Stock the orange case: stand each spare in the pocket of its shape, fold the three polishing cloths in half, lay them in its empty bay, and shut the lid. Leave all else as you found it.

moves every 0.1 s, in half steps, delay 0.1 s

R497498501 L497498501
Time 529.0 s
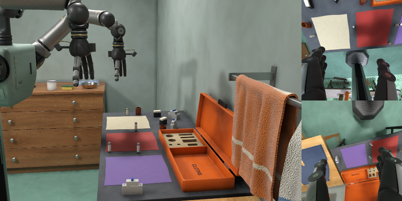C514 R429548538500600501505499600126t500425645i523574647m500574647r477574647e357478516 L454564655500600500494500400126t500576645i523426647m500426647r477426647e392485700

R497494501 L497494501
R497484501e505486503 L497486501e502488497
R496472502e506472502 L496472502e504474498
R498460503e506462502 L498460503e504462498
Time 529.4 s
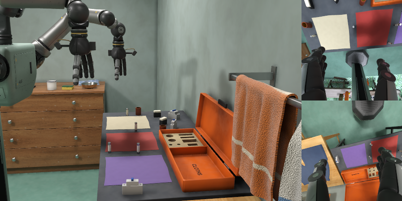C514 R429546537499600501505499600126t500425645i523574647m500574647r477574647e357477516 L454562655500600500494500400126t500576645i523426647m500426647r477426647e391484699

R496450502e506456506 L496450502e502458494
R497446501e503454509 L497448501e501456491
R499454502e506458506 L497454501e502460494
R499458502e505460503 L499458502e505462496
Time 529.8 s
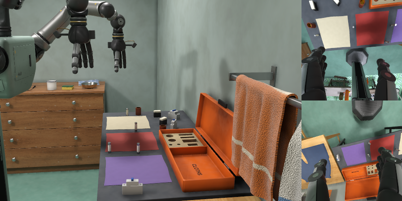C514 R429537538500600501505499600126t500425645i523574647m500574647r477574647e357468517 L454553655500600500494500400126t500576645i523426647m500426647r477426647e391474699

R499456502e505458503 L499456502e503460495
R497454501e505458503 L497456501e503460495
R496456502e505460503 L497458501e502462497
R496460502e506462502 L497460501e504462498
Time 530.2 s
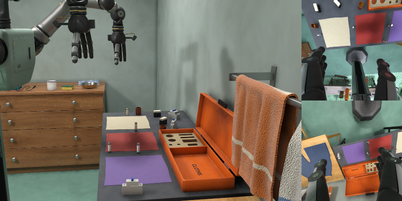C514 R429527538499600501505499600126t500425645i523574647m500574647r477574647e357458517 L454543655500600500494500400126t500576645i523426647m500426647r477426647e391465699

R497458501e506460502 L497458501e504460498
R499456502e505458503 L497456501e505460496
R499456502e505458503 L496456502e503460495
R496460502e506460502 L498460503e504462498
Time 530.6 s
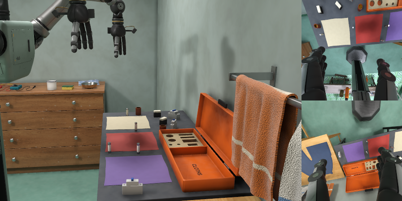C514 R429517538500600501505499600126t500425645i523574647m500574647r477574647e357449517 L454533655500600500494500400126t500576645i523426647m500426647r477426647e391456699

R496470502e508464496 L497470501e507466500
R497480501e508476496 L497482501e507478500
hold
hold
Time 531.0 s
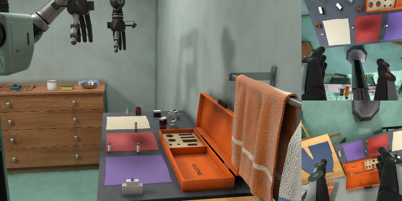C514 R429512538500600501505499600126t500425645i523574647m500574647r477574647e358442516 L454528655500600499494499400126t500576645i523426647m500426647r477426647e392449700

hold
hold
R496498502
L496498502t500497500i500503500m500503500r500503500
L497500505500496500500t500493500i500507500m500507500r500507500
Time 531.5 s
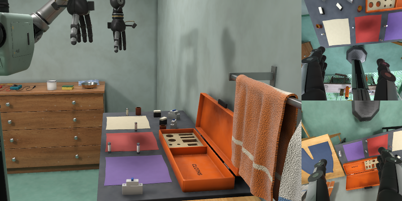C514 R429512538500600501505499600126t500425645i523574647m500574647r477574647e357442516 L454528655500600500494500400126t500576645i523426647m500426647r477426647e392449700

L497506512500490500500t500491500i500509500m500509500r500509500
L495512518500484500500t500490500i500510500m500510500r500510500
L493516524500478500500t500490500i500510500m500510500r500510500
L493518532500472500500t500492500i500510500m500510500r500511500
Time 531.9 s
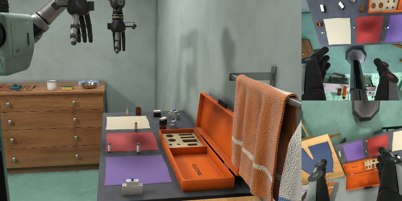C514 R429512537500600501505499600126t500425645i523574647m500574647r477574647e358442516 L454530657500600500501500400113t500566645i523436647m500436647r477436647e392450702

L493522536500468500500t500494500i500511500m500511500r500511500
L492526538500466500500t500494500i500511500m500511500r500511500
L492526538500464500500t500493500i500511500m500511500r500511500
L492526538501464498500t500492499i500511500m500511500r500511500
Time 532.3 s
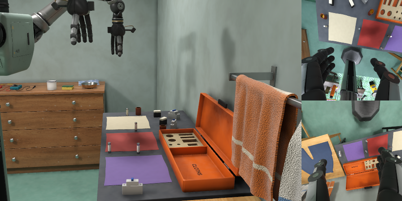C514 R429512538500600501505499600126t500425645i523574647m500574647r477574647e358442516 L453535664500600500523500403091t500558646i523449647m500449647r477449647e392453709

L491526535501464498500t500492499i500511500m500511500r500511500
L491524535500464500500t500491500i500511500m500511500r500511500
L492524538500466500500t500490500i500505500m500505500r500505500
L492526538500466500500t500490500i500505500m500505500r500504500
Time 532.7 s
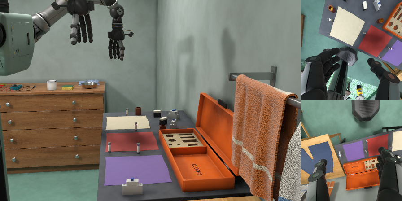C514 R429512538500600501505499600126t500425645i523574647m500574647r477574647e358442516 L452540671500600500546500411072t500551645i523461647m500461647r477461647e392458717

L493526536500464500500t500490500
L493526536500464500500t500495500i500501500m500501500r500501500
L493526536500466500500t500493499i500505499m500505499r500506499
L493524536501466498500t500499500i500501500m500501500r500501500
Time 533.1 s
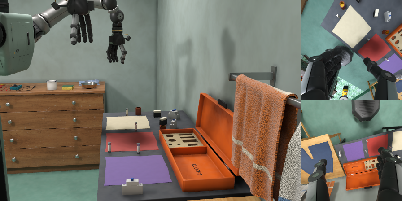C514 R429512538500600501505499600126t500425645i523574647m500574647r477574647e358442516 L451546679500600500568500427056t500540645i523466647m500466647r477466647e391462724

L491524535501466498500t500497500e495514518
L491526535502464501500t500498500
L491524535500464500500i500499500m500499500r500499500
L492524533500466500500t500498500
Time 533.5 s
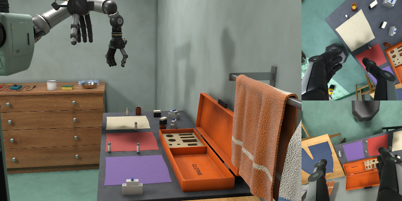C514 R429512538500600501505499600126t500425645i523574647m500574647r477574647e358442516 L450552688500600500587500450051t500536645i523468647m500468647r477467647e389466729

L492526533500466500500
L491526535500466500500
L491526535501464498500
L492526533501464498500
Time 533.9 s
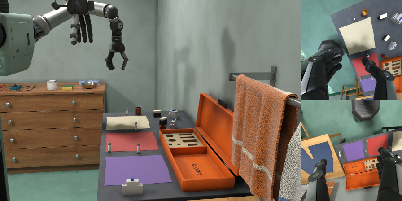C514 R429512538500600501505499600126t500425645i523574647m500574647r477574647e358442516 L449558695500600500596500471050t500535645i523467647m500467647r477467647e387471735

L492524533500466500500
L492524533500466500500
L490526532502464501500
L490526532502464501500e495512511
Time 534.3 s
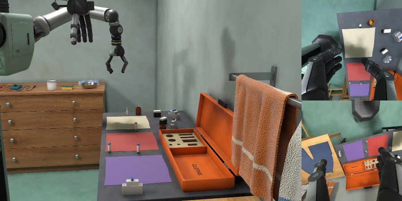C514 R429512538500600501505499600126t500425645i523574647m500574647r477574647e358442516 L447564703500600500600500501050t500535645i523467647m500467647r477467647e385476740

L492524533500466500500
L492524530501466498500
L490526532501464498500
L490526532500464500500
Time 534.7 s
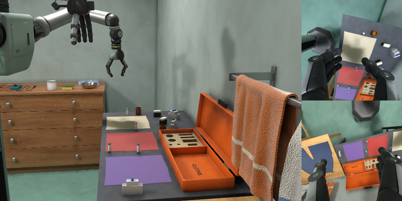C514 R429512538500600501505499600126t500425645i523574647m500574647r477574647e358442516 L446570710500600500596500527050t500535645i523467647m500467647r477467647e383479744

L490526532500466500500
L492524530500466500500
L490524529500464500500
L490526529501464498500
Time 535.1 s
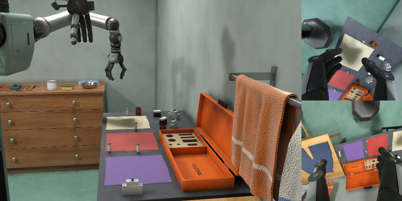C514 R429512538500600501505499600126t500425645i523574647m500574647r477574647e358442516 L445575716500600500587500549050t500535645i523467647m500467647r477467647e381484748

L490526529501466498500
L490526529500466500500
L492524530500466500500
L493524529500464500500e497510505
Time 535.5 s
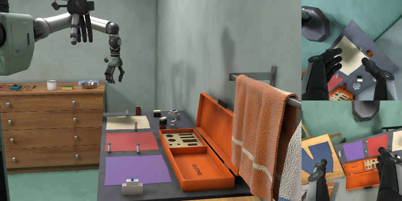C514 R429512538500600501505499600126t500425645i523574647m500574647r477574647e358442516 L443582724500600500569500573050t500535645i523467647m500467647r477467647e378489751

L491526528500464500500
L490524529503466499500
L490526529503466499500
L492524530500464500500
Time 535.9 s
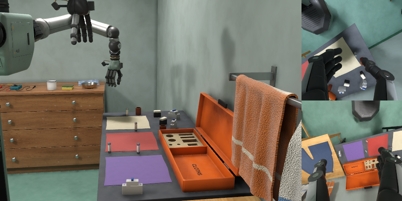C514 R429512538500600501505499600126t500425645i523574647m500574647r477574647e358442516 L442588731499600500547500588050t500535645i523467647m500467647r477467647e376492753

L492524530500464500500
L491524528501466498500
L490522525501470498500
L493516522500474500500e497520505
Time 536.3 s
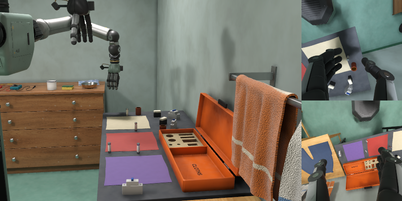C514 R429512538500600501505499600126t500425645i523574647m500574647r477574647e358442516 L441593737499600500525500597050t500535645i523467647m500467647r477467647e374496755

L494512516500480500500
L496508509500488500500
L498502503501494498500
L497500501
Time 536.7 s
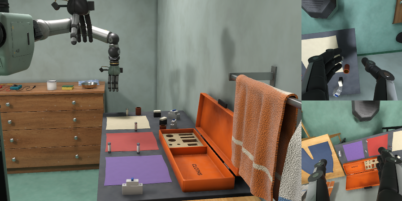C514 R429512538500600501505499600126t500425645i523574647m500574647r477574647e358442516 L440597742499600500507500600050t500535645i523467647m500467647r477467647e373499756

L497498498500500500500
hold
hold
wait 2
L497496498
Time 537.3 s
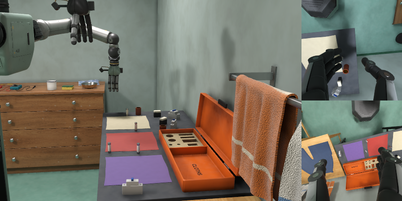C514 R429512538500600501505499600126t500425645i523574647m500574647r477574647e358442516 L440598742500600500506500600050t500535645i523467647m500467647r477467647e372499756

L495496497
hold
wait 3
R496502495500498500500
R492510487502496501500
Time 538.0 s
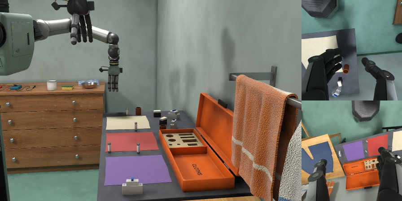C514 R429512538500600501505499600126t500425645i523574647m500574647r477574647e358442516 L439598741500600500506500600050t500535645i523467647m500467647r477467647e372499756

R488520478503492502500
R485528468505488503500
R481536461507486504500e491516474
R473544451508486506500e484518470
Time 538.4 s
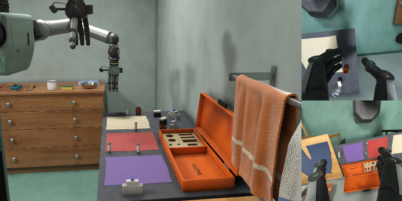C514 R427516534498600503499497600126t500425645i523574647m500574647r477574647e357444513 L439598742500600500506500600050t500535645i523467647m500467647r477467647e372499756

R467546442507488504500e477520466
R463544434e470520463
R457538428500500500500e463516465
R453532423498508499500e456514468
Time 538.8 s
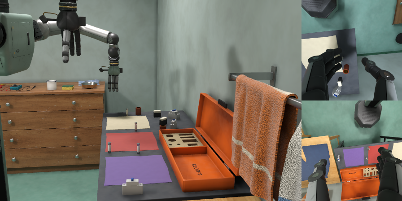C514 R422524524494600507491493599126t500425645i523574647m500574647r477574647e351448505 L439598741500600500506500600050t500535645i523467647m500467647r477467647e372499756

R449528418494516498500e451514472
R446528415492520497500e447514474
R439530415491524499500e443516474
R435534420491524499500e443518474
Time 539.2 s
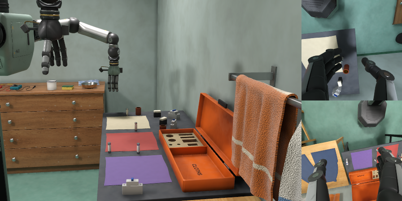C514 R413532507496600505498495600126t500425645i523574647m500574647r477574647e339452497 L439598741500600500506500600050t500535645i523467647m500467647r477467647e372499756

R433542428491524499500e443524474
R430550436494524498500e443532474
R430558446496522499500e446538473
R431564459497520501500
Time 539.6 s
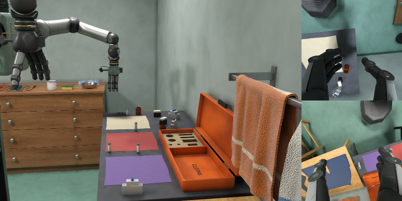C514 R397542490498600500518500598126t500425645i523574647m500574647r477574647e325458491 L439597741500600500506500600050t500535645i523467647m500467647r477467647e372499756

R434570473499518502500
R438576485501516503500e463552475
R445580496502514504500e469558474
R453582509502510504500e473562475
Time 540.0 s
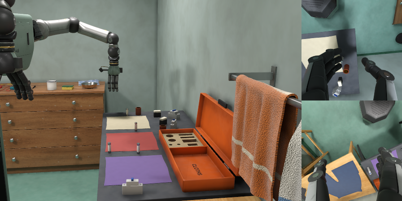C514 R385555483498600500530501595126t500425645i523574647m500574647r477574647e314468486 L439597741500600500506500600050t500535645i523467647m500467647r477467647e372499756

R459582521503506502500e481564478
R466580533503504502500e486566478
R472574542e492566480
R479570546502498501500e500564483
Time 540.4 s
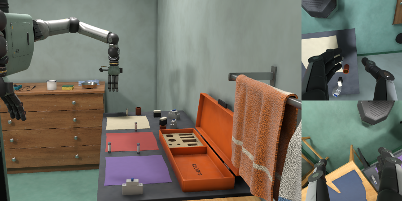C514 R375575487496600503537499593126t500425645i523574647m500574647r477574647e308482481 L439597741500600500506500600050t500535645i523467647m500467647r477467647e372499756

R485564550503496502500e507560483
R490558554503494499500e513558487
R494552556501492498500e517552490
R496546555501492498500e523546491
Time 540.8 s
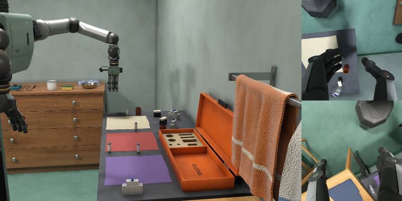C514 R372588496495600504535498594126t500425645i523574647m500574647r477574647e309494478 L439597741500600500506500600050t500535645i523467647m500467647r477467647e372499756

R499538552501490498500e523540491
R498530549499490497500e523536494
R499526548499490497500e523532494
R499522540499490497500e527526496
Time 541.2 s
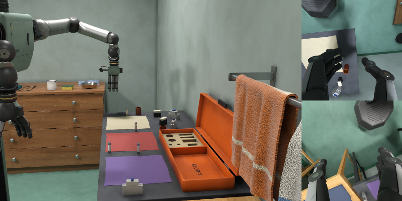C514 R372598509496600504527498596126t500425645i523574647m500574647r477574647e313503476 L439597741500600500506500600050t500535645i523467647m500467647r477467647e372499756

R500518536499490497500e527522496
R500512532498492496500e527516496
R499510526498492496500e524512497
R499508523499492497500e522510500
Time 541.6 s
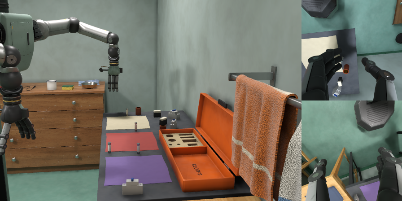C514 R373602517498600502521499598126t500425645i523574647m500574647r477574647e318508475 L439597741500600500506500600050t500535645i523467647m500467647r477467647e372499756

R499506519498494499500e519510501
R499504516498494499500e519508501
R499502512e513504502
R498502506499498497500e509502501
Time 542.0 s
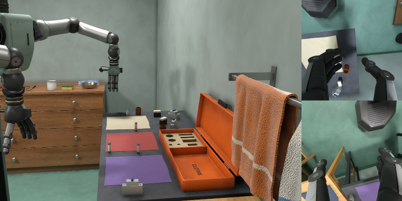C514 R373604521499600500515500599126t500425645i523574647m500574647r477574647e322510475 L439597741500600500506500600050t500535645i523467647m500467647r477467647e372499756

R498500503e504502501
Re503504499
hold
hold
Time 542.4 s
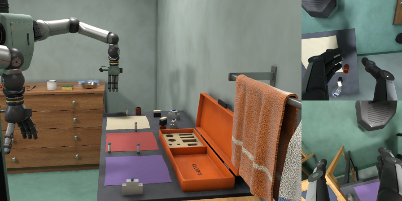C514 R373604522500600500514500599126t500425645i523574647m500574647r477574647e322510475 L439597741500600500506500600050t500535645i523467647m500467647r477467647e372499756

hold
hold
R497498498
hold
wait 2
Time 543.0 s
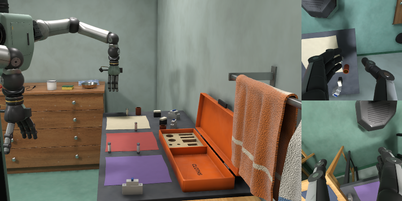C514 R373604522500600500514500599126t500425645i523574647m500574647r477574647e322510475 L439597741500600500506500600050t500535645i523467647m500467647r477467647e372499756

B503499501
B509495503
B518491505
B527487507
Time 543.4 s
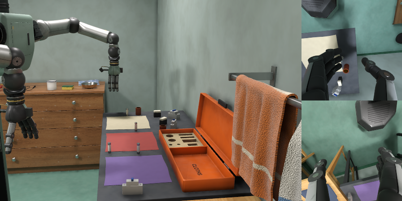C514 R374604522501600500514500599126t500425645i523574647m500574647r477574647e324510474 L440597741500600500506500600050t500535645i523467647m500467647r477467647e373499755

B535483509
B542480511
B548477513
B552475515
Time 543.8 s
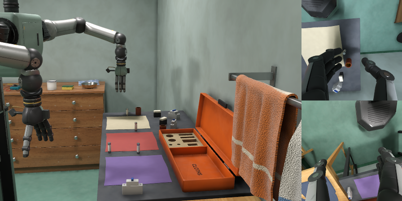C514 R394604515500600500511500599126t500425645i523574647m500574647r477574647e342510467 L453597736500600500503500600050t500535645i523467647m500467647r477467647e384499749

B556473516
B559473516
B560472516
B560472517
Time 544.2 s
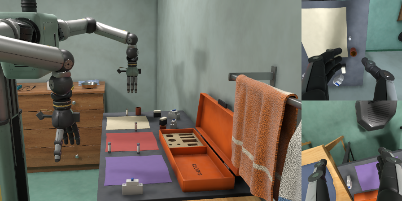C514 R424604506500600500506500600126t500425645i523574647m500574647r477574647e372510456 L471597730500600500498500600050t500535645i523467647m500467647r477467647e401499740

B559472517
B556473516
B553474514
B547478513
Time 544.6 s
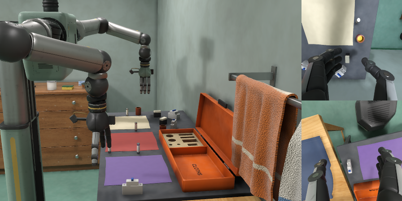C514 R454604498500600500501500600126t500425645i523574647m500574647r477574647e406510446 L491597724499600500493500600050t500535645i523467647m500467647r477467647e420499731

B542480512
B534483510
B527487507
B519491505
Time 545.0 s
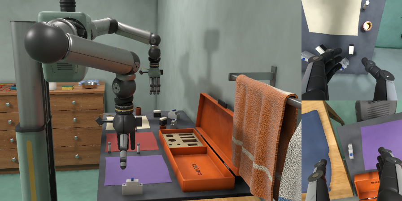C514 R475604494500600500498500600126t500425645i523574647m500574647r477574647e430510440 L504598721499600500490500599050t500535645i523467647m500467647r477467647e434499725

B510495503
hold
hold
hold
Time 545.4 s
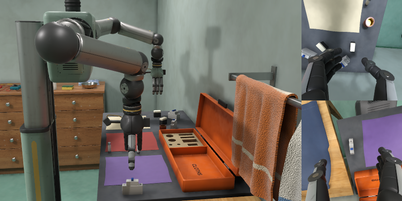C514 R479604493500600500497500600126t500425645i523574647m500574647r477574647e436510438 L507597720500600500489500599050t500535645i523467647m500467647r477467647e438499724

hold
hold
hold
hold
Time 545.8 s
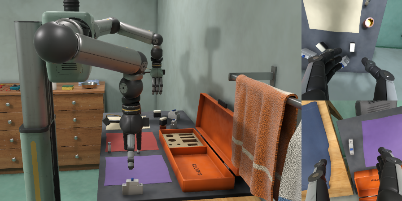C514 R479604493500600500497500600126t500425645i523574647m500574647r477574647e437510438 L507597721500600500489500599050t500535645i523467647m500467647r477467647e438499724

hold
hold
hold
L500506500t500497500i500503500m500503500r500503500
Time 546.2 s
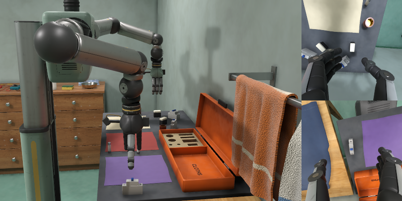C514 R479604493500600500497500600126t500425645i523574647m500574647r477574647e437510438 L506597721500600500489500599050t500535645i523467647m500467647r477467647e438499724

L500516500i500502500m500502500r500502500
L500530500t500486497i500508499m500508499r500508499
L502546501t500497500i500503500m500503500r500503500
L502560504t500493498i500504499m500504499r500504499e519530496
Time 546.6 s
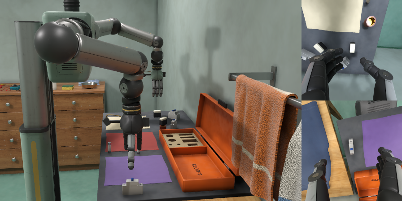C514 R479604493500600500497500600126t500425645i523574647m500574647r477574647e437510438 L507603721499600500489500599039t500528644i523472646m500472646r477472646e439500724

L502568504501498498500t500503501i500499500m500499500r500499500e517540497
L502566504r500499500e517538497
L503554502i500499500m500499500r500499500e517530492
L502534501
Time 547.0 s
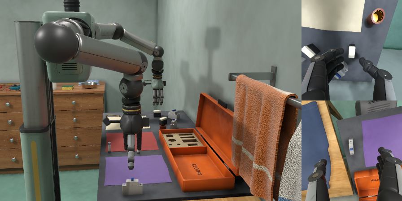C514 R479604493500600500497500600126t500425645i523574647m500574647r477574647e437510438 L508615722500600500488500599038t500528644i523472646m500472646r477472646e443508723

L500520500
hold
hold
hold
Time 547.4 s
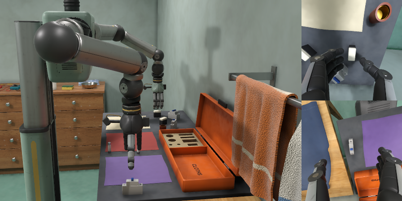C514 R479604493500600500497500600126t500425645i523574647m500574647r477574647e437510438 L508621722500600500488500599040t500529645i523472646m500472646r477472646e445510722

hold
hold
L499500502
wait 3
L498504499
L497514501
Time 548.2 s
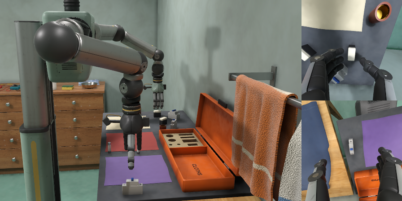C514 R479604493500600500497500600126t500425645i523574647m500574647r477574647e437510438 L509621722500600500488500599040t500530645i523472646m500472646r477472646e445510722

L499528502
L499536502
L496532502
L497522501
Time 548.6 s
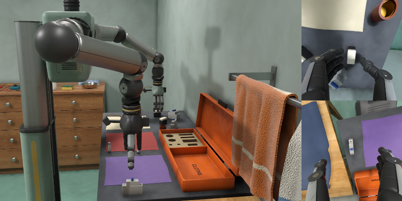C514 R479604493500600500497500600126t500425645i523574647m500574647r477574647e437510438 L509627722500600500488500599040t500530645i523472646m500472646r477472646e447513721

hold
hold
L497498501
hold
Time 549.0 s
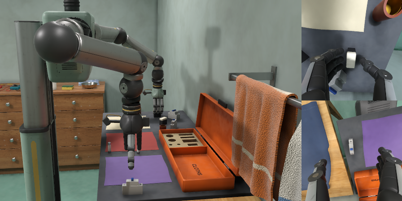C514 R479604493500600500497500600126t500425645i523574647m500574647r477574647e437510438 L509630722500600500488500599040t500530645i523472646m500472646r477472646e448514720

Lt500498500i500501500m500501500r500501500
Lt500495500i500504500m500504500r500505500
Lt500491500i500508500m500508500r500508500
Lt500495500i500509500m500509500r500509500
Lt500495500i500504500m500504500r500504500
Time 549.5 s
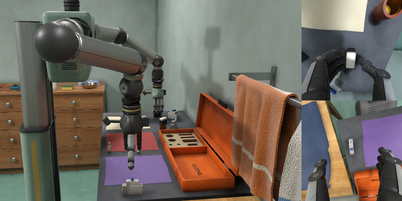C514 R479604493500600500497500600126t500425645i523574647m500574647r477574647e437510438 L508630723500600500488500599033t500526645i523475646m500475646r477476646e448514720

Lt500496500i500504500m500504500r500504500
Lt500492497i500503499m500503499r500503499
Lt500499500i500500501m500500501r500501500
Lt500498500i500501500m500501500
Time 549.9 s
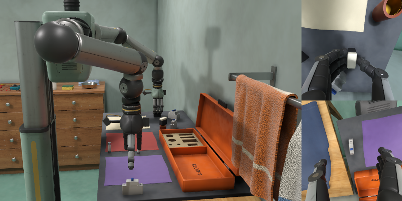C514 R479604493500600500497500600126t500425645i523574647m500574647r477574647e437510438 L508630723500600500488500599021t500520645i523481646m500481646r477481646e448514720

Lt500492498i500505499m500505499r500504499
Lt500485494i500508497m500508497r500508497
hold
Lt500488496i500507498m500507498r500508498
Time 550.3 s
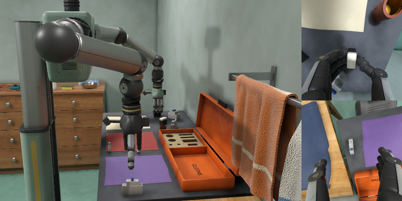C514 R479604493500600500497500600126t500425645i523574647m500574647r477574647e437510438 L508630723500600500488500599018t500518644i523482646m500482646r477482646e448514720

Lt500490496i500506498r500507498
Lt500490497r500506499
Lt500491497i500505499m500506499
Lm500505499
Lt500493498i500504499m500504499r500505499
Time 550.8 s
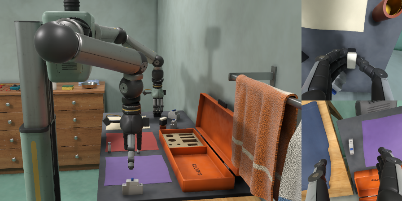C514 R479604493500600500497500600126t500425645i523574647m500574647r477574647e437510438 L508630723500600500488500599019t500518644i523482646m500482646r477482646e448514720

L500494500t500494498r500504499
L500488500t500495499i500503499m500503499r500503499
L498476499t500495499
L498466499t500496499i500502499m500502499
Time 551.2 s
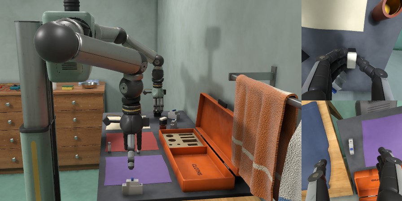C514 R479604493500600500497500600126t500425645i523574647m500574647r477574647e437510438 L509629723500600500488500599019t500519645i523482646m500482647r477482647e448514721

L498456499r500502499
L498450499t500497499i500501500m500501500
L499446494
L502446487
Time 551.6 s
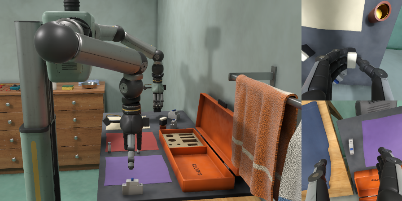C514 R479604493500600500497500600126t500425645i523574647m500574647r477574647e437510438 L509620723500600500488500599020t500519645i523482646m500482647r477482646e444511722

L506452466m500502499
L515458442r500502499e516478494
L520474424
L522490414
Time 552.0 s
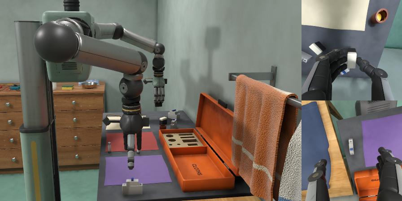C514 R479604493500600500497500600126t500425645i523574647m500574647r477574647e437509438 L510610716500600500488500599020t500519645i523481647m500481647r477482646e444506722

L523498409
L523498409i500502499
L521498411t500496498i500503499m500503499e549496473
L521498411e552498470
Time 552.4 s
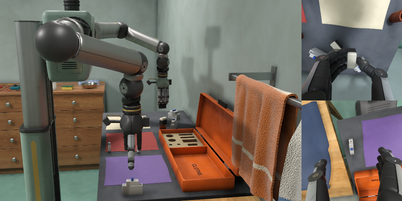C514 R479604493500600500497500600126t500425645i523574647m500574647r477574647e437509438 L515609699500600501488499599020t500519645i523481647m500481646r477482646e452506718

L523498409t500495498r500503499e556498463
L523500409t500493498i500504499m500504499r500504499
L523498409t500492498r500505499
L521498411500502500500i500505499m500505499
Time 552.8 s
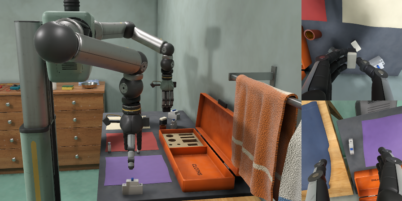C514 R479604493500600500497500600126t500425645i523574647m500574647r477574647e437510438 L520609679500600500488500599020t500519644i523482647m500482646r477482646e464506711

L521498411
L523498412t500493498i500504499m500504499r500504499
L523498409t500494498i500503499m500503499r500503499e553502442
L523500409t500496498i500502499m500502499r500502499e553498435
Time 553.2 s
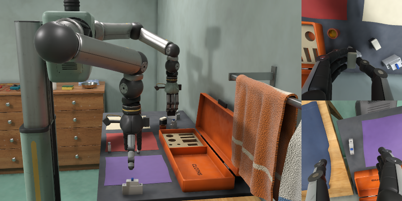C514 R479604493500600500497500600126t500425645i523574647m500574647r477574647e437510438 L526609657500600501489499599019t500519645i523482647m500482647r477482646e475507701

L523498412499500497500t500497499i500501499e546504435
L521498411m500501499e543508432
L521498411t500496499i500502500m500502500
L523498409t500494498i500503499m500503499r500503499
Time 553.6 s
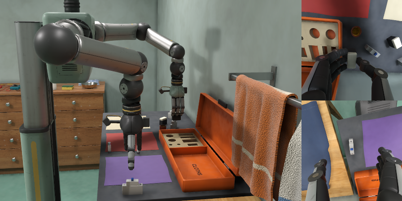C514 R479604493500600500497500600126t500425645i523574647m500574647r477574647e436511438 L531609637500600501489499599020t500519645i523481646m500482646r477482646e486507687

L521500411t500492498i500504499m500504499r500504499e537494412
L523498412t500493498e534486410
L523496412501502498500e530494409
L522498414t500495498i500503499m500503499e524506410
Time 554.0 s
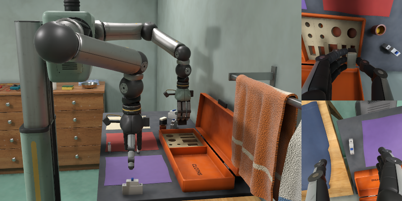C514 R479604493500600500497500600126t500425645i523574647m500574647r477574647e437509438 L536609617500600500489500599019t500519645i523482646m500482646r477482646e494506669

L522496414r500503499
L522498414t500496498
L521498411t500496499
L520500412t500495498
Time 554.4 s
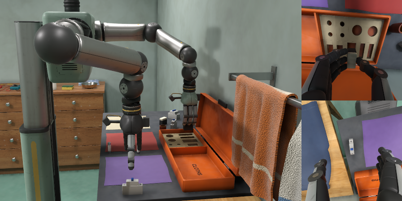C514 R479604493500600500497500600126t500425645i523574647m500574647r477574647e437510438 L541609597500600501489499599020t500519645i523482646m500482646r477482646e498508649

L517512427t500493498r500504499
L514524444
L506534470
L500538493
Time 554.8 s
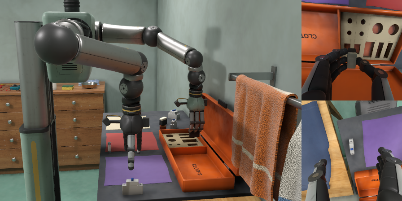C514 R479604493500600500497500600126t500425645i523574647m500574647r477574647e437510438 L545612581500600501489499599019t500519645i523482646m500482646r477482646e498513630

L499532502
L498526503
L496518502
L497510501
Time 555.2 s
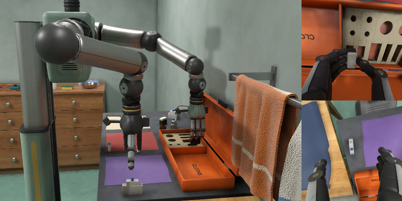C514 R479604493500600500497500600126t500425645i523574647m500574647r477574647e437510438 L546619579500600501489499599019t500519645i523482646m500482646r477482646e497518626

hold
Lt500495498
L496498502
hold
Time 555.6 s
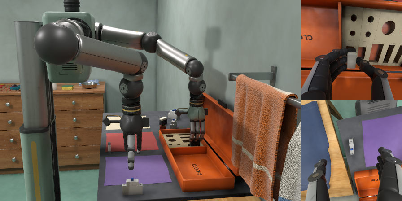C514 R479604493500600500497500600126t500425645i523574647m500574647r477574647e437510438 L546621579500600501489499599019t500519645i523482646m500482646r477482646e496519626

Lt500494498
hold
Lt500493498
L497498505
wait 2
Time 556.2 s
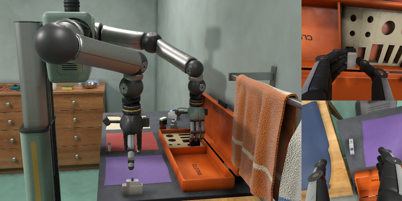C514 R479604493500600500497500600126t500425645i523574647m500574647r477574647e437510438 L546621579500600501489499599019t500519644i523482646m500482646r477482646e496519626

hold
L497500501
L497502498500502500500
L498504496499502502500
L498504496499502502500t500495499
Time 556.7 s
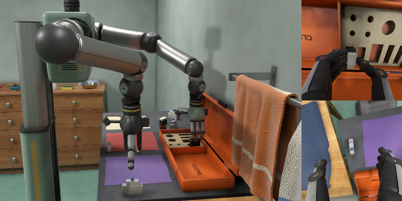C514 R479604493500600500497500600126t500425645i523574647m500574647r477574647e437510438 L546621579500600501490499599019t500519645i523482646m500482646r477482646e496519626

L497504498499502502500
L498504499
Lr500503499
Lt500495498i500502500m500502500
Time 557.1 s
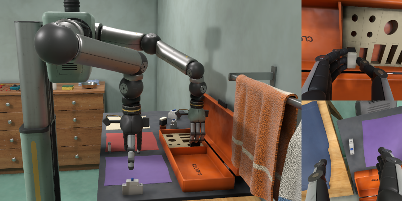C514 R479604493500600500497500600126t500425645i523574647m500574647r477574647e437510438 L546623578499600500491500600020t500519645i523482646m500482646r477483646e496521623

Lt500496498
Lt500496499
L496498502t500497499r500502499
L496498499502500501500i500502499m500501499
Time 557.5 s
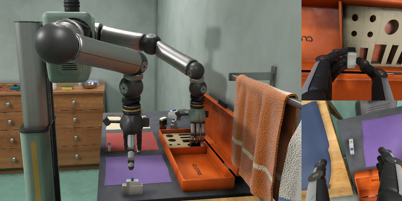C514 R479604493500600500497500600126t500425645i523574647m500574647r477574647e437510438 L546623578499600500491500600020t500519645i523481647m500481647r477483646e496521623

L496500499504500501500
L496502499t500497499m500501500
L497504501t500496499m500502500
L498506503t500494498i500503499m500503499r500503499
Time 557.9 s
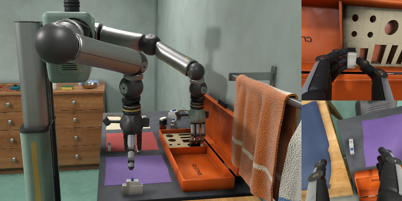C514 R479604493500600500497500600126t500425645i523574647m500574647r477574647e437510438 L546624578498600502491497600020t500519645i523481647m500481646r477482646e495521620

L498506503m500503499
L496506502
L494506501t500495498
hold
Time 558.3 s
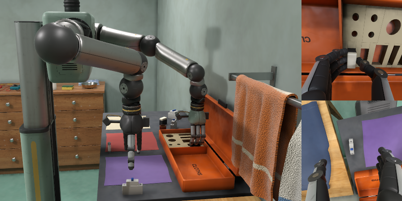C514 R479604493500600500497500600126t500425645i523574647m500574647r477574647e437510438 L546625578498600502491498600020t500519645i523482646m500482646r477482646e494523619

hold
hold
L498498503t500497500i500501500m500501500r500502500
Lt500500501i500501500m500501500r500501500
Lt500501500i500499500m500499500r500499500
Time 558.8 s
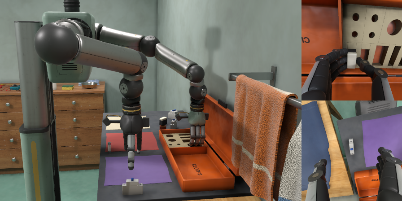C514 R479604493500600500497500600126t500425645i523574647m500574647r477574647e437510438 L546626578498600502491497600020t500519645i523481647m500482647r477482646e494523619

hold
Lt500501499i500498500m500498500r500498500
hold
Lt500501500
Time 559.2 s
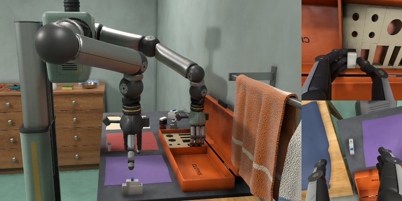C514 R479604493500600500497500600126t500425645i523574647m500574647r477574647e437510438 L546626578498600502491498600023t500521645i523480647m500480647r477481646e494523619

Lt500502500
Lr500499500
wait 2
L496494502
L496490502
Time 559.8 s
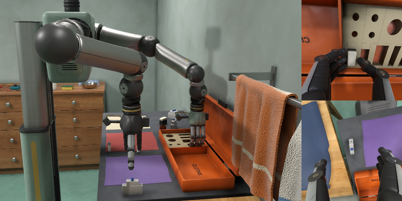C514 R479604493500600500497500600126t500425645i523574647m500574647r477574647e437510438 L546626578498600502491497600026t500523645i523479647m500479647r477479646e494523619

L496482502
L496474502t500502500i500498500m500498500r500498500
L497466505t500505500i500495500m500495500r500495500
L493462510t500506500i500494500m500494500r500494500
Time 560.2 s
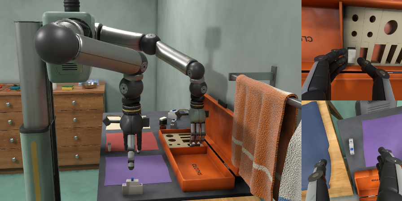C514 R479604493500600500497500600126t500425645i523574647m500574647r477574647e437510438 L546623578499600502491498600026t500523645i523479647m500479647r477479646e495521621

L485468536500494500500
L480476562500486500500
L474486581499482502500
L472494592500482500500e502488600
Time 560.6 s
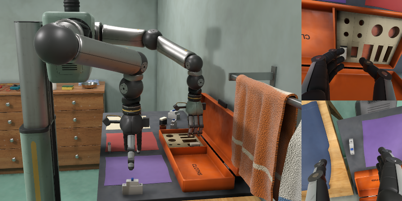C514 R479604493500600500497500600126t500425645i523574647m500574647r477574647e437510438 L544616584499600502486497599037t500528645i523473647m500473647r477473646e498516633

L472498592500482500500e496478592
L470498591500482500500e492476587
L469500593500482500500
L469500593500482500500
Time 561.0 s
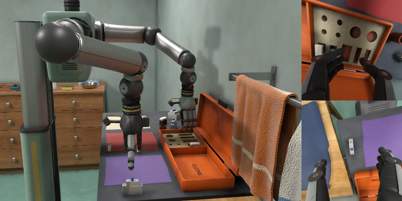C514 R479604493500600500497500600126t500425645i523574647m500574647r477574647e437510438 L538615606499600502471498596038t500529645i523473647m500473647r477473647e497512654

L469500593498482499500
L471498594498482499500
L472498592500482500500
L473498590500482500500e468494570
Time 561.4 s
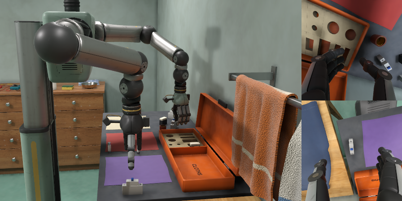C514 R479604493500600500497500600126t500425645i523574647m500574647r477574647e437510438 L532615626499600501459499591038t500529645i523473647m500473647r477473647e492511675

L470500591500482500500e463492569
L470498591500482500500
L470498591500482500500
L472498592498482499500
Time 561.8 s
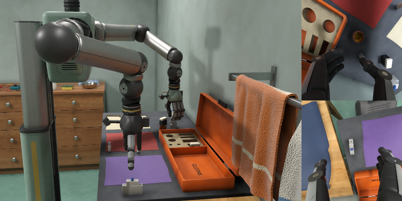C514 R479604493500600500497500600126t500425645i523574647m500574647r477574647e437510438 L526615646499600501447499585038t500529645i523473647m500473647r477473647e483510691

L472500592498482499500
L472500592500482500500
L471498589500482500500
L471500589500482500500
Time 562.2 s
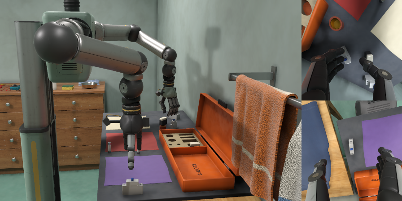C514 R479604493500600500497500600126t500425645i523574647m500574647r477574647e437510438 L521616666500600500435500576038t500529645i523473647m500473647r477473647e471510705

L474504586500482500500
L476508575500484500500
L484516549
L493524522
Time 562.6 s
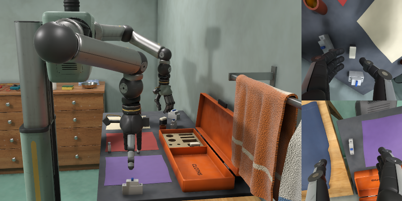C514 R479604493500600500497500600126t500425645i523574647m500574647r477574647e437510438 L516617683500600500427500568038t500529645i523473647m500473647r477473646e459511714

L498520503
L498512499
L498506499
hold
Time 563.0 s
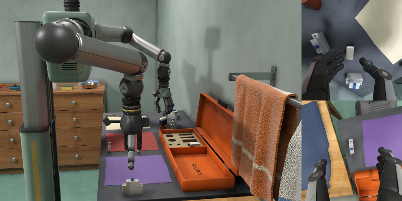C514 R479604493500600500497500600126t500425645i523574647m500574647r477574647e437510438 L516621684500600500427500568038t500529645i523473647m500473647r477473646e459513715

L497498501
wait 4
L501498498
hold
L498500499
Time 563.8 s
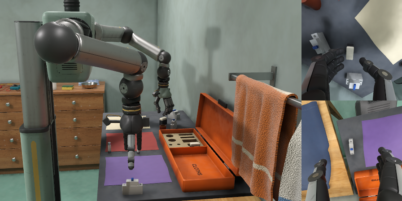C514 R479604493500600500497500600126t500425645i523574647m500574647r477574647e437510438 L516621684500600500427500568038t500529645i523473647m500473647r477473646e459513714

L497500501
hold
hold
L498502499
L499508497
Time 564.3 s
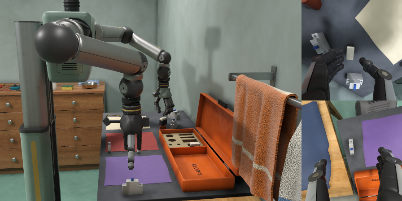C514 R479604493500600500497500600126t500425645i523574647m500574647r477574647e437510438 L516621684500600500427500568038t500529645i523473647m500473647r477473646e459513714

L502514494
L500518493
L499522494
L498524499
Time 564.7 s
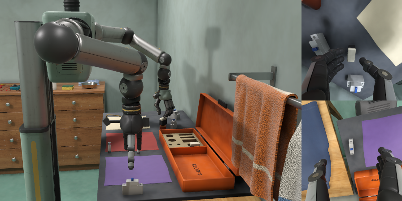C514 R479604493500600500497500600126t500425645i523574647m500574647r477574647e437510438 L516624683500600500427500568038t500529645i523473647m500473647r477473646e460515713

L497522501
L497516501e509502494
L498510499
L500504500
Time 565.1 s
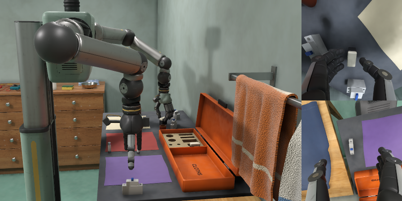C514 R479604493500600500497500600126t500425645i523574647m500574647r477574647e437510438 L516629683500600500427500568038t500529645i523473647m500473647r477473646e462516712

L497502501
hold
hold
Lt500498500i500502500m500502500r500502500
Lt500495500i500505500m500506500r500505500
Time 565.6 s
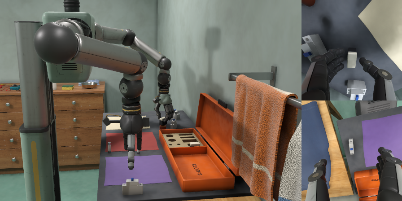C514 R479604493500600500497500600126t500425645i523574647m500574647r477574647e437510438 L516630683500600500427500568038t500529645i523473647m500473647r477473646e462517712

Li500505500
Lt500495500i500505500m500506500r500505500
Lt500495500i500506500m500505500r500505500
Lt500495500r500505500
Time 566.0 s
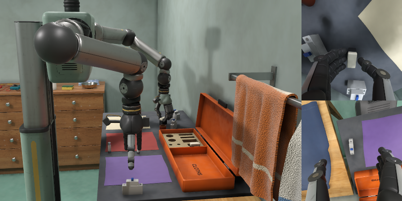C514 R479604493500600500497500600126t500425645i523574647m500574647r477574647e437510438 L516630683500600500427500568027t500524645i523479647m500479647r477478646e462517712

Lt500497499i500502499m500503499r500502499
Lt500489496i500506498m500507498r500505498
Lt500488496i500507498m500508498r500506498
Lt500487496i500507498m500508498r500506499
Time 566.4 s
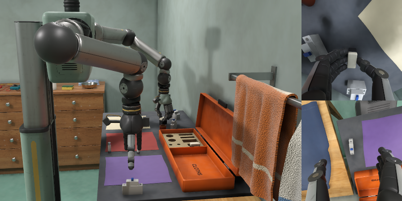C514 R479604493500600500497500600126t500425645i523574647m500574647r477574647e437510438 L516630683500600500427500568019t500519644i523483646m500483646r477482646e462517712

Lt500488496
Lt500489496
Lt500491497i500505499m500507498
Lt500493498i500504499m500506498r500504499
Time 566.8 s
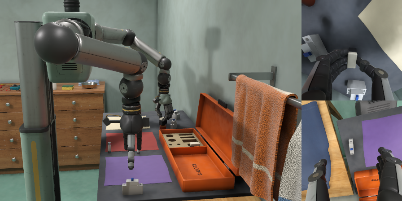C514 R479604493500600500497500600126t500425645i523574647m500574647r477574647e437510438 L516630683500600500427500568018t500519644i523483646m500483647r477482646e462517712

L498494499m500505498
L498486499t500494498i500504499r500503499
L499476502t500495498i500503499m500504499
L499468502r500502499
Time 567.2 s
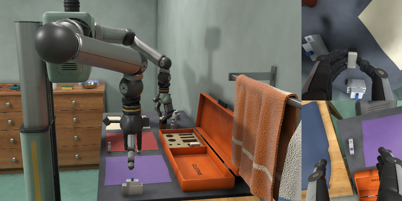C514 R479604493500600500497500600126t500425645i523574647m500574647r477574647e437510438 L516628683500600500427500568019t500519644i523483646m500483647r477483646e462516712

L497456501
L498448499
L502444494r500503499
L504444483500502500500t500494498
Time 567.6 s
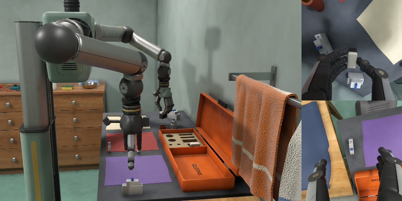C514 R479604493500600500497500600126t500425645i523574647m500574647r477574647e437510438 L516619683500600500427500568019t500520644i523483646m500483647r477482646e459512714

L510452463500508500500t500493498i500504499m500505498r500504499
L516462441500514500500
L524478422500518500500e552484462
L527490412500518500500r500503499
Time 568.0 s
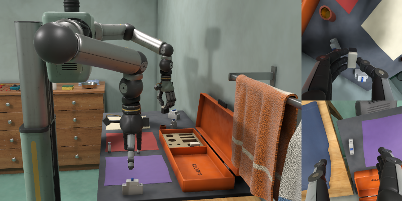C514 R479604493500600500497500600126t500425645i523574647m500574647r477574647e437510438 L519609673501600500432500573019t500520644i523483646m500483646r477483646e462508712

L527498410499518502500
L525500409497520501500
L525498409498520499500
L526498411498520499500
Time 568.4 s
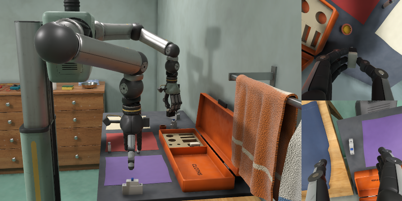C514 R479604493500600500497500600126t500425645i523574647m500574647r477574647e437510438 L525609653500600499443501582019t500520644i523483646m500483646r477483646e475508701

L527498410498520499500e551498431
L527500410498518499500e549496427
L527498410500518500500
L527498410500520500500
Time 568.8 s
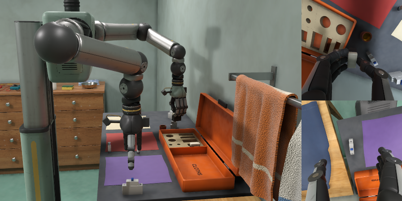C514 R479604493500600500497500600126t500425645i523574647m500574647r477574647e437510438 L531609635500600499454501589019t500520644i523483646m500483646r477483646e486508687

L527498410499520497500
L526498411498518499500
L526498411498518499500
L526498411498520499500
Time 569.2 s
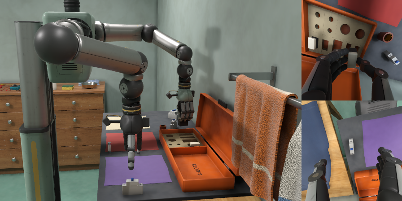C514 R479604493500600500497500600126t500425645i523574647m500574647r477574647e437510438 L538609613500600498469501595019t500520644i523483646m500483646r477483646e494509669

L527498410498520499500e520500402
L526500414498520499500e515500402
L522512428499516497500
L513528448499512497500
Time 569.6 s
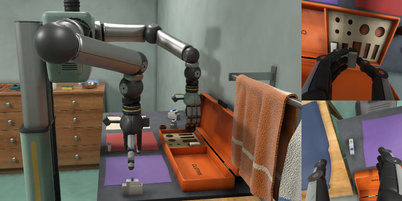C514 R479604493500600500497500600126t500425645i523574647m500574647r477574647e437510438 L543610593499600498483502599019t500520644i523483646m500483646r477483646e498509649

L506538473t500494498i500503499m500504499
L500540493
L499534502
L496528502500500500500
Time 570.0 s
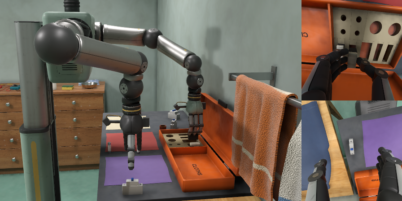C514 R479604493500600500497500600126t500425645i523574647m500574647r477574647e437510438 L545618588500600498487502599019t500520644i523483646m500483647r477483646e498515639

L499516502
L497510501
hold
hold
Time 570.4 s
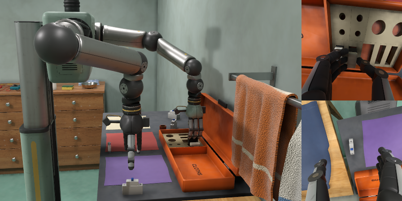C514 R479604493500600500497500600126t500425645i523574647m500574647r477574647e437510438 L545622588500600498487502599019t500520644i523483646m500483647r477483646e498518638

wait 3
L498498503
hold
hold
L496496502
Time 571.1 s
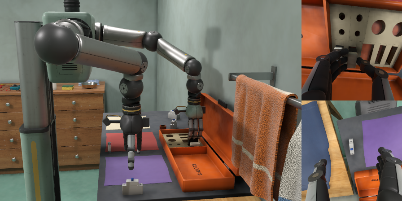C514 R479604493500600500497500600126t500425645i523574647m500574647r477574647e437510438 L545622588500600498487502599019t500520644i523483646m500483647r477483646e498518638

hold
hold
L497502501
L497504501
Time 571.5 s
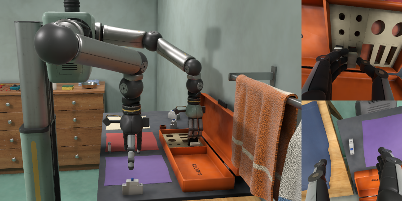C514 R479604493500600500497500600126t500425645i523574647m500574647r477574647e437510438 L545621588500600498487502599019t500520644i523483646m500483647r477483646e498518638

L497504501502502501500
L497502501
hold
hold
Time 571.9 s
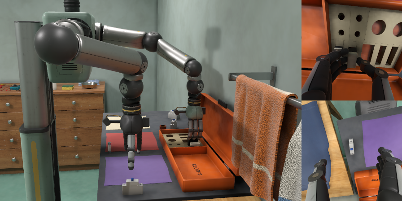C514 R479604493500600500497500600126t500425645i523574647m500574647r477574647e437510438 L545623588499600499488501599019t500520644i523483646m500483647r477483646e498519636

hold
L499502502501500498500
L498504499
L498506499
L497506501
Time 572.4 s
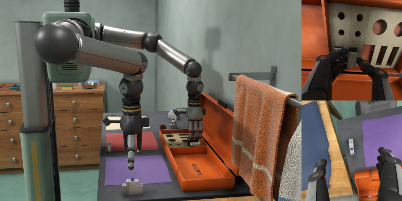C514 R479604493500600500497500600126t500425645i523574647m500574647r477574647e437510438 L545624587500600499488501599019t500520644i523483646m500483647r477483646e498519636

L496506502
L496506502
L498506503
L496504502
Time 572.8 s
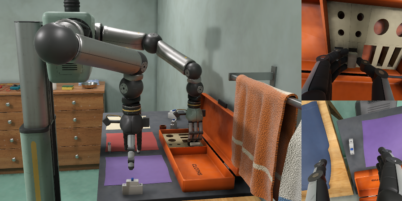C514 R479604493500600500497500600126t500425645i523574647m500574647r477574647e437510438 L545625587500600499488501599019t500520644i523483646m500483647r477483646e497520635

hold
hold
L499498502
hold
hold
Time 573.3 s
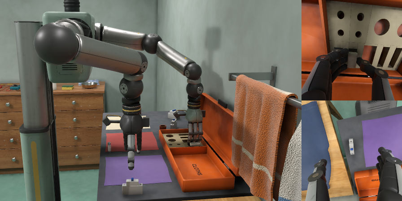C514 R479604493500600500497500600126t500425645i523574647m500574647r477574647e437510438 L545626587500600499488501599019t500520644i523483646m500483647r477483646e497521635

hold
Lt500497499i500502499m500502499r500502499
Lt500499500i500501500m500501500r500501500
Lt500501500i500499500m500499500r500499500
hold
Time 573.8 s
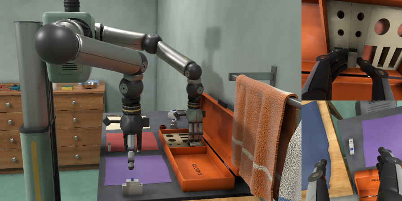C514 R479604493500600500497500600126t500425645i523574647m500574647r477574647e437510438 L545626587500600499488501599020t500520645i523483646m500483647r477483646e497521635

Lt500501500i500499500m500499500r500498500
Lt500501500i500498500m500498500
hold
Lm500498500
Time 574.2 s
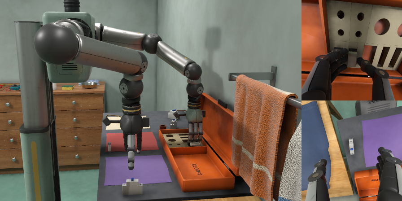C514 R479604493500600500497500600126t500425645i523574647m500574647r477574647e437510438 L545626587500600499488501599023t500522645i523481647m500482647r477481646e497521635

hold
Lt500499500
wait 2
L496496502
L496490502
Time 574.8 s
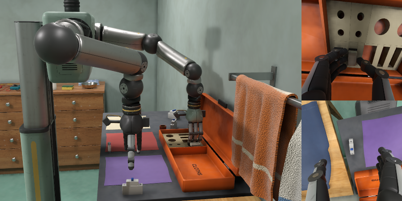C514 R479604493500600500497500600126t500425645i523574647m500574647r477574647e437510438 L545626587500600499488501599023t500522645i523480647m500481647r477480646e497521635

L497482501
L497474501t500501500i500498500m500498500r500499500
L498466503t500505500i500495500m500495500r500495500
L498458511t500509500i500491500m500492500r500491500
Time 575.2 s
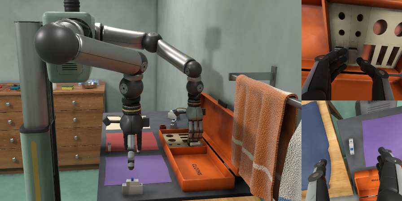C514 R479604493500600500497500600126t500425645i523574647m500574647r477574647e437510438 L545623587500600499488501599024t500521645i523480647m500480647r477480646e498519636

L494460530500506500500t500511500i500489500m500490500r500489500
L493468553500512500500t500510500i500491500m500491500r500491500e500470550
L489482577500516500500e499472567
L488494593500518500500e495478576
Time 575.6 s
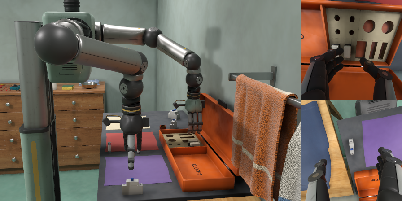C514 R479604493500600500497500600126t500425645i523574647m500574647r477574647e437510438 L545615593500600499492501600044t500531645i523469647m500470647r477470646e498513644

L488498600499520502500m500499500
L489498599499520502500
L488498600500520500500
L489498599500520500500
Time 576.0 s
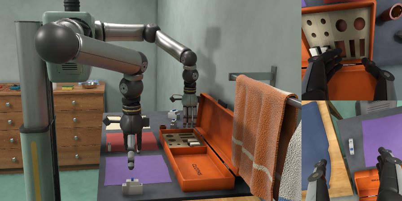C514 R479604493500600500497500600126t500425645i523574647m500574647r477574647e437510438 L543614614500600499507501600050t500535645i523467647m500467647r477467646e496508662

L491498600500520500500
L488500600502520501500e477486556
L488500600502520501500e475482555
L490498597500520500500e474486550
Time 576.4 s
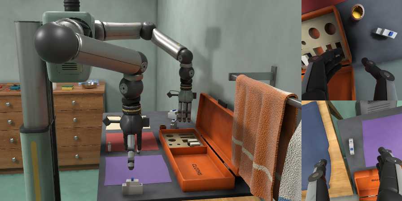C514 R479604493500600500497500600126t500425645i523574647m500574647r477574647e437510438 L541614636500600500522500598050t500535645i523467647m500467647r477467646e491506677

L489498599500520500500e472488549
L489498599500520500500
L488498600500518500500e469504546
L488498600500520500500e466512547
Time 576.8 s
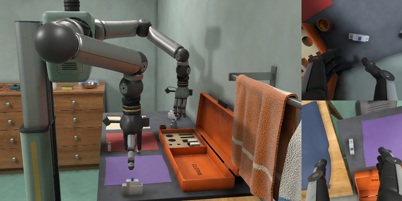C514 R479604493500600500497500600126t500425645i523574647m500574647r477574647e437510438 L539614657500600500537500593050t500535645i523467647m500467647r477467646e484502689

L488500600500520500500
L489498599500520500500e468510541
L490496597500520500500e470512538
L489500599500520500500e472518532
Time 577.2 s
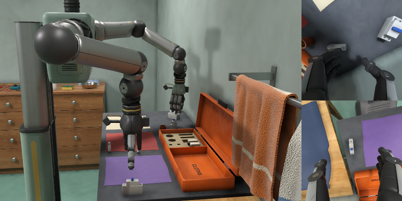C514 R479604493500600500497500600126t500425645i523574647m500574647r477574647e436510438 L538614678500600499550500587050t500535645i523467647m500467647r477467646e476504699

L489502599500520500500
L487500598500520500500
L490498594501520498500e482510517
L491502588501520498500e488518511
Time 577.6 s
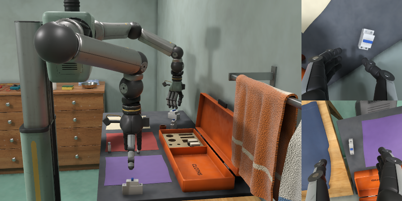C514 R479604493500600500497500600126t500425645i523574647m500574647r477574647e437510438 L536614697500600499561501579050t500535645i523467647m500467647r477467646e470506706

L492510562502514501500
L495518533
L499520509
L499510502
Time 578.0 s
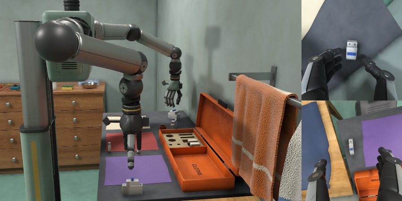C514 R479604493500600500497500600126t500425645i523574647m500574647r477574647e437509438 L535617714500600500570500571050t500535645i523467647m500467647r477467646e469510707

L497504501
L496500499
hold
hold
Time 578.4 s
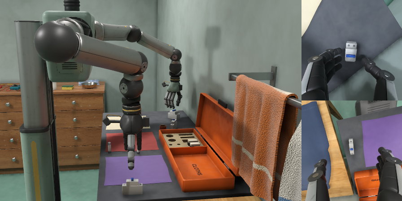C514 R479604493500600500497500600126t500425645i523574647m500574647r477574647e437509438 L535619714500600500570500571050t500535645i523467647m500467647r477467646e469511707

hold
hold
L498500499
L499500497
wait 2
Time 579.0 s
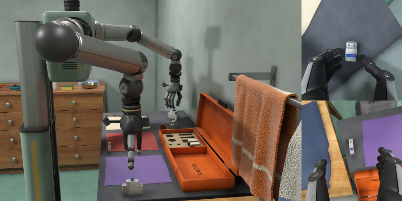C514 R479604493500600500497500600126t500425645i523574647m500574647r477574647e437509438 L535619714500600500570500571050t500535645i523467647m500467647r477467646e469511706

hold
L497500501
L498504499
L497512498
L498518496
L499524497
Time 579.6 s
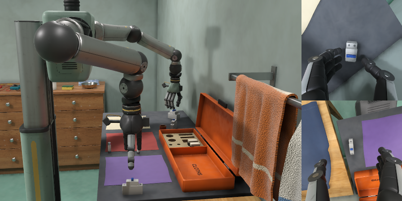C514 R479604493500600500497500600126t500425645i523574647m500574647r477574647e437509438 L535620714500600500570500571050t500535645i523467647m500467647r477467646e470511706

L498526499
L497524501
L498520499
L497514501
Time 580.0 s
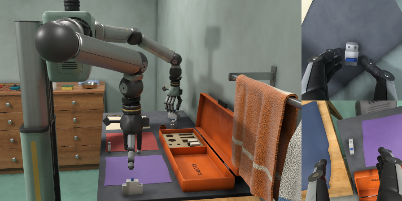C514 R479604493500600500497500600126t500425645i523574647m500574647r477574647e437509438 L535625713500600500570500571050t500535645i523467647m500467647r477467646e471515705

L497508501
hold
hold
hold
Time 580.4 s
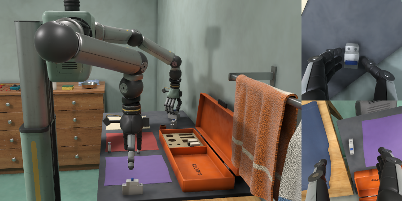C514 R479604493500600500497500600126t500425645i523574647m500574647r477574647e437509438 L535628713500600500570500572050t500535645i523467647m500467647r477467646e471517704

Lt500497500i500504500m500504500r500503500
Lt500495500i500505500m500505500r500505500
Li500505500m500505500
Lt500495500i500505500m500505500r500504500
Lt500495500i500505500m500505500r500504500
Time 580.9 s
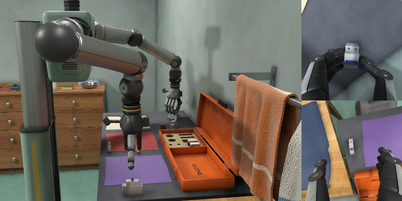C514 R479604493500600500497500600126t500425645i523574647m500574647r477574647e437509438 L535628713500600500570500571043t500531645i523471647m500471647r477471646e471516704

Lt500495500i500504500m500504500r500504500
Lt500496499r500502500
Lt500489497i500505498m500506498r500505499
Lt500487496i500507498m500507498r500506499
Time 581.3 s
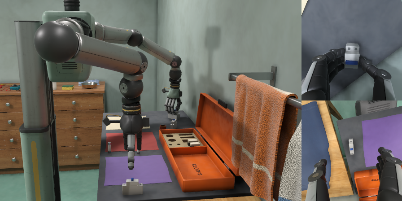C514 R479604493500600500497500600126t500425645i523574647m500574647r477574647e437509438 L535628713500600500570500571033t500526645i523475647m500475647r477475646e471516704

hold
Lt500488496i500507498m500508498r500507498
Lt500489497i500507499r500506499
L498498499t500490498i500506499
Lm500507499r500505499
Lt500491498i500505499m500506499
L498496499t500493498i500504499m500505499r500503499
L497492501t500495498i500503499m500504499
L497482501m500503499r500502499
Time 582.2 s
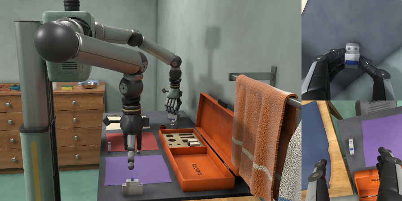C514 R479604493500600500497500600126t500425645i523574647m500574647r477574647e437509438 L535628713500600500570500571031t500525645i523477646m500476647r477476646e471516704

L497472501t500496499i500502500
L498460499t500495499
L498450499t500493498i500503499m500504499r500503499
L499444497i500504499
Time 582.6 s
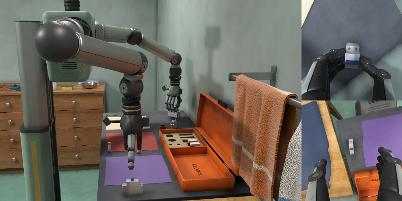C514 R479604493500600500497500600126t500425645i523574647m500574647r477574647e437509438 L535623713500600500570500571032t500526645i523476647m500476647r477476646e470513706

L498444492m500505499
L500448478500496500500
L502452458500490500500
L503464435500486500500
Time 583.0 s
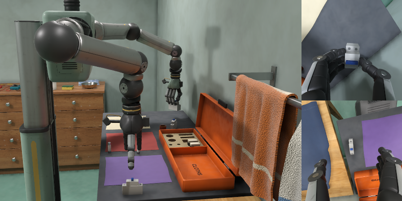C514 R479604493500600500497500600126t500425645i523574647m500574647r477574647e437509438 L535612711500600500569500572031t500525645i523477647m500476647r477476646e468507708

L505482417500482500500e516488487
L506494408499478502500
L508496406499478502500
L505500407499478502500
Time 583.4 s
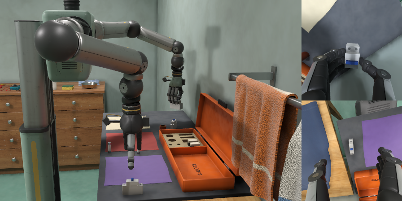C514 R479604493500600500497500600126t500425645i523574647m500574647r477574647e437509438 L536607694500600500559500581031t500525645i523477647m500476647r477476646e470505706

L504498408500480500500
L505496410500480500500
L506498408500480500500
L505498410500480500500e533504457
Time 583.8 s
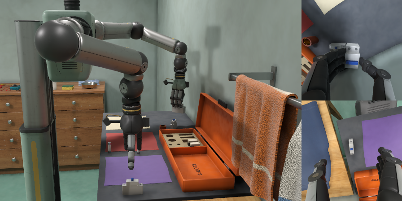C514 R479604493500600500497500600126t500425645i523574647m500574647r477574647e437509438 L538607674499600500545500589031t500525645i523477647m500476647r477476646e476506700

L505498410498478499500e532502456
Re503504499 L506496408498478499500e532504452
L506496408500478500500e538494446
L505498410499480502500e537496441
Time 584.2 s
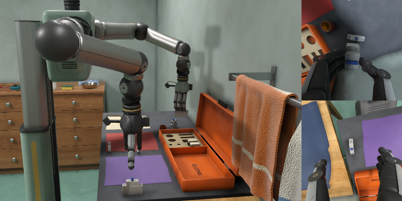C514 R479604493500600500497500600126t500425645i523574647m500574647r477574647e437509438 L540607654499600499530501595031t500525645i523477647m500476647r477476646e483507691

L505496410500480500500e535502441
L504498408500478500500e532506437
L505498410500478500500e533496433
L507498411498480499500e528494430
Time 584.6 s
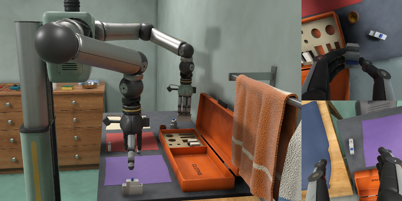C514 R479604493500600500497500600126t500425645i523574647m500574647r477574647e437510438 L541607634498600499515501599031t500525645i523477647m500476647r477476646e490507678

L507498411498480499500
L505496410500480500500
L504498411500478500500e520504420
L504508423500482500500e518500423
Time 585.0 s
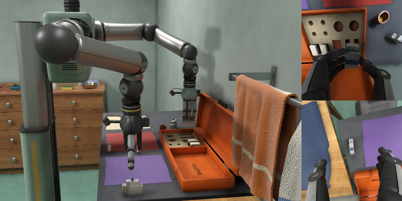C514 R479604493500600500497500600126t500425645i523574647m500574647r477574647e437510438 L543607614498600499499501600031t500525645i523477647m500476647r477476646e496508663

L504522445498488499500e510514442
Re503506499 L501536469498492499500e506528463
L499538490
L497536501
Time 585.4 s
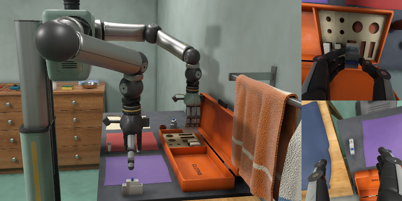C514 R479604493500600500497500600126t500425645i523574647m500574647r477574647e437509438 L544612600498600499489501599031t500525645i523477647m500476647r477476646e498510651

L497526501
L496522502
L497512501
L499506502
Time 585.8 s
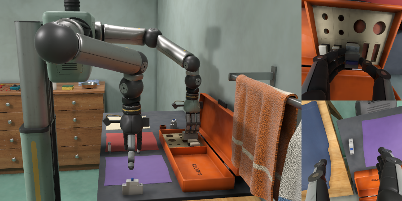C514 R479604493500600500497500600126t500425645i523574647m500574647r477574647e437510438 L544619600498600498488501599031t500525645i523477647m500476647r477476646e498515649

L498500503
hold
hold
hold
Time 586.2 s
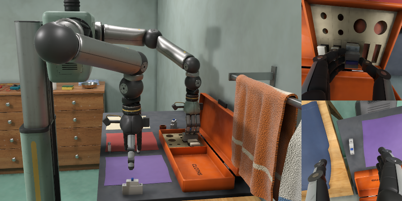C514 R479604493500600500497500600126t500425645i523574647m500574647r477574647e437510438 L544620600498600498488501599031t500525645i523477647m500476647r477476646e498515649

hold
hold
L498496503
hold
hold
L496498502
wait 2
L497500501502500501500
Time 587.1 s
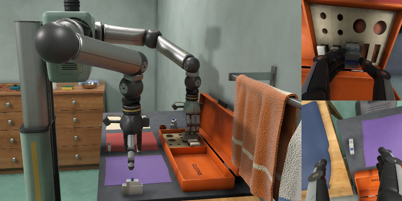C514 R479604493500600500497500600126t500425645i523574647m500574647r477574647e437510438 L544620600498600498488501599031t500525645i523477647m500476647r477476646e498515649

L497504501
L496506499
L497506501
L497506501
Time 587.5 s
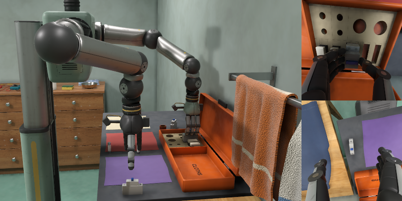C514 R479604493500600500497500600126t500425645i523574647m500574647r477574647e437510438 L543621600498600499488501599031t500525645i523477647m500476647r477476646e498516648

L497508501
L497508501
L497506501
L496506502
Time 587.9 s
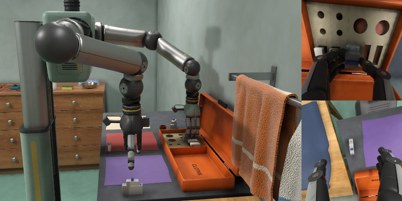C514 R479604493500600500497500600126t500425645i523574647m500574647r477574647e437510438 L543624600498600499488501599031t500525645i523477647m500476647r477476646e498518647

L496506502
hold
hold
hold
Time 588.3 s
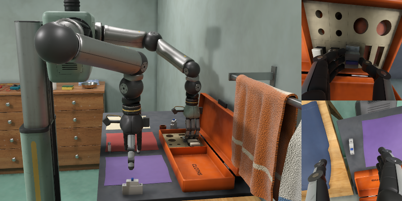C514 R479604493500600500497500600126t500425645i523574647m500574647r477574647e437510438 L543625600498600499488501599031t500525645i523477647m500476647r477476646e498519647

L499498502t500497499i500502499m500502499r500501500
Lt500499500i500501500m500501500r500501500
Lt500501500i500499500m500499500r500499500
hold
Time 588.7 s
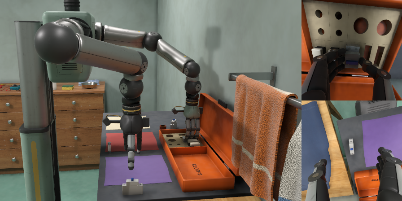C514 R479604493500600500497500600126t500425645i523574647m500574647r477574647e437510438 L543626600498600499488501599033t500526645i523476647m500476647r477476646e498519647

Lt500501500i500498500m500499500r500498500
Lt500501500m500498500
Lt500502500i500498500m500498500
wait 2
Li500498500m500499500r500499500
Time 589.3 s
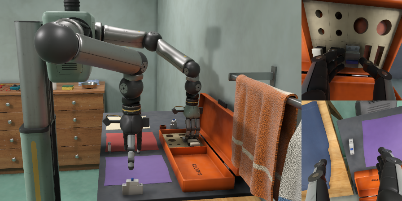C514 R479604493500600500497500600126t500425645i523574647m500574647r477574647e437510438 L544625600498600499488501599038t500529645i523474647m500473647r477474646e498519647

hold
Lr500499500
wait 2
L496494502
L496490502
L497482501
L497476501t500498500i500502500m500502500r500501501
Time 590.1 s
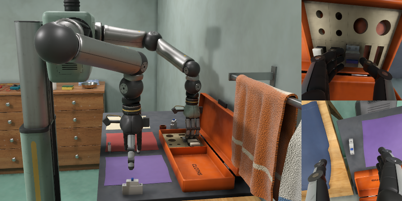C514 R479604493500600500497500600126t500425645i523574647m500574647r477574647e437510438 L543625600498600499488501599039t500529645i523472647m500473647r477473646e498518647

L498468503r500501500
L497462505500498500500t500490497i500506498m500506498r500504499
L494460516500494500500t500499500i500501500m500501500r500501500
L492466530500486500500t500493498i500504499m500504499r500504499
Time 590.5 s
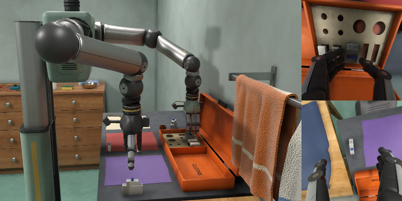C514 R479604493500600500497500600126t500425645i523574647m500574647r477574647e437510438 L543619600498600499488501599036t500528645i523474647m500474647r477474647e498514649

L488480547500478500500t500502501i500500501m500499501r500500501
L485490562500470500500e492492555
L482496570501466498500
L480498573501466498500m500499500
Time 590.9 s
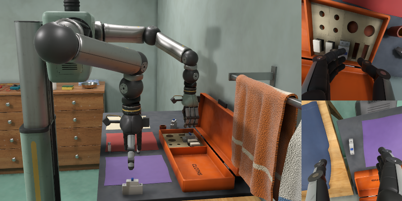C514 R479604493500600500497500600126t500425645i523574647m500574647r477574647e437510438 L542614608498600499476500597029t500524644i523476646m500477646r477476646e496511660

L481500571500468500500
L481500571500468500500
L482500570500466500500
L482498570502466501500
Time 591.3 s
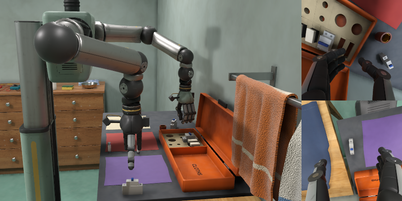C514 R479604493500600500497500600126t500425645i523574647m500574647r477574647e437510438 L538613625499600499449500586032t500525645i523476647m500475647r477475647e492512674

L482498570503468499500e476496547
L481498571501466498500
L483498573500466500500
L483500573500468500500
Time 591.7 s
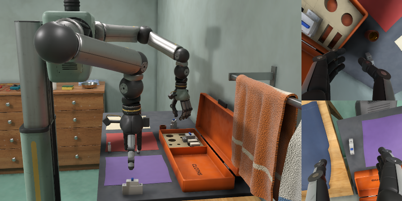C514 R479604493500600500497500600126t500425645i523574647m500574647r477574647e437510438 L535613638499600500432500573032t500525645i523476647m500475647r477475647e486512686

L483500573501468498500
L483500568501466498500
L483502561500468500500
L485506550500472500500
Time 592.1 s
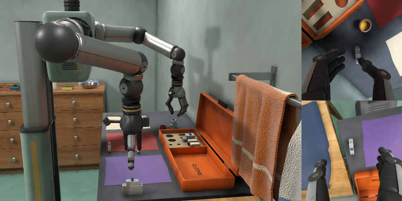C514 R479604493500600500497500600126t500425645i523574647m500574647r477574647e437510438 L532614656500600500414500550032t500525645i523476647m500475647r477475647e478513697

L489514534500484500500
L495522518e499508502
L498520506e503502495
L499512502
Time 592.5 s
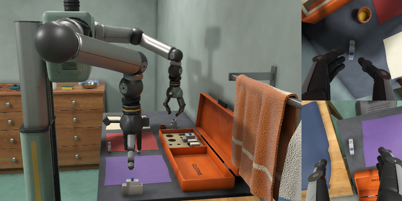C514 R479604493500600500497500600126t500425645i523574647m500574647r477574647e437510438 L530617664500600500408500539032t500525645i523476647m500475647r477475647e475514701

hold
hold
L497498501
hold
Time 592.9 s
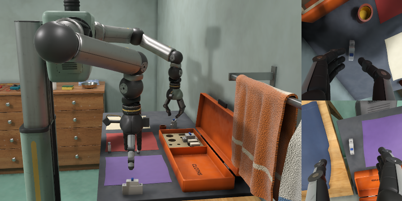C514 R479604493500600500497500600126t500425645i523574647m500574647r477574647e437509438 L530619664500600500408500539032t500525645i523476647m500475647r477475647e475515701

hold
L497502501
L497506501
L497512501
L497518501
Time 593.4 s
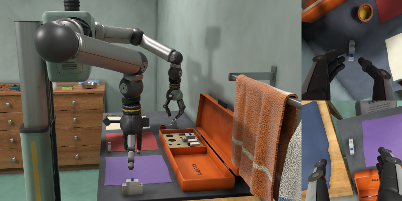C514 R479604493500600500497500600126t500425645i523574647m500574647r477574647e437509438 L530620664500600500408500539032t500525645i523476647m500475647r477475647e475515701

L497524501
L497524501
L497522501
L497520501
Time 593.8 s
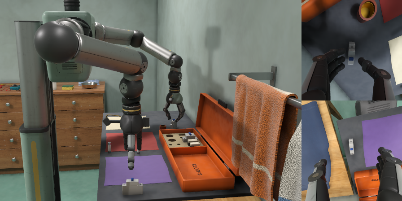C514 R479604493500600500497500600126t500425645i523574647m500574647r477574647e437509438 L530625664500600500408500539032t500525645i523476647m500475647r477475647e475518700

L499514502
L499508502
hold
L497500501
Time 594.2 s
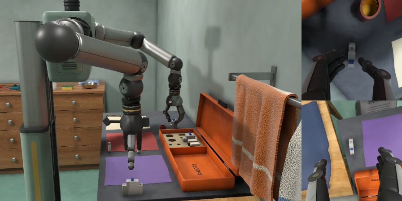C514 R479604493500600500497500600126t500425645i523574647m500574647r477574647e437509438 L530628664500600500408500539032t500525645i523476647m500475647r477475647e476520699

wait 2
Lt500497500i500504500m500504500r500504500
Lt500496500i500506500m500505500r500506500
Lt500496500m500505500r500506500
Lt500496501i500506500m500505500r500506500
Lt500496501i500505500m500505500r500505500
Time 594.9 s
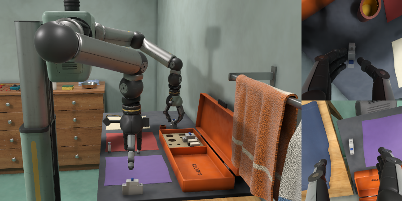C514 R479604493500600500497500600126t500425645i523574647m500574647r477574647e437509438 L530628664500600500408500539025t500522645i523480647m500480647r477480647e476520699

Lt500495500m500504500
Lt500496499i500503499m500502499r500503499
Lt500491496i500505498m500505498r500506498
Lt500498500i500501500m500501500r500501500
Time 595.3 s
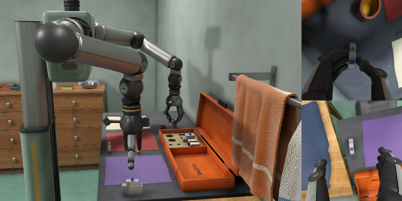C514 R479604493500600500497500600126t500425645i523574647m500574647r477574647e437509438 L530628664500600500408500539017t500518645i523485647m500484647r477484647e476520699

Lt500499500m500499500
Lt500496499i500502499m500501500r500502499
Lt500492497i500505498m500504499r500505498
Lt500491497
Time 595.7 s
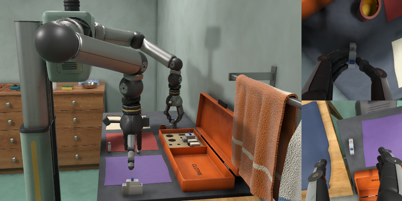C514 R479604493500600500497500600126t500425645i523574647m500574647r477574647e437509438 L530628664500600500408500539016t500518645i523485647m500484646r477485647e476520699

L497496501t500493497m500503499
L498490499
L500482500t500494498i500504499
L499472502r500504499
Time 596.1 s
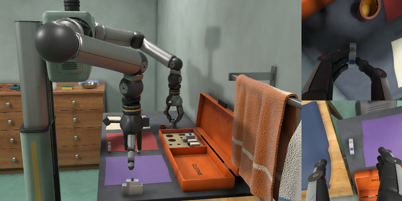C514 R479604493500600500497500600126t500425645i523574647m500574647r477574647e437509438 L530627664500600500408500539014t500517644i523486646m500485646r477485646e476519699

L497462501
L497450501
L498444499
L501444491
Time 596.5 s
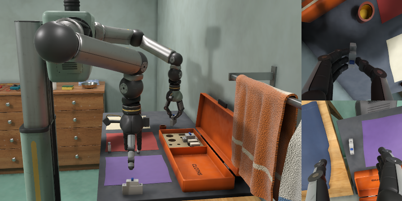C514 R479604493500600500497500600126t500425645i523574647m500574647r477574647e437509438 L530620664500600500408500539014t500517645i523486647m500485646r477486647e475516701

L502452482500504500500t500495498i500503499m500502499e510468492
L507460476500514500500r500503499e518460483
L507472471500524500500e520468477
L508482467500530500500e521482476
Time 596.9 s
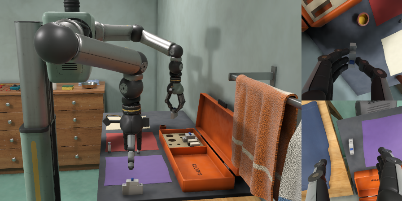C514 R479604493500600500497500600126t500425645i523574647m500574647r477574647e437510438 L531609660500600500410500543014t500517645i523486647m500485646r477486647e476509700

L508492462500534500500e523490472
L511496459500534500500e526492469
L511496455498534499500
L512496453498534499500
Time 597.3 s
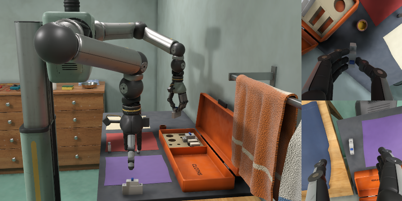C514 R479604493500600500497500600126t500425645i523574647m500574647r477574647e437510438 L533607652500600500423500564014t500517645i523486647m500485646r477485647e480506695

L511498455500534500500
L511498455500534500500
L510498456498534499500
L511498455498534499500
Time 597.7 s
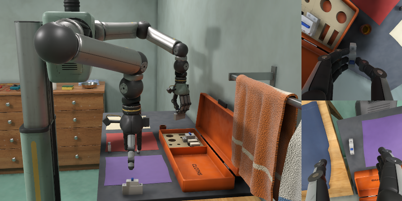C514 R479604493500600500497500600126t500425645i523574647m500574647r477574647e437510438 L536607641500600500442500581014t500517645i523486647m500485646r477485647e485505687

L511498455500534500500
L511498455500534500500
L510500456498534499500t500494498r500504498e519492457
L510502461498532499500
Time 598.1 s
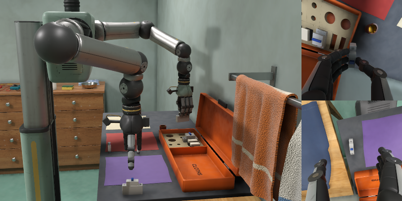C514 R479604493500600500497500600126t500425645i523574647m500574647r477574647e437510438 L539607631500600499465501594014t500517645i523486647m500485646r477485647e490505679

L507508464500530500500
L507518471500522500500i500504499r500504499
L503530481498512499500t500493498e509530480
L500538493i500505498m500503499
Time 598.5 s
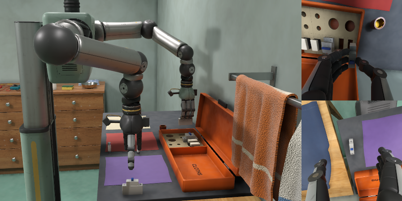C514 R479604493500600500497500600126t500425645i523574647m500574647r477574647e436510438 L541609623500600499486501599014t500517645i523486647m500485646r477486646e493505671

L497536501
L496532502500500500500t500494498
L497522501i500503499m500502500
L500512500t500495498r500504499
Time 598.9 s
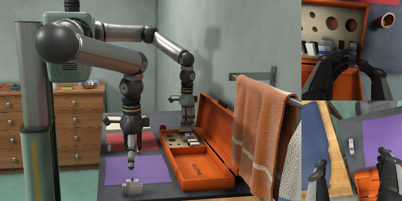C514 R479604493500600500497500600126t500425645i523574647m500574647r477574647e437510438 L541618622500600498487502599014t500517645i523486646m500485646r477485647e494511669

L497506501
Lr500503499
Lt500496499i500503499
Lm500501499
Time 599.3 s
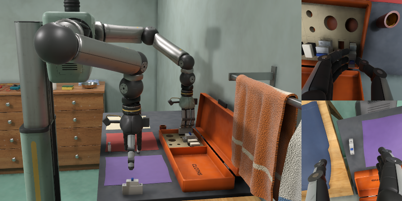C514 R479604493500600500497500600126t500425645i523574647m500574647r477574647e437510438 L541620621500600498487502599014t500517645i523486646m500485647r477485647e494512668

hold
L499500502t500497499i500502499r500502499
L500502500m500501500
L498506499502500501500t500496499
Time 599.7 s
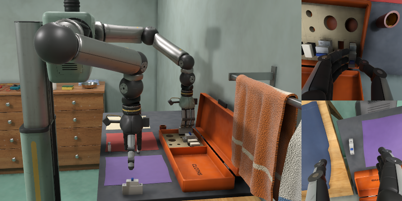C514 R479604493500600500497500600126t500425645i523574647m500574647r477574647e437510438 L541620622500600498487502599015t500517645i523486646m500485646r477486647e494512668

L497508501i500503499r500503499
L498508503t500495498
L498506503m500502499
L497506501
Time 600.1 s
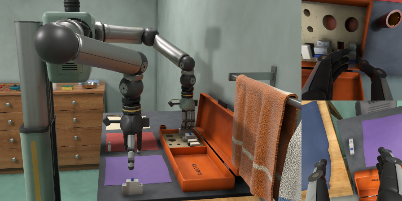C514 R479604493500600500497500600126t500425645i523574647m500574647r477574647e437510438 L541622621500600499487501599015t500517645i523486646m500485646r477485647e494514667

L497508501
L499506502
Li500504499r500504499
Lt500495498
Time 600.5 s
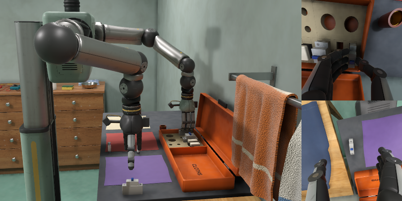C514 R479604493500600500497500600126t500425645i523574647m500574647r477574647e437510438 L541624621500600499487501599015t500517645i523486646m500485646r477485647e495515667

Lt500494498
hold
L496498502t500497499i500502499m500501500r500502499
Lt500501500i500500499m500501500r500500499
Li500499500m500499500r500499500
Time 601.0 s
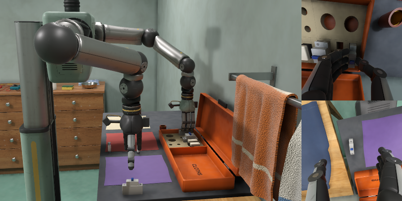C514 R479604493500600500497500600126t500425645i523574647m500574647r477574647e437510438 L541624621500600499487501599015t500517645i523486647m500485646r477486647e494515667

Lt500501500i500499500r500499500
Lt500501500i500499500m500498500r500499500
Lt500501500i500498500m500498500r500498500
hold
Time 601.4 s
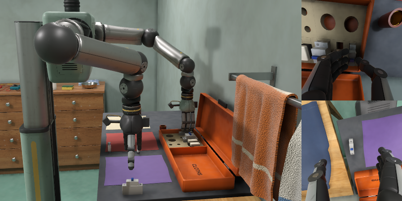C514 R479604493500600500497500600126t500425645i523574647m500574647r477574647e437510438 L541624621500600499487501599017t500519645i523485646m500484646r477484647e494515667

Lt500501500i500497500r500498500
Li500498500r500498500
Lt500501500m500499500
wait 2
Rt500503500i500497500m500497500r500497500 L497496501
R499500502t500507500i500493500m500493500r500493500 L497490501
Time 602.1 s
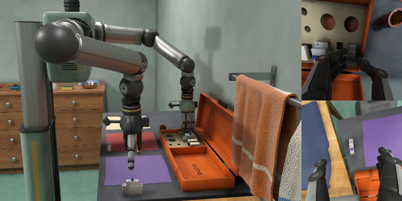C514 R479604493500600500497500600126t500425645i523574647m500574647r477574647e437510438 L541624621500600499487501599021t500520645i523481646m500482646r477481647e494515667

R499502502t500509500i500491500m500491500r500491500 L499482502
R497504501t500510500i500490500m500490500r500490500 L498474503t500502500i500498500m500498500r500499500
R497504501t500509500i500490500m500490500r500490500 L497464505t500505500i500495500m500495500r500495500
R496506502t500508499i500489499m500489499r500489499 L492460512t500508500i500492500m500492500r500492500
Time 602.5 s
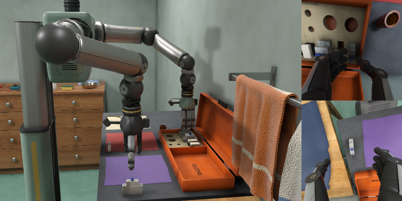C514 R479605493500600500497500600109t500435646i523562647m500562647r477562647e437510438 L541620622500600499487501599023t500521645i523481646m500481646r477481647e494513668

R498506503t500506499i500489499m500489499r500489499 L478468536t500511500i500490500m500490500r500489500
R499508502t500506500i500489500m500489500r500489500 L462478564t500512500i500489500m500489500r500489500e476474564
R498508503t500507500i500490500m500490500r500490500 L453488581
R496506502t500508499i500489500m500489500r500489500 L449496586
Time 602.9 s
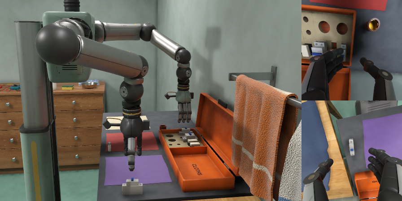C514 R479607493500600501497499600088t500443645i523549646m500549646r477549646e437510438 L536613631500600499487501599045t500532645i523469647m500469647r477469647e491508677

R497506501500498500500t500509499i500489500m500489500r500489500 L448500588
R499508502t500510500i500488500m500488500r500488500 L449500586t500501500
R499508502t500510500i500488500m500488500r500488500 L449498586
R498508499t500510500i500488500m500488500r500488500 L448498588e443488567
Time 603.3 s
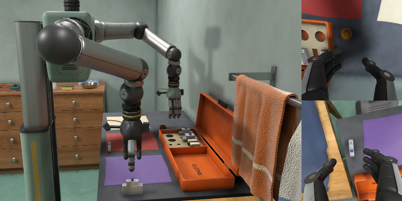C514 R479609493500600501496499600065t500452645i523535646m500535646r477535646e438510438 L525614650500600499487501599051t500535645i523466646m500466646r477466647e481506694

R498506499t500510500i500495500m500495500r500495500e506504502 L449498586
R497508501498500499500t500510500i500495500m500495500r500495500 L449500586
R497508501t500511500i500497500m500497500r500497500 L448500585
R499506502t500512500 L449498586e434490547
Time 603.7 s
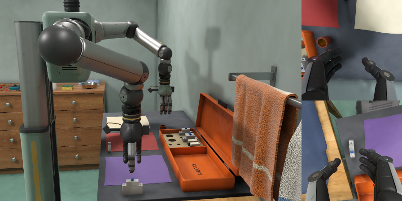C514 R479611493500600500496500600045t500463645i523527646m500527646r477527646e439511438 L515613669500600499487501599051t500535645i523466646m500466646r477466647e467505708

R497508501t500508498i500495499m500495499r500495499 L449500586e427504547
R497508501t500501500i500499500m500499500r500499500 L449498586e421516546
R499508502t500501500 L448500585
R500508500500498500500t500505500i500498500m500498500r500498500 L449498586500502500500
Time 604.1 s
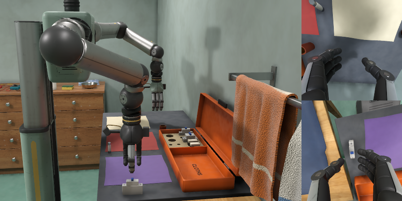C514 R479613493500600500496500600034t500472644i523523646m500523646r477523646e440511439 L506613685500600499487501599051t500535645i523466646m500466646r477466647e450506719

R498508499t500515496i500493498m500493498r500493498 L449500586
R498508499t500501500i500501500m500501500r500501500 L449500586
R498508499t500498501 L450498585
R498508499 L450498585
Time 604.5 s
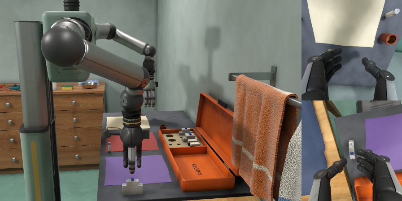C514 R479615493500600500495500600025t500478643i523521646m500521646r477521646e441512439 L494614707500600499488501599051t500535645i523466646m500466646r477466647e433508726

R498508499 L450498585
R498508499 L451500583
R498508499 L453502581
R498508499 L455506574
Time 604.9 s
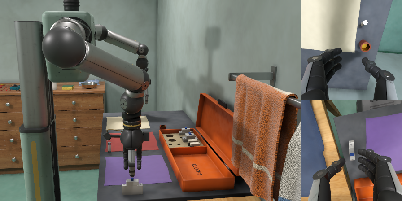C514 R479617493500600500495500600031t500475645i523524646m500524646r477524646e441512439 L485613723500600499488501599051t500535645i523466646m500466646r477466647e418510728

R498506499 L468514551502500501500
R500506500 L484522523
R500504500500498500500 L496518507
L498512499
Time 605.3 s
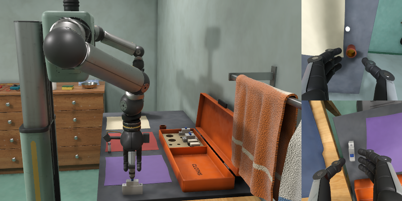C514 R479619493500600500495500600032t500475645i523524646m500524646r477524646e442513439 L478617735500600500488500599051t500535645i523466646m500466646r477466647e413511729

L499504497
L498500499
hold
R498500499
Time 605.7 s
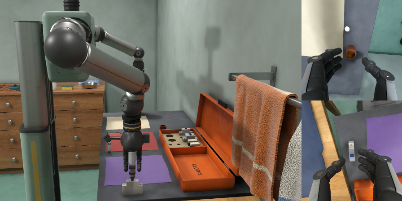C514 R479619493500600500494500600032t500475645i523524646m500524646r477524646e442513439 L478619735500600500488500599051t500535645i523466646m500466646r477466647e414511729

hold
hold
L499498497
L501498496
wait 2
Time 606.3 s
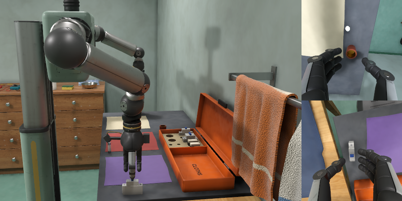C514 R480619493500600500494500600032t500475645i523524646m500524646r477524646e442513439 L478619734500600500488500599051t500535645i523466646m500466646r477466647e414511729

hold
R498502499
R498506499
R497512501
R497518501
R497522498
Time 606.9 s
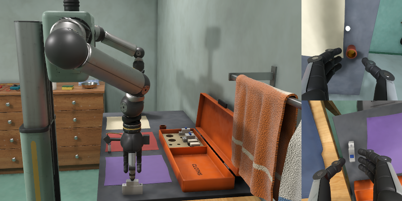C514 R479620493500600500494500600032t500475645i523524646m500524646r477524646e443513439 L479619734500600500488500599051t500535645i523466646m500466646r477466647e414511729

R497526498
R498524499
R498520499
R498514499
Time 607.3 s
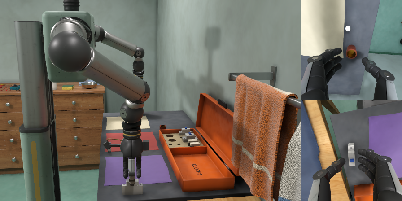C514 R479626494500600500494500600032t500475645i523524646m500524646r477524646e445515440 L479619734500600500488500599051t500535645i523466646m500466646r477466647e414511729

R498508499
R498504499
hold
hold
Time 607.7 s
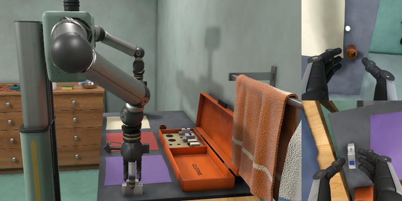C514 R479628494500600500494500600032t500475645i523524646m500524646r477524646e445516440 L479619734500600500488500599051t500535645i523466646m500466646r477466647e414511729

hold
Rt500503500i500497500m500497500r500497500
Rt500505500i500494500m500494500r500494500
Ri500496500m500496500r500496500
Rt500505500i500496500m500496500r500496500
Rt500505500i500496500m500496500r500496500
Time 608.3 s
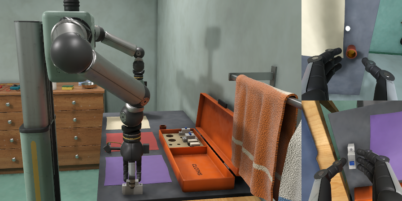C514 R479628494500600500494500600025t500477645i523521646m500521646r477521646e445516440 L479619734500600500488500599051t500535645i523466646m500466646r477466647e414511729

Ri500496500m500496500r500496500
Rt500503499i500499500m500499500r500499500
Rt500512495i500495498m500495498r500495498
Rt500518492i500491497m500491497r500491497
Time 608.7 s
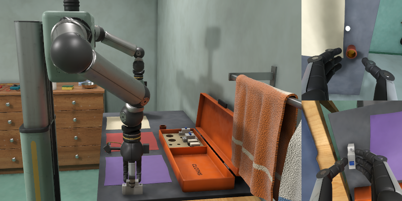C514 R479628494500600500494500600016t500482645i523516646m500517646r477516646e445516440 L479619734500600500488500599051t500535645i523466646m500466646r477466647e414511729

Rt500517493i500491497m500490497r500491497
Ri500491497r500491497
Ri500491497
Rt500514494
Rt500513495m500491497
Ri500492498m500492497r500492498
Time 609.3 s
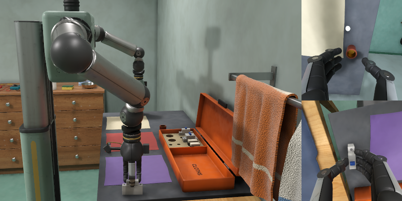C514 R479628494500600500494500600012t500486643i523515646m500516646r477515646e445516440 L479619734500600500488500599051t500535645i523466646m500466646r477466647e414511729

R498496499t500512495i500493498r500493498
R498492499t500512495
R498484499t500511496i500494498m500493498r500494498
R499474502t500510496m500494498
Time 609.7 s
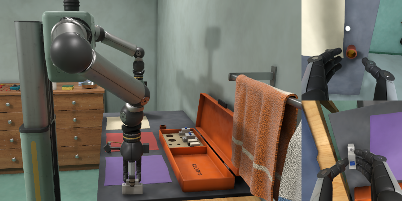C514 R479627493500600500494500600012t500485644i523515646m500515646r477515646e445516440 L479619734500600500488500599051t500535645i523466646m500466646r477466647e414511729

R499462502t500509496r500495498
R500452500i500495498
R499448502t500509497
R501446506
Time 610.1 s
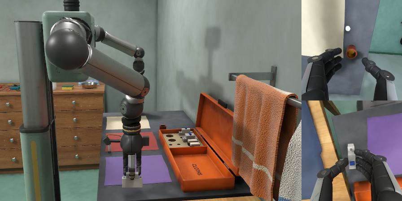C514 R479621494500600500494500600013t500485644i523515646m500516646r477515646e442513439 L479619734500600500488500599051t500535645i523466646m500466646r477466647e414511729

R506448516
R514452529
R525462548
R535478567502498501500t500508497i500496499m500495499r500496499
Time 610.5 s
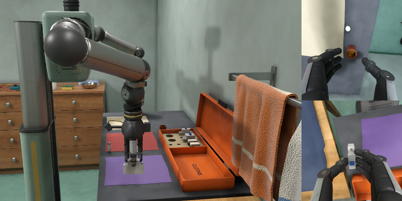C514 R481609497500600500494500600013t500485644i523515646m500515646r477515646e443512439 L478618734500600500488500599051t500535645i523466646m500466646r477466647e414511729

R540492577e602524538
R542498581503498499500m500495498e604514546
R542498581t500507497e604498553
R540498580m500496498e603486562
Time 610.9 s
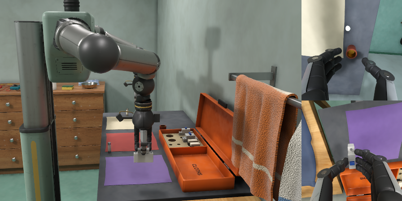C514 R490606513500600501493499600013t500485644i523515646m500516646r477515646e464516447 L479619734500600500488500599051t500535645i523466646m500466646r477466647e414512729

R540498580501498498500t500506498r500497499e598474569
R540500580e591466573
R543498579503498499500r500496499e581466576
R543498579503498499500t500508497m500495498e570478576
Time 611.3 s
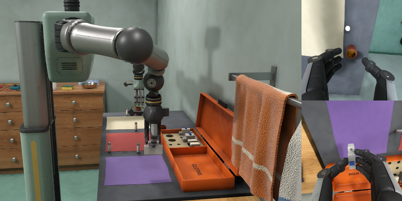C514 R499606530500600501492499600013t500484644i523515646m500516646r477515646e485512461 L479619734500600500488500599051t500535645i523466646m500466646r477466647e414511729

R541498578503498499500
R541498576
R541498576501498498500
R541500578
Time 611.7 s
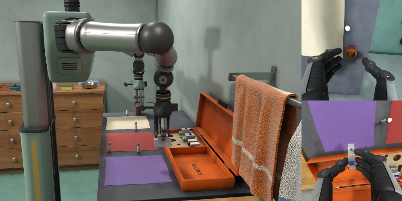C514 R508606548500600502491498600013t500484644i523515646m500515646r477515646e499509478 L479619735500600500488500599051t500535645i523466646m500466646r477466647e414512729

R540500577503498499500
R541498578503496499500
R542496577e530496581
R542498577502498497500e526496580
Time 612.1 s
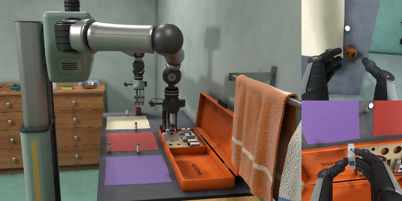C514 R517606566500600503489497599013t500484644i523515646m500515646r477515646e507510495 L479619735500600500488500599051t500535645i523466646m500466646r477466647e414512729

R543498579e520502581
R541498578503498499500t500507498m500496499e517504582
R541496578503498499500e512490585
R542496577e506480591
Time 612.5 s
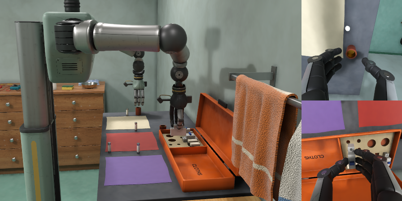C514 R527606583500600504488496599013t500484644i523515646m500516646r477515646e511510512 L479619735500600500488500599051t500535645i523466646m500466646r477466647e413512729

R542498577502498497500e501488592 L497498498
R541498578t500506498
R540498573501498498500t500505498i500497499r500497499
R536502568501498498500m500497499
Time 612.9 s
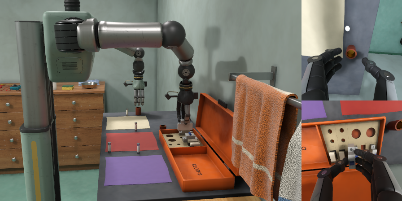C514 R535606599501600505487495599014t500484645i523515646m500516646r477515646e512507532 L479619735500600500488500599051t500535645i523466646m500466646r477466647e413511729

R527508549t500504498
R512516525
R504516505
R499510497t500506498
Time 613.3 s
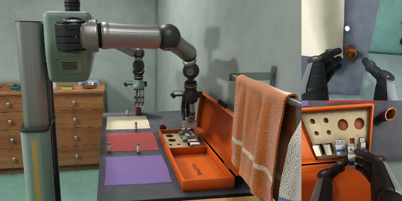C514 R542609612501600505486495599014t500484645i523515646m500516646r477515646e510510546 L478619735500600500488500599051t500535645i523466646m500466646r477466647e413511729

R498506496t500507498i500496499m500496499r500496499
Rt500508498
hold
hold
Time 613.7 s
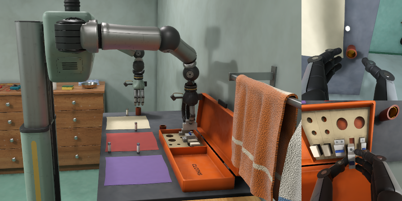C514 R542611612501600506486495599014t500484645i523515646m500516646r477515646e509512546 L479619734500600500488500599051t500535645i523466646m500466646r477466647e413511729

Rt500505498
Rt500504498i500497499m500497499r500497499
R498496496t500502499i500498499m500498499r500498499
R498496496
hold
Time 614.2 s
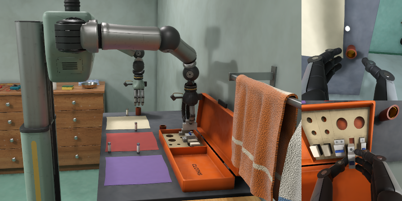C514 R542610612501600506486495599014t500484645i523515646m500516646r477515646e509512546 L478619735500600500488500599051t500535645i523466646m500466646r477466647e413511729

R498498496t500505498
Rt500506498i500497499m500497499r500497499
hold
Rt500507498i500496499m500496499
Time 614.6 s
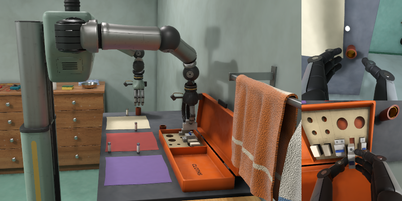C514 R542610612501600506486495599014t500484645i523515646m500516646r477515646e510512546 L478619735500600500488500599051t500535645i523466646m500466646r477466647e413511729

R494500498500498500500
R493502500t500506498
R491506503496500499500i500497499m500497499
R489510505493500500500t500505498
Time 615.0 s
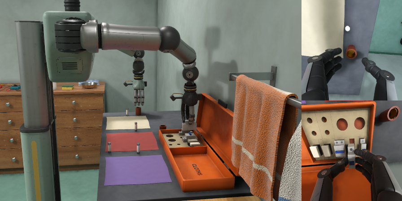C514 R542611612501600505485495599014t500484645i523515646m500515646r477515646e509512546 L478619735500600500488500599051t500535645i523466646m500466646r477466647e413511729

R489514505493498500500t500504498
R491516503494498501500i500498499m500498499r500498499
R494518501
R497518498t500505498i500497499m500497499r500497499
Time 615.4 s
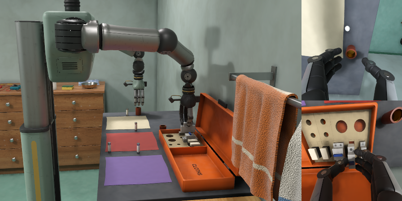C514 R540615614500600500484500599014t500484645i523515646m500516646r477515646e508514552 L478619735500600500488500599051t500535645i523466646m500466646r477466647e413511729

R497518498t500507498i500496499m500496499r500496499
R497516498t500509497i500495499m500495499r500495499
R499512497
R499508497t500508497
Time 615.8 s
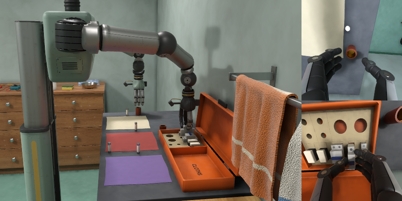C514 R540619614500600500484500599013t500484645i523515646m500515646r477515646e507517553 L479619734500600500488500599051t500535645i523466646m500466646r477466647e413511729

Rt500506498i500496499m500496499r500497499
Rt500505499i500497499m500497499
Rt500504499m500498499r500498499
Rt500503499i500498499
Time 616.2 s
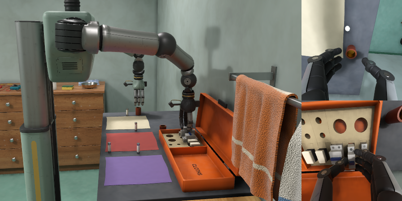C514 R540620614500600500484500599014t500484645i523515647m500515647r477515646e507518554 L478619735500600500488500599051t500535645i523466646m500466646r477466647e413511729

Rt500502499i500499499m500499499r500499499
R497498498m500499500
R497500498r500499500
R497502498t500505498i500498499m500498499r500498499
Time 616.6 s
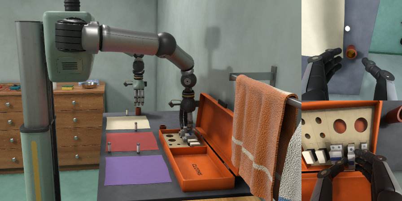C514 R540620614500600500484500599015t500483645i523515646m500516647r477515646e507518554 L478619735500600500488500599051t500535645i523466646m500466646r477466647e413511729

R498502499t500506498i500497499m500497499r500497499
hold
R497498498t500507498i500496499m500497499
hold
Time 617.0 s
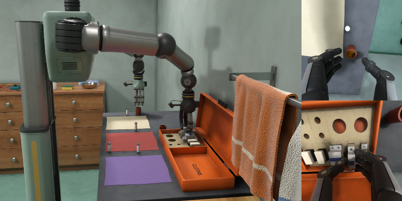C514 R540621614500600500484500599014t500484645i523515646m500516646r477515646e506518554 L478619735500600500488500599051t500535645i523466646m500466646r477466647e413511729

hold
R498500499t500506498i500497499
R498502499t500505498
R497504498
R498504496t500504498
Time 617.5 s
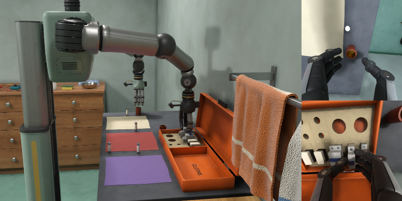C514 R540621614500600500484500599014t500484645i523515646m500516646r477515646e506519555 L478619735500600500488500599051t500535645i523466646m500466646r477466647e413511729

R498504496i500498499m500498499r500498499
R497504498
Rt500506498i500497499m500497499r500497499
Rt500508497i500496499m500496499r500496499
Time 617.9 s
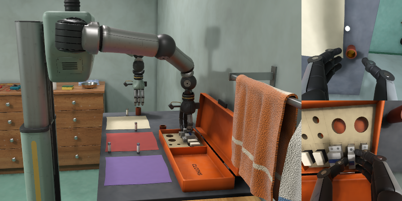C514 R540623614500600500484500599014t500484645i523515646m500516646r477515646e506520555 L478619735500600500488500599051t500535645i523466646m500466646r477466647e413511729

Rt500509497i500495499m500495499
hold
Rt500506498i500496499m500496499r500497499
Rt500502499i500499499m500499499r500499499
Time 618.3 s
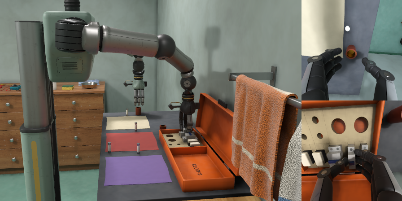C514 R540623614500600500484500599013t500484645i523515646m500516647r477515646e506520555 L478619735500600500488500599051t500535645i523466646m500466646r477466647e413511729

Rt500499500i500501500m500501500r500501500
hold
Rt500499500i500501500m500501500r500501500
Rt500499500i500501500m500501500r500501500
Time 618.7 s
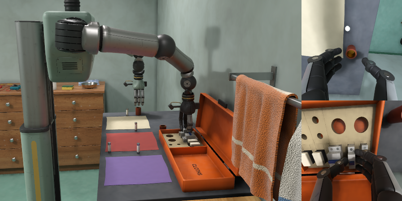C514 R540623614500600500484500599016t500483645i523516646m500516647r477516646e506520555 L478619735500600500488500599051t500535645i523466646m500466646r477466647e413511729

Rt500499500i500502500m500501500r500501500
Rt500498500i500501500r500501500
Ri500501500m500501500r500501500
hold
Rt500499500
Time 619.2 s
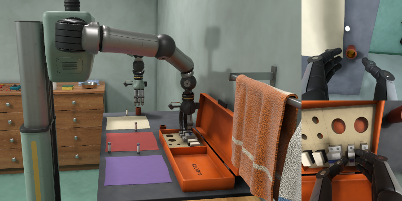C514 R540623614500600500484500599020t500481645i523518647m500518647r477518646e506520555 L478619735500600500488500599051t500535645i523466646m500466646r477466647e413511729

Rr500501500
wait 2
R498494496
R498490496
R498482499
R497476498t500498500i500502500m500502500r500502500
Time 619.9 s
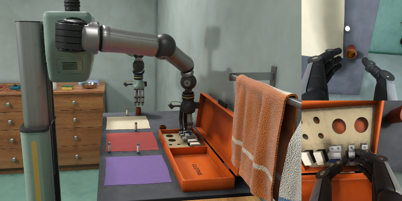C514 R540622614500600500484500599020t500480645i523518647m500518647r477518646e506519554 L478619735500600500488500599051t500535645i523466646m500466646r477466647e413511729

R495468497t500496500i500504500m500504500r500504500
R489464491r500503500
R465470477e515474467
R440480464500502500500e518480447
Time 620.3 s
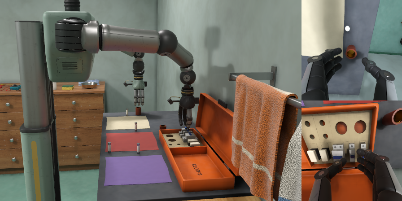C514 R539616614500600500484500599026t500478645i523521647m500521647r477521646e508515552 L478619735500600500488500599051t500535645i523466646m500466646r477466647e413511729

R425490454e516492436
R420496451499502502500e511500440
R417498451499502502500e509502448
R419500453e506504451
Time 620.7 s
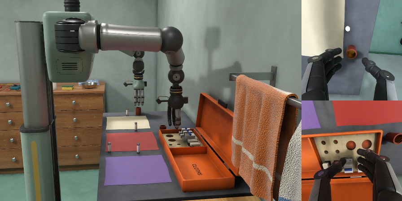C514 R522613604501600500485500599028t500476645i523522647m500522647r477522646e511512538 L478619734500600500488500599051t500535645i523466646m500466646r477466647e413512729

R419500453501502503500e504502455
R417498451
R417498451
R420500451500502500500e501494474
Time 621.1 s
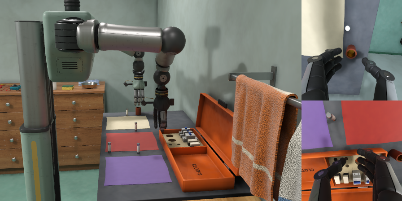C514 R505613594500600500486500599028t500476645i523522647m500522647r477522646e512512527 L478619735500600500488500599051t500535645i523466646m500466646r477466647e414511729

R420498451e501476484
R421500452499502502500
R423504453
R432508457499502502500
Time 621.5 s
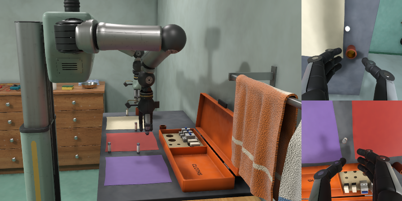C514 R488613583501600500488500599028t500476645i523522647m500522647r477522646e512510521 L478619735500600500488500599051t500535645i523466646m500466646r477466647e413512729

R456518473
R482524488
R495520497
R498512499
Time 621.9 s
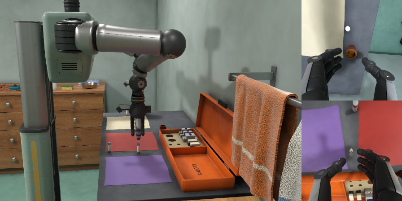C514 R481617578500600500488500599028t500476645i523522647m500522647r477522646e512515520 L478619734500600500488500599051t500535645i523466646m500466646r477466647e413512729

R497506498
hold
hold
hold
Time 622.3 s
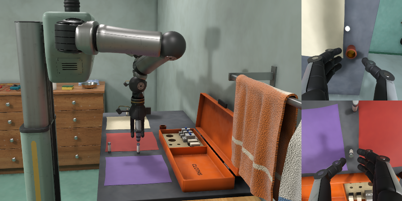C514 R481619578500600500488500599028t500476645i523522647m500522647r477522646e512516520 L478619734500600500488500599051t500535645i523466646m500466646r477466647e413512729

hold
hold
R500500500
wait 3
R499502497
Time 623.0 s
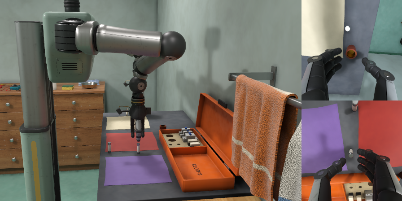C514 R481619579500600500488500599028t500476645i523522647m500522647r477522646e512516520 L478619735500600500488500599051t500535645i523466646m500466646r477466647e413512729

R499504497
R499510497
R499518497
R499524497
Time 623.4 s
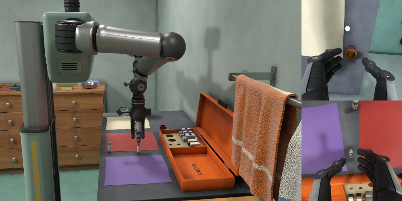C514 R481620579500600500488500599028t500476645i523522647m500522647r477522646e512517520 L478619735500600500488500599051t500535645i523466646m500466646r477466647e413512729

R499524497e498510506
R499522497e498508506
R499520497e499512502
R497514498
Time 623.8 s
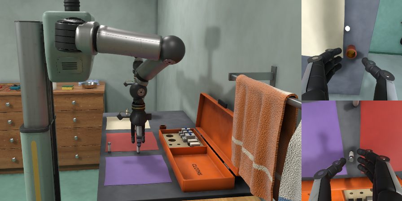C514 R481626579500600500488500599028t500476645i523522647m500522647r477522646e511520521 L478619735500600500488500599051t500535645i523466646m500466646r477466647e414511729

R498508499
hold
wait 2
Rt500504500i500496500m500496500r500497500
Rt500505500i500495500m500495500r500496500
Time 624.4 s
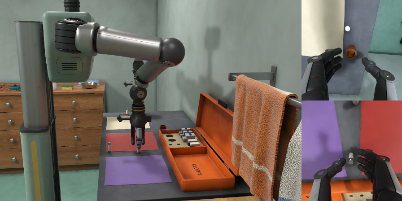C514 R481628579500600500488500599028t500476645i523522647m500522647r477522646e511522521 L478619735500600500488500599051t500535645i523466646m500466646r477466647e413512729

Rt500505500i500495500m500495500r500496500
Rt500505500i500495500m500495500r500496500
Rt500505500i500496500m500495500r500496500
Rt500501500i500499500m500499500r500500501
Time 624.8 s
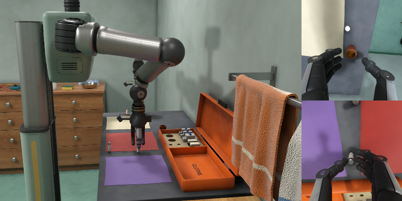C514 R481628579500600500488500599018t500481645i523517647m500517647r477518646e511522521 L478619735500600500488500599051t500535645i523466646m500466646r477466647e413512729

Rt500507498i500496499m500496499r500497499
Rt500501500i500499500m500499500r500499500
Rt500502500
Rt500505498i500498499m500496498r500497499
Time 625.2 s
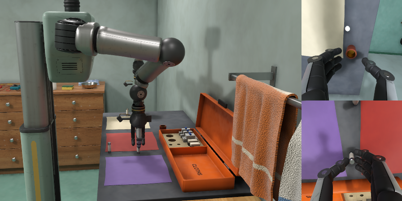C514 R481628579500600500488500599011t500485644i523513646m500514647r477515646e511522521 L478619735500600500488500599051t500535645i523466646m500466646r477466647e413512729

Rt500509496i500496498m500494497r500495498
Rt500507497m500495498r500496499
Rm500494498
Rt500504499i500499500m500493498
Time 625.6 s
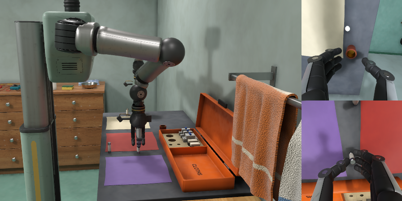C514 R481628579500600500488500599009t500487644i523511645m500515646r477512645e511522521 L478619735500600500488500599051t500535645i523466646m500466646r477466647e413512729

hold
Rt500503499
Rm500494498
R498496496t500502500i500501501m500495499r500501501
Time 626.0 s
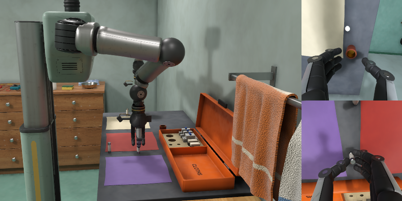C514 R481628579500600500488500599010t500487644i523510645m500515647r477511645e511522521 L478619735500600500488500599051t500535645i523466646m500466646r477466647e413512729

R498492496t500501500m500496499
R498484499i500501501r500502501
R498474499t500501500i500501500
R498462499t500499500i500501500m500497499
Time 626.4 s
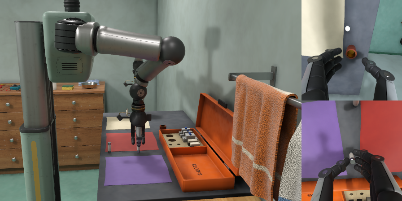C514 R481625578500600500488500599010t500487644i523511646m500515647r477512646e511521520 L478619735500600500488500599051t500535645i523466646m500466646r477466647e413512729

R500452500r500501500
R510450499i500501500r500501500
R524452500502500501500r500501500
R547464498504500501500
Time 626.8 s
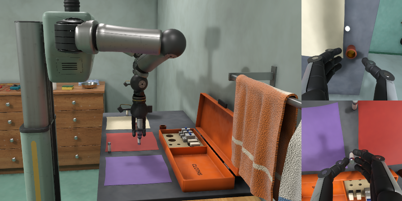C514 R483616579500600500488500599012t500485645i523512646m500514647r477513646e512514519 L478619735500600500488500599051t500535645i523466646m500466646r477466647e413512729

R574478497507500500500t500502499m500497499
R587490496507500500500t500503499r500499500e496480456
R592494496508498503500t500504499i500499500
R593498498506498502500m500496499
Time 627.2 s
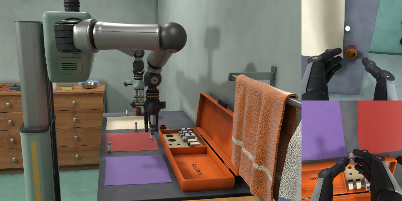C514 R496612579499600504488496599011t500485645i523512646m500514647r477513646e511509510 L479619734500600500488500599051t500535645i523466646m500466646r477466647e414512729

R592500496507500500500
R589500497508500498500t500502499
R589500497507498500500t500501500m500497499e501500496
R577508496507498500500i500501500r500501500e502500504
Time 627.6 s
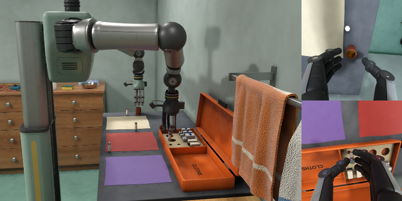C514 R519612579498600510487490599010t500486645i523511646m500514647r477513646e510509505 L478619735500600500488500599051t500535645i523466646m500466646r477466647e414512729

R553520497t500501500
R527530496t500501500
R507530497
R500520500m500498499
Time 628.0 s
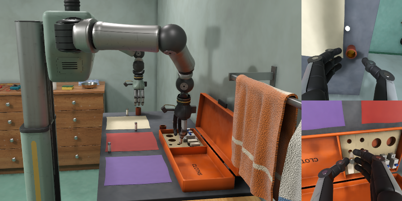C514 R529617579497599512487488598011t500485645i523512646m500514647r477513646e510510506 L479619735500600500488500599051t500535645i523466646m500466646r477466647e414511729

R498512499t500501499
R498506496
R498502496
Rt500501500
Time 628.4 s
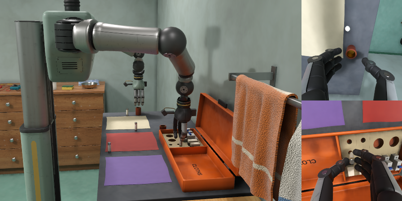C514 R529619579497599512487488598011t500485645i523512646m500514647r477513646e510513507 L478619735500600500488500599051t500535645i523466646m500466646r477466647e414511729

Rt500503499m500497499
Rt500504499i500499500m500496499r500499500
R498498499
R498498499497500501500t500502499
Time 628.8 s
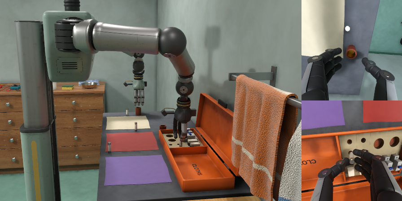C514 R529620579498599512487488598010t500486645i523512646m500514647r477513646e510513507 L478619735500600500488500599051t500535645i523466646m500466646r477466647e414511729

R498500499494500501500m500497499
R500502500493500500500t500501500i500501501
R502502501491500499500t500501500r500501500
R499502502490500501500
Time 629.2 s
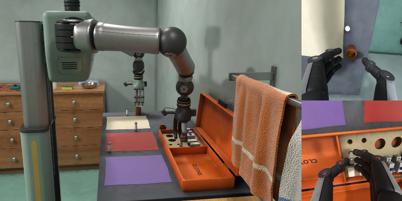C514 R529620579497600508487492599011t500485645i523512646m500514647r477513646e511513510 L478619735500600500488500599051t500535645i523466646m500466646r477466647e414511729

R498502499493500500500t500501500
R498502499496500499500m500498500
R498502499496500499500
R498500499
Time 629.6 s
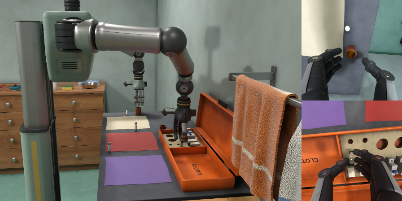C514 R529621579497600503487497599011t500485645i523513647m500514647r477513646e512513515 L478619735500600500488500599051t500535645i523466646m500466646r477466647e414511729

Rm500498499
hold
hold
hold
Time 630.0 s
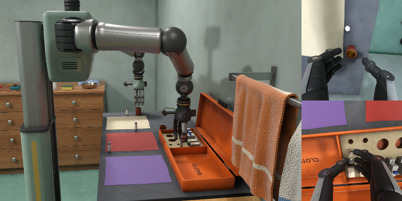C514 R529621579497600502487498599011t500485645i523513647m500514647r477514646e512513516 L478619735500600500488500599051t500535645i523466646m500466646r477466647e414511729

R498500499
R498504499t500501499
R498506499
R498508499
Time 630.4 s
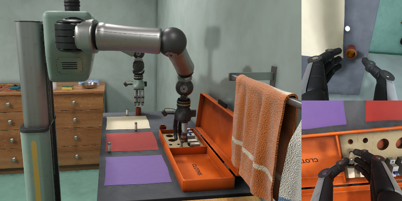C514 R529622579497600502487498599011t500485645i523513647m500514647r477514646e512513516 L478619735500600500488500599051t500535645i523466646m500466646r477466647e414511729

R498508496
R498508496
R497508498
R498508499t500501500
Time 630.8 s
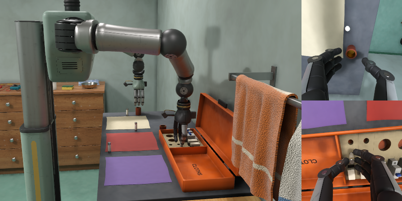C514 R530624579497600502487498599011t500485645i523513647m500514647r477514646e512514516 L478619735500600500488500599051t500535645i523466646m500466646r477466647e414511729

R498506499
hold
hold
hold
R499500497t500501500m500499500
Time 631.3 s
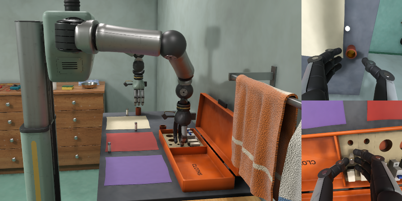C514 R529625580497600502487498599011t500485645i523513647m500514647r477514646e512515517 L478619735500600500488500599051t500535645i523466646m500466646r477466647e414511729

Rt500500499m500499500
Rt500499500i500501500m500501500r500501500
hold
Rt500498500i500502500m500502500r500502500
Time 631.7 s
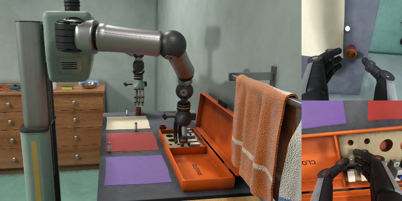C514 R530625579497600502487498599013t500484645i523513647m500515647r477514646e512515517 L478619735500600500488500599051t500535645i523466646m500466646r477466647e414511729

Rt500498500i500502500r500502500
Rt500496500i500505500m500503500r500503500
Rt500497500
Ri500503500r500502500
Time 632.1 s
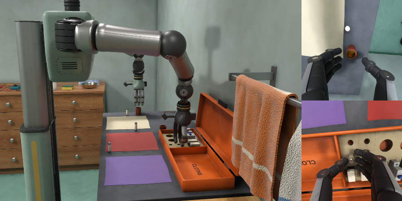C514 R530625579497600502487498599017t500482645i523515647m500516647r477516646e512515517 L478619735500600500488500599051t500535645i523466646m500466646r477466647e414511729

hold
hold
R497498498
hold
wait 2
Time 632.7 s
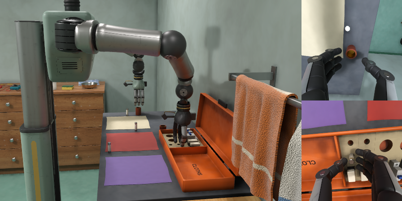C514 R529625579497600502487498599020t500480645i523518647m500518647r477518646e512515517 L478619735500600500488500599051t500535645i523466646m500466646r477466647e414511729

R499494497
R499490497
R498482499
R496476499t500499500i500501500m500501500r500502500
R484468499t500496500i500504500m500504500r500504500
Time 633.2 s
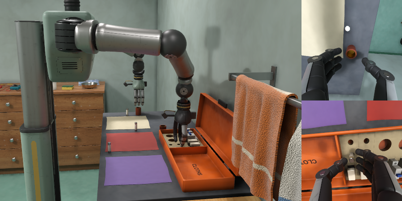C514 R530623579497600502487498599020t500480645i523518647m500518647r477518646e512514516 L478619735500600500488500599051t500535645i523466646m500466646r477466647e414511729

R465468498
R438478499e499484490
R412492501500502500500
R403498500
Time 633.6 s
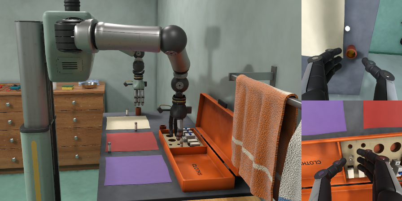C514 R522618580498600502487498599027t500477645i523522647m500522647r477521647e512511514 L478619734500600500488500599051t500535645i523466646m500466646r477466647e413511729

R401498501
R401498501
R401500501498500499500e503508521
R401500501e503506531
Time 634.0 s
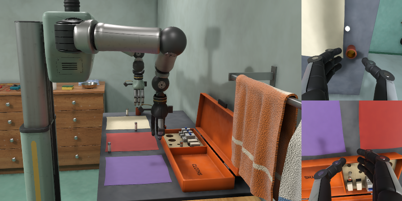C514 R501617580498600502488498599028t500476645i523522647m500522647r477522647e511513513 L478619735500600500488500599051t500535645i523466646m500466646r477466647e413512729

R402500499
R401498501
R401498501
R403500500498502499500e498516568
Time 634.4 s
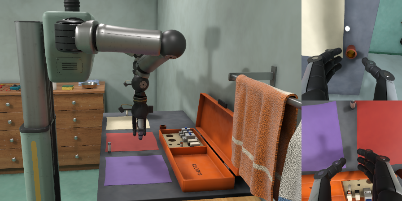C514 R480617580499600501488499599028t500476645i523522647m500522647r477522647e512516520 L478619735500600500488500599051t500535645i523466646m500466646r477466647e414512729

R403500500e497494587
R403498500e490494594
R408500501e483508590
R426504499e481518571
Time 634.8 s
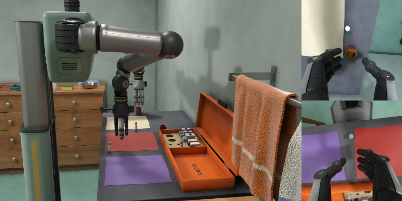C514 R460617580500600500488500599028t500476645i523522647m500522647r477522647e511517537 L478619735500600500488500599051t500535645i523466646m500466646r477466647e414512729

R452508497e484506552
R476510496500500500500e488496535
R492510497e494490520
Re497492508
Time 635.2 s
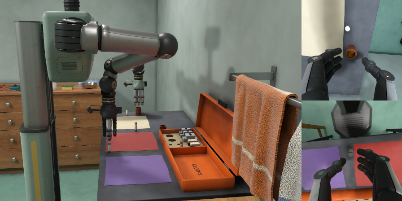C514 R449619580500600500488500599028t500476645i523522647m500522647r477522647e508518550 L478619735500600500488500599051t500535645i523466646m500466646r477466647e414511729

hold
hold
R498502499
R498506496
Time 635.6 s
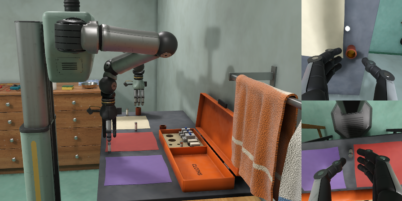C514 R448620580500600500488500599028t500476645i523522647m500522647r477522647e508517551 L478619735500600500488500599051t500535645i523466646m500466646r477466647e414512729

R498512496
R499516494
R497520493
R496524495
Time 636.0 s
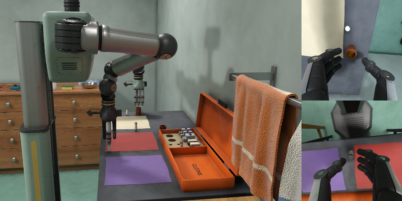C514 R448622580500600500488500599028t500476645i523522647m500522647r477522647e508519550 L478619735500600500488500599051t500535645i523466646m500466646r477466647e414512729

R498524499
R498518499
R499512497
R499508497
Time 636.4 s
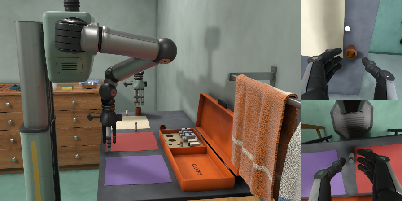C514 R448627580500600500488500599028t500476645i523522647m500522647r477522647e507523550 L478619735500600500488500599051t500535645i523466646m500466646r477466647e414512729

hold
hold
hold
Rt500504500i500496500m500495500r500497500
Rt500505500i500494500m500494500r500495500
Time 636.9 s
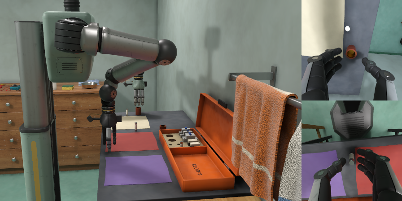C514 R448628580500600500488500599028t500476645i523522647m500522647r477522647e507524549 L478619735500600500488500599051t500535645i523466646m500466646r477466647e414512729

Rt500505500m500494500
Rt500505500i500494500m500495500r500495500
Rt500501500i500499500m500498500r500499500
Rt500508497i500495498m500495498r500496499
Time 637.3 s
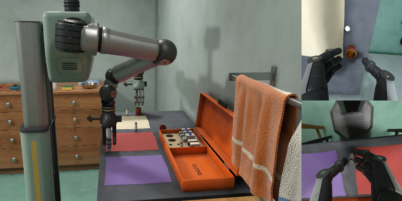C514 R448628580500600500488500599015t500482645i523515647m500515647r477516647e507524549 L478619735500600500488500599051t500535645i523466646m500466646r477466647e414512729

Rt500502500i500498500m500499500r500499500
Rt500503499i500498499m500497499r500499499
Rt500508497i500496499m500494498r500496499
Rt500514494i500493497m500490496r500493497
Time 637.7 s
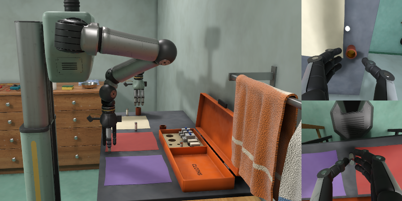C514 R448628580500600500488500599012t500484644i523513646m500514647r477514646e507524549 L478619735500600500488500599051t500535645i523466646m500466646r477466647e414512729

Rt500512495m500491497r500494498
Rt500509496i500496499m500490496
Rt500506498i500499500m500490497r500499500
Rt500503499i500501501m500491497r500501501
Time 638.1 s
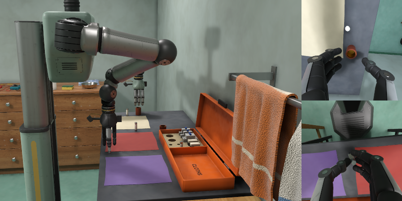C514 R448628580500600500488500599009t500489643i523506644m500515647r477508644e507524549 L478619735500600500488500599051t500535645i523466646m500466646r477466647e414512729

Rt500502500i500502501m500492497r500502501
R498498499t500500501i500503502m500493498r500503502
R498494499t500499500i500503501
R497486498t500499500i500503501m500494498r500503501
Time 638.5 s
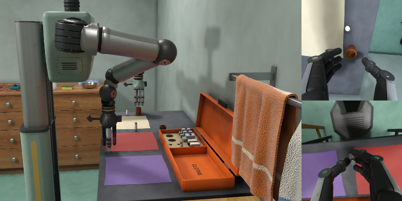C514 R448628580500600500488500599010t500487644i523508645m500515647r477510645e507524549 L478619735500600500488500599051t500535645i523466646m500466646r477466647e414512729

R497478498m500496499
R506470499i500502501
R518464498t500501500
R539464495m500496498
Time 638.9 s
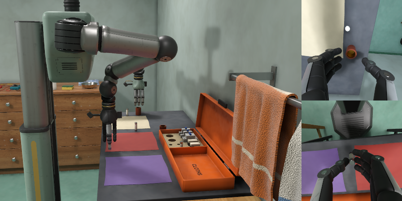C514 R449623580500600500488500599011t500485644i523511646m500513647r477513646e508521550 L478619735500600500488500599051t500535645i523466646m500466646r477466647e414512729

R565470493t500502500
R582476493
R587478493500498500500m500497499e514452430
R584480494t500502499
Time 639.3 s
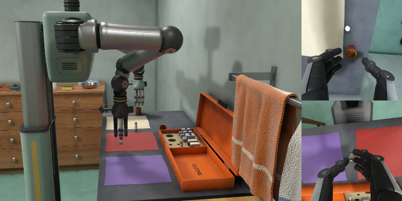C514 R464617579500600500488500599011t500484645i523511646m500513646r477513646e511512537 L479619734500600500488500599051t500535645i523466646m500466646r477466647e414512729

R585480495
R585480495t500501500
R587482493m500498500
R587486496501498498500
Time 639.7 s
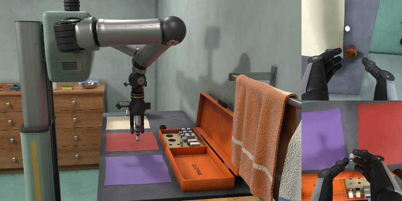C514 R483613578500600500487500599011t500484645i523511646m500513647r477513646e512504523 L478619735500600500488500599051t500535645i523466646m500466646r477466647e414511729

R589490497r500501500e496480473
R588492499e497482483
R586494498e497490493
R587500500500500500500
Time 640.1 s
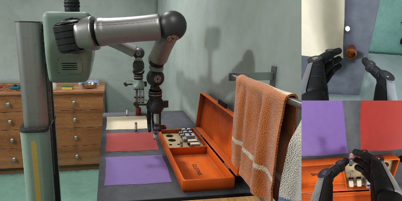C514 R502611578500600500487500599011t500484645i523511646m500513647r477514646e511500516 L478619735500600500488500599051t500535645i523466646m500466646r477466647e413512729

R588504499500498500500t500501499
R569512498i500501500
R538524497
R514528497
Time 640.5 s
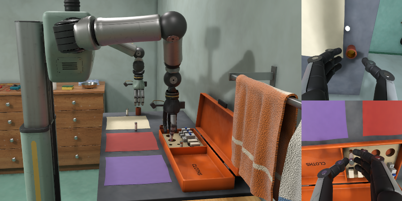C514 R518613578499600500486500599011t500484645i523512647m500513647r477514646e511500516 L479619735500600500488500599051t500535645i523466646m500466646r477466647e414511729

R503526499t500502499
R498520499t500503499i500499500m500497499r500499500
R497512498t500504499m500496499
R498506496i500498499
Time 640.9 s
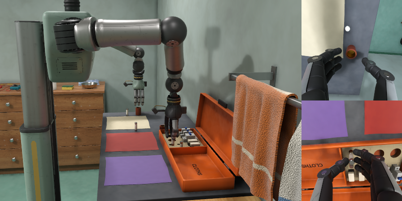C514 R519618579499600500486500599011t500484645i523512647m500513647r477514646e512504517 L478619735500600500488500599051t500535645i523466646m500466646r477466647e413511729

Rr500499500
Rt500502499
Ri500501500
R498498499t500501500r500501501
Rt500501500m500497498r500501500
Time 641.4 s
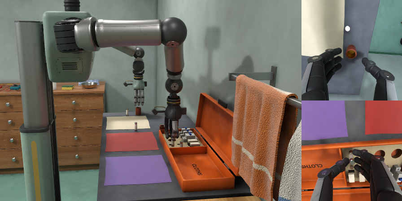C514 R519619578500600500486500599010t500485645i523511646m500513647r477512646e512505517 L478619735500600500488500599051t500535645i523466646m500466646r477466647e413511729

R497500498t500501500m500497499r500501500
R498504496502500501500t500501500
R498506496506500502500
R498504496
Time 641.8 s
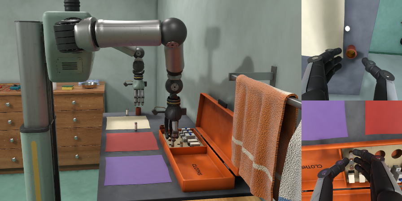C514 R519620578499600501486499599011t500484645i523512646m500513647r477513646e512505517 L478619735500600500488500599051t500535645i523466646m500466646r477466647e413511729

R496502495504500501500e499496497
R498502496m500498499e500496500
R498500499
hold
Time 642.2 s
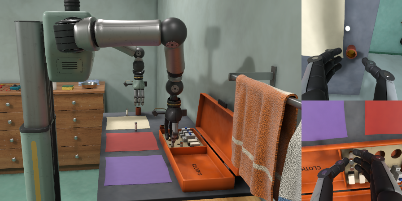C514 R519621578499600504486496599011t500484645i523512646m500513647r477514646e512505515 L478619734500600500488500599051t500535645i523466646m500466646r477466647e414511729

hold
hold
R498500496
R498502496
R498506499
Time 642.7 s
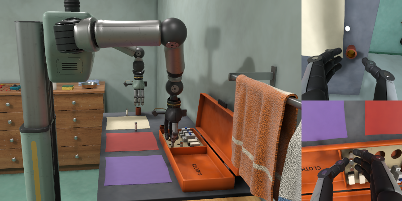C514 R519621578499600504486496599011t500484645i523512646m500513647r477514646e512505515 L478619735500600500488500599051t500535645i523466646m500466646r477466647e413512729

R498508499
R498506499
R499506497
R498506496
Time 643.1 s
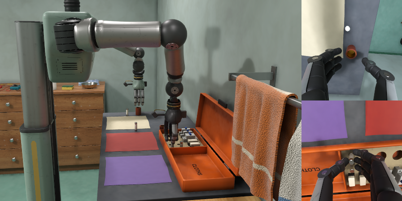C514 R519622578498600504486496599011t500484645i523512646m500513647r477514646e512506515 L478619735500600500488500599051t500535645i523466646m500466646r477466647e413512729

R498506496
R499504497
hold
hold
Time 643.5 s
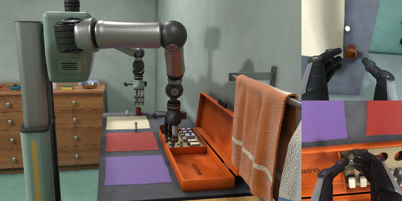C514 R519624578498600504486496599011t500484645i523512646m500513647r477514646e512508515 L478619735500600500488500599051t500535645i523466646m500466646r477466647e413512729

hold
Rt500501500m500499500
Rt500499500m500499500
Ri500501500m500501500r500501500
Rt500499500
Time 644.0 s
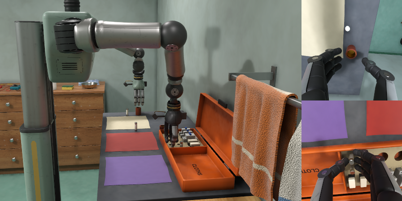C514 R519624578498600504486496599012t500484645i523512646m500513647r477514646e512508515 L478619735500600500488500599051t500535645i523466646m500466646r477466647e413512729

Rt500499500i500502500m500502500r500502500
Rt500498500i500502500r500502500
Rt500497500i500504500m500505500r500503500
Ri500504500m500503499
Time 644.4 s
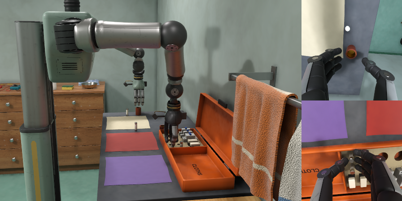C514 R519624578498600504486496599015t500482645i523513646m500515647r477515646e512508515 L478619735500600500488500599051t500535645i523466646m500466646r477466647e413512729

hold
hold
Rr500501500
hold
Ri500501500
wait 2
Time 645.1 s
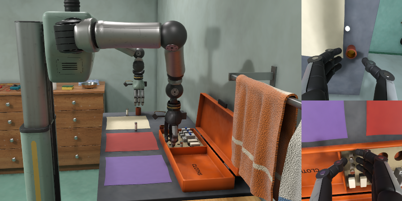C514 R519624578498600504486496599020t500480645i523518646m500518646r477518646e512508515 L478619735500600500488500599051t500535645i523466646m500466646r477466647e413512729

R498494499
R498490499
R498482499
R497474498
R498464496
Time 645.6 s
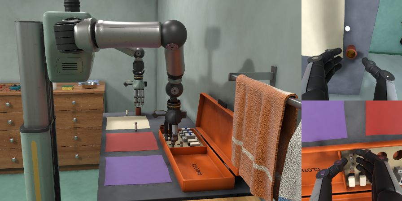C514 R519623578498600504486496599020t500480645i523518646m500518646r477518646e512506515 L478619735500600500488500599051t500535645i523466646m500466646r477466647e413512729

R497458493
R491460477
R484466456
R478478432500502500500e486476445
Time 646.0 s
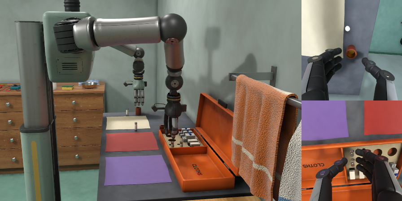C514 R519615577499600504486496599020t500480645i523518646m500518646r477518646e511501511 L478619735500600500488500599051t500535645i523466646m500466646r477466647e413512729

R473490414497502501500
R471496406497502501500
R471498406e469514409
R470498408498502499500e463518408
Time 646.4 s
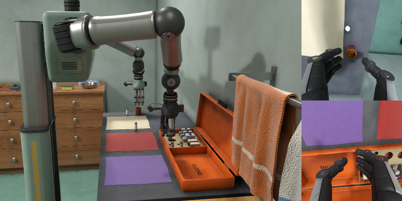C514 R514611559499600502487498599020t500480645i523518646m500518646r477518646e507497496 L478619734500600500488500599051t500535645i523466646m500466646r477466647e414511729

R470498408e457512413
R472496409497502501500e451518414
R473496414497502501500e449520422
R475498426
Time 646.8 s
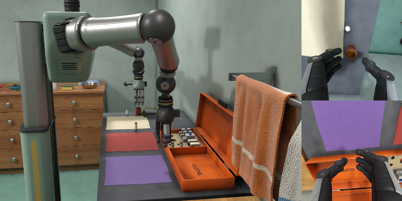C514 R508611540500600501488499599020t500480645i523518646m500518646r477518646e497501475 L478619734500600500488500599051t500535645i523466646m500466646r477466647e414511729

R482500440498500499500
R489498459
R492498476e482510481
R495498489
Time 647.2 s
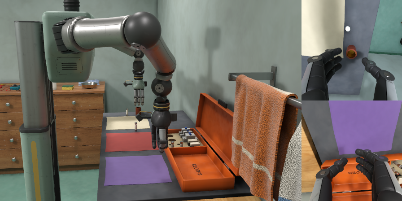C514 R504610527500600501488499599020t500480645i523518646m500518646r477518646e487503464 L478619734500600500488500599051t500535645i523466646m500466646r477466647e414511729

R496500495
hold
hold
L498500499
L497504498
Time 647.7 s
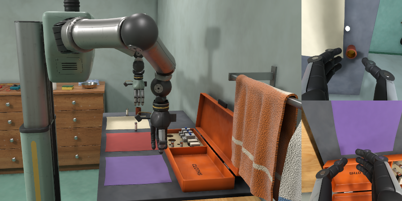C514 R504610525500600500488500599020t500480645i523518646m500518646r477518646e486504462 L478619735500600500488500599051t500535645i523466646m500466646r477466647e414512729

L497512498
L497518498
L497522498
L497526498
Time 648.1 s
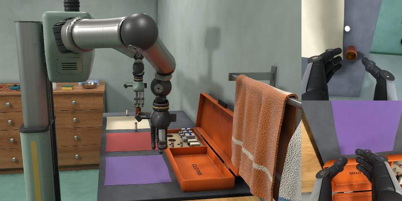C514 R504610525500600500488500599020t500480645i523518646m500518646r477518646e486504462 L478622734500600500488500599051t500535645i523466646m500466646r477466647e415512729

L498524499
L498520499
L498512499
L498506499
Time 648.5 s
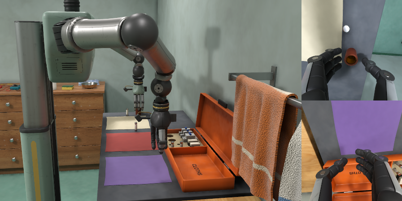C514 R504610525500600500488500599020t500480645i523518646m500518646r477518646e486504462 L478627734500600500488500599051t500535645i523466646m500466646r477466647e417513728

L498502499
hold
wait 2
Lt500496500i500503500m500503500r500504500
Lt500495500i500505500m500505500r500505500
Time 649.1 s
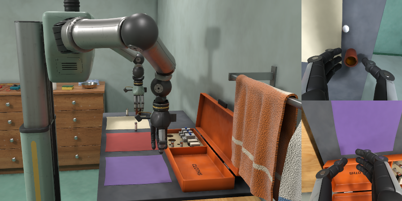C514 R504610525500600500488500599020t500480645i523518646m500518646r477518646e486504462 L478628734500600500488500599051t500535645i523466646m500466646r477466647e418513728

Lt500495500r500505500
Lt500494500i500505500m500505500r500505500
Lt500494500i500505500m500505500r500505500
Li500505500m500505500r500504500
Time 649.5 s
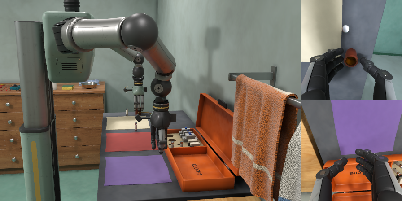C514 R504610525500600500488500599020t500480645i523518646m500518646r477518646e486504462 L478628734500600500488500599042t500531645i523471647m500471647r477472647e418513728

Lt500492498i500504499m500504499r500504499
Lt500484495i500508498m500508498r500509498
Lt500499500i500501500m500501500r500501500
Lt500503501
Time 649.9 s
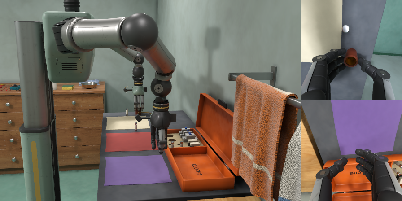C514 R504610525500600500488500599020t500480645i523518646m500518646r477518646e486504462 L478628734500600500488500599031t500522644i523479645m500474646r477479646e418513728

Li500497501m500503500
Lt500503501m500504500
hold
L497496498t500501500
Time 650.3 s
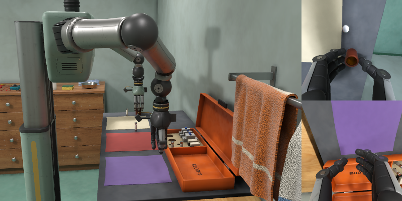C514 R504610525500600500488500599020t500480645i523518646m500518646r477518646e486504462 L478628734500600500488500599033t500527645i523476646m500476647r477477646e418513728

L497492498
L498486499t500499499
L499476497
L499468497
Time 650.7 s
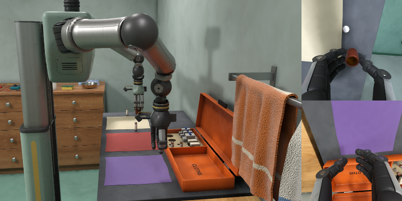C514 R504610525500600500488500599020t500480645i523518646m500518646r477518646e486504462 L478626734500600500488500599033t500527645i523476646m500476647r477477646e417513728

L498462499
L498456499t500498500
L499454497m500501499
L502454489
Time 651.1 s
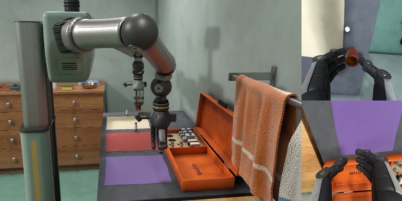C514 R504610525500600500488500599020t500480645i523518646m500518646r477518646e486504462 L478618734500600500488500599033t500527645i523476646m500476647r477477646e413512729

L505458475t500498500
L514468454
L521484432
L526494419t500498499
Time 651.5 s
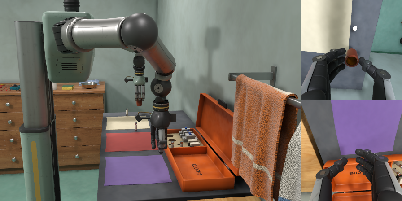C514 R504610525500600500488500599020t500480645i523518646m500518646r477518646e486504462 L480611728500600500488500599033t500526645i523476646m500476646r477477646e412511729

L527496412
L527496412
L526498414t500498500m500502500
L525498416
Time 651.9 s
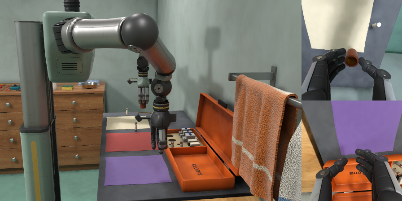C514 R504610525500600500488500599020t500480645i523518646m500518646r477518646e486504462 L486610711500600500488500599033t500526645i523476646m500475646r477477646e421510728

L527496417m500503500
L528496415e569492486
L526498414e573494481
L528498415m500503499e575498478
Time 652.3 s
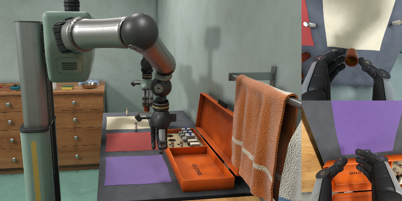C514 R504610525500600500488500599020t500480645i523518646m500518646r477518646e486504462 L492610693500600500488500599032t500525645i523476646m500475647r477477646e433510726

L525498416e573500474
L526496414e576500469
L528496415m500503499e577496465
L528496415
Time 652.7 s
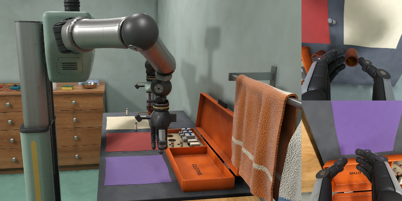C514 R504610525500600500488500599020t500480645i523518646m500518646r477518646e486504462 L498610674500600500488500599032t500526645i523476646m500476647r477477646e449509720

L528496415
L527498417t500498499
L527498417
L525498416
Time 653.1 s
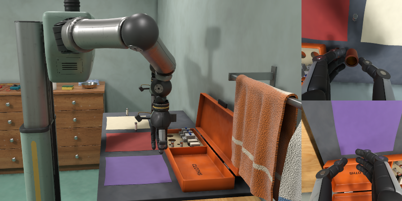C514 R504610525500600500488500599020t500480645i523518646m500518646r477518646e486504462 L505610654499600500488500599032t500526645i523476646m500476647r477477646e465509710

L527498417
L528498415e566486431
L527498417e562474426
L526496419
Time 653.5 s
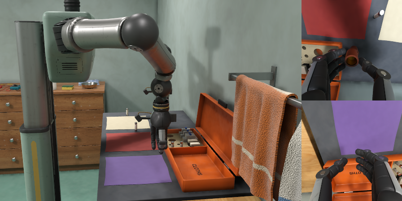C514 R504610525500600500488500599020t500480645i523518646m500518646r477518646e486504462 L511610635499600500488500599032t500526645i523476646m500476647r477477646e479509697

L527496417
L527496417
L527498417
L525502420m500504499
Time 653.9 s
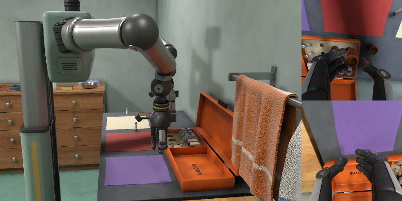C514 R504610525500600500488500599020t500480645i523518646m500518646r477518646e486504462 L517609617499600500488500599032t500526645i523476646m500476647r477477646e489509681

L524508425e530508424
L518518445
L508528474
L500530493
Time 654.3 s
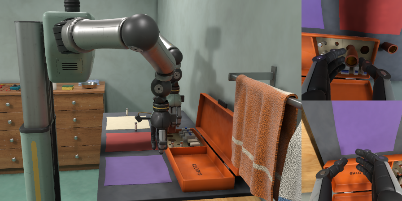C514 R504611525500600500488500599020t500480645i523518646m500518646r477518646e486504462 L522612603499600500488500599032t500526645i523476646m500476647r477477646e495511665

L498528503
L498520503
L497512501
L497504501
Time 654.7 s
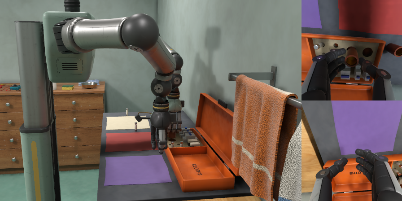C514 R504610525500600500488500599020t500480645i523518646m500518646r477518646e486504462 L522618602499600499488501599032t500526645i523476646m500476647r477477646e495515663

Lt500498500
hold
hold
L499498502t500498500
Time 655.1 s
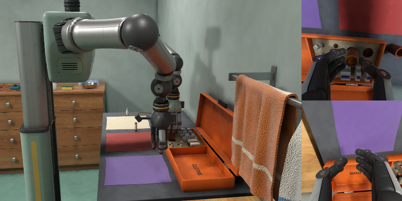C514 R504610525500600500489500599020t500480645i523518646m500518646r477518646e486504462 L522619602499600499488501599032t500526645i523476646m500476647r477477646e495515663

hold
L498502499
L500506500
L499506502
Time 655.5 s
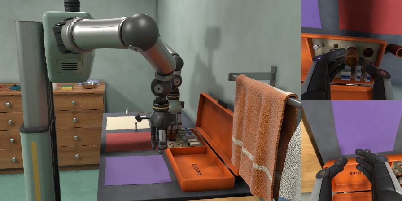C514 R504610525500600500488500599020t500480645i523518646m500518646r477518646e486504462 L522619602499600499488501599032t500526645i523476646m500476647r477477646e495515663

L497506501t500498499
L497506501
L499508502
L499508502
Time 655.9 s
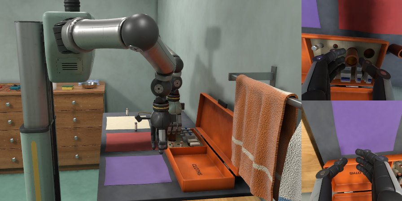C514 R504610525500600500488500599020t500480645i523518646m500518646r477518646e486504462 L522621602499600499488501599032t500526645i523476646m500476647r477477646e495517663

L496508502
L496508502
L499508502
L499508502
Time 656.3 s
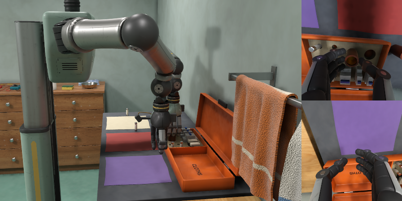C514 R504610525500600500488500599020t500480645i523518646m500518646r477518646e486504462 L522623602499600499488501599032t500526645i523476646m500476647r477477646e495518662

L497508501
hold
hold
Lt500497499
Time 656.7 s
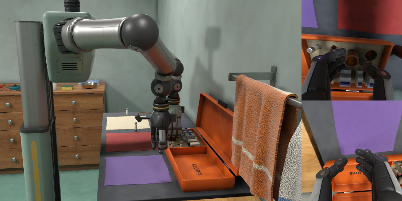C514 R504610525500600500488500599020t500480645i523518646m500518646r477518646e486504462 L522625602499600499488501599032t500526645i523476646m500476647r477477646e495519662

Lm500503499
L498498503
hold
L498498503
L497498505t500498500
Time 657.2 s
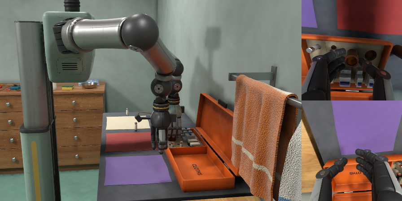C514 R504610525500600500488500599020t500480645i523518646m500518646r477518646e486504462 L522625602499600499488501599032t500525645i523476646m500476647r477477646e495519662

hold
hold
hold
Lt500501499i500497500m500501499r500497500
Lt500504499i500495500m500498499r500494500
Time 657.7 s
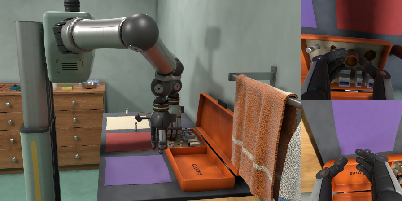C514 R504610525500600500488500599020t500480645i523518646m500518646r477518646e486504462 L522625602499600499488501599032t500526645i523476646m500476646r477477646e495519662

Lt500505500m500497500r500495500
Lm500496500
hold
hold
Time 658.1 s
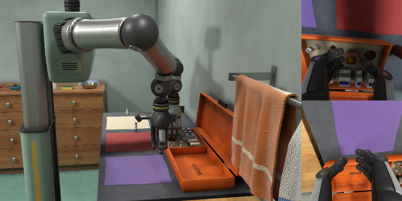C514 R504610525500600500488500599020t500480645i523518646m500518646r477518646e486504462 L522625602499600499488501599039t500530645i523472646m500473646r477472647e495519662

hold
Lm500499501
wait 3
L496496502
L496490502
L499482502
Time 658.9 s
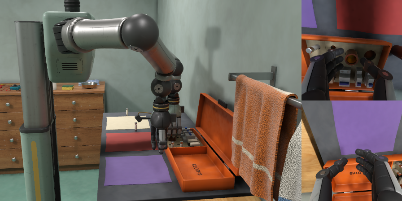C514 R504610525500600500488500599020t500480645i523518646m500518646r477518646e486504462 L522625602499600499488501599042t500530645i523471646m500471647r477471647e495519662

L499476502t500502500i500498500m500499500r500498500
L498470503t500504500i500496500m500496500r500496500
L495466511i500496500e499476512
L488470535e494476530
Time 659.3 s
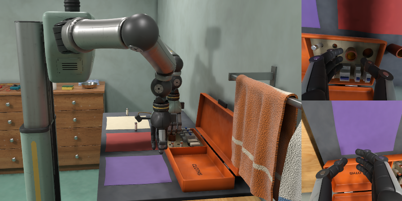C514 R504610525500600500488500599020t500480645i523518646m500518646r477518646e486504462 L522619603499600499488501599046t500532645i523469646m500469647r477469647e495516664

L482478563501500498500e483478554
L479488578
L478498586
L475502587
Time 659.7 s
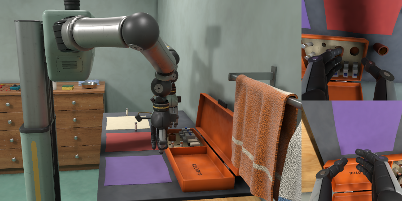C514 R504610525500600500488500599020t500480645i523518646m500518646r477518646e486503462 L519615616500600500488500599049t500534645i523467646m500467647r477468647e492511675

L476498585
L476500583
L478502576
L485510555
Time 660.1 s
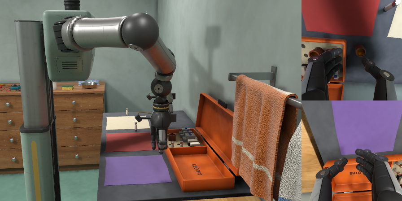C514 R504610525500600500488500599020t500480645i523518646m500518646r477518646e486503462 L515616633500600500488500599049t500534645i523467646m500467647r477468647e483511691

L492516530
L495514511
L498510503
hold
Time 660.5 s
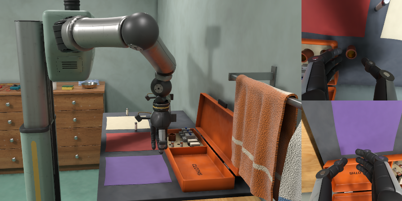C514 R504610525500600500488500599020t500480645i523518646m500518646r477518646e486503462 L513619641500600500488500599049t500534645i523467646m500467647r477467647e479512696

hold
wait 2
L498498499
L499498497
hold
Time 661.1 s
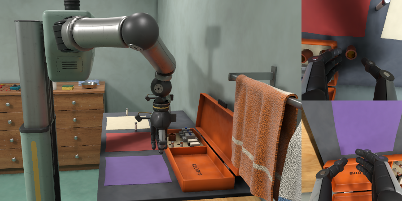C514 R504610525500600500488500599020t500480645i523518646m500518646r477518646e486503462 L513619641500600500488500599049t500534645i523467646m500467647r477467647e479512696

L498500499
Le507492493
hold
hold
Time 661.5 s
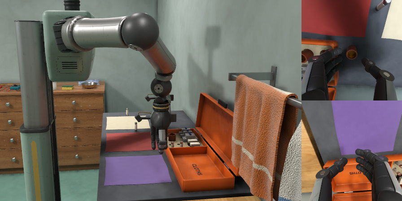C514 R504611525500600500488500599020t500480645i523518646m500518646r477518646e486504462 L513619640500600500488500599049t500534645i523467646m500467647r477467647e480512695

L497498501
L496506502
L496512502
L497516501
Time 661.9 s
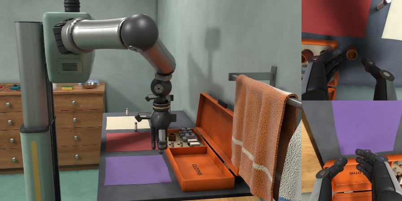C514 R504610525500600500488500599020t500480645i523518646m500518646r477518646e486504462 L513620640500600500488500599049t500534645i523467646m500467647r477467647e480512695

L497522501
L497526501
L497524501
L497520501
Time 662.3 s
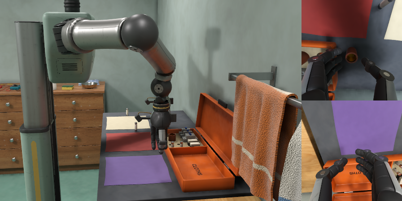C514 R504610525500600500488500599020t500480645i523518646m500518646r477518646e486504462 L513625640500600500488500599049t500534645i523467646m500467647r477467647e480515695

L499512502
L499506502
L497502501
hold
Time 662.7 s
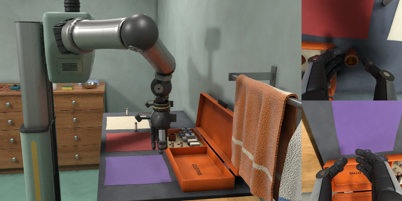C514 R504610525500600500488500599020t500480645i523518646m500518646r477518646e486504462 L513628640500600500488500599049t500534645i523467646m500467647r477467647e480517694

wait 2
Lt500497500i500503500m500504500r500503500
Lt500495500i500505500m500505500r500505500
Lm500506500
Lt500495500i500505500m500506500r500505500
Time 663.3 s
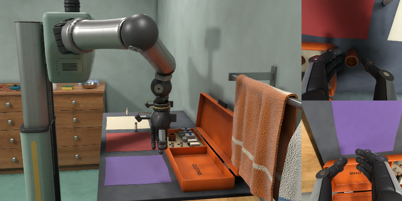C514 R504610525500600500488500599020t500480645i523518646m500518646r477518646e486504462 L513628640500600500488500599045t500532645i523470646m500470647r477470647e480517694

Lt500495500i500505500m500505500r500505500
Lt500496499i500502500m500502499r500502500
Lt500487496i500506498m500507498r500507498
Lt500485495i500507498m500509498r500508498
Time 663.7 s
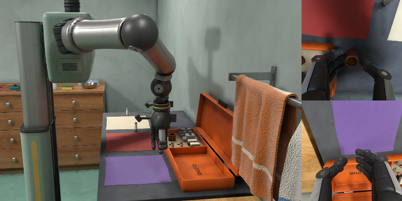C514 R504610525500600500488500599020t500480645i523518646m500518646r477518646e486504462 L513628640500600500488500599035t500527645i523475646m500475647r477475647e480517694

Lt500492498i500504499m500506499r500504499
Lt500496499m500508498
Lt500499501i500499501m500507499r500499501
Lt500500501i500498501m500506499r500498501
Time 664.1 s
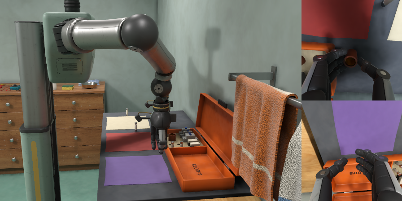C514 R504610525500600500488500599020t500480645i523518646m500518646r477518646e486504462 L513628640500600500488500599031t500522643i523480645m500474647r477481645e480517694

Lt500500501i500498501m500505499r500498501
Li500498501m500504499r500498501
L497494501t500499499
L497486501t500499499m500503499r500498500
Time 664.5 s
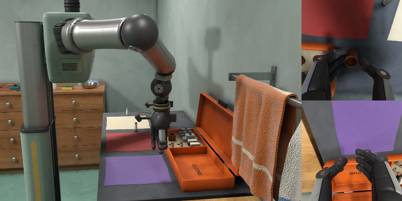C514 R504610525500600500488500599020t500480645i523518646m500518646r477518646e486504462 L513628640500600500488500599032t500525645i523478646m500475647r477479646e480517694

L500478500i500499500
L500468500t500499500
L497460501t500499500
L497456501t500498500
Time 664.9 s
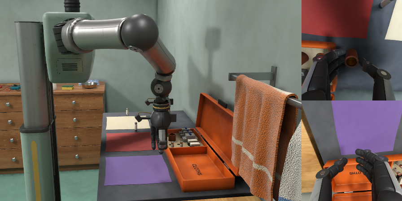C514 R504610525500600500488500599020t500480645i523518646m500518646r477518646e486504462 L513624640500600500488500599033t500526645i523477646m500476647r477477646e480514695

L500456500t500497499r500501500
L502456489t500496499i500501500m500503499
L509460472
L515470450
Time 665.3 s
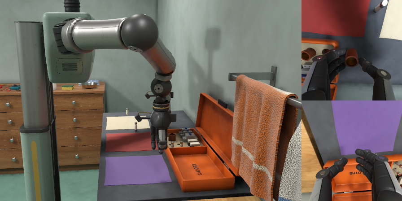C514 R504610525500600500488500599020t500480645i523518646m500518646r477518646e486504462 L513614640501600500488500599032t500525645i523477646m500476647r477477646e479510696

L521484430499500502500t500498500e541492439
L525496420m500503500
L526506421t500499500i500499500r500499500
L519518440t500499500
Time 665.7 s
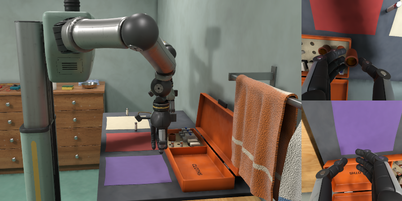C514 R504610525500600500488500599020t500480645i523518646m500518646r477518646e486504462 L518611626500600499488501599032t500525645i523477646m500475647r477478646e487508685

L507526471
L501530491
L497528501
L496520502m500502499
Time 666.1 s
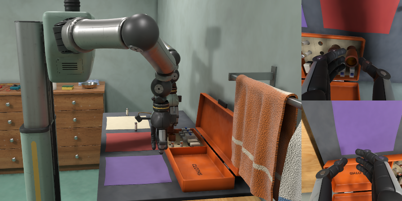C514 R504611525500600500488500599020t500480645i523518646m500518646r477518646e486504462 L520616617499600499488501599033t500526645i523477646m500475647r477477646e491512677

L497512501t500499500
L497506501
hold
hold
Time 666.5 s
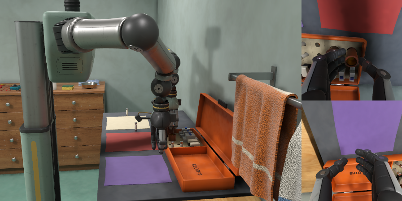C514 R504610525500600500488500599020t500480645i523518646m500518646r477518646e486504462 L520620617499600499488501599033t500526645i523476646m500475647r477477646e491514676

hold
L499498502
Li500499500m500502500
L499500502
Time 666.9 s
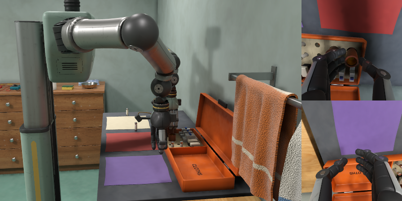C514 R504610525500600500488500599020t500480645i523518646m500518646r477518646e486504462 L520620617499600499488501599033t500526645i523476646m500475647r477477646e491514676

L499504502
L497506501
L497506501
L497506501
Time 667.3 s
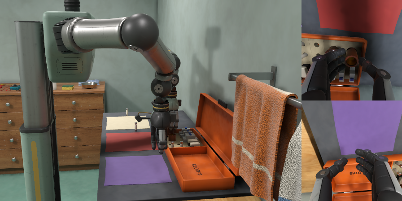C514 R504610525500600500488500599020t500480645i523518646m500518646r477518646e486504462 L520621617499600499488501599033t500526645i523476646m500475647r477477646e491515676

L499506502
L498506503
L496508502
L497508501
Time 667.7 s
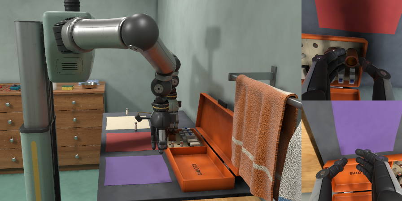C514 R504610525500600500488500599020t500480645i523518646m500518646r477518646e486504462 L521622617499600499488501599033t500526645i523476646m500475647r477477646e491516676

L497508501
hold
hold
hold
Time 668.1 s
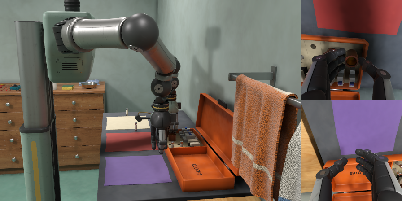C514 R504610525500600500488500599020t500480645i523518646m500518646r477518646e486504462 L520624617499600499488501599033t500526645i523476646m500475647r477477646e491517676

Lt500499500m500501500
Lt500500501m500501500
Lt500501500i500499500m500499500r500499500
hold
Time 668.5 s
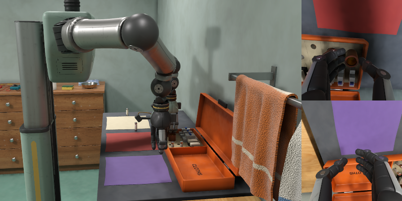C514 R504610525500600500488500599020t500480645i523518646m500518646r477518646e486504462 L520624617499600499488501599034t500526646i523476646m500475647r477477646e491517676

Lt500502500i500498500m500498500r500498500
Lt500503500i500497500m500497500r500497500
Lr500497500
Lt500502499r500497500
hold
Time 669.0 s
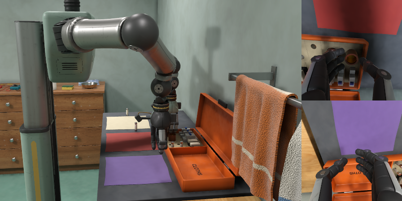C514 R504610525500600500488500599020t500480645i523518646m500518646r477518646e486504462 L520624617499600499488501599038t500528646i523473646m500473647r477474646e491517676

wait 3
L499496502m500500499
L499490502
L497482501
L496476502t500499500i500502500m500502500r500501500
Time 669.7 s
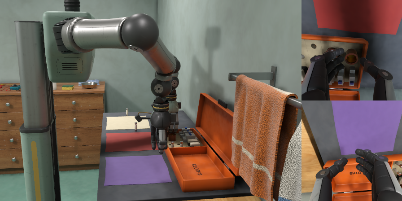C514 R504610525500600500488500599020t500480645i523518646m500518646r477518646e486504462 L520624617499600499488501599040t500530645i523472647m500472647r477472646e491517676

L490468508t500496500i500505500m500504500r500505500e499478509
L478466519m500504500e491474520
L454476536t500496500i500504500m500504500r500504500
L433488554i500501500m500501500r500501500
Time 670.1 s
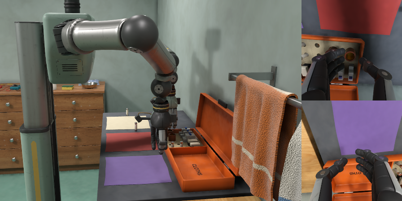C514 R504611525500600500489500599020t500480645i523518646m500518646r477518646e486504462 L519618618500600499488501599036t500528645i523475647m500474646r477474646e490513679

L422500563t500488497i500506499m500506499r500506499
L426498564t500498500i500501500m500502500r500501500
L424498562t500494498i500504499m500503499r500503499
L424498560t500503502i500498501m500499501r500499501
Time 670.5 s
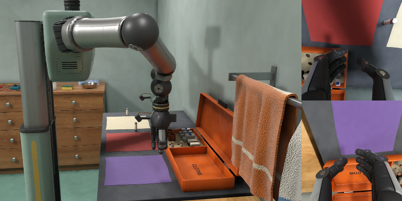C514 R504610525500600500488500599020t500480645i523518646m500518646r477518646e486503462 L504616631500600499488501599024t500520644i523480646m500479646r477479646e481512694

L424500560e446494555
L425500561
L425498561502500501500t500502500i500499500
L430500557
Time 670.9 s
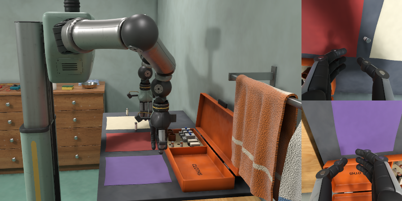C514 R504611525500600500488500599020t500480645i523518646m500518646r477518646e486504462 L488616645500600499488501599027t500523645i523478647m500478647r477478647e468511708

L449510540
L471516522
L489516509
L496512502
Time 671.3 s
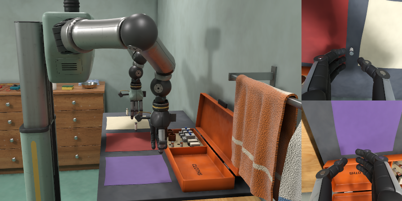C514 R504610525500600500488500599020t500480645i523518646m500518646r477518646e486504462 L477618654500600500488500599028t500524645i523478647m500478647r477478647e457512716

L498506499
hold
hold
hold
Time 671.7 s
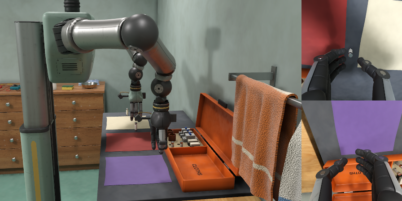C514 R504610525500600500488500599020t500480645i523518646m500518646r477518646e486504462 L477620654500600500488500599028t500524645i523478647m500478647r477478647e456513716

L498500499
L498504499
L499512497
L499516497
L498520499
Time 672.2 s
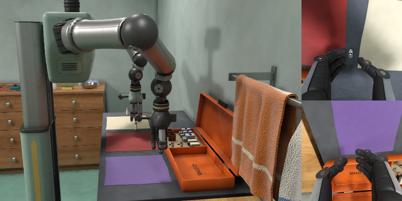C514 R504610525500600500488500599020t500480645i523518646m500518646r477518646e486504462 L477621654500600500488500599028t500524645i523478647m500478647r477478647e457514716

L498522499
L498522499
L498518499
L497512501
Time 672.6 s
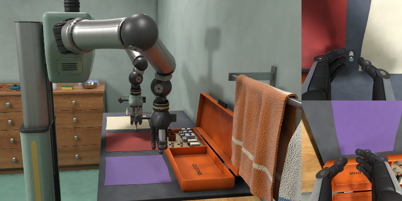C514 R504610525500600500488500599020t500480645i523518646m500518646r477518646e486504462 L477625653500600500488500599028t500524645i523478647m500478647r477478647e458517715

L498506499
hold
L497500501
hold
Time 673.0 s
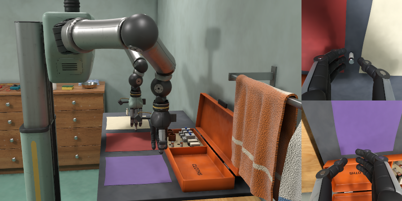C514 R504610525500600500488500599020t500480645i523518646m500518646r477518646e486504462 L477628653500600500488500599028t500524645i523478647m500478647r477478647e458518714

hold
Lt500499500i500502500m500502500r500503500
Lt500495500i500505500m500506500r500506500
Li500505500
Li500505500m500506500r500506500
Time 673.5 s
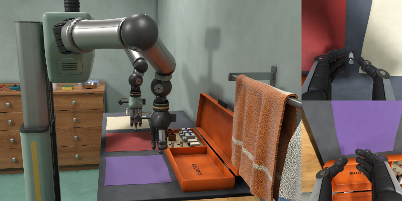C514 R504610525500600500488500599020t500480645i523518646m500518646r477518646e486504462 L477628654500600500488500599027t500524645i523479647m500479647r477479647e458518714

Lt500496500i500505500m500504500
Lt500496500
Lt500498499i500502499m500502499r500502499
Lt500491497i500505498m500506498r500506498
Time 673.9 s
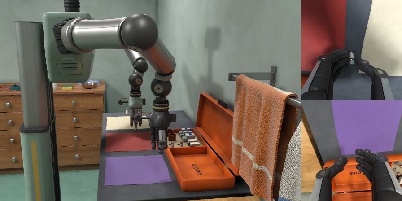C514 R504610525500600500488500599020t500480645i523518646m500518646r477518646e486504462 L477628654500600500488500599015t500518645i523485647m500486647r477486647e458518714

Lt500498500i500501500m500501500r500501500
Lt500497500i500501500m500502500r500501500
Lt500494498i500503499m500506498r500503499
Lt500491496i500505498m500508497r500505498
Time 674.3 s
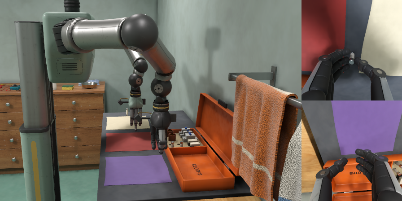C514 R504610525500600500488500599020t500480645i523518646m500518646r477518646e486504462 L477628654500600500488500599011t500515644i523488646m500486647r477489646e458518714

Lt500494497i500503499m500506497r500503499
Lt500497499i500501500m500505498
L498496499t500499500i500499501r500499501
L498490499m500506498
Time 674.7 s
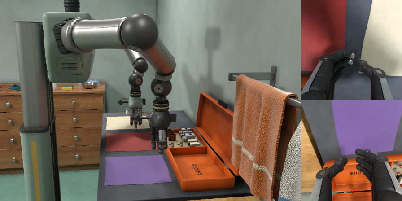C514 R504610525500600500488500599020t500480645i523518646m500518646r477518646e486504462 L477628654500600500488500599010t500513643i523491645m500486647r477492645e458518714

L500482500t500499500m500505499e504484498
L500474500t500499500i500499500r500499500
L498464499t500500501m500504499
L497460501i500499501
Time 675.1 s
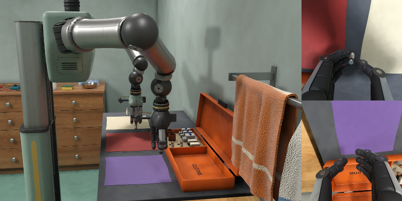C514 R504610525500600500488500599020t500480645i523518646m500518646r477518646e486504462 L477624653500600500488500599010t500514644i523490646m500486647r477491646e458515715

L500456500t500501500i500499501m500503499r500499501
L503456495
L514460478i500499500
L532468459r500499500
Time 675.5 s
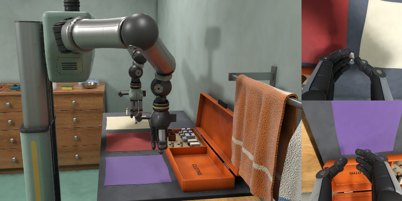C514 R504610525500600500488500599020t500480645i523518646m500518646r477518646e486504462 L477616653500600500488500599012t500516645i523489646m500487647r477490646e457511716

L545482444
L555492433m500501500e577494439
L554496430e575496432
L554496430e566498431
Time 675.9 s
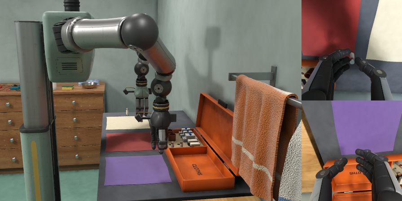C514 R504610525500600500488500599020t500480645i523518646m500518646r477518646e486504462 L486611642499600500488500599012t500517645i523488646m500487647r477489646e470509706

L554496430m500502499e559500434
L556496431e553500432
L555496433e547500433
L555496433e543502432
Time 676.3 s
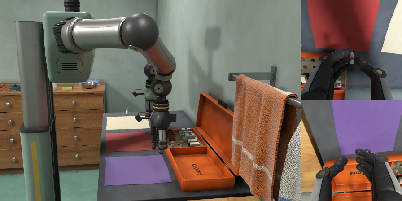C514 R504610525500600500488500599020t500480645i523518646m500518646r477518646e486504462 L498611626499600500488500599012t500516645i523488646m500487647r477489646e483508691

L556494431t500498500e539500427
L556496431
L553498432
L553496432
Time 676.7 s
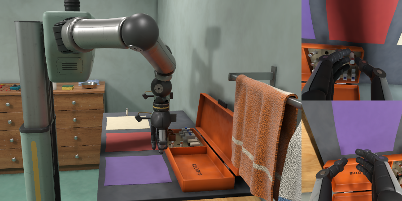C514 R504610525500600500488500599020t500480645i523518646m500518646r477518646e486504462 L511610611499600500488500599012t500516645i523488646m500487647r477489646e492508675

L555494433t500499499
L555496433
L547506440
L540516452
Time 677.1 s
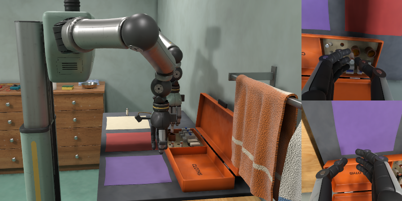C514 R504610525500600500488500599020t500480645i523518646m500518646r477518646e486504462 L523610596499600500488500599012t500516645i523488646m500487647r477489646e497510658

L523526472498500499500
R498498503 L508530491e503518478
L499530502t500498500r500501500e499512490
L496524502i500501500
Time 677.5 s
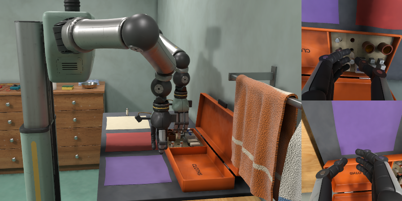C514 R504611525500600500488500599020t500480645i523518646m500518646r477518646e486504462 L529615589499600499488500599012t500516645i523488646m500487647r477489646e498513649

L496516502
L499510502
L499502502
hold
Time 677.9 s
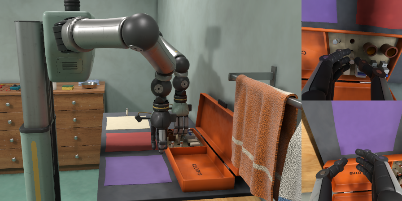C514 R504611525500600500488500599020t500480645i523518646m500518646r477518646e486504462 L529619589499600499488501599011t500516645i523489646m500487647r477490646e498515648

Lt500499499i500499500
Lr500499500
hold
hold
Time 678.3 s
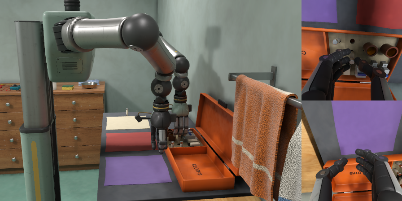C514 R504611525500600500488500599020t500480645i523518646m500518646r477518646e486504462 L529619589499600499488501599011t500516645i523488646m500487647r477490646e498515648

L499502502499500497500
L497504501t500499500
L496504502t500498500i500501500m500503499r500501500
L497504501499500497500
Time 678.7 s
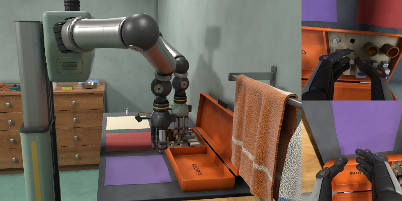C514 R504611525500600500488500599020t500480645i523518646m500518646r477518646e486504462 L529620589500600499488501599011t500516645i523488646m500487647r477489646e498516648

hold
hold
Lt500499500m500502500
hold
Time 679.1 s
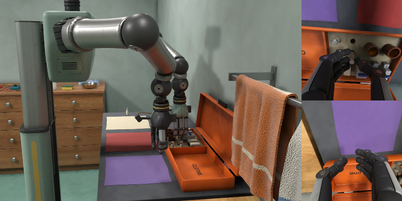C514 R504611525500600500488500599020t500480645i523518646m500518646r477518646e486504462 L529621588501600499488501599011t500516645i523489646m500487647r477490646e498516648

Li500499500r500499500
hold
L496498502
hold
L498498503t500499499
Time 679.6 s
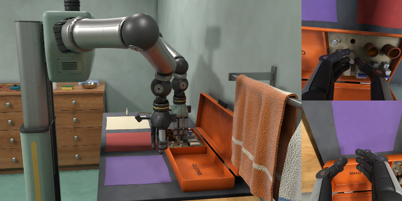C514 R504611525500600500488500599020t500480645i523518646m500518646r477518646e486504462 L529621589501600499488501599012t500516645i523488646m500487647r477489646e498516648

hold
hold
hold
L497500501
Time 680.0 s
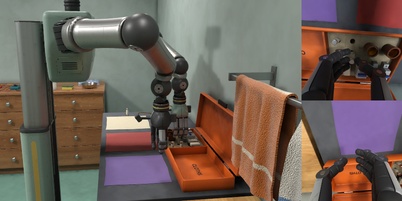C514 R504611525500600500488500599020t500480645i523518646m500518646r477518646e486504462 L529621589501600499488501599012t500516645i523488646m500487647r477489646e498516649

L497502501
L497504501
L497506501
L497508501
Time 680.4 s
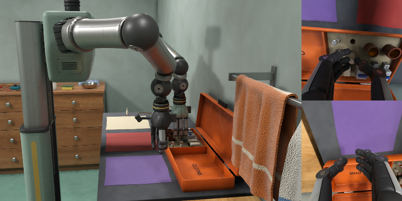C514 R504611525500600500488500599020t500480645i523518646m500518646r477518646e486504462 L529622589501600499488501599011t500516645i523488646m500487647r477489646e498516648

L498508503m500502499
L498508503
L499508502
L497508501
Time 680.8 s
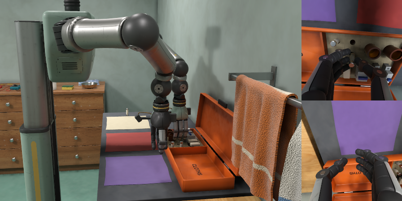C514 R504611525500600500488500599020t500480645i523518646m500518646r477518646e486504462 L529623589501600499488501599011t500516644i523488646m500487647r477489646e498518648

L497506501
hold
hold
hold
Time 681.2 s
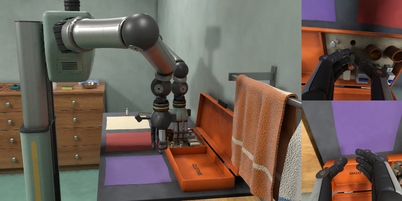C514 R504611525500600500488500599020t500480645i523518646m500518646r477518646e486504462 L529625588501600499488501599010t500516644i523488646m500488647r477489646e498519648

hold
L499496502
L496496502498500496500
L494496501497500493500
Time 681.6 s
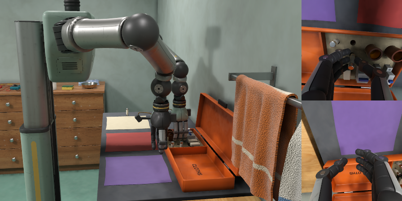C514 R504611525500600500488500599020t500480645i523518646m500518646r477518646e486504462 L529625588502600499488501599010t500516644i523488646m500488647r477489646e498519648

L493498503497500491500i500499500m500499500r500498500
L493498500495500489500
L493500500496500492500i500499500r500498500
L494498501497500493500m500499500
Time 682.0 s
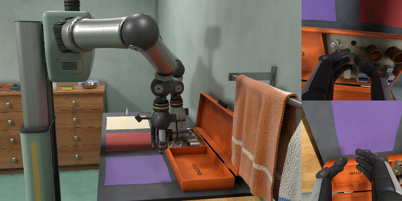C514 R504611525500600500488500599020t500480645i523518646m500518646r477518646e486504462 L528625588508600496488505599010t500515644i523488646m500488647r477488646e497519652

L497498501
Lt500500501
hold
hold
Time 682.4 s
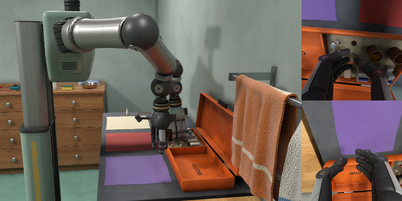C514 R504611525500600500488500599020t500480645i523518646m500518646r477518646e486504462 L528625588510599495489506599011t500515645i523487646m500487647r477487646e497519653

hold
Li500499500
Lt500503500i500496500m500496500r500496500
Lt500504500i500495500m500495500r500495500
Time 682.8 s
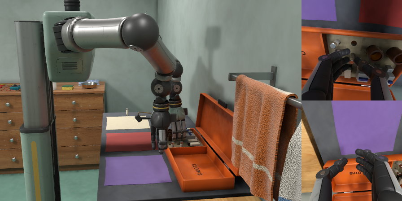C514 R504611525500600500488500599020t500480645i523518646m500518646r477518646e486504462 L528625588510599495489506599011t500515645i523487646m500487647r477487646e497519653

Lm500496500
hold
hold
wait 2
L499494502
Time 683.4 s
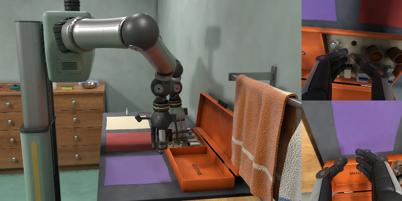C514 R504611525500600500488500599020t500480645i523518646m500518646r477518646e486504462 L528625588510599495489506599020t500519645i523482646m500482647r477482647e497519653

L499490502
L496482502
L496474502t500501500i500499500m500499500r500499500
L494464508t500504500i500496500m500496500r500496500
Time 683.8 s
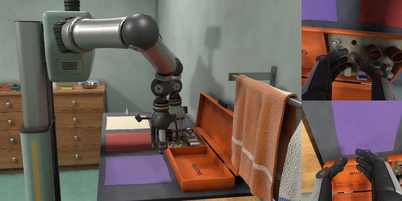C514 R504611525500600500488500599020t500480645i523518646m500518646r477518646e486504462 L528622588510599495489506599020t500519645i523482646m500482647r477482647e497518654

L488462521
L474474550
L462486578501500503500e485484569
L455496592e477488581
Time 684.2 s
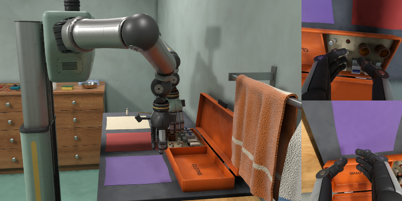C514 R504611525500600501488499599020t500480645i523518646m500518646r477518646e486504462 L524616595510599495489506599027t500523645i523478646m500478647r477478647e496514660

L454498594501500503500e471492582
L453500591e466490583
L454498590501500503500
L454498590
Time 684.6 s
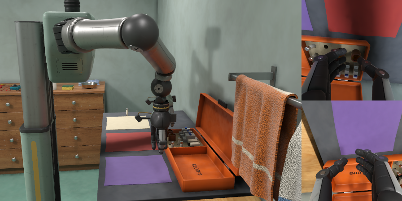C514 R504611525500600500488500599020t500480645i523518646m500518646r477518646e486504462 L515616615509600495489506599027t500523645i523478646m500478647r477478647e490511679

L453498591502500504500
L453500591
L453500591
L453500591501500503500e436492570
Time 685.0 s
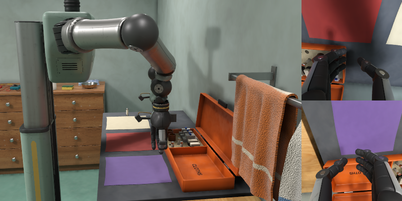C514 R504610525500600500488500599020t500480645i523518646m500518646r477518646e486504462 L505616635507600496489504599027t500523645i523478646m500478647r477478647e479510697

L453498591e431490567
L454498590501500503500e424494562
L454500590e420496557
L455498588502500501500e417500552
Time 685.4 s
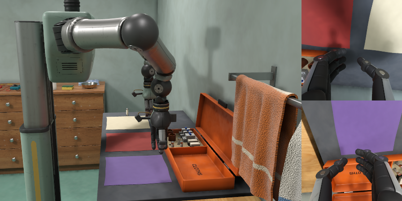C514 R504611525500600500488500599020t500480645i523518646m500518646r477518646e486504462 L496616655506600497488504599027t500523645i523478646m500478647r477478647e462508712

L455498588503500502500e414504546
L454500590e413504540
L454500590501500503500
L455498588501500503500
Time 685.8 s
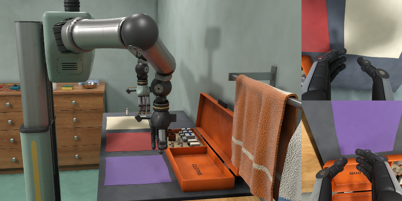C514 R504610525500600500488500599020t500480645i523518646m500518646r477518646e486504462 L486616675504600498489503599027t500523645i523478646m500478647r477478647e442508723

L454498590
L454498590502500501500
L455498588502500501500
L455500588502500504500
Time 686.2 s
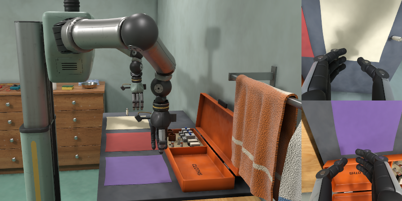C514 R504610525500600500488500599020t500480645i523518646m500518646r477518646e486504462 L477615695503600498489502599027t500523645i523478646m500478647r477478647e420511728

L455500588
L455498588
L456498586502500501500
L456500586503500502500
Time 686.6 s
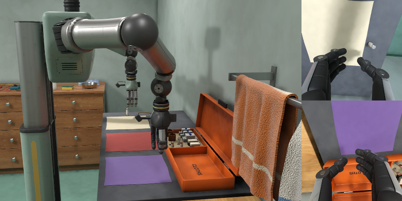C514 R504610525500600500488500599020t500480645i523518646m500518646r477518646e486504462 L468616714502600499489501599027t500523645i523478646m500478647r477478647e403513728

L459504579
L472510553502500501500
L484518528
L493516510
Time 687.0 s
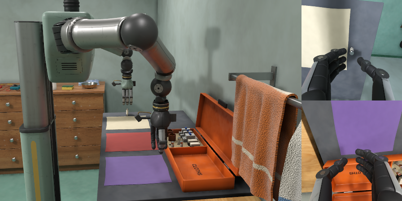C514 R504610525500600500488500599020t500480645i523518646m500518646r477518646e486504462 L461617728501600500489500599027t500523645i523478646m500478647r477478647e394514727

L497512501
hold
hold
hold
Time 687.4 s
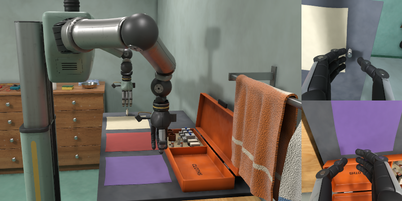C514 R504610525500600500488500599020t500480645i523518646m500518646r477518646e486504462 L460620730500600500489500599027t500523645i523478646m500478647r477478647e395514727

hold
hold
L501498496
L502498494
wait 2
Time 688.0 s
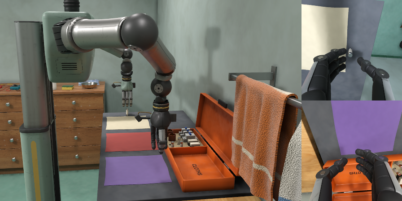C514 R504610525500600500488500599020t500480645i523518646m500518646r477518646e486504462 L460620729500600500489500599027t500523645i523478646m500478647r477478647e395514727

hold
L498500499
L498502496
L499508494
L500514493
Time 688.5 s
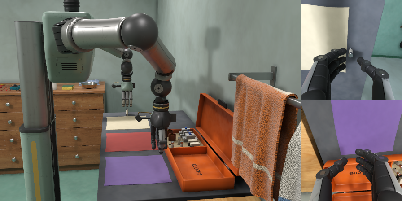C514 R504610525500600500488500599020t500480645i523518646m500518646r477518646e486504462 L460621729500600500489500599027t500523645i523478646m500478647r477478647e395514727

L499518494
L498520496
L497520498
L498518499
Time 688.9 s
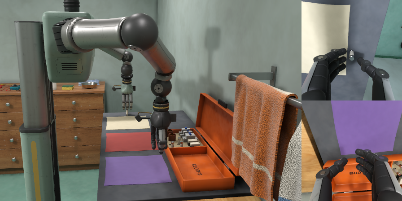C514 R504610525500600500488500599020t500480645i523518646m500518646r477518646e486504462 L461625728500600500489500599027t500523645i523478646m500478647r477478647e398514727

L498512499
L499506497
hold
hold
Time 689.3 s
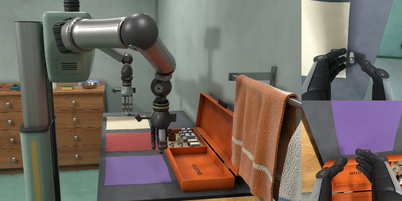C514 R504610525500600500488500599020t500480645i523518646m500518646r477518646e486504462 L461628728500600500489500599027t500523645i523478646m500478647r477478647e399514728

hold
Lt500495500i500503500m500504500r500503500
Lt500494500i500505500m500505500r500505500
Lt500494500m500505500r500505500
Lt500494500i500505500m500505500r500505500
Li500505500m500505500r500505500
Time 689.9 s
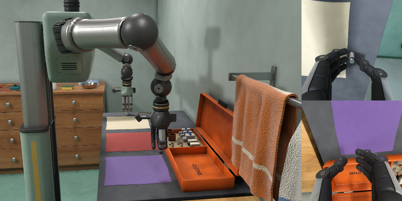C514 R504610525500600500488500599020t500480645i523518646m500518646r477518646e486504462 L461628728500600500489500599019t500519645i523482646m500482647r477482647e399514728

Lt500496499i500501500m500502500r500501500
Lt500490496i500504498m500505498r500505498
Lt500499499i500502500m500502499r500502500
hold
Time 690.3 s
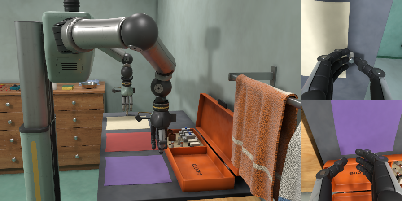C514 R504610525500600500488500599020t500480645i523518646m500518646r477518646e486504462 L461628728500600500489500599011t500514645i523486646m500485647r477486646e399514728

Lm500504500
Lt500501500
Lm500504499
hold
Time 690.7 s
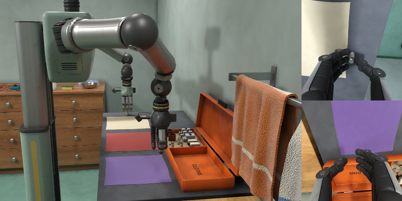C514 R504610525500600500488500599020t500480645i523518646m500518646r477518646e486504462 L461628728500600500489500599011t500515645i523487646m500486647r477487647e399514728

Lt500499500
L498494499m500503499
L498490499
L498482499t500498500
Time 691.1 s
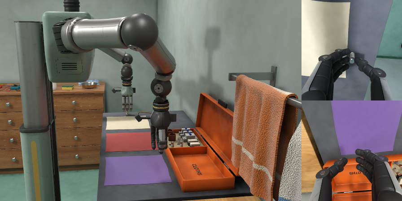C514 R504610525500600500488500599020t500480645i523518646m500518646r477518646e486504462 L461628728500600500489500599011t500516645i523487646m500487647r477487647e399514728

L497474498
L498466499t500497500
L498458499
L501454496
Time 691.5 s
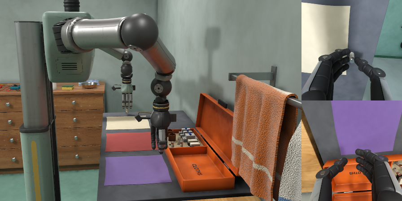C514 R504610525500600500488500599020t500480645i523518646m500518646r477518646e486504462 L460623728500600500489500599011t500516646i523487646m500487647r477487647e396513727

L500456493t500497499
L510462475
L519470450
L528480430
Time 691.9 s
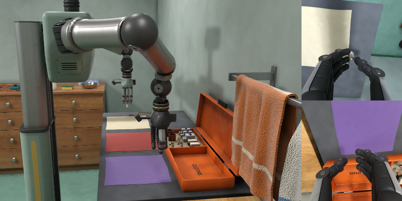C514 R504610525500600500488500599020t500480645i523518646m500518646r477518646e486504462 L461614726501600500489500599011t500515646i523487646m500487647r477487647e394513727

L532492420t500497498m500503498
L534498417
L534498417m500504498
L533496419t500497499
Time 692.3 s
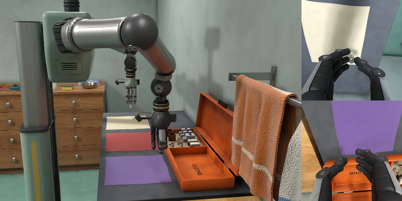C514 R504610525500600500488500599020t500480645i523518646m500518646r477518646e486504462 L467612712500600500489500599011t500515645i523487646m500486647r477487647e403512728

L532496416
L532496416
L532496416e589492493
L534496417m500505499
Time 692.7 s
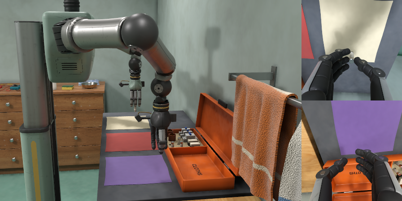C514 R504610525500600500488500599020t500480645i523518646m500518646r477518646e486504462 L476611692500600500489500599010t500514645i523487646m500486646r477487647e419512728

L535496420
L531498417
L532498416
L533498419e594498460
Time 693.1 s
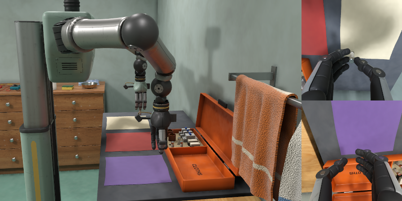C514 R504610525500600500488500599020t500480645i523518646m500518646r477518646e486504462 L483611674500600500489500599010t500514645i523487646m500486647r477487647e439511724

L534496417m500505498e594498453
L534496417e589496449
L534498417m500506498
L536496418
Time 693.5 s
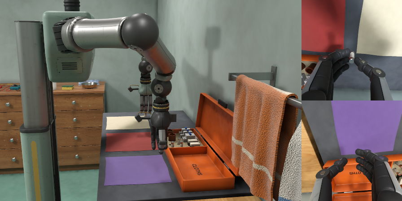C514 R504611525500600500488500599020t500480645i523518646m500518646r477518646e486504462 L491611655500600500489500599010t500515645i523487646m500487647r477487647e459510714

L531496417
L533498419e574486429
L533498419e569480426
L534496417e561492423
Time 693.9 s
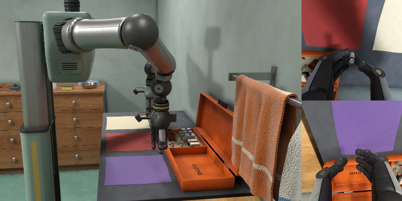C514 R504610525500600500488500599020t500480645i523518646m500518646r477518646e486504462 L498611637500600500489500599010t500515645i523487646m500487647r477487647e475510700

L533498419e553502425
L533496419e549500424
L533498419
L533498419
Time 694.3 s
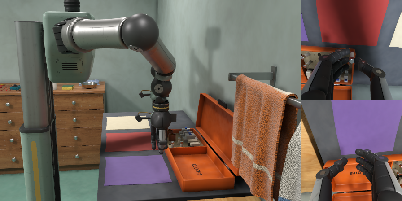C514 R504610525500600500488500599020t500480645i523518646m500518646r477518646e486504462 L506610619500600500489500599010t500515645i523487646m500487647r477487647e488508684

L532498420m500506498
L533496419
L533496419498498499500e525492416
L529506428e520482417
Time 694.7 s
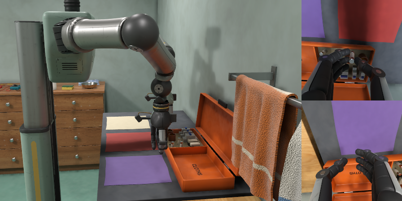C514 R504611525500600500488500599020t500480645i523518646m500518646r477518646e486504462 L514610601499600499489500599010t500515645i523487646m500487647r477487647e495510666

L526514440e511494426
L515524464
L504532486
L500532500
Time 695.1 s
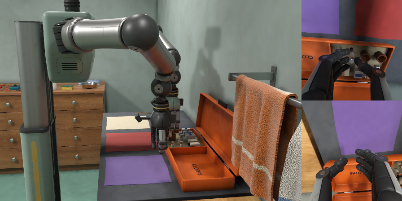C514 R504611525500600501489499599020t500480645i523518646m500518646r477518646e486504462 L519613587499600499488501599010t500515645i523487646m500487647r477487647e498509651

L498524503
L496516502
L497510501
hold
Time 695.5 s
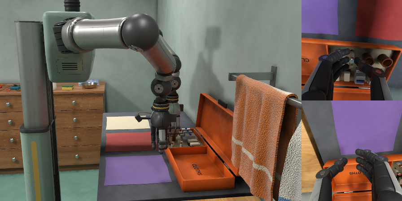C514 R504610525500600500488500599020t500480645i523518646m500518646r477518646e486504462 L519619587499600499488501599010t500515645i523487646m500487647r477487647e498513650

hold
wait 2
Lm500507498
L498498503t500496499
L497500505
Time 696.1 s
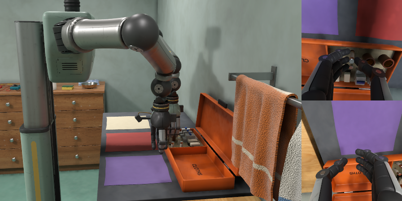C514 R504611525500600500488500599020t500480645i523518646m500518646r477518646e486504462 L519620587499600499488501599010t500515645i523487646m500487647r477487647e498514650

hold
Lt500496499
Lm500506497
hold
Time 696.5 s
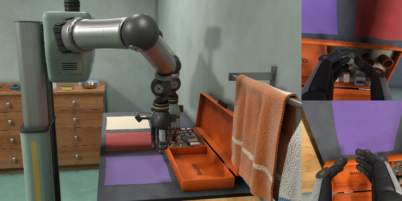C514 R504611525500600500488500599020t500480645i523518646m500518646r477518646e486504462 L519620588500600499488501599010t500515645i523487646m500487647r477487647e498514650

hold
L497500501
L497502501497500501500
L497504501496500499500
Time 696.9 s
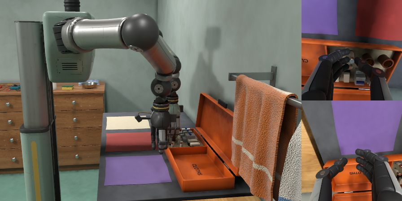C514 R504611525500600500488500599020t500480645i523518646m500518646r477518646e486504462 L519620588499600499488501599010t500515645i523487646m500487646r477487647e498514650

L499504502
hold
Lm500506498
Lt500496498
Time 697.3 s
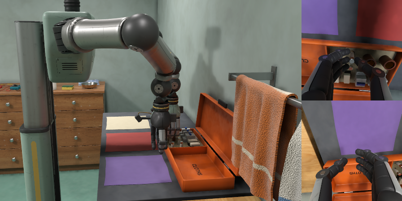C514 R504611525500600500488500599020t500480645i523518646m500518646r477518646e486504462 L519621587500600497488503599010t500515645i523487646m500487646r477487647e498515651

hold
hold
L498500503t500496498
hold
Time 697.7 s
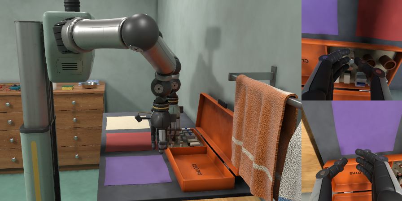C514 R504611525500600500488500599020t500480645i523518646m500518646r477518646e486504462 L519621587500600497488503599010t500515645i523487646m500487646r477487647e498515651

L498500503
L499500502
L499502502
hold
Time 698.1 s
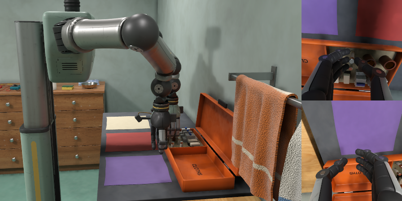C514 R504611525500600500488500599020t500480645i523518646m500518646r477518646e486504462 L519621588500600497488503599010t500515645i523487646m500487646r477487647e498515651

L497500501t500496499
L497500501
L499502502
hold
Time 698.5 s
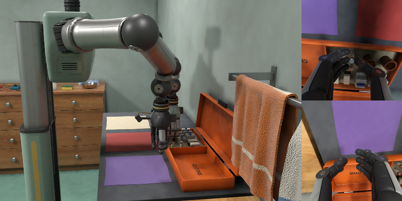C514 R504611525500600500488500599020t500480645i523518646m500518646r477518646e486504462 L519622587500600497488503599010t500515645i523487646m500487646r477487647e498515651

hold
hold
L496502502
L496504502
L499506502
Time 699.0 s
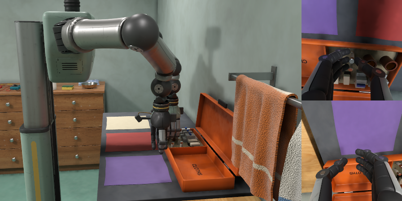C514 R504611525500600500488500599020t500480645i523518646m500518646r477518646e486504462 L519623588500600497488503599010t500515645i523487646m500487646r477487647e498516651

L499506502t500495499
hold
hold
hold
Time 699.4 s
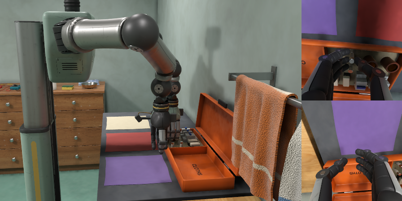C514 R504611525500600500488500599020t500480645i523518646m500518646r477518646e486504462 L520624588500600497488503599010t500514645i523487646m500487647r477487647e498517651

Lt500499498i500497500m500503498r500497500
Lt500502498i500495500m500501498r500495500
Lt500503498m500500498
Lt500503499m500499499
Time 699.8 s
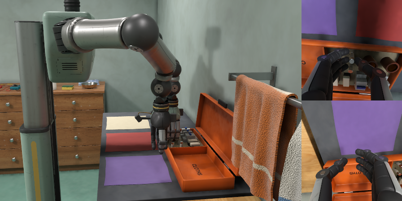C514 R504611525500600500488500599020t500480645i523518646m500518646r477518646e486504462 L519624588500600497488503599012t500516644i523484646m500486646r477484647e498517651

Lt500503500
Lt500502501m500497501
Lm500497501
Lt500501501m500497501
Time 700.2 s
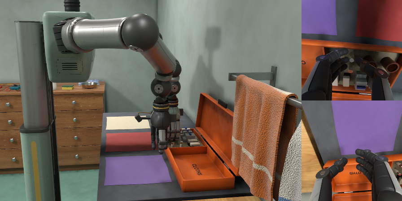C514 R504611525500600500488500599020t500480645i523518646m500518646r477518646e486504462 L519624588500600497488503599016t500519644i523482647m500485646r477482647e498517651

Lm500498501
hold
hold
hold
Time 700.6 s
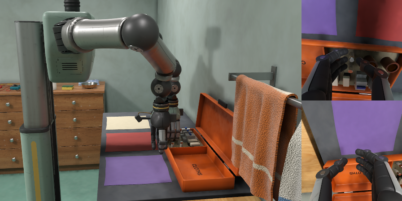C514 R504611525500600500488500599020t500480645i523518646m500518646r477518646e486504462 L519624588500600497488503599019t500519645i523482647m500482647r477482647e498517651

hold
Rt500497499i500504500m500504500r500504500 L497496501
Rt500493499i500507500m500507500r500507500 L497490501
Rt500490499i500510500m500510500r500510500 L499482502
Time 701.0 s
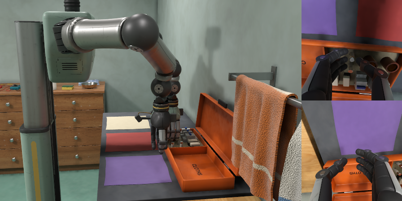C514 R504611525500600500488500599023t500479645i523520646m500520646r477520646e486504462 L519624588500600497488503599020t500519645i523482647m500482647r477482647e498516651

Rt500489500i500511501m500511500r500511500 L498474503
R498500503 L497466505
R494500508 L493462507500502500500t500502500i500498500m500498500r500498500
R489500519498490499500t500497500i500502500 L486468514500510500500t500505500i500494500m500495500r500495500
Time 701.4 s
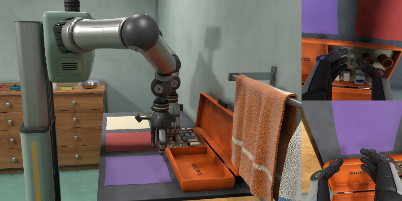C514 R504611525500600500488500599043t500469645i523530647m500530647r477530646e486504462 L519619588500600497488503599020t500519645i523482647m500482647r477482647e498513652

R483500532498480499500 L478476526500520500500t500509500i500491500m500492500r500491500
R479502546500472500500 L470488538500528500500t500511500i500489500m500489500r500489500
R475504555500468500500 L463496545500534500500t500510500i500491500m500490500r500490500e493482539
R474504557500466500500 L460502545500534500500t500507500i500494500e491482535
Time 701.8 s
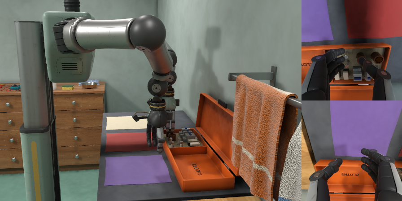C514 R501611532500600500473500596047t500467645i523532647m500532647r477532646e491504467 L514614594500600497504503600038t500528645i523472647m500473647r477473647e497509658

R472502556500466500500 L460502545500534500500
R470504555500466500500 L461502544500534500500
R472502556500466500500 L462500546502534501500
R474502557500466500500e536500565 L462502546502534501500
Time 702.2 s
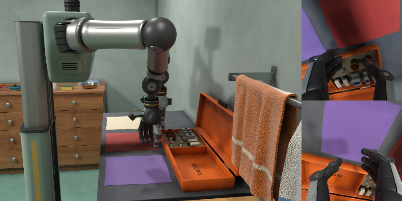C514 R495613544500600500449500586048t500466645i523532647m500532647r477532646e499505479 L506614603499600497530503595047t500533645i523468647m500468647r477468647e494506667

R474504557500466500500 L462502546500534500500
R474504557500466500500 L460500545500534500500
R474504557500466500500 L460502545500534500500
R473502554500468500500 L461500544501534498500
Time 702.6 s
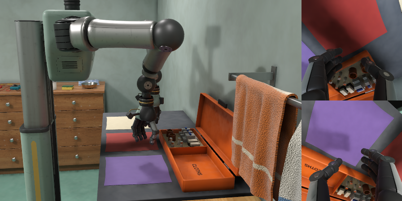C514 R490614557500600500429500570048t500466645i523532647m500532647r477532646e506506493 L498615614499600498554502584048t500533645i523468647m500468647r477468647e491504676

R473504554500468500500 L461502544500534500500
R473504554501466498500e516506569 L461500544500534500500
R472504556503466499500e515502571 L460502545502534501500
R473502554500466500500 L461502544501532498500
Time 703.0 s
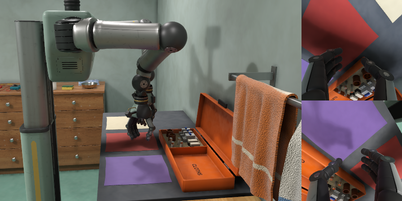C514 R485615567500600500415500553048t500466645i523532647m500532647r477532646e511508508 L491616622499600498571502570048t500533645i523468647m500468647r477468647e487503684

R476502554500466500500 L461500544501532498500e472506542
R473504554500466500500 L461500544500534500500e466516547
R473504554500466500500 L461502544502534501500e466518547
R474506553500466500500 L462504539500534500500e465522544
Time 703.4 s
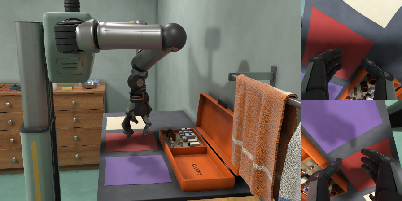C514 R479616580500600500404500527048t500466645i523532647m500532647r477532646e512509524 L482616633500600499588501547048t500533645i523468647m500468647r477468647e481504694

R478510548502468501500 L462508535500534500500e463526545
R480518537502472501500 L463518530500530500500
R487524527501474498500 L467522521501526498500e467542528
R491536513501478498500 L469534510503522499500e481550518
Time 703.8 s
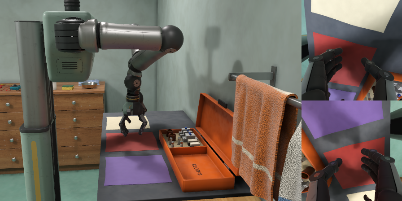C514 R475618590500600500400500506048t500466645i523532647m500532647r477532646e511511536 L476618640500600499596500528048t500533645i523468647m500468647r477468647e472508704

R495540504500484500500 L474538502500516500500e488540507
R498536499500488500500 L479536498500512500500e497526501
R499530497500490500500 L482530495500510500500e501520498
R497520498500494500500 L486520496500506500500e497522498
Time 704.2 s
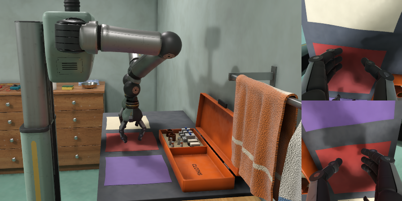C514 R474627592500600500400500491048t500466645i523532647m500532647r477532646e510517541 L470627642500600500599500514048t500533645i523468647m500468647r477468647e469517706

R498512499501496498500 L492510497500504500500e493520500
hold
L498500499
hold
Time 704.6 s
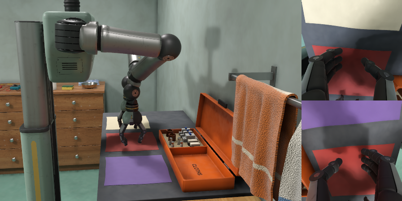C514 R474629592500600500401500489048t500466645i523532647m500532647r477532646e510519541 L468629642500600500599500511048t500533645i523468647m500468647r477468647e469521706

hold
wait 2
L498498496
L499498494
hold
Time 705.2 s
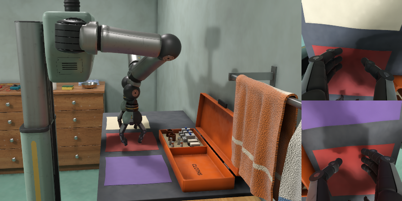C514 R474629592500600500401500489048t500466645i523532647m500532647r477532646e510519541 L468630642500600499599500511048t500533645i523468647m500468647r477468647e468521706

hold
hold
R497502498 L499502497
R497508498 L499506497
R496514499500498500500 L501514496500498500500
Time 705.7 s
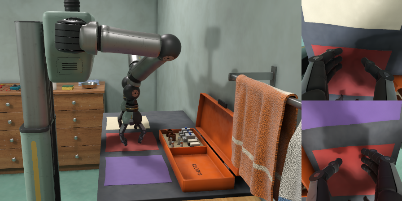C514 R473630592500600500401500489048t500466645i523532647m500532647r477532646e510519541 L469630641500600500599500511048t500533645i523468647m500468647r477468647e469521706

R496518499500496500500 L502520494
R496518499 L502520497501498498500
R497516498 L499516497
R498514499 L498512499
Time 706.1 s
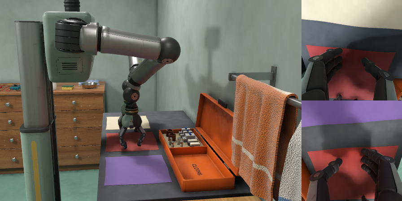C514 R473634592500600500401500487048t500466645i523532647m500532647r477532646e510522542 L469634641500600500599500512048t500533645i523468647m500468647r477468647e469524705

R499512497 L499510497
R499508497 L499508497
R499504497 L498504499
L498502499
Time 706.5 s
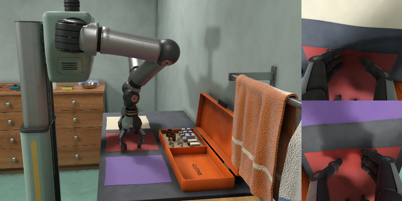C514 R473636592500600500401500487047t500466645i523532646m500532646r477532646e509523542 L469636641500600500599500512048t500533645i523468647m500468647r477468647e469526704

R499504497
Li500499500
L498502499500500500500
Rt500501500i500499500m500499500r500499500 Lt500498500i500501500m500501500r500502500
Rt500504499i500498500m500498500r500498500 Lt500496499i500502500m500502500
Rt500514497i500493499m500493499r500493499 Lt500487497i500506499m500507499r500507499
Rt500525492i500487497m500487497r500487497 Lt500475492i500513497m500513497r500513497
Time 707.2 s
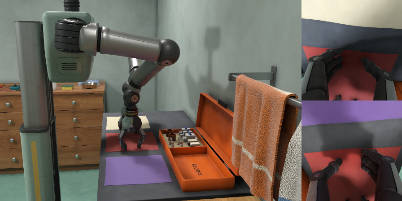C514 R473636592500600500401499487046t500467645i523532646m500531646r477532646e509524542 L469636641500600500599500512047t500533645i523469646m500468646r477469647e469526704

Rt500532487i500481496m500481496r500481496 Lt500467486i500519495m500519495r500519495
Rt500527489i500481496m500482496r500483496 Lt500473488i500517496m500519496r500518496
Rt500486507i500503503m500504503r500504503 Lt500514506i500495503m500496503r500495503
Rt500478510m500510504r500510504 Lm500490504
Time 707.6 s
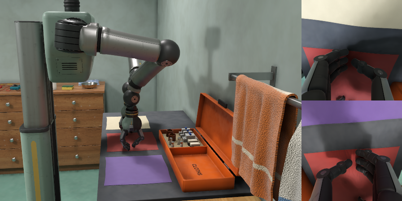C514 R473636592500600500401500487001t500496635i523515643m500514643r477515643e509524542 L469637641500600500599500512000t500504634i523486642m500486643r477486643e469526704

hold
R497500498i500509502m500509502r500508502 Li500494502m500492502
Rt500494501i500509502m500508502r500508502 Li500495501r500494501
R497502498i500509502m500508502 Li500494501m500494501
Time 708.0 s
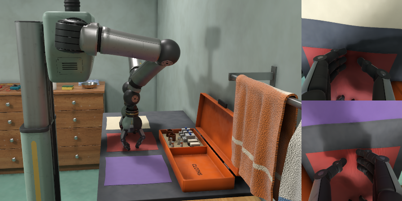C514 R474636592500600500401500487026t500477644i523520646m500521646r477521646e509524542 L470637641500600500599500512028t500524644i523479646m500478646r477479646e469526704

Rt500496501i500509502r500507502 Lr500494501
Rt500496501m500507502r500507502 Lt500502501m500494501
Rt500501501i500502501m500501501r500501501 Lt500500501i500500501m500499501r500500501
R492506497t500505500i500497500m500496500r500496500 L497504498t500496501i500504501m500503501r500504501
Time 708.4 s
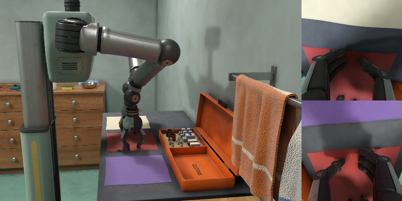C514 R474636592500600500401500487032t500474645i523524646m500524647r477523646e509523542 L469637641500600500599500512032t500525645i523476646m500476646r477476646e469526704

Ri500496500m500495500r500495500 Lm500504500
R495508497t500501499i500496500m500495500r500495500 L498506499t500495500i500505500m500504500r500505500
Ri500496500m500495500r500495500 Lt500494500i500506500m500505500r500505500
Ri500496500m500495500r500495500 Lt500493499r500506500
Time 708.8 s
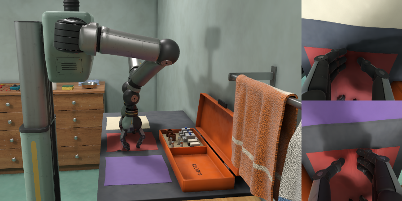C514 R473636592501600500401501487030t500473645i523520646m500520647r477519647e509523542 L469636641500600500599500512026t500523646i523479647m500480646r477479647e469526704

Rt500501500i500496501m500495500r500495500 Li500501499m500505500
Ri500496500m500495500r500495500 Lt500493499m500505500r500501499
Ri500495500m500495500r500495500 Lt500494500m500505500
Ri500495500m500494500r500494500 Lt500495500m500501500
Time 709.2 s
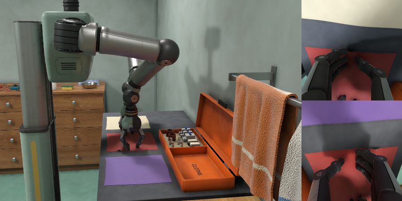C514 R472636592500600500401500487027t500472645i523517647m500517647r477516647e509524542 L468636640499600499599501512016t500516645i523480646m500483647r477481647e469526704

Ri500495500m500499500r500499500 Lt500495500
Ri500494500 Lt500494500i500499501
Ri500499499m500498499r500498499 Lt500494500m500501500r500499501
Rt500515496i500492497m500491497r500491497 Lt500494499
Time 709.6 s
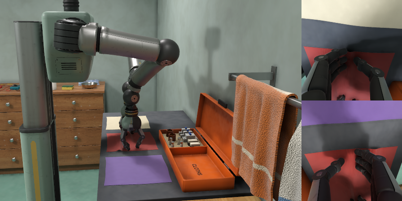C514 R472636592499600500401499487027t500472645i523516647m500517647r477516647e509524542 L469636641500600500599500512015t500513646i523479647m500480647r477481646e469526704

Rt500527489i500485494m500484494r500484494 Lt500493499m500502499
Rt500534483i500481492m500481492r500481492 Lt500493499
Ri500484494m500484494r500485494 Lm500501500
Rt500517492i500490497m500485495r500490497 Lt500493500
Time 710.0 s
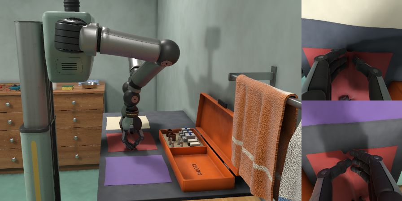C514 R473636592500600500401500487000t500494638i523501641m500509644r477500641e509524542 L469636641500600500599500512011t500509646i523478647m500480647r477479647e469526704

Ri500494499m500483494 Lt500493499
Rm500482493r500496499 Lt500490495i500507498m500505498r500506498
Rt500512494i500496499m500480492r500496499 Lt500478487i500514496m500513496r500514496
Lt500470478i500520493m500519493r500520493
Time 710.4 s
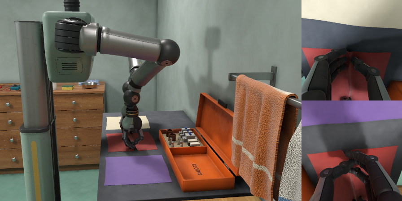C514 R473636592500600500401500487000t500498636i523494639m500509646r477493639e509524542 L470636641500600500599500512008t500506646i523479647m500480647r477480647e469526704

Rt500513493i500497500m500480492r500497500 Lt500474480m500517494
Rm500479491 Lt500476482m500519494
Rt500514492i500498500r500498500 Li500504499
Ri500498500m500478491r500498500 Lr500508497
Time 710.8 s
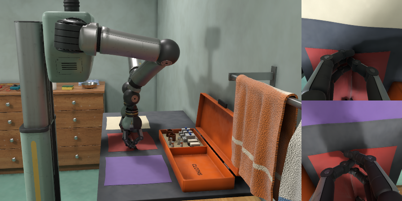C514 R473636593500600500401500487000t500498638i523490639m500508646r477489639e509524542 L469637640500600500599500512000t500497641i523498640m500481645r477492643e469526704

Rt500515492
R498506496t500506497i500507504m500487495r500508504 L500500500t500487491i500493503m500513498r500501500
R498504496t500481506i500526508m500513501r500534509 Lt500518503i500474507m500492502r500480504
R498504496t500456507i500550508m500537501r500557508 L502498501t500547505i500461507m500472502r500464504
R498502496t500451506i500551505m500544500 L500498500t500554504i500458504m500470502r500459503
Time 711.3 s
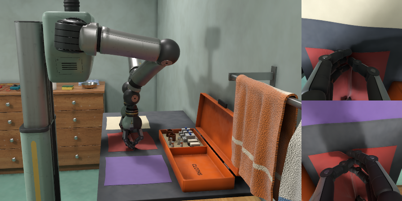C514 R473636592500600500401500487002t500492641i523504645m500512647r477505645e509523542 L469637641500600500599500512006t500503642i523485645m500480646r477483646e469526704

Rt500459501i500540501m500543499r500540501 Lt500543501i500471500m500465499r500468500
Rt500478499i500534497m500532496r500538497 L494500498t500534496i500473496m500473497r500475497
R491502496t500490499i500528496m500516497r500532495 L498498499t500528495i500490498m500479496r500483497
R495500497t500497500i500524496m500501500r500513498 Lt500521495i500499499m500496499r500495499
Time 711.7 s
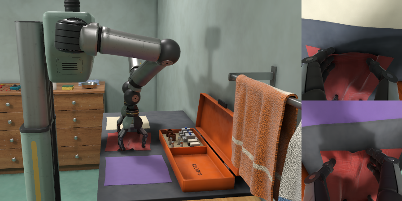C514 R474635592500600500401500487087t500449645i523543647m500554646r477548647e509523542 L469636641500600500599500512084t500547646i523449647m500446646r477448647e469526704

R499496497i500507498m500494501r500496501 L499496497t500511497m500506501r500504501
Ri500493501m500493501r500490502 L499494497t500496502m500509502
R498494499i500489503r500491502 L499494497t500491503m500504502r500503501
R498494499 L498494499t500487503i500503501m500503501r500502501
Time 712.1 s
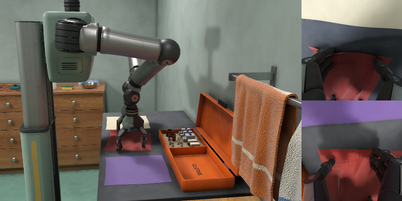C514 R473635592500600500401500487089t500447645i523559645m500553646r477555646e509523542 L469636641500600500599500512099t500562643i523447646m500445646r477446646e469525704

R498494499 Lt500485502i500505501m500504501r500504501
R498494499i500498500r500499500 L498494499t500485501i500506501m500506501r500506501
R498494499 Li500505500r500505500
L499494497t500506499i500497499m500499499r500499499
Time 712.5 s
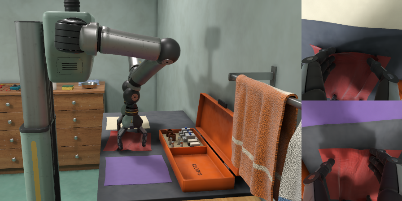C514 R473634592500600500401500487089t500446645i523552647m500552646r477552647e509522542 L469635641500600500599500512079t500546645i523452647m500449647r477450647e469525705

R499496497 L498494499m500498499
R499494497 L498494499i500495500
R498494499 L498494499t500504500
hold
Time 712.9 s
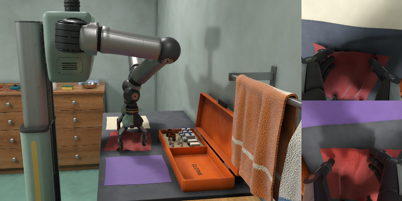C514 R473633592500600500401500487088t500446645i523552647m500552646r477552647e510522542 L469634641500600500599500512087t500553645i523448646m500448647r477449646e469524705

R497496498
L497498498
R498498499
L499498497
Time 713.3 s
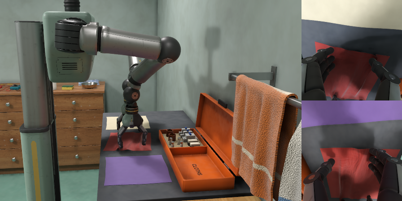C514 R473633592500600500401500487088t500446645i523552647m500552646r477552647e510521541 L469633641500600500599500512088t500554645i523447647m500448647r477448646e469524705

L499498497
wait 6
R498494499 L498494499
R498490499 L498488499
R497482498 L499480497
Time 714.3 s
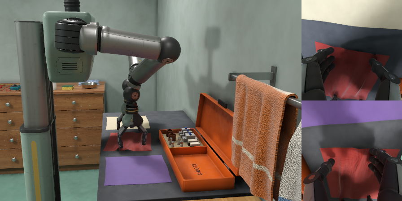C514 R473632592500600500401500487088t500446645i523552647m500552646r477552647e510521542 L469633641500600500599500512088t500554645i523447647m500448647r477448646e469524705

R494478498 L501476498
R481480499500504500500 L514480497500506500500
R464486500500510500500 L525486495500512500500
R453494502500512500500 L532492495500514500500
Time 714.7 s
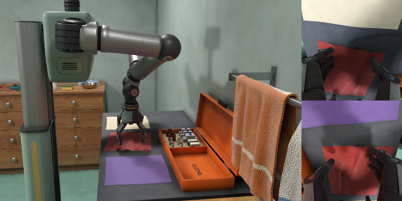C514 R472628592500600500401500488088t500446645i523552647m500552646r477552647e510519542 L471629641500600500599500510088t500554645i523447647m500448647r477448646e469521705

R452500499500510500500 L533498498500514500500
R461510500500508500500 L527510499500512500500
R475520498500506500500 L516520498
R488526497 L507526497501504498500
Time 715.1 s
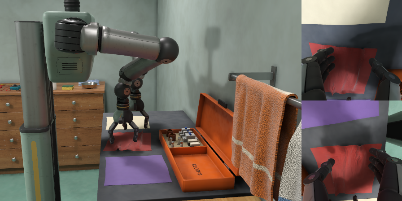C514 R463628593500600500400500495088t500446645i523552647m500552646r477552647e508523547 L477628640500600499600500501088t500554645i523447647m500448647r477448646e471520704

R497526498 L501526498501502498500
R499520497e497506505 L497520498
R497512498e498504503 L497512498e503504495
R498508499 L498510499
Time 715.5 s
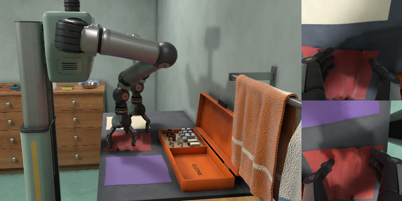C514 R461634593500600500400500497088t500446645i523552647m500552646r477552647e507526548 L478634640500600500600500499088t500554645i523447647m500448647r477448646e471523703

R498508499 L499508497
R499506497 L499506497
R499504497 L498502499
hold
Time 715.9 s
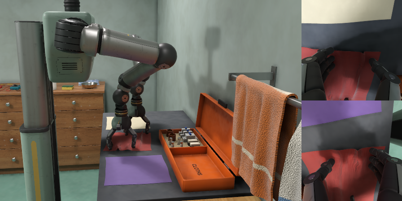C514 R461636593500600500400500497088t500446645i523552646m500552646r477552647e507528548 L478636640500600500600500499089t500554645i523447647m500448647r477448646e472524702

hold
R497502498t500498500i500502501m500502501r500502500 L501500498m500499500r500499500
R494500498499500497500t500495500i500506501m500505501r500507500 L504500498t500504500i500496500m500495500r500495500
R491502499t500491500i500511500m500509500r500512500 L506500499t500509500i500493500m500491500r500492500
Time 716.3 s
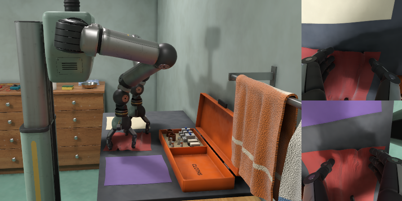C514 R461636593499600500400499497089t500446645i523552646m500553646r477552647e507528548 L479637640500600500600500499089t500554645i523447647m500448646r477448646e472524702

R489502498t500491499i500516499m500511499r500513499 L506500499t500514499i500490500m500487500r500488500
R488502497i500518498m500510499r500506499 L506500499t500517499i500489500m500483499r500485500
R488502497t500496500i500516498m500504500r500501500 L504500498t500515498m500483498r500492500
R489502498i500511498m500499500 L504498498t500510498m500488498
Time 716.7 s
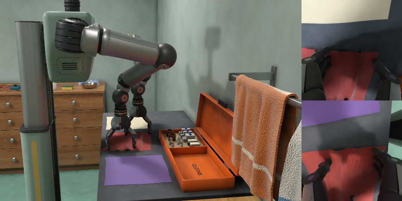C514 R460636593500600499400500497106t500438645i523558648m500562646r477564646e507528549 L480637640500600500600500499106t500563645i523439647m500439647r477438647e472524702

R491500499i500505498 L505498496t500503499m500496499r500501500
Ri500495500 L507498497t500497501m500505501r500501500
Ri500492501 L506498499t500496501m500507501
Rm500501500 Lt500496501m500506501
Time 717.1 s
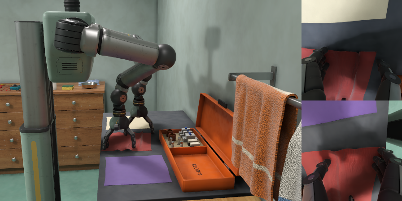C514 R459636593500600500400500497109t500435645i523570645m500562646r477561647e506528549 L482637640500600500600500499126t500573644i523433647m500427646r477433647e473524702

Ri500496501
Rr500503500
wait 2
R497502498r500504499 L499496497
L499494497t500499500i500501500m500502500r500502500
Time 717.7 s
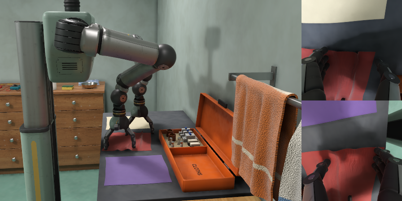C514 R459636593500600500400500497110t500435645i523563646m500563646r477561647e506528549 L482637640500600500600500499119t500569645i523433647m500432646r477433647e473523702

Rr500505499 L497492498t500495500i500505500m500506500r500505500
L491490499t500492500i500508500m500509500r500508500
L489492498t500490500i500510500m500510500r500510500
L489496498t500491500i500510500m500510500r500511500
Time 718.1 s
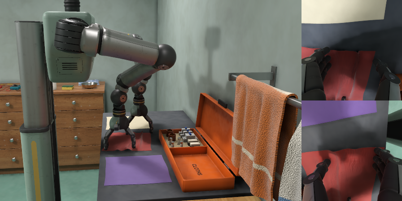C514 R459636593500600500400500497110t500435645i523563646m500563647r477563647e506529549 L481635640500600500600500499106t500563645i523440647m500440646r477440647e472523702

L489498498t500493500i500504500m500505500r500505500
L489498498t500494500i500504500m500504500r500504500
L489498498t500503500i500501500
Rm500501500r500500499 L488500499t500499501i500505500m500505500r500505500
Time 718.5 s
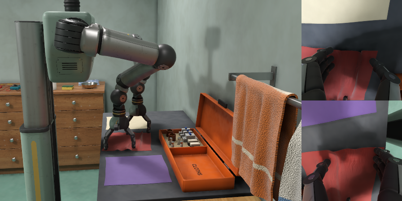C514 R459636593500600500400500497109t500435645i523563646m500562647r477565646e506529550 L479635640500600500600500499090t500555645i523447647m500447646r477447647e472523702

Rr500499500 Lt500501500i500502500m500501500r500501500
L497502498t500496500
Rr500498501 L499502497t500496500i500501500m500501500r500501500
Rm500502500 L499502497t500492500i500503500m500504500r500504500
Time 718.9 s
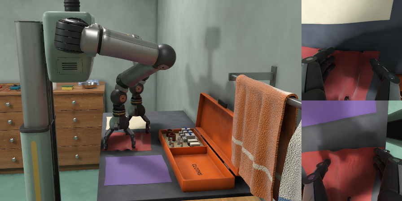C514 R458636593500600500400500497109t500435645i523563646m500562647r477565646e506529550 L478635640500600500600500499089t500556645i523449647m500449646r477449647e472523703

L498504499t500498500i500500499m500499500r500499500
L498506499i500499500m500498500r500498500
Rr500498500 L498504499m500498500r500498500
L498504499
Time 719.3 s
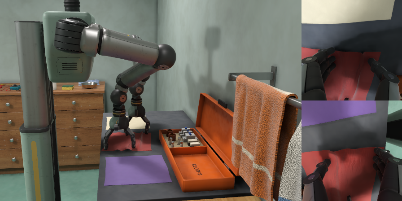C514 R458636593500600500400500497109t500435645i523563646m500562647r477564646e506529550 L478636640500600500600500499084t500552645i523449647m500450646r477450647e472524702

Lt500501499r500498500
Rm500503500 Lt500502499m500498500
hold
Ri500500501
Lt500503500i500499500m500497501r500497500
Ri500500501 L499504497t500507500i500496500m500493500r500493500
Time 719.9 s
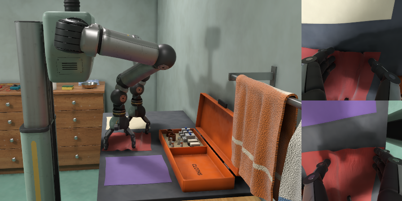C514 R459636593500600500400500497109t500435645i523563647m500562647r477563646e506528549 L479637640500600499600500499085t500552645i523449647m500450646r477450646e472524702

Ri500500499m500503499 L504504498t500511500i500492500m500488500r500488500
Ri500500499 L504504498t500516499i500490500m500483499r500483499
Rm500503499 L501504498t500518498i500489500m500479498r500480498
L499504497t500515497m500480497r500482497
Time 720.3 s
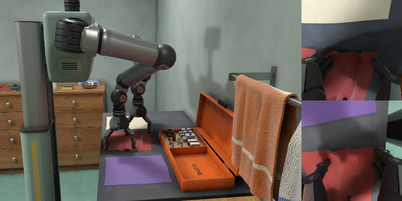C514 R459636593500600500400500497110t500435645i523563646m500563647r477563646e506529549 L480637640500600500600500499103t500564645i523440647m500443647r477437647e472524702

L501504498t500508499m500482497r500497500
L504500498t500503499r500505501
Rr500500501 L504500498t500497501i500499500m500503501r500507502
Rm500504499 L506500499t500495502m500510502r500505501
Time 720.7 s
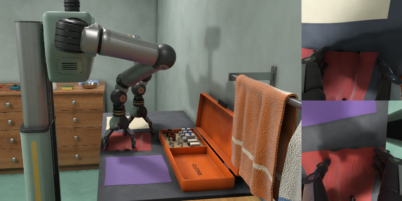C514 R459636593500600500400500497110t500435645i523563646m500563647r477563646e506529550 L481637640500600500600500499126t500573643i523434647m500423644r477430646e472524702

L507500497t500495502m500510502r500504501
L506500499m500503501
Rm500499500r500501500 Lt500493502i500504501m500503502r500505501
Rm500497501 L501500498t500489503i500506502m500505503r500507502
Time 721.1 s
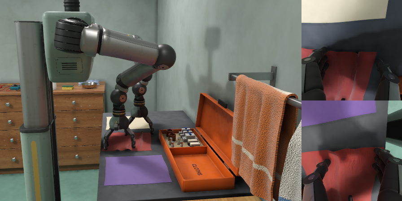C514 R458636593500600500400500497113t500435645i523563646m500566646r477562647e506529549 L482637640500600500600500499122t500569645i523433647m500430646r477432646e473524702

Lt500488503i500507501m500507502r500508502
Lm500507502
Lt500491502
Rr500501499 Lt500492501i500502500m500505501
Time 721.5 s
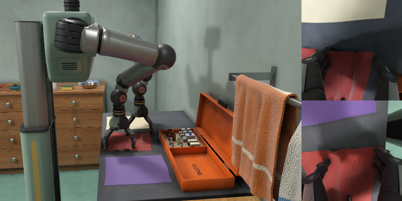C514 R458636593500600500400500497111t500435645i523563646m500564647r477562647e506529549 L482637640500600500600500499113t500563647i523439648m500432647r477436647e472524702

Lt500495500i500501500m500504500r500503500
L498500499t500498500i500499500m500503500
Rr500502500 L498494499
Rm500498500 L497490501t500495500i500503500m500505501r500504501
L496490499t500491500i500505500m500506501r500505501
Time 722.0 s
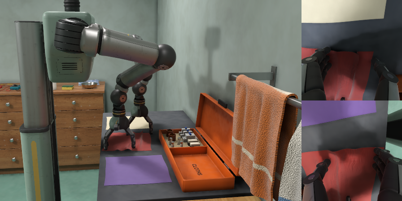C514 R458636593500600500400500497111t500435645i523563646m500564647r477563646e506529549 L482636640500600500600500499108t500561647i523439648m500435647r477439647e472524702

L492492497501500503500r500505501
L489494498t500506498i500498499m500497499r500497499
Ri500501501 L487496498501500503500t500505498i500500499m500499499r500499499
L484498499t500502499i500503500m500503499r500503499e503494499
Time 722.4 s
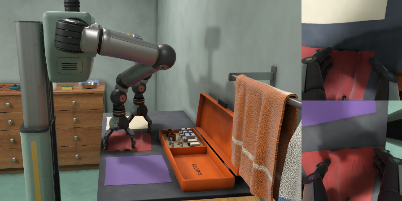C514 R458636593500600500400500497110t500435645i523563646m500563646r477563647e506529550 L481635640499600500600501499101t500557646i523442647m500438647r477441647e472523702

Rm500498501 L484500499t500497499i500504499m500508499r500508499
Rr500501500 L487500498t500496500i500504500m500510500r500504500
Rm500500501r500499500 L489500498t500497500i500504500m500504500r500504500
Rm500499500r500499500 Lm500504500
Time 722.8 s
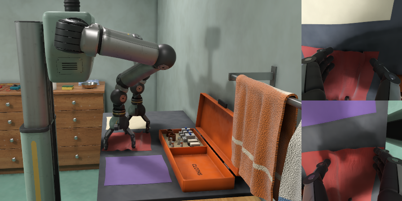C514 R458636593500600500400500497110t500435645i523563647m500563647r477564647e506529550 L478635640498600500600502499092t500556645i523446647m500447647r477447647e472523702

Ri500501499m500500499 Lt500498500m500502500
Lt500499500i500500499m500499500r500500499
R498498499500500500500 Lt500496500i500503500m500502500r500503500
Lt500491500i500505500m500505500r500505500
Rm500500501 Lt500488500i500506500m500508500r500507500
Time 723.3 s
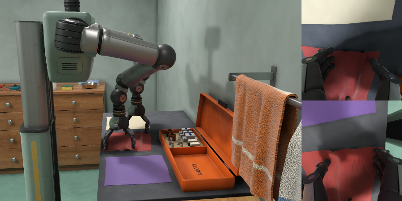C514 R458636593500600500400500497110t500435645i523563647m500563646r477563646e506528550 L477635640498600500600502499089t500555645i523449646m500448647r477449646e472523702

R499500497 Lt500489500i500505500m500506500r500505500
Lt500492500
L498500499t500508500i500495500m500495500r500494500
L499504497m500494500r500494500
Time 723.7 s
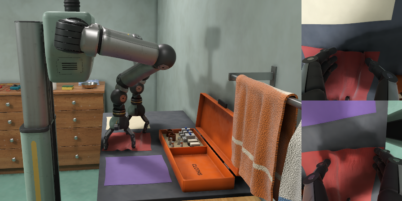C514 R458636593500600500400500497110t500435645i523563646m500563647r477563646e506529550 L478635640498600500600502499070t500543645i523455646m500455647r477455646e472523702

L499508497
L499508497
L499506497
Rm500500499
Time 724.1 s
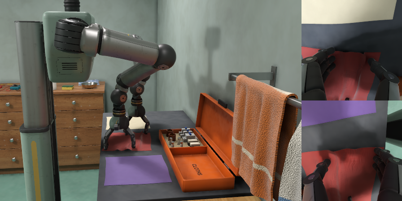C514 R458636593499600500400499497110t500435645i523563646m500563647r477563646e506528549 L478636640498600500600502499084t500551645i523450646m500450647r477450646e472524702

hold
Lt500503500
L498502499
hold
Rm500500501 Lt500504499
L501502498t500506499i500497500m500497500r500498500
L504502498t500511499i500494500m500493500r500494500
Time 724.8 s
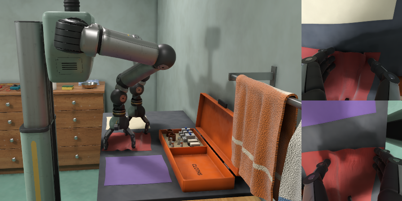C514 R458636593500600500400500497110t500435645i523563646m500563646r477563646e506529549 L478637640499600500600501499084t500551645i523450646m500449647r477449646e472524702

L506502499t500515499i500491500m500488500r500491500
L506502499t500519498i500489500m500484499r500489500
L506502499t500522497i500489500m500482498r500489500
L508502498m500492499
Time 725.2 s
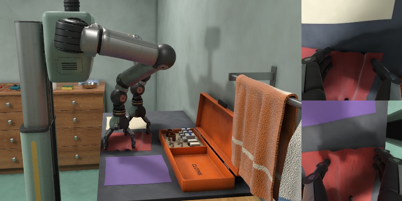C514 R458636593500600500400500497110t500435645i523563646m500563647r477563646e506528549 L479637640499600500600501499104t500560645i523440647m500438647r477441647e472524702

L508502498t500511498m500499500
L507500497t500505499m500504501
L506500499t500501500
Rm500500499 L506500499
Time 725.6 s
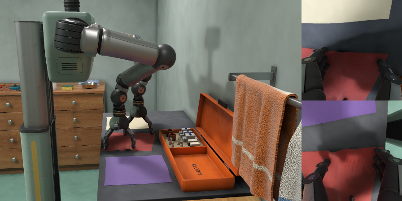C514 R458636593499600500400499497110t500435645i523563646m500563647r477563646e506528549 L480637640499600500600501499126t500575643i523433647m500431646r477433647e473524701

L507500500t500499500
L508500498t500499500
Lt500498501
Lt500498501
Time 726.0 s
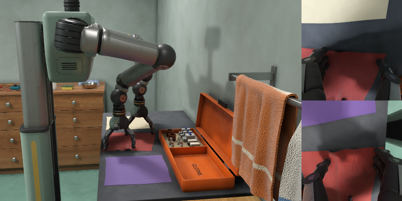C514 R458636593500600500400500497110t500435645i523563646m500563646r477563646e506528549 L482637640499600500600501499123t500573643i523433647m500432646r477433647e473523701

Rm500500501 L501500498t500498501
Lt500498501
L498502499t500498501
Lt500498501
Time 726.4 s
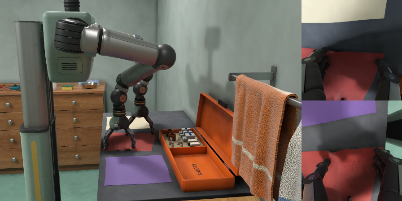C514 R458636593500600500400500497110t500435645i523563646m500563646r477563646e506528550 L482637640499600500600501499121t500571644i523433647m500433647r477433647e473523701

Lt500498501
R498498499 L498500499
R498494499 L498496499t500497501
R498488499 L496492499
R498480499 L496484499
R498476499 L497476498t500499500
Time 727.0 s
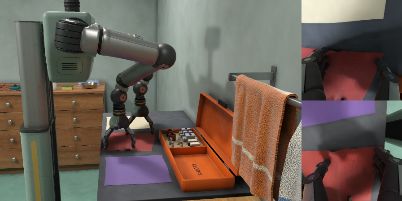C514 R458635593500600499400499497110t500435645i523563646m500563647r477563646e506528550 L482636640499600500600501499119t500569645i523433647m500433647r477433647e473523701

R501474498 L497474498t500501500
R504478498t500503500i500497500m500498500r500497500 L492480497t500498500i500503500m500503500r500503500
R508486498t500506500i500493500m500495500r500493500 L488488497t500495499i500506500m500506500r500506500
R513494499500502500500t500509500i500490500m500492500r500490500 L486494496t500491500i500509500m500509500r500509500
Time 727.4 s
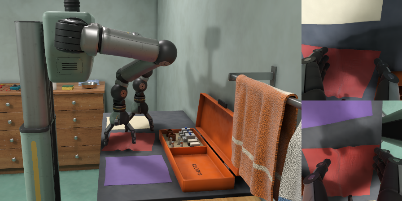C514 R459630593500600500400500497109t500436645i523563646m500563647r477563646e507524549 L482632640498600500600502499117t500568645i523434647m500434647r477434647e473520702

R514498500t500510500i500489500m500490500r500489500 L483496496t500490500i500510500m500510500r500510500
R514500500502502501500t500508500i500489500m500489500r500489500 L483498496t500492500i500511500m500511500r500511500
R516500498t500506500i500494500m500490500r500495500 L482498498500502500500t500493500i500511500m500511500r500511500
R516500498t500506500i500495500m500496500r500495500 L482500498t500494500i500505500m500505500r500505500
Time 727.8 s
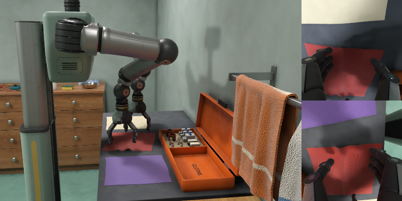C514 R462629593499600500400499498089t500445645i523550646m500552647r477550646e508523547 L479631640498600500600502499095t500558645i523446647m500445647r477446647e472521702

R516498498500502500500t500507499m500496499 L483500496t500494500i500505500m500505500r500505500
R513500499t500499500i500496500m500498500r500496500 L483500496t500492499i500504500m500504500r500504500
R511506498i500499500m500499500r500499500 L485504497t500501500i500502500m500502500r500502500
R507512497t500501500m500499500 L488510497t500502500
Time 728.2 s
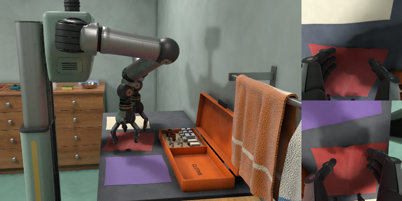C514 R466629593499600500400499499077t500451645i523545646m500546646r477546646e509522544 L475631639498600500600502498081t500552645i523453647m500453647r477453647e472521703

R504516498t500502500i500500501r500499500 L492514497t500499500i500501500m500502500r500501500
R501518498t500508500i500497500m500496500r500497500 L498514499t500494500
R498516499t500503500i500500501m500499500r500500501 L499512497i500503500m500503500r500503500e507500493
R498514499t500502500i500501500m500501500r500501500 L499512497t500499500i500501500m500501500r500501500e505502496
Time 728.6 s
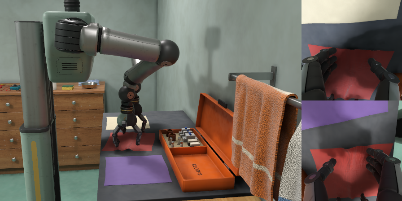C514 R467633593499600500400499499076t500451645i523544647m500544646r477544646e509525544 L474634639498600500600502498079t500551645i523454647m500454647r477454647e472524703

R498512499 L498510499
R497508498m500501500 L497508498t500495500i500503500m500502500r500503500
R497504498 L498504499t500498500i500499500m500499500r500499500
L498502499i500499500m500499500r500499500
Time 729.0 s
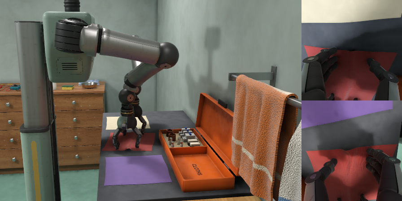C514 R467635593499600500400499499074t500453645i523545647m500545646r477545647e508527544 L474636639498600500600502498075t500548645i523456647m500456647r477456647e472525702

R499502497 L497502498
hold
Lt500498500
hold
R498500499500500500500t500502500i500497500m500497500r500497500 Lt500497500i500503500m500503500r500503500
Rt500506500i500494500m500494500r500493500 Lt500494500i500506500m500506500r500506500
Rt500509500i500490500m500490500r500490500 Lt500491500i500510500m500510500r500510500
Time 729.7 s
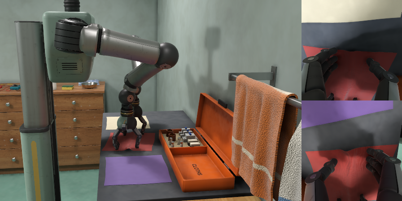C514 R467636593499600500400499499073t500453645i523545647m500544646r477545646e508527544 L474637639499600500600501498074t500547645i523456647m500456647r477456647e472525702

Rt500512500i500488500m500489500r500489500 Lt500488500i500512500m500512500r500512500
Rt500512500i500488500m500488500r500489500 Lt500488500i500512500m500512500r500512500
Rt500512500i500488500m500495500r500495500 Lt500488500i500506500m500511500r500505500
Rt500511500i500495500m500495500r500495500 Lt500488500i500505500m500505500r500505500
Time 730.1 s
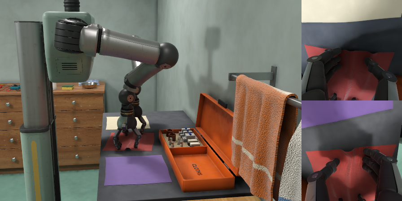C514 R467636593499600500400499500055t500461645i523536647m500533647r477533647e508527544 L474636639499600500600501498059t500541645i523467647m500464647r477467647e472525702

Rt500506499i500495500m500496500r500496500 Li500504500m500506500r500504500
R497502498501500503500m500497500r500497500 Lt500494500m500506500
Rt500509498i500494499m500495499r500495499 Lt500494500
Rt500514496i500491498m500493498r500493498 Lt500494499
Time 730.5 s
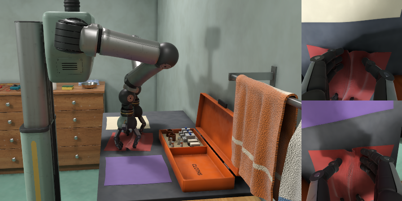C514 R467636593499600500400499499044t500466645i523531647m500528647r477528647e508527544 L474636639499600500600501498050t500536646i523471647m500468647r477471647e472525702

Rt500514497 L497504498501500503500
Rt500511498i500493499m500494500r500495500 Li500502500m500503499r500502500
Rt500504500 Lt500490498i500505499m500506499r500505499
R499498497t500500501 Lt500486496i500507498m500508498r500507498
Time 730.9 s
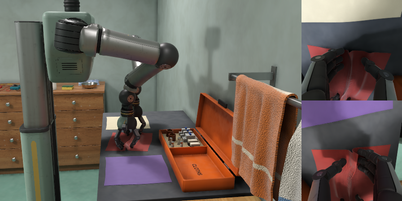C514 R467636593498600500400498500025t500479642i523522645m500521645r477522645e508527543 L474636639498600500600502498047t500534645i523473647m500469647r477473647e472524702

Rt500492502i500506501m500507501r500506501 Lt500485496i500507498m500508498r500507498
Rt500491502m500508501r500507501 Lt500490498i500505499r500505499
Lt500497500i500503500m500505500r500502500
Rt500494502i500503501 Lt500501502i500501501r500501501
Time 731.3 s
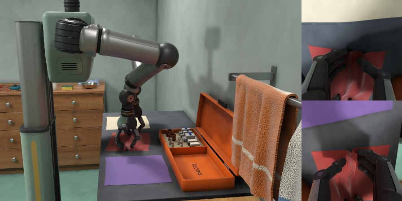C514 R467636593498600500400498500030t500476644i523524646m500524646r477524646e508527543 L474637639498600500600502498028t500521642i523480645m500475645r477480645e472525702

Rr500501500 Lt500502502
Rt500495501 L499500497
Lt500500501i500502500m500504500r500501500
Rt500495501 Lr500502500
hold
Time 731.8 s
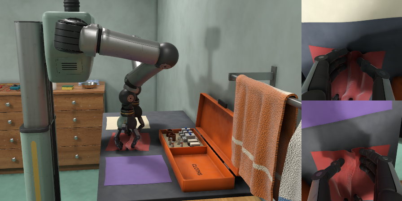C514 R467636593498600500400498499037t500473645i523527647m500527647r477527647e508527543 L473637639497600500600503498026t500521644i523481646m500478646r477481646e472525702

L498500499t500499500i500502500m500502500r500502500
Lt500500501
Lt500501500
Rt500501501i500497500m500497500r500497500 Lt500498500i500502500m500503500r500502500
Rt500504500i500495500m500495500r500495500 L498502499501500498500t500494498i500504499m500505499r500504499
R499502497t500505500i500495500m500495500 L498502499499500497500t500490497i500506499m500506499r500506499
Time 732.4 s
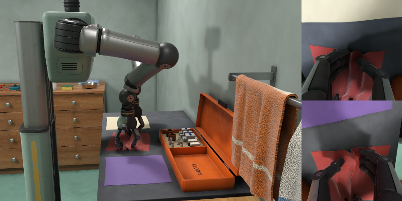C514 R467636593498600500400498499037t500472645i523526647m500527647r477526646e508527543 L474637639498600500600502498023t500521644i523483646m500480646r477483646e472525702

Rt500505500i500495500m500495500r500495500 L499502497499500497500t500490497i500506499m500506499
R497504498t500505500i500495500m500495500r500495500 Li500505499m500506499r500505499
Rt500501500i500495500m500495500r500495500 Lt500495499i500505499m500507499r500504499
Ri500494500m500495500r500495500 Lt500496499i500504499m500507499r500504499
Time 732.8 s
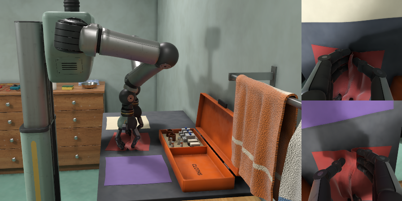C514 R467636593499600500400499500027t500475645i523521647m500520647r477520647e508527543 L473637639499600500600501498010t500511641i523488645m500484645r477489645e472525702

Ri500494500m500495500r500495500 Li500504499
Ri500494500m500495500r500495500 Lt500497500i500504500m500506499r500503500
Ri500493499m500495500r500495500 Lr500503500
Ri500498499m500495500r500495500 Lt500497500i500503500m500506499r500503500
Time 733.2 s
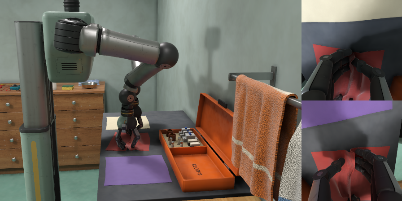C514 R467635593498600500400498500023t500473645i523518648m500514647r477514647e508527543 L473637639499600500600501498004t500508641i523492645m500487645r477492645e472525702

Rm500495500r500495500 Lt500496499i500504499m500506499r500504499
Rm500495500r500495500 Lm500507499
Rm500495500r500495500 Li500504499
Rm500494500r500495500 Lt500496498r500503499
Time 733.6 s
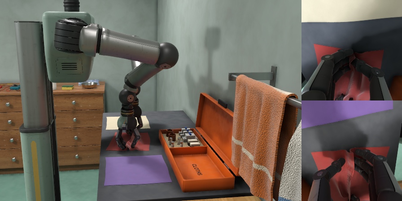C514 R467636593498600500400498500017t500474645i523517647m500509647r477508647e508527543 L473637639499600500600501498002t500507641i523495645m500487646r477494644e472525702

Rm500494500r500495500 Lr500503500
Rt500501500m500494500r500494500 Lm500508498
Rt500503499i500499500m500497499r500499499 Li500501500
Rt500508498i500496499m500495498r500497498 Lt500495498
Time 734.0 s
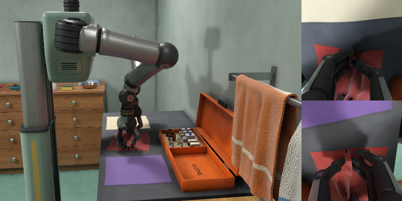C514 R467635593498600500400498499014t500474645i523517647m500505648r477504647e508527543 L473637639499600500600501498002t500507641i523496644m500488646r477496645e472525702

Rt500513496i500493498m500493496r500495497
Rt500513496i500493498r500494498 Li500501500
R501502498t500510497m500493497r500495498 Lm500508498
Ri500496499
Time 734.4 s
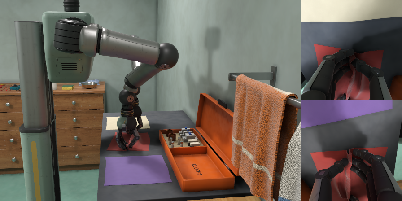C514 R467636593498600500400498499002t500483643i523511645m500502646r477499645e508527543 L473637639499600500600501498002t500507642i523497644m500488646r477496645e472525702

Rt500507498i500497499m500493498r500497499 Lr500503499
hold
Rt500507498i500498500m500492498
Rm500491497r500498500
Rt500508497
Ri500499500r500497499
R501498498i500499500 L503500499
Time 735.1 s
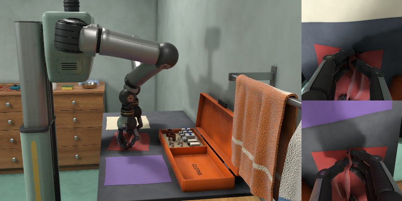C514 R467636593498600500400498499001t500484643i523506644m500502647r477496644e508527543 L473637639499600500600501498002t500507642i523497644m500488646r477496645e472525702

R501494498 L503494499
R499490497t500508497 L501490498i500501499m500508498
R497486498t500508497i500499499 L498484499t500494498m500508498
R497480498i500499500 L497480498i500501500
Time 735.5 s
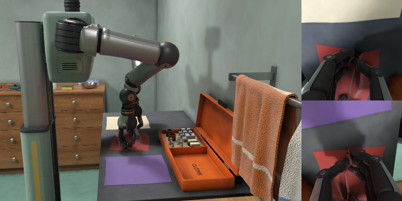C514 R467635593498600500400498500000t500485643i523506644m500503647r477495644e509526543 L474636639499600500600501498001t500507642i523497644m500489646r477497644e472524702

R498478499 L497478498
R500478500 L498478499i500501500m500508497
R501478498 L501478498r500502500
R501478498 L499478497i500501500
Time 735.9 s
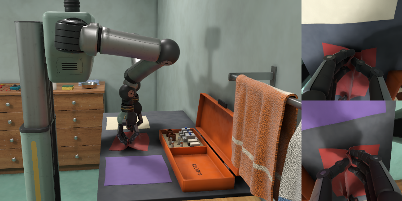C514 R467630593498600500400498499000t500485643i523505644m500503647r477495644e509523543 L474631639499600500600501498000t500507642i523498644m500489647r477498644e472522703

R506476499t500508497 L499474497500498500500
R508472498500498500500 L501470498500496500500t500494497i500501500m500509497
R511470498500496500500 L502468501500496500500
R513468499501496498500 L502468501501496498500i500501500
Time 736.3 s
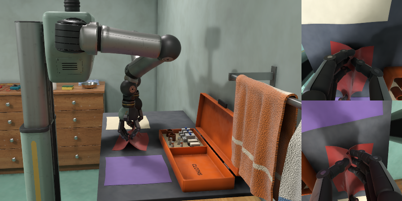C514 R469624593498600500400498499000t500485643i523505644m500503647r477495644e510520542 L474625639499600499600501500000t500507642i523499644m500489647r477499644e471519704

R514468500501496498500 L503468499501494498500
R514470497500496500500 L503470499502494501500t500493497
R516470498500496500500 L504470501502496501500
R516470498499496497500 L503468499500496500500
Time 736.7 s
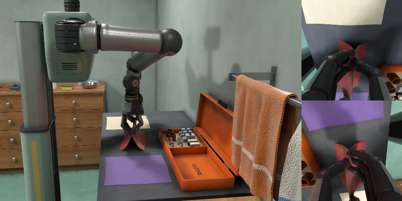C514 R472618593498600500400498495000t500485643i523505644m500503647r477495644e511514540 L475619640499600500600501504000t500507642i523500644m500489647r477499644e471514705

R516470498499496497500 L504468501500494500500r500501499e498474503
R516470498 L504470501500494500500
R517468500500498500500 L506468499501496498500
R518468498500496500500 L507468500
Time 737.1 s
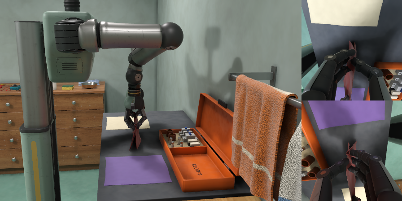C514 R476612593500600500400500493000t500485643i523505644m500503647r477495644e511509538 L476613640500600500600500507000t500506642i523500644m500489647r477499644e470509706

R520468499 L509468501500498500500
R520468499500498500500 L509468501500496500500
R521468502501498498500e500470486 L509468501
R521468502e499470487 L510468499500498500500
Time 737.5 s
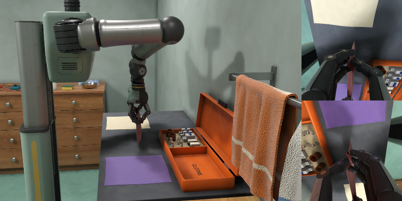C514 R481605594500600500400500491000t500485643i523505644m500503647r477495644e511503535 L478605641500600500600500510000t500506642i523500644m500489647r477499644e469505707

R517474500500498500500 L510472499
R513478499 L507478500500498500500
R508484498500498500500 L504486498
R506490499 L501490498
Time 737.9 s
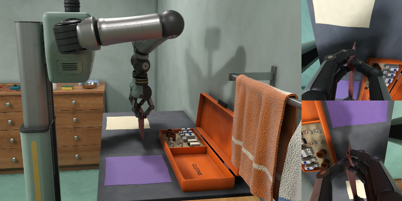C514 R485599594500600500401500489000t500485643i523505644m500503647r477495644e511498533 L481600641500600499599500511000t500506642i523500644m500489647r477499644e468502707

L501494498
R499498497
hold
hold
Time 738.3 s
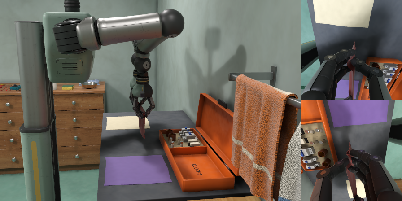C514 R485599594500600500401500489000t500485643i523505644m500503647r477495644e511497532 L481599641500600499599500511000t500506642i523500644m500489647r477499644e468501707

hold
hold
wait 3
B500500499
B500500491
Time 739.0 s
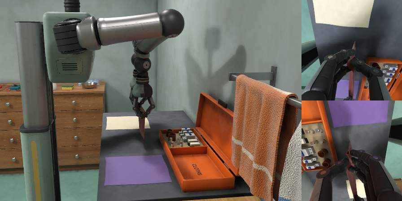C514 R485599594500600500401500489000t500485643i523505644m500503647r477495644e511497532 L481599641500600499599500511000t500506642i523500644m500489647r477499644e468501707

B500500475
B500500458
B500500445
B500500437
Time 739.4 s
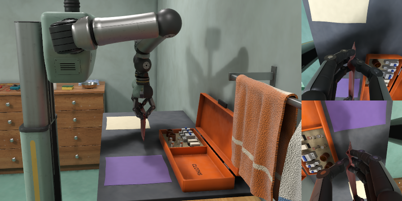C514 R486599589500600500400500496000t500485643i523505644m500503647r477495644e507497525 L485599636500600499600500504000t500506642i523500644m500489647r477499644e476501702

B500500433
B500500437
B500500445
B500500457
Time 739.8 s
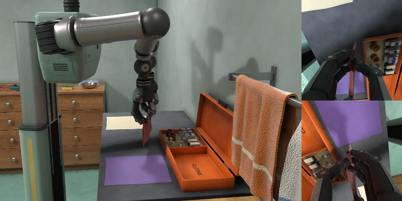C514 R486599572500600500401500515000t500485643i523505644m500503647r477495644e495497505 L494599618500600500599500485000t500506642i523500644m500489647r477499644e498501686

L497498501 B500500474
hold
hold
hold
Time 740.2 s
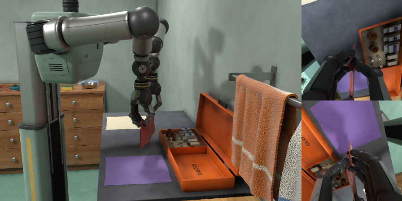C514 R485599564500600500403500524000t500485643i523505644m500503647r477495644e488497497 L497599610500600500597500476000t500506642i523500644m500489647r477499644e507501677

hold
hold
hold
hold
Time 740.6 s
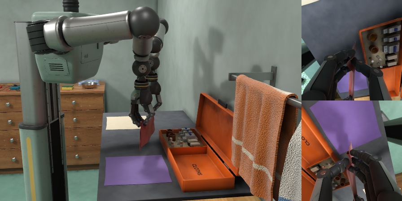C514 R485599565500600500403500524000t500485643i523505644m500503647r477495644e488497497 L497599610500600499597500476000t500506642i523500644m500489647r477499644e507501677

hold
R501498496 L498498496
R502498489500498500500 L499498490500498500500
R506496480500496500500 L502496479500496500500e511486476
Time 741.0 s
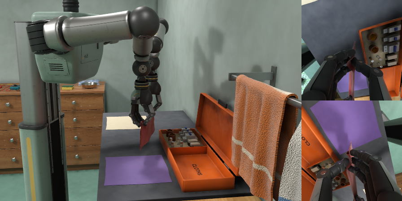C514 R485599564500600500403500524000t500485643i523505644m500503647r477495644e488497497 L497599610500600499597500476000t500506642i523500644m500489647r477499644e507501677

R510496471500496500500 L504496469500494500500e516474462
R516496458500494500500 L507494461501494498500e520478453
R521494451501492498500 L508494452501492498500e522490450
R525492445501490498500 L510492446500490500500e520496448
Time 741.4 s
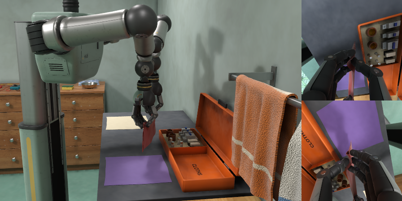C514 R489598557500600500402500519000t500485643i523505644m500503647r477495644e486496492 L498599603500600500598500481000t500506642i523500644m500489647r477499644e510497669

R527494441500488500500 L510494442500488500500e520498441
R528494440500488500500 L511492440500488500500e518496437
R528492440498490499500 L511492440500490500500
R527494439498490499500 L512494443500490500500
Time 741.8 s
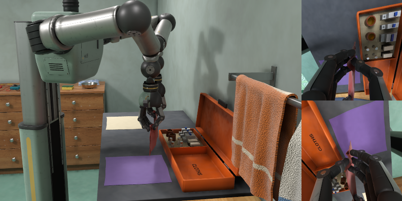C514 R495597545500600500401500511000t500485643i523505644m500503647r477495644e481494481 L501597590500600500599500489000t500506642i523500644m500489647r477499644e514496657

R527492441500488500500 L512492443500488500500
R527492441500488500500 L512492443498488499500e504478437
R527492441498490499500 L512494443499490497500e502472436
R529494442498490499500 L515494442499490497500e501484441
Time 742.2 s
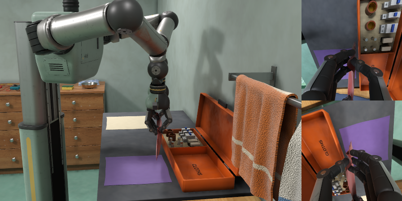C514 R501596532500600500400500503000t500485643i523505644m500503647r477495644e475492472 L504596578500600500600500497000t500506642i523500644m500489647r477499644e516494644

R532494445500490500500 L515494445500488500500e503502452
R535496449500490500500 L521494451500490500500e502504458
R536496454499490497500 L523496458500492500500e500502464
R536498461 L525498466498494499500
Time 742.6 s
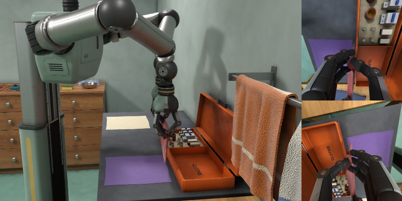C514 R509595520500600500400500495000t500485643i523505644m500503647r477495644e471491466 L508595566500600501600500505000t500506642i523500644m500489647r477499644e517492633

R537498467498496499500 L526498472498496499500
R537498474500496500500 L528500476500496500500
R538500475500496500500 L532500478500496500500
R536502476 L531502482500496500500
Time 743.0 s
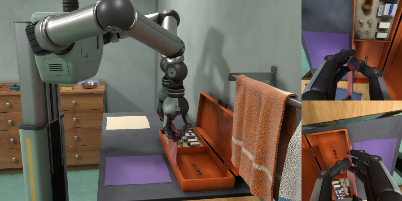C514 R517595513500600501400500491000t500485643i523505644m500503647r477495644e470491465 L514595559500600500600500508000t500506642i523500644m500489647r477499644e516493627

R533500479498498499500 L529500486
R527498485498498499500 L522500488498498499500
R519498489498498499500 L516500491
R511498491 L511500495
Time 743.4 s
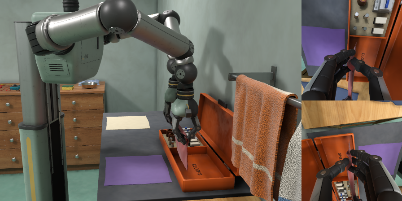C514 R524595509500600500401500489000t500485643i523505644m500503647r477495644e471492466 L521596555500600500599500510000t500506642i523500644m500489647r477499644e516494623

R506498494 L506498499501498498500
hold
R500498500500500500500
hold
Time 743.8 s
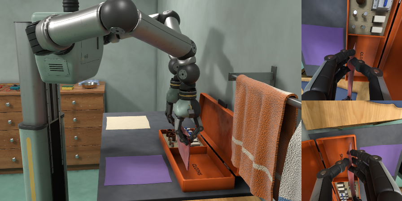C514 R526595508500600500401500489000t500485643i523505644m500503647r477495644e472492467 L522596554500600500599500511000t500506642i523500644m500489647r477499644e516494622

R499498502
hold
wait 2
R497502501 L498502503
R497508501 L498508503
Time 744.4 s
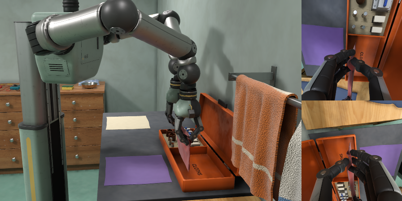C514 R526595508500600500401500489000t500485643i523505644m500503647r477495644e472492467 L522596554500600500599500511000t500506642i523500644m500489647r477499644e516494622

R499516502 L498516503
R498522503 L497524505
R496532502e508516506 L497534505
R496538502e512520511 L497540505
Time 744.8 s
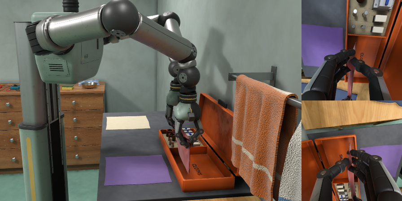C514 R526599508500600500401500489000t500485643i523505644m500503647r477495644e472494467 L522599555500600500599500511000t500506642i523500644m500489647r477499644e516496621

R498540503 L498542503
R498538503 L498540503
R502532501 L502534504
R504530501 L504530505
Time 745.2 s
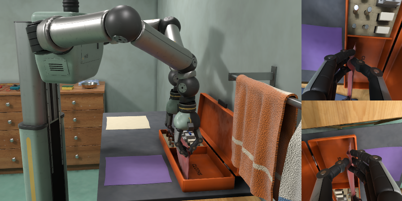C514 R526607509500600500401500489000t500485643i523505644m500503647r477495644e474499469 L522607555500600500599500511000t500506642i523500644m500489647r477499644e517502620

R513522502 L511524505
R519518503 L518518505
R522514503 L523516506
R522516503 L522516507
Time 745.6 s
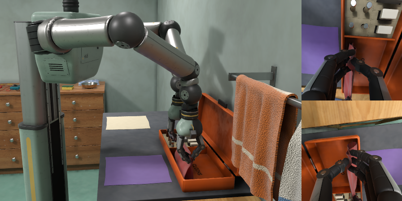C514 R528613509500600500401500489000t500485643i523505644m500503647r477495644e477503471 L524613555500600500599500511000t500506642i523500644m500489647r477499644e517505619

R521516502 L520516506
R518514502 L518516505
R515512503 L516514506
R512510503 L511510505
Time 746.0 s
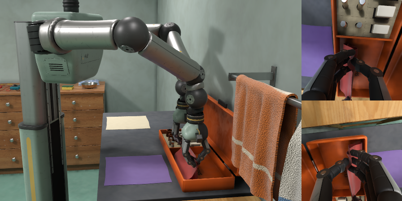C514 R534617509500600500401500489000t500485643i523505644m500503647r477495644e479506475 L530618556500600500599500511000t500506642i523500644m500489647r477499644e517508618

R509506501 L507506504
R504502501498500499500 L503504502
R500500500 L501500503
hold
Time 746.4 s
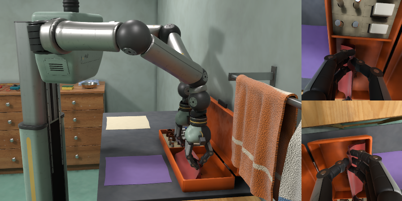C514 R536619510500600500401500489000t500485643i523505644m500503647r477495644e481507478 L532620556500600500599500511000t500506642i523500644m500489647r477499644e517509618

hold
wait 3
R496494499 L496494502e501494496
R493490500 L493490503e499492497
R488482499 L487482501e502488501
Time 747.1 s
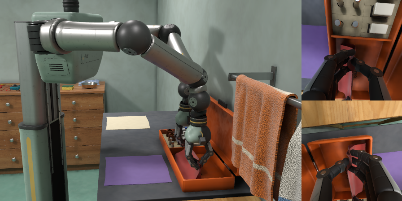C514 R536619510500600500401500489000t500485643i523505644m500503647r477495644e481507477 L532620556500600500599500511000t500506642i523500644m500489647r477499644e517509618

R482474498 L480476501
R477466499 L476468500
R472460498 L471462500
R471456497 L469458499
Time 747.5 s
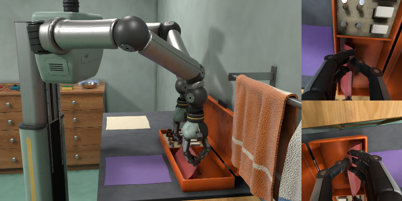C514 R533615509500600500401500489000t500485643i523505644m500503647r477495644e479504474 L529615555500600500599500511000t500506642i523500644m500489647r477499644e517505619

R469456499 L469456499
R474452499 L474454499
R474452499e484470484 L474454499
R472454498502500501500e481468482 L474456499
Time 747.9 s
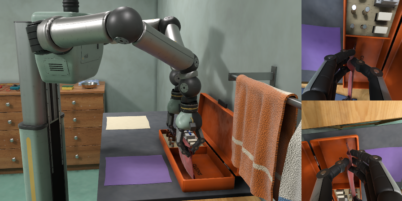C514 R528607509500600500401500489000t500485643i523505644m500503647r477495644e474498469 L524607555501600500599499511000t500506642i523500644m500489647r477499644e517500620

R468460498 L469460499
R461472498 L461472498
R453486498 L452488497
R449498497 L450500495
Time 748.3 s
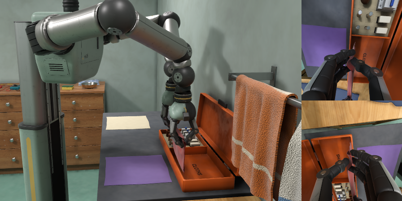C514 R521598508500600500401500489000t500485643i523505644m500503647r477495644e470492464 L516598554501600500599499511000t500506642i523500644m500489647r477499644e516495621

R453506498 L455508496
R469520499 L469520499e501512491
R487534501 L487534501e501518488
R499540502 L501540503
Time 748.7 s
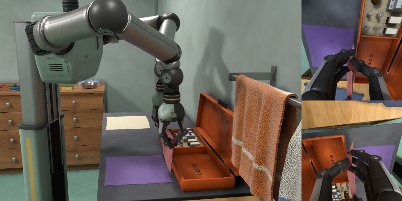C514 R512599507500600500401500489000t500485643i523505644m500503647r477495644e466493460 L507600553500600500599499511000t500506642i523500644m500489647r477499644e516497619

R506538502 L505538503
R513532502 L513532506
R521524505 L522524507
R527516506 L527518506
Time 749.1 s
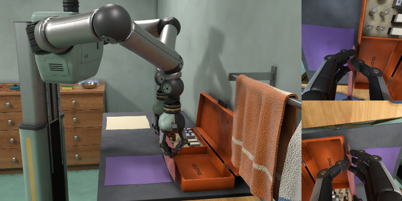C514 R513607507500600500401500489000t500485643i523505644m500503647r477495644e468498461 L508607553500600501599500511000t500506642i523500644m500489647r477499644e517502618

R531512504 L532512507
R533510505 L532512507
R531512504 L532514507
R528516505 L527516506
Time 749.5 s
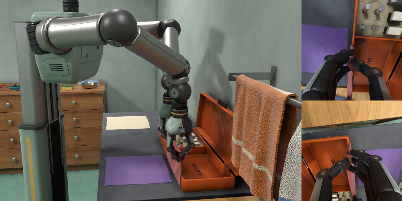C514 R520611508500600500401500489000t500485643i523505644m500503647r477495644e472501465 L516612554500600500599500511000t500506642i523500644m500489647r477499644e517504618

R524518504 L523518506
R521518502 L521518505
R518518502 L518518505
R516516501 L516516506
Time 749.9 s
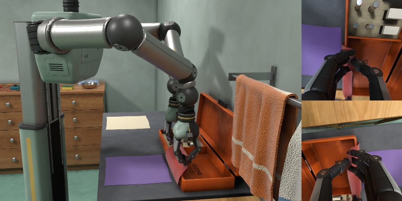C514 R526615509500600501401500489000t500485643i523505644m500503647r477495644e475504469 L522616555500600500599500511000t500506642i523500644m500489647r477499644e517507618

R513512502498500499500 L512514503
R508508503 L508508503
R504504501 L502504504
L501500503
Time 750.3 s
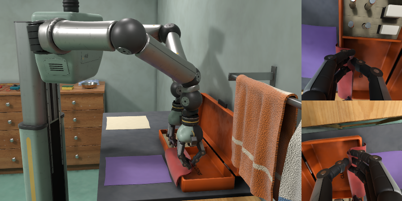C514 R529619509500600500401500489000t500485643i523505644m500503647r477495644e477507472 L525619555500600500599500511000t500506642i523500644m500489647r477499644e517509618

hold
hold
hold
hold
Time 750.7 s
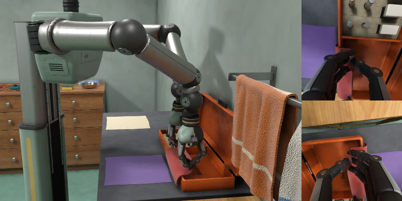C514 R529619509500600500401500489000t500485643i523505644m500503647r477495644e478507472 L525620555500600500599500511000t500506642i523500644m500489647r477499644e517509618

hold
R499500502 L501500503
R502502501 L502502504
R506506502 L505508503
R509510501 L509512504
R512516501 L511516505
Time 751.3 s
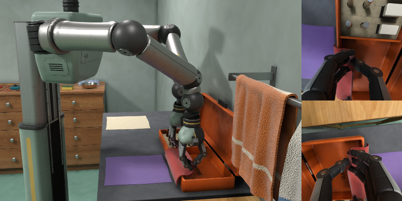C514 R531620509500600500401500489000t500485643i523505644m500503647r477495644e478508473 L526621555500600500599500511000t500506642i523500644m500489647r477499644e517509618

R515520503 L516520506
R518522502 L517522504
R518520502 L518522505
R516520501 L516520506
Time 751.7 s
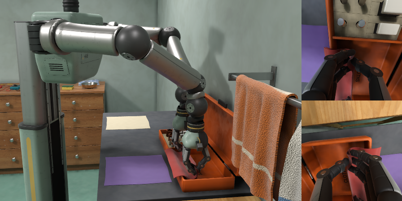C514 R534624510500600500401500489000t500485643i523505644m500503647r477495644e480511477 L529625556500600500599500511000t500506642i523500644m500489647r477499644e517512617

R516518501 L516520506
R516518501 L517518504
R516516501 L517516504
R516512501 L517514504
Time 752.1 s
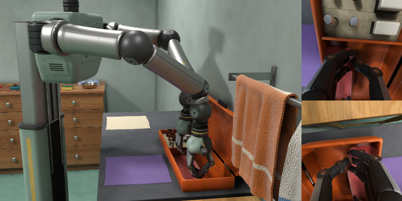C514 R538630510500600500401500489000t500485643i523505644m500503647r477495644e482515481 L534630556500600500599500511000t500506642i523500644m500489647r477498644e516516615

R518510502 L518512505
R519506503 L520506506
R521502502 L520502506
R521498502 L520500506
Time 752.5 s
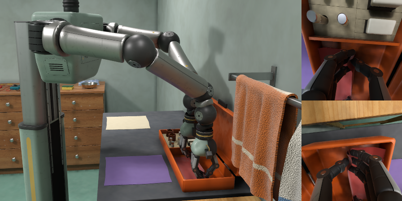C514 R543632511500600500401500489000t500485643i523505644m500503647r477495644e484518486 L538632557500600500599500511000t500506642i523500644m500489647r477498644e516518614

R519498501499500497500 L518500505
R516500501 L515500503
R510500499 L512500503e497500486
R506498499 L507500504
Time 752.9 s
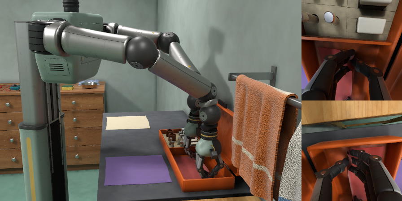C514 R547632511500600500401500489000t500485643i523505644m500503647r477496644e486519490 L542633557500600500599500511000t500506642i523500644m500489647r477498644e515518613

R503498499 L505498503500500500500
L502498504
hold
hold
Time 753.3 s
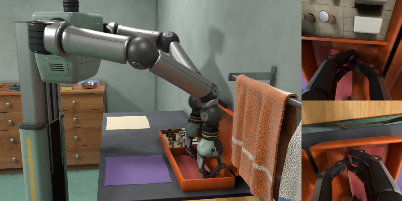C514 R548632511500600500401500489000t500485643i523505644m500503647r477496644e486520491 L543633557500600500599500511000t500506642i523500644m500489647r477498644e515518612

hold
Rt500503499i500505501m500499498r500507501 Lt500501499i500494501m500503498r500495501
Rt500493501i500516502m500515500r500522503 Lt500514502i500481502m500491499r500483502
Rt500485502i500521502m500518499r500526502 Lt500523503i500478502m500483500r500476502
Rt500485502i500519501m500523500 Lt500522502i500479501m500483500r500479501
Rm500516500r500517500 Lt500514501i500486501m500489500
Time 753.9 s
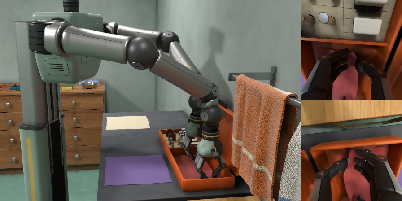C514 R548632511500600500401501489021t500477644i523521646m500516646r477516646e486520491 L544633557500600500599500511024t500520644i523482646m500479647r477480647e515518612

Rm500510500 Lm500495500r500494500
Lt500503500
Li500498500
hold
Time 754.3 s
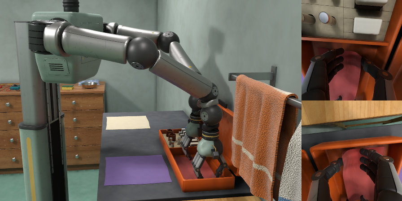C514 R548632511501600500401501489040t500470645i523529646m500528647r477528646e486520491 L544633557500600500599500511041t500530645i523472647m500471647r477472647e515518612

hold
R499498502
R499496502
L499496502
hold
R497496501 L499496502
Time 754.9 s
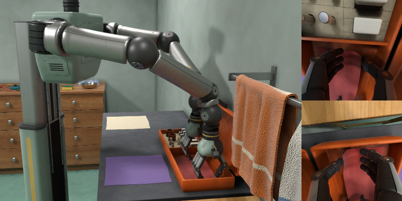C514 R548632511501600500401501489041t500470645i523529646m500529646r477529646e486520491 L544633557500600500599500511042t500531645i523471647m500471647r477472647e515518612

L499496502
R499494502
L499496502
hold
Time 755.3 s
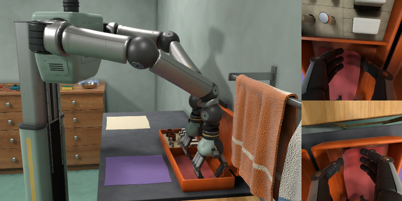C514 R548632511501600500401501489041t500470645i523529646m500529646r477529646e486519491 L544632557500600500599500511042t500531645i523471647m500471647r477472647e515517612

hold
hold
R497496501 L497496501
R497494501 L499494502
R497492501 L499492502
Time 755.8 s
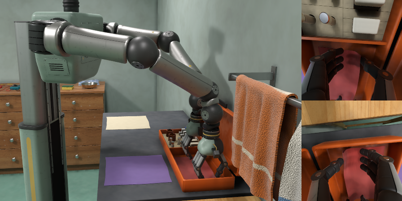C514 R548631511501600500401501489041t500470645i523529646m500529646r477529646e486519491 L544632557500600500599500511042t500531645i523471647m500471647r477472647e515517612

R499490502 L499490502
R499484502 L497486501
R499478502 L497480501
R497474501t500498500i500502500m500502500r500501500 L499476502t500502500i500498500m500498500r500498500
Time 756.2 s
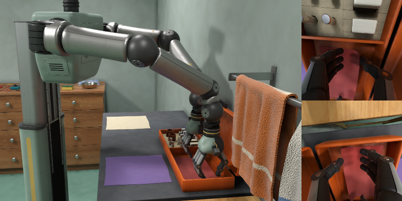C514 R549629511501600500401501489041t500470645i523529646m500529646r477529646e486518491 L544630557500600500599500511042t500531645i523471647m500471647r477472647e516516613

R497474501t500495500i500505500m500505500r500505500 L499474502t500505500i500495500m500495500r500494500
R496474502t500491500i500508500m500508500r500508500 L496472502t500508500i500492500m500491500r500491500
R493470500t500489500i500510500m500510500r500511500 L492470502t500511500i500490500m500489500r500489500
R488466499t500488500i500512500m500511500r500512500e496490488 L488468499t500512500i500489500m500488500r500489500
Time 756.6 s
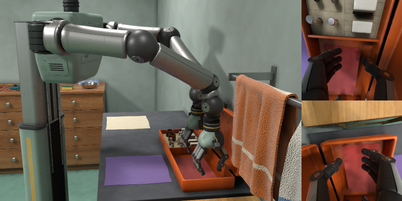C514 R548624511501600500401501489052t500464645i523534646m500535647r477535646e486514489 L544624557500600500599500511053t500536645i523465647m500465647r477465647e516512614

R479466498t500491500m500509500e493486481 L482466498i500491500r500492500
R474466499e491480477 L477464499t500506500r500495500
R477470499 L476470500
R481474499 L481474499
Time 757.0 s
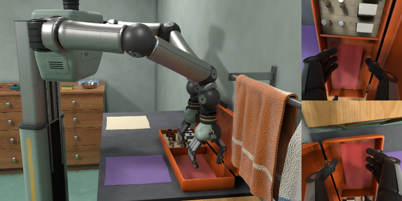C514 R545616511501600500401501489072t500455645i523544646m500544647r477544646e484510484 L540617557500600500599500511072t500545645i523456647m500456647r477456647e517507616

R487482501 L488482499
R492490502501500503500 L492490502
R494494501
R496496502500500500500
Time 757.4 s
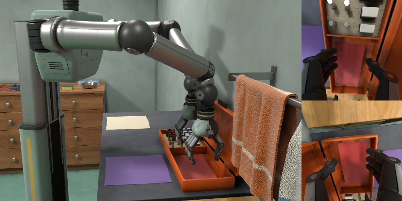C514 R543613510500600500401500489073t500454645i523545646m500545647r477545646e482507481 L538614557500600500599500511073t500546645i523455647m500455647r477455647e517505618

hold
hold
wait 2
L498498503
R498498503
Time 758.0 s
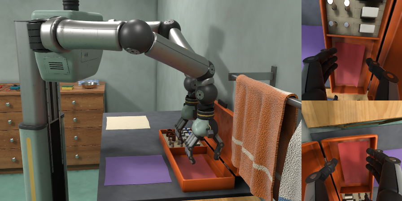C514 R542613510500600500401500489073t500454645i523545646m500545647r477545646e482507480 L538614557500600500599500511073t500546645i523455647m500455647r477455647e517504618

hold
hold
hold
R492498502 L491498503
R482498502 L482500505
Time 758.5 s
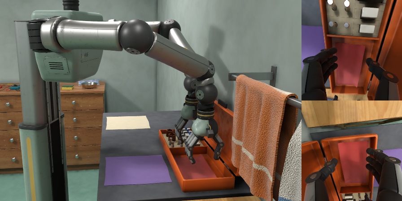C514 R542613511500600500401500489073t500454645i523545646m500545647r477545646e482507481 L538614557500600500599500511073t500546645i523455647m500455647r477455647e517504618

R468500505 L469500506
R456500509 L457500507
R442502511 L443500510
R432502512 L432502512
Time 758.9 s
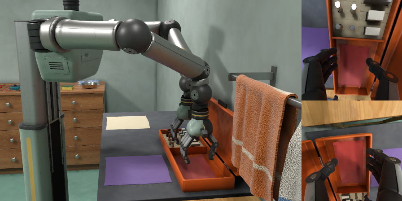C514 R536613512500600500401500489073t500454645i523545646m500545647r477545646e480507476 L532614558500600500599500511073t500546645i523455647m500455647r477455647e517504620

R425502512501500503500 L425502512499502502500
R425502512 L422502512
R423504514 L422504512e501504506
R423504514 L422506512e499502497
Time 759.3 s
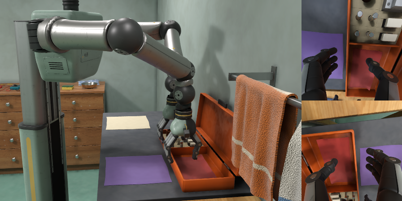C514 R521614514500600500401500488073t500454645i523545646m500545647r477545646e475506468 L517615560500600500599500510073t500546645i523455647m500455647r477455647e518505624

R426506510e483502479 L427508509e499510494
R428510507 L430510508e500516493
R433514506501498503500 L433512506
R436518505 L435518504
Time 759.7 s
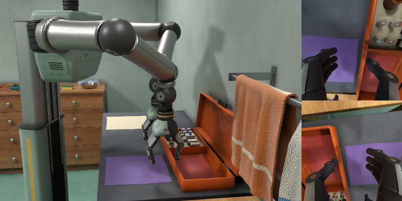C514 R506616515500600500401500488073t500454645i523545646m500545647r477545646e470507462 L501617562500600500599500510073t500546645i523455647m500455647r477455647e518507623

R435518504 L436518503
R435518504 L437518504
R439520505 L440520503
R447522503 L447522503501500503500
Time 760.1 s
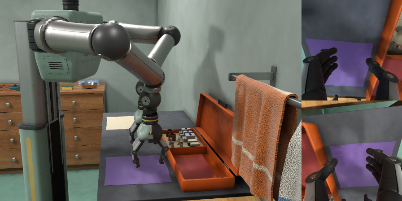C514 R492620516499600500401499487073t500454645i523545646m500545647r477545646e466510458 L487621563500600500599500510073t500546645i523455647m500455647r477455647e517512619

R462524503 L463524502
R476524500 L477524502
R487522501499500502500 L487522501
R492518502 L492518502
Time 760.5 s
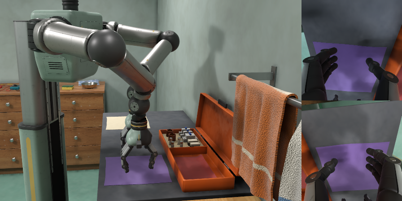C514 R483625516499600500401499487073t500454645i523545646m500545647r477545646e464514457 L479626563498600500599502511073t500546645i523455647m500455647r477455647e516518615

R494512501 L494512501e497506493
R497506501 L496508502e499498494
hold
hold
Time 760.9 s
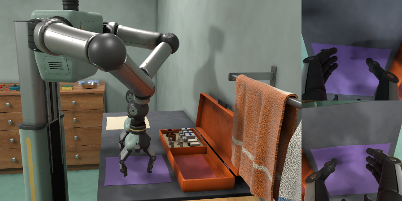C514 R482629516498600500401498488073t500454645i523545646m500545647r477545646e464517457 L478629563498600500599502511073t500546645i523455647m500455647r477455647e515519614

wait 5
R499500504 L497500501
R499504504 L497502501
R501508503 L498508503
R501510503 L498512503
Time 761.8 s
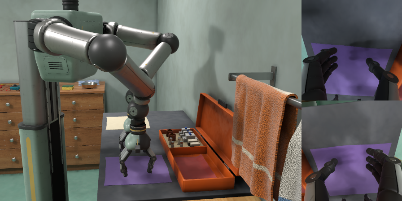C514 R483629516498600500401498487073t500454645i523545646m500545647r477545646e465517457 L477630563498600500599502511073t500546645i523455647m500455647r477455647e515519613

R499514504 L497516501
R499518504 L497516501
R499518504 L497516501
R498514503e507502507 L498514503
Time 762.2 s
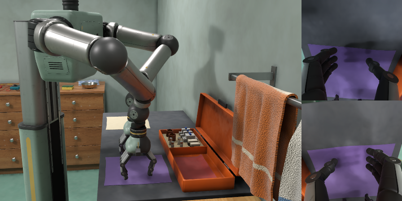C514 R483632517498600500401498487073t500454645i523545646m500545647r477545646e465519458 L477633563498600500599502511073t500546645i523455647m500455647r477455647e515522613

R499510502e506502506 L498510503
R501506503 L499506502
R499504502 L499504502
R499502502 L499504502
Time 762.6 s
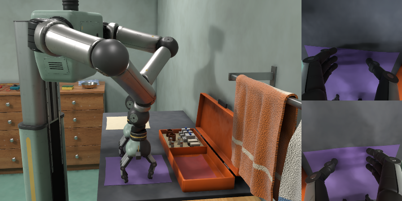C514 R483635517498600500401498488073t500454645i523545646m500545647r477545646e466520459 L477636563498600500599502511073t500546645i523455647m500455647r477455647e514524613

R497502501
hold
Rt500499500 L499500502
R499500502
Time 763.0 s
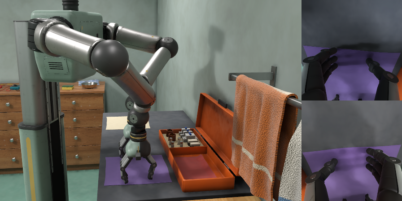C514 R483636517498600500401498488073t500454645i523545646m500545647r477545646e466521459 L477636563498600500599502511073t500546645i523455647m500455647r477455647e514524613

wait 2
Rt500503500i500496500m500496500r500496500 Lt500496500i500503500m500504500r500503500
Rt500505500i500495500m500495500r500495500 Lt500495500i500505500m500505500r500505500
Ri500495500m500495500r500495500 L499502502m500505500
Ri500495500m500495500r500495500 Lt500495500i500505500m500505500r500505500
Rt500505500i500495500m500495500r500495500 Lt500495500i500505500m500505500r500505500
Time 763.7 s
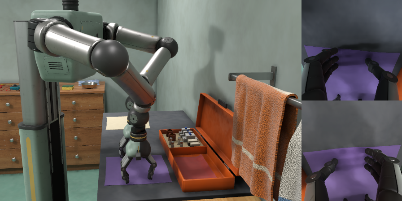C514 R483636517498600500401499488067t500455645i523541646m500540647r477540646e466521459 L477636563498600500599502511068t500544645i523458647m500459647r477458647e514524613

Rt500505500i500495500m500495500r500495500 Li500505500m500505500r500505500
Ri500495500m500495500r500495500 Lt500495500i500505500m500505500r500505500
Rt500505500i500495500m500495500r500495500 Lt500495500i500505500m500505500r500505500
Rt500505500i500495500m500495500r500495500 Lt500495500i500505500m500505500r500505500
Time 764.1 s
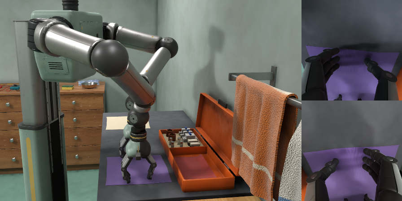C514 R483636517498600500401499488060t500457645i523537647m500535647r477534647e466521459 L477636563498600500599502511062t500541645i523461647m500462647r477461647e514524613

Rt500505500i500495500m500495500r500495500 Lt500495500i500505500m500505500r500505500
Rt500505500i500495500m500495500r500495500 Lt500495500i500505500m500505500r500505500
Rt500505500i500495500m500495500r500495500 Lt500495500i500505500m500505500r500505500
Rt500505500i500495500m500495500r500495500 Lt500495500i500505500m500505500r500505500
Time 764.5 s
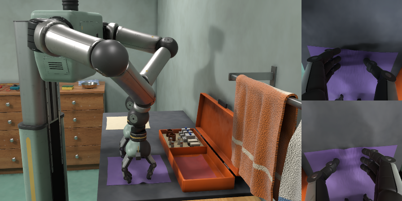C514 R483636517498600500401498488052t500459645i523533647m500529647r477529647e466521459 L477636563498600500599502511056t500539645i523465647m500465647r477464647e514524613

Rt500505500i500495500m500495500r500495500 Lt500495500i500506500m500506500r500505500
Rt500505500i500495500m500495500r500495500 Lt500495500r500505500
Rt500505500i500494500m500495500r500495500 Lt500494500i500506500m500506500r500506500
Rt500505500i500494500m500495500r500495500 Li500506500m500506500
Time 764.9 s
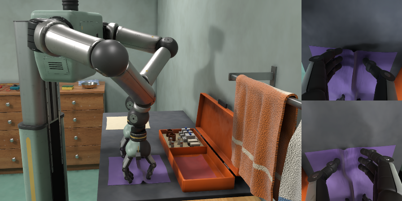C514 R483636517498600500401499488045t500461645i523530647m500524647r477524647e466521459 L477636563498600500599502511051t500537645i523468647m500469647r477467647e514524613

Rt500505500i500494500m500495500r500495500 Lt500494499i500506499m500506499r500506499
Rt500505499i500494499m500495500r500495500 Lt500494499i500506499m500506499r500506499
Rt500506499i500493499m500495500r500495500 Li500506500m500506500r500506500
Rm500495500r500495500 Lt500495500i500505500m500505500r500505500
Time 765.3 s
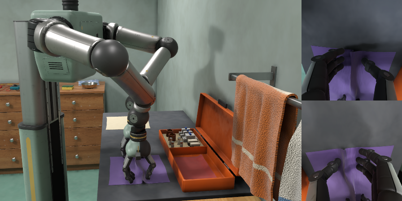C514 R483636517498600500401498488036t500463645i523526647m500517647r477517647e466521459 L477636563498600500599502511042t500534645i523474647m500474647r477473646e514524613

Rt500505500i500495500m500495500r500495500 Lt500495500i500505500m500505500r500505500
Rt500505500i500495500m500495500r500495500 Lt500495500i500506500m500506500r500505500
Rt500505500i500495500m500494500r500495500 L501502503t500495500i500506500r500505500
Rt500505500i500494500m500494500r500495500 Lt500495500i500506500m500506500r500505500
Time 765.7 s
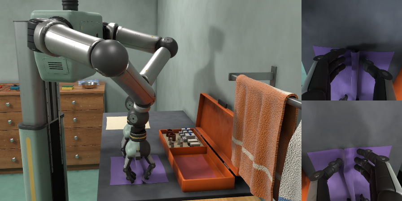C514 R483636517498600500401498488029t500467645i523521647m500513647r477511647e466521459 L477636563498600500599502511035t500530645i523477647m500477647r477478647e514524613

Rt500505500i500494500m500493500r500495500 Lt500495500i500507499m500507499r500505500
Rt500505500i500494500m500498499r500495500 L503502502499500497500t500495500i500507499m500507499r500505500
Rt500505500i500494500r500495500 Lt500495500i500507499m500502499r500505500
Rt500505500i500494500r500494500 Lt500495500i500506500r500505500
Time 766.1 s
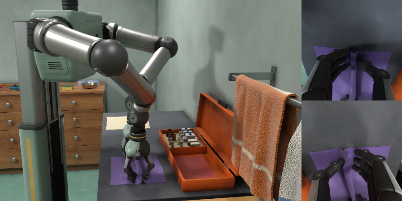C514 R482636517498600500401498487022t500472645i523514647m500512648r477506647e466521459 L477636563498600500599502511028t500524645i523484647m500479647r477484647e514524613

Rt500505500i500494500 Lt500494500i500505500r500505500
Rt500505500i500498499 Lt500494500i500505500r500505500
Rt500506500 Lt500494500i500505500m500501500r500506500
Rt500506500 Lt500494500i500505500r500506500
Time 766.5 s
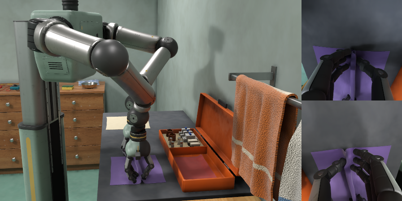C514 R483636517498600500401498488017t500476645i523513647m500511647r477501647e466521459 L477636563499600500599501510023t500519645i523490647m500479647r477487647e514524613

Rt500506500 Lt500494500i500505500r500501500
Rt500506500 Lt500494500i500506500r500501499
Rt500503499i500499500m500498500r500498500 Lt500494500i500506500
Rt500508497i500496499m500495499r500496498 L501504503t500493500
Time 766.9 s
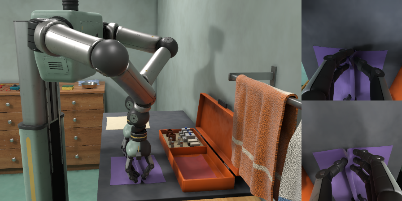C514 R484635517499600500401499488014t500479646i523512647m500511647r477501647e466521459 L477636563499600500599501510017t500514646i523496647m500479647r477487647e514524613

Rt500513495i500493498m500493498r500493497 Lt500493499
Rt500514495i500493498r500494497 Lt500496498i500503498m500503499r500503499
Rm500495498 Lt500491495i500505497m500506498r500506498
Ri500496499 Lt500487494i500507497m500508498r500508498
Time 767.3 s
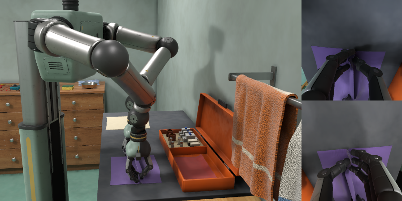C514 R483636517498600500401498487001t500488643i523505645m500506646r477496645e466521459 L478636563499600500599501511012t500510645i523500646m500480647r477490647e514524613

Rm500495498 Lm500507499r500507498
Rt500507497 Lt500492496m500505499
hold
Rm500494498 Lt500494497r500504498
hold
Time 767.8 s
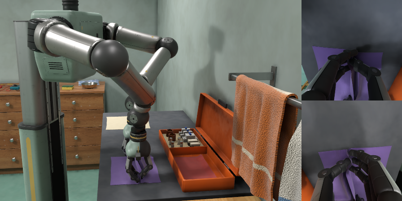C514 R483636517498600500401498487001t500488643i523503644m500507646r477496645e466521459 L477637563499600500599501511001t500502642i523506644m500484646r477495645e514524613

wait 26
R499496502
R499492502
R497494501499500497500t500503499i500504501m500499499r500504500
R494496501t500495501i500511502m500507500r500515501
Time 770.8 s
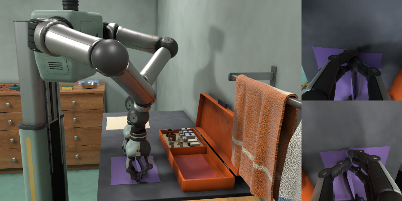C514 R483635517498600500401498487000t500489642i523503644m500507646r477496645e466520459 L477637563499600500599501511000t500502642i523506644m500484646r477495645e514524613

R493498500t500490502i500516502m500513500r500517501
R493498503m500512501r500519502
R493498503t500493502i500508501r500513501
R492498502
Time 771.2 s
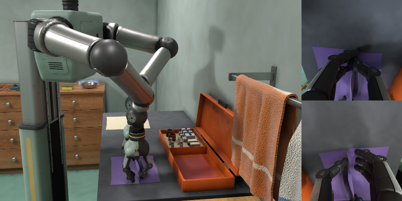C514 R482635517499600500401499488017t500482644i523516646m500517646r477512646e465520458 L477637563499600500599501511000t500502642i523506644m500484646r477497644e514524613

Ri500502500
R494500501
hold
hold
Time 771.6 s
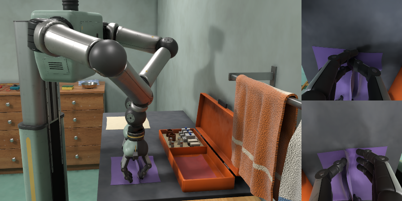C514 R481635517499600500401499487023t500479645i523520647m500520647r477520647e465520458 L477637563499600500599501511000t500502642i523506644m500484646r477497644e514524613

R499500502
R499502502499500497500
R498504503
hold
hold
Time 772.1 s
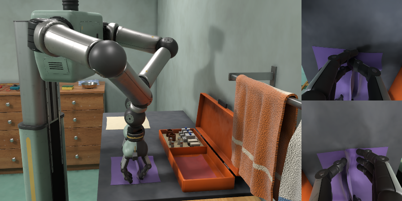C514 R481636517500600500401500487023t500479645i523520646m500520647r477520647e465521458 L477637563499600500599501511000t500502642i523506644m500484646r477497644e514524613

R501502503t500502500i500499500m500498500r500499500
R503502502t500505500i500496500m500495500r500495500
hold
R506502502500500500500t500506500i500495500m500494500r500495500
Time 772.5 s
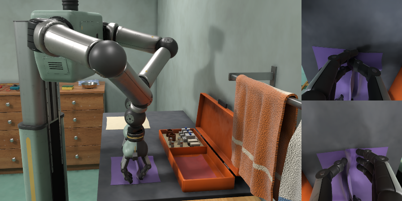C514 R481636517500600500401500487021t500480645i523519646m500519647r477519647e465521458 L477637563499600500599501511000t500502642i523506644m500484646r477497644e514524613

R508502503t500506500i500495500m500499500r500495500
R509502504t500506500i500495500r500495500 Lm500505499
R508502503t500506500i500495500m500498499r500495500
R508502503t500506500i500495500r500495500
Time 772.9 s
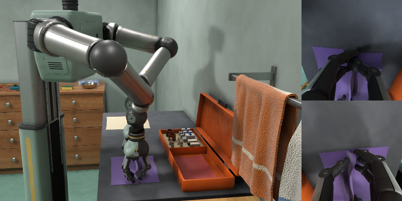C514 R482636517499600500401499487018t500487645i523513647m500523648r477512647e465521459 L477637563499600500599501511000t500502642i523506644m500484646r477497644e514524613

Rt500506500i500495500m500497499r500495500
Rt500506500i500495500m500497499r500495500
Rt500506500i500495500r500495500
Rt500507499i500494500m500497499r500495500
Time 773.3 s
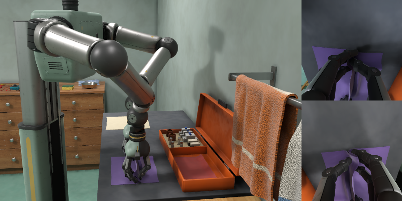C514 R483636517499600500401499487014t500492646i523508647m500524647r477507647e465521459 L477637563499600500599501511000t500502642i523506644m500484646r477497644e514524613

Ri500498499r500494500
Rt500506497i500496498m500497499r500497498
Rt500510495i500493497m500494499r500495497
Rt500514493i500490496m500491498r500493496
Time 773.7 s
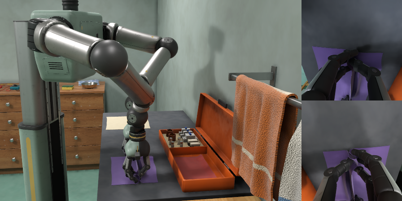C514 R483635517500600500401500487009t500495646i523508647m500522647r477504647e466521459 L477637563499600500599501511000t500502642i523506644m500484646r477497644e514524613

hold
hold
R502502501
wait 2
R502500501 L499498502
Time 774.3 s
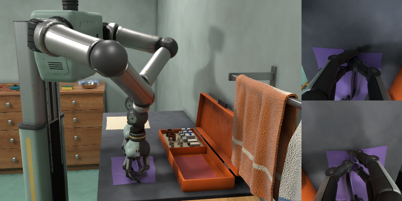C514 R483636517499600500401499487002t500501643i523501644m500521646r477502646e466521459 L477637563499600500599501511000t500502642i523506644m500484646r477497644e514524613

R502498501 L499496502
R502494501 L499492502
R499488502 L499486502
R499482502 L498480503
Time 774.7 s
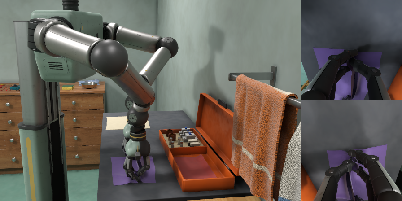C514 R483635517500600500401500487000t500502643i523500644m500520646r477502646e466521459 L477636563499600500599501511000t500501642i523506644m500484646r477497644e514524613

R499478502 L498476503
R499476502 L499474502
R499476502 L499474502
R501472503 L502470501
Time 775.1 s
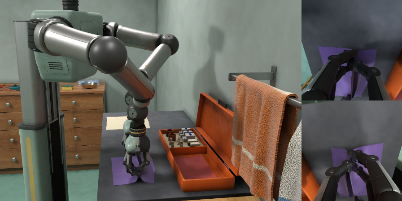C514 R483630517500600500401500487000t500502643i523499644m500520646r477502646e465518458 L477630563499600500599501511000t500501642i523506644m500484646r477497644e515521613

R502470501 L502468501501500498500
R503468502 L502464501
R506466502500502500500 L503462499
R507466500 L505462503
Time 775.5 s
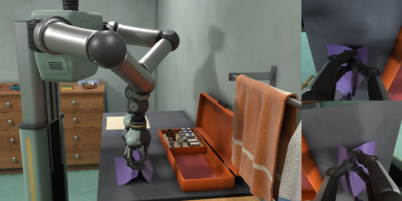C514 R484624517500600500401500487000t500502643i523499644m500520646r477501645e465515457 L478623562500600500599500510000t500501642i523506644m500484646r477497644e516516614

R506466502500502500500e501474498 L506460502
R512466501 L510462499
R517466497 L517462497498498499500
R524468492 L523466494
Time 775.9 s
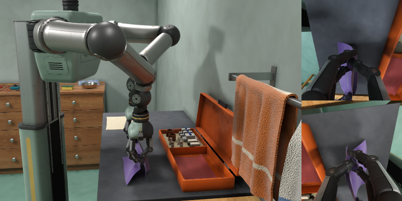C514 R486617517500600500401500488000t500502643i523499644m500520646r477501645e464509456 L480615562500600500599500511000t500501642i523506644m500484646r477497644e516510615

R531470490 L531468490500500500500
R534474489 L534474489e499474504
R538476487 L538476490e500476507
R541482486 L541482489e500484507
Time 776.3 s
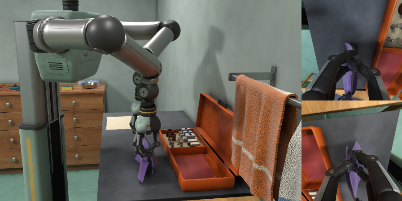C514 R493611514500600500401500489000t500502643i523499644m500520646r477501645e464505456 L487609560500600500599500511000t500501642i523506644m500484646r477497644e517505617

R542488487 L544490489e502490508
R544494489 L544496489
R544500489 L543500490
R542502487 L543502490
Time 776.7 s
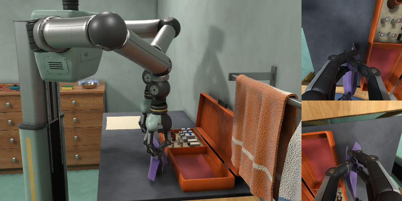C514 R503609511500600500401500489000t500502643i523499644m500520646r477501645e465503457 L497607556500600500599500511000t500501642i523506644m500484646r477497644e517502619

R542500487 L540502491
R536500490 L536502493
R529500493 L528500495
R519500493 L518500498
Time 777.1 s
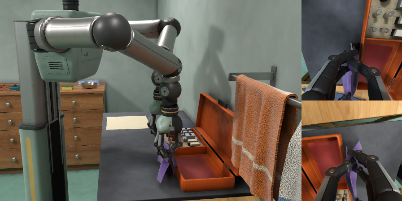C514 R511610509500600500401500489000t500502643i523499644m500520646r477501645e467503460 L506608554500600500599500511000t500501642i523506644m500484646r477497644e517502619

R511498498 L512500501
R503498499 L504500501
R500498500
L498498503
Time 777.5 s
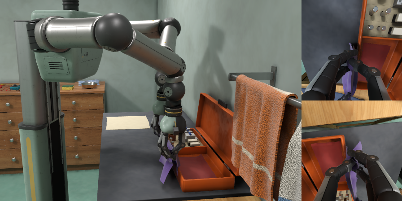C514 R514610508500600500401500489000t500502643i523499644m500520646r477501645e468504461 L508608553500600500599500511000t500501642i523506644m500484646r477497644e517502618

hold
hold
hold
hold
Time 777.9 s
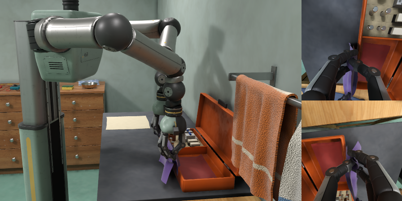C514 R514610508500600500401500489000t500502643i523499644m500520646r477501645e468504461 L508608553500600500599500511000t500501642i523506644m500484646r477497644e517502618

hold
hold
R502500501 L501500503
R503500502 L505502503
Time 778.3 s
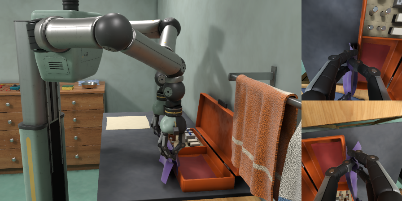C514 R514610508500600500401500489000t500502643i523499644m500520646r477501645e468504461 L508608553500600500599500511000t500501642i523506644m500484646r477497644e517502618

R508502503 L509504504
R515504503 L516504506
R522506503 L523508506
R524508504 L527510506
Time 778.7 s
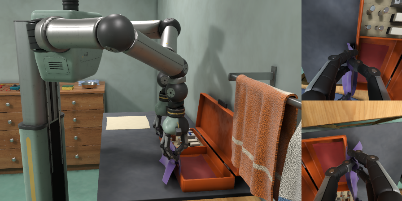C514 R517611508500600500401500489000t500502643i523499644m500520646r477501645e470504462 L511609554500600500599500511000t500501642i523506644m500484646r477497644e517503619

R527508503 L529510507
R527508503 L530510506
R527510503 L529514507
R522514503 L526516508
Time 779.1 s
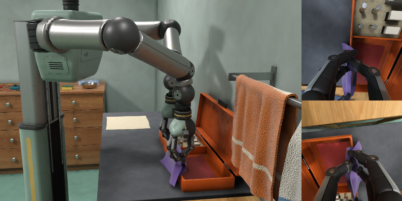C514 R523613509499600500401500489000t500502643i523499644m500520646r477501645e473506466 L518612554500600500599500511000t500501642i523506644m500484646r477497644e517504619

R519516503 L523518506
R518518502e514508522 L521520505e499506490
R519518501 L518520505
R519516501 L518520505
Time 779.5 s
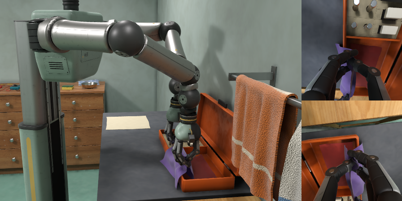C514 R527617510499600500401499489000t500502643i523499644m500520646r477501645e476508470 L523616555500600500599500511000t500501642i523506644m500484646r477496644e517506619

R518516502 L518522505
R518518502 L520522506
R518518502 L520520506
R516518501499500497500 L518520505
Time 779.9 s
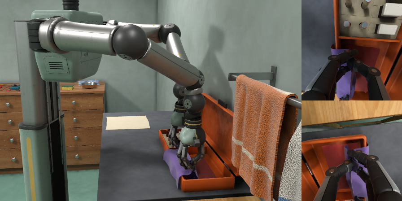C514 R532621510499600501401499489000t500502643i523499644m500520646r477501645e478511474 L528621555500600500599500511000t500501642i523506644m500484646r477496644e517509617

R516518501 L518520505
R516518501 L518522505
R516516501 L518522505
R516516501 L518520505
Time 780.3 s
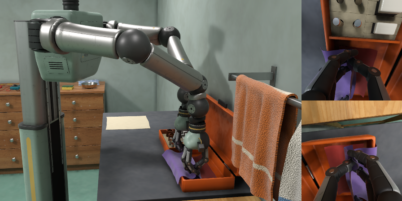C514 R536626511500600501401500489000t500502643i523499644m500520646r477501645e480514477 L532626556500600500599500511000t500501642i523506644m500484646r477496644e517512616

R516516501 L518518505
R514514500 L516516506
R514512500 L517514507
R516508501 L520510506
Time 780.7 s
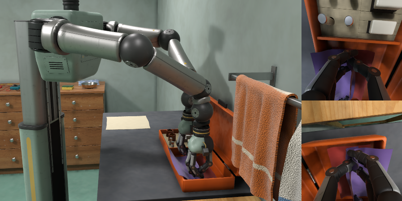C514 R539629511500600501401500489000t500502643i523499644m500520646r477501645e482517482 L536630556500600500599500511000t500501642i523506644m500484646r477496644e516515615

R518506502 L520506506
R519502501 L520502506
R517500500 L518502505
R517498500 L518502505
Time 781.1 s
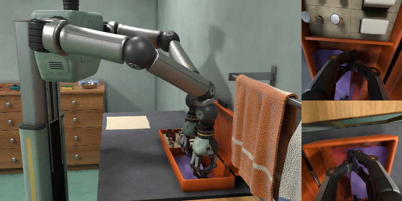C514 R544631512500600501401500489000t500502643i523499644m500520646r477501645e484519486 L541632557500600500599500511000t500501642i523506644m500484646r477496645e516517614

R514500500 L516500506
R512500501498500499500 L513500506
R506498499 L507500504
R503498499 L505498503
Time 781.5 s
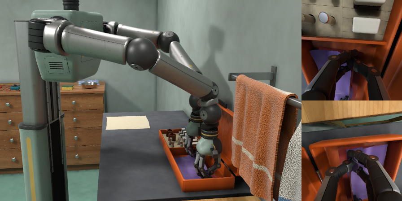C514 R547631512500600501401500489000t500502643i523499644m500520646r477501645e486520491 L544632557500600500599500511000t500501642i523506644m500484646r477496645e515518613

R499498497
hold
hold
hold
R497494498 L497496505
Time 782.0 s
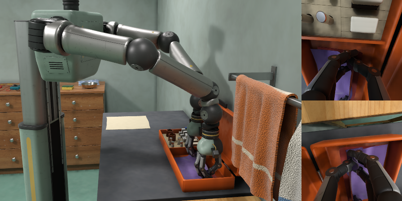C514 R548632512500600501401500489000t500502643i523499644m500520646r477501645e486521491 L545632557500600500599500511000t500501642i523506644m500484646r477496645e515518612

R497490498 L497492505
R497484498 L495486504
R494480498 L493478503
R492472497 L493470503
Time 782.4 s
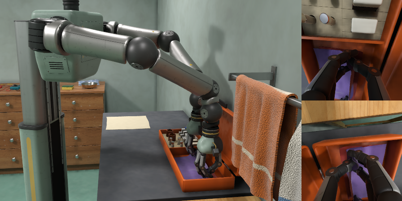C514 R548630512500600500401501489000t500502643i523499644m500520646r477501645e486520491 L544630557500600500599500511000t500501642i523506644m500483646r477496645e515517613

R492468497 L493466503
R494464498 L492462502
R491464499 L489462502
R487462498 L487460501
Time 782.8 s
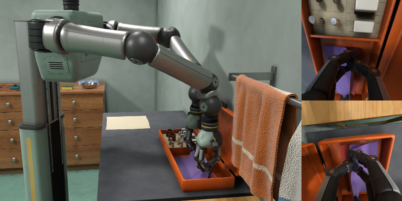C514 R547624512501600500401501489000t500502643i523499644m500520646r477501645e485515488 L543624557500600500599500511000t500501642i523506644m500483646r477496645e516512615

R482460498 L483458500
R478460497 L478456500
R473458497 L473456501
R471458497 L469454499e500470507
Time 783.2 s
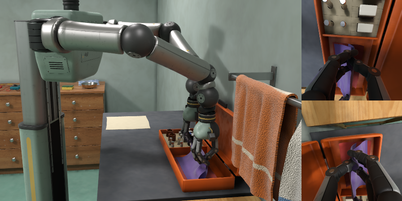C514 R543615511501600500401501488000t500502643i523499644m500520646r477501645e483510483 L539615557500600500599500511000t500501642i523506644m500483646r477496645e517507618

R469458496 L468456498e500470507
R466460497 L467458499e498472503
R463462497501502503500e484474477 L464460500e499476504
R459466497e483476474 L458464498
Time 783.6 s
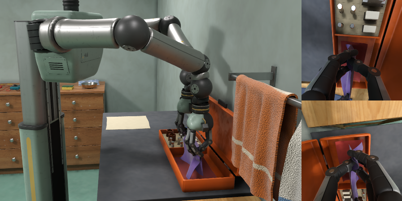C514 R537607511501600500401501488000t500502643i523499644m500520646r477501645e480504476 L533606556500600500599500511000t500501642i523506644m500483646r477496645e517500620

R455468496e478476468 L455468496
R452474497 L450474495
R450476495 L448476494
R447482496 L447482496
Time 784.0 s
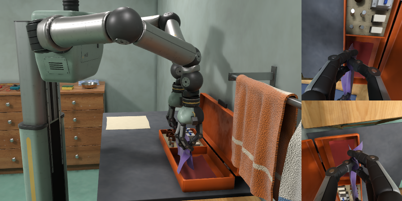C514 R529602510500600500401500489000t500502643i523499644m500520646r477501645e475499469 L524600555500600500599500511000t500501642i523506644m500483646r477496645e517496622

R445490496 L446490498
R446496495 L446496495
R447500496 L446502495
R449510497 L449510497
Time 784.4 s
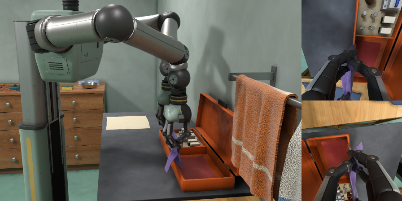C514 R518600508500600500401500489000t500502643i523499644m500520646r477501645e469498462 L513598554500600500599500511000t500501642i523506644m500484646r477496645e516495621

R456520497 L458518498
R472530498 L474528499
R486538500 L487534501
R494542501 L496536502
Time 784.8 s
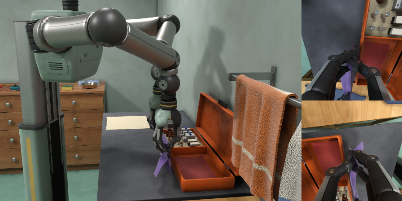C514 R509605507500600500401500489000t500502643i523499644m500520646r477501645e465500458 L504603553500600500599500511000t500501642i523506644m500484646r477496645e516499618

R496542502 L496536502
R494536501 L496530502e500518493
R494526501 L496524502e501510496
R497516501 L496514502
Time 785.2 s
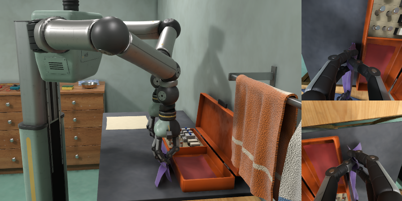C514 R509614507500600500401500489000t500502643i523499644m500520646r477501645e466506458 L504610553500600500599500511000t500501642i523506644m500483646r477496645e517503617

R497510501 L498508503
hold
hold
hold
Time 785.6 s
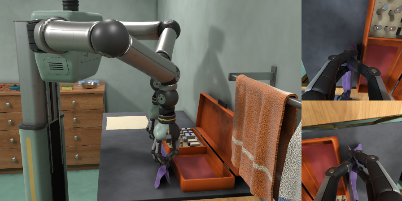C514 R509616507500600500401500489000t500502643i523499644m500520646r477501645e466507458 L504612553500600500599500511000t500501642i523506644m500483646r477496645e516505616

hold
R501498503 L501498503
R503500502 L505500503
R511500502 L509502504
R517500504e514496512 L516502506
R521500505 L522502507
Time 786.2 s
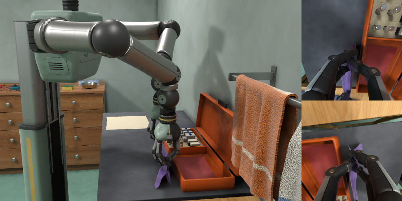C514 R510616507500600500401500489000t500502643i523499644m500520646r477501645e467508459 L505612553500600500599500511000t500501642i523506644m500483646r477496645e517505616

R527502503 L524504507
R528504505 L527506506
R528504505 L527508506
R527506503 L527510506
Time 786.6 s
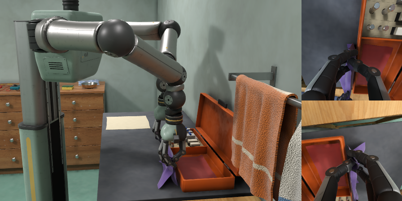C514 R515617508500600500401500489000t500502643i523499644m500520646r477501645e470508463 L511614554500600500599500511000t500501642i523506644m500483646r477496645e517505617

R525506502 L525512505
R524508504 L525514505
R524508504 L524514507
R522508503 L523514506
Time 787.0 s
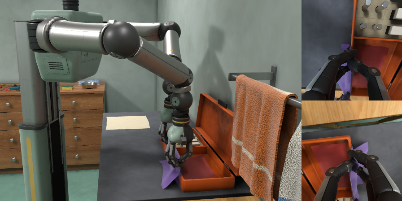C514 R521619509500600500401500489000t500502643i523499644m500520646r477501645e473509466 L517617554500600500599500511000t500501642i523506644m500483646r477496645e517507618

R522508503 L523512506
R521506502 L521512505
R521504502 L518512505
R516504501 L516512506
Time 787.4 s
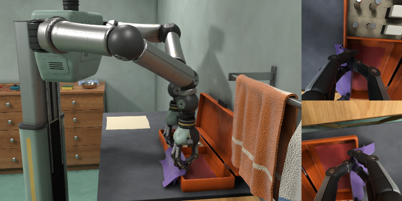C514 R527621509500600500401500489000t500502643i523499644m500520646r477501645e476511470 L522620555500600500599500511000t500501642i523506644m500483646r477496645e517509618

R512504503 L511508505
R508502503 L507504504
R504500501 L503502502
hold
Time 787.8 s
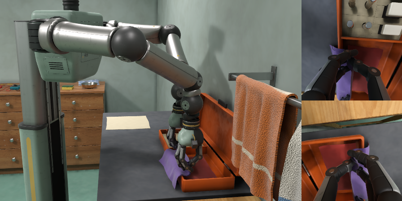C514 R530622510500600500401500489000t500502643i523499644m500520646r477501645e478512473 L525622555500600500599500511000t500501642i523506644m500483646r477496645e517510618

L499498502
hold
hold
hold
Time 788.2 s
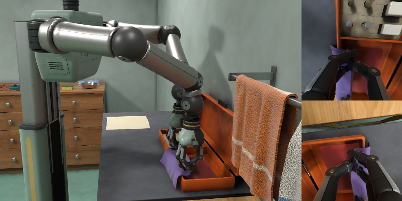C514 R530622510500600500401500489000t500502643i523499644m500520646r477501645e478512473 L526622555500600500599500511000t500501642i523506644m500483646r477496645e517510617

hold
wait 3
R497500501 L501500503
R500502500 L502502504
R504504501 L505504503
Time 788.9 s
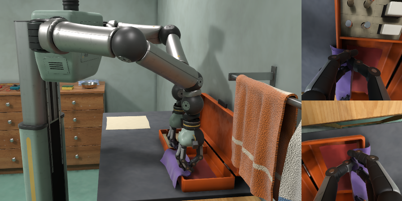C514 R530622510500600500401500489000t500502643i523499644m500520646r477501645e478512473 L526622555500600500599500511000t500501642i523506644m500483646r477496645e517510617

R509506501 L508508503
R511510502 L509512504
R513512502 L513514506
R514514500 L516514506
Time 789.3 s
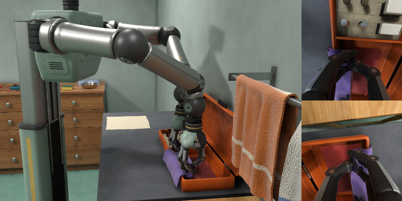C514 R532624510500600500401500489000t500502643i523499644m500520646r477501645e479513475 L528624555500600500599500511000t500501642i523506644m500483646r477496645e517512617

R513514502 L516516506
R513514502 L516516506
R514514500498500499500 L517516504
R516514501 L517514504
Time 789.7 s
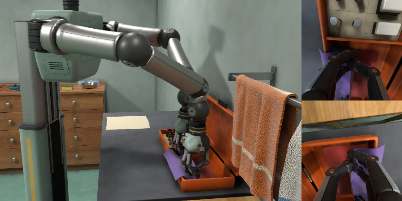C514 R536628511500600501401500489000t500502643i523499644m500520646r477501645e481516478 L532628556500600500599500511000t500501642i523506644m500483646r477496645e516514616

R516512501 L516512506
R518506502 L517508507
R518502502 L518506505
R518500502 L518502505
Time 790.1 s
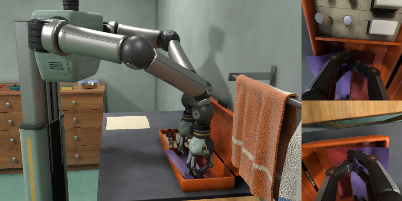C514 R540630511500600500401500489000t500502643i523499644m500520646r477501645e483519483 L536631556500600500599500511000t500501642i523506644m500483646r477496645e516516615

R517498500 L518500505
R517498500 L518500505
R518498502 L518500505
R518498502 L520498506
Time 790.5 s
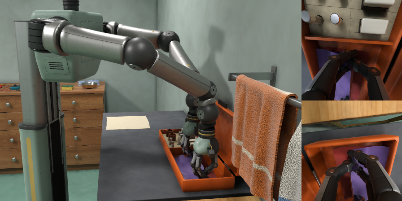C514 R545631512500600500401500489000t500502643i523499644m500520646r477501645e484520487 L541632557500600500599500511000t500501642i523506644m500483646r477496645e516517614

R516498501 L518498505
R517498500 L518500505
R517498500 L518500505
R513498499 L514500504
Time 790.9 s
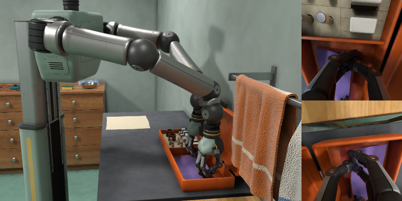C514 R549631512500600500401500489000t500502643i523499644m500520646r477501645e486521493 L545632557500600500599500511000t500501642i523506644m500483646r477496645e515518612

R509498501 L511500505
R506498499 L507498504
R503498499 L502498504
hold
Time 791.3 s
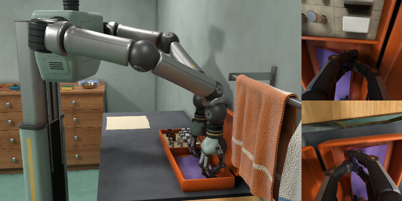C514 R552631512500600500401500489000t500502643i523499644m500520646r477501645e487522497 L548632558500600500599500511000t500501642i523506644m500483646r477496645e515518611

L498498503
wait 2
Rt500505497i500502501m500494498r500498499 Lt500497498i500498500r500501499
R497496498t500493500i500510502m500497499r500507500 Lt500507501i500488502m500501499r500494501
Rt500480502i500519503m500500499r500516501 Lt500517503i500479503m500497500r500486502
Rt500477502i500520502m500501500r500518501 Lt500520503i500482502m500495501r500485502
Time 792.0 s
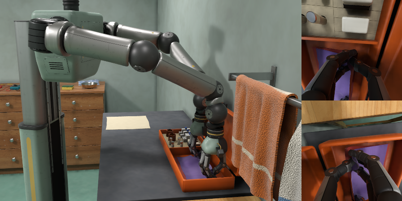C514 R552631512500600500401500489002t500499643i523503645m500519646r477504645e487523497 L548632558500600500599500511003t500504642i523500645m500484646r477493645e515518611

R496498499500498500500t500481502i500515501r500514501 Lt500516502i500482501
Ri500507501m500502501
Lm500499500
Ri500501500
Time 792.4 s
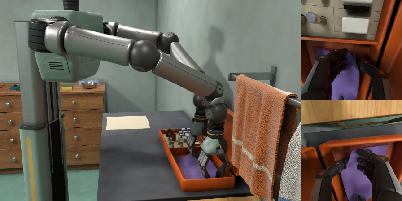C514 R552631512500600500401500489024t500479645i523520647m500520646r477520647e487523497 L548632558500600500599500511025t500522645i523480646m500479647r477480647e515518612

Li500499500
R499496502 L499496502
R501494503
R501494503 L499494502
R503494502 L499494502
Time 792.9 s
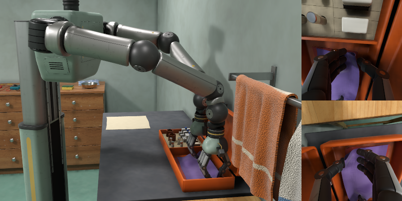C514 R553631512500600500401500489026t500477645i523521646m500521647r477521647e487522498 L548632558500600500599500511026t500523645i523479646m500479647r477479647e515518612

R503494502 L500494500
R501494503 L499496502
R499494502 L499496502
R500494500 L499496502
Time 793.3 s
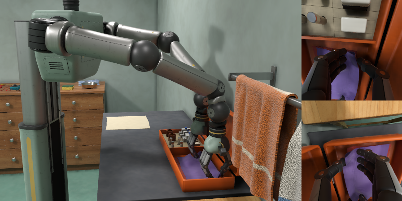C514 R554630513500600500401500488026t500477645i523521646m500521647r477521647e488523500 L549631558500600500599500511026t500523645i523479646m500479647r477479647e515518612

L499496502
R497498501
hold
hold
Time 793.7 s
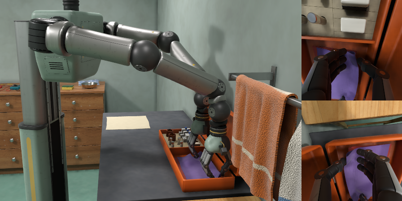C514 R554630512500600500401500489026t500477645i523521646m500521647r477521647e488523500 L549630558500600500599500511026t500523645i523479646m500479647r477479647e515517612

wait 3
R493498500
R491498499
hold
hold
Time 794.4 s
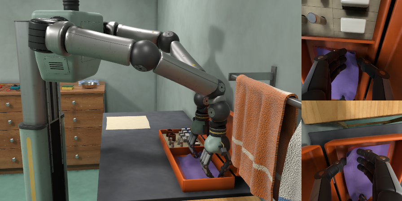C514 R554630512500600500401500488026t500477645i523521646m500521647r477521647e488523500 L549630558500600500599500511026t500523645i523479646m500479647r477479647e515517612

hold
R497494501 L497496501
R497492501 L497492501
R497488501 L499488502
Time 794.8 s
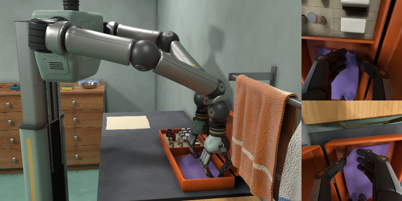C514 R554629512500600500401500489026t500477645i523521646m500521647r477521647e488522500 L549630558500600500599500511026t500523645i523479646m500479647r477479647e515517612

R497484501 L499484502
R497478501 L499478502e501486496
R496474502t500499500i500502500m500502500r500502500 L499474502t500502500i500498500m500498500r500498500e501480496
R494472501t500495500i500505500m500505500r500505500 L496472502t500505500i500495500m500494500r500494500
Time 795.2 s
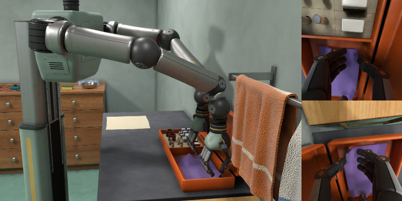C514 R554626512500600500401500489026t500477645i523521646m500521647r477521647e488520499 L549627558500600500599500511026t500523645i523479646m500479647r477479647e515515612

R487470501t500492500i500508500m500508500r500508500 L490470501t500509500i500492500m500491500r500491500
R479468498t500489500i500510500m500510500r500510500 L481468499t500511500i500490500m500489500r500489500
R469468499t500488500i500511500m500512500r500511500 L472468498t500512500i500488500m500489500r500488500
R468468498t500488500i500512500m500512500r500512500 L468468498t500512500i500488500m500489500r500488500
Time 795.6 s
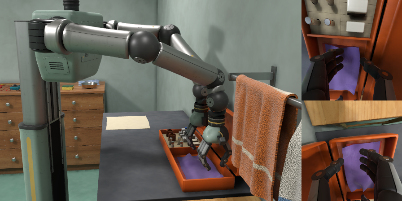C514 R552620512500600500401500488043t500469645i523530647m500530647r477530647e487515493 L547620558500600500599500511045t500532645i523470646m500469647r477469647e516510614

R468470498t500488500i500512500m500512500r500512500 L468470498t500512500i500488500m500488500r500488500
R472474498500502500500t500489500i500510500m500510500r500510500 L474474499t500510500i500491500m500491500r500491500
R477480499 L478480500
R484486502 L484486499
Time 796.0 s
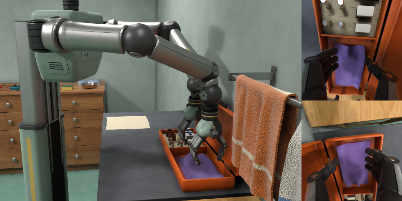C514 R546614511500600500401500489069t500456645i523543647m500543647r477543647e484510484 L541615557500600500599500511069t500544645i523457647m500457647r477457647e517505617

R490492501 L490490501
R493496500 Lm500499500
hold
hold
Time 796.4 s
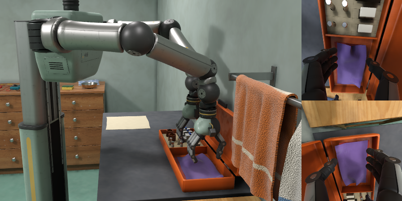C514 R544612511500600500401500489074t500453645i523545647m500545647r477545647e483508482 L539613557500600500599500511073t500546645i523456647m500456647r477455647e517504618

hold
hold
hold
R499498502
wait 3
R493498507 L496498507
R488498514500502500500 L494498513500502500500
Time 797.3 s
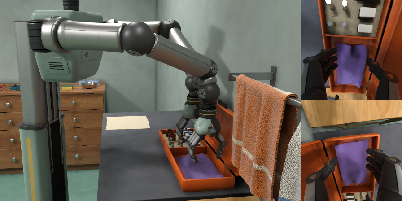C514 R544612511500600500401500489074t500453645i523545647m500545647r477545647e483508482 L539613557500600500599500511073t500546645i523456647m500455647r477455647e517504618

R480498525500506500500 L489496524500506500500
R471496536500508500500e503494502 L484496535500508500500
R460496548500510500500 L479496549500510500500
R455496556500512500500 L475496558500512500500
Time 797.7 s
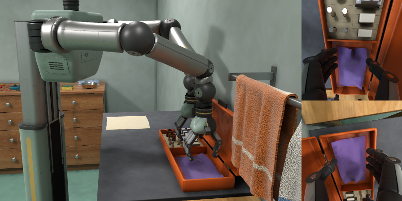C514 R542612515500600500400500492074t500453645i523545647m500545647r477545647e483508482 L538613560500600500600500508073t500546645i523456647m500455647r477455647e518503623

R453498560500512500500 L474496560500512500500
R454498558502512501500 L475496558500512500500
R461496551502510501500 L478498550500510500500
R468498541500508500500 L480498540500508500500
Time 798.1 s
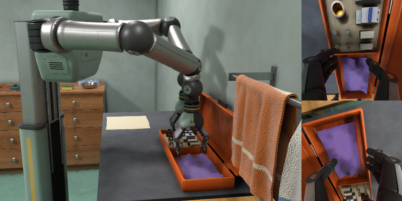C514 R531612528500600500400500501074t500453645i523545647m500545647r477545647e483508481 L533612574500600500600500498073t500546645i523456647m500455647r477455647e518500635

R477498528500506500500 L488498525502506501500
R484498516 L493498514
L496498507
L496498502500500500500
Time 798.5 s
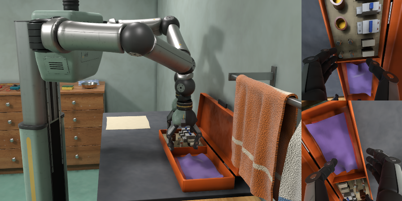C514 R527612534500600500400500506074t500453645i523545647m500545647r477545647e483509483 L530612580500600500600500494073t500546645i523456647m500455647r477455647e518499641

hold
R497498501
hold
R491498506500502500500 L497498505500502500500
R484498513500506500500 L492498512500506500500
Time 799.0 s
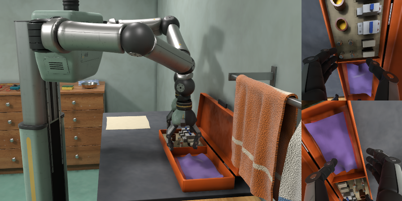C514 R526612535500600500400500506074t500453645i523545647m500545647r477545647e483509483 L530612580500600500600500494073t500546645i523456647m500455647r477455647e518499641

R472500524500510500500 L485498519500510500500e498492513
R459500535500514500500 L478500529500514500500e497488519
R443500549500518500500 L473500537500518500500
R434500559502522501500 L467500545500522500500
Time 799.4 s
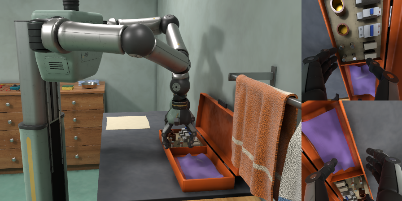C514 R521612539500600500401500513074t500453645i523545647m500545647r477545647e484510483 L528612584500600500599500487073t500546645i523456647m500455647r477455647e517498645

R430500564502524501500e510510524 L465498549499524502500e491512552
R428500565500526500500e514492536 L463500552499524502500e489518560
R428500565500526500500e514494541 L463500552500524500500e487510552
R429498563502524501500e515504542 L464500550502526501500e487510552
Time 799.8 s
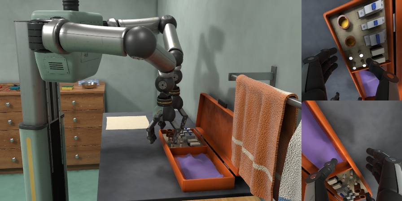C514 R506612553500600500405500530074t500453645i523545647m500545647r477545647e486511488 L521613595500600500595500470073t500546645i523456647m500455647r477455647e515499656

R430500561502524501500e517494550 L465500549502524501500e484520552
R432500558502524501500e516494554 L467500545500522500500e482516553
R442500550501520503500 L470500540500520500500e484502538
R452500540501516503500 L476498532502516501500e488498528
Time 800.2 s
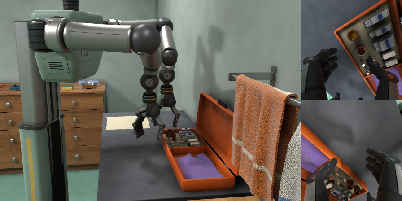C514 R492612566500600501412500547074t500453645i523545647m500545647r477545647e489510499 L514613606500600500588500453073t500546645i523456647m500455647r477455647e512501668

R468498527500512500500 L485498519502512501500e492504519
R478500514500508500500 L489500509e493514517
R489500505 L493500503500502500500e496512509
Le500500500
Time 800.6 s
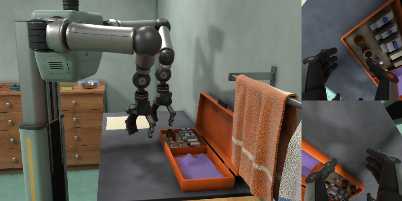C514 R484612573499600500417499555074t500453645i523545647m500545647r477545647e490512505 L510613611499600500584501445073t500546645i523456647m500455647r477455647e509502673

hold
hold
hold
hold
hold
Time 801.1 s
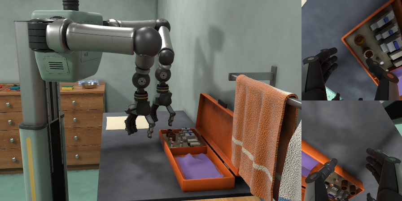C514 R484612573499600501417499555074t500453645i523545647m500545647r477545647e490513505 L510613611499600500584501445073t500546645i523456647m500455647r477455647e509502673

R498498496
L498496496
hold
L497498498
hold
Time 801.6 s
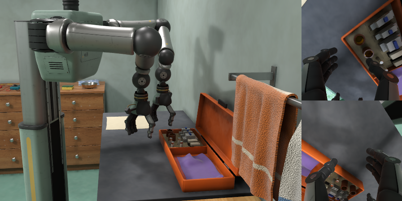C514 R484612572499600501417499555074t500453645i523545647m500545647r477545647e490513505 L510613611499600500584501445073t500546645i523456647m500455647r477455647e509502673

B500501503
B500505511
B500510523
B500516536
B499521547
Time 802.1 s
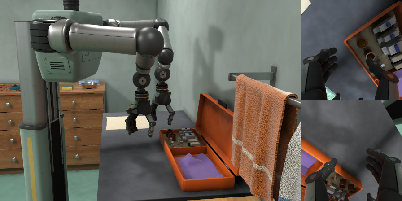C514 R485612576499600501415499552074t500453645i523545647m500545647r477545647e493513510 L509613616499600501585501448073t500546645i523456647m500455647r477455647e506502678

B499525556
B498528564
L497498501 B498531570
B498532574
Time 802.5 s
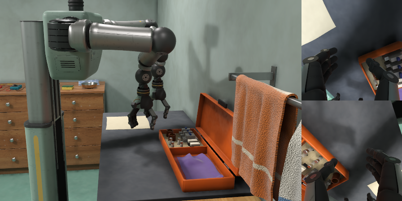C514 R486612601499600501407499538074t500453645i523545647m500545647r477545647e505513537 L504613644499600500593501463073t500546645i523456647m500455647r477455647e490502705

B498533577
B497533577
B497532575
B498530570
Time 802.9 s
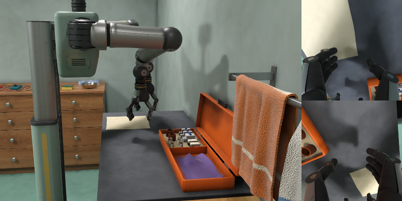C514 R481612635499600500401499516074t500453645i523545647m500545647r477545647e514513576 L488613680499600500599501485073t500546645i523456647m500455647r477455647e461502736

B499528564
B499524556
B499520546
B499515535
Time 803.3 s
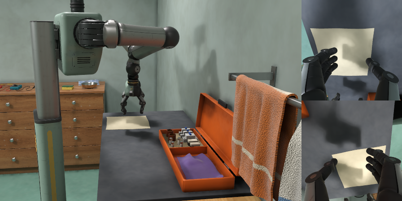C514 R470612661499600500400499496074t500453645i523545647m500545647r477545647e515513610 L469613708499600500600501504073t500546645i523456647m500455647r477455647e432502757

B500510522
B500504511
hold
hold
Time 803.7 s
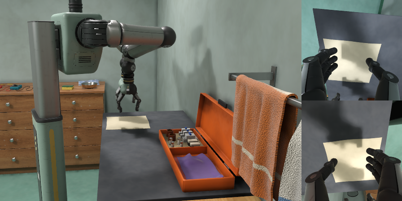C514 R465612671499600500401499488074t500453645i523545647m500545647r477545647e513512623 L460613717499600500599501512073t500546645i523456647m500455647r477455647e420502764

hold
hold
hold
hold
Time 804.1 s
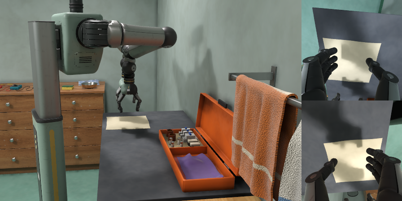C514 R465612670499600500401499489074t500453645i523545647m500545647r477545647e513513623 L460613716499600500599501512073t500546645i523456647m500455647r477455647e419502763

hold
hold
R499502497 L499502497
R497508498 L498508499
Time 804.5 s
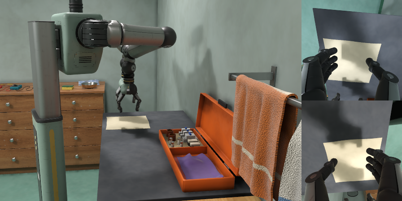C514 R465612670499600500401499489074t500453645i523545647m500545647r477545647e513513623 L460613717499600500599501512073t500546645i523456647m500455647r477455647e419502764

R494518498 L496518499
R492528497 L497528498500502500500
R491538496500498500500 L497538498
R491544496 L496544499
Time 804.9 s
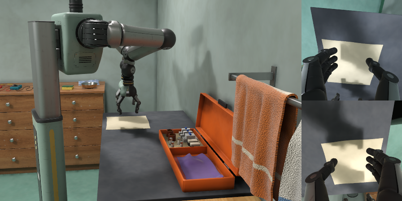C514 R464615670499600500401499489074t500453645i523545647m500545647r477545647e512515623 L460616717499600500599501512073t500546645i523456647m500455647r477455647e420505763

R491544496e496522502 L496544499500502500500e504536498
R492538497e493524503 L497538498e500544500
R495528497 L497528498
R498520496 L497520498
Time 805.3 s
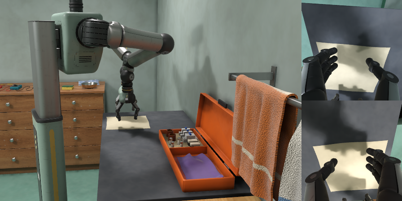C514 R462626670498600500401498488074t500453645i523545647m500545647r477545647e511521625 L459626717499600500599501510073t500546645i523456647m500455647r477455647e421512763

R499512497 L499510497
R499508497 L499506497
hold
hold
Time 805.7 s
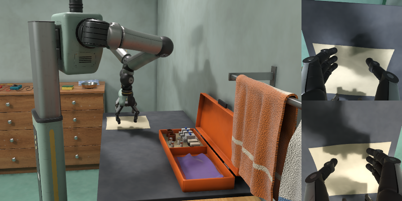C514 R462629670499600500401499488074t500453645i523545647m500545647r477545647e510524625 L459630717499600500599501510073t500546645i523456647m500455647r477455647e421515763

L499498497
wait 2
R499500497 L499500497
R499502497 L499502497
R499508497 L499506497
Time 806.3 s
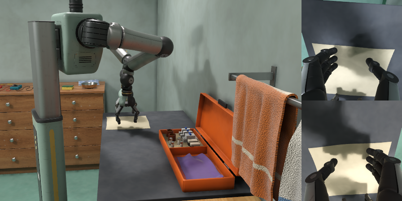C514 R462629670499600500401499488074t500453645i523545647m500545647r477545647e510524625 L459630717499600500599501510073t500546645i523456647m500455647r477455647e421515763

R499512497 L499510497
R499516497 L499516497
R499518497 L499518497
R499516497 L501516496
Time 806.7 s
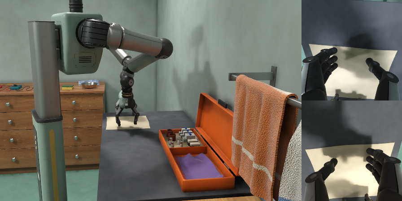C514 R462633670498600500401498488074t500453645i523545647m500545647r477545647e510526625 L459633717499600500599501510073t500546645i523456647m500455647r477455647e421517762

R499512497 L501510496
R499508497 L499508497
R499506497 L498506499
R499504497 L498504499
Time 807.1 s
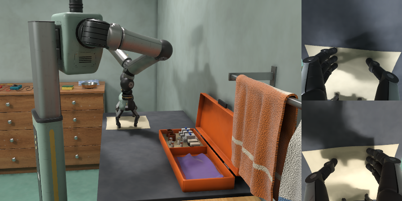C514 R462635670498600500401498488074t500453645i523545647m500545647r477545647e509528625 L459636717499600500599501510073t500546645i523456647m500455647r477455647e422519762

R499502497 L499502497
R499502497 L499502497
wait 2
Rt500503500i500496500m500497500r500497500 Lt500496500i500504500m500503500r500503500
Rt500504500i500495500m500495500r500495500 Lt500495500i500505500m500505500r500505500
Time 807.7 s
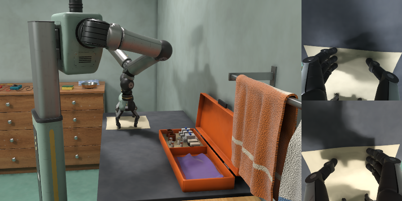C514 R462636670499600500401499488074t500453645i523545647m500545647r477545647e509528625 L459636717499600500599501510073t500546645i523455646m500455647r477455647e422519762

Li500505500
Rt500505500i500495500m500495500r500495500 Lt500495500i500505500m500505500
Ri500495500m500495500r500495500 Lt500495500i500505500m500505500r500505500
Ri500495500m500495500r500495500 Lt500495500i500505500m500505500
Rt500505500i500495500m500495500r500495500 Lt500495500i500505500m500505500r500505500
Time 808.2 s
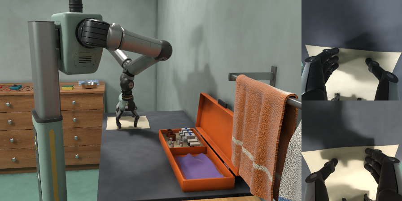C514 R462636670498600500401498488069t500455645i523541647m500542647r477540647e509528625 L459636717499600500599501510069t500545645i523461647m500458647r477458647e422519762

Ri500495500m500495500r500495500 Lt500495500i500505500m500505500r500505500
Rt500505500i500495500m500495500r500495500 Lt500495500i500505500m500505500r500505500
Ri500495500m500495500r500495500 Lt500495500i500505500m500505500r500505500
Rt500505500i500495500m500495500r500495500 Lt500495500i500505500m500505500r500505500
Ri500495500m500495500r500495500 Lt500495500i500505500m500505500r500505500
Rt500505500i500495500m500495500r500494500 Lt500495500i500505500m500505500r500505500
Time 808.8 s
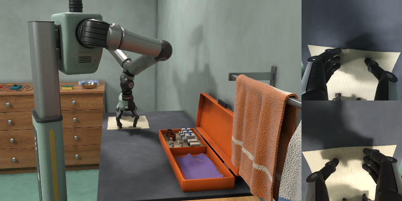C514 R462636670498600500401498488063t500457645i523537647m500538647r477535647e509528625 L459636717499600500599501510062t500543645i523465647m500463647r477463647e422519762

Ri500495500m500495500 Lt500495500i500505500m500505500r500506500
Rt500505500i500495500m500494500r500494500 Lt500495500i500506500m500505500
Ri500495500r500494500 Lt500495500m500506500r500506500
Rt500505500i500495500m500494500r500494500 Lt500495500i500506500r500506500
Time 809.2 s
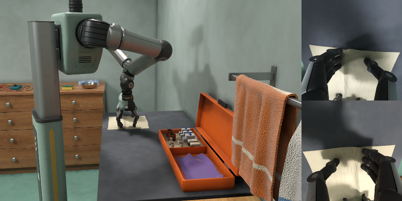C514 R462636670498600500401498488058t500459645i523534647m500535647r477531647e509528625 L459636717499600500599501510058t500541645i523468647m500466647r477466647e422519762

Rt500505500i500494500m500494500r500494500 Lt500495500i500506499m500506499r500506499
Rt500505499m500494499r500493499 Lt500495500i500506499m500506499r500506499
Rt500505499i500494499m500494499 Lt500495500i500506500m500506500r500506500
Rt500505499i500494499m500494499r500498499 Lt500495500i500505500m500505500r500505500
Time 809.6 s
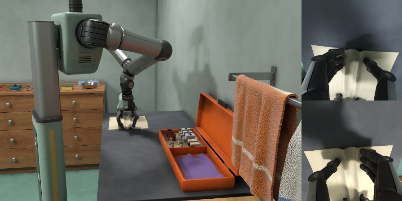C514 R462636670498600500401498488050t500461645i523529647m500530647r477528648e509528625 L459636717499600500599501510050t500539645i523473647m500471647r477471647e422519762

Rt500505500i500494500m500495500 Lt500495500i500505500m500505500r500505500
Rt500505500i500495500m500495500 Lt500495500i500506500m500505500r500506500
Rt500505500i500495500m500495500 Lt500495500i500506500m500505500r500506500
Rt500505500i500494500m500495500 Lt500495500i500506500m500505500r500506500
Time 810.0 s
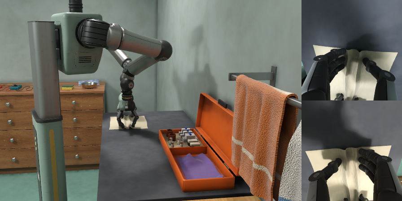C514 R462636670498600500401498488040t500466645i523526647m500524647r477525647e509528625 L459636717499600500599501510042t500537645i523478647m500477647r477475647e422519762

Rt500505500m500495500 Lt500495500i500507500m500506500r500506500
Rt500505500i500494500m500495500 Lt500494500i500507499m500506500r500506500
Rt500505500i500493499m500494500 Li500502499m500506500r500506500
Rt500505500i500498499m500494500 Lt500494500m500506500r500506500
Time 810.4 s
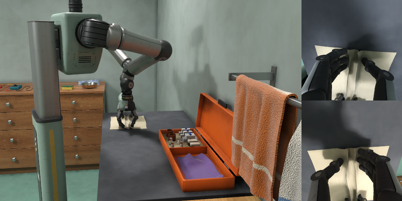C514 R461636670498600500401498488032t500470645i523524647m500520647r477526647e509528625 L459636716499600500599501510034t500534645i523480648m500482647r477482647e422519762

Rt500505500m500494499 Lt500494500m500506500r500506500
Rt500505500m500494500 Lt500494500m500506500r500506500
Rt500505500m500494500 Lt500497500m500507500r500506500
Rt500505500m500494500 Lt500499499m500502499r500506499
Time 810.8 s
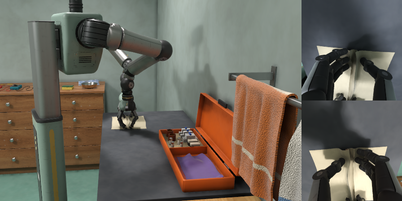C514 R462636670498600500401498488024t500474645i523521646m500515647r477526647e509528625 L460636717499600500599501510026t500531646i523481647m500487647r477488647e422519762

Rt500505500m500500499 Lr500506499
Rt500506500 Lr500506499
Lr500505500
Rt500506500 Lr500501500
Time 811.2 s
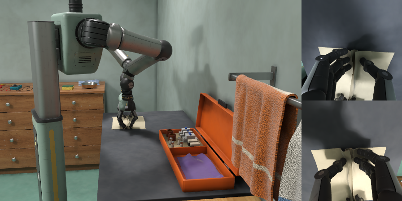C514 R462636670499600500401499488018t500477645i523521646m500513647r477526647e509528625 L459636717499600500599501510024t500530645i523481647m500488647r477494647e422519762

Rt500503500 Lt500495499i500503499m500503499r500503498
Rt500505498i500498500m500498500r500497500 Lt500490497i500505498m500505498r500505497
Rt500510496i500495499m500495499r500494499 Lt500486497i500507498m500507498r500507497
Rt500514494i500493498m500493497r500493498 L497502498502500501500t500488497
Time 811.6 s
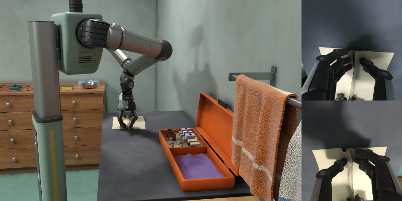C514 R463636670499600500401499488016t500480645i523521646m500513646r477525647e509528625 L460636717499600499599501510019t500528644i523484646m500491646r477496646e422519762

Rm500494498r500494498 Lt500491498i500504499m500504499r500505499
Rt500508497i500495499m500495499 Lt500493498i500504499m500504499r500504499
Rr500497500 Lt500494499i500503500m500504499r500504499
Ri500498500 Lt500494499i500503500m500505499r500504499
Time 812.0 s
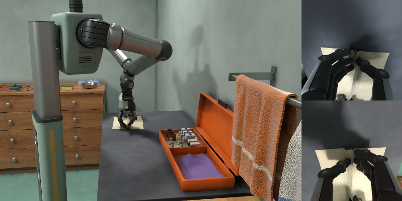C514 R462636670499600500401499488003t500490641i523515645m500510646r477518645e509528625 L459637717499600500599501510006t500518642i523490644m500495645r477501644e422519762

Rt500505499m500494498 Lr500504499
Ri500498500r500499500 Lt500494499i500502500r500504499
Rt500506498m500493498r500499500 Lt500493498i500502500m500506498r500504499
Ri500498500r500498500 Li500502500
Rm500492498 Lt500493498i500502500m500507498
Rt500507498
Rr500499500
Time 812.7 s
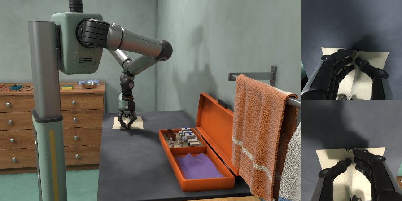C514 R462636670498600500401498488002t500490642i523512645m500510646r477515645e509528625 L459637716499600500599501510004t500517643i523494644m500495646r477503645e422519762

Ri500499500 Lt500492498i500501500
Ri500498500m500491497r500499500
Rt500508497r500499500 Lm500508497
hold
Rr500499500 Li500501499
Ri500498499m500490497 Lt500492497
Rr500499500 Li500501500
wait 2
R498500496 L498500499
R497498498 L498496499
R498492499t500508497 L498492499
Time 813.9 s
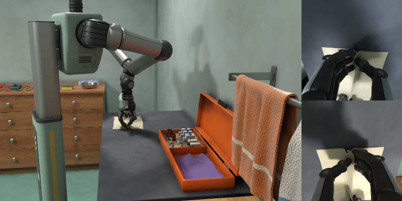C514 R462635670498600500401498488001t500491643i523510645m500510647r477513645e509528625 L459636716499600500599501510003t500516643i523496644m500495647r477503645e422519762

R499486497t500508497r500499500 L501486498m500509497
R498480496i500498500 L501478498i500501500
R498476496501500498500t500507497m500489496 L499474497t500494498
R499472497 L499472497501500498500
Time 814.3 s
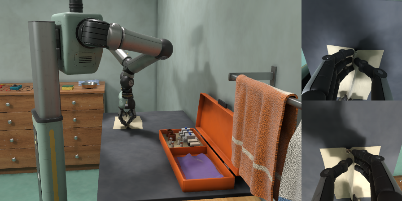C514 R462633670498600500401498488000t500493642i523509644m500511648r477512645e510527625 L459634717499600500599501510001t500514642i523496644m500496647r477504645e422518762

R499470497t500507497r500499500 L501470498
R501468498i500499500m500488496 L501468498
R502466497 L504466498m500509496
R503464495t500508497 L505464496
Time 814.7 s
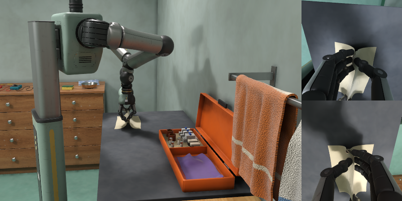C514 R462626670499600500401499488000t500493643i523508645m500510648r477511645e511523625 L460626717500600500600500510001t500514643i523497644m500496647r477504645e420514763

R503462495i500499500r500499500 L505460496
R505458496 L505458496
R505458496i500498499m500487495e503486495 L505460496t500493498e499472502
R507460497t500509496e504464498 L507460497e499472497
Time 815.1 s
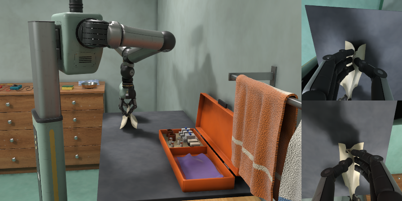C514 R463617670499600500401499488000t500493643i523508645m500511648r477510645e512518623 L461618716500600500600500510001t500515643i523497644m500496647r477504645e420510764

R508460496e503444502 L506458494500500500500e500474500
R508454496i500499500r500499500e503438499 L509456494i500501500e501478498
R509450494e506448492 L512452493e501474498
R510454492e507460486 L512452493m500510496e501474498
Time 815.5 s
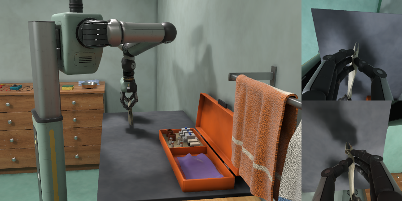C514 R465609669500600500401500488000t500494643i523507644m500511649r477510645e513507623 L462610716500600500600500510001t500514643i523497644m500496647r477504645e420504764

R510456492i500499500 L513454492e505472496
R512460493 L510460492t500493497
R508468496m500486495e502468489 L506470494
R505478496e499466494 L505480496
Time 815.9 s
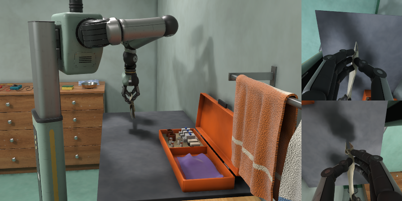C514 R468599668500600500401500488000t500494643i523507645m500511649r477510645e515499620 L465600715500600500600500510001t500514643i523498644m500496648r477504645e420498763

R502486497e496472499 L502486497
Re498484499 L502492497
hold
Ri500499500
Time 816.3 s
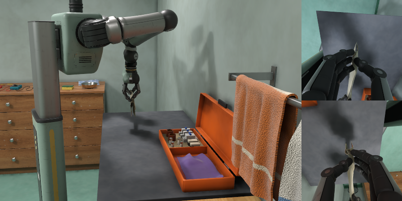C514 R469597668500600500401500488000t500493643i523507645m500511649r477510645e514493619 L466598714500600500600500510001t500514643i523498644m500496648r477504645e420496762

hold
hold
Rr500499500
hold
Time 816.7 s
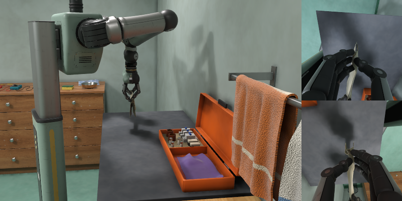C514 R469597668500600500401500488000t500493643i523506645m500511649r477510645e514493619 L466598714500600500600500510001t500514643i523498644m500496648r477504645e420496762

hold
hold
hold
hold
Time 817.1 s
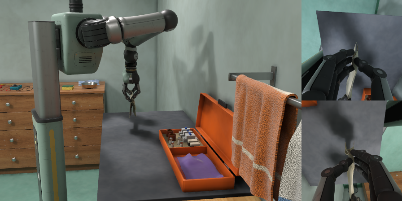C514 R469597668500600500401500488000t500493643i523506645m500511649r477510645e514493619 L466598714500600500600500510001t500514643i523498644m500496648r477504645e420496762

R503498495500498500500 L500498493501498498500
R509496489500496500500 L502496489501496498500
R521494483501492498500 L508494481500492500500
R531494475501490498500 L513492473500488500500
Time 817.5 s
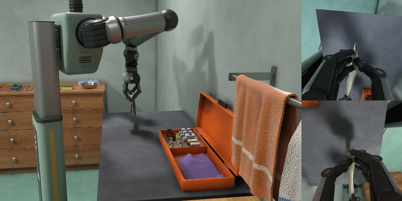C514 R470597667500600500401500485000t500493643i523506645m500511649r477509645e514493618 L466598713500600500599500512001t500514643i523498644m500496648r477505645e421496762

R543492469500486500500 L517492463500484500500
R552490462500482500500 L519490457500482500500
R556490460500480500500 L520488453500480500500
R556490460500480500500 L522488450500478500500e548484467
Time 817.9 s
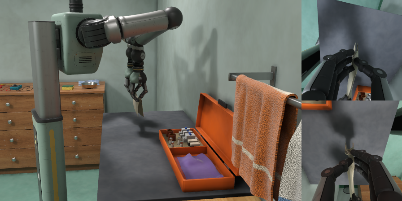C514 R480595660500600500403500474000t500493643i523506645m500511649r477509645e518491609 L470596705500600500597500524001t500514643i523498644m500496648r477505644e428496759

R557488461500480500500 L522490450501478498500e551472460
R557488461500480500500i500499499r500499499 L525490449501480498500e548480460
R558492460500478500500 L523490448500478500500e543494464
R559492462501478498500 L524490446500478500500e544496460
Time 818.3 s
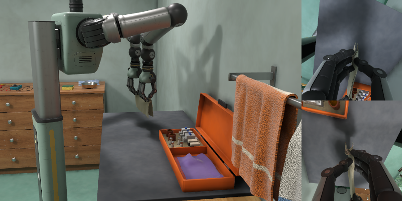C514 R493593652500600500409500459000t500493643i523506644m500511649r477509645e521488595 L476594694500600500592500539001t500514643i523498644m500496648r477505644e438492751

R558494464501478498500 L524494446500478500500
R561496464498478499500 L526496443500478500500
R561498464498478499500 L526498443500476500500e546486446
R558500464500478500500 L527500441498476499500e542482444
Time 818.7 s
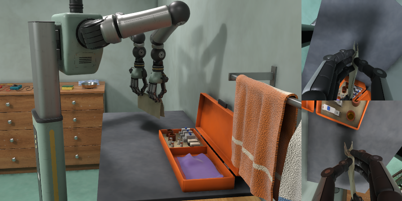C514 R506592645500600500417500445000t500493643i523506644m500511649r477509644e522487582 L481593682499600500584500554001t500514643i523498644m500496648r477505644e448492742

R558498464501478498500 L529498442499478497500
R556498467501478498500 L526500443501478498500
R547498474498482499500e498494474 L521498451500480500500
R536500478498486499500e497494486 L517498461498484499500
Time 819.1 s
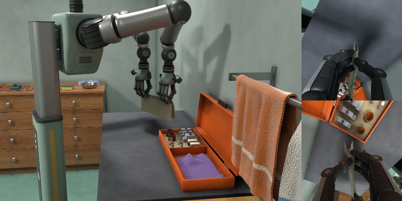C514 R517592638500600501425500433000t500493643i523506644m500511649r477509644e522486572 L487593671500600501575500566000t500514643i523498644m500496648r477505644e456490730

R523498487498490499500t500509496 L511498476498490499500
R512496493501494498500 L506500487500494500500
R504498498 L500498493
hold
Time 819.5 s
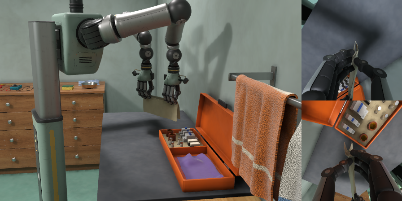C514 R524592635500600500431500428000t500494643i523506644m500511649r477509644e522485569 L490593665499600500569500573000t500514643i523498644m500496648r477505644e460491725

L497498501
hold
hold
hold
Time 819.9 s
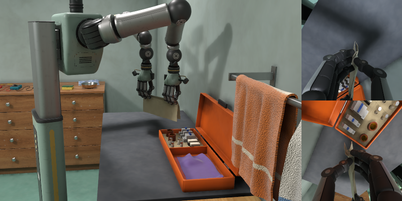C514 R524593635500600501431500427000t500494643i523506644m500511649r477509644e522485569 L490593665499600500568500573000t500514643i523498644m500496648r477505644e460491724

R494498501 L496498502
L495498504
R496498502
hold
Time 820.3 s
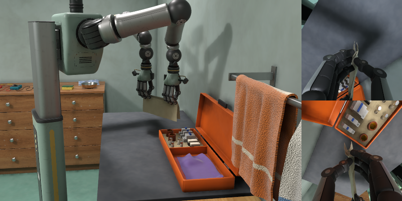C514 R524593635500600501431500427000t500494643i523506644m500511649r477509644e522485569 L490593665500600500568500573000t500514643i523498644m500496648r477505644e460491725

hold
hold
L497500501
B500498495
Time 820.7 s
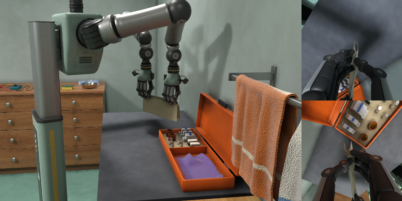C514 R524593635500600501431500427000t500494643i523506644m500511649r477509644e522485569 L490593665500600500568500573000t500514643i523498644m500496648r477505644e460491725

B500493484
B499488471
B499483459
R500498493 B498479449
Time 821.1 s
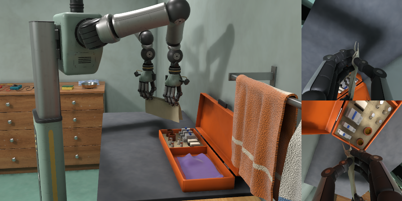C514 R525592625500600500427500432000t500494643i523506644m500511649r477509644e520485561 L494593657500600500573500569000t500514643i523498644m500496648r477505644e465492720

B498475441
R497498498500498500500 B498472432
B498470427
B497469425
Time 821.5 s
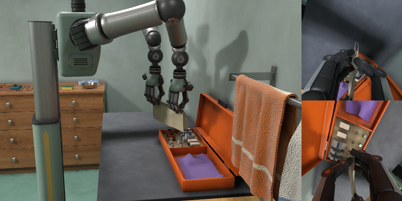C514 R527592589500600500416500446000t500494643i523505644m500511649r477509644e511485531 L502593627500600500584500554000t500514643i523498644m500496648r477505644e485492696

B497468423
B497468423
B497470427
B497472432
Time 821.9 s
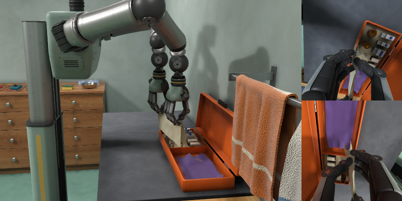C514 R520593547500600500406500467000t500494643i523505644m500511649r477509644e491485494 L505593589500600500594500533000t500514643i523498644m500496648r477505644e504492661

B498475439
B498478447
B499483457
R499498504 B499487468
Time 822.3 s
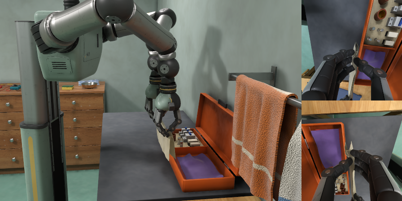C514 R508592516500600500401500484000t500494643i523505644m500511649r477509644e469485468 L500593560500600501599500516000t500514643i523498644m500496648r477505644e513492629

B500492481
hold
hold
B500500500
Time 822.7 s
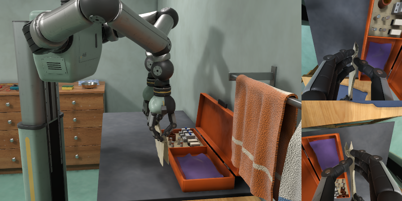C514 R504592508500600500401500489000t500494643i523505644m500511649r477509644e460485460 L498593553500600501599500511000t500514643i523498644m500496648r477505644e514492618

hold
hold
hold
hold
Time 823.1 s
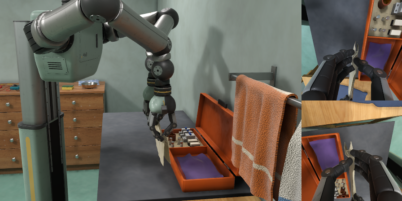C514 R504592509500600500401500489000t500494643i523505644m500511649r477509644e460485460 L498593553500600500599500511000t500514643i523498644m500496648r477505644e514492618

hold
hold
hold
hold
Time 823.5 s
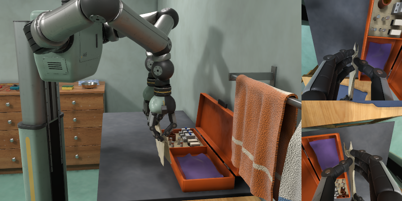C514 R504592508500600500401500489000t500494643i523505644m500511649r477509644e460485460 L498593553500600500599500511000t500514643i523498644m500496648r477505644e514492618

hold
hold
hold
hold
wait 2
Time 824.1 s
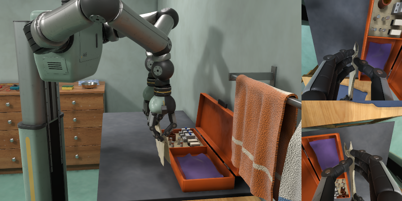C514 R504592508500600500401500489000t500494643i523505644m500511649r477509644e460485460 L498593553500600500599500511000t500514643i523498644m500496648r477505644e514492618

hold
R499502502 L499502502
R499508502 L499508502
R500518500 L499518502
R501526498 L502526501
R501536498 L502536501
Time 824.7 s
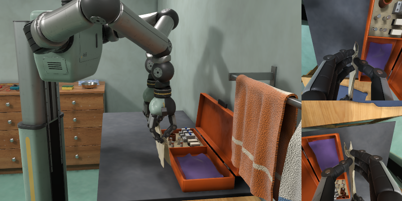C514 R504595508500600500401500489000t500494643i523505644m500511649r477509644e461487460 L499595553500600500599500511000t500514643i523498644m500496648r477505644e514493617

R504542498 L502542501
R506544499 L504544501498500499500
R508542498 L506542502
R510538499 L511536502
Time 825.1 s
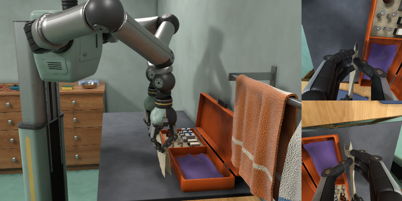C514 R506604508500600500401500489000t500494643i523505644m500511649r477509644e463492460 L500604552500600500599500511000t500514643i523498644m500496648r477505644e515499616

R515534503498500499500 L514532504
R519526503 L520524506
R524520504 L524520507
R528512505 L529514507
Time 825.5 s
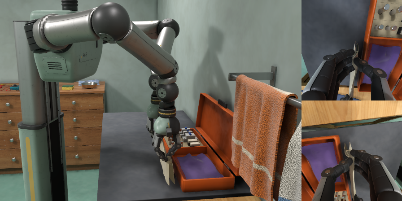C514 R509611508500600500401500489000t500494643i523505644m500511649r477509644e467497463 L502611552500600500599500511000t500514643i523498644m500496648r477505644e515504616

R531508504 L529508507
R531508504e521502526 L529506507
R529508503e521506526 L529508507e498500499
R527508503 L527510506
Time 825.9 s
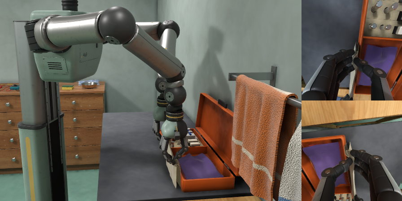C514 R515614508500600500401500489000t500494643i523505644m500511649r477509644e471499467 L509614553500600500599500511000t500514643i523498644m500496648r477505645e516505617

R525510502 L525510505
R525512502 L523512506
R524512504 L523512506
R522510503 L522512507
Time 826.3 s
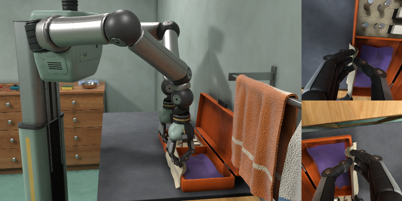C514 R522617509500600500401500489000t500494643i523505644m500511649r477510644e474501471 L516617553500600500599500511000t500514643i523498644m500496648r477504645e516506617

R522510503 L522512507
R521510502 L520512506
R518510502 L518510505
R516508501 L514508504
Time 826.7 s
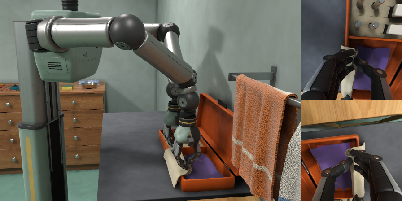C514 R527620510500600500401500489000t500494643i523506644m500511649r477510644e477504475 L521620554500600500599500511000t500514643i523498644m500496648r477504645e516508617

R512506501 L511506505
R507502500 L507504504
R503500499 L502502504
hold
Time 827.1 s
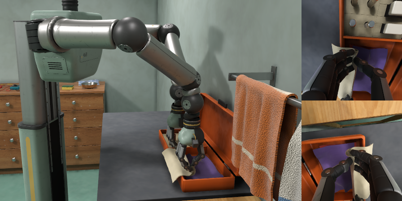C514 R531622510500600501401500489000t500494643i523506644m500511649r477510644e478506477 L524622554500600500599500511000t500514643i523498644m500496648r477504645e516509617

L498500503
hold
hold
hold
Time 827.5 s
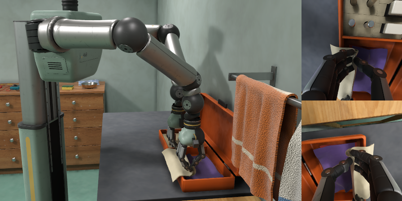C514 R531622510500600501401500489000t500494643i523506644m500511649r477510644e478506478 L524622555500600500599500511000t500514643i523498644m500496648r477504645e516509617

hold
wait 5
R498500499 L499500504
R501502498 L502502504
R506504499 L505504503
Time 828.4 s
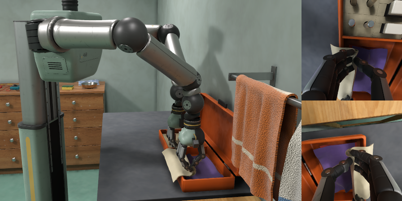C514 R531622510500600501401500489000t500494643i523506644m500511649r477510644e478506478 L524622555500600500599500511000t500514643i523498644m500496648r477504645e516509617

R509506501 L508506503
R512510501 L512510503
R514512500 L517514504
R516514501498500499500e511526519 L518514505
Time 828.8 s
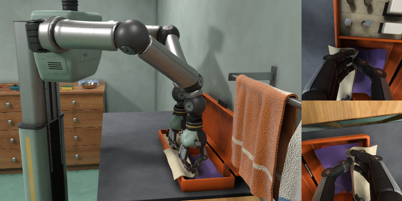C514 R533624511500600501401500489000t500494643i523506644m500511649r477510644e480508480 L527624555500600500599500511000t500514643i523498644m500496648r477504645e515511616

R518514502e509532518 L518514505
R518516502 L517514507
R516516501 L517514507
R518510502 L520510506
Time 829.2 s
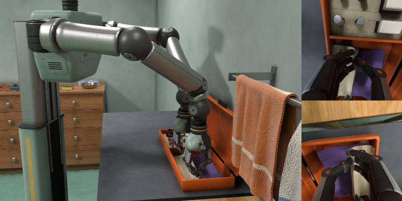C514 R537627511500600500401500489000t500494643i523506644m500511649r477510644e481513483 L531628555500600500599500511000t500514643i523498644m500496648r477504645e515513615

R519508501 L520508506
R522504500 L521504505
R521502502 L518502505
R519500501 L518502505
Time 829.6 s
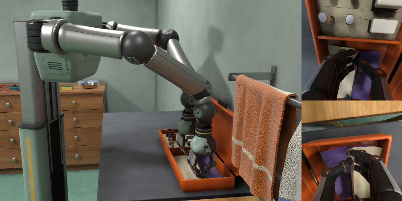C514 R542630512500600500401500489000t500494643i523506644m500511649r477510644e483516488 L536630556500600500599500511000t500514643i523498644m500496648r477504645e515515614

R519498501 L520500506
R519498501e509522530 L520500506
R519498501e508524532 L520500506
R514498500e507522529 L516500506
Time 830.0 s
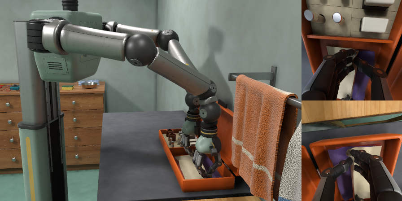C514 R546630512500600500401500489000t500494643i523506644m500511649r477510644e485518493 L540630556500600500599500511000t500514643i523498644m500496648r477504645e514516613

R512496501e507516526 L511498505
R507498500 L507498504
R504498498 L505498503
R499498497
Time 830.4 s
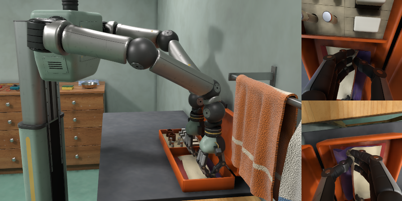C514 R550630513500600501401500489000t500494643i523506644m500511649r477510644e486521497 L543631557500600500599500511000t500514643i523498644m500496648r477504645e514516612

hold
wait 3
R494498498
R492500497 L495500504
R492500497 L493500503
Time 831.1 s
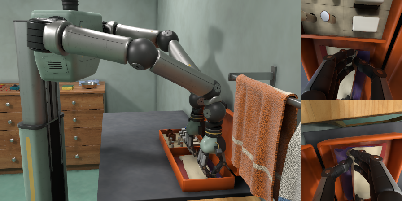C514 R550630513500600500401500489000t500494643i523506644m500511649r477510644e486521498 L544631557500600500599500511000t500514643i523498644m500496648r477504645e514516612

R492500497 L491500503
R489498498 L489498502
R488498497 L489498502
R488498497 L489498502
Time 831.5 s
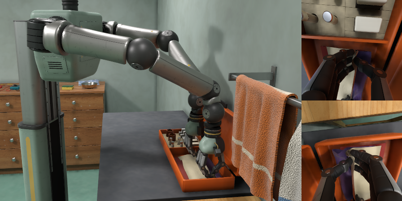C514 R549631513500600500401500489000t500494643i523505644m500511649r477510644e485521496 L543631557500600500599500511000t500514643i523498644m500496648r477504645e514516612

R488498497 L489498502
R488498497 L489498502
R491498496 L490498501
R492498497 L492498502
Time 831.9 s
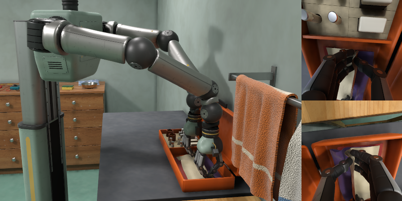C514 R548631512500600500401500489000t500494643i523505644m500511649r477510644e485520494 L541631556500600500599500511000t500514643i523498644m500496648r477504645e514516613

R494498498
R494498498 L495496504
hold
hold
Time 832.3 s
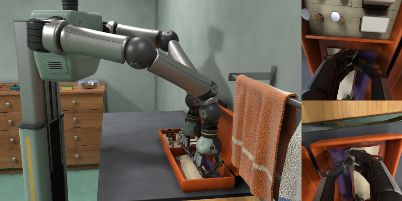C514 R547631512500600500401500489000t500494643i523505644m500511649r477510644e484520493 L540631556500600500599500511000t500514643i523498644m500496648r477504645e514516613

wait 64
Rt500506497i500502501m500489495r500501500 Lt500495498i500498500m500506496r500499499
Rt500494500i500510502m500500497r500508501 Lt500503501i500488502m500494499r500486502
Rt500482502i500518503m500512498r500514502 Lt500511502i500479502m500484499r500477502
Rt500479502i500518502m500515498r500514502 Lt500514502i500479502m500480499r500474501
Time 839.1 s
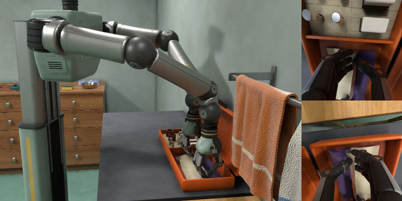C514 R547631512500600500401500489001t500492643i523511645m500511647r477514645e484520493 L540631556500600500599500511004t500515643i523491645m500493647r477497646e514516613

Rt500483501m500514499 Lm500483500
hold
Rt500496500m500503500
hold
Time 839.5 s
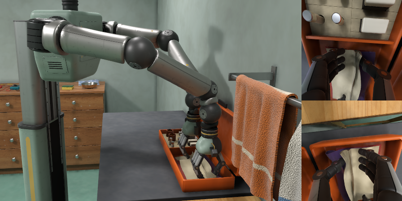C514 R547631512500600500401500489034t500473645i523526647m500525646r477525647e484520493 L540631556500600500599500511035t500527645i523474647m500475646r477475646e514516613

R499496502 L499498502
R499494502 L499496502
R499494502 L502494501
R499494502 L502494501
R501494503 L502494501
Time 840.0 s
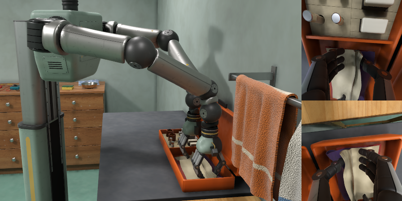C514 R547630512500600500401500489036t500473645i523526647m500526646r477526647e484519493 L540631556500600500599500511036t500528645i523474647m500474647r477474646e514516613

R502492501 L501494503
R502492501 L501492503
R502492501 L502492501
L502494501
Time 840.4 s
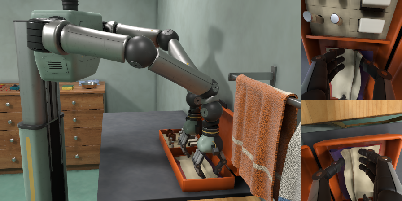C514 R548629512500600500401500489036t500473645i523526647m500526646r477526647e485519493 L541630557500600500599500511036t500528645i523474647m500474647r477474646e515515613

R499494502
L499496502
L499496502
R497496501
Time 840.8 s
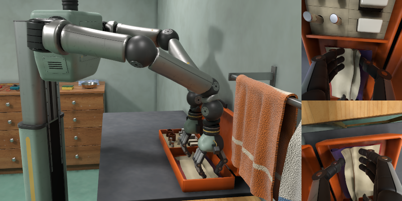C514 R549628512500600500401500489036t500473645i523526647m500526646r477526647e485519494 L542629556500600500599500511036t500528645i523474647m500474647r477474646e515515613

hold
hold
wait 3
R496498499 L497498501
hold
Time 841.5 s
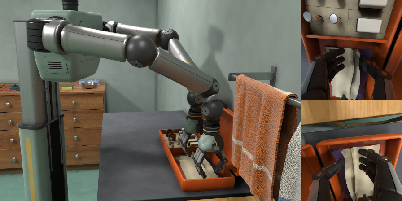C514 R549628512500600500401500489036t500473645i523526647m500526646r477526647e485519494 L542629557500600500599500511036t500528645i523474647m500474647r477474646e515515613

R496498499
hold
hold
R497496501 L499496502
R499494502 L499494502
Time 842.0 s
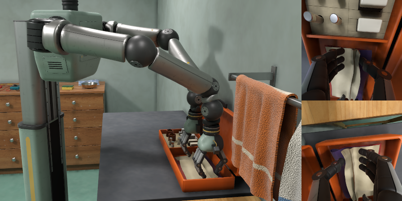C514 R548628512500600500401500489036t500473645i523526647m500526646r477526647e485518493 L542629556500600500599500511036t500528645i523474647m500474647r477474646e515515613

R499488502 L499490502
R499484502 L499486502
R502480501 L502480501
R502478501 L502478501
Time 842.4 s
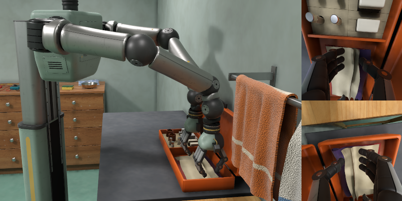C514 R549626512500600500401500489036t500473645i523526647m500526646r477526647e485517493 L542627556500600500599500511036t500528645i523474647m500474647r477474646e515513614

R499476502 L502476501
R494472501 L497474501
R488468499 L490468501
R484466499 L486464500
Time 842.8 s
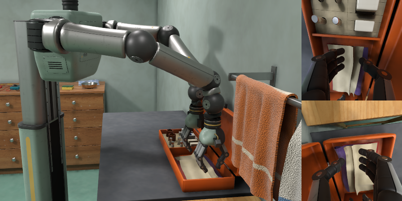C514 R549622512500600500401500489036t500473645i523526647m500526646r477526647e485514492 L542622556500600500599500511036t500528645i523474647m500474647r477474646e515510615

R480464501 L483464500
R478466500 L481466499e501476503
R481472499 L484472499e500476500
R484478499 L487478501
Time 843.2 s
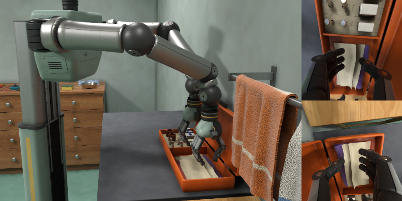C514 R546615512501600500401501489036t500473645i523526647m500526646r477526647e483509486 L540616556500600500599500511036t500528645i523474647m500474647r477474646e516505617

R490482501 L492484502
R493490500 L494490501
R494494501 L497494501
hold
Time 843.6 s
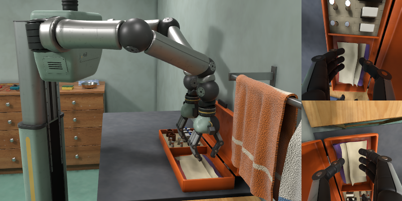C514 R544611511501600500401501489036t500473645i523526647m500526646r477526647e482506484 L538612556500600500599500511036t500528645i523474647m500474647r477474646e516502617

hold
hold
R498494506t500503500i500497500m500497500r500497500 L496498509
R498490511499500497500i500498500m500499500r500498500 L494498520
R498480521502500494500t500501500 L490496537
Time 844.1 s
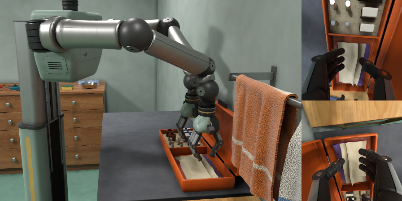C514 R544610512500600500401500489035t500473645i523526647m500526646r477525647e482506484 L537612556500600500599500511036t500528645i523474647m500474647r477474646e516502618

R497470529501500491500t500502500i500499500m500499500r500499500 L488496554
R499460538501500488500t500506498i500496499m500497499r500496499 L485494572
R500454546502500487500t500501500i500499500m500500501r500499500 L481494586
R500450550503500485500m500499500 L479494592
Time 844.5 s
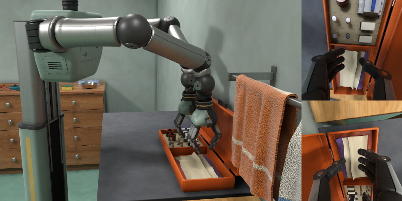C514 R544605517507600500401507489030t500476644i523523647m500524646r477523647e480502481 L535611567500600500599500511036t500528645i523474647m500474647r477474646e517500629

R500448550501500484500t500498501 L480494595
R501452549501500484500m500499500r500501500e500474507 L481494593e490486583
R504452551503500485500 L480496595e485486579
R506454552503500485500 L480496595
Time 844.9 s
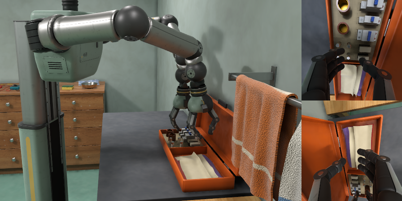C514 R545594528518598501402518489029t500476645i523523647m500523646r477522647e479497480 L532610587501600499599499511036t500528645i523474647m500474647r477474646e516497648

R509456552501500484500 L481496593
R513460552502500482500 L479496592e470514591
R515462553503500481500 L479498592e463532598
R518464553503500478500 L480498595e456530594
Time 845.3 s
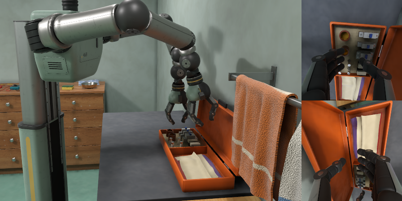C514 R547585539530595503405530489029t500476645i523523647m500523647r477523647e480492483 L528609608501600499599499511036t500528645i523474647m500474647r477474646e511497668

R520464552503500478500 L480498595e453516581
R522466553503500478500 L479498592501500503500
R525466553502500479500 L479498589
R523468552502500479500 L480498588e437522576
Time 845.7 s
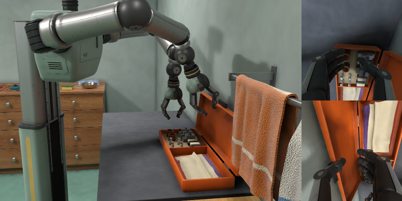C514 R552578551545589505411545490029t500476645i523523647m500523647r477523647e481490488 L524609628500600499599500511036t500528645i523474647m500474647r477474646e500501688

R523472549502500479500 L481498586
R518476541502500482500 L481498574
R514480533503500485500 L485498558
R510484521 L490498537
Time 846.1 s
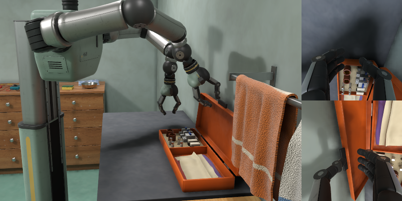C514 R558572562557582506419557491029t500476645i523523647m500523647r477523647e484489494 L521609647500600499599500511036t500528645i523474647m500474647r477474646e486505703

R505490511502500494500 L494498520
R501496503 L496498509
hold
hold
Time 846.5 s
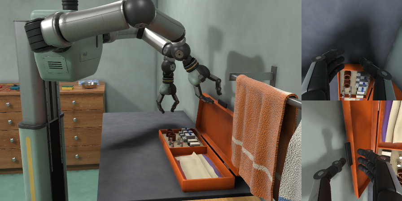C514 R560570565561579507422562491029t500476645i523523647m500523647r477523647e484489497 L520609653500600500599500511036t500528645i523474647m500474647r477474646e481506707

hold
hold
hold
R498498496 L498498496
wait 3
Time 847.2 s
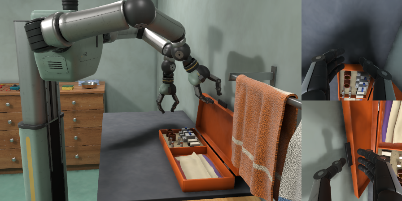C514 R560570565561579507422562491029t500476645i523523647m500523647r477523647e484489496 L520609653500600500599500511036t500528645i523474647m500474647r477474646e481506706

R498498499t500498500i500502500m500501500r500501500 L498498499
R500502500t500495500i500504500m500504500r500504500
R503506502500498500500i500504500
R507508504t500497500
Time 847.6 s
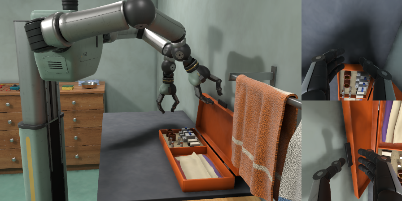C514 R560570565561579507422562491034t500473645i523525647m500525647r477525647e484489497 L520609653500600500599500511036t500528645i523474647m500474647r477474646e481506706

R510512507500496500500
R511514509500496500500
R512514508
R512512503500498500500
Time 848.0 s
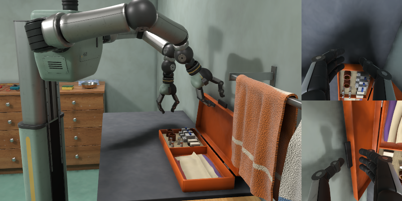C514 R563573567561579508422561489037t500472645i523527647m500527647r477527647e485491498 L520609653500600500599500511036t500528645i523474647m500474647r477474646e481506706

R512510501
R512508501
R507508500
R504508501
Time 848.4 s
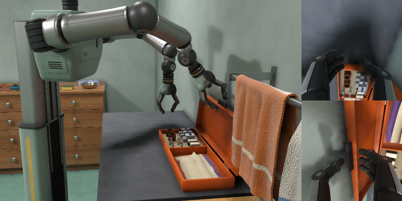C514 R566576568560579509422561489037t500472645i523527647m500527647r477527647e486493500 L520609653500600500599500511036t500528645i523474647m500474647r477474646e481506706

R501508498
R499508497
R499506497
R498506499
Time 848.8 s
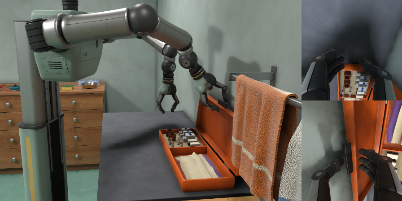C514 R567578568560579509422561489037t500472645i523527647m500527647r477527647e487495501 L520609653500600500599500511036t500528645i523474647m500474647r477474646e481506706

R498506499
R497504498
R497502498
hold
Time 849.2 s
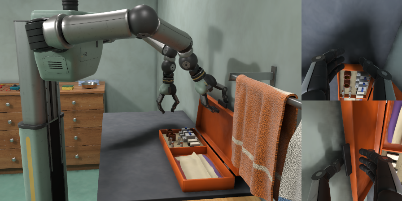C514 R567580568560579509422561489037t500471645i523527647m500527647r477527647e487496501 L520609653500600500599500511036t500528645i523474647m500474647r477474646e481506706

R497500498
hold
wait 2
R494500498
R491500499
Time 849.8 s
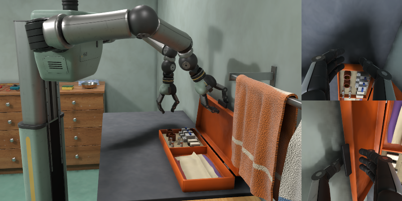C514 R567580568560579509422561489038t500471645i523527647m500527647r477527647e487496501 L520609653500600500599500511036t500528645i523474647m500474647r477474646e481506706

R489500498499500502500
R487498498499500504500
R482496498499500509500
R481494497498500513500t500503500
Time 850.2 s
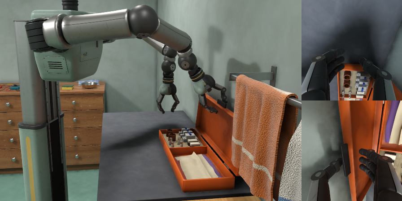C514 R565580568559581508420559489040t500469645i523527647m500527647r477527647e487496501 L520609653500600500599500511036t500528645i523474647m500474647r477474646e481506706

R478494497497500515500
R478492497497500515500
R478492497499500516500t500503499
R478490497499500516500t500502499i500498500m500498500r500498500e500486514
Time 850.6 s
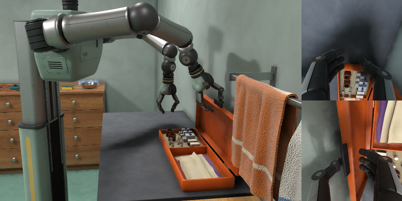C514 R561579567549587507414550488039t500470645i523527647m500527647r477527647e487494502 L520609653500600500599500511036t500528645i523474647m500474647r477474646e481506706

R481490497497500515500t500504499r500499500
R483490496498500513500t500506498i500497499m500497499r500497499
R487490498498500513500t500510498i500496499m500496499r500496499
R488490497499500512500t500509498i500496499r500496499
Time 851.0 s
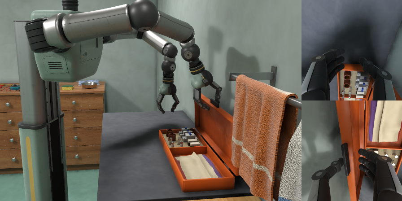C514 R557578567539592505409540487033t500474644i523525646m500525646r477525646e487491505 L520609653500600500599500511036t500528645i523474647m500474647r477474646e481506706

R488492499499500509500t500509498i500496499m500496499r500496499
R489494498500500507500t500504499i500498500m500499500r500499500
R492494497499500504500t500504499i500499500m500498500r500498500
R495496497t500504499i500499500
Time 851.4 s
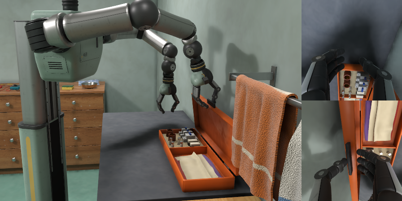C514 R556577567533594505407533487023t500481643i523521646m500521646r477521645e487490507 L520609653500600500599500511036t500528645i523474647m500474647r477474646e481506706

R495498497499500502500t500508498i500495499m500494499r500494499
Rt500505499m500496500r500496500
R497496498t500505499m500496500r500496500
Rt500504499i500498500m500498500r500498500
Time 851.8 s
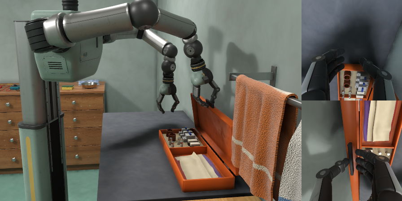C514 R555576567532595504406532486014t500485642i523517645m500517646r477517645e487490507 L520609653500600500599500511036t500528645i523474647m500474647r477474646e481506706

Rt500506498i500496500m500495499r500495499
Rt500506498i500496499m500494498
R494498498t500506498i500496499
Ri500497500m500493498r500498500
Rr500498500
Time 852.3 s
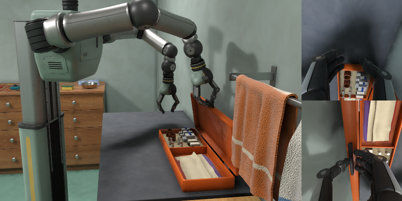C514 R555576567532595504406532486013t500487642i523513644m500518646r477513645e487490507 L520609653500600500599500511036t500528645i523474647m500474647r477474646e481506706

Rt500506498m500492498
Ri500499500
Rt500506498i500499500m500491498r500499500
hold
R494498498501500498500t500505499
R489496498501500496500
R482498498502500494500
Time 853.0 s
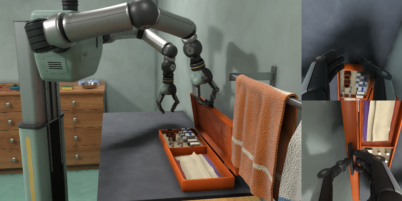C514 R555576567532595504406532487012t500487643i523511645m500517647r477511645e487490507 L520609653500600500599500511036t500528645i523474647m500474647r477474646e481506706

R476500496502500494500i500498500m500498500r500498500
R470502494501500491500 L497496498
R467502495501500491500m500499500
R465506495502500489500t500503500
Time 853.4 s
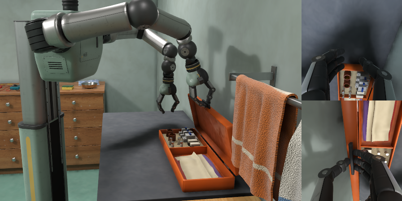C514 R551577566537593505408537487006t500488643i523511645m500512645r477511645e486490502 L520609653500600500599500511036t500528645i523474647m500474647r477474646e481506706

R460508495503500488500t500501500i500499500m500500501r500499500
R456510494502500487500t500500501r500501500
R456512494502500487500t500499500i500501500
R457514495503500485500i500499500r500499500
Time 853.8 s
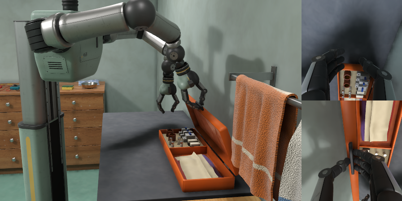C514 R543578565545589506412546487007t500488644i523512646m500512646r477512646e484491495 L520609653500600500599500511036t500528645i523474647m500474647r477474646e481506706

R458518494503500485500i500500501r500500501
R458520494501502484500
R460522495501502484500t500500501e501510498
R461524493502500482500t500499501i500501500m500501500r500501500
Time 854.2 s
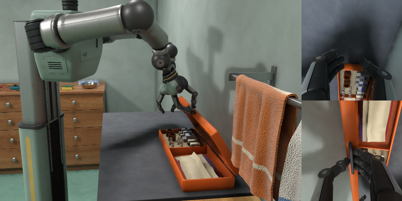C514 R535582564555583507418556489007t500487644i523512647m500512647r477512646e483493491 L520609653500600500599500511036t500528645i523474647m500474647r477474646e481506706

R463522494502500482500
R464524493503500485500t500498501i500502500m500502500r500502500
R467524495502500487500r500501500
R470522494502502487500
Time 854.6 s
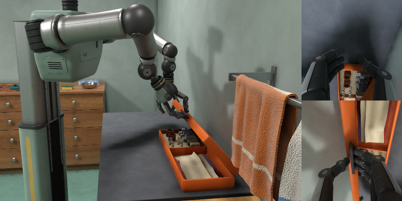C514 R527587563565575509425566490009t500486645i523513647m500513647r477513647e484497490 L520609653500600500599500511036t500528645i523474647m500474647r477474646e481506706

R472522495502502487500t500499500
R476520496501500488500
R481518497499500490500
R485512497500502493500
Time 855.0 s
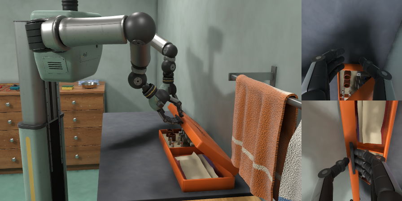C514 R522592563572569510432573491012t500485645i523514647m500514647r477515647e485502492 L520609653500600500599500511036t500528645i523474647m500474647r477474646e481506706

R489508498499502494500
R494502498
hold
hold
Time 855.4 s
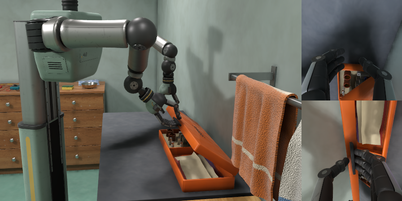C514 R521594562575566509435575491012t500485645i523514647m500515647r477515647e486506495 L520609653500600500599500511036t500528645i523474647m500474647r477474646e481506706

R494504498501500498500
R491508499501500496500r500499500
R488514497499502494500e507516519
R483518496500502493500
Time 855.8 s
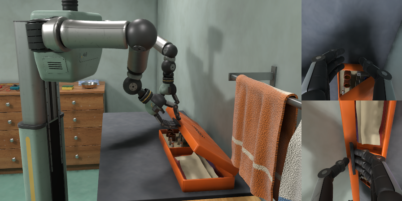C514 R520595562575565509435576492012t500484645i523514647m500515647r477515647e486507495 L520609653500600500599500511036t500528645i523474647m500474647r477474646e481506706

R481522497499502490500m500499500r500498499
R479526495501502488500
R481528497501502488500e491580503
R479530498501502488500e477604484
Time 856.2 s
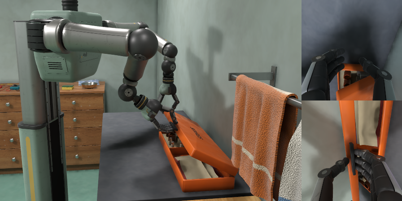C514 R517600562580560508441580492012t500484645i523514647m500514647r477514647e487515499 L520609653500600500599500511036t500528645i523474647m500474647r477474646e481506706

R481530497501504488500e469606474
R482530495501504488500e471578483
R482530495501502488500e486540500
R484528499501502488500e500514514
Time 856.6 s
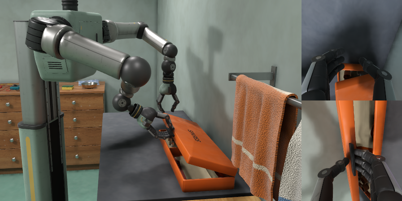C514 R514607561585553506447585495012t500485645i523514647m500514647r477514646e481537495 L520609653500600500599500511036t500528645i523474647m500474647r477474646e481506706

R487526498501502488500e504506519
R489526498501502488500e505504525
R489524498502502489500i500499499m500499499
R492520497503502492500
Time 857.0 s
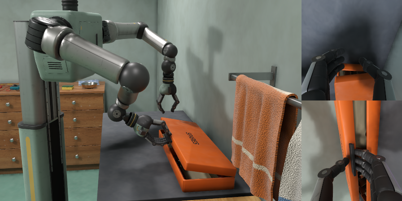C514 R511614561589545505455589495012t500485645i523515647m500514647r477514646e480541498 L520609653500600500599500511036t500528645i523474647m500474647r477474646e481506706

R492520497502502494500
R494518498500502493500t500499500
R496518499500500493500
R497516498502500494500
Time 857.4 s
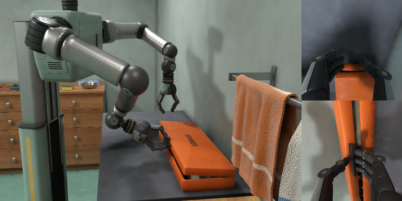C514 R510618561592540504460592497012t500485645i523515647m500515647r477514647e480544502 L520609653500600500599500511036t500528645i523474647m500474647r477474646e481506706

R497512498501502496500i500498499
R497510498501502496500
R497510498
R498508499501500498500i500498500
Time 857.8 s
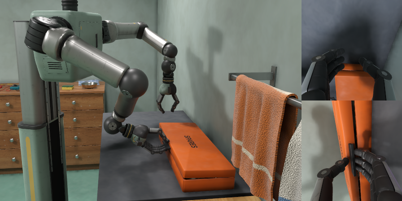C514 R510621561593537503463593498013t500484645i523515646m500515647r477514647e479546505 L520609653500600500599500511036t500528645i523474647m500474647r477474646e481506706

R499508497i500499500r500499500
R501508498r500501500
R501506498500502500500i500501500
R501504498
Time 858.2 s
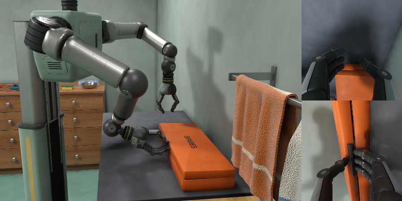C514 R509623561594535504465594499013t500483645i523513646m500514646r477513646e480547506 L520609653500600500599500511036t500528645i523474647m500474647r477474646e481506706

R501502498500500500500t500501501
hold
hold
hold
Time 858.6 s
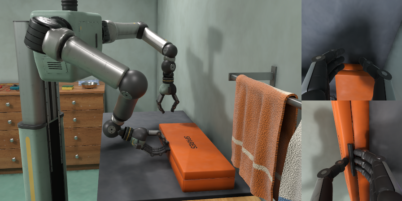C514 R509623561594534503466594499012t500484645i523514646m500514646r477514646e479548507 L520609653500600500599500511036t500528645i523474647m500474647r477474646e481506706

R499502497t500501500
R497504498
R495504497
R495506497
R495506497
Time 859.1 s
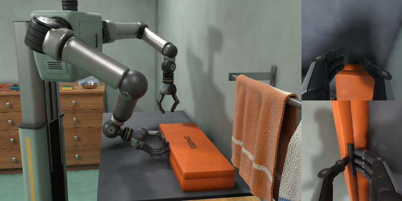C514 R509624561594534503466594499012t500484646i523514646m500514646r477514646e479548507 L520609653500600500599500511036t500528645i523474647m500474647r477474646e481506706

R495506497
R497508498
R497508498t500505498
hold
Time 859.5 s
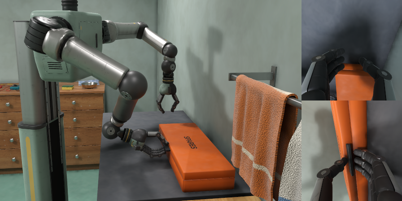C514 R508625561594533503467594499016t500480646i523514646m500514646r477514646e479549507 L520609653500600500599500511036t500528645i523474647m500474647r477474646e481506706

R498506499t500508497
Rt500509497
Rt500510497
Rt500511496
Rt500512496
Rt500510496i500503500m500503500r500503500
Rt500506496i500507500m500507500r500506500
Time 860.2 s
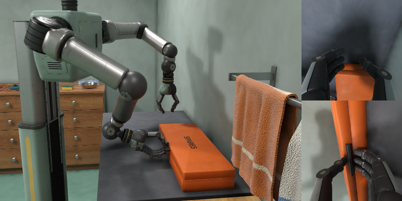C514 R509625561594533503467594499016t500480646i523514646m500514646r477514646e479549508 L520609653500600500599500511036t500528645i523474647m500474647r477474646e481506706

R497504498t500502496i500510500m500510500r500509500
R495500497t500499497i500510501m500510501r500510501
R492496497t500499497r500507500
R489492498t500498498i500503500r500504500
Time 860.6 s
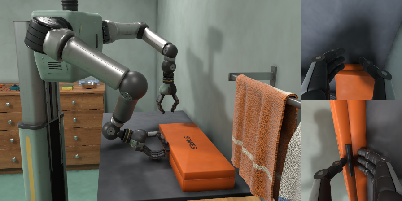C514 R508625561594534503466594499028t500478643i523524647m500524647r477524647e479549507 L520609653500600500599500511036t500528645i523474647m500474647r477474646e481506706

R487488498t500495501m500501500
R482488498499500504500t500495502
R476488496501498510500
R472488495501498513500
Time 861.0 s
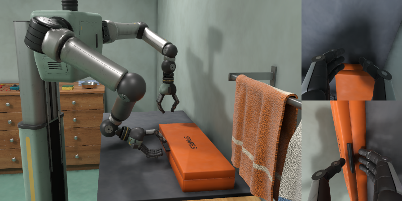C514 R506623560593535503465594499033t500475643i523526646m500526647r477526646e478550504 L520609653500600500599500511036t500528645i523474647m500474647r477474646e481506706

R470488494499498516500t500497501i500502500m500502500r500502500
R468480490497496522500t500493501i500506500m500506500r500505500
R465468488498496528500t500490501i500509500m500509500r500508500
R467460488499496531500t500489500i500511500m500511500r500510500
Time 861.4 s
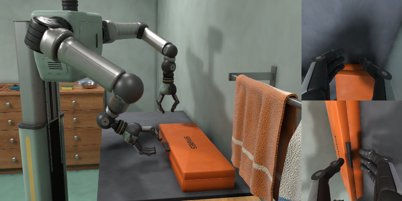C514 R499619559587550505451587496041t500470645i523529647m500529647r477529647e476549495 L520609653500600500599500511036t500528645i523474647m500474647r477474646e481506706

R470458487498496532500t500488500i500511500m500511500r500512500
R473462489498494528500t500488500i500512500m500512500r500512500
R477470492500496522500t500488500i500511500m500511500r500511500
R485478497501496513500
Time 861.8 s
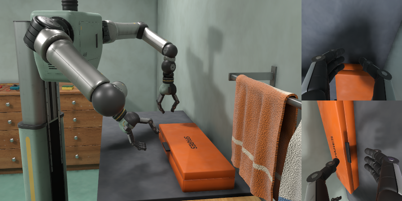C514 R494612556574567507433574493068t500457645i523543647m500543647r477542647e462553476 L520609653500600500599500511036t500528645i523474647m500474647r477474646e481506706

R491486496500498507500
R496488499
R497496498
hold
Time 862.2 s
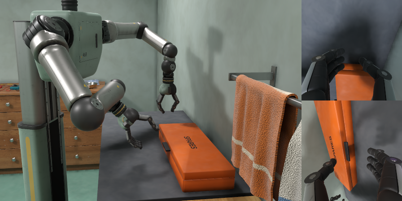C514 R492610555570571508429570493079t500451645i523548647m500548647r477547647e447563470 L520609653500600500599500511036t500528645i523474647m500474647r477474646e481506706

hold
hold
hold
hold
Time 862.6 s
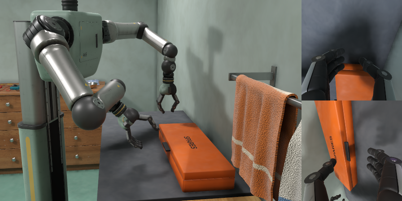C514 R492609555570571508430571493079t500451645i523548647m500548647r477548647e448562470 L520609653500600500599500511036t500528645i523474647m500474647r477474646e481506706

hold
hold
hold
R498498499
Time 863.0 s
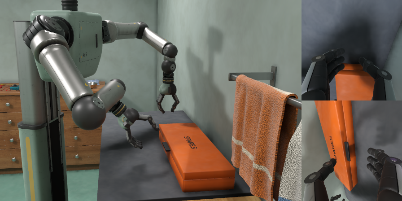C514 R492609555570571508430571493079t500451645i523548647m500548647r477548647e448562470 L520609653500600500599500511036t500528645i523474647m500474647r477474646e481506706

hold
hold
hold
hold
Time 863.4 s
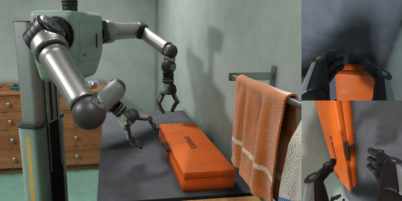C514 R492609555570571508430571493079t500451645i523548647m500548647r477548647e448562470 L520609653500600500599500511036t500528645i523474647m500474647r477474646e481506706

done
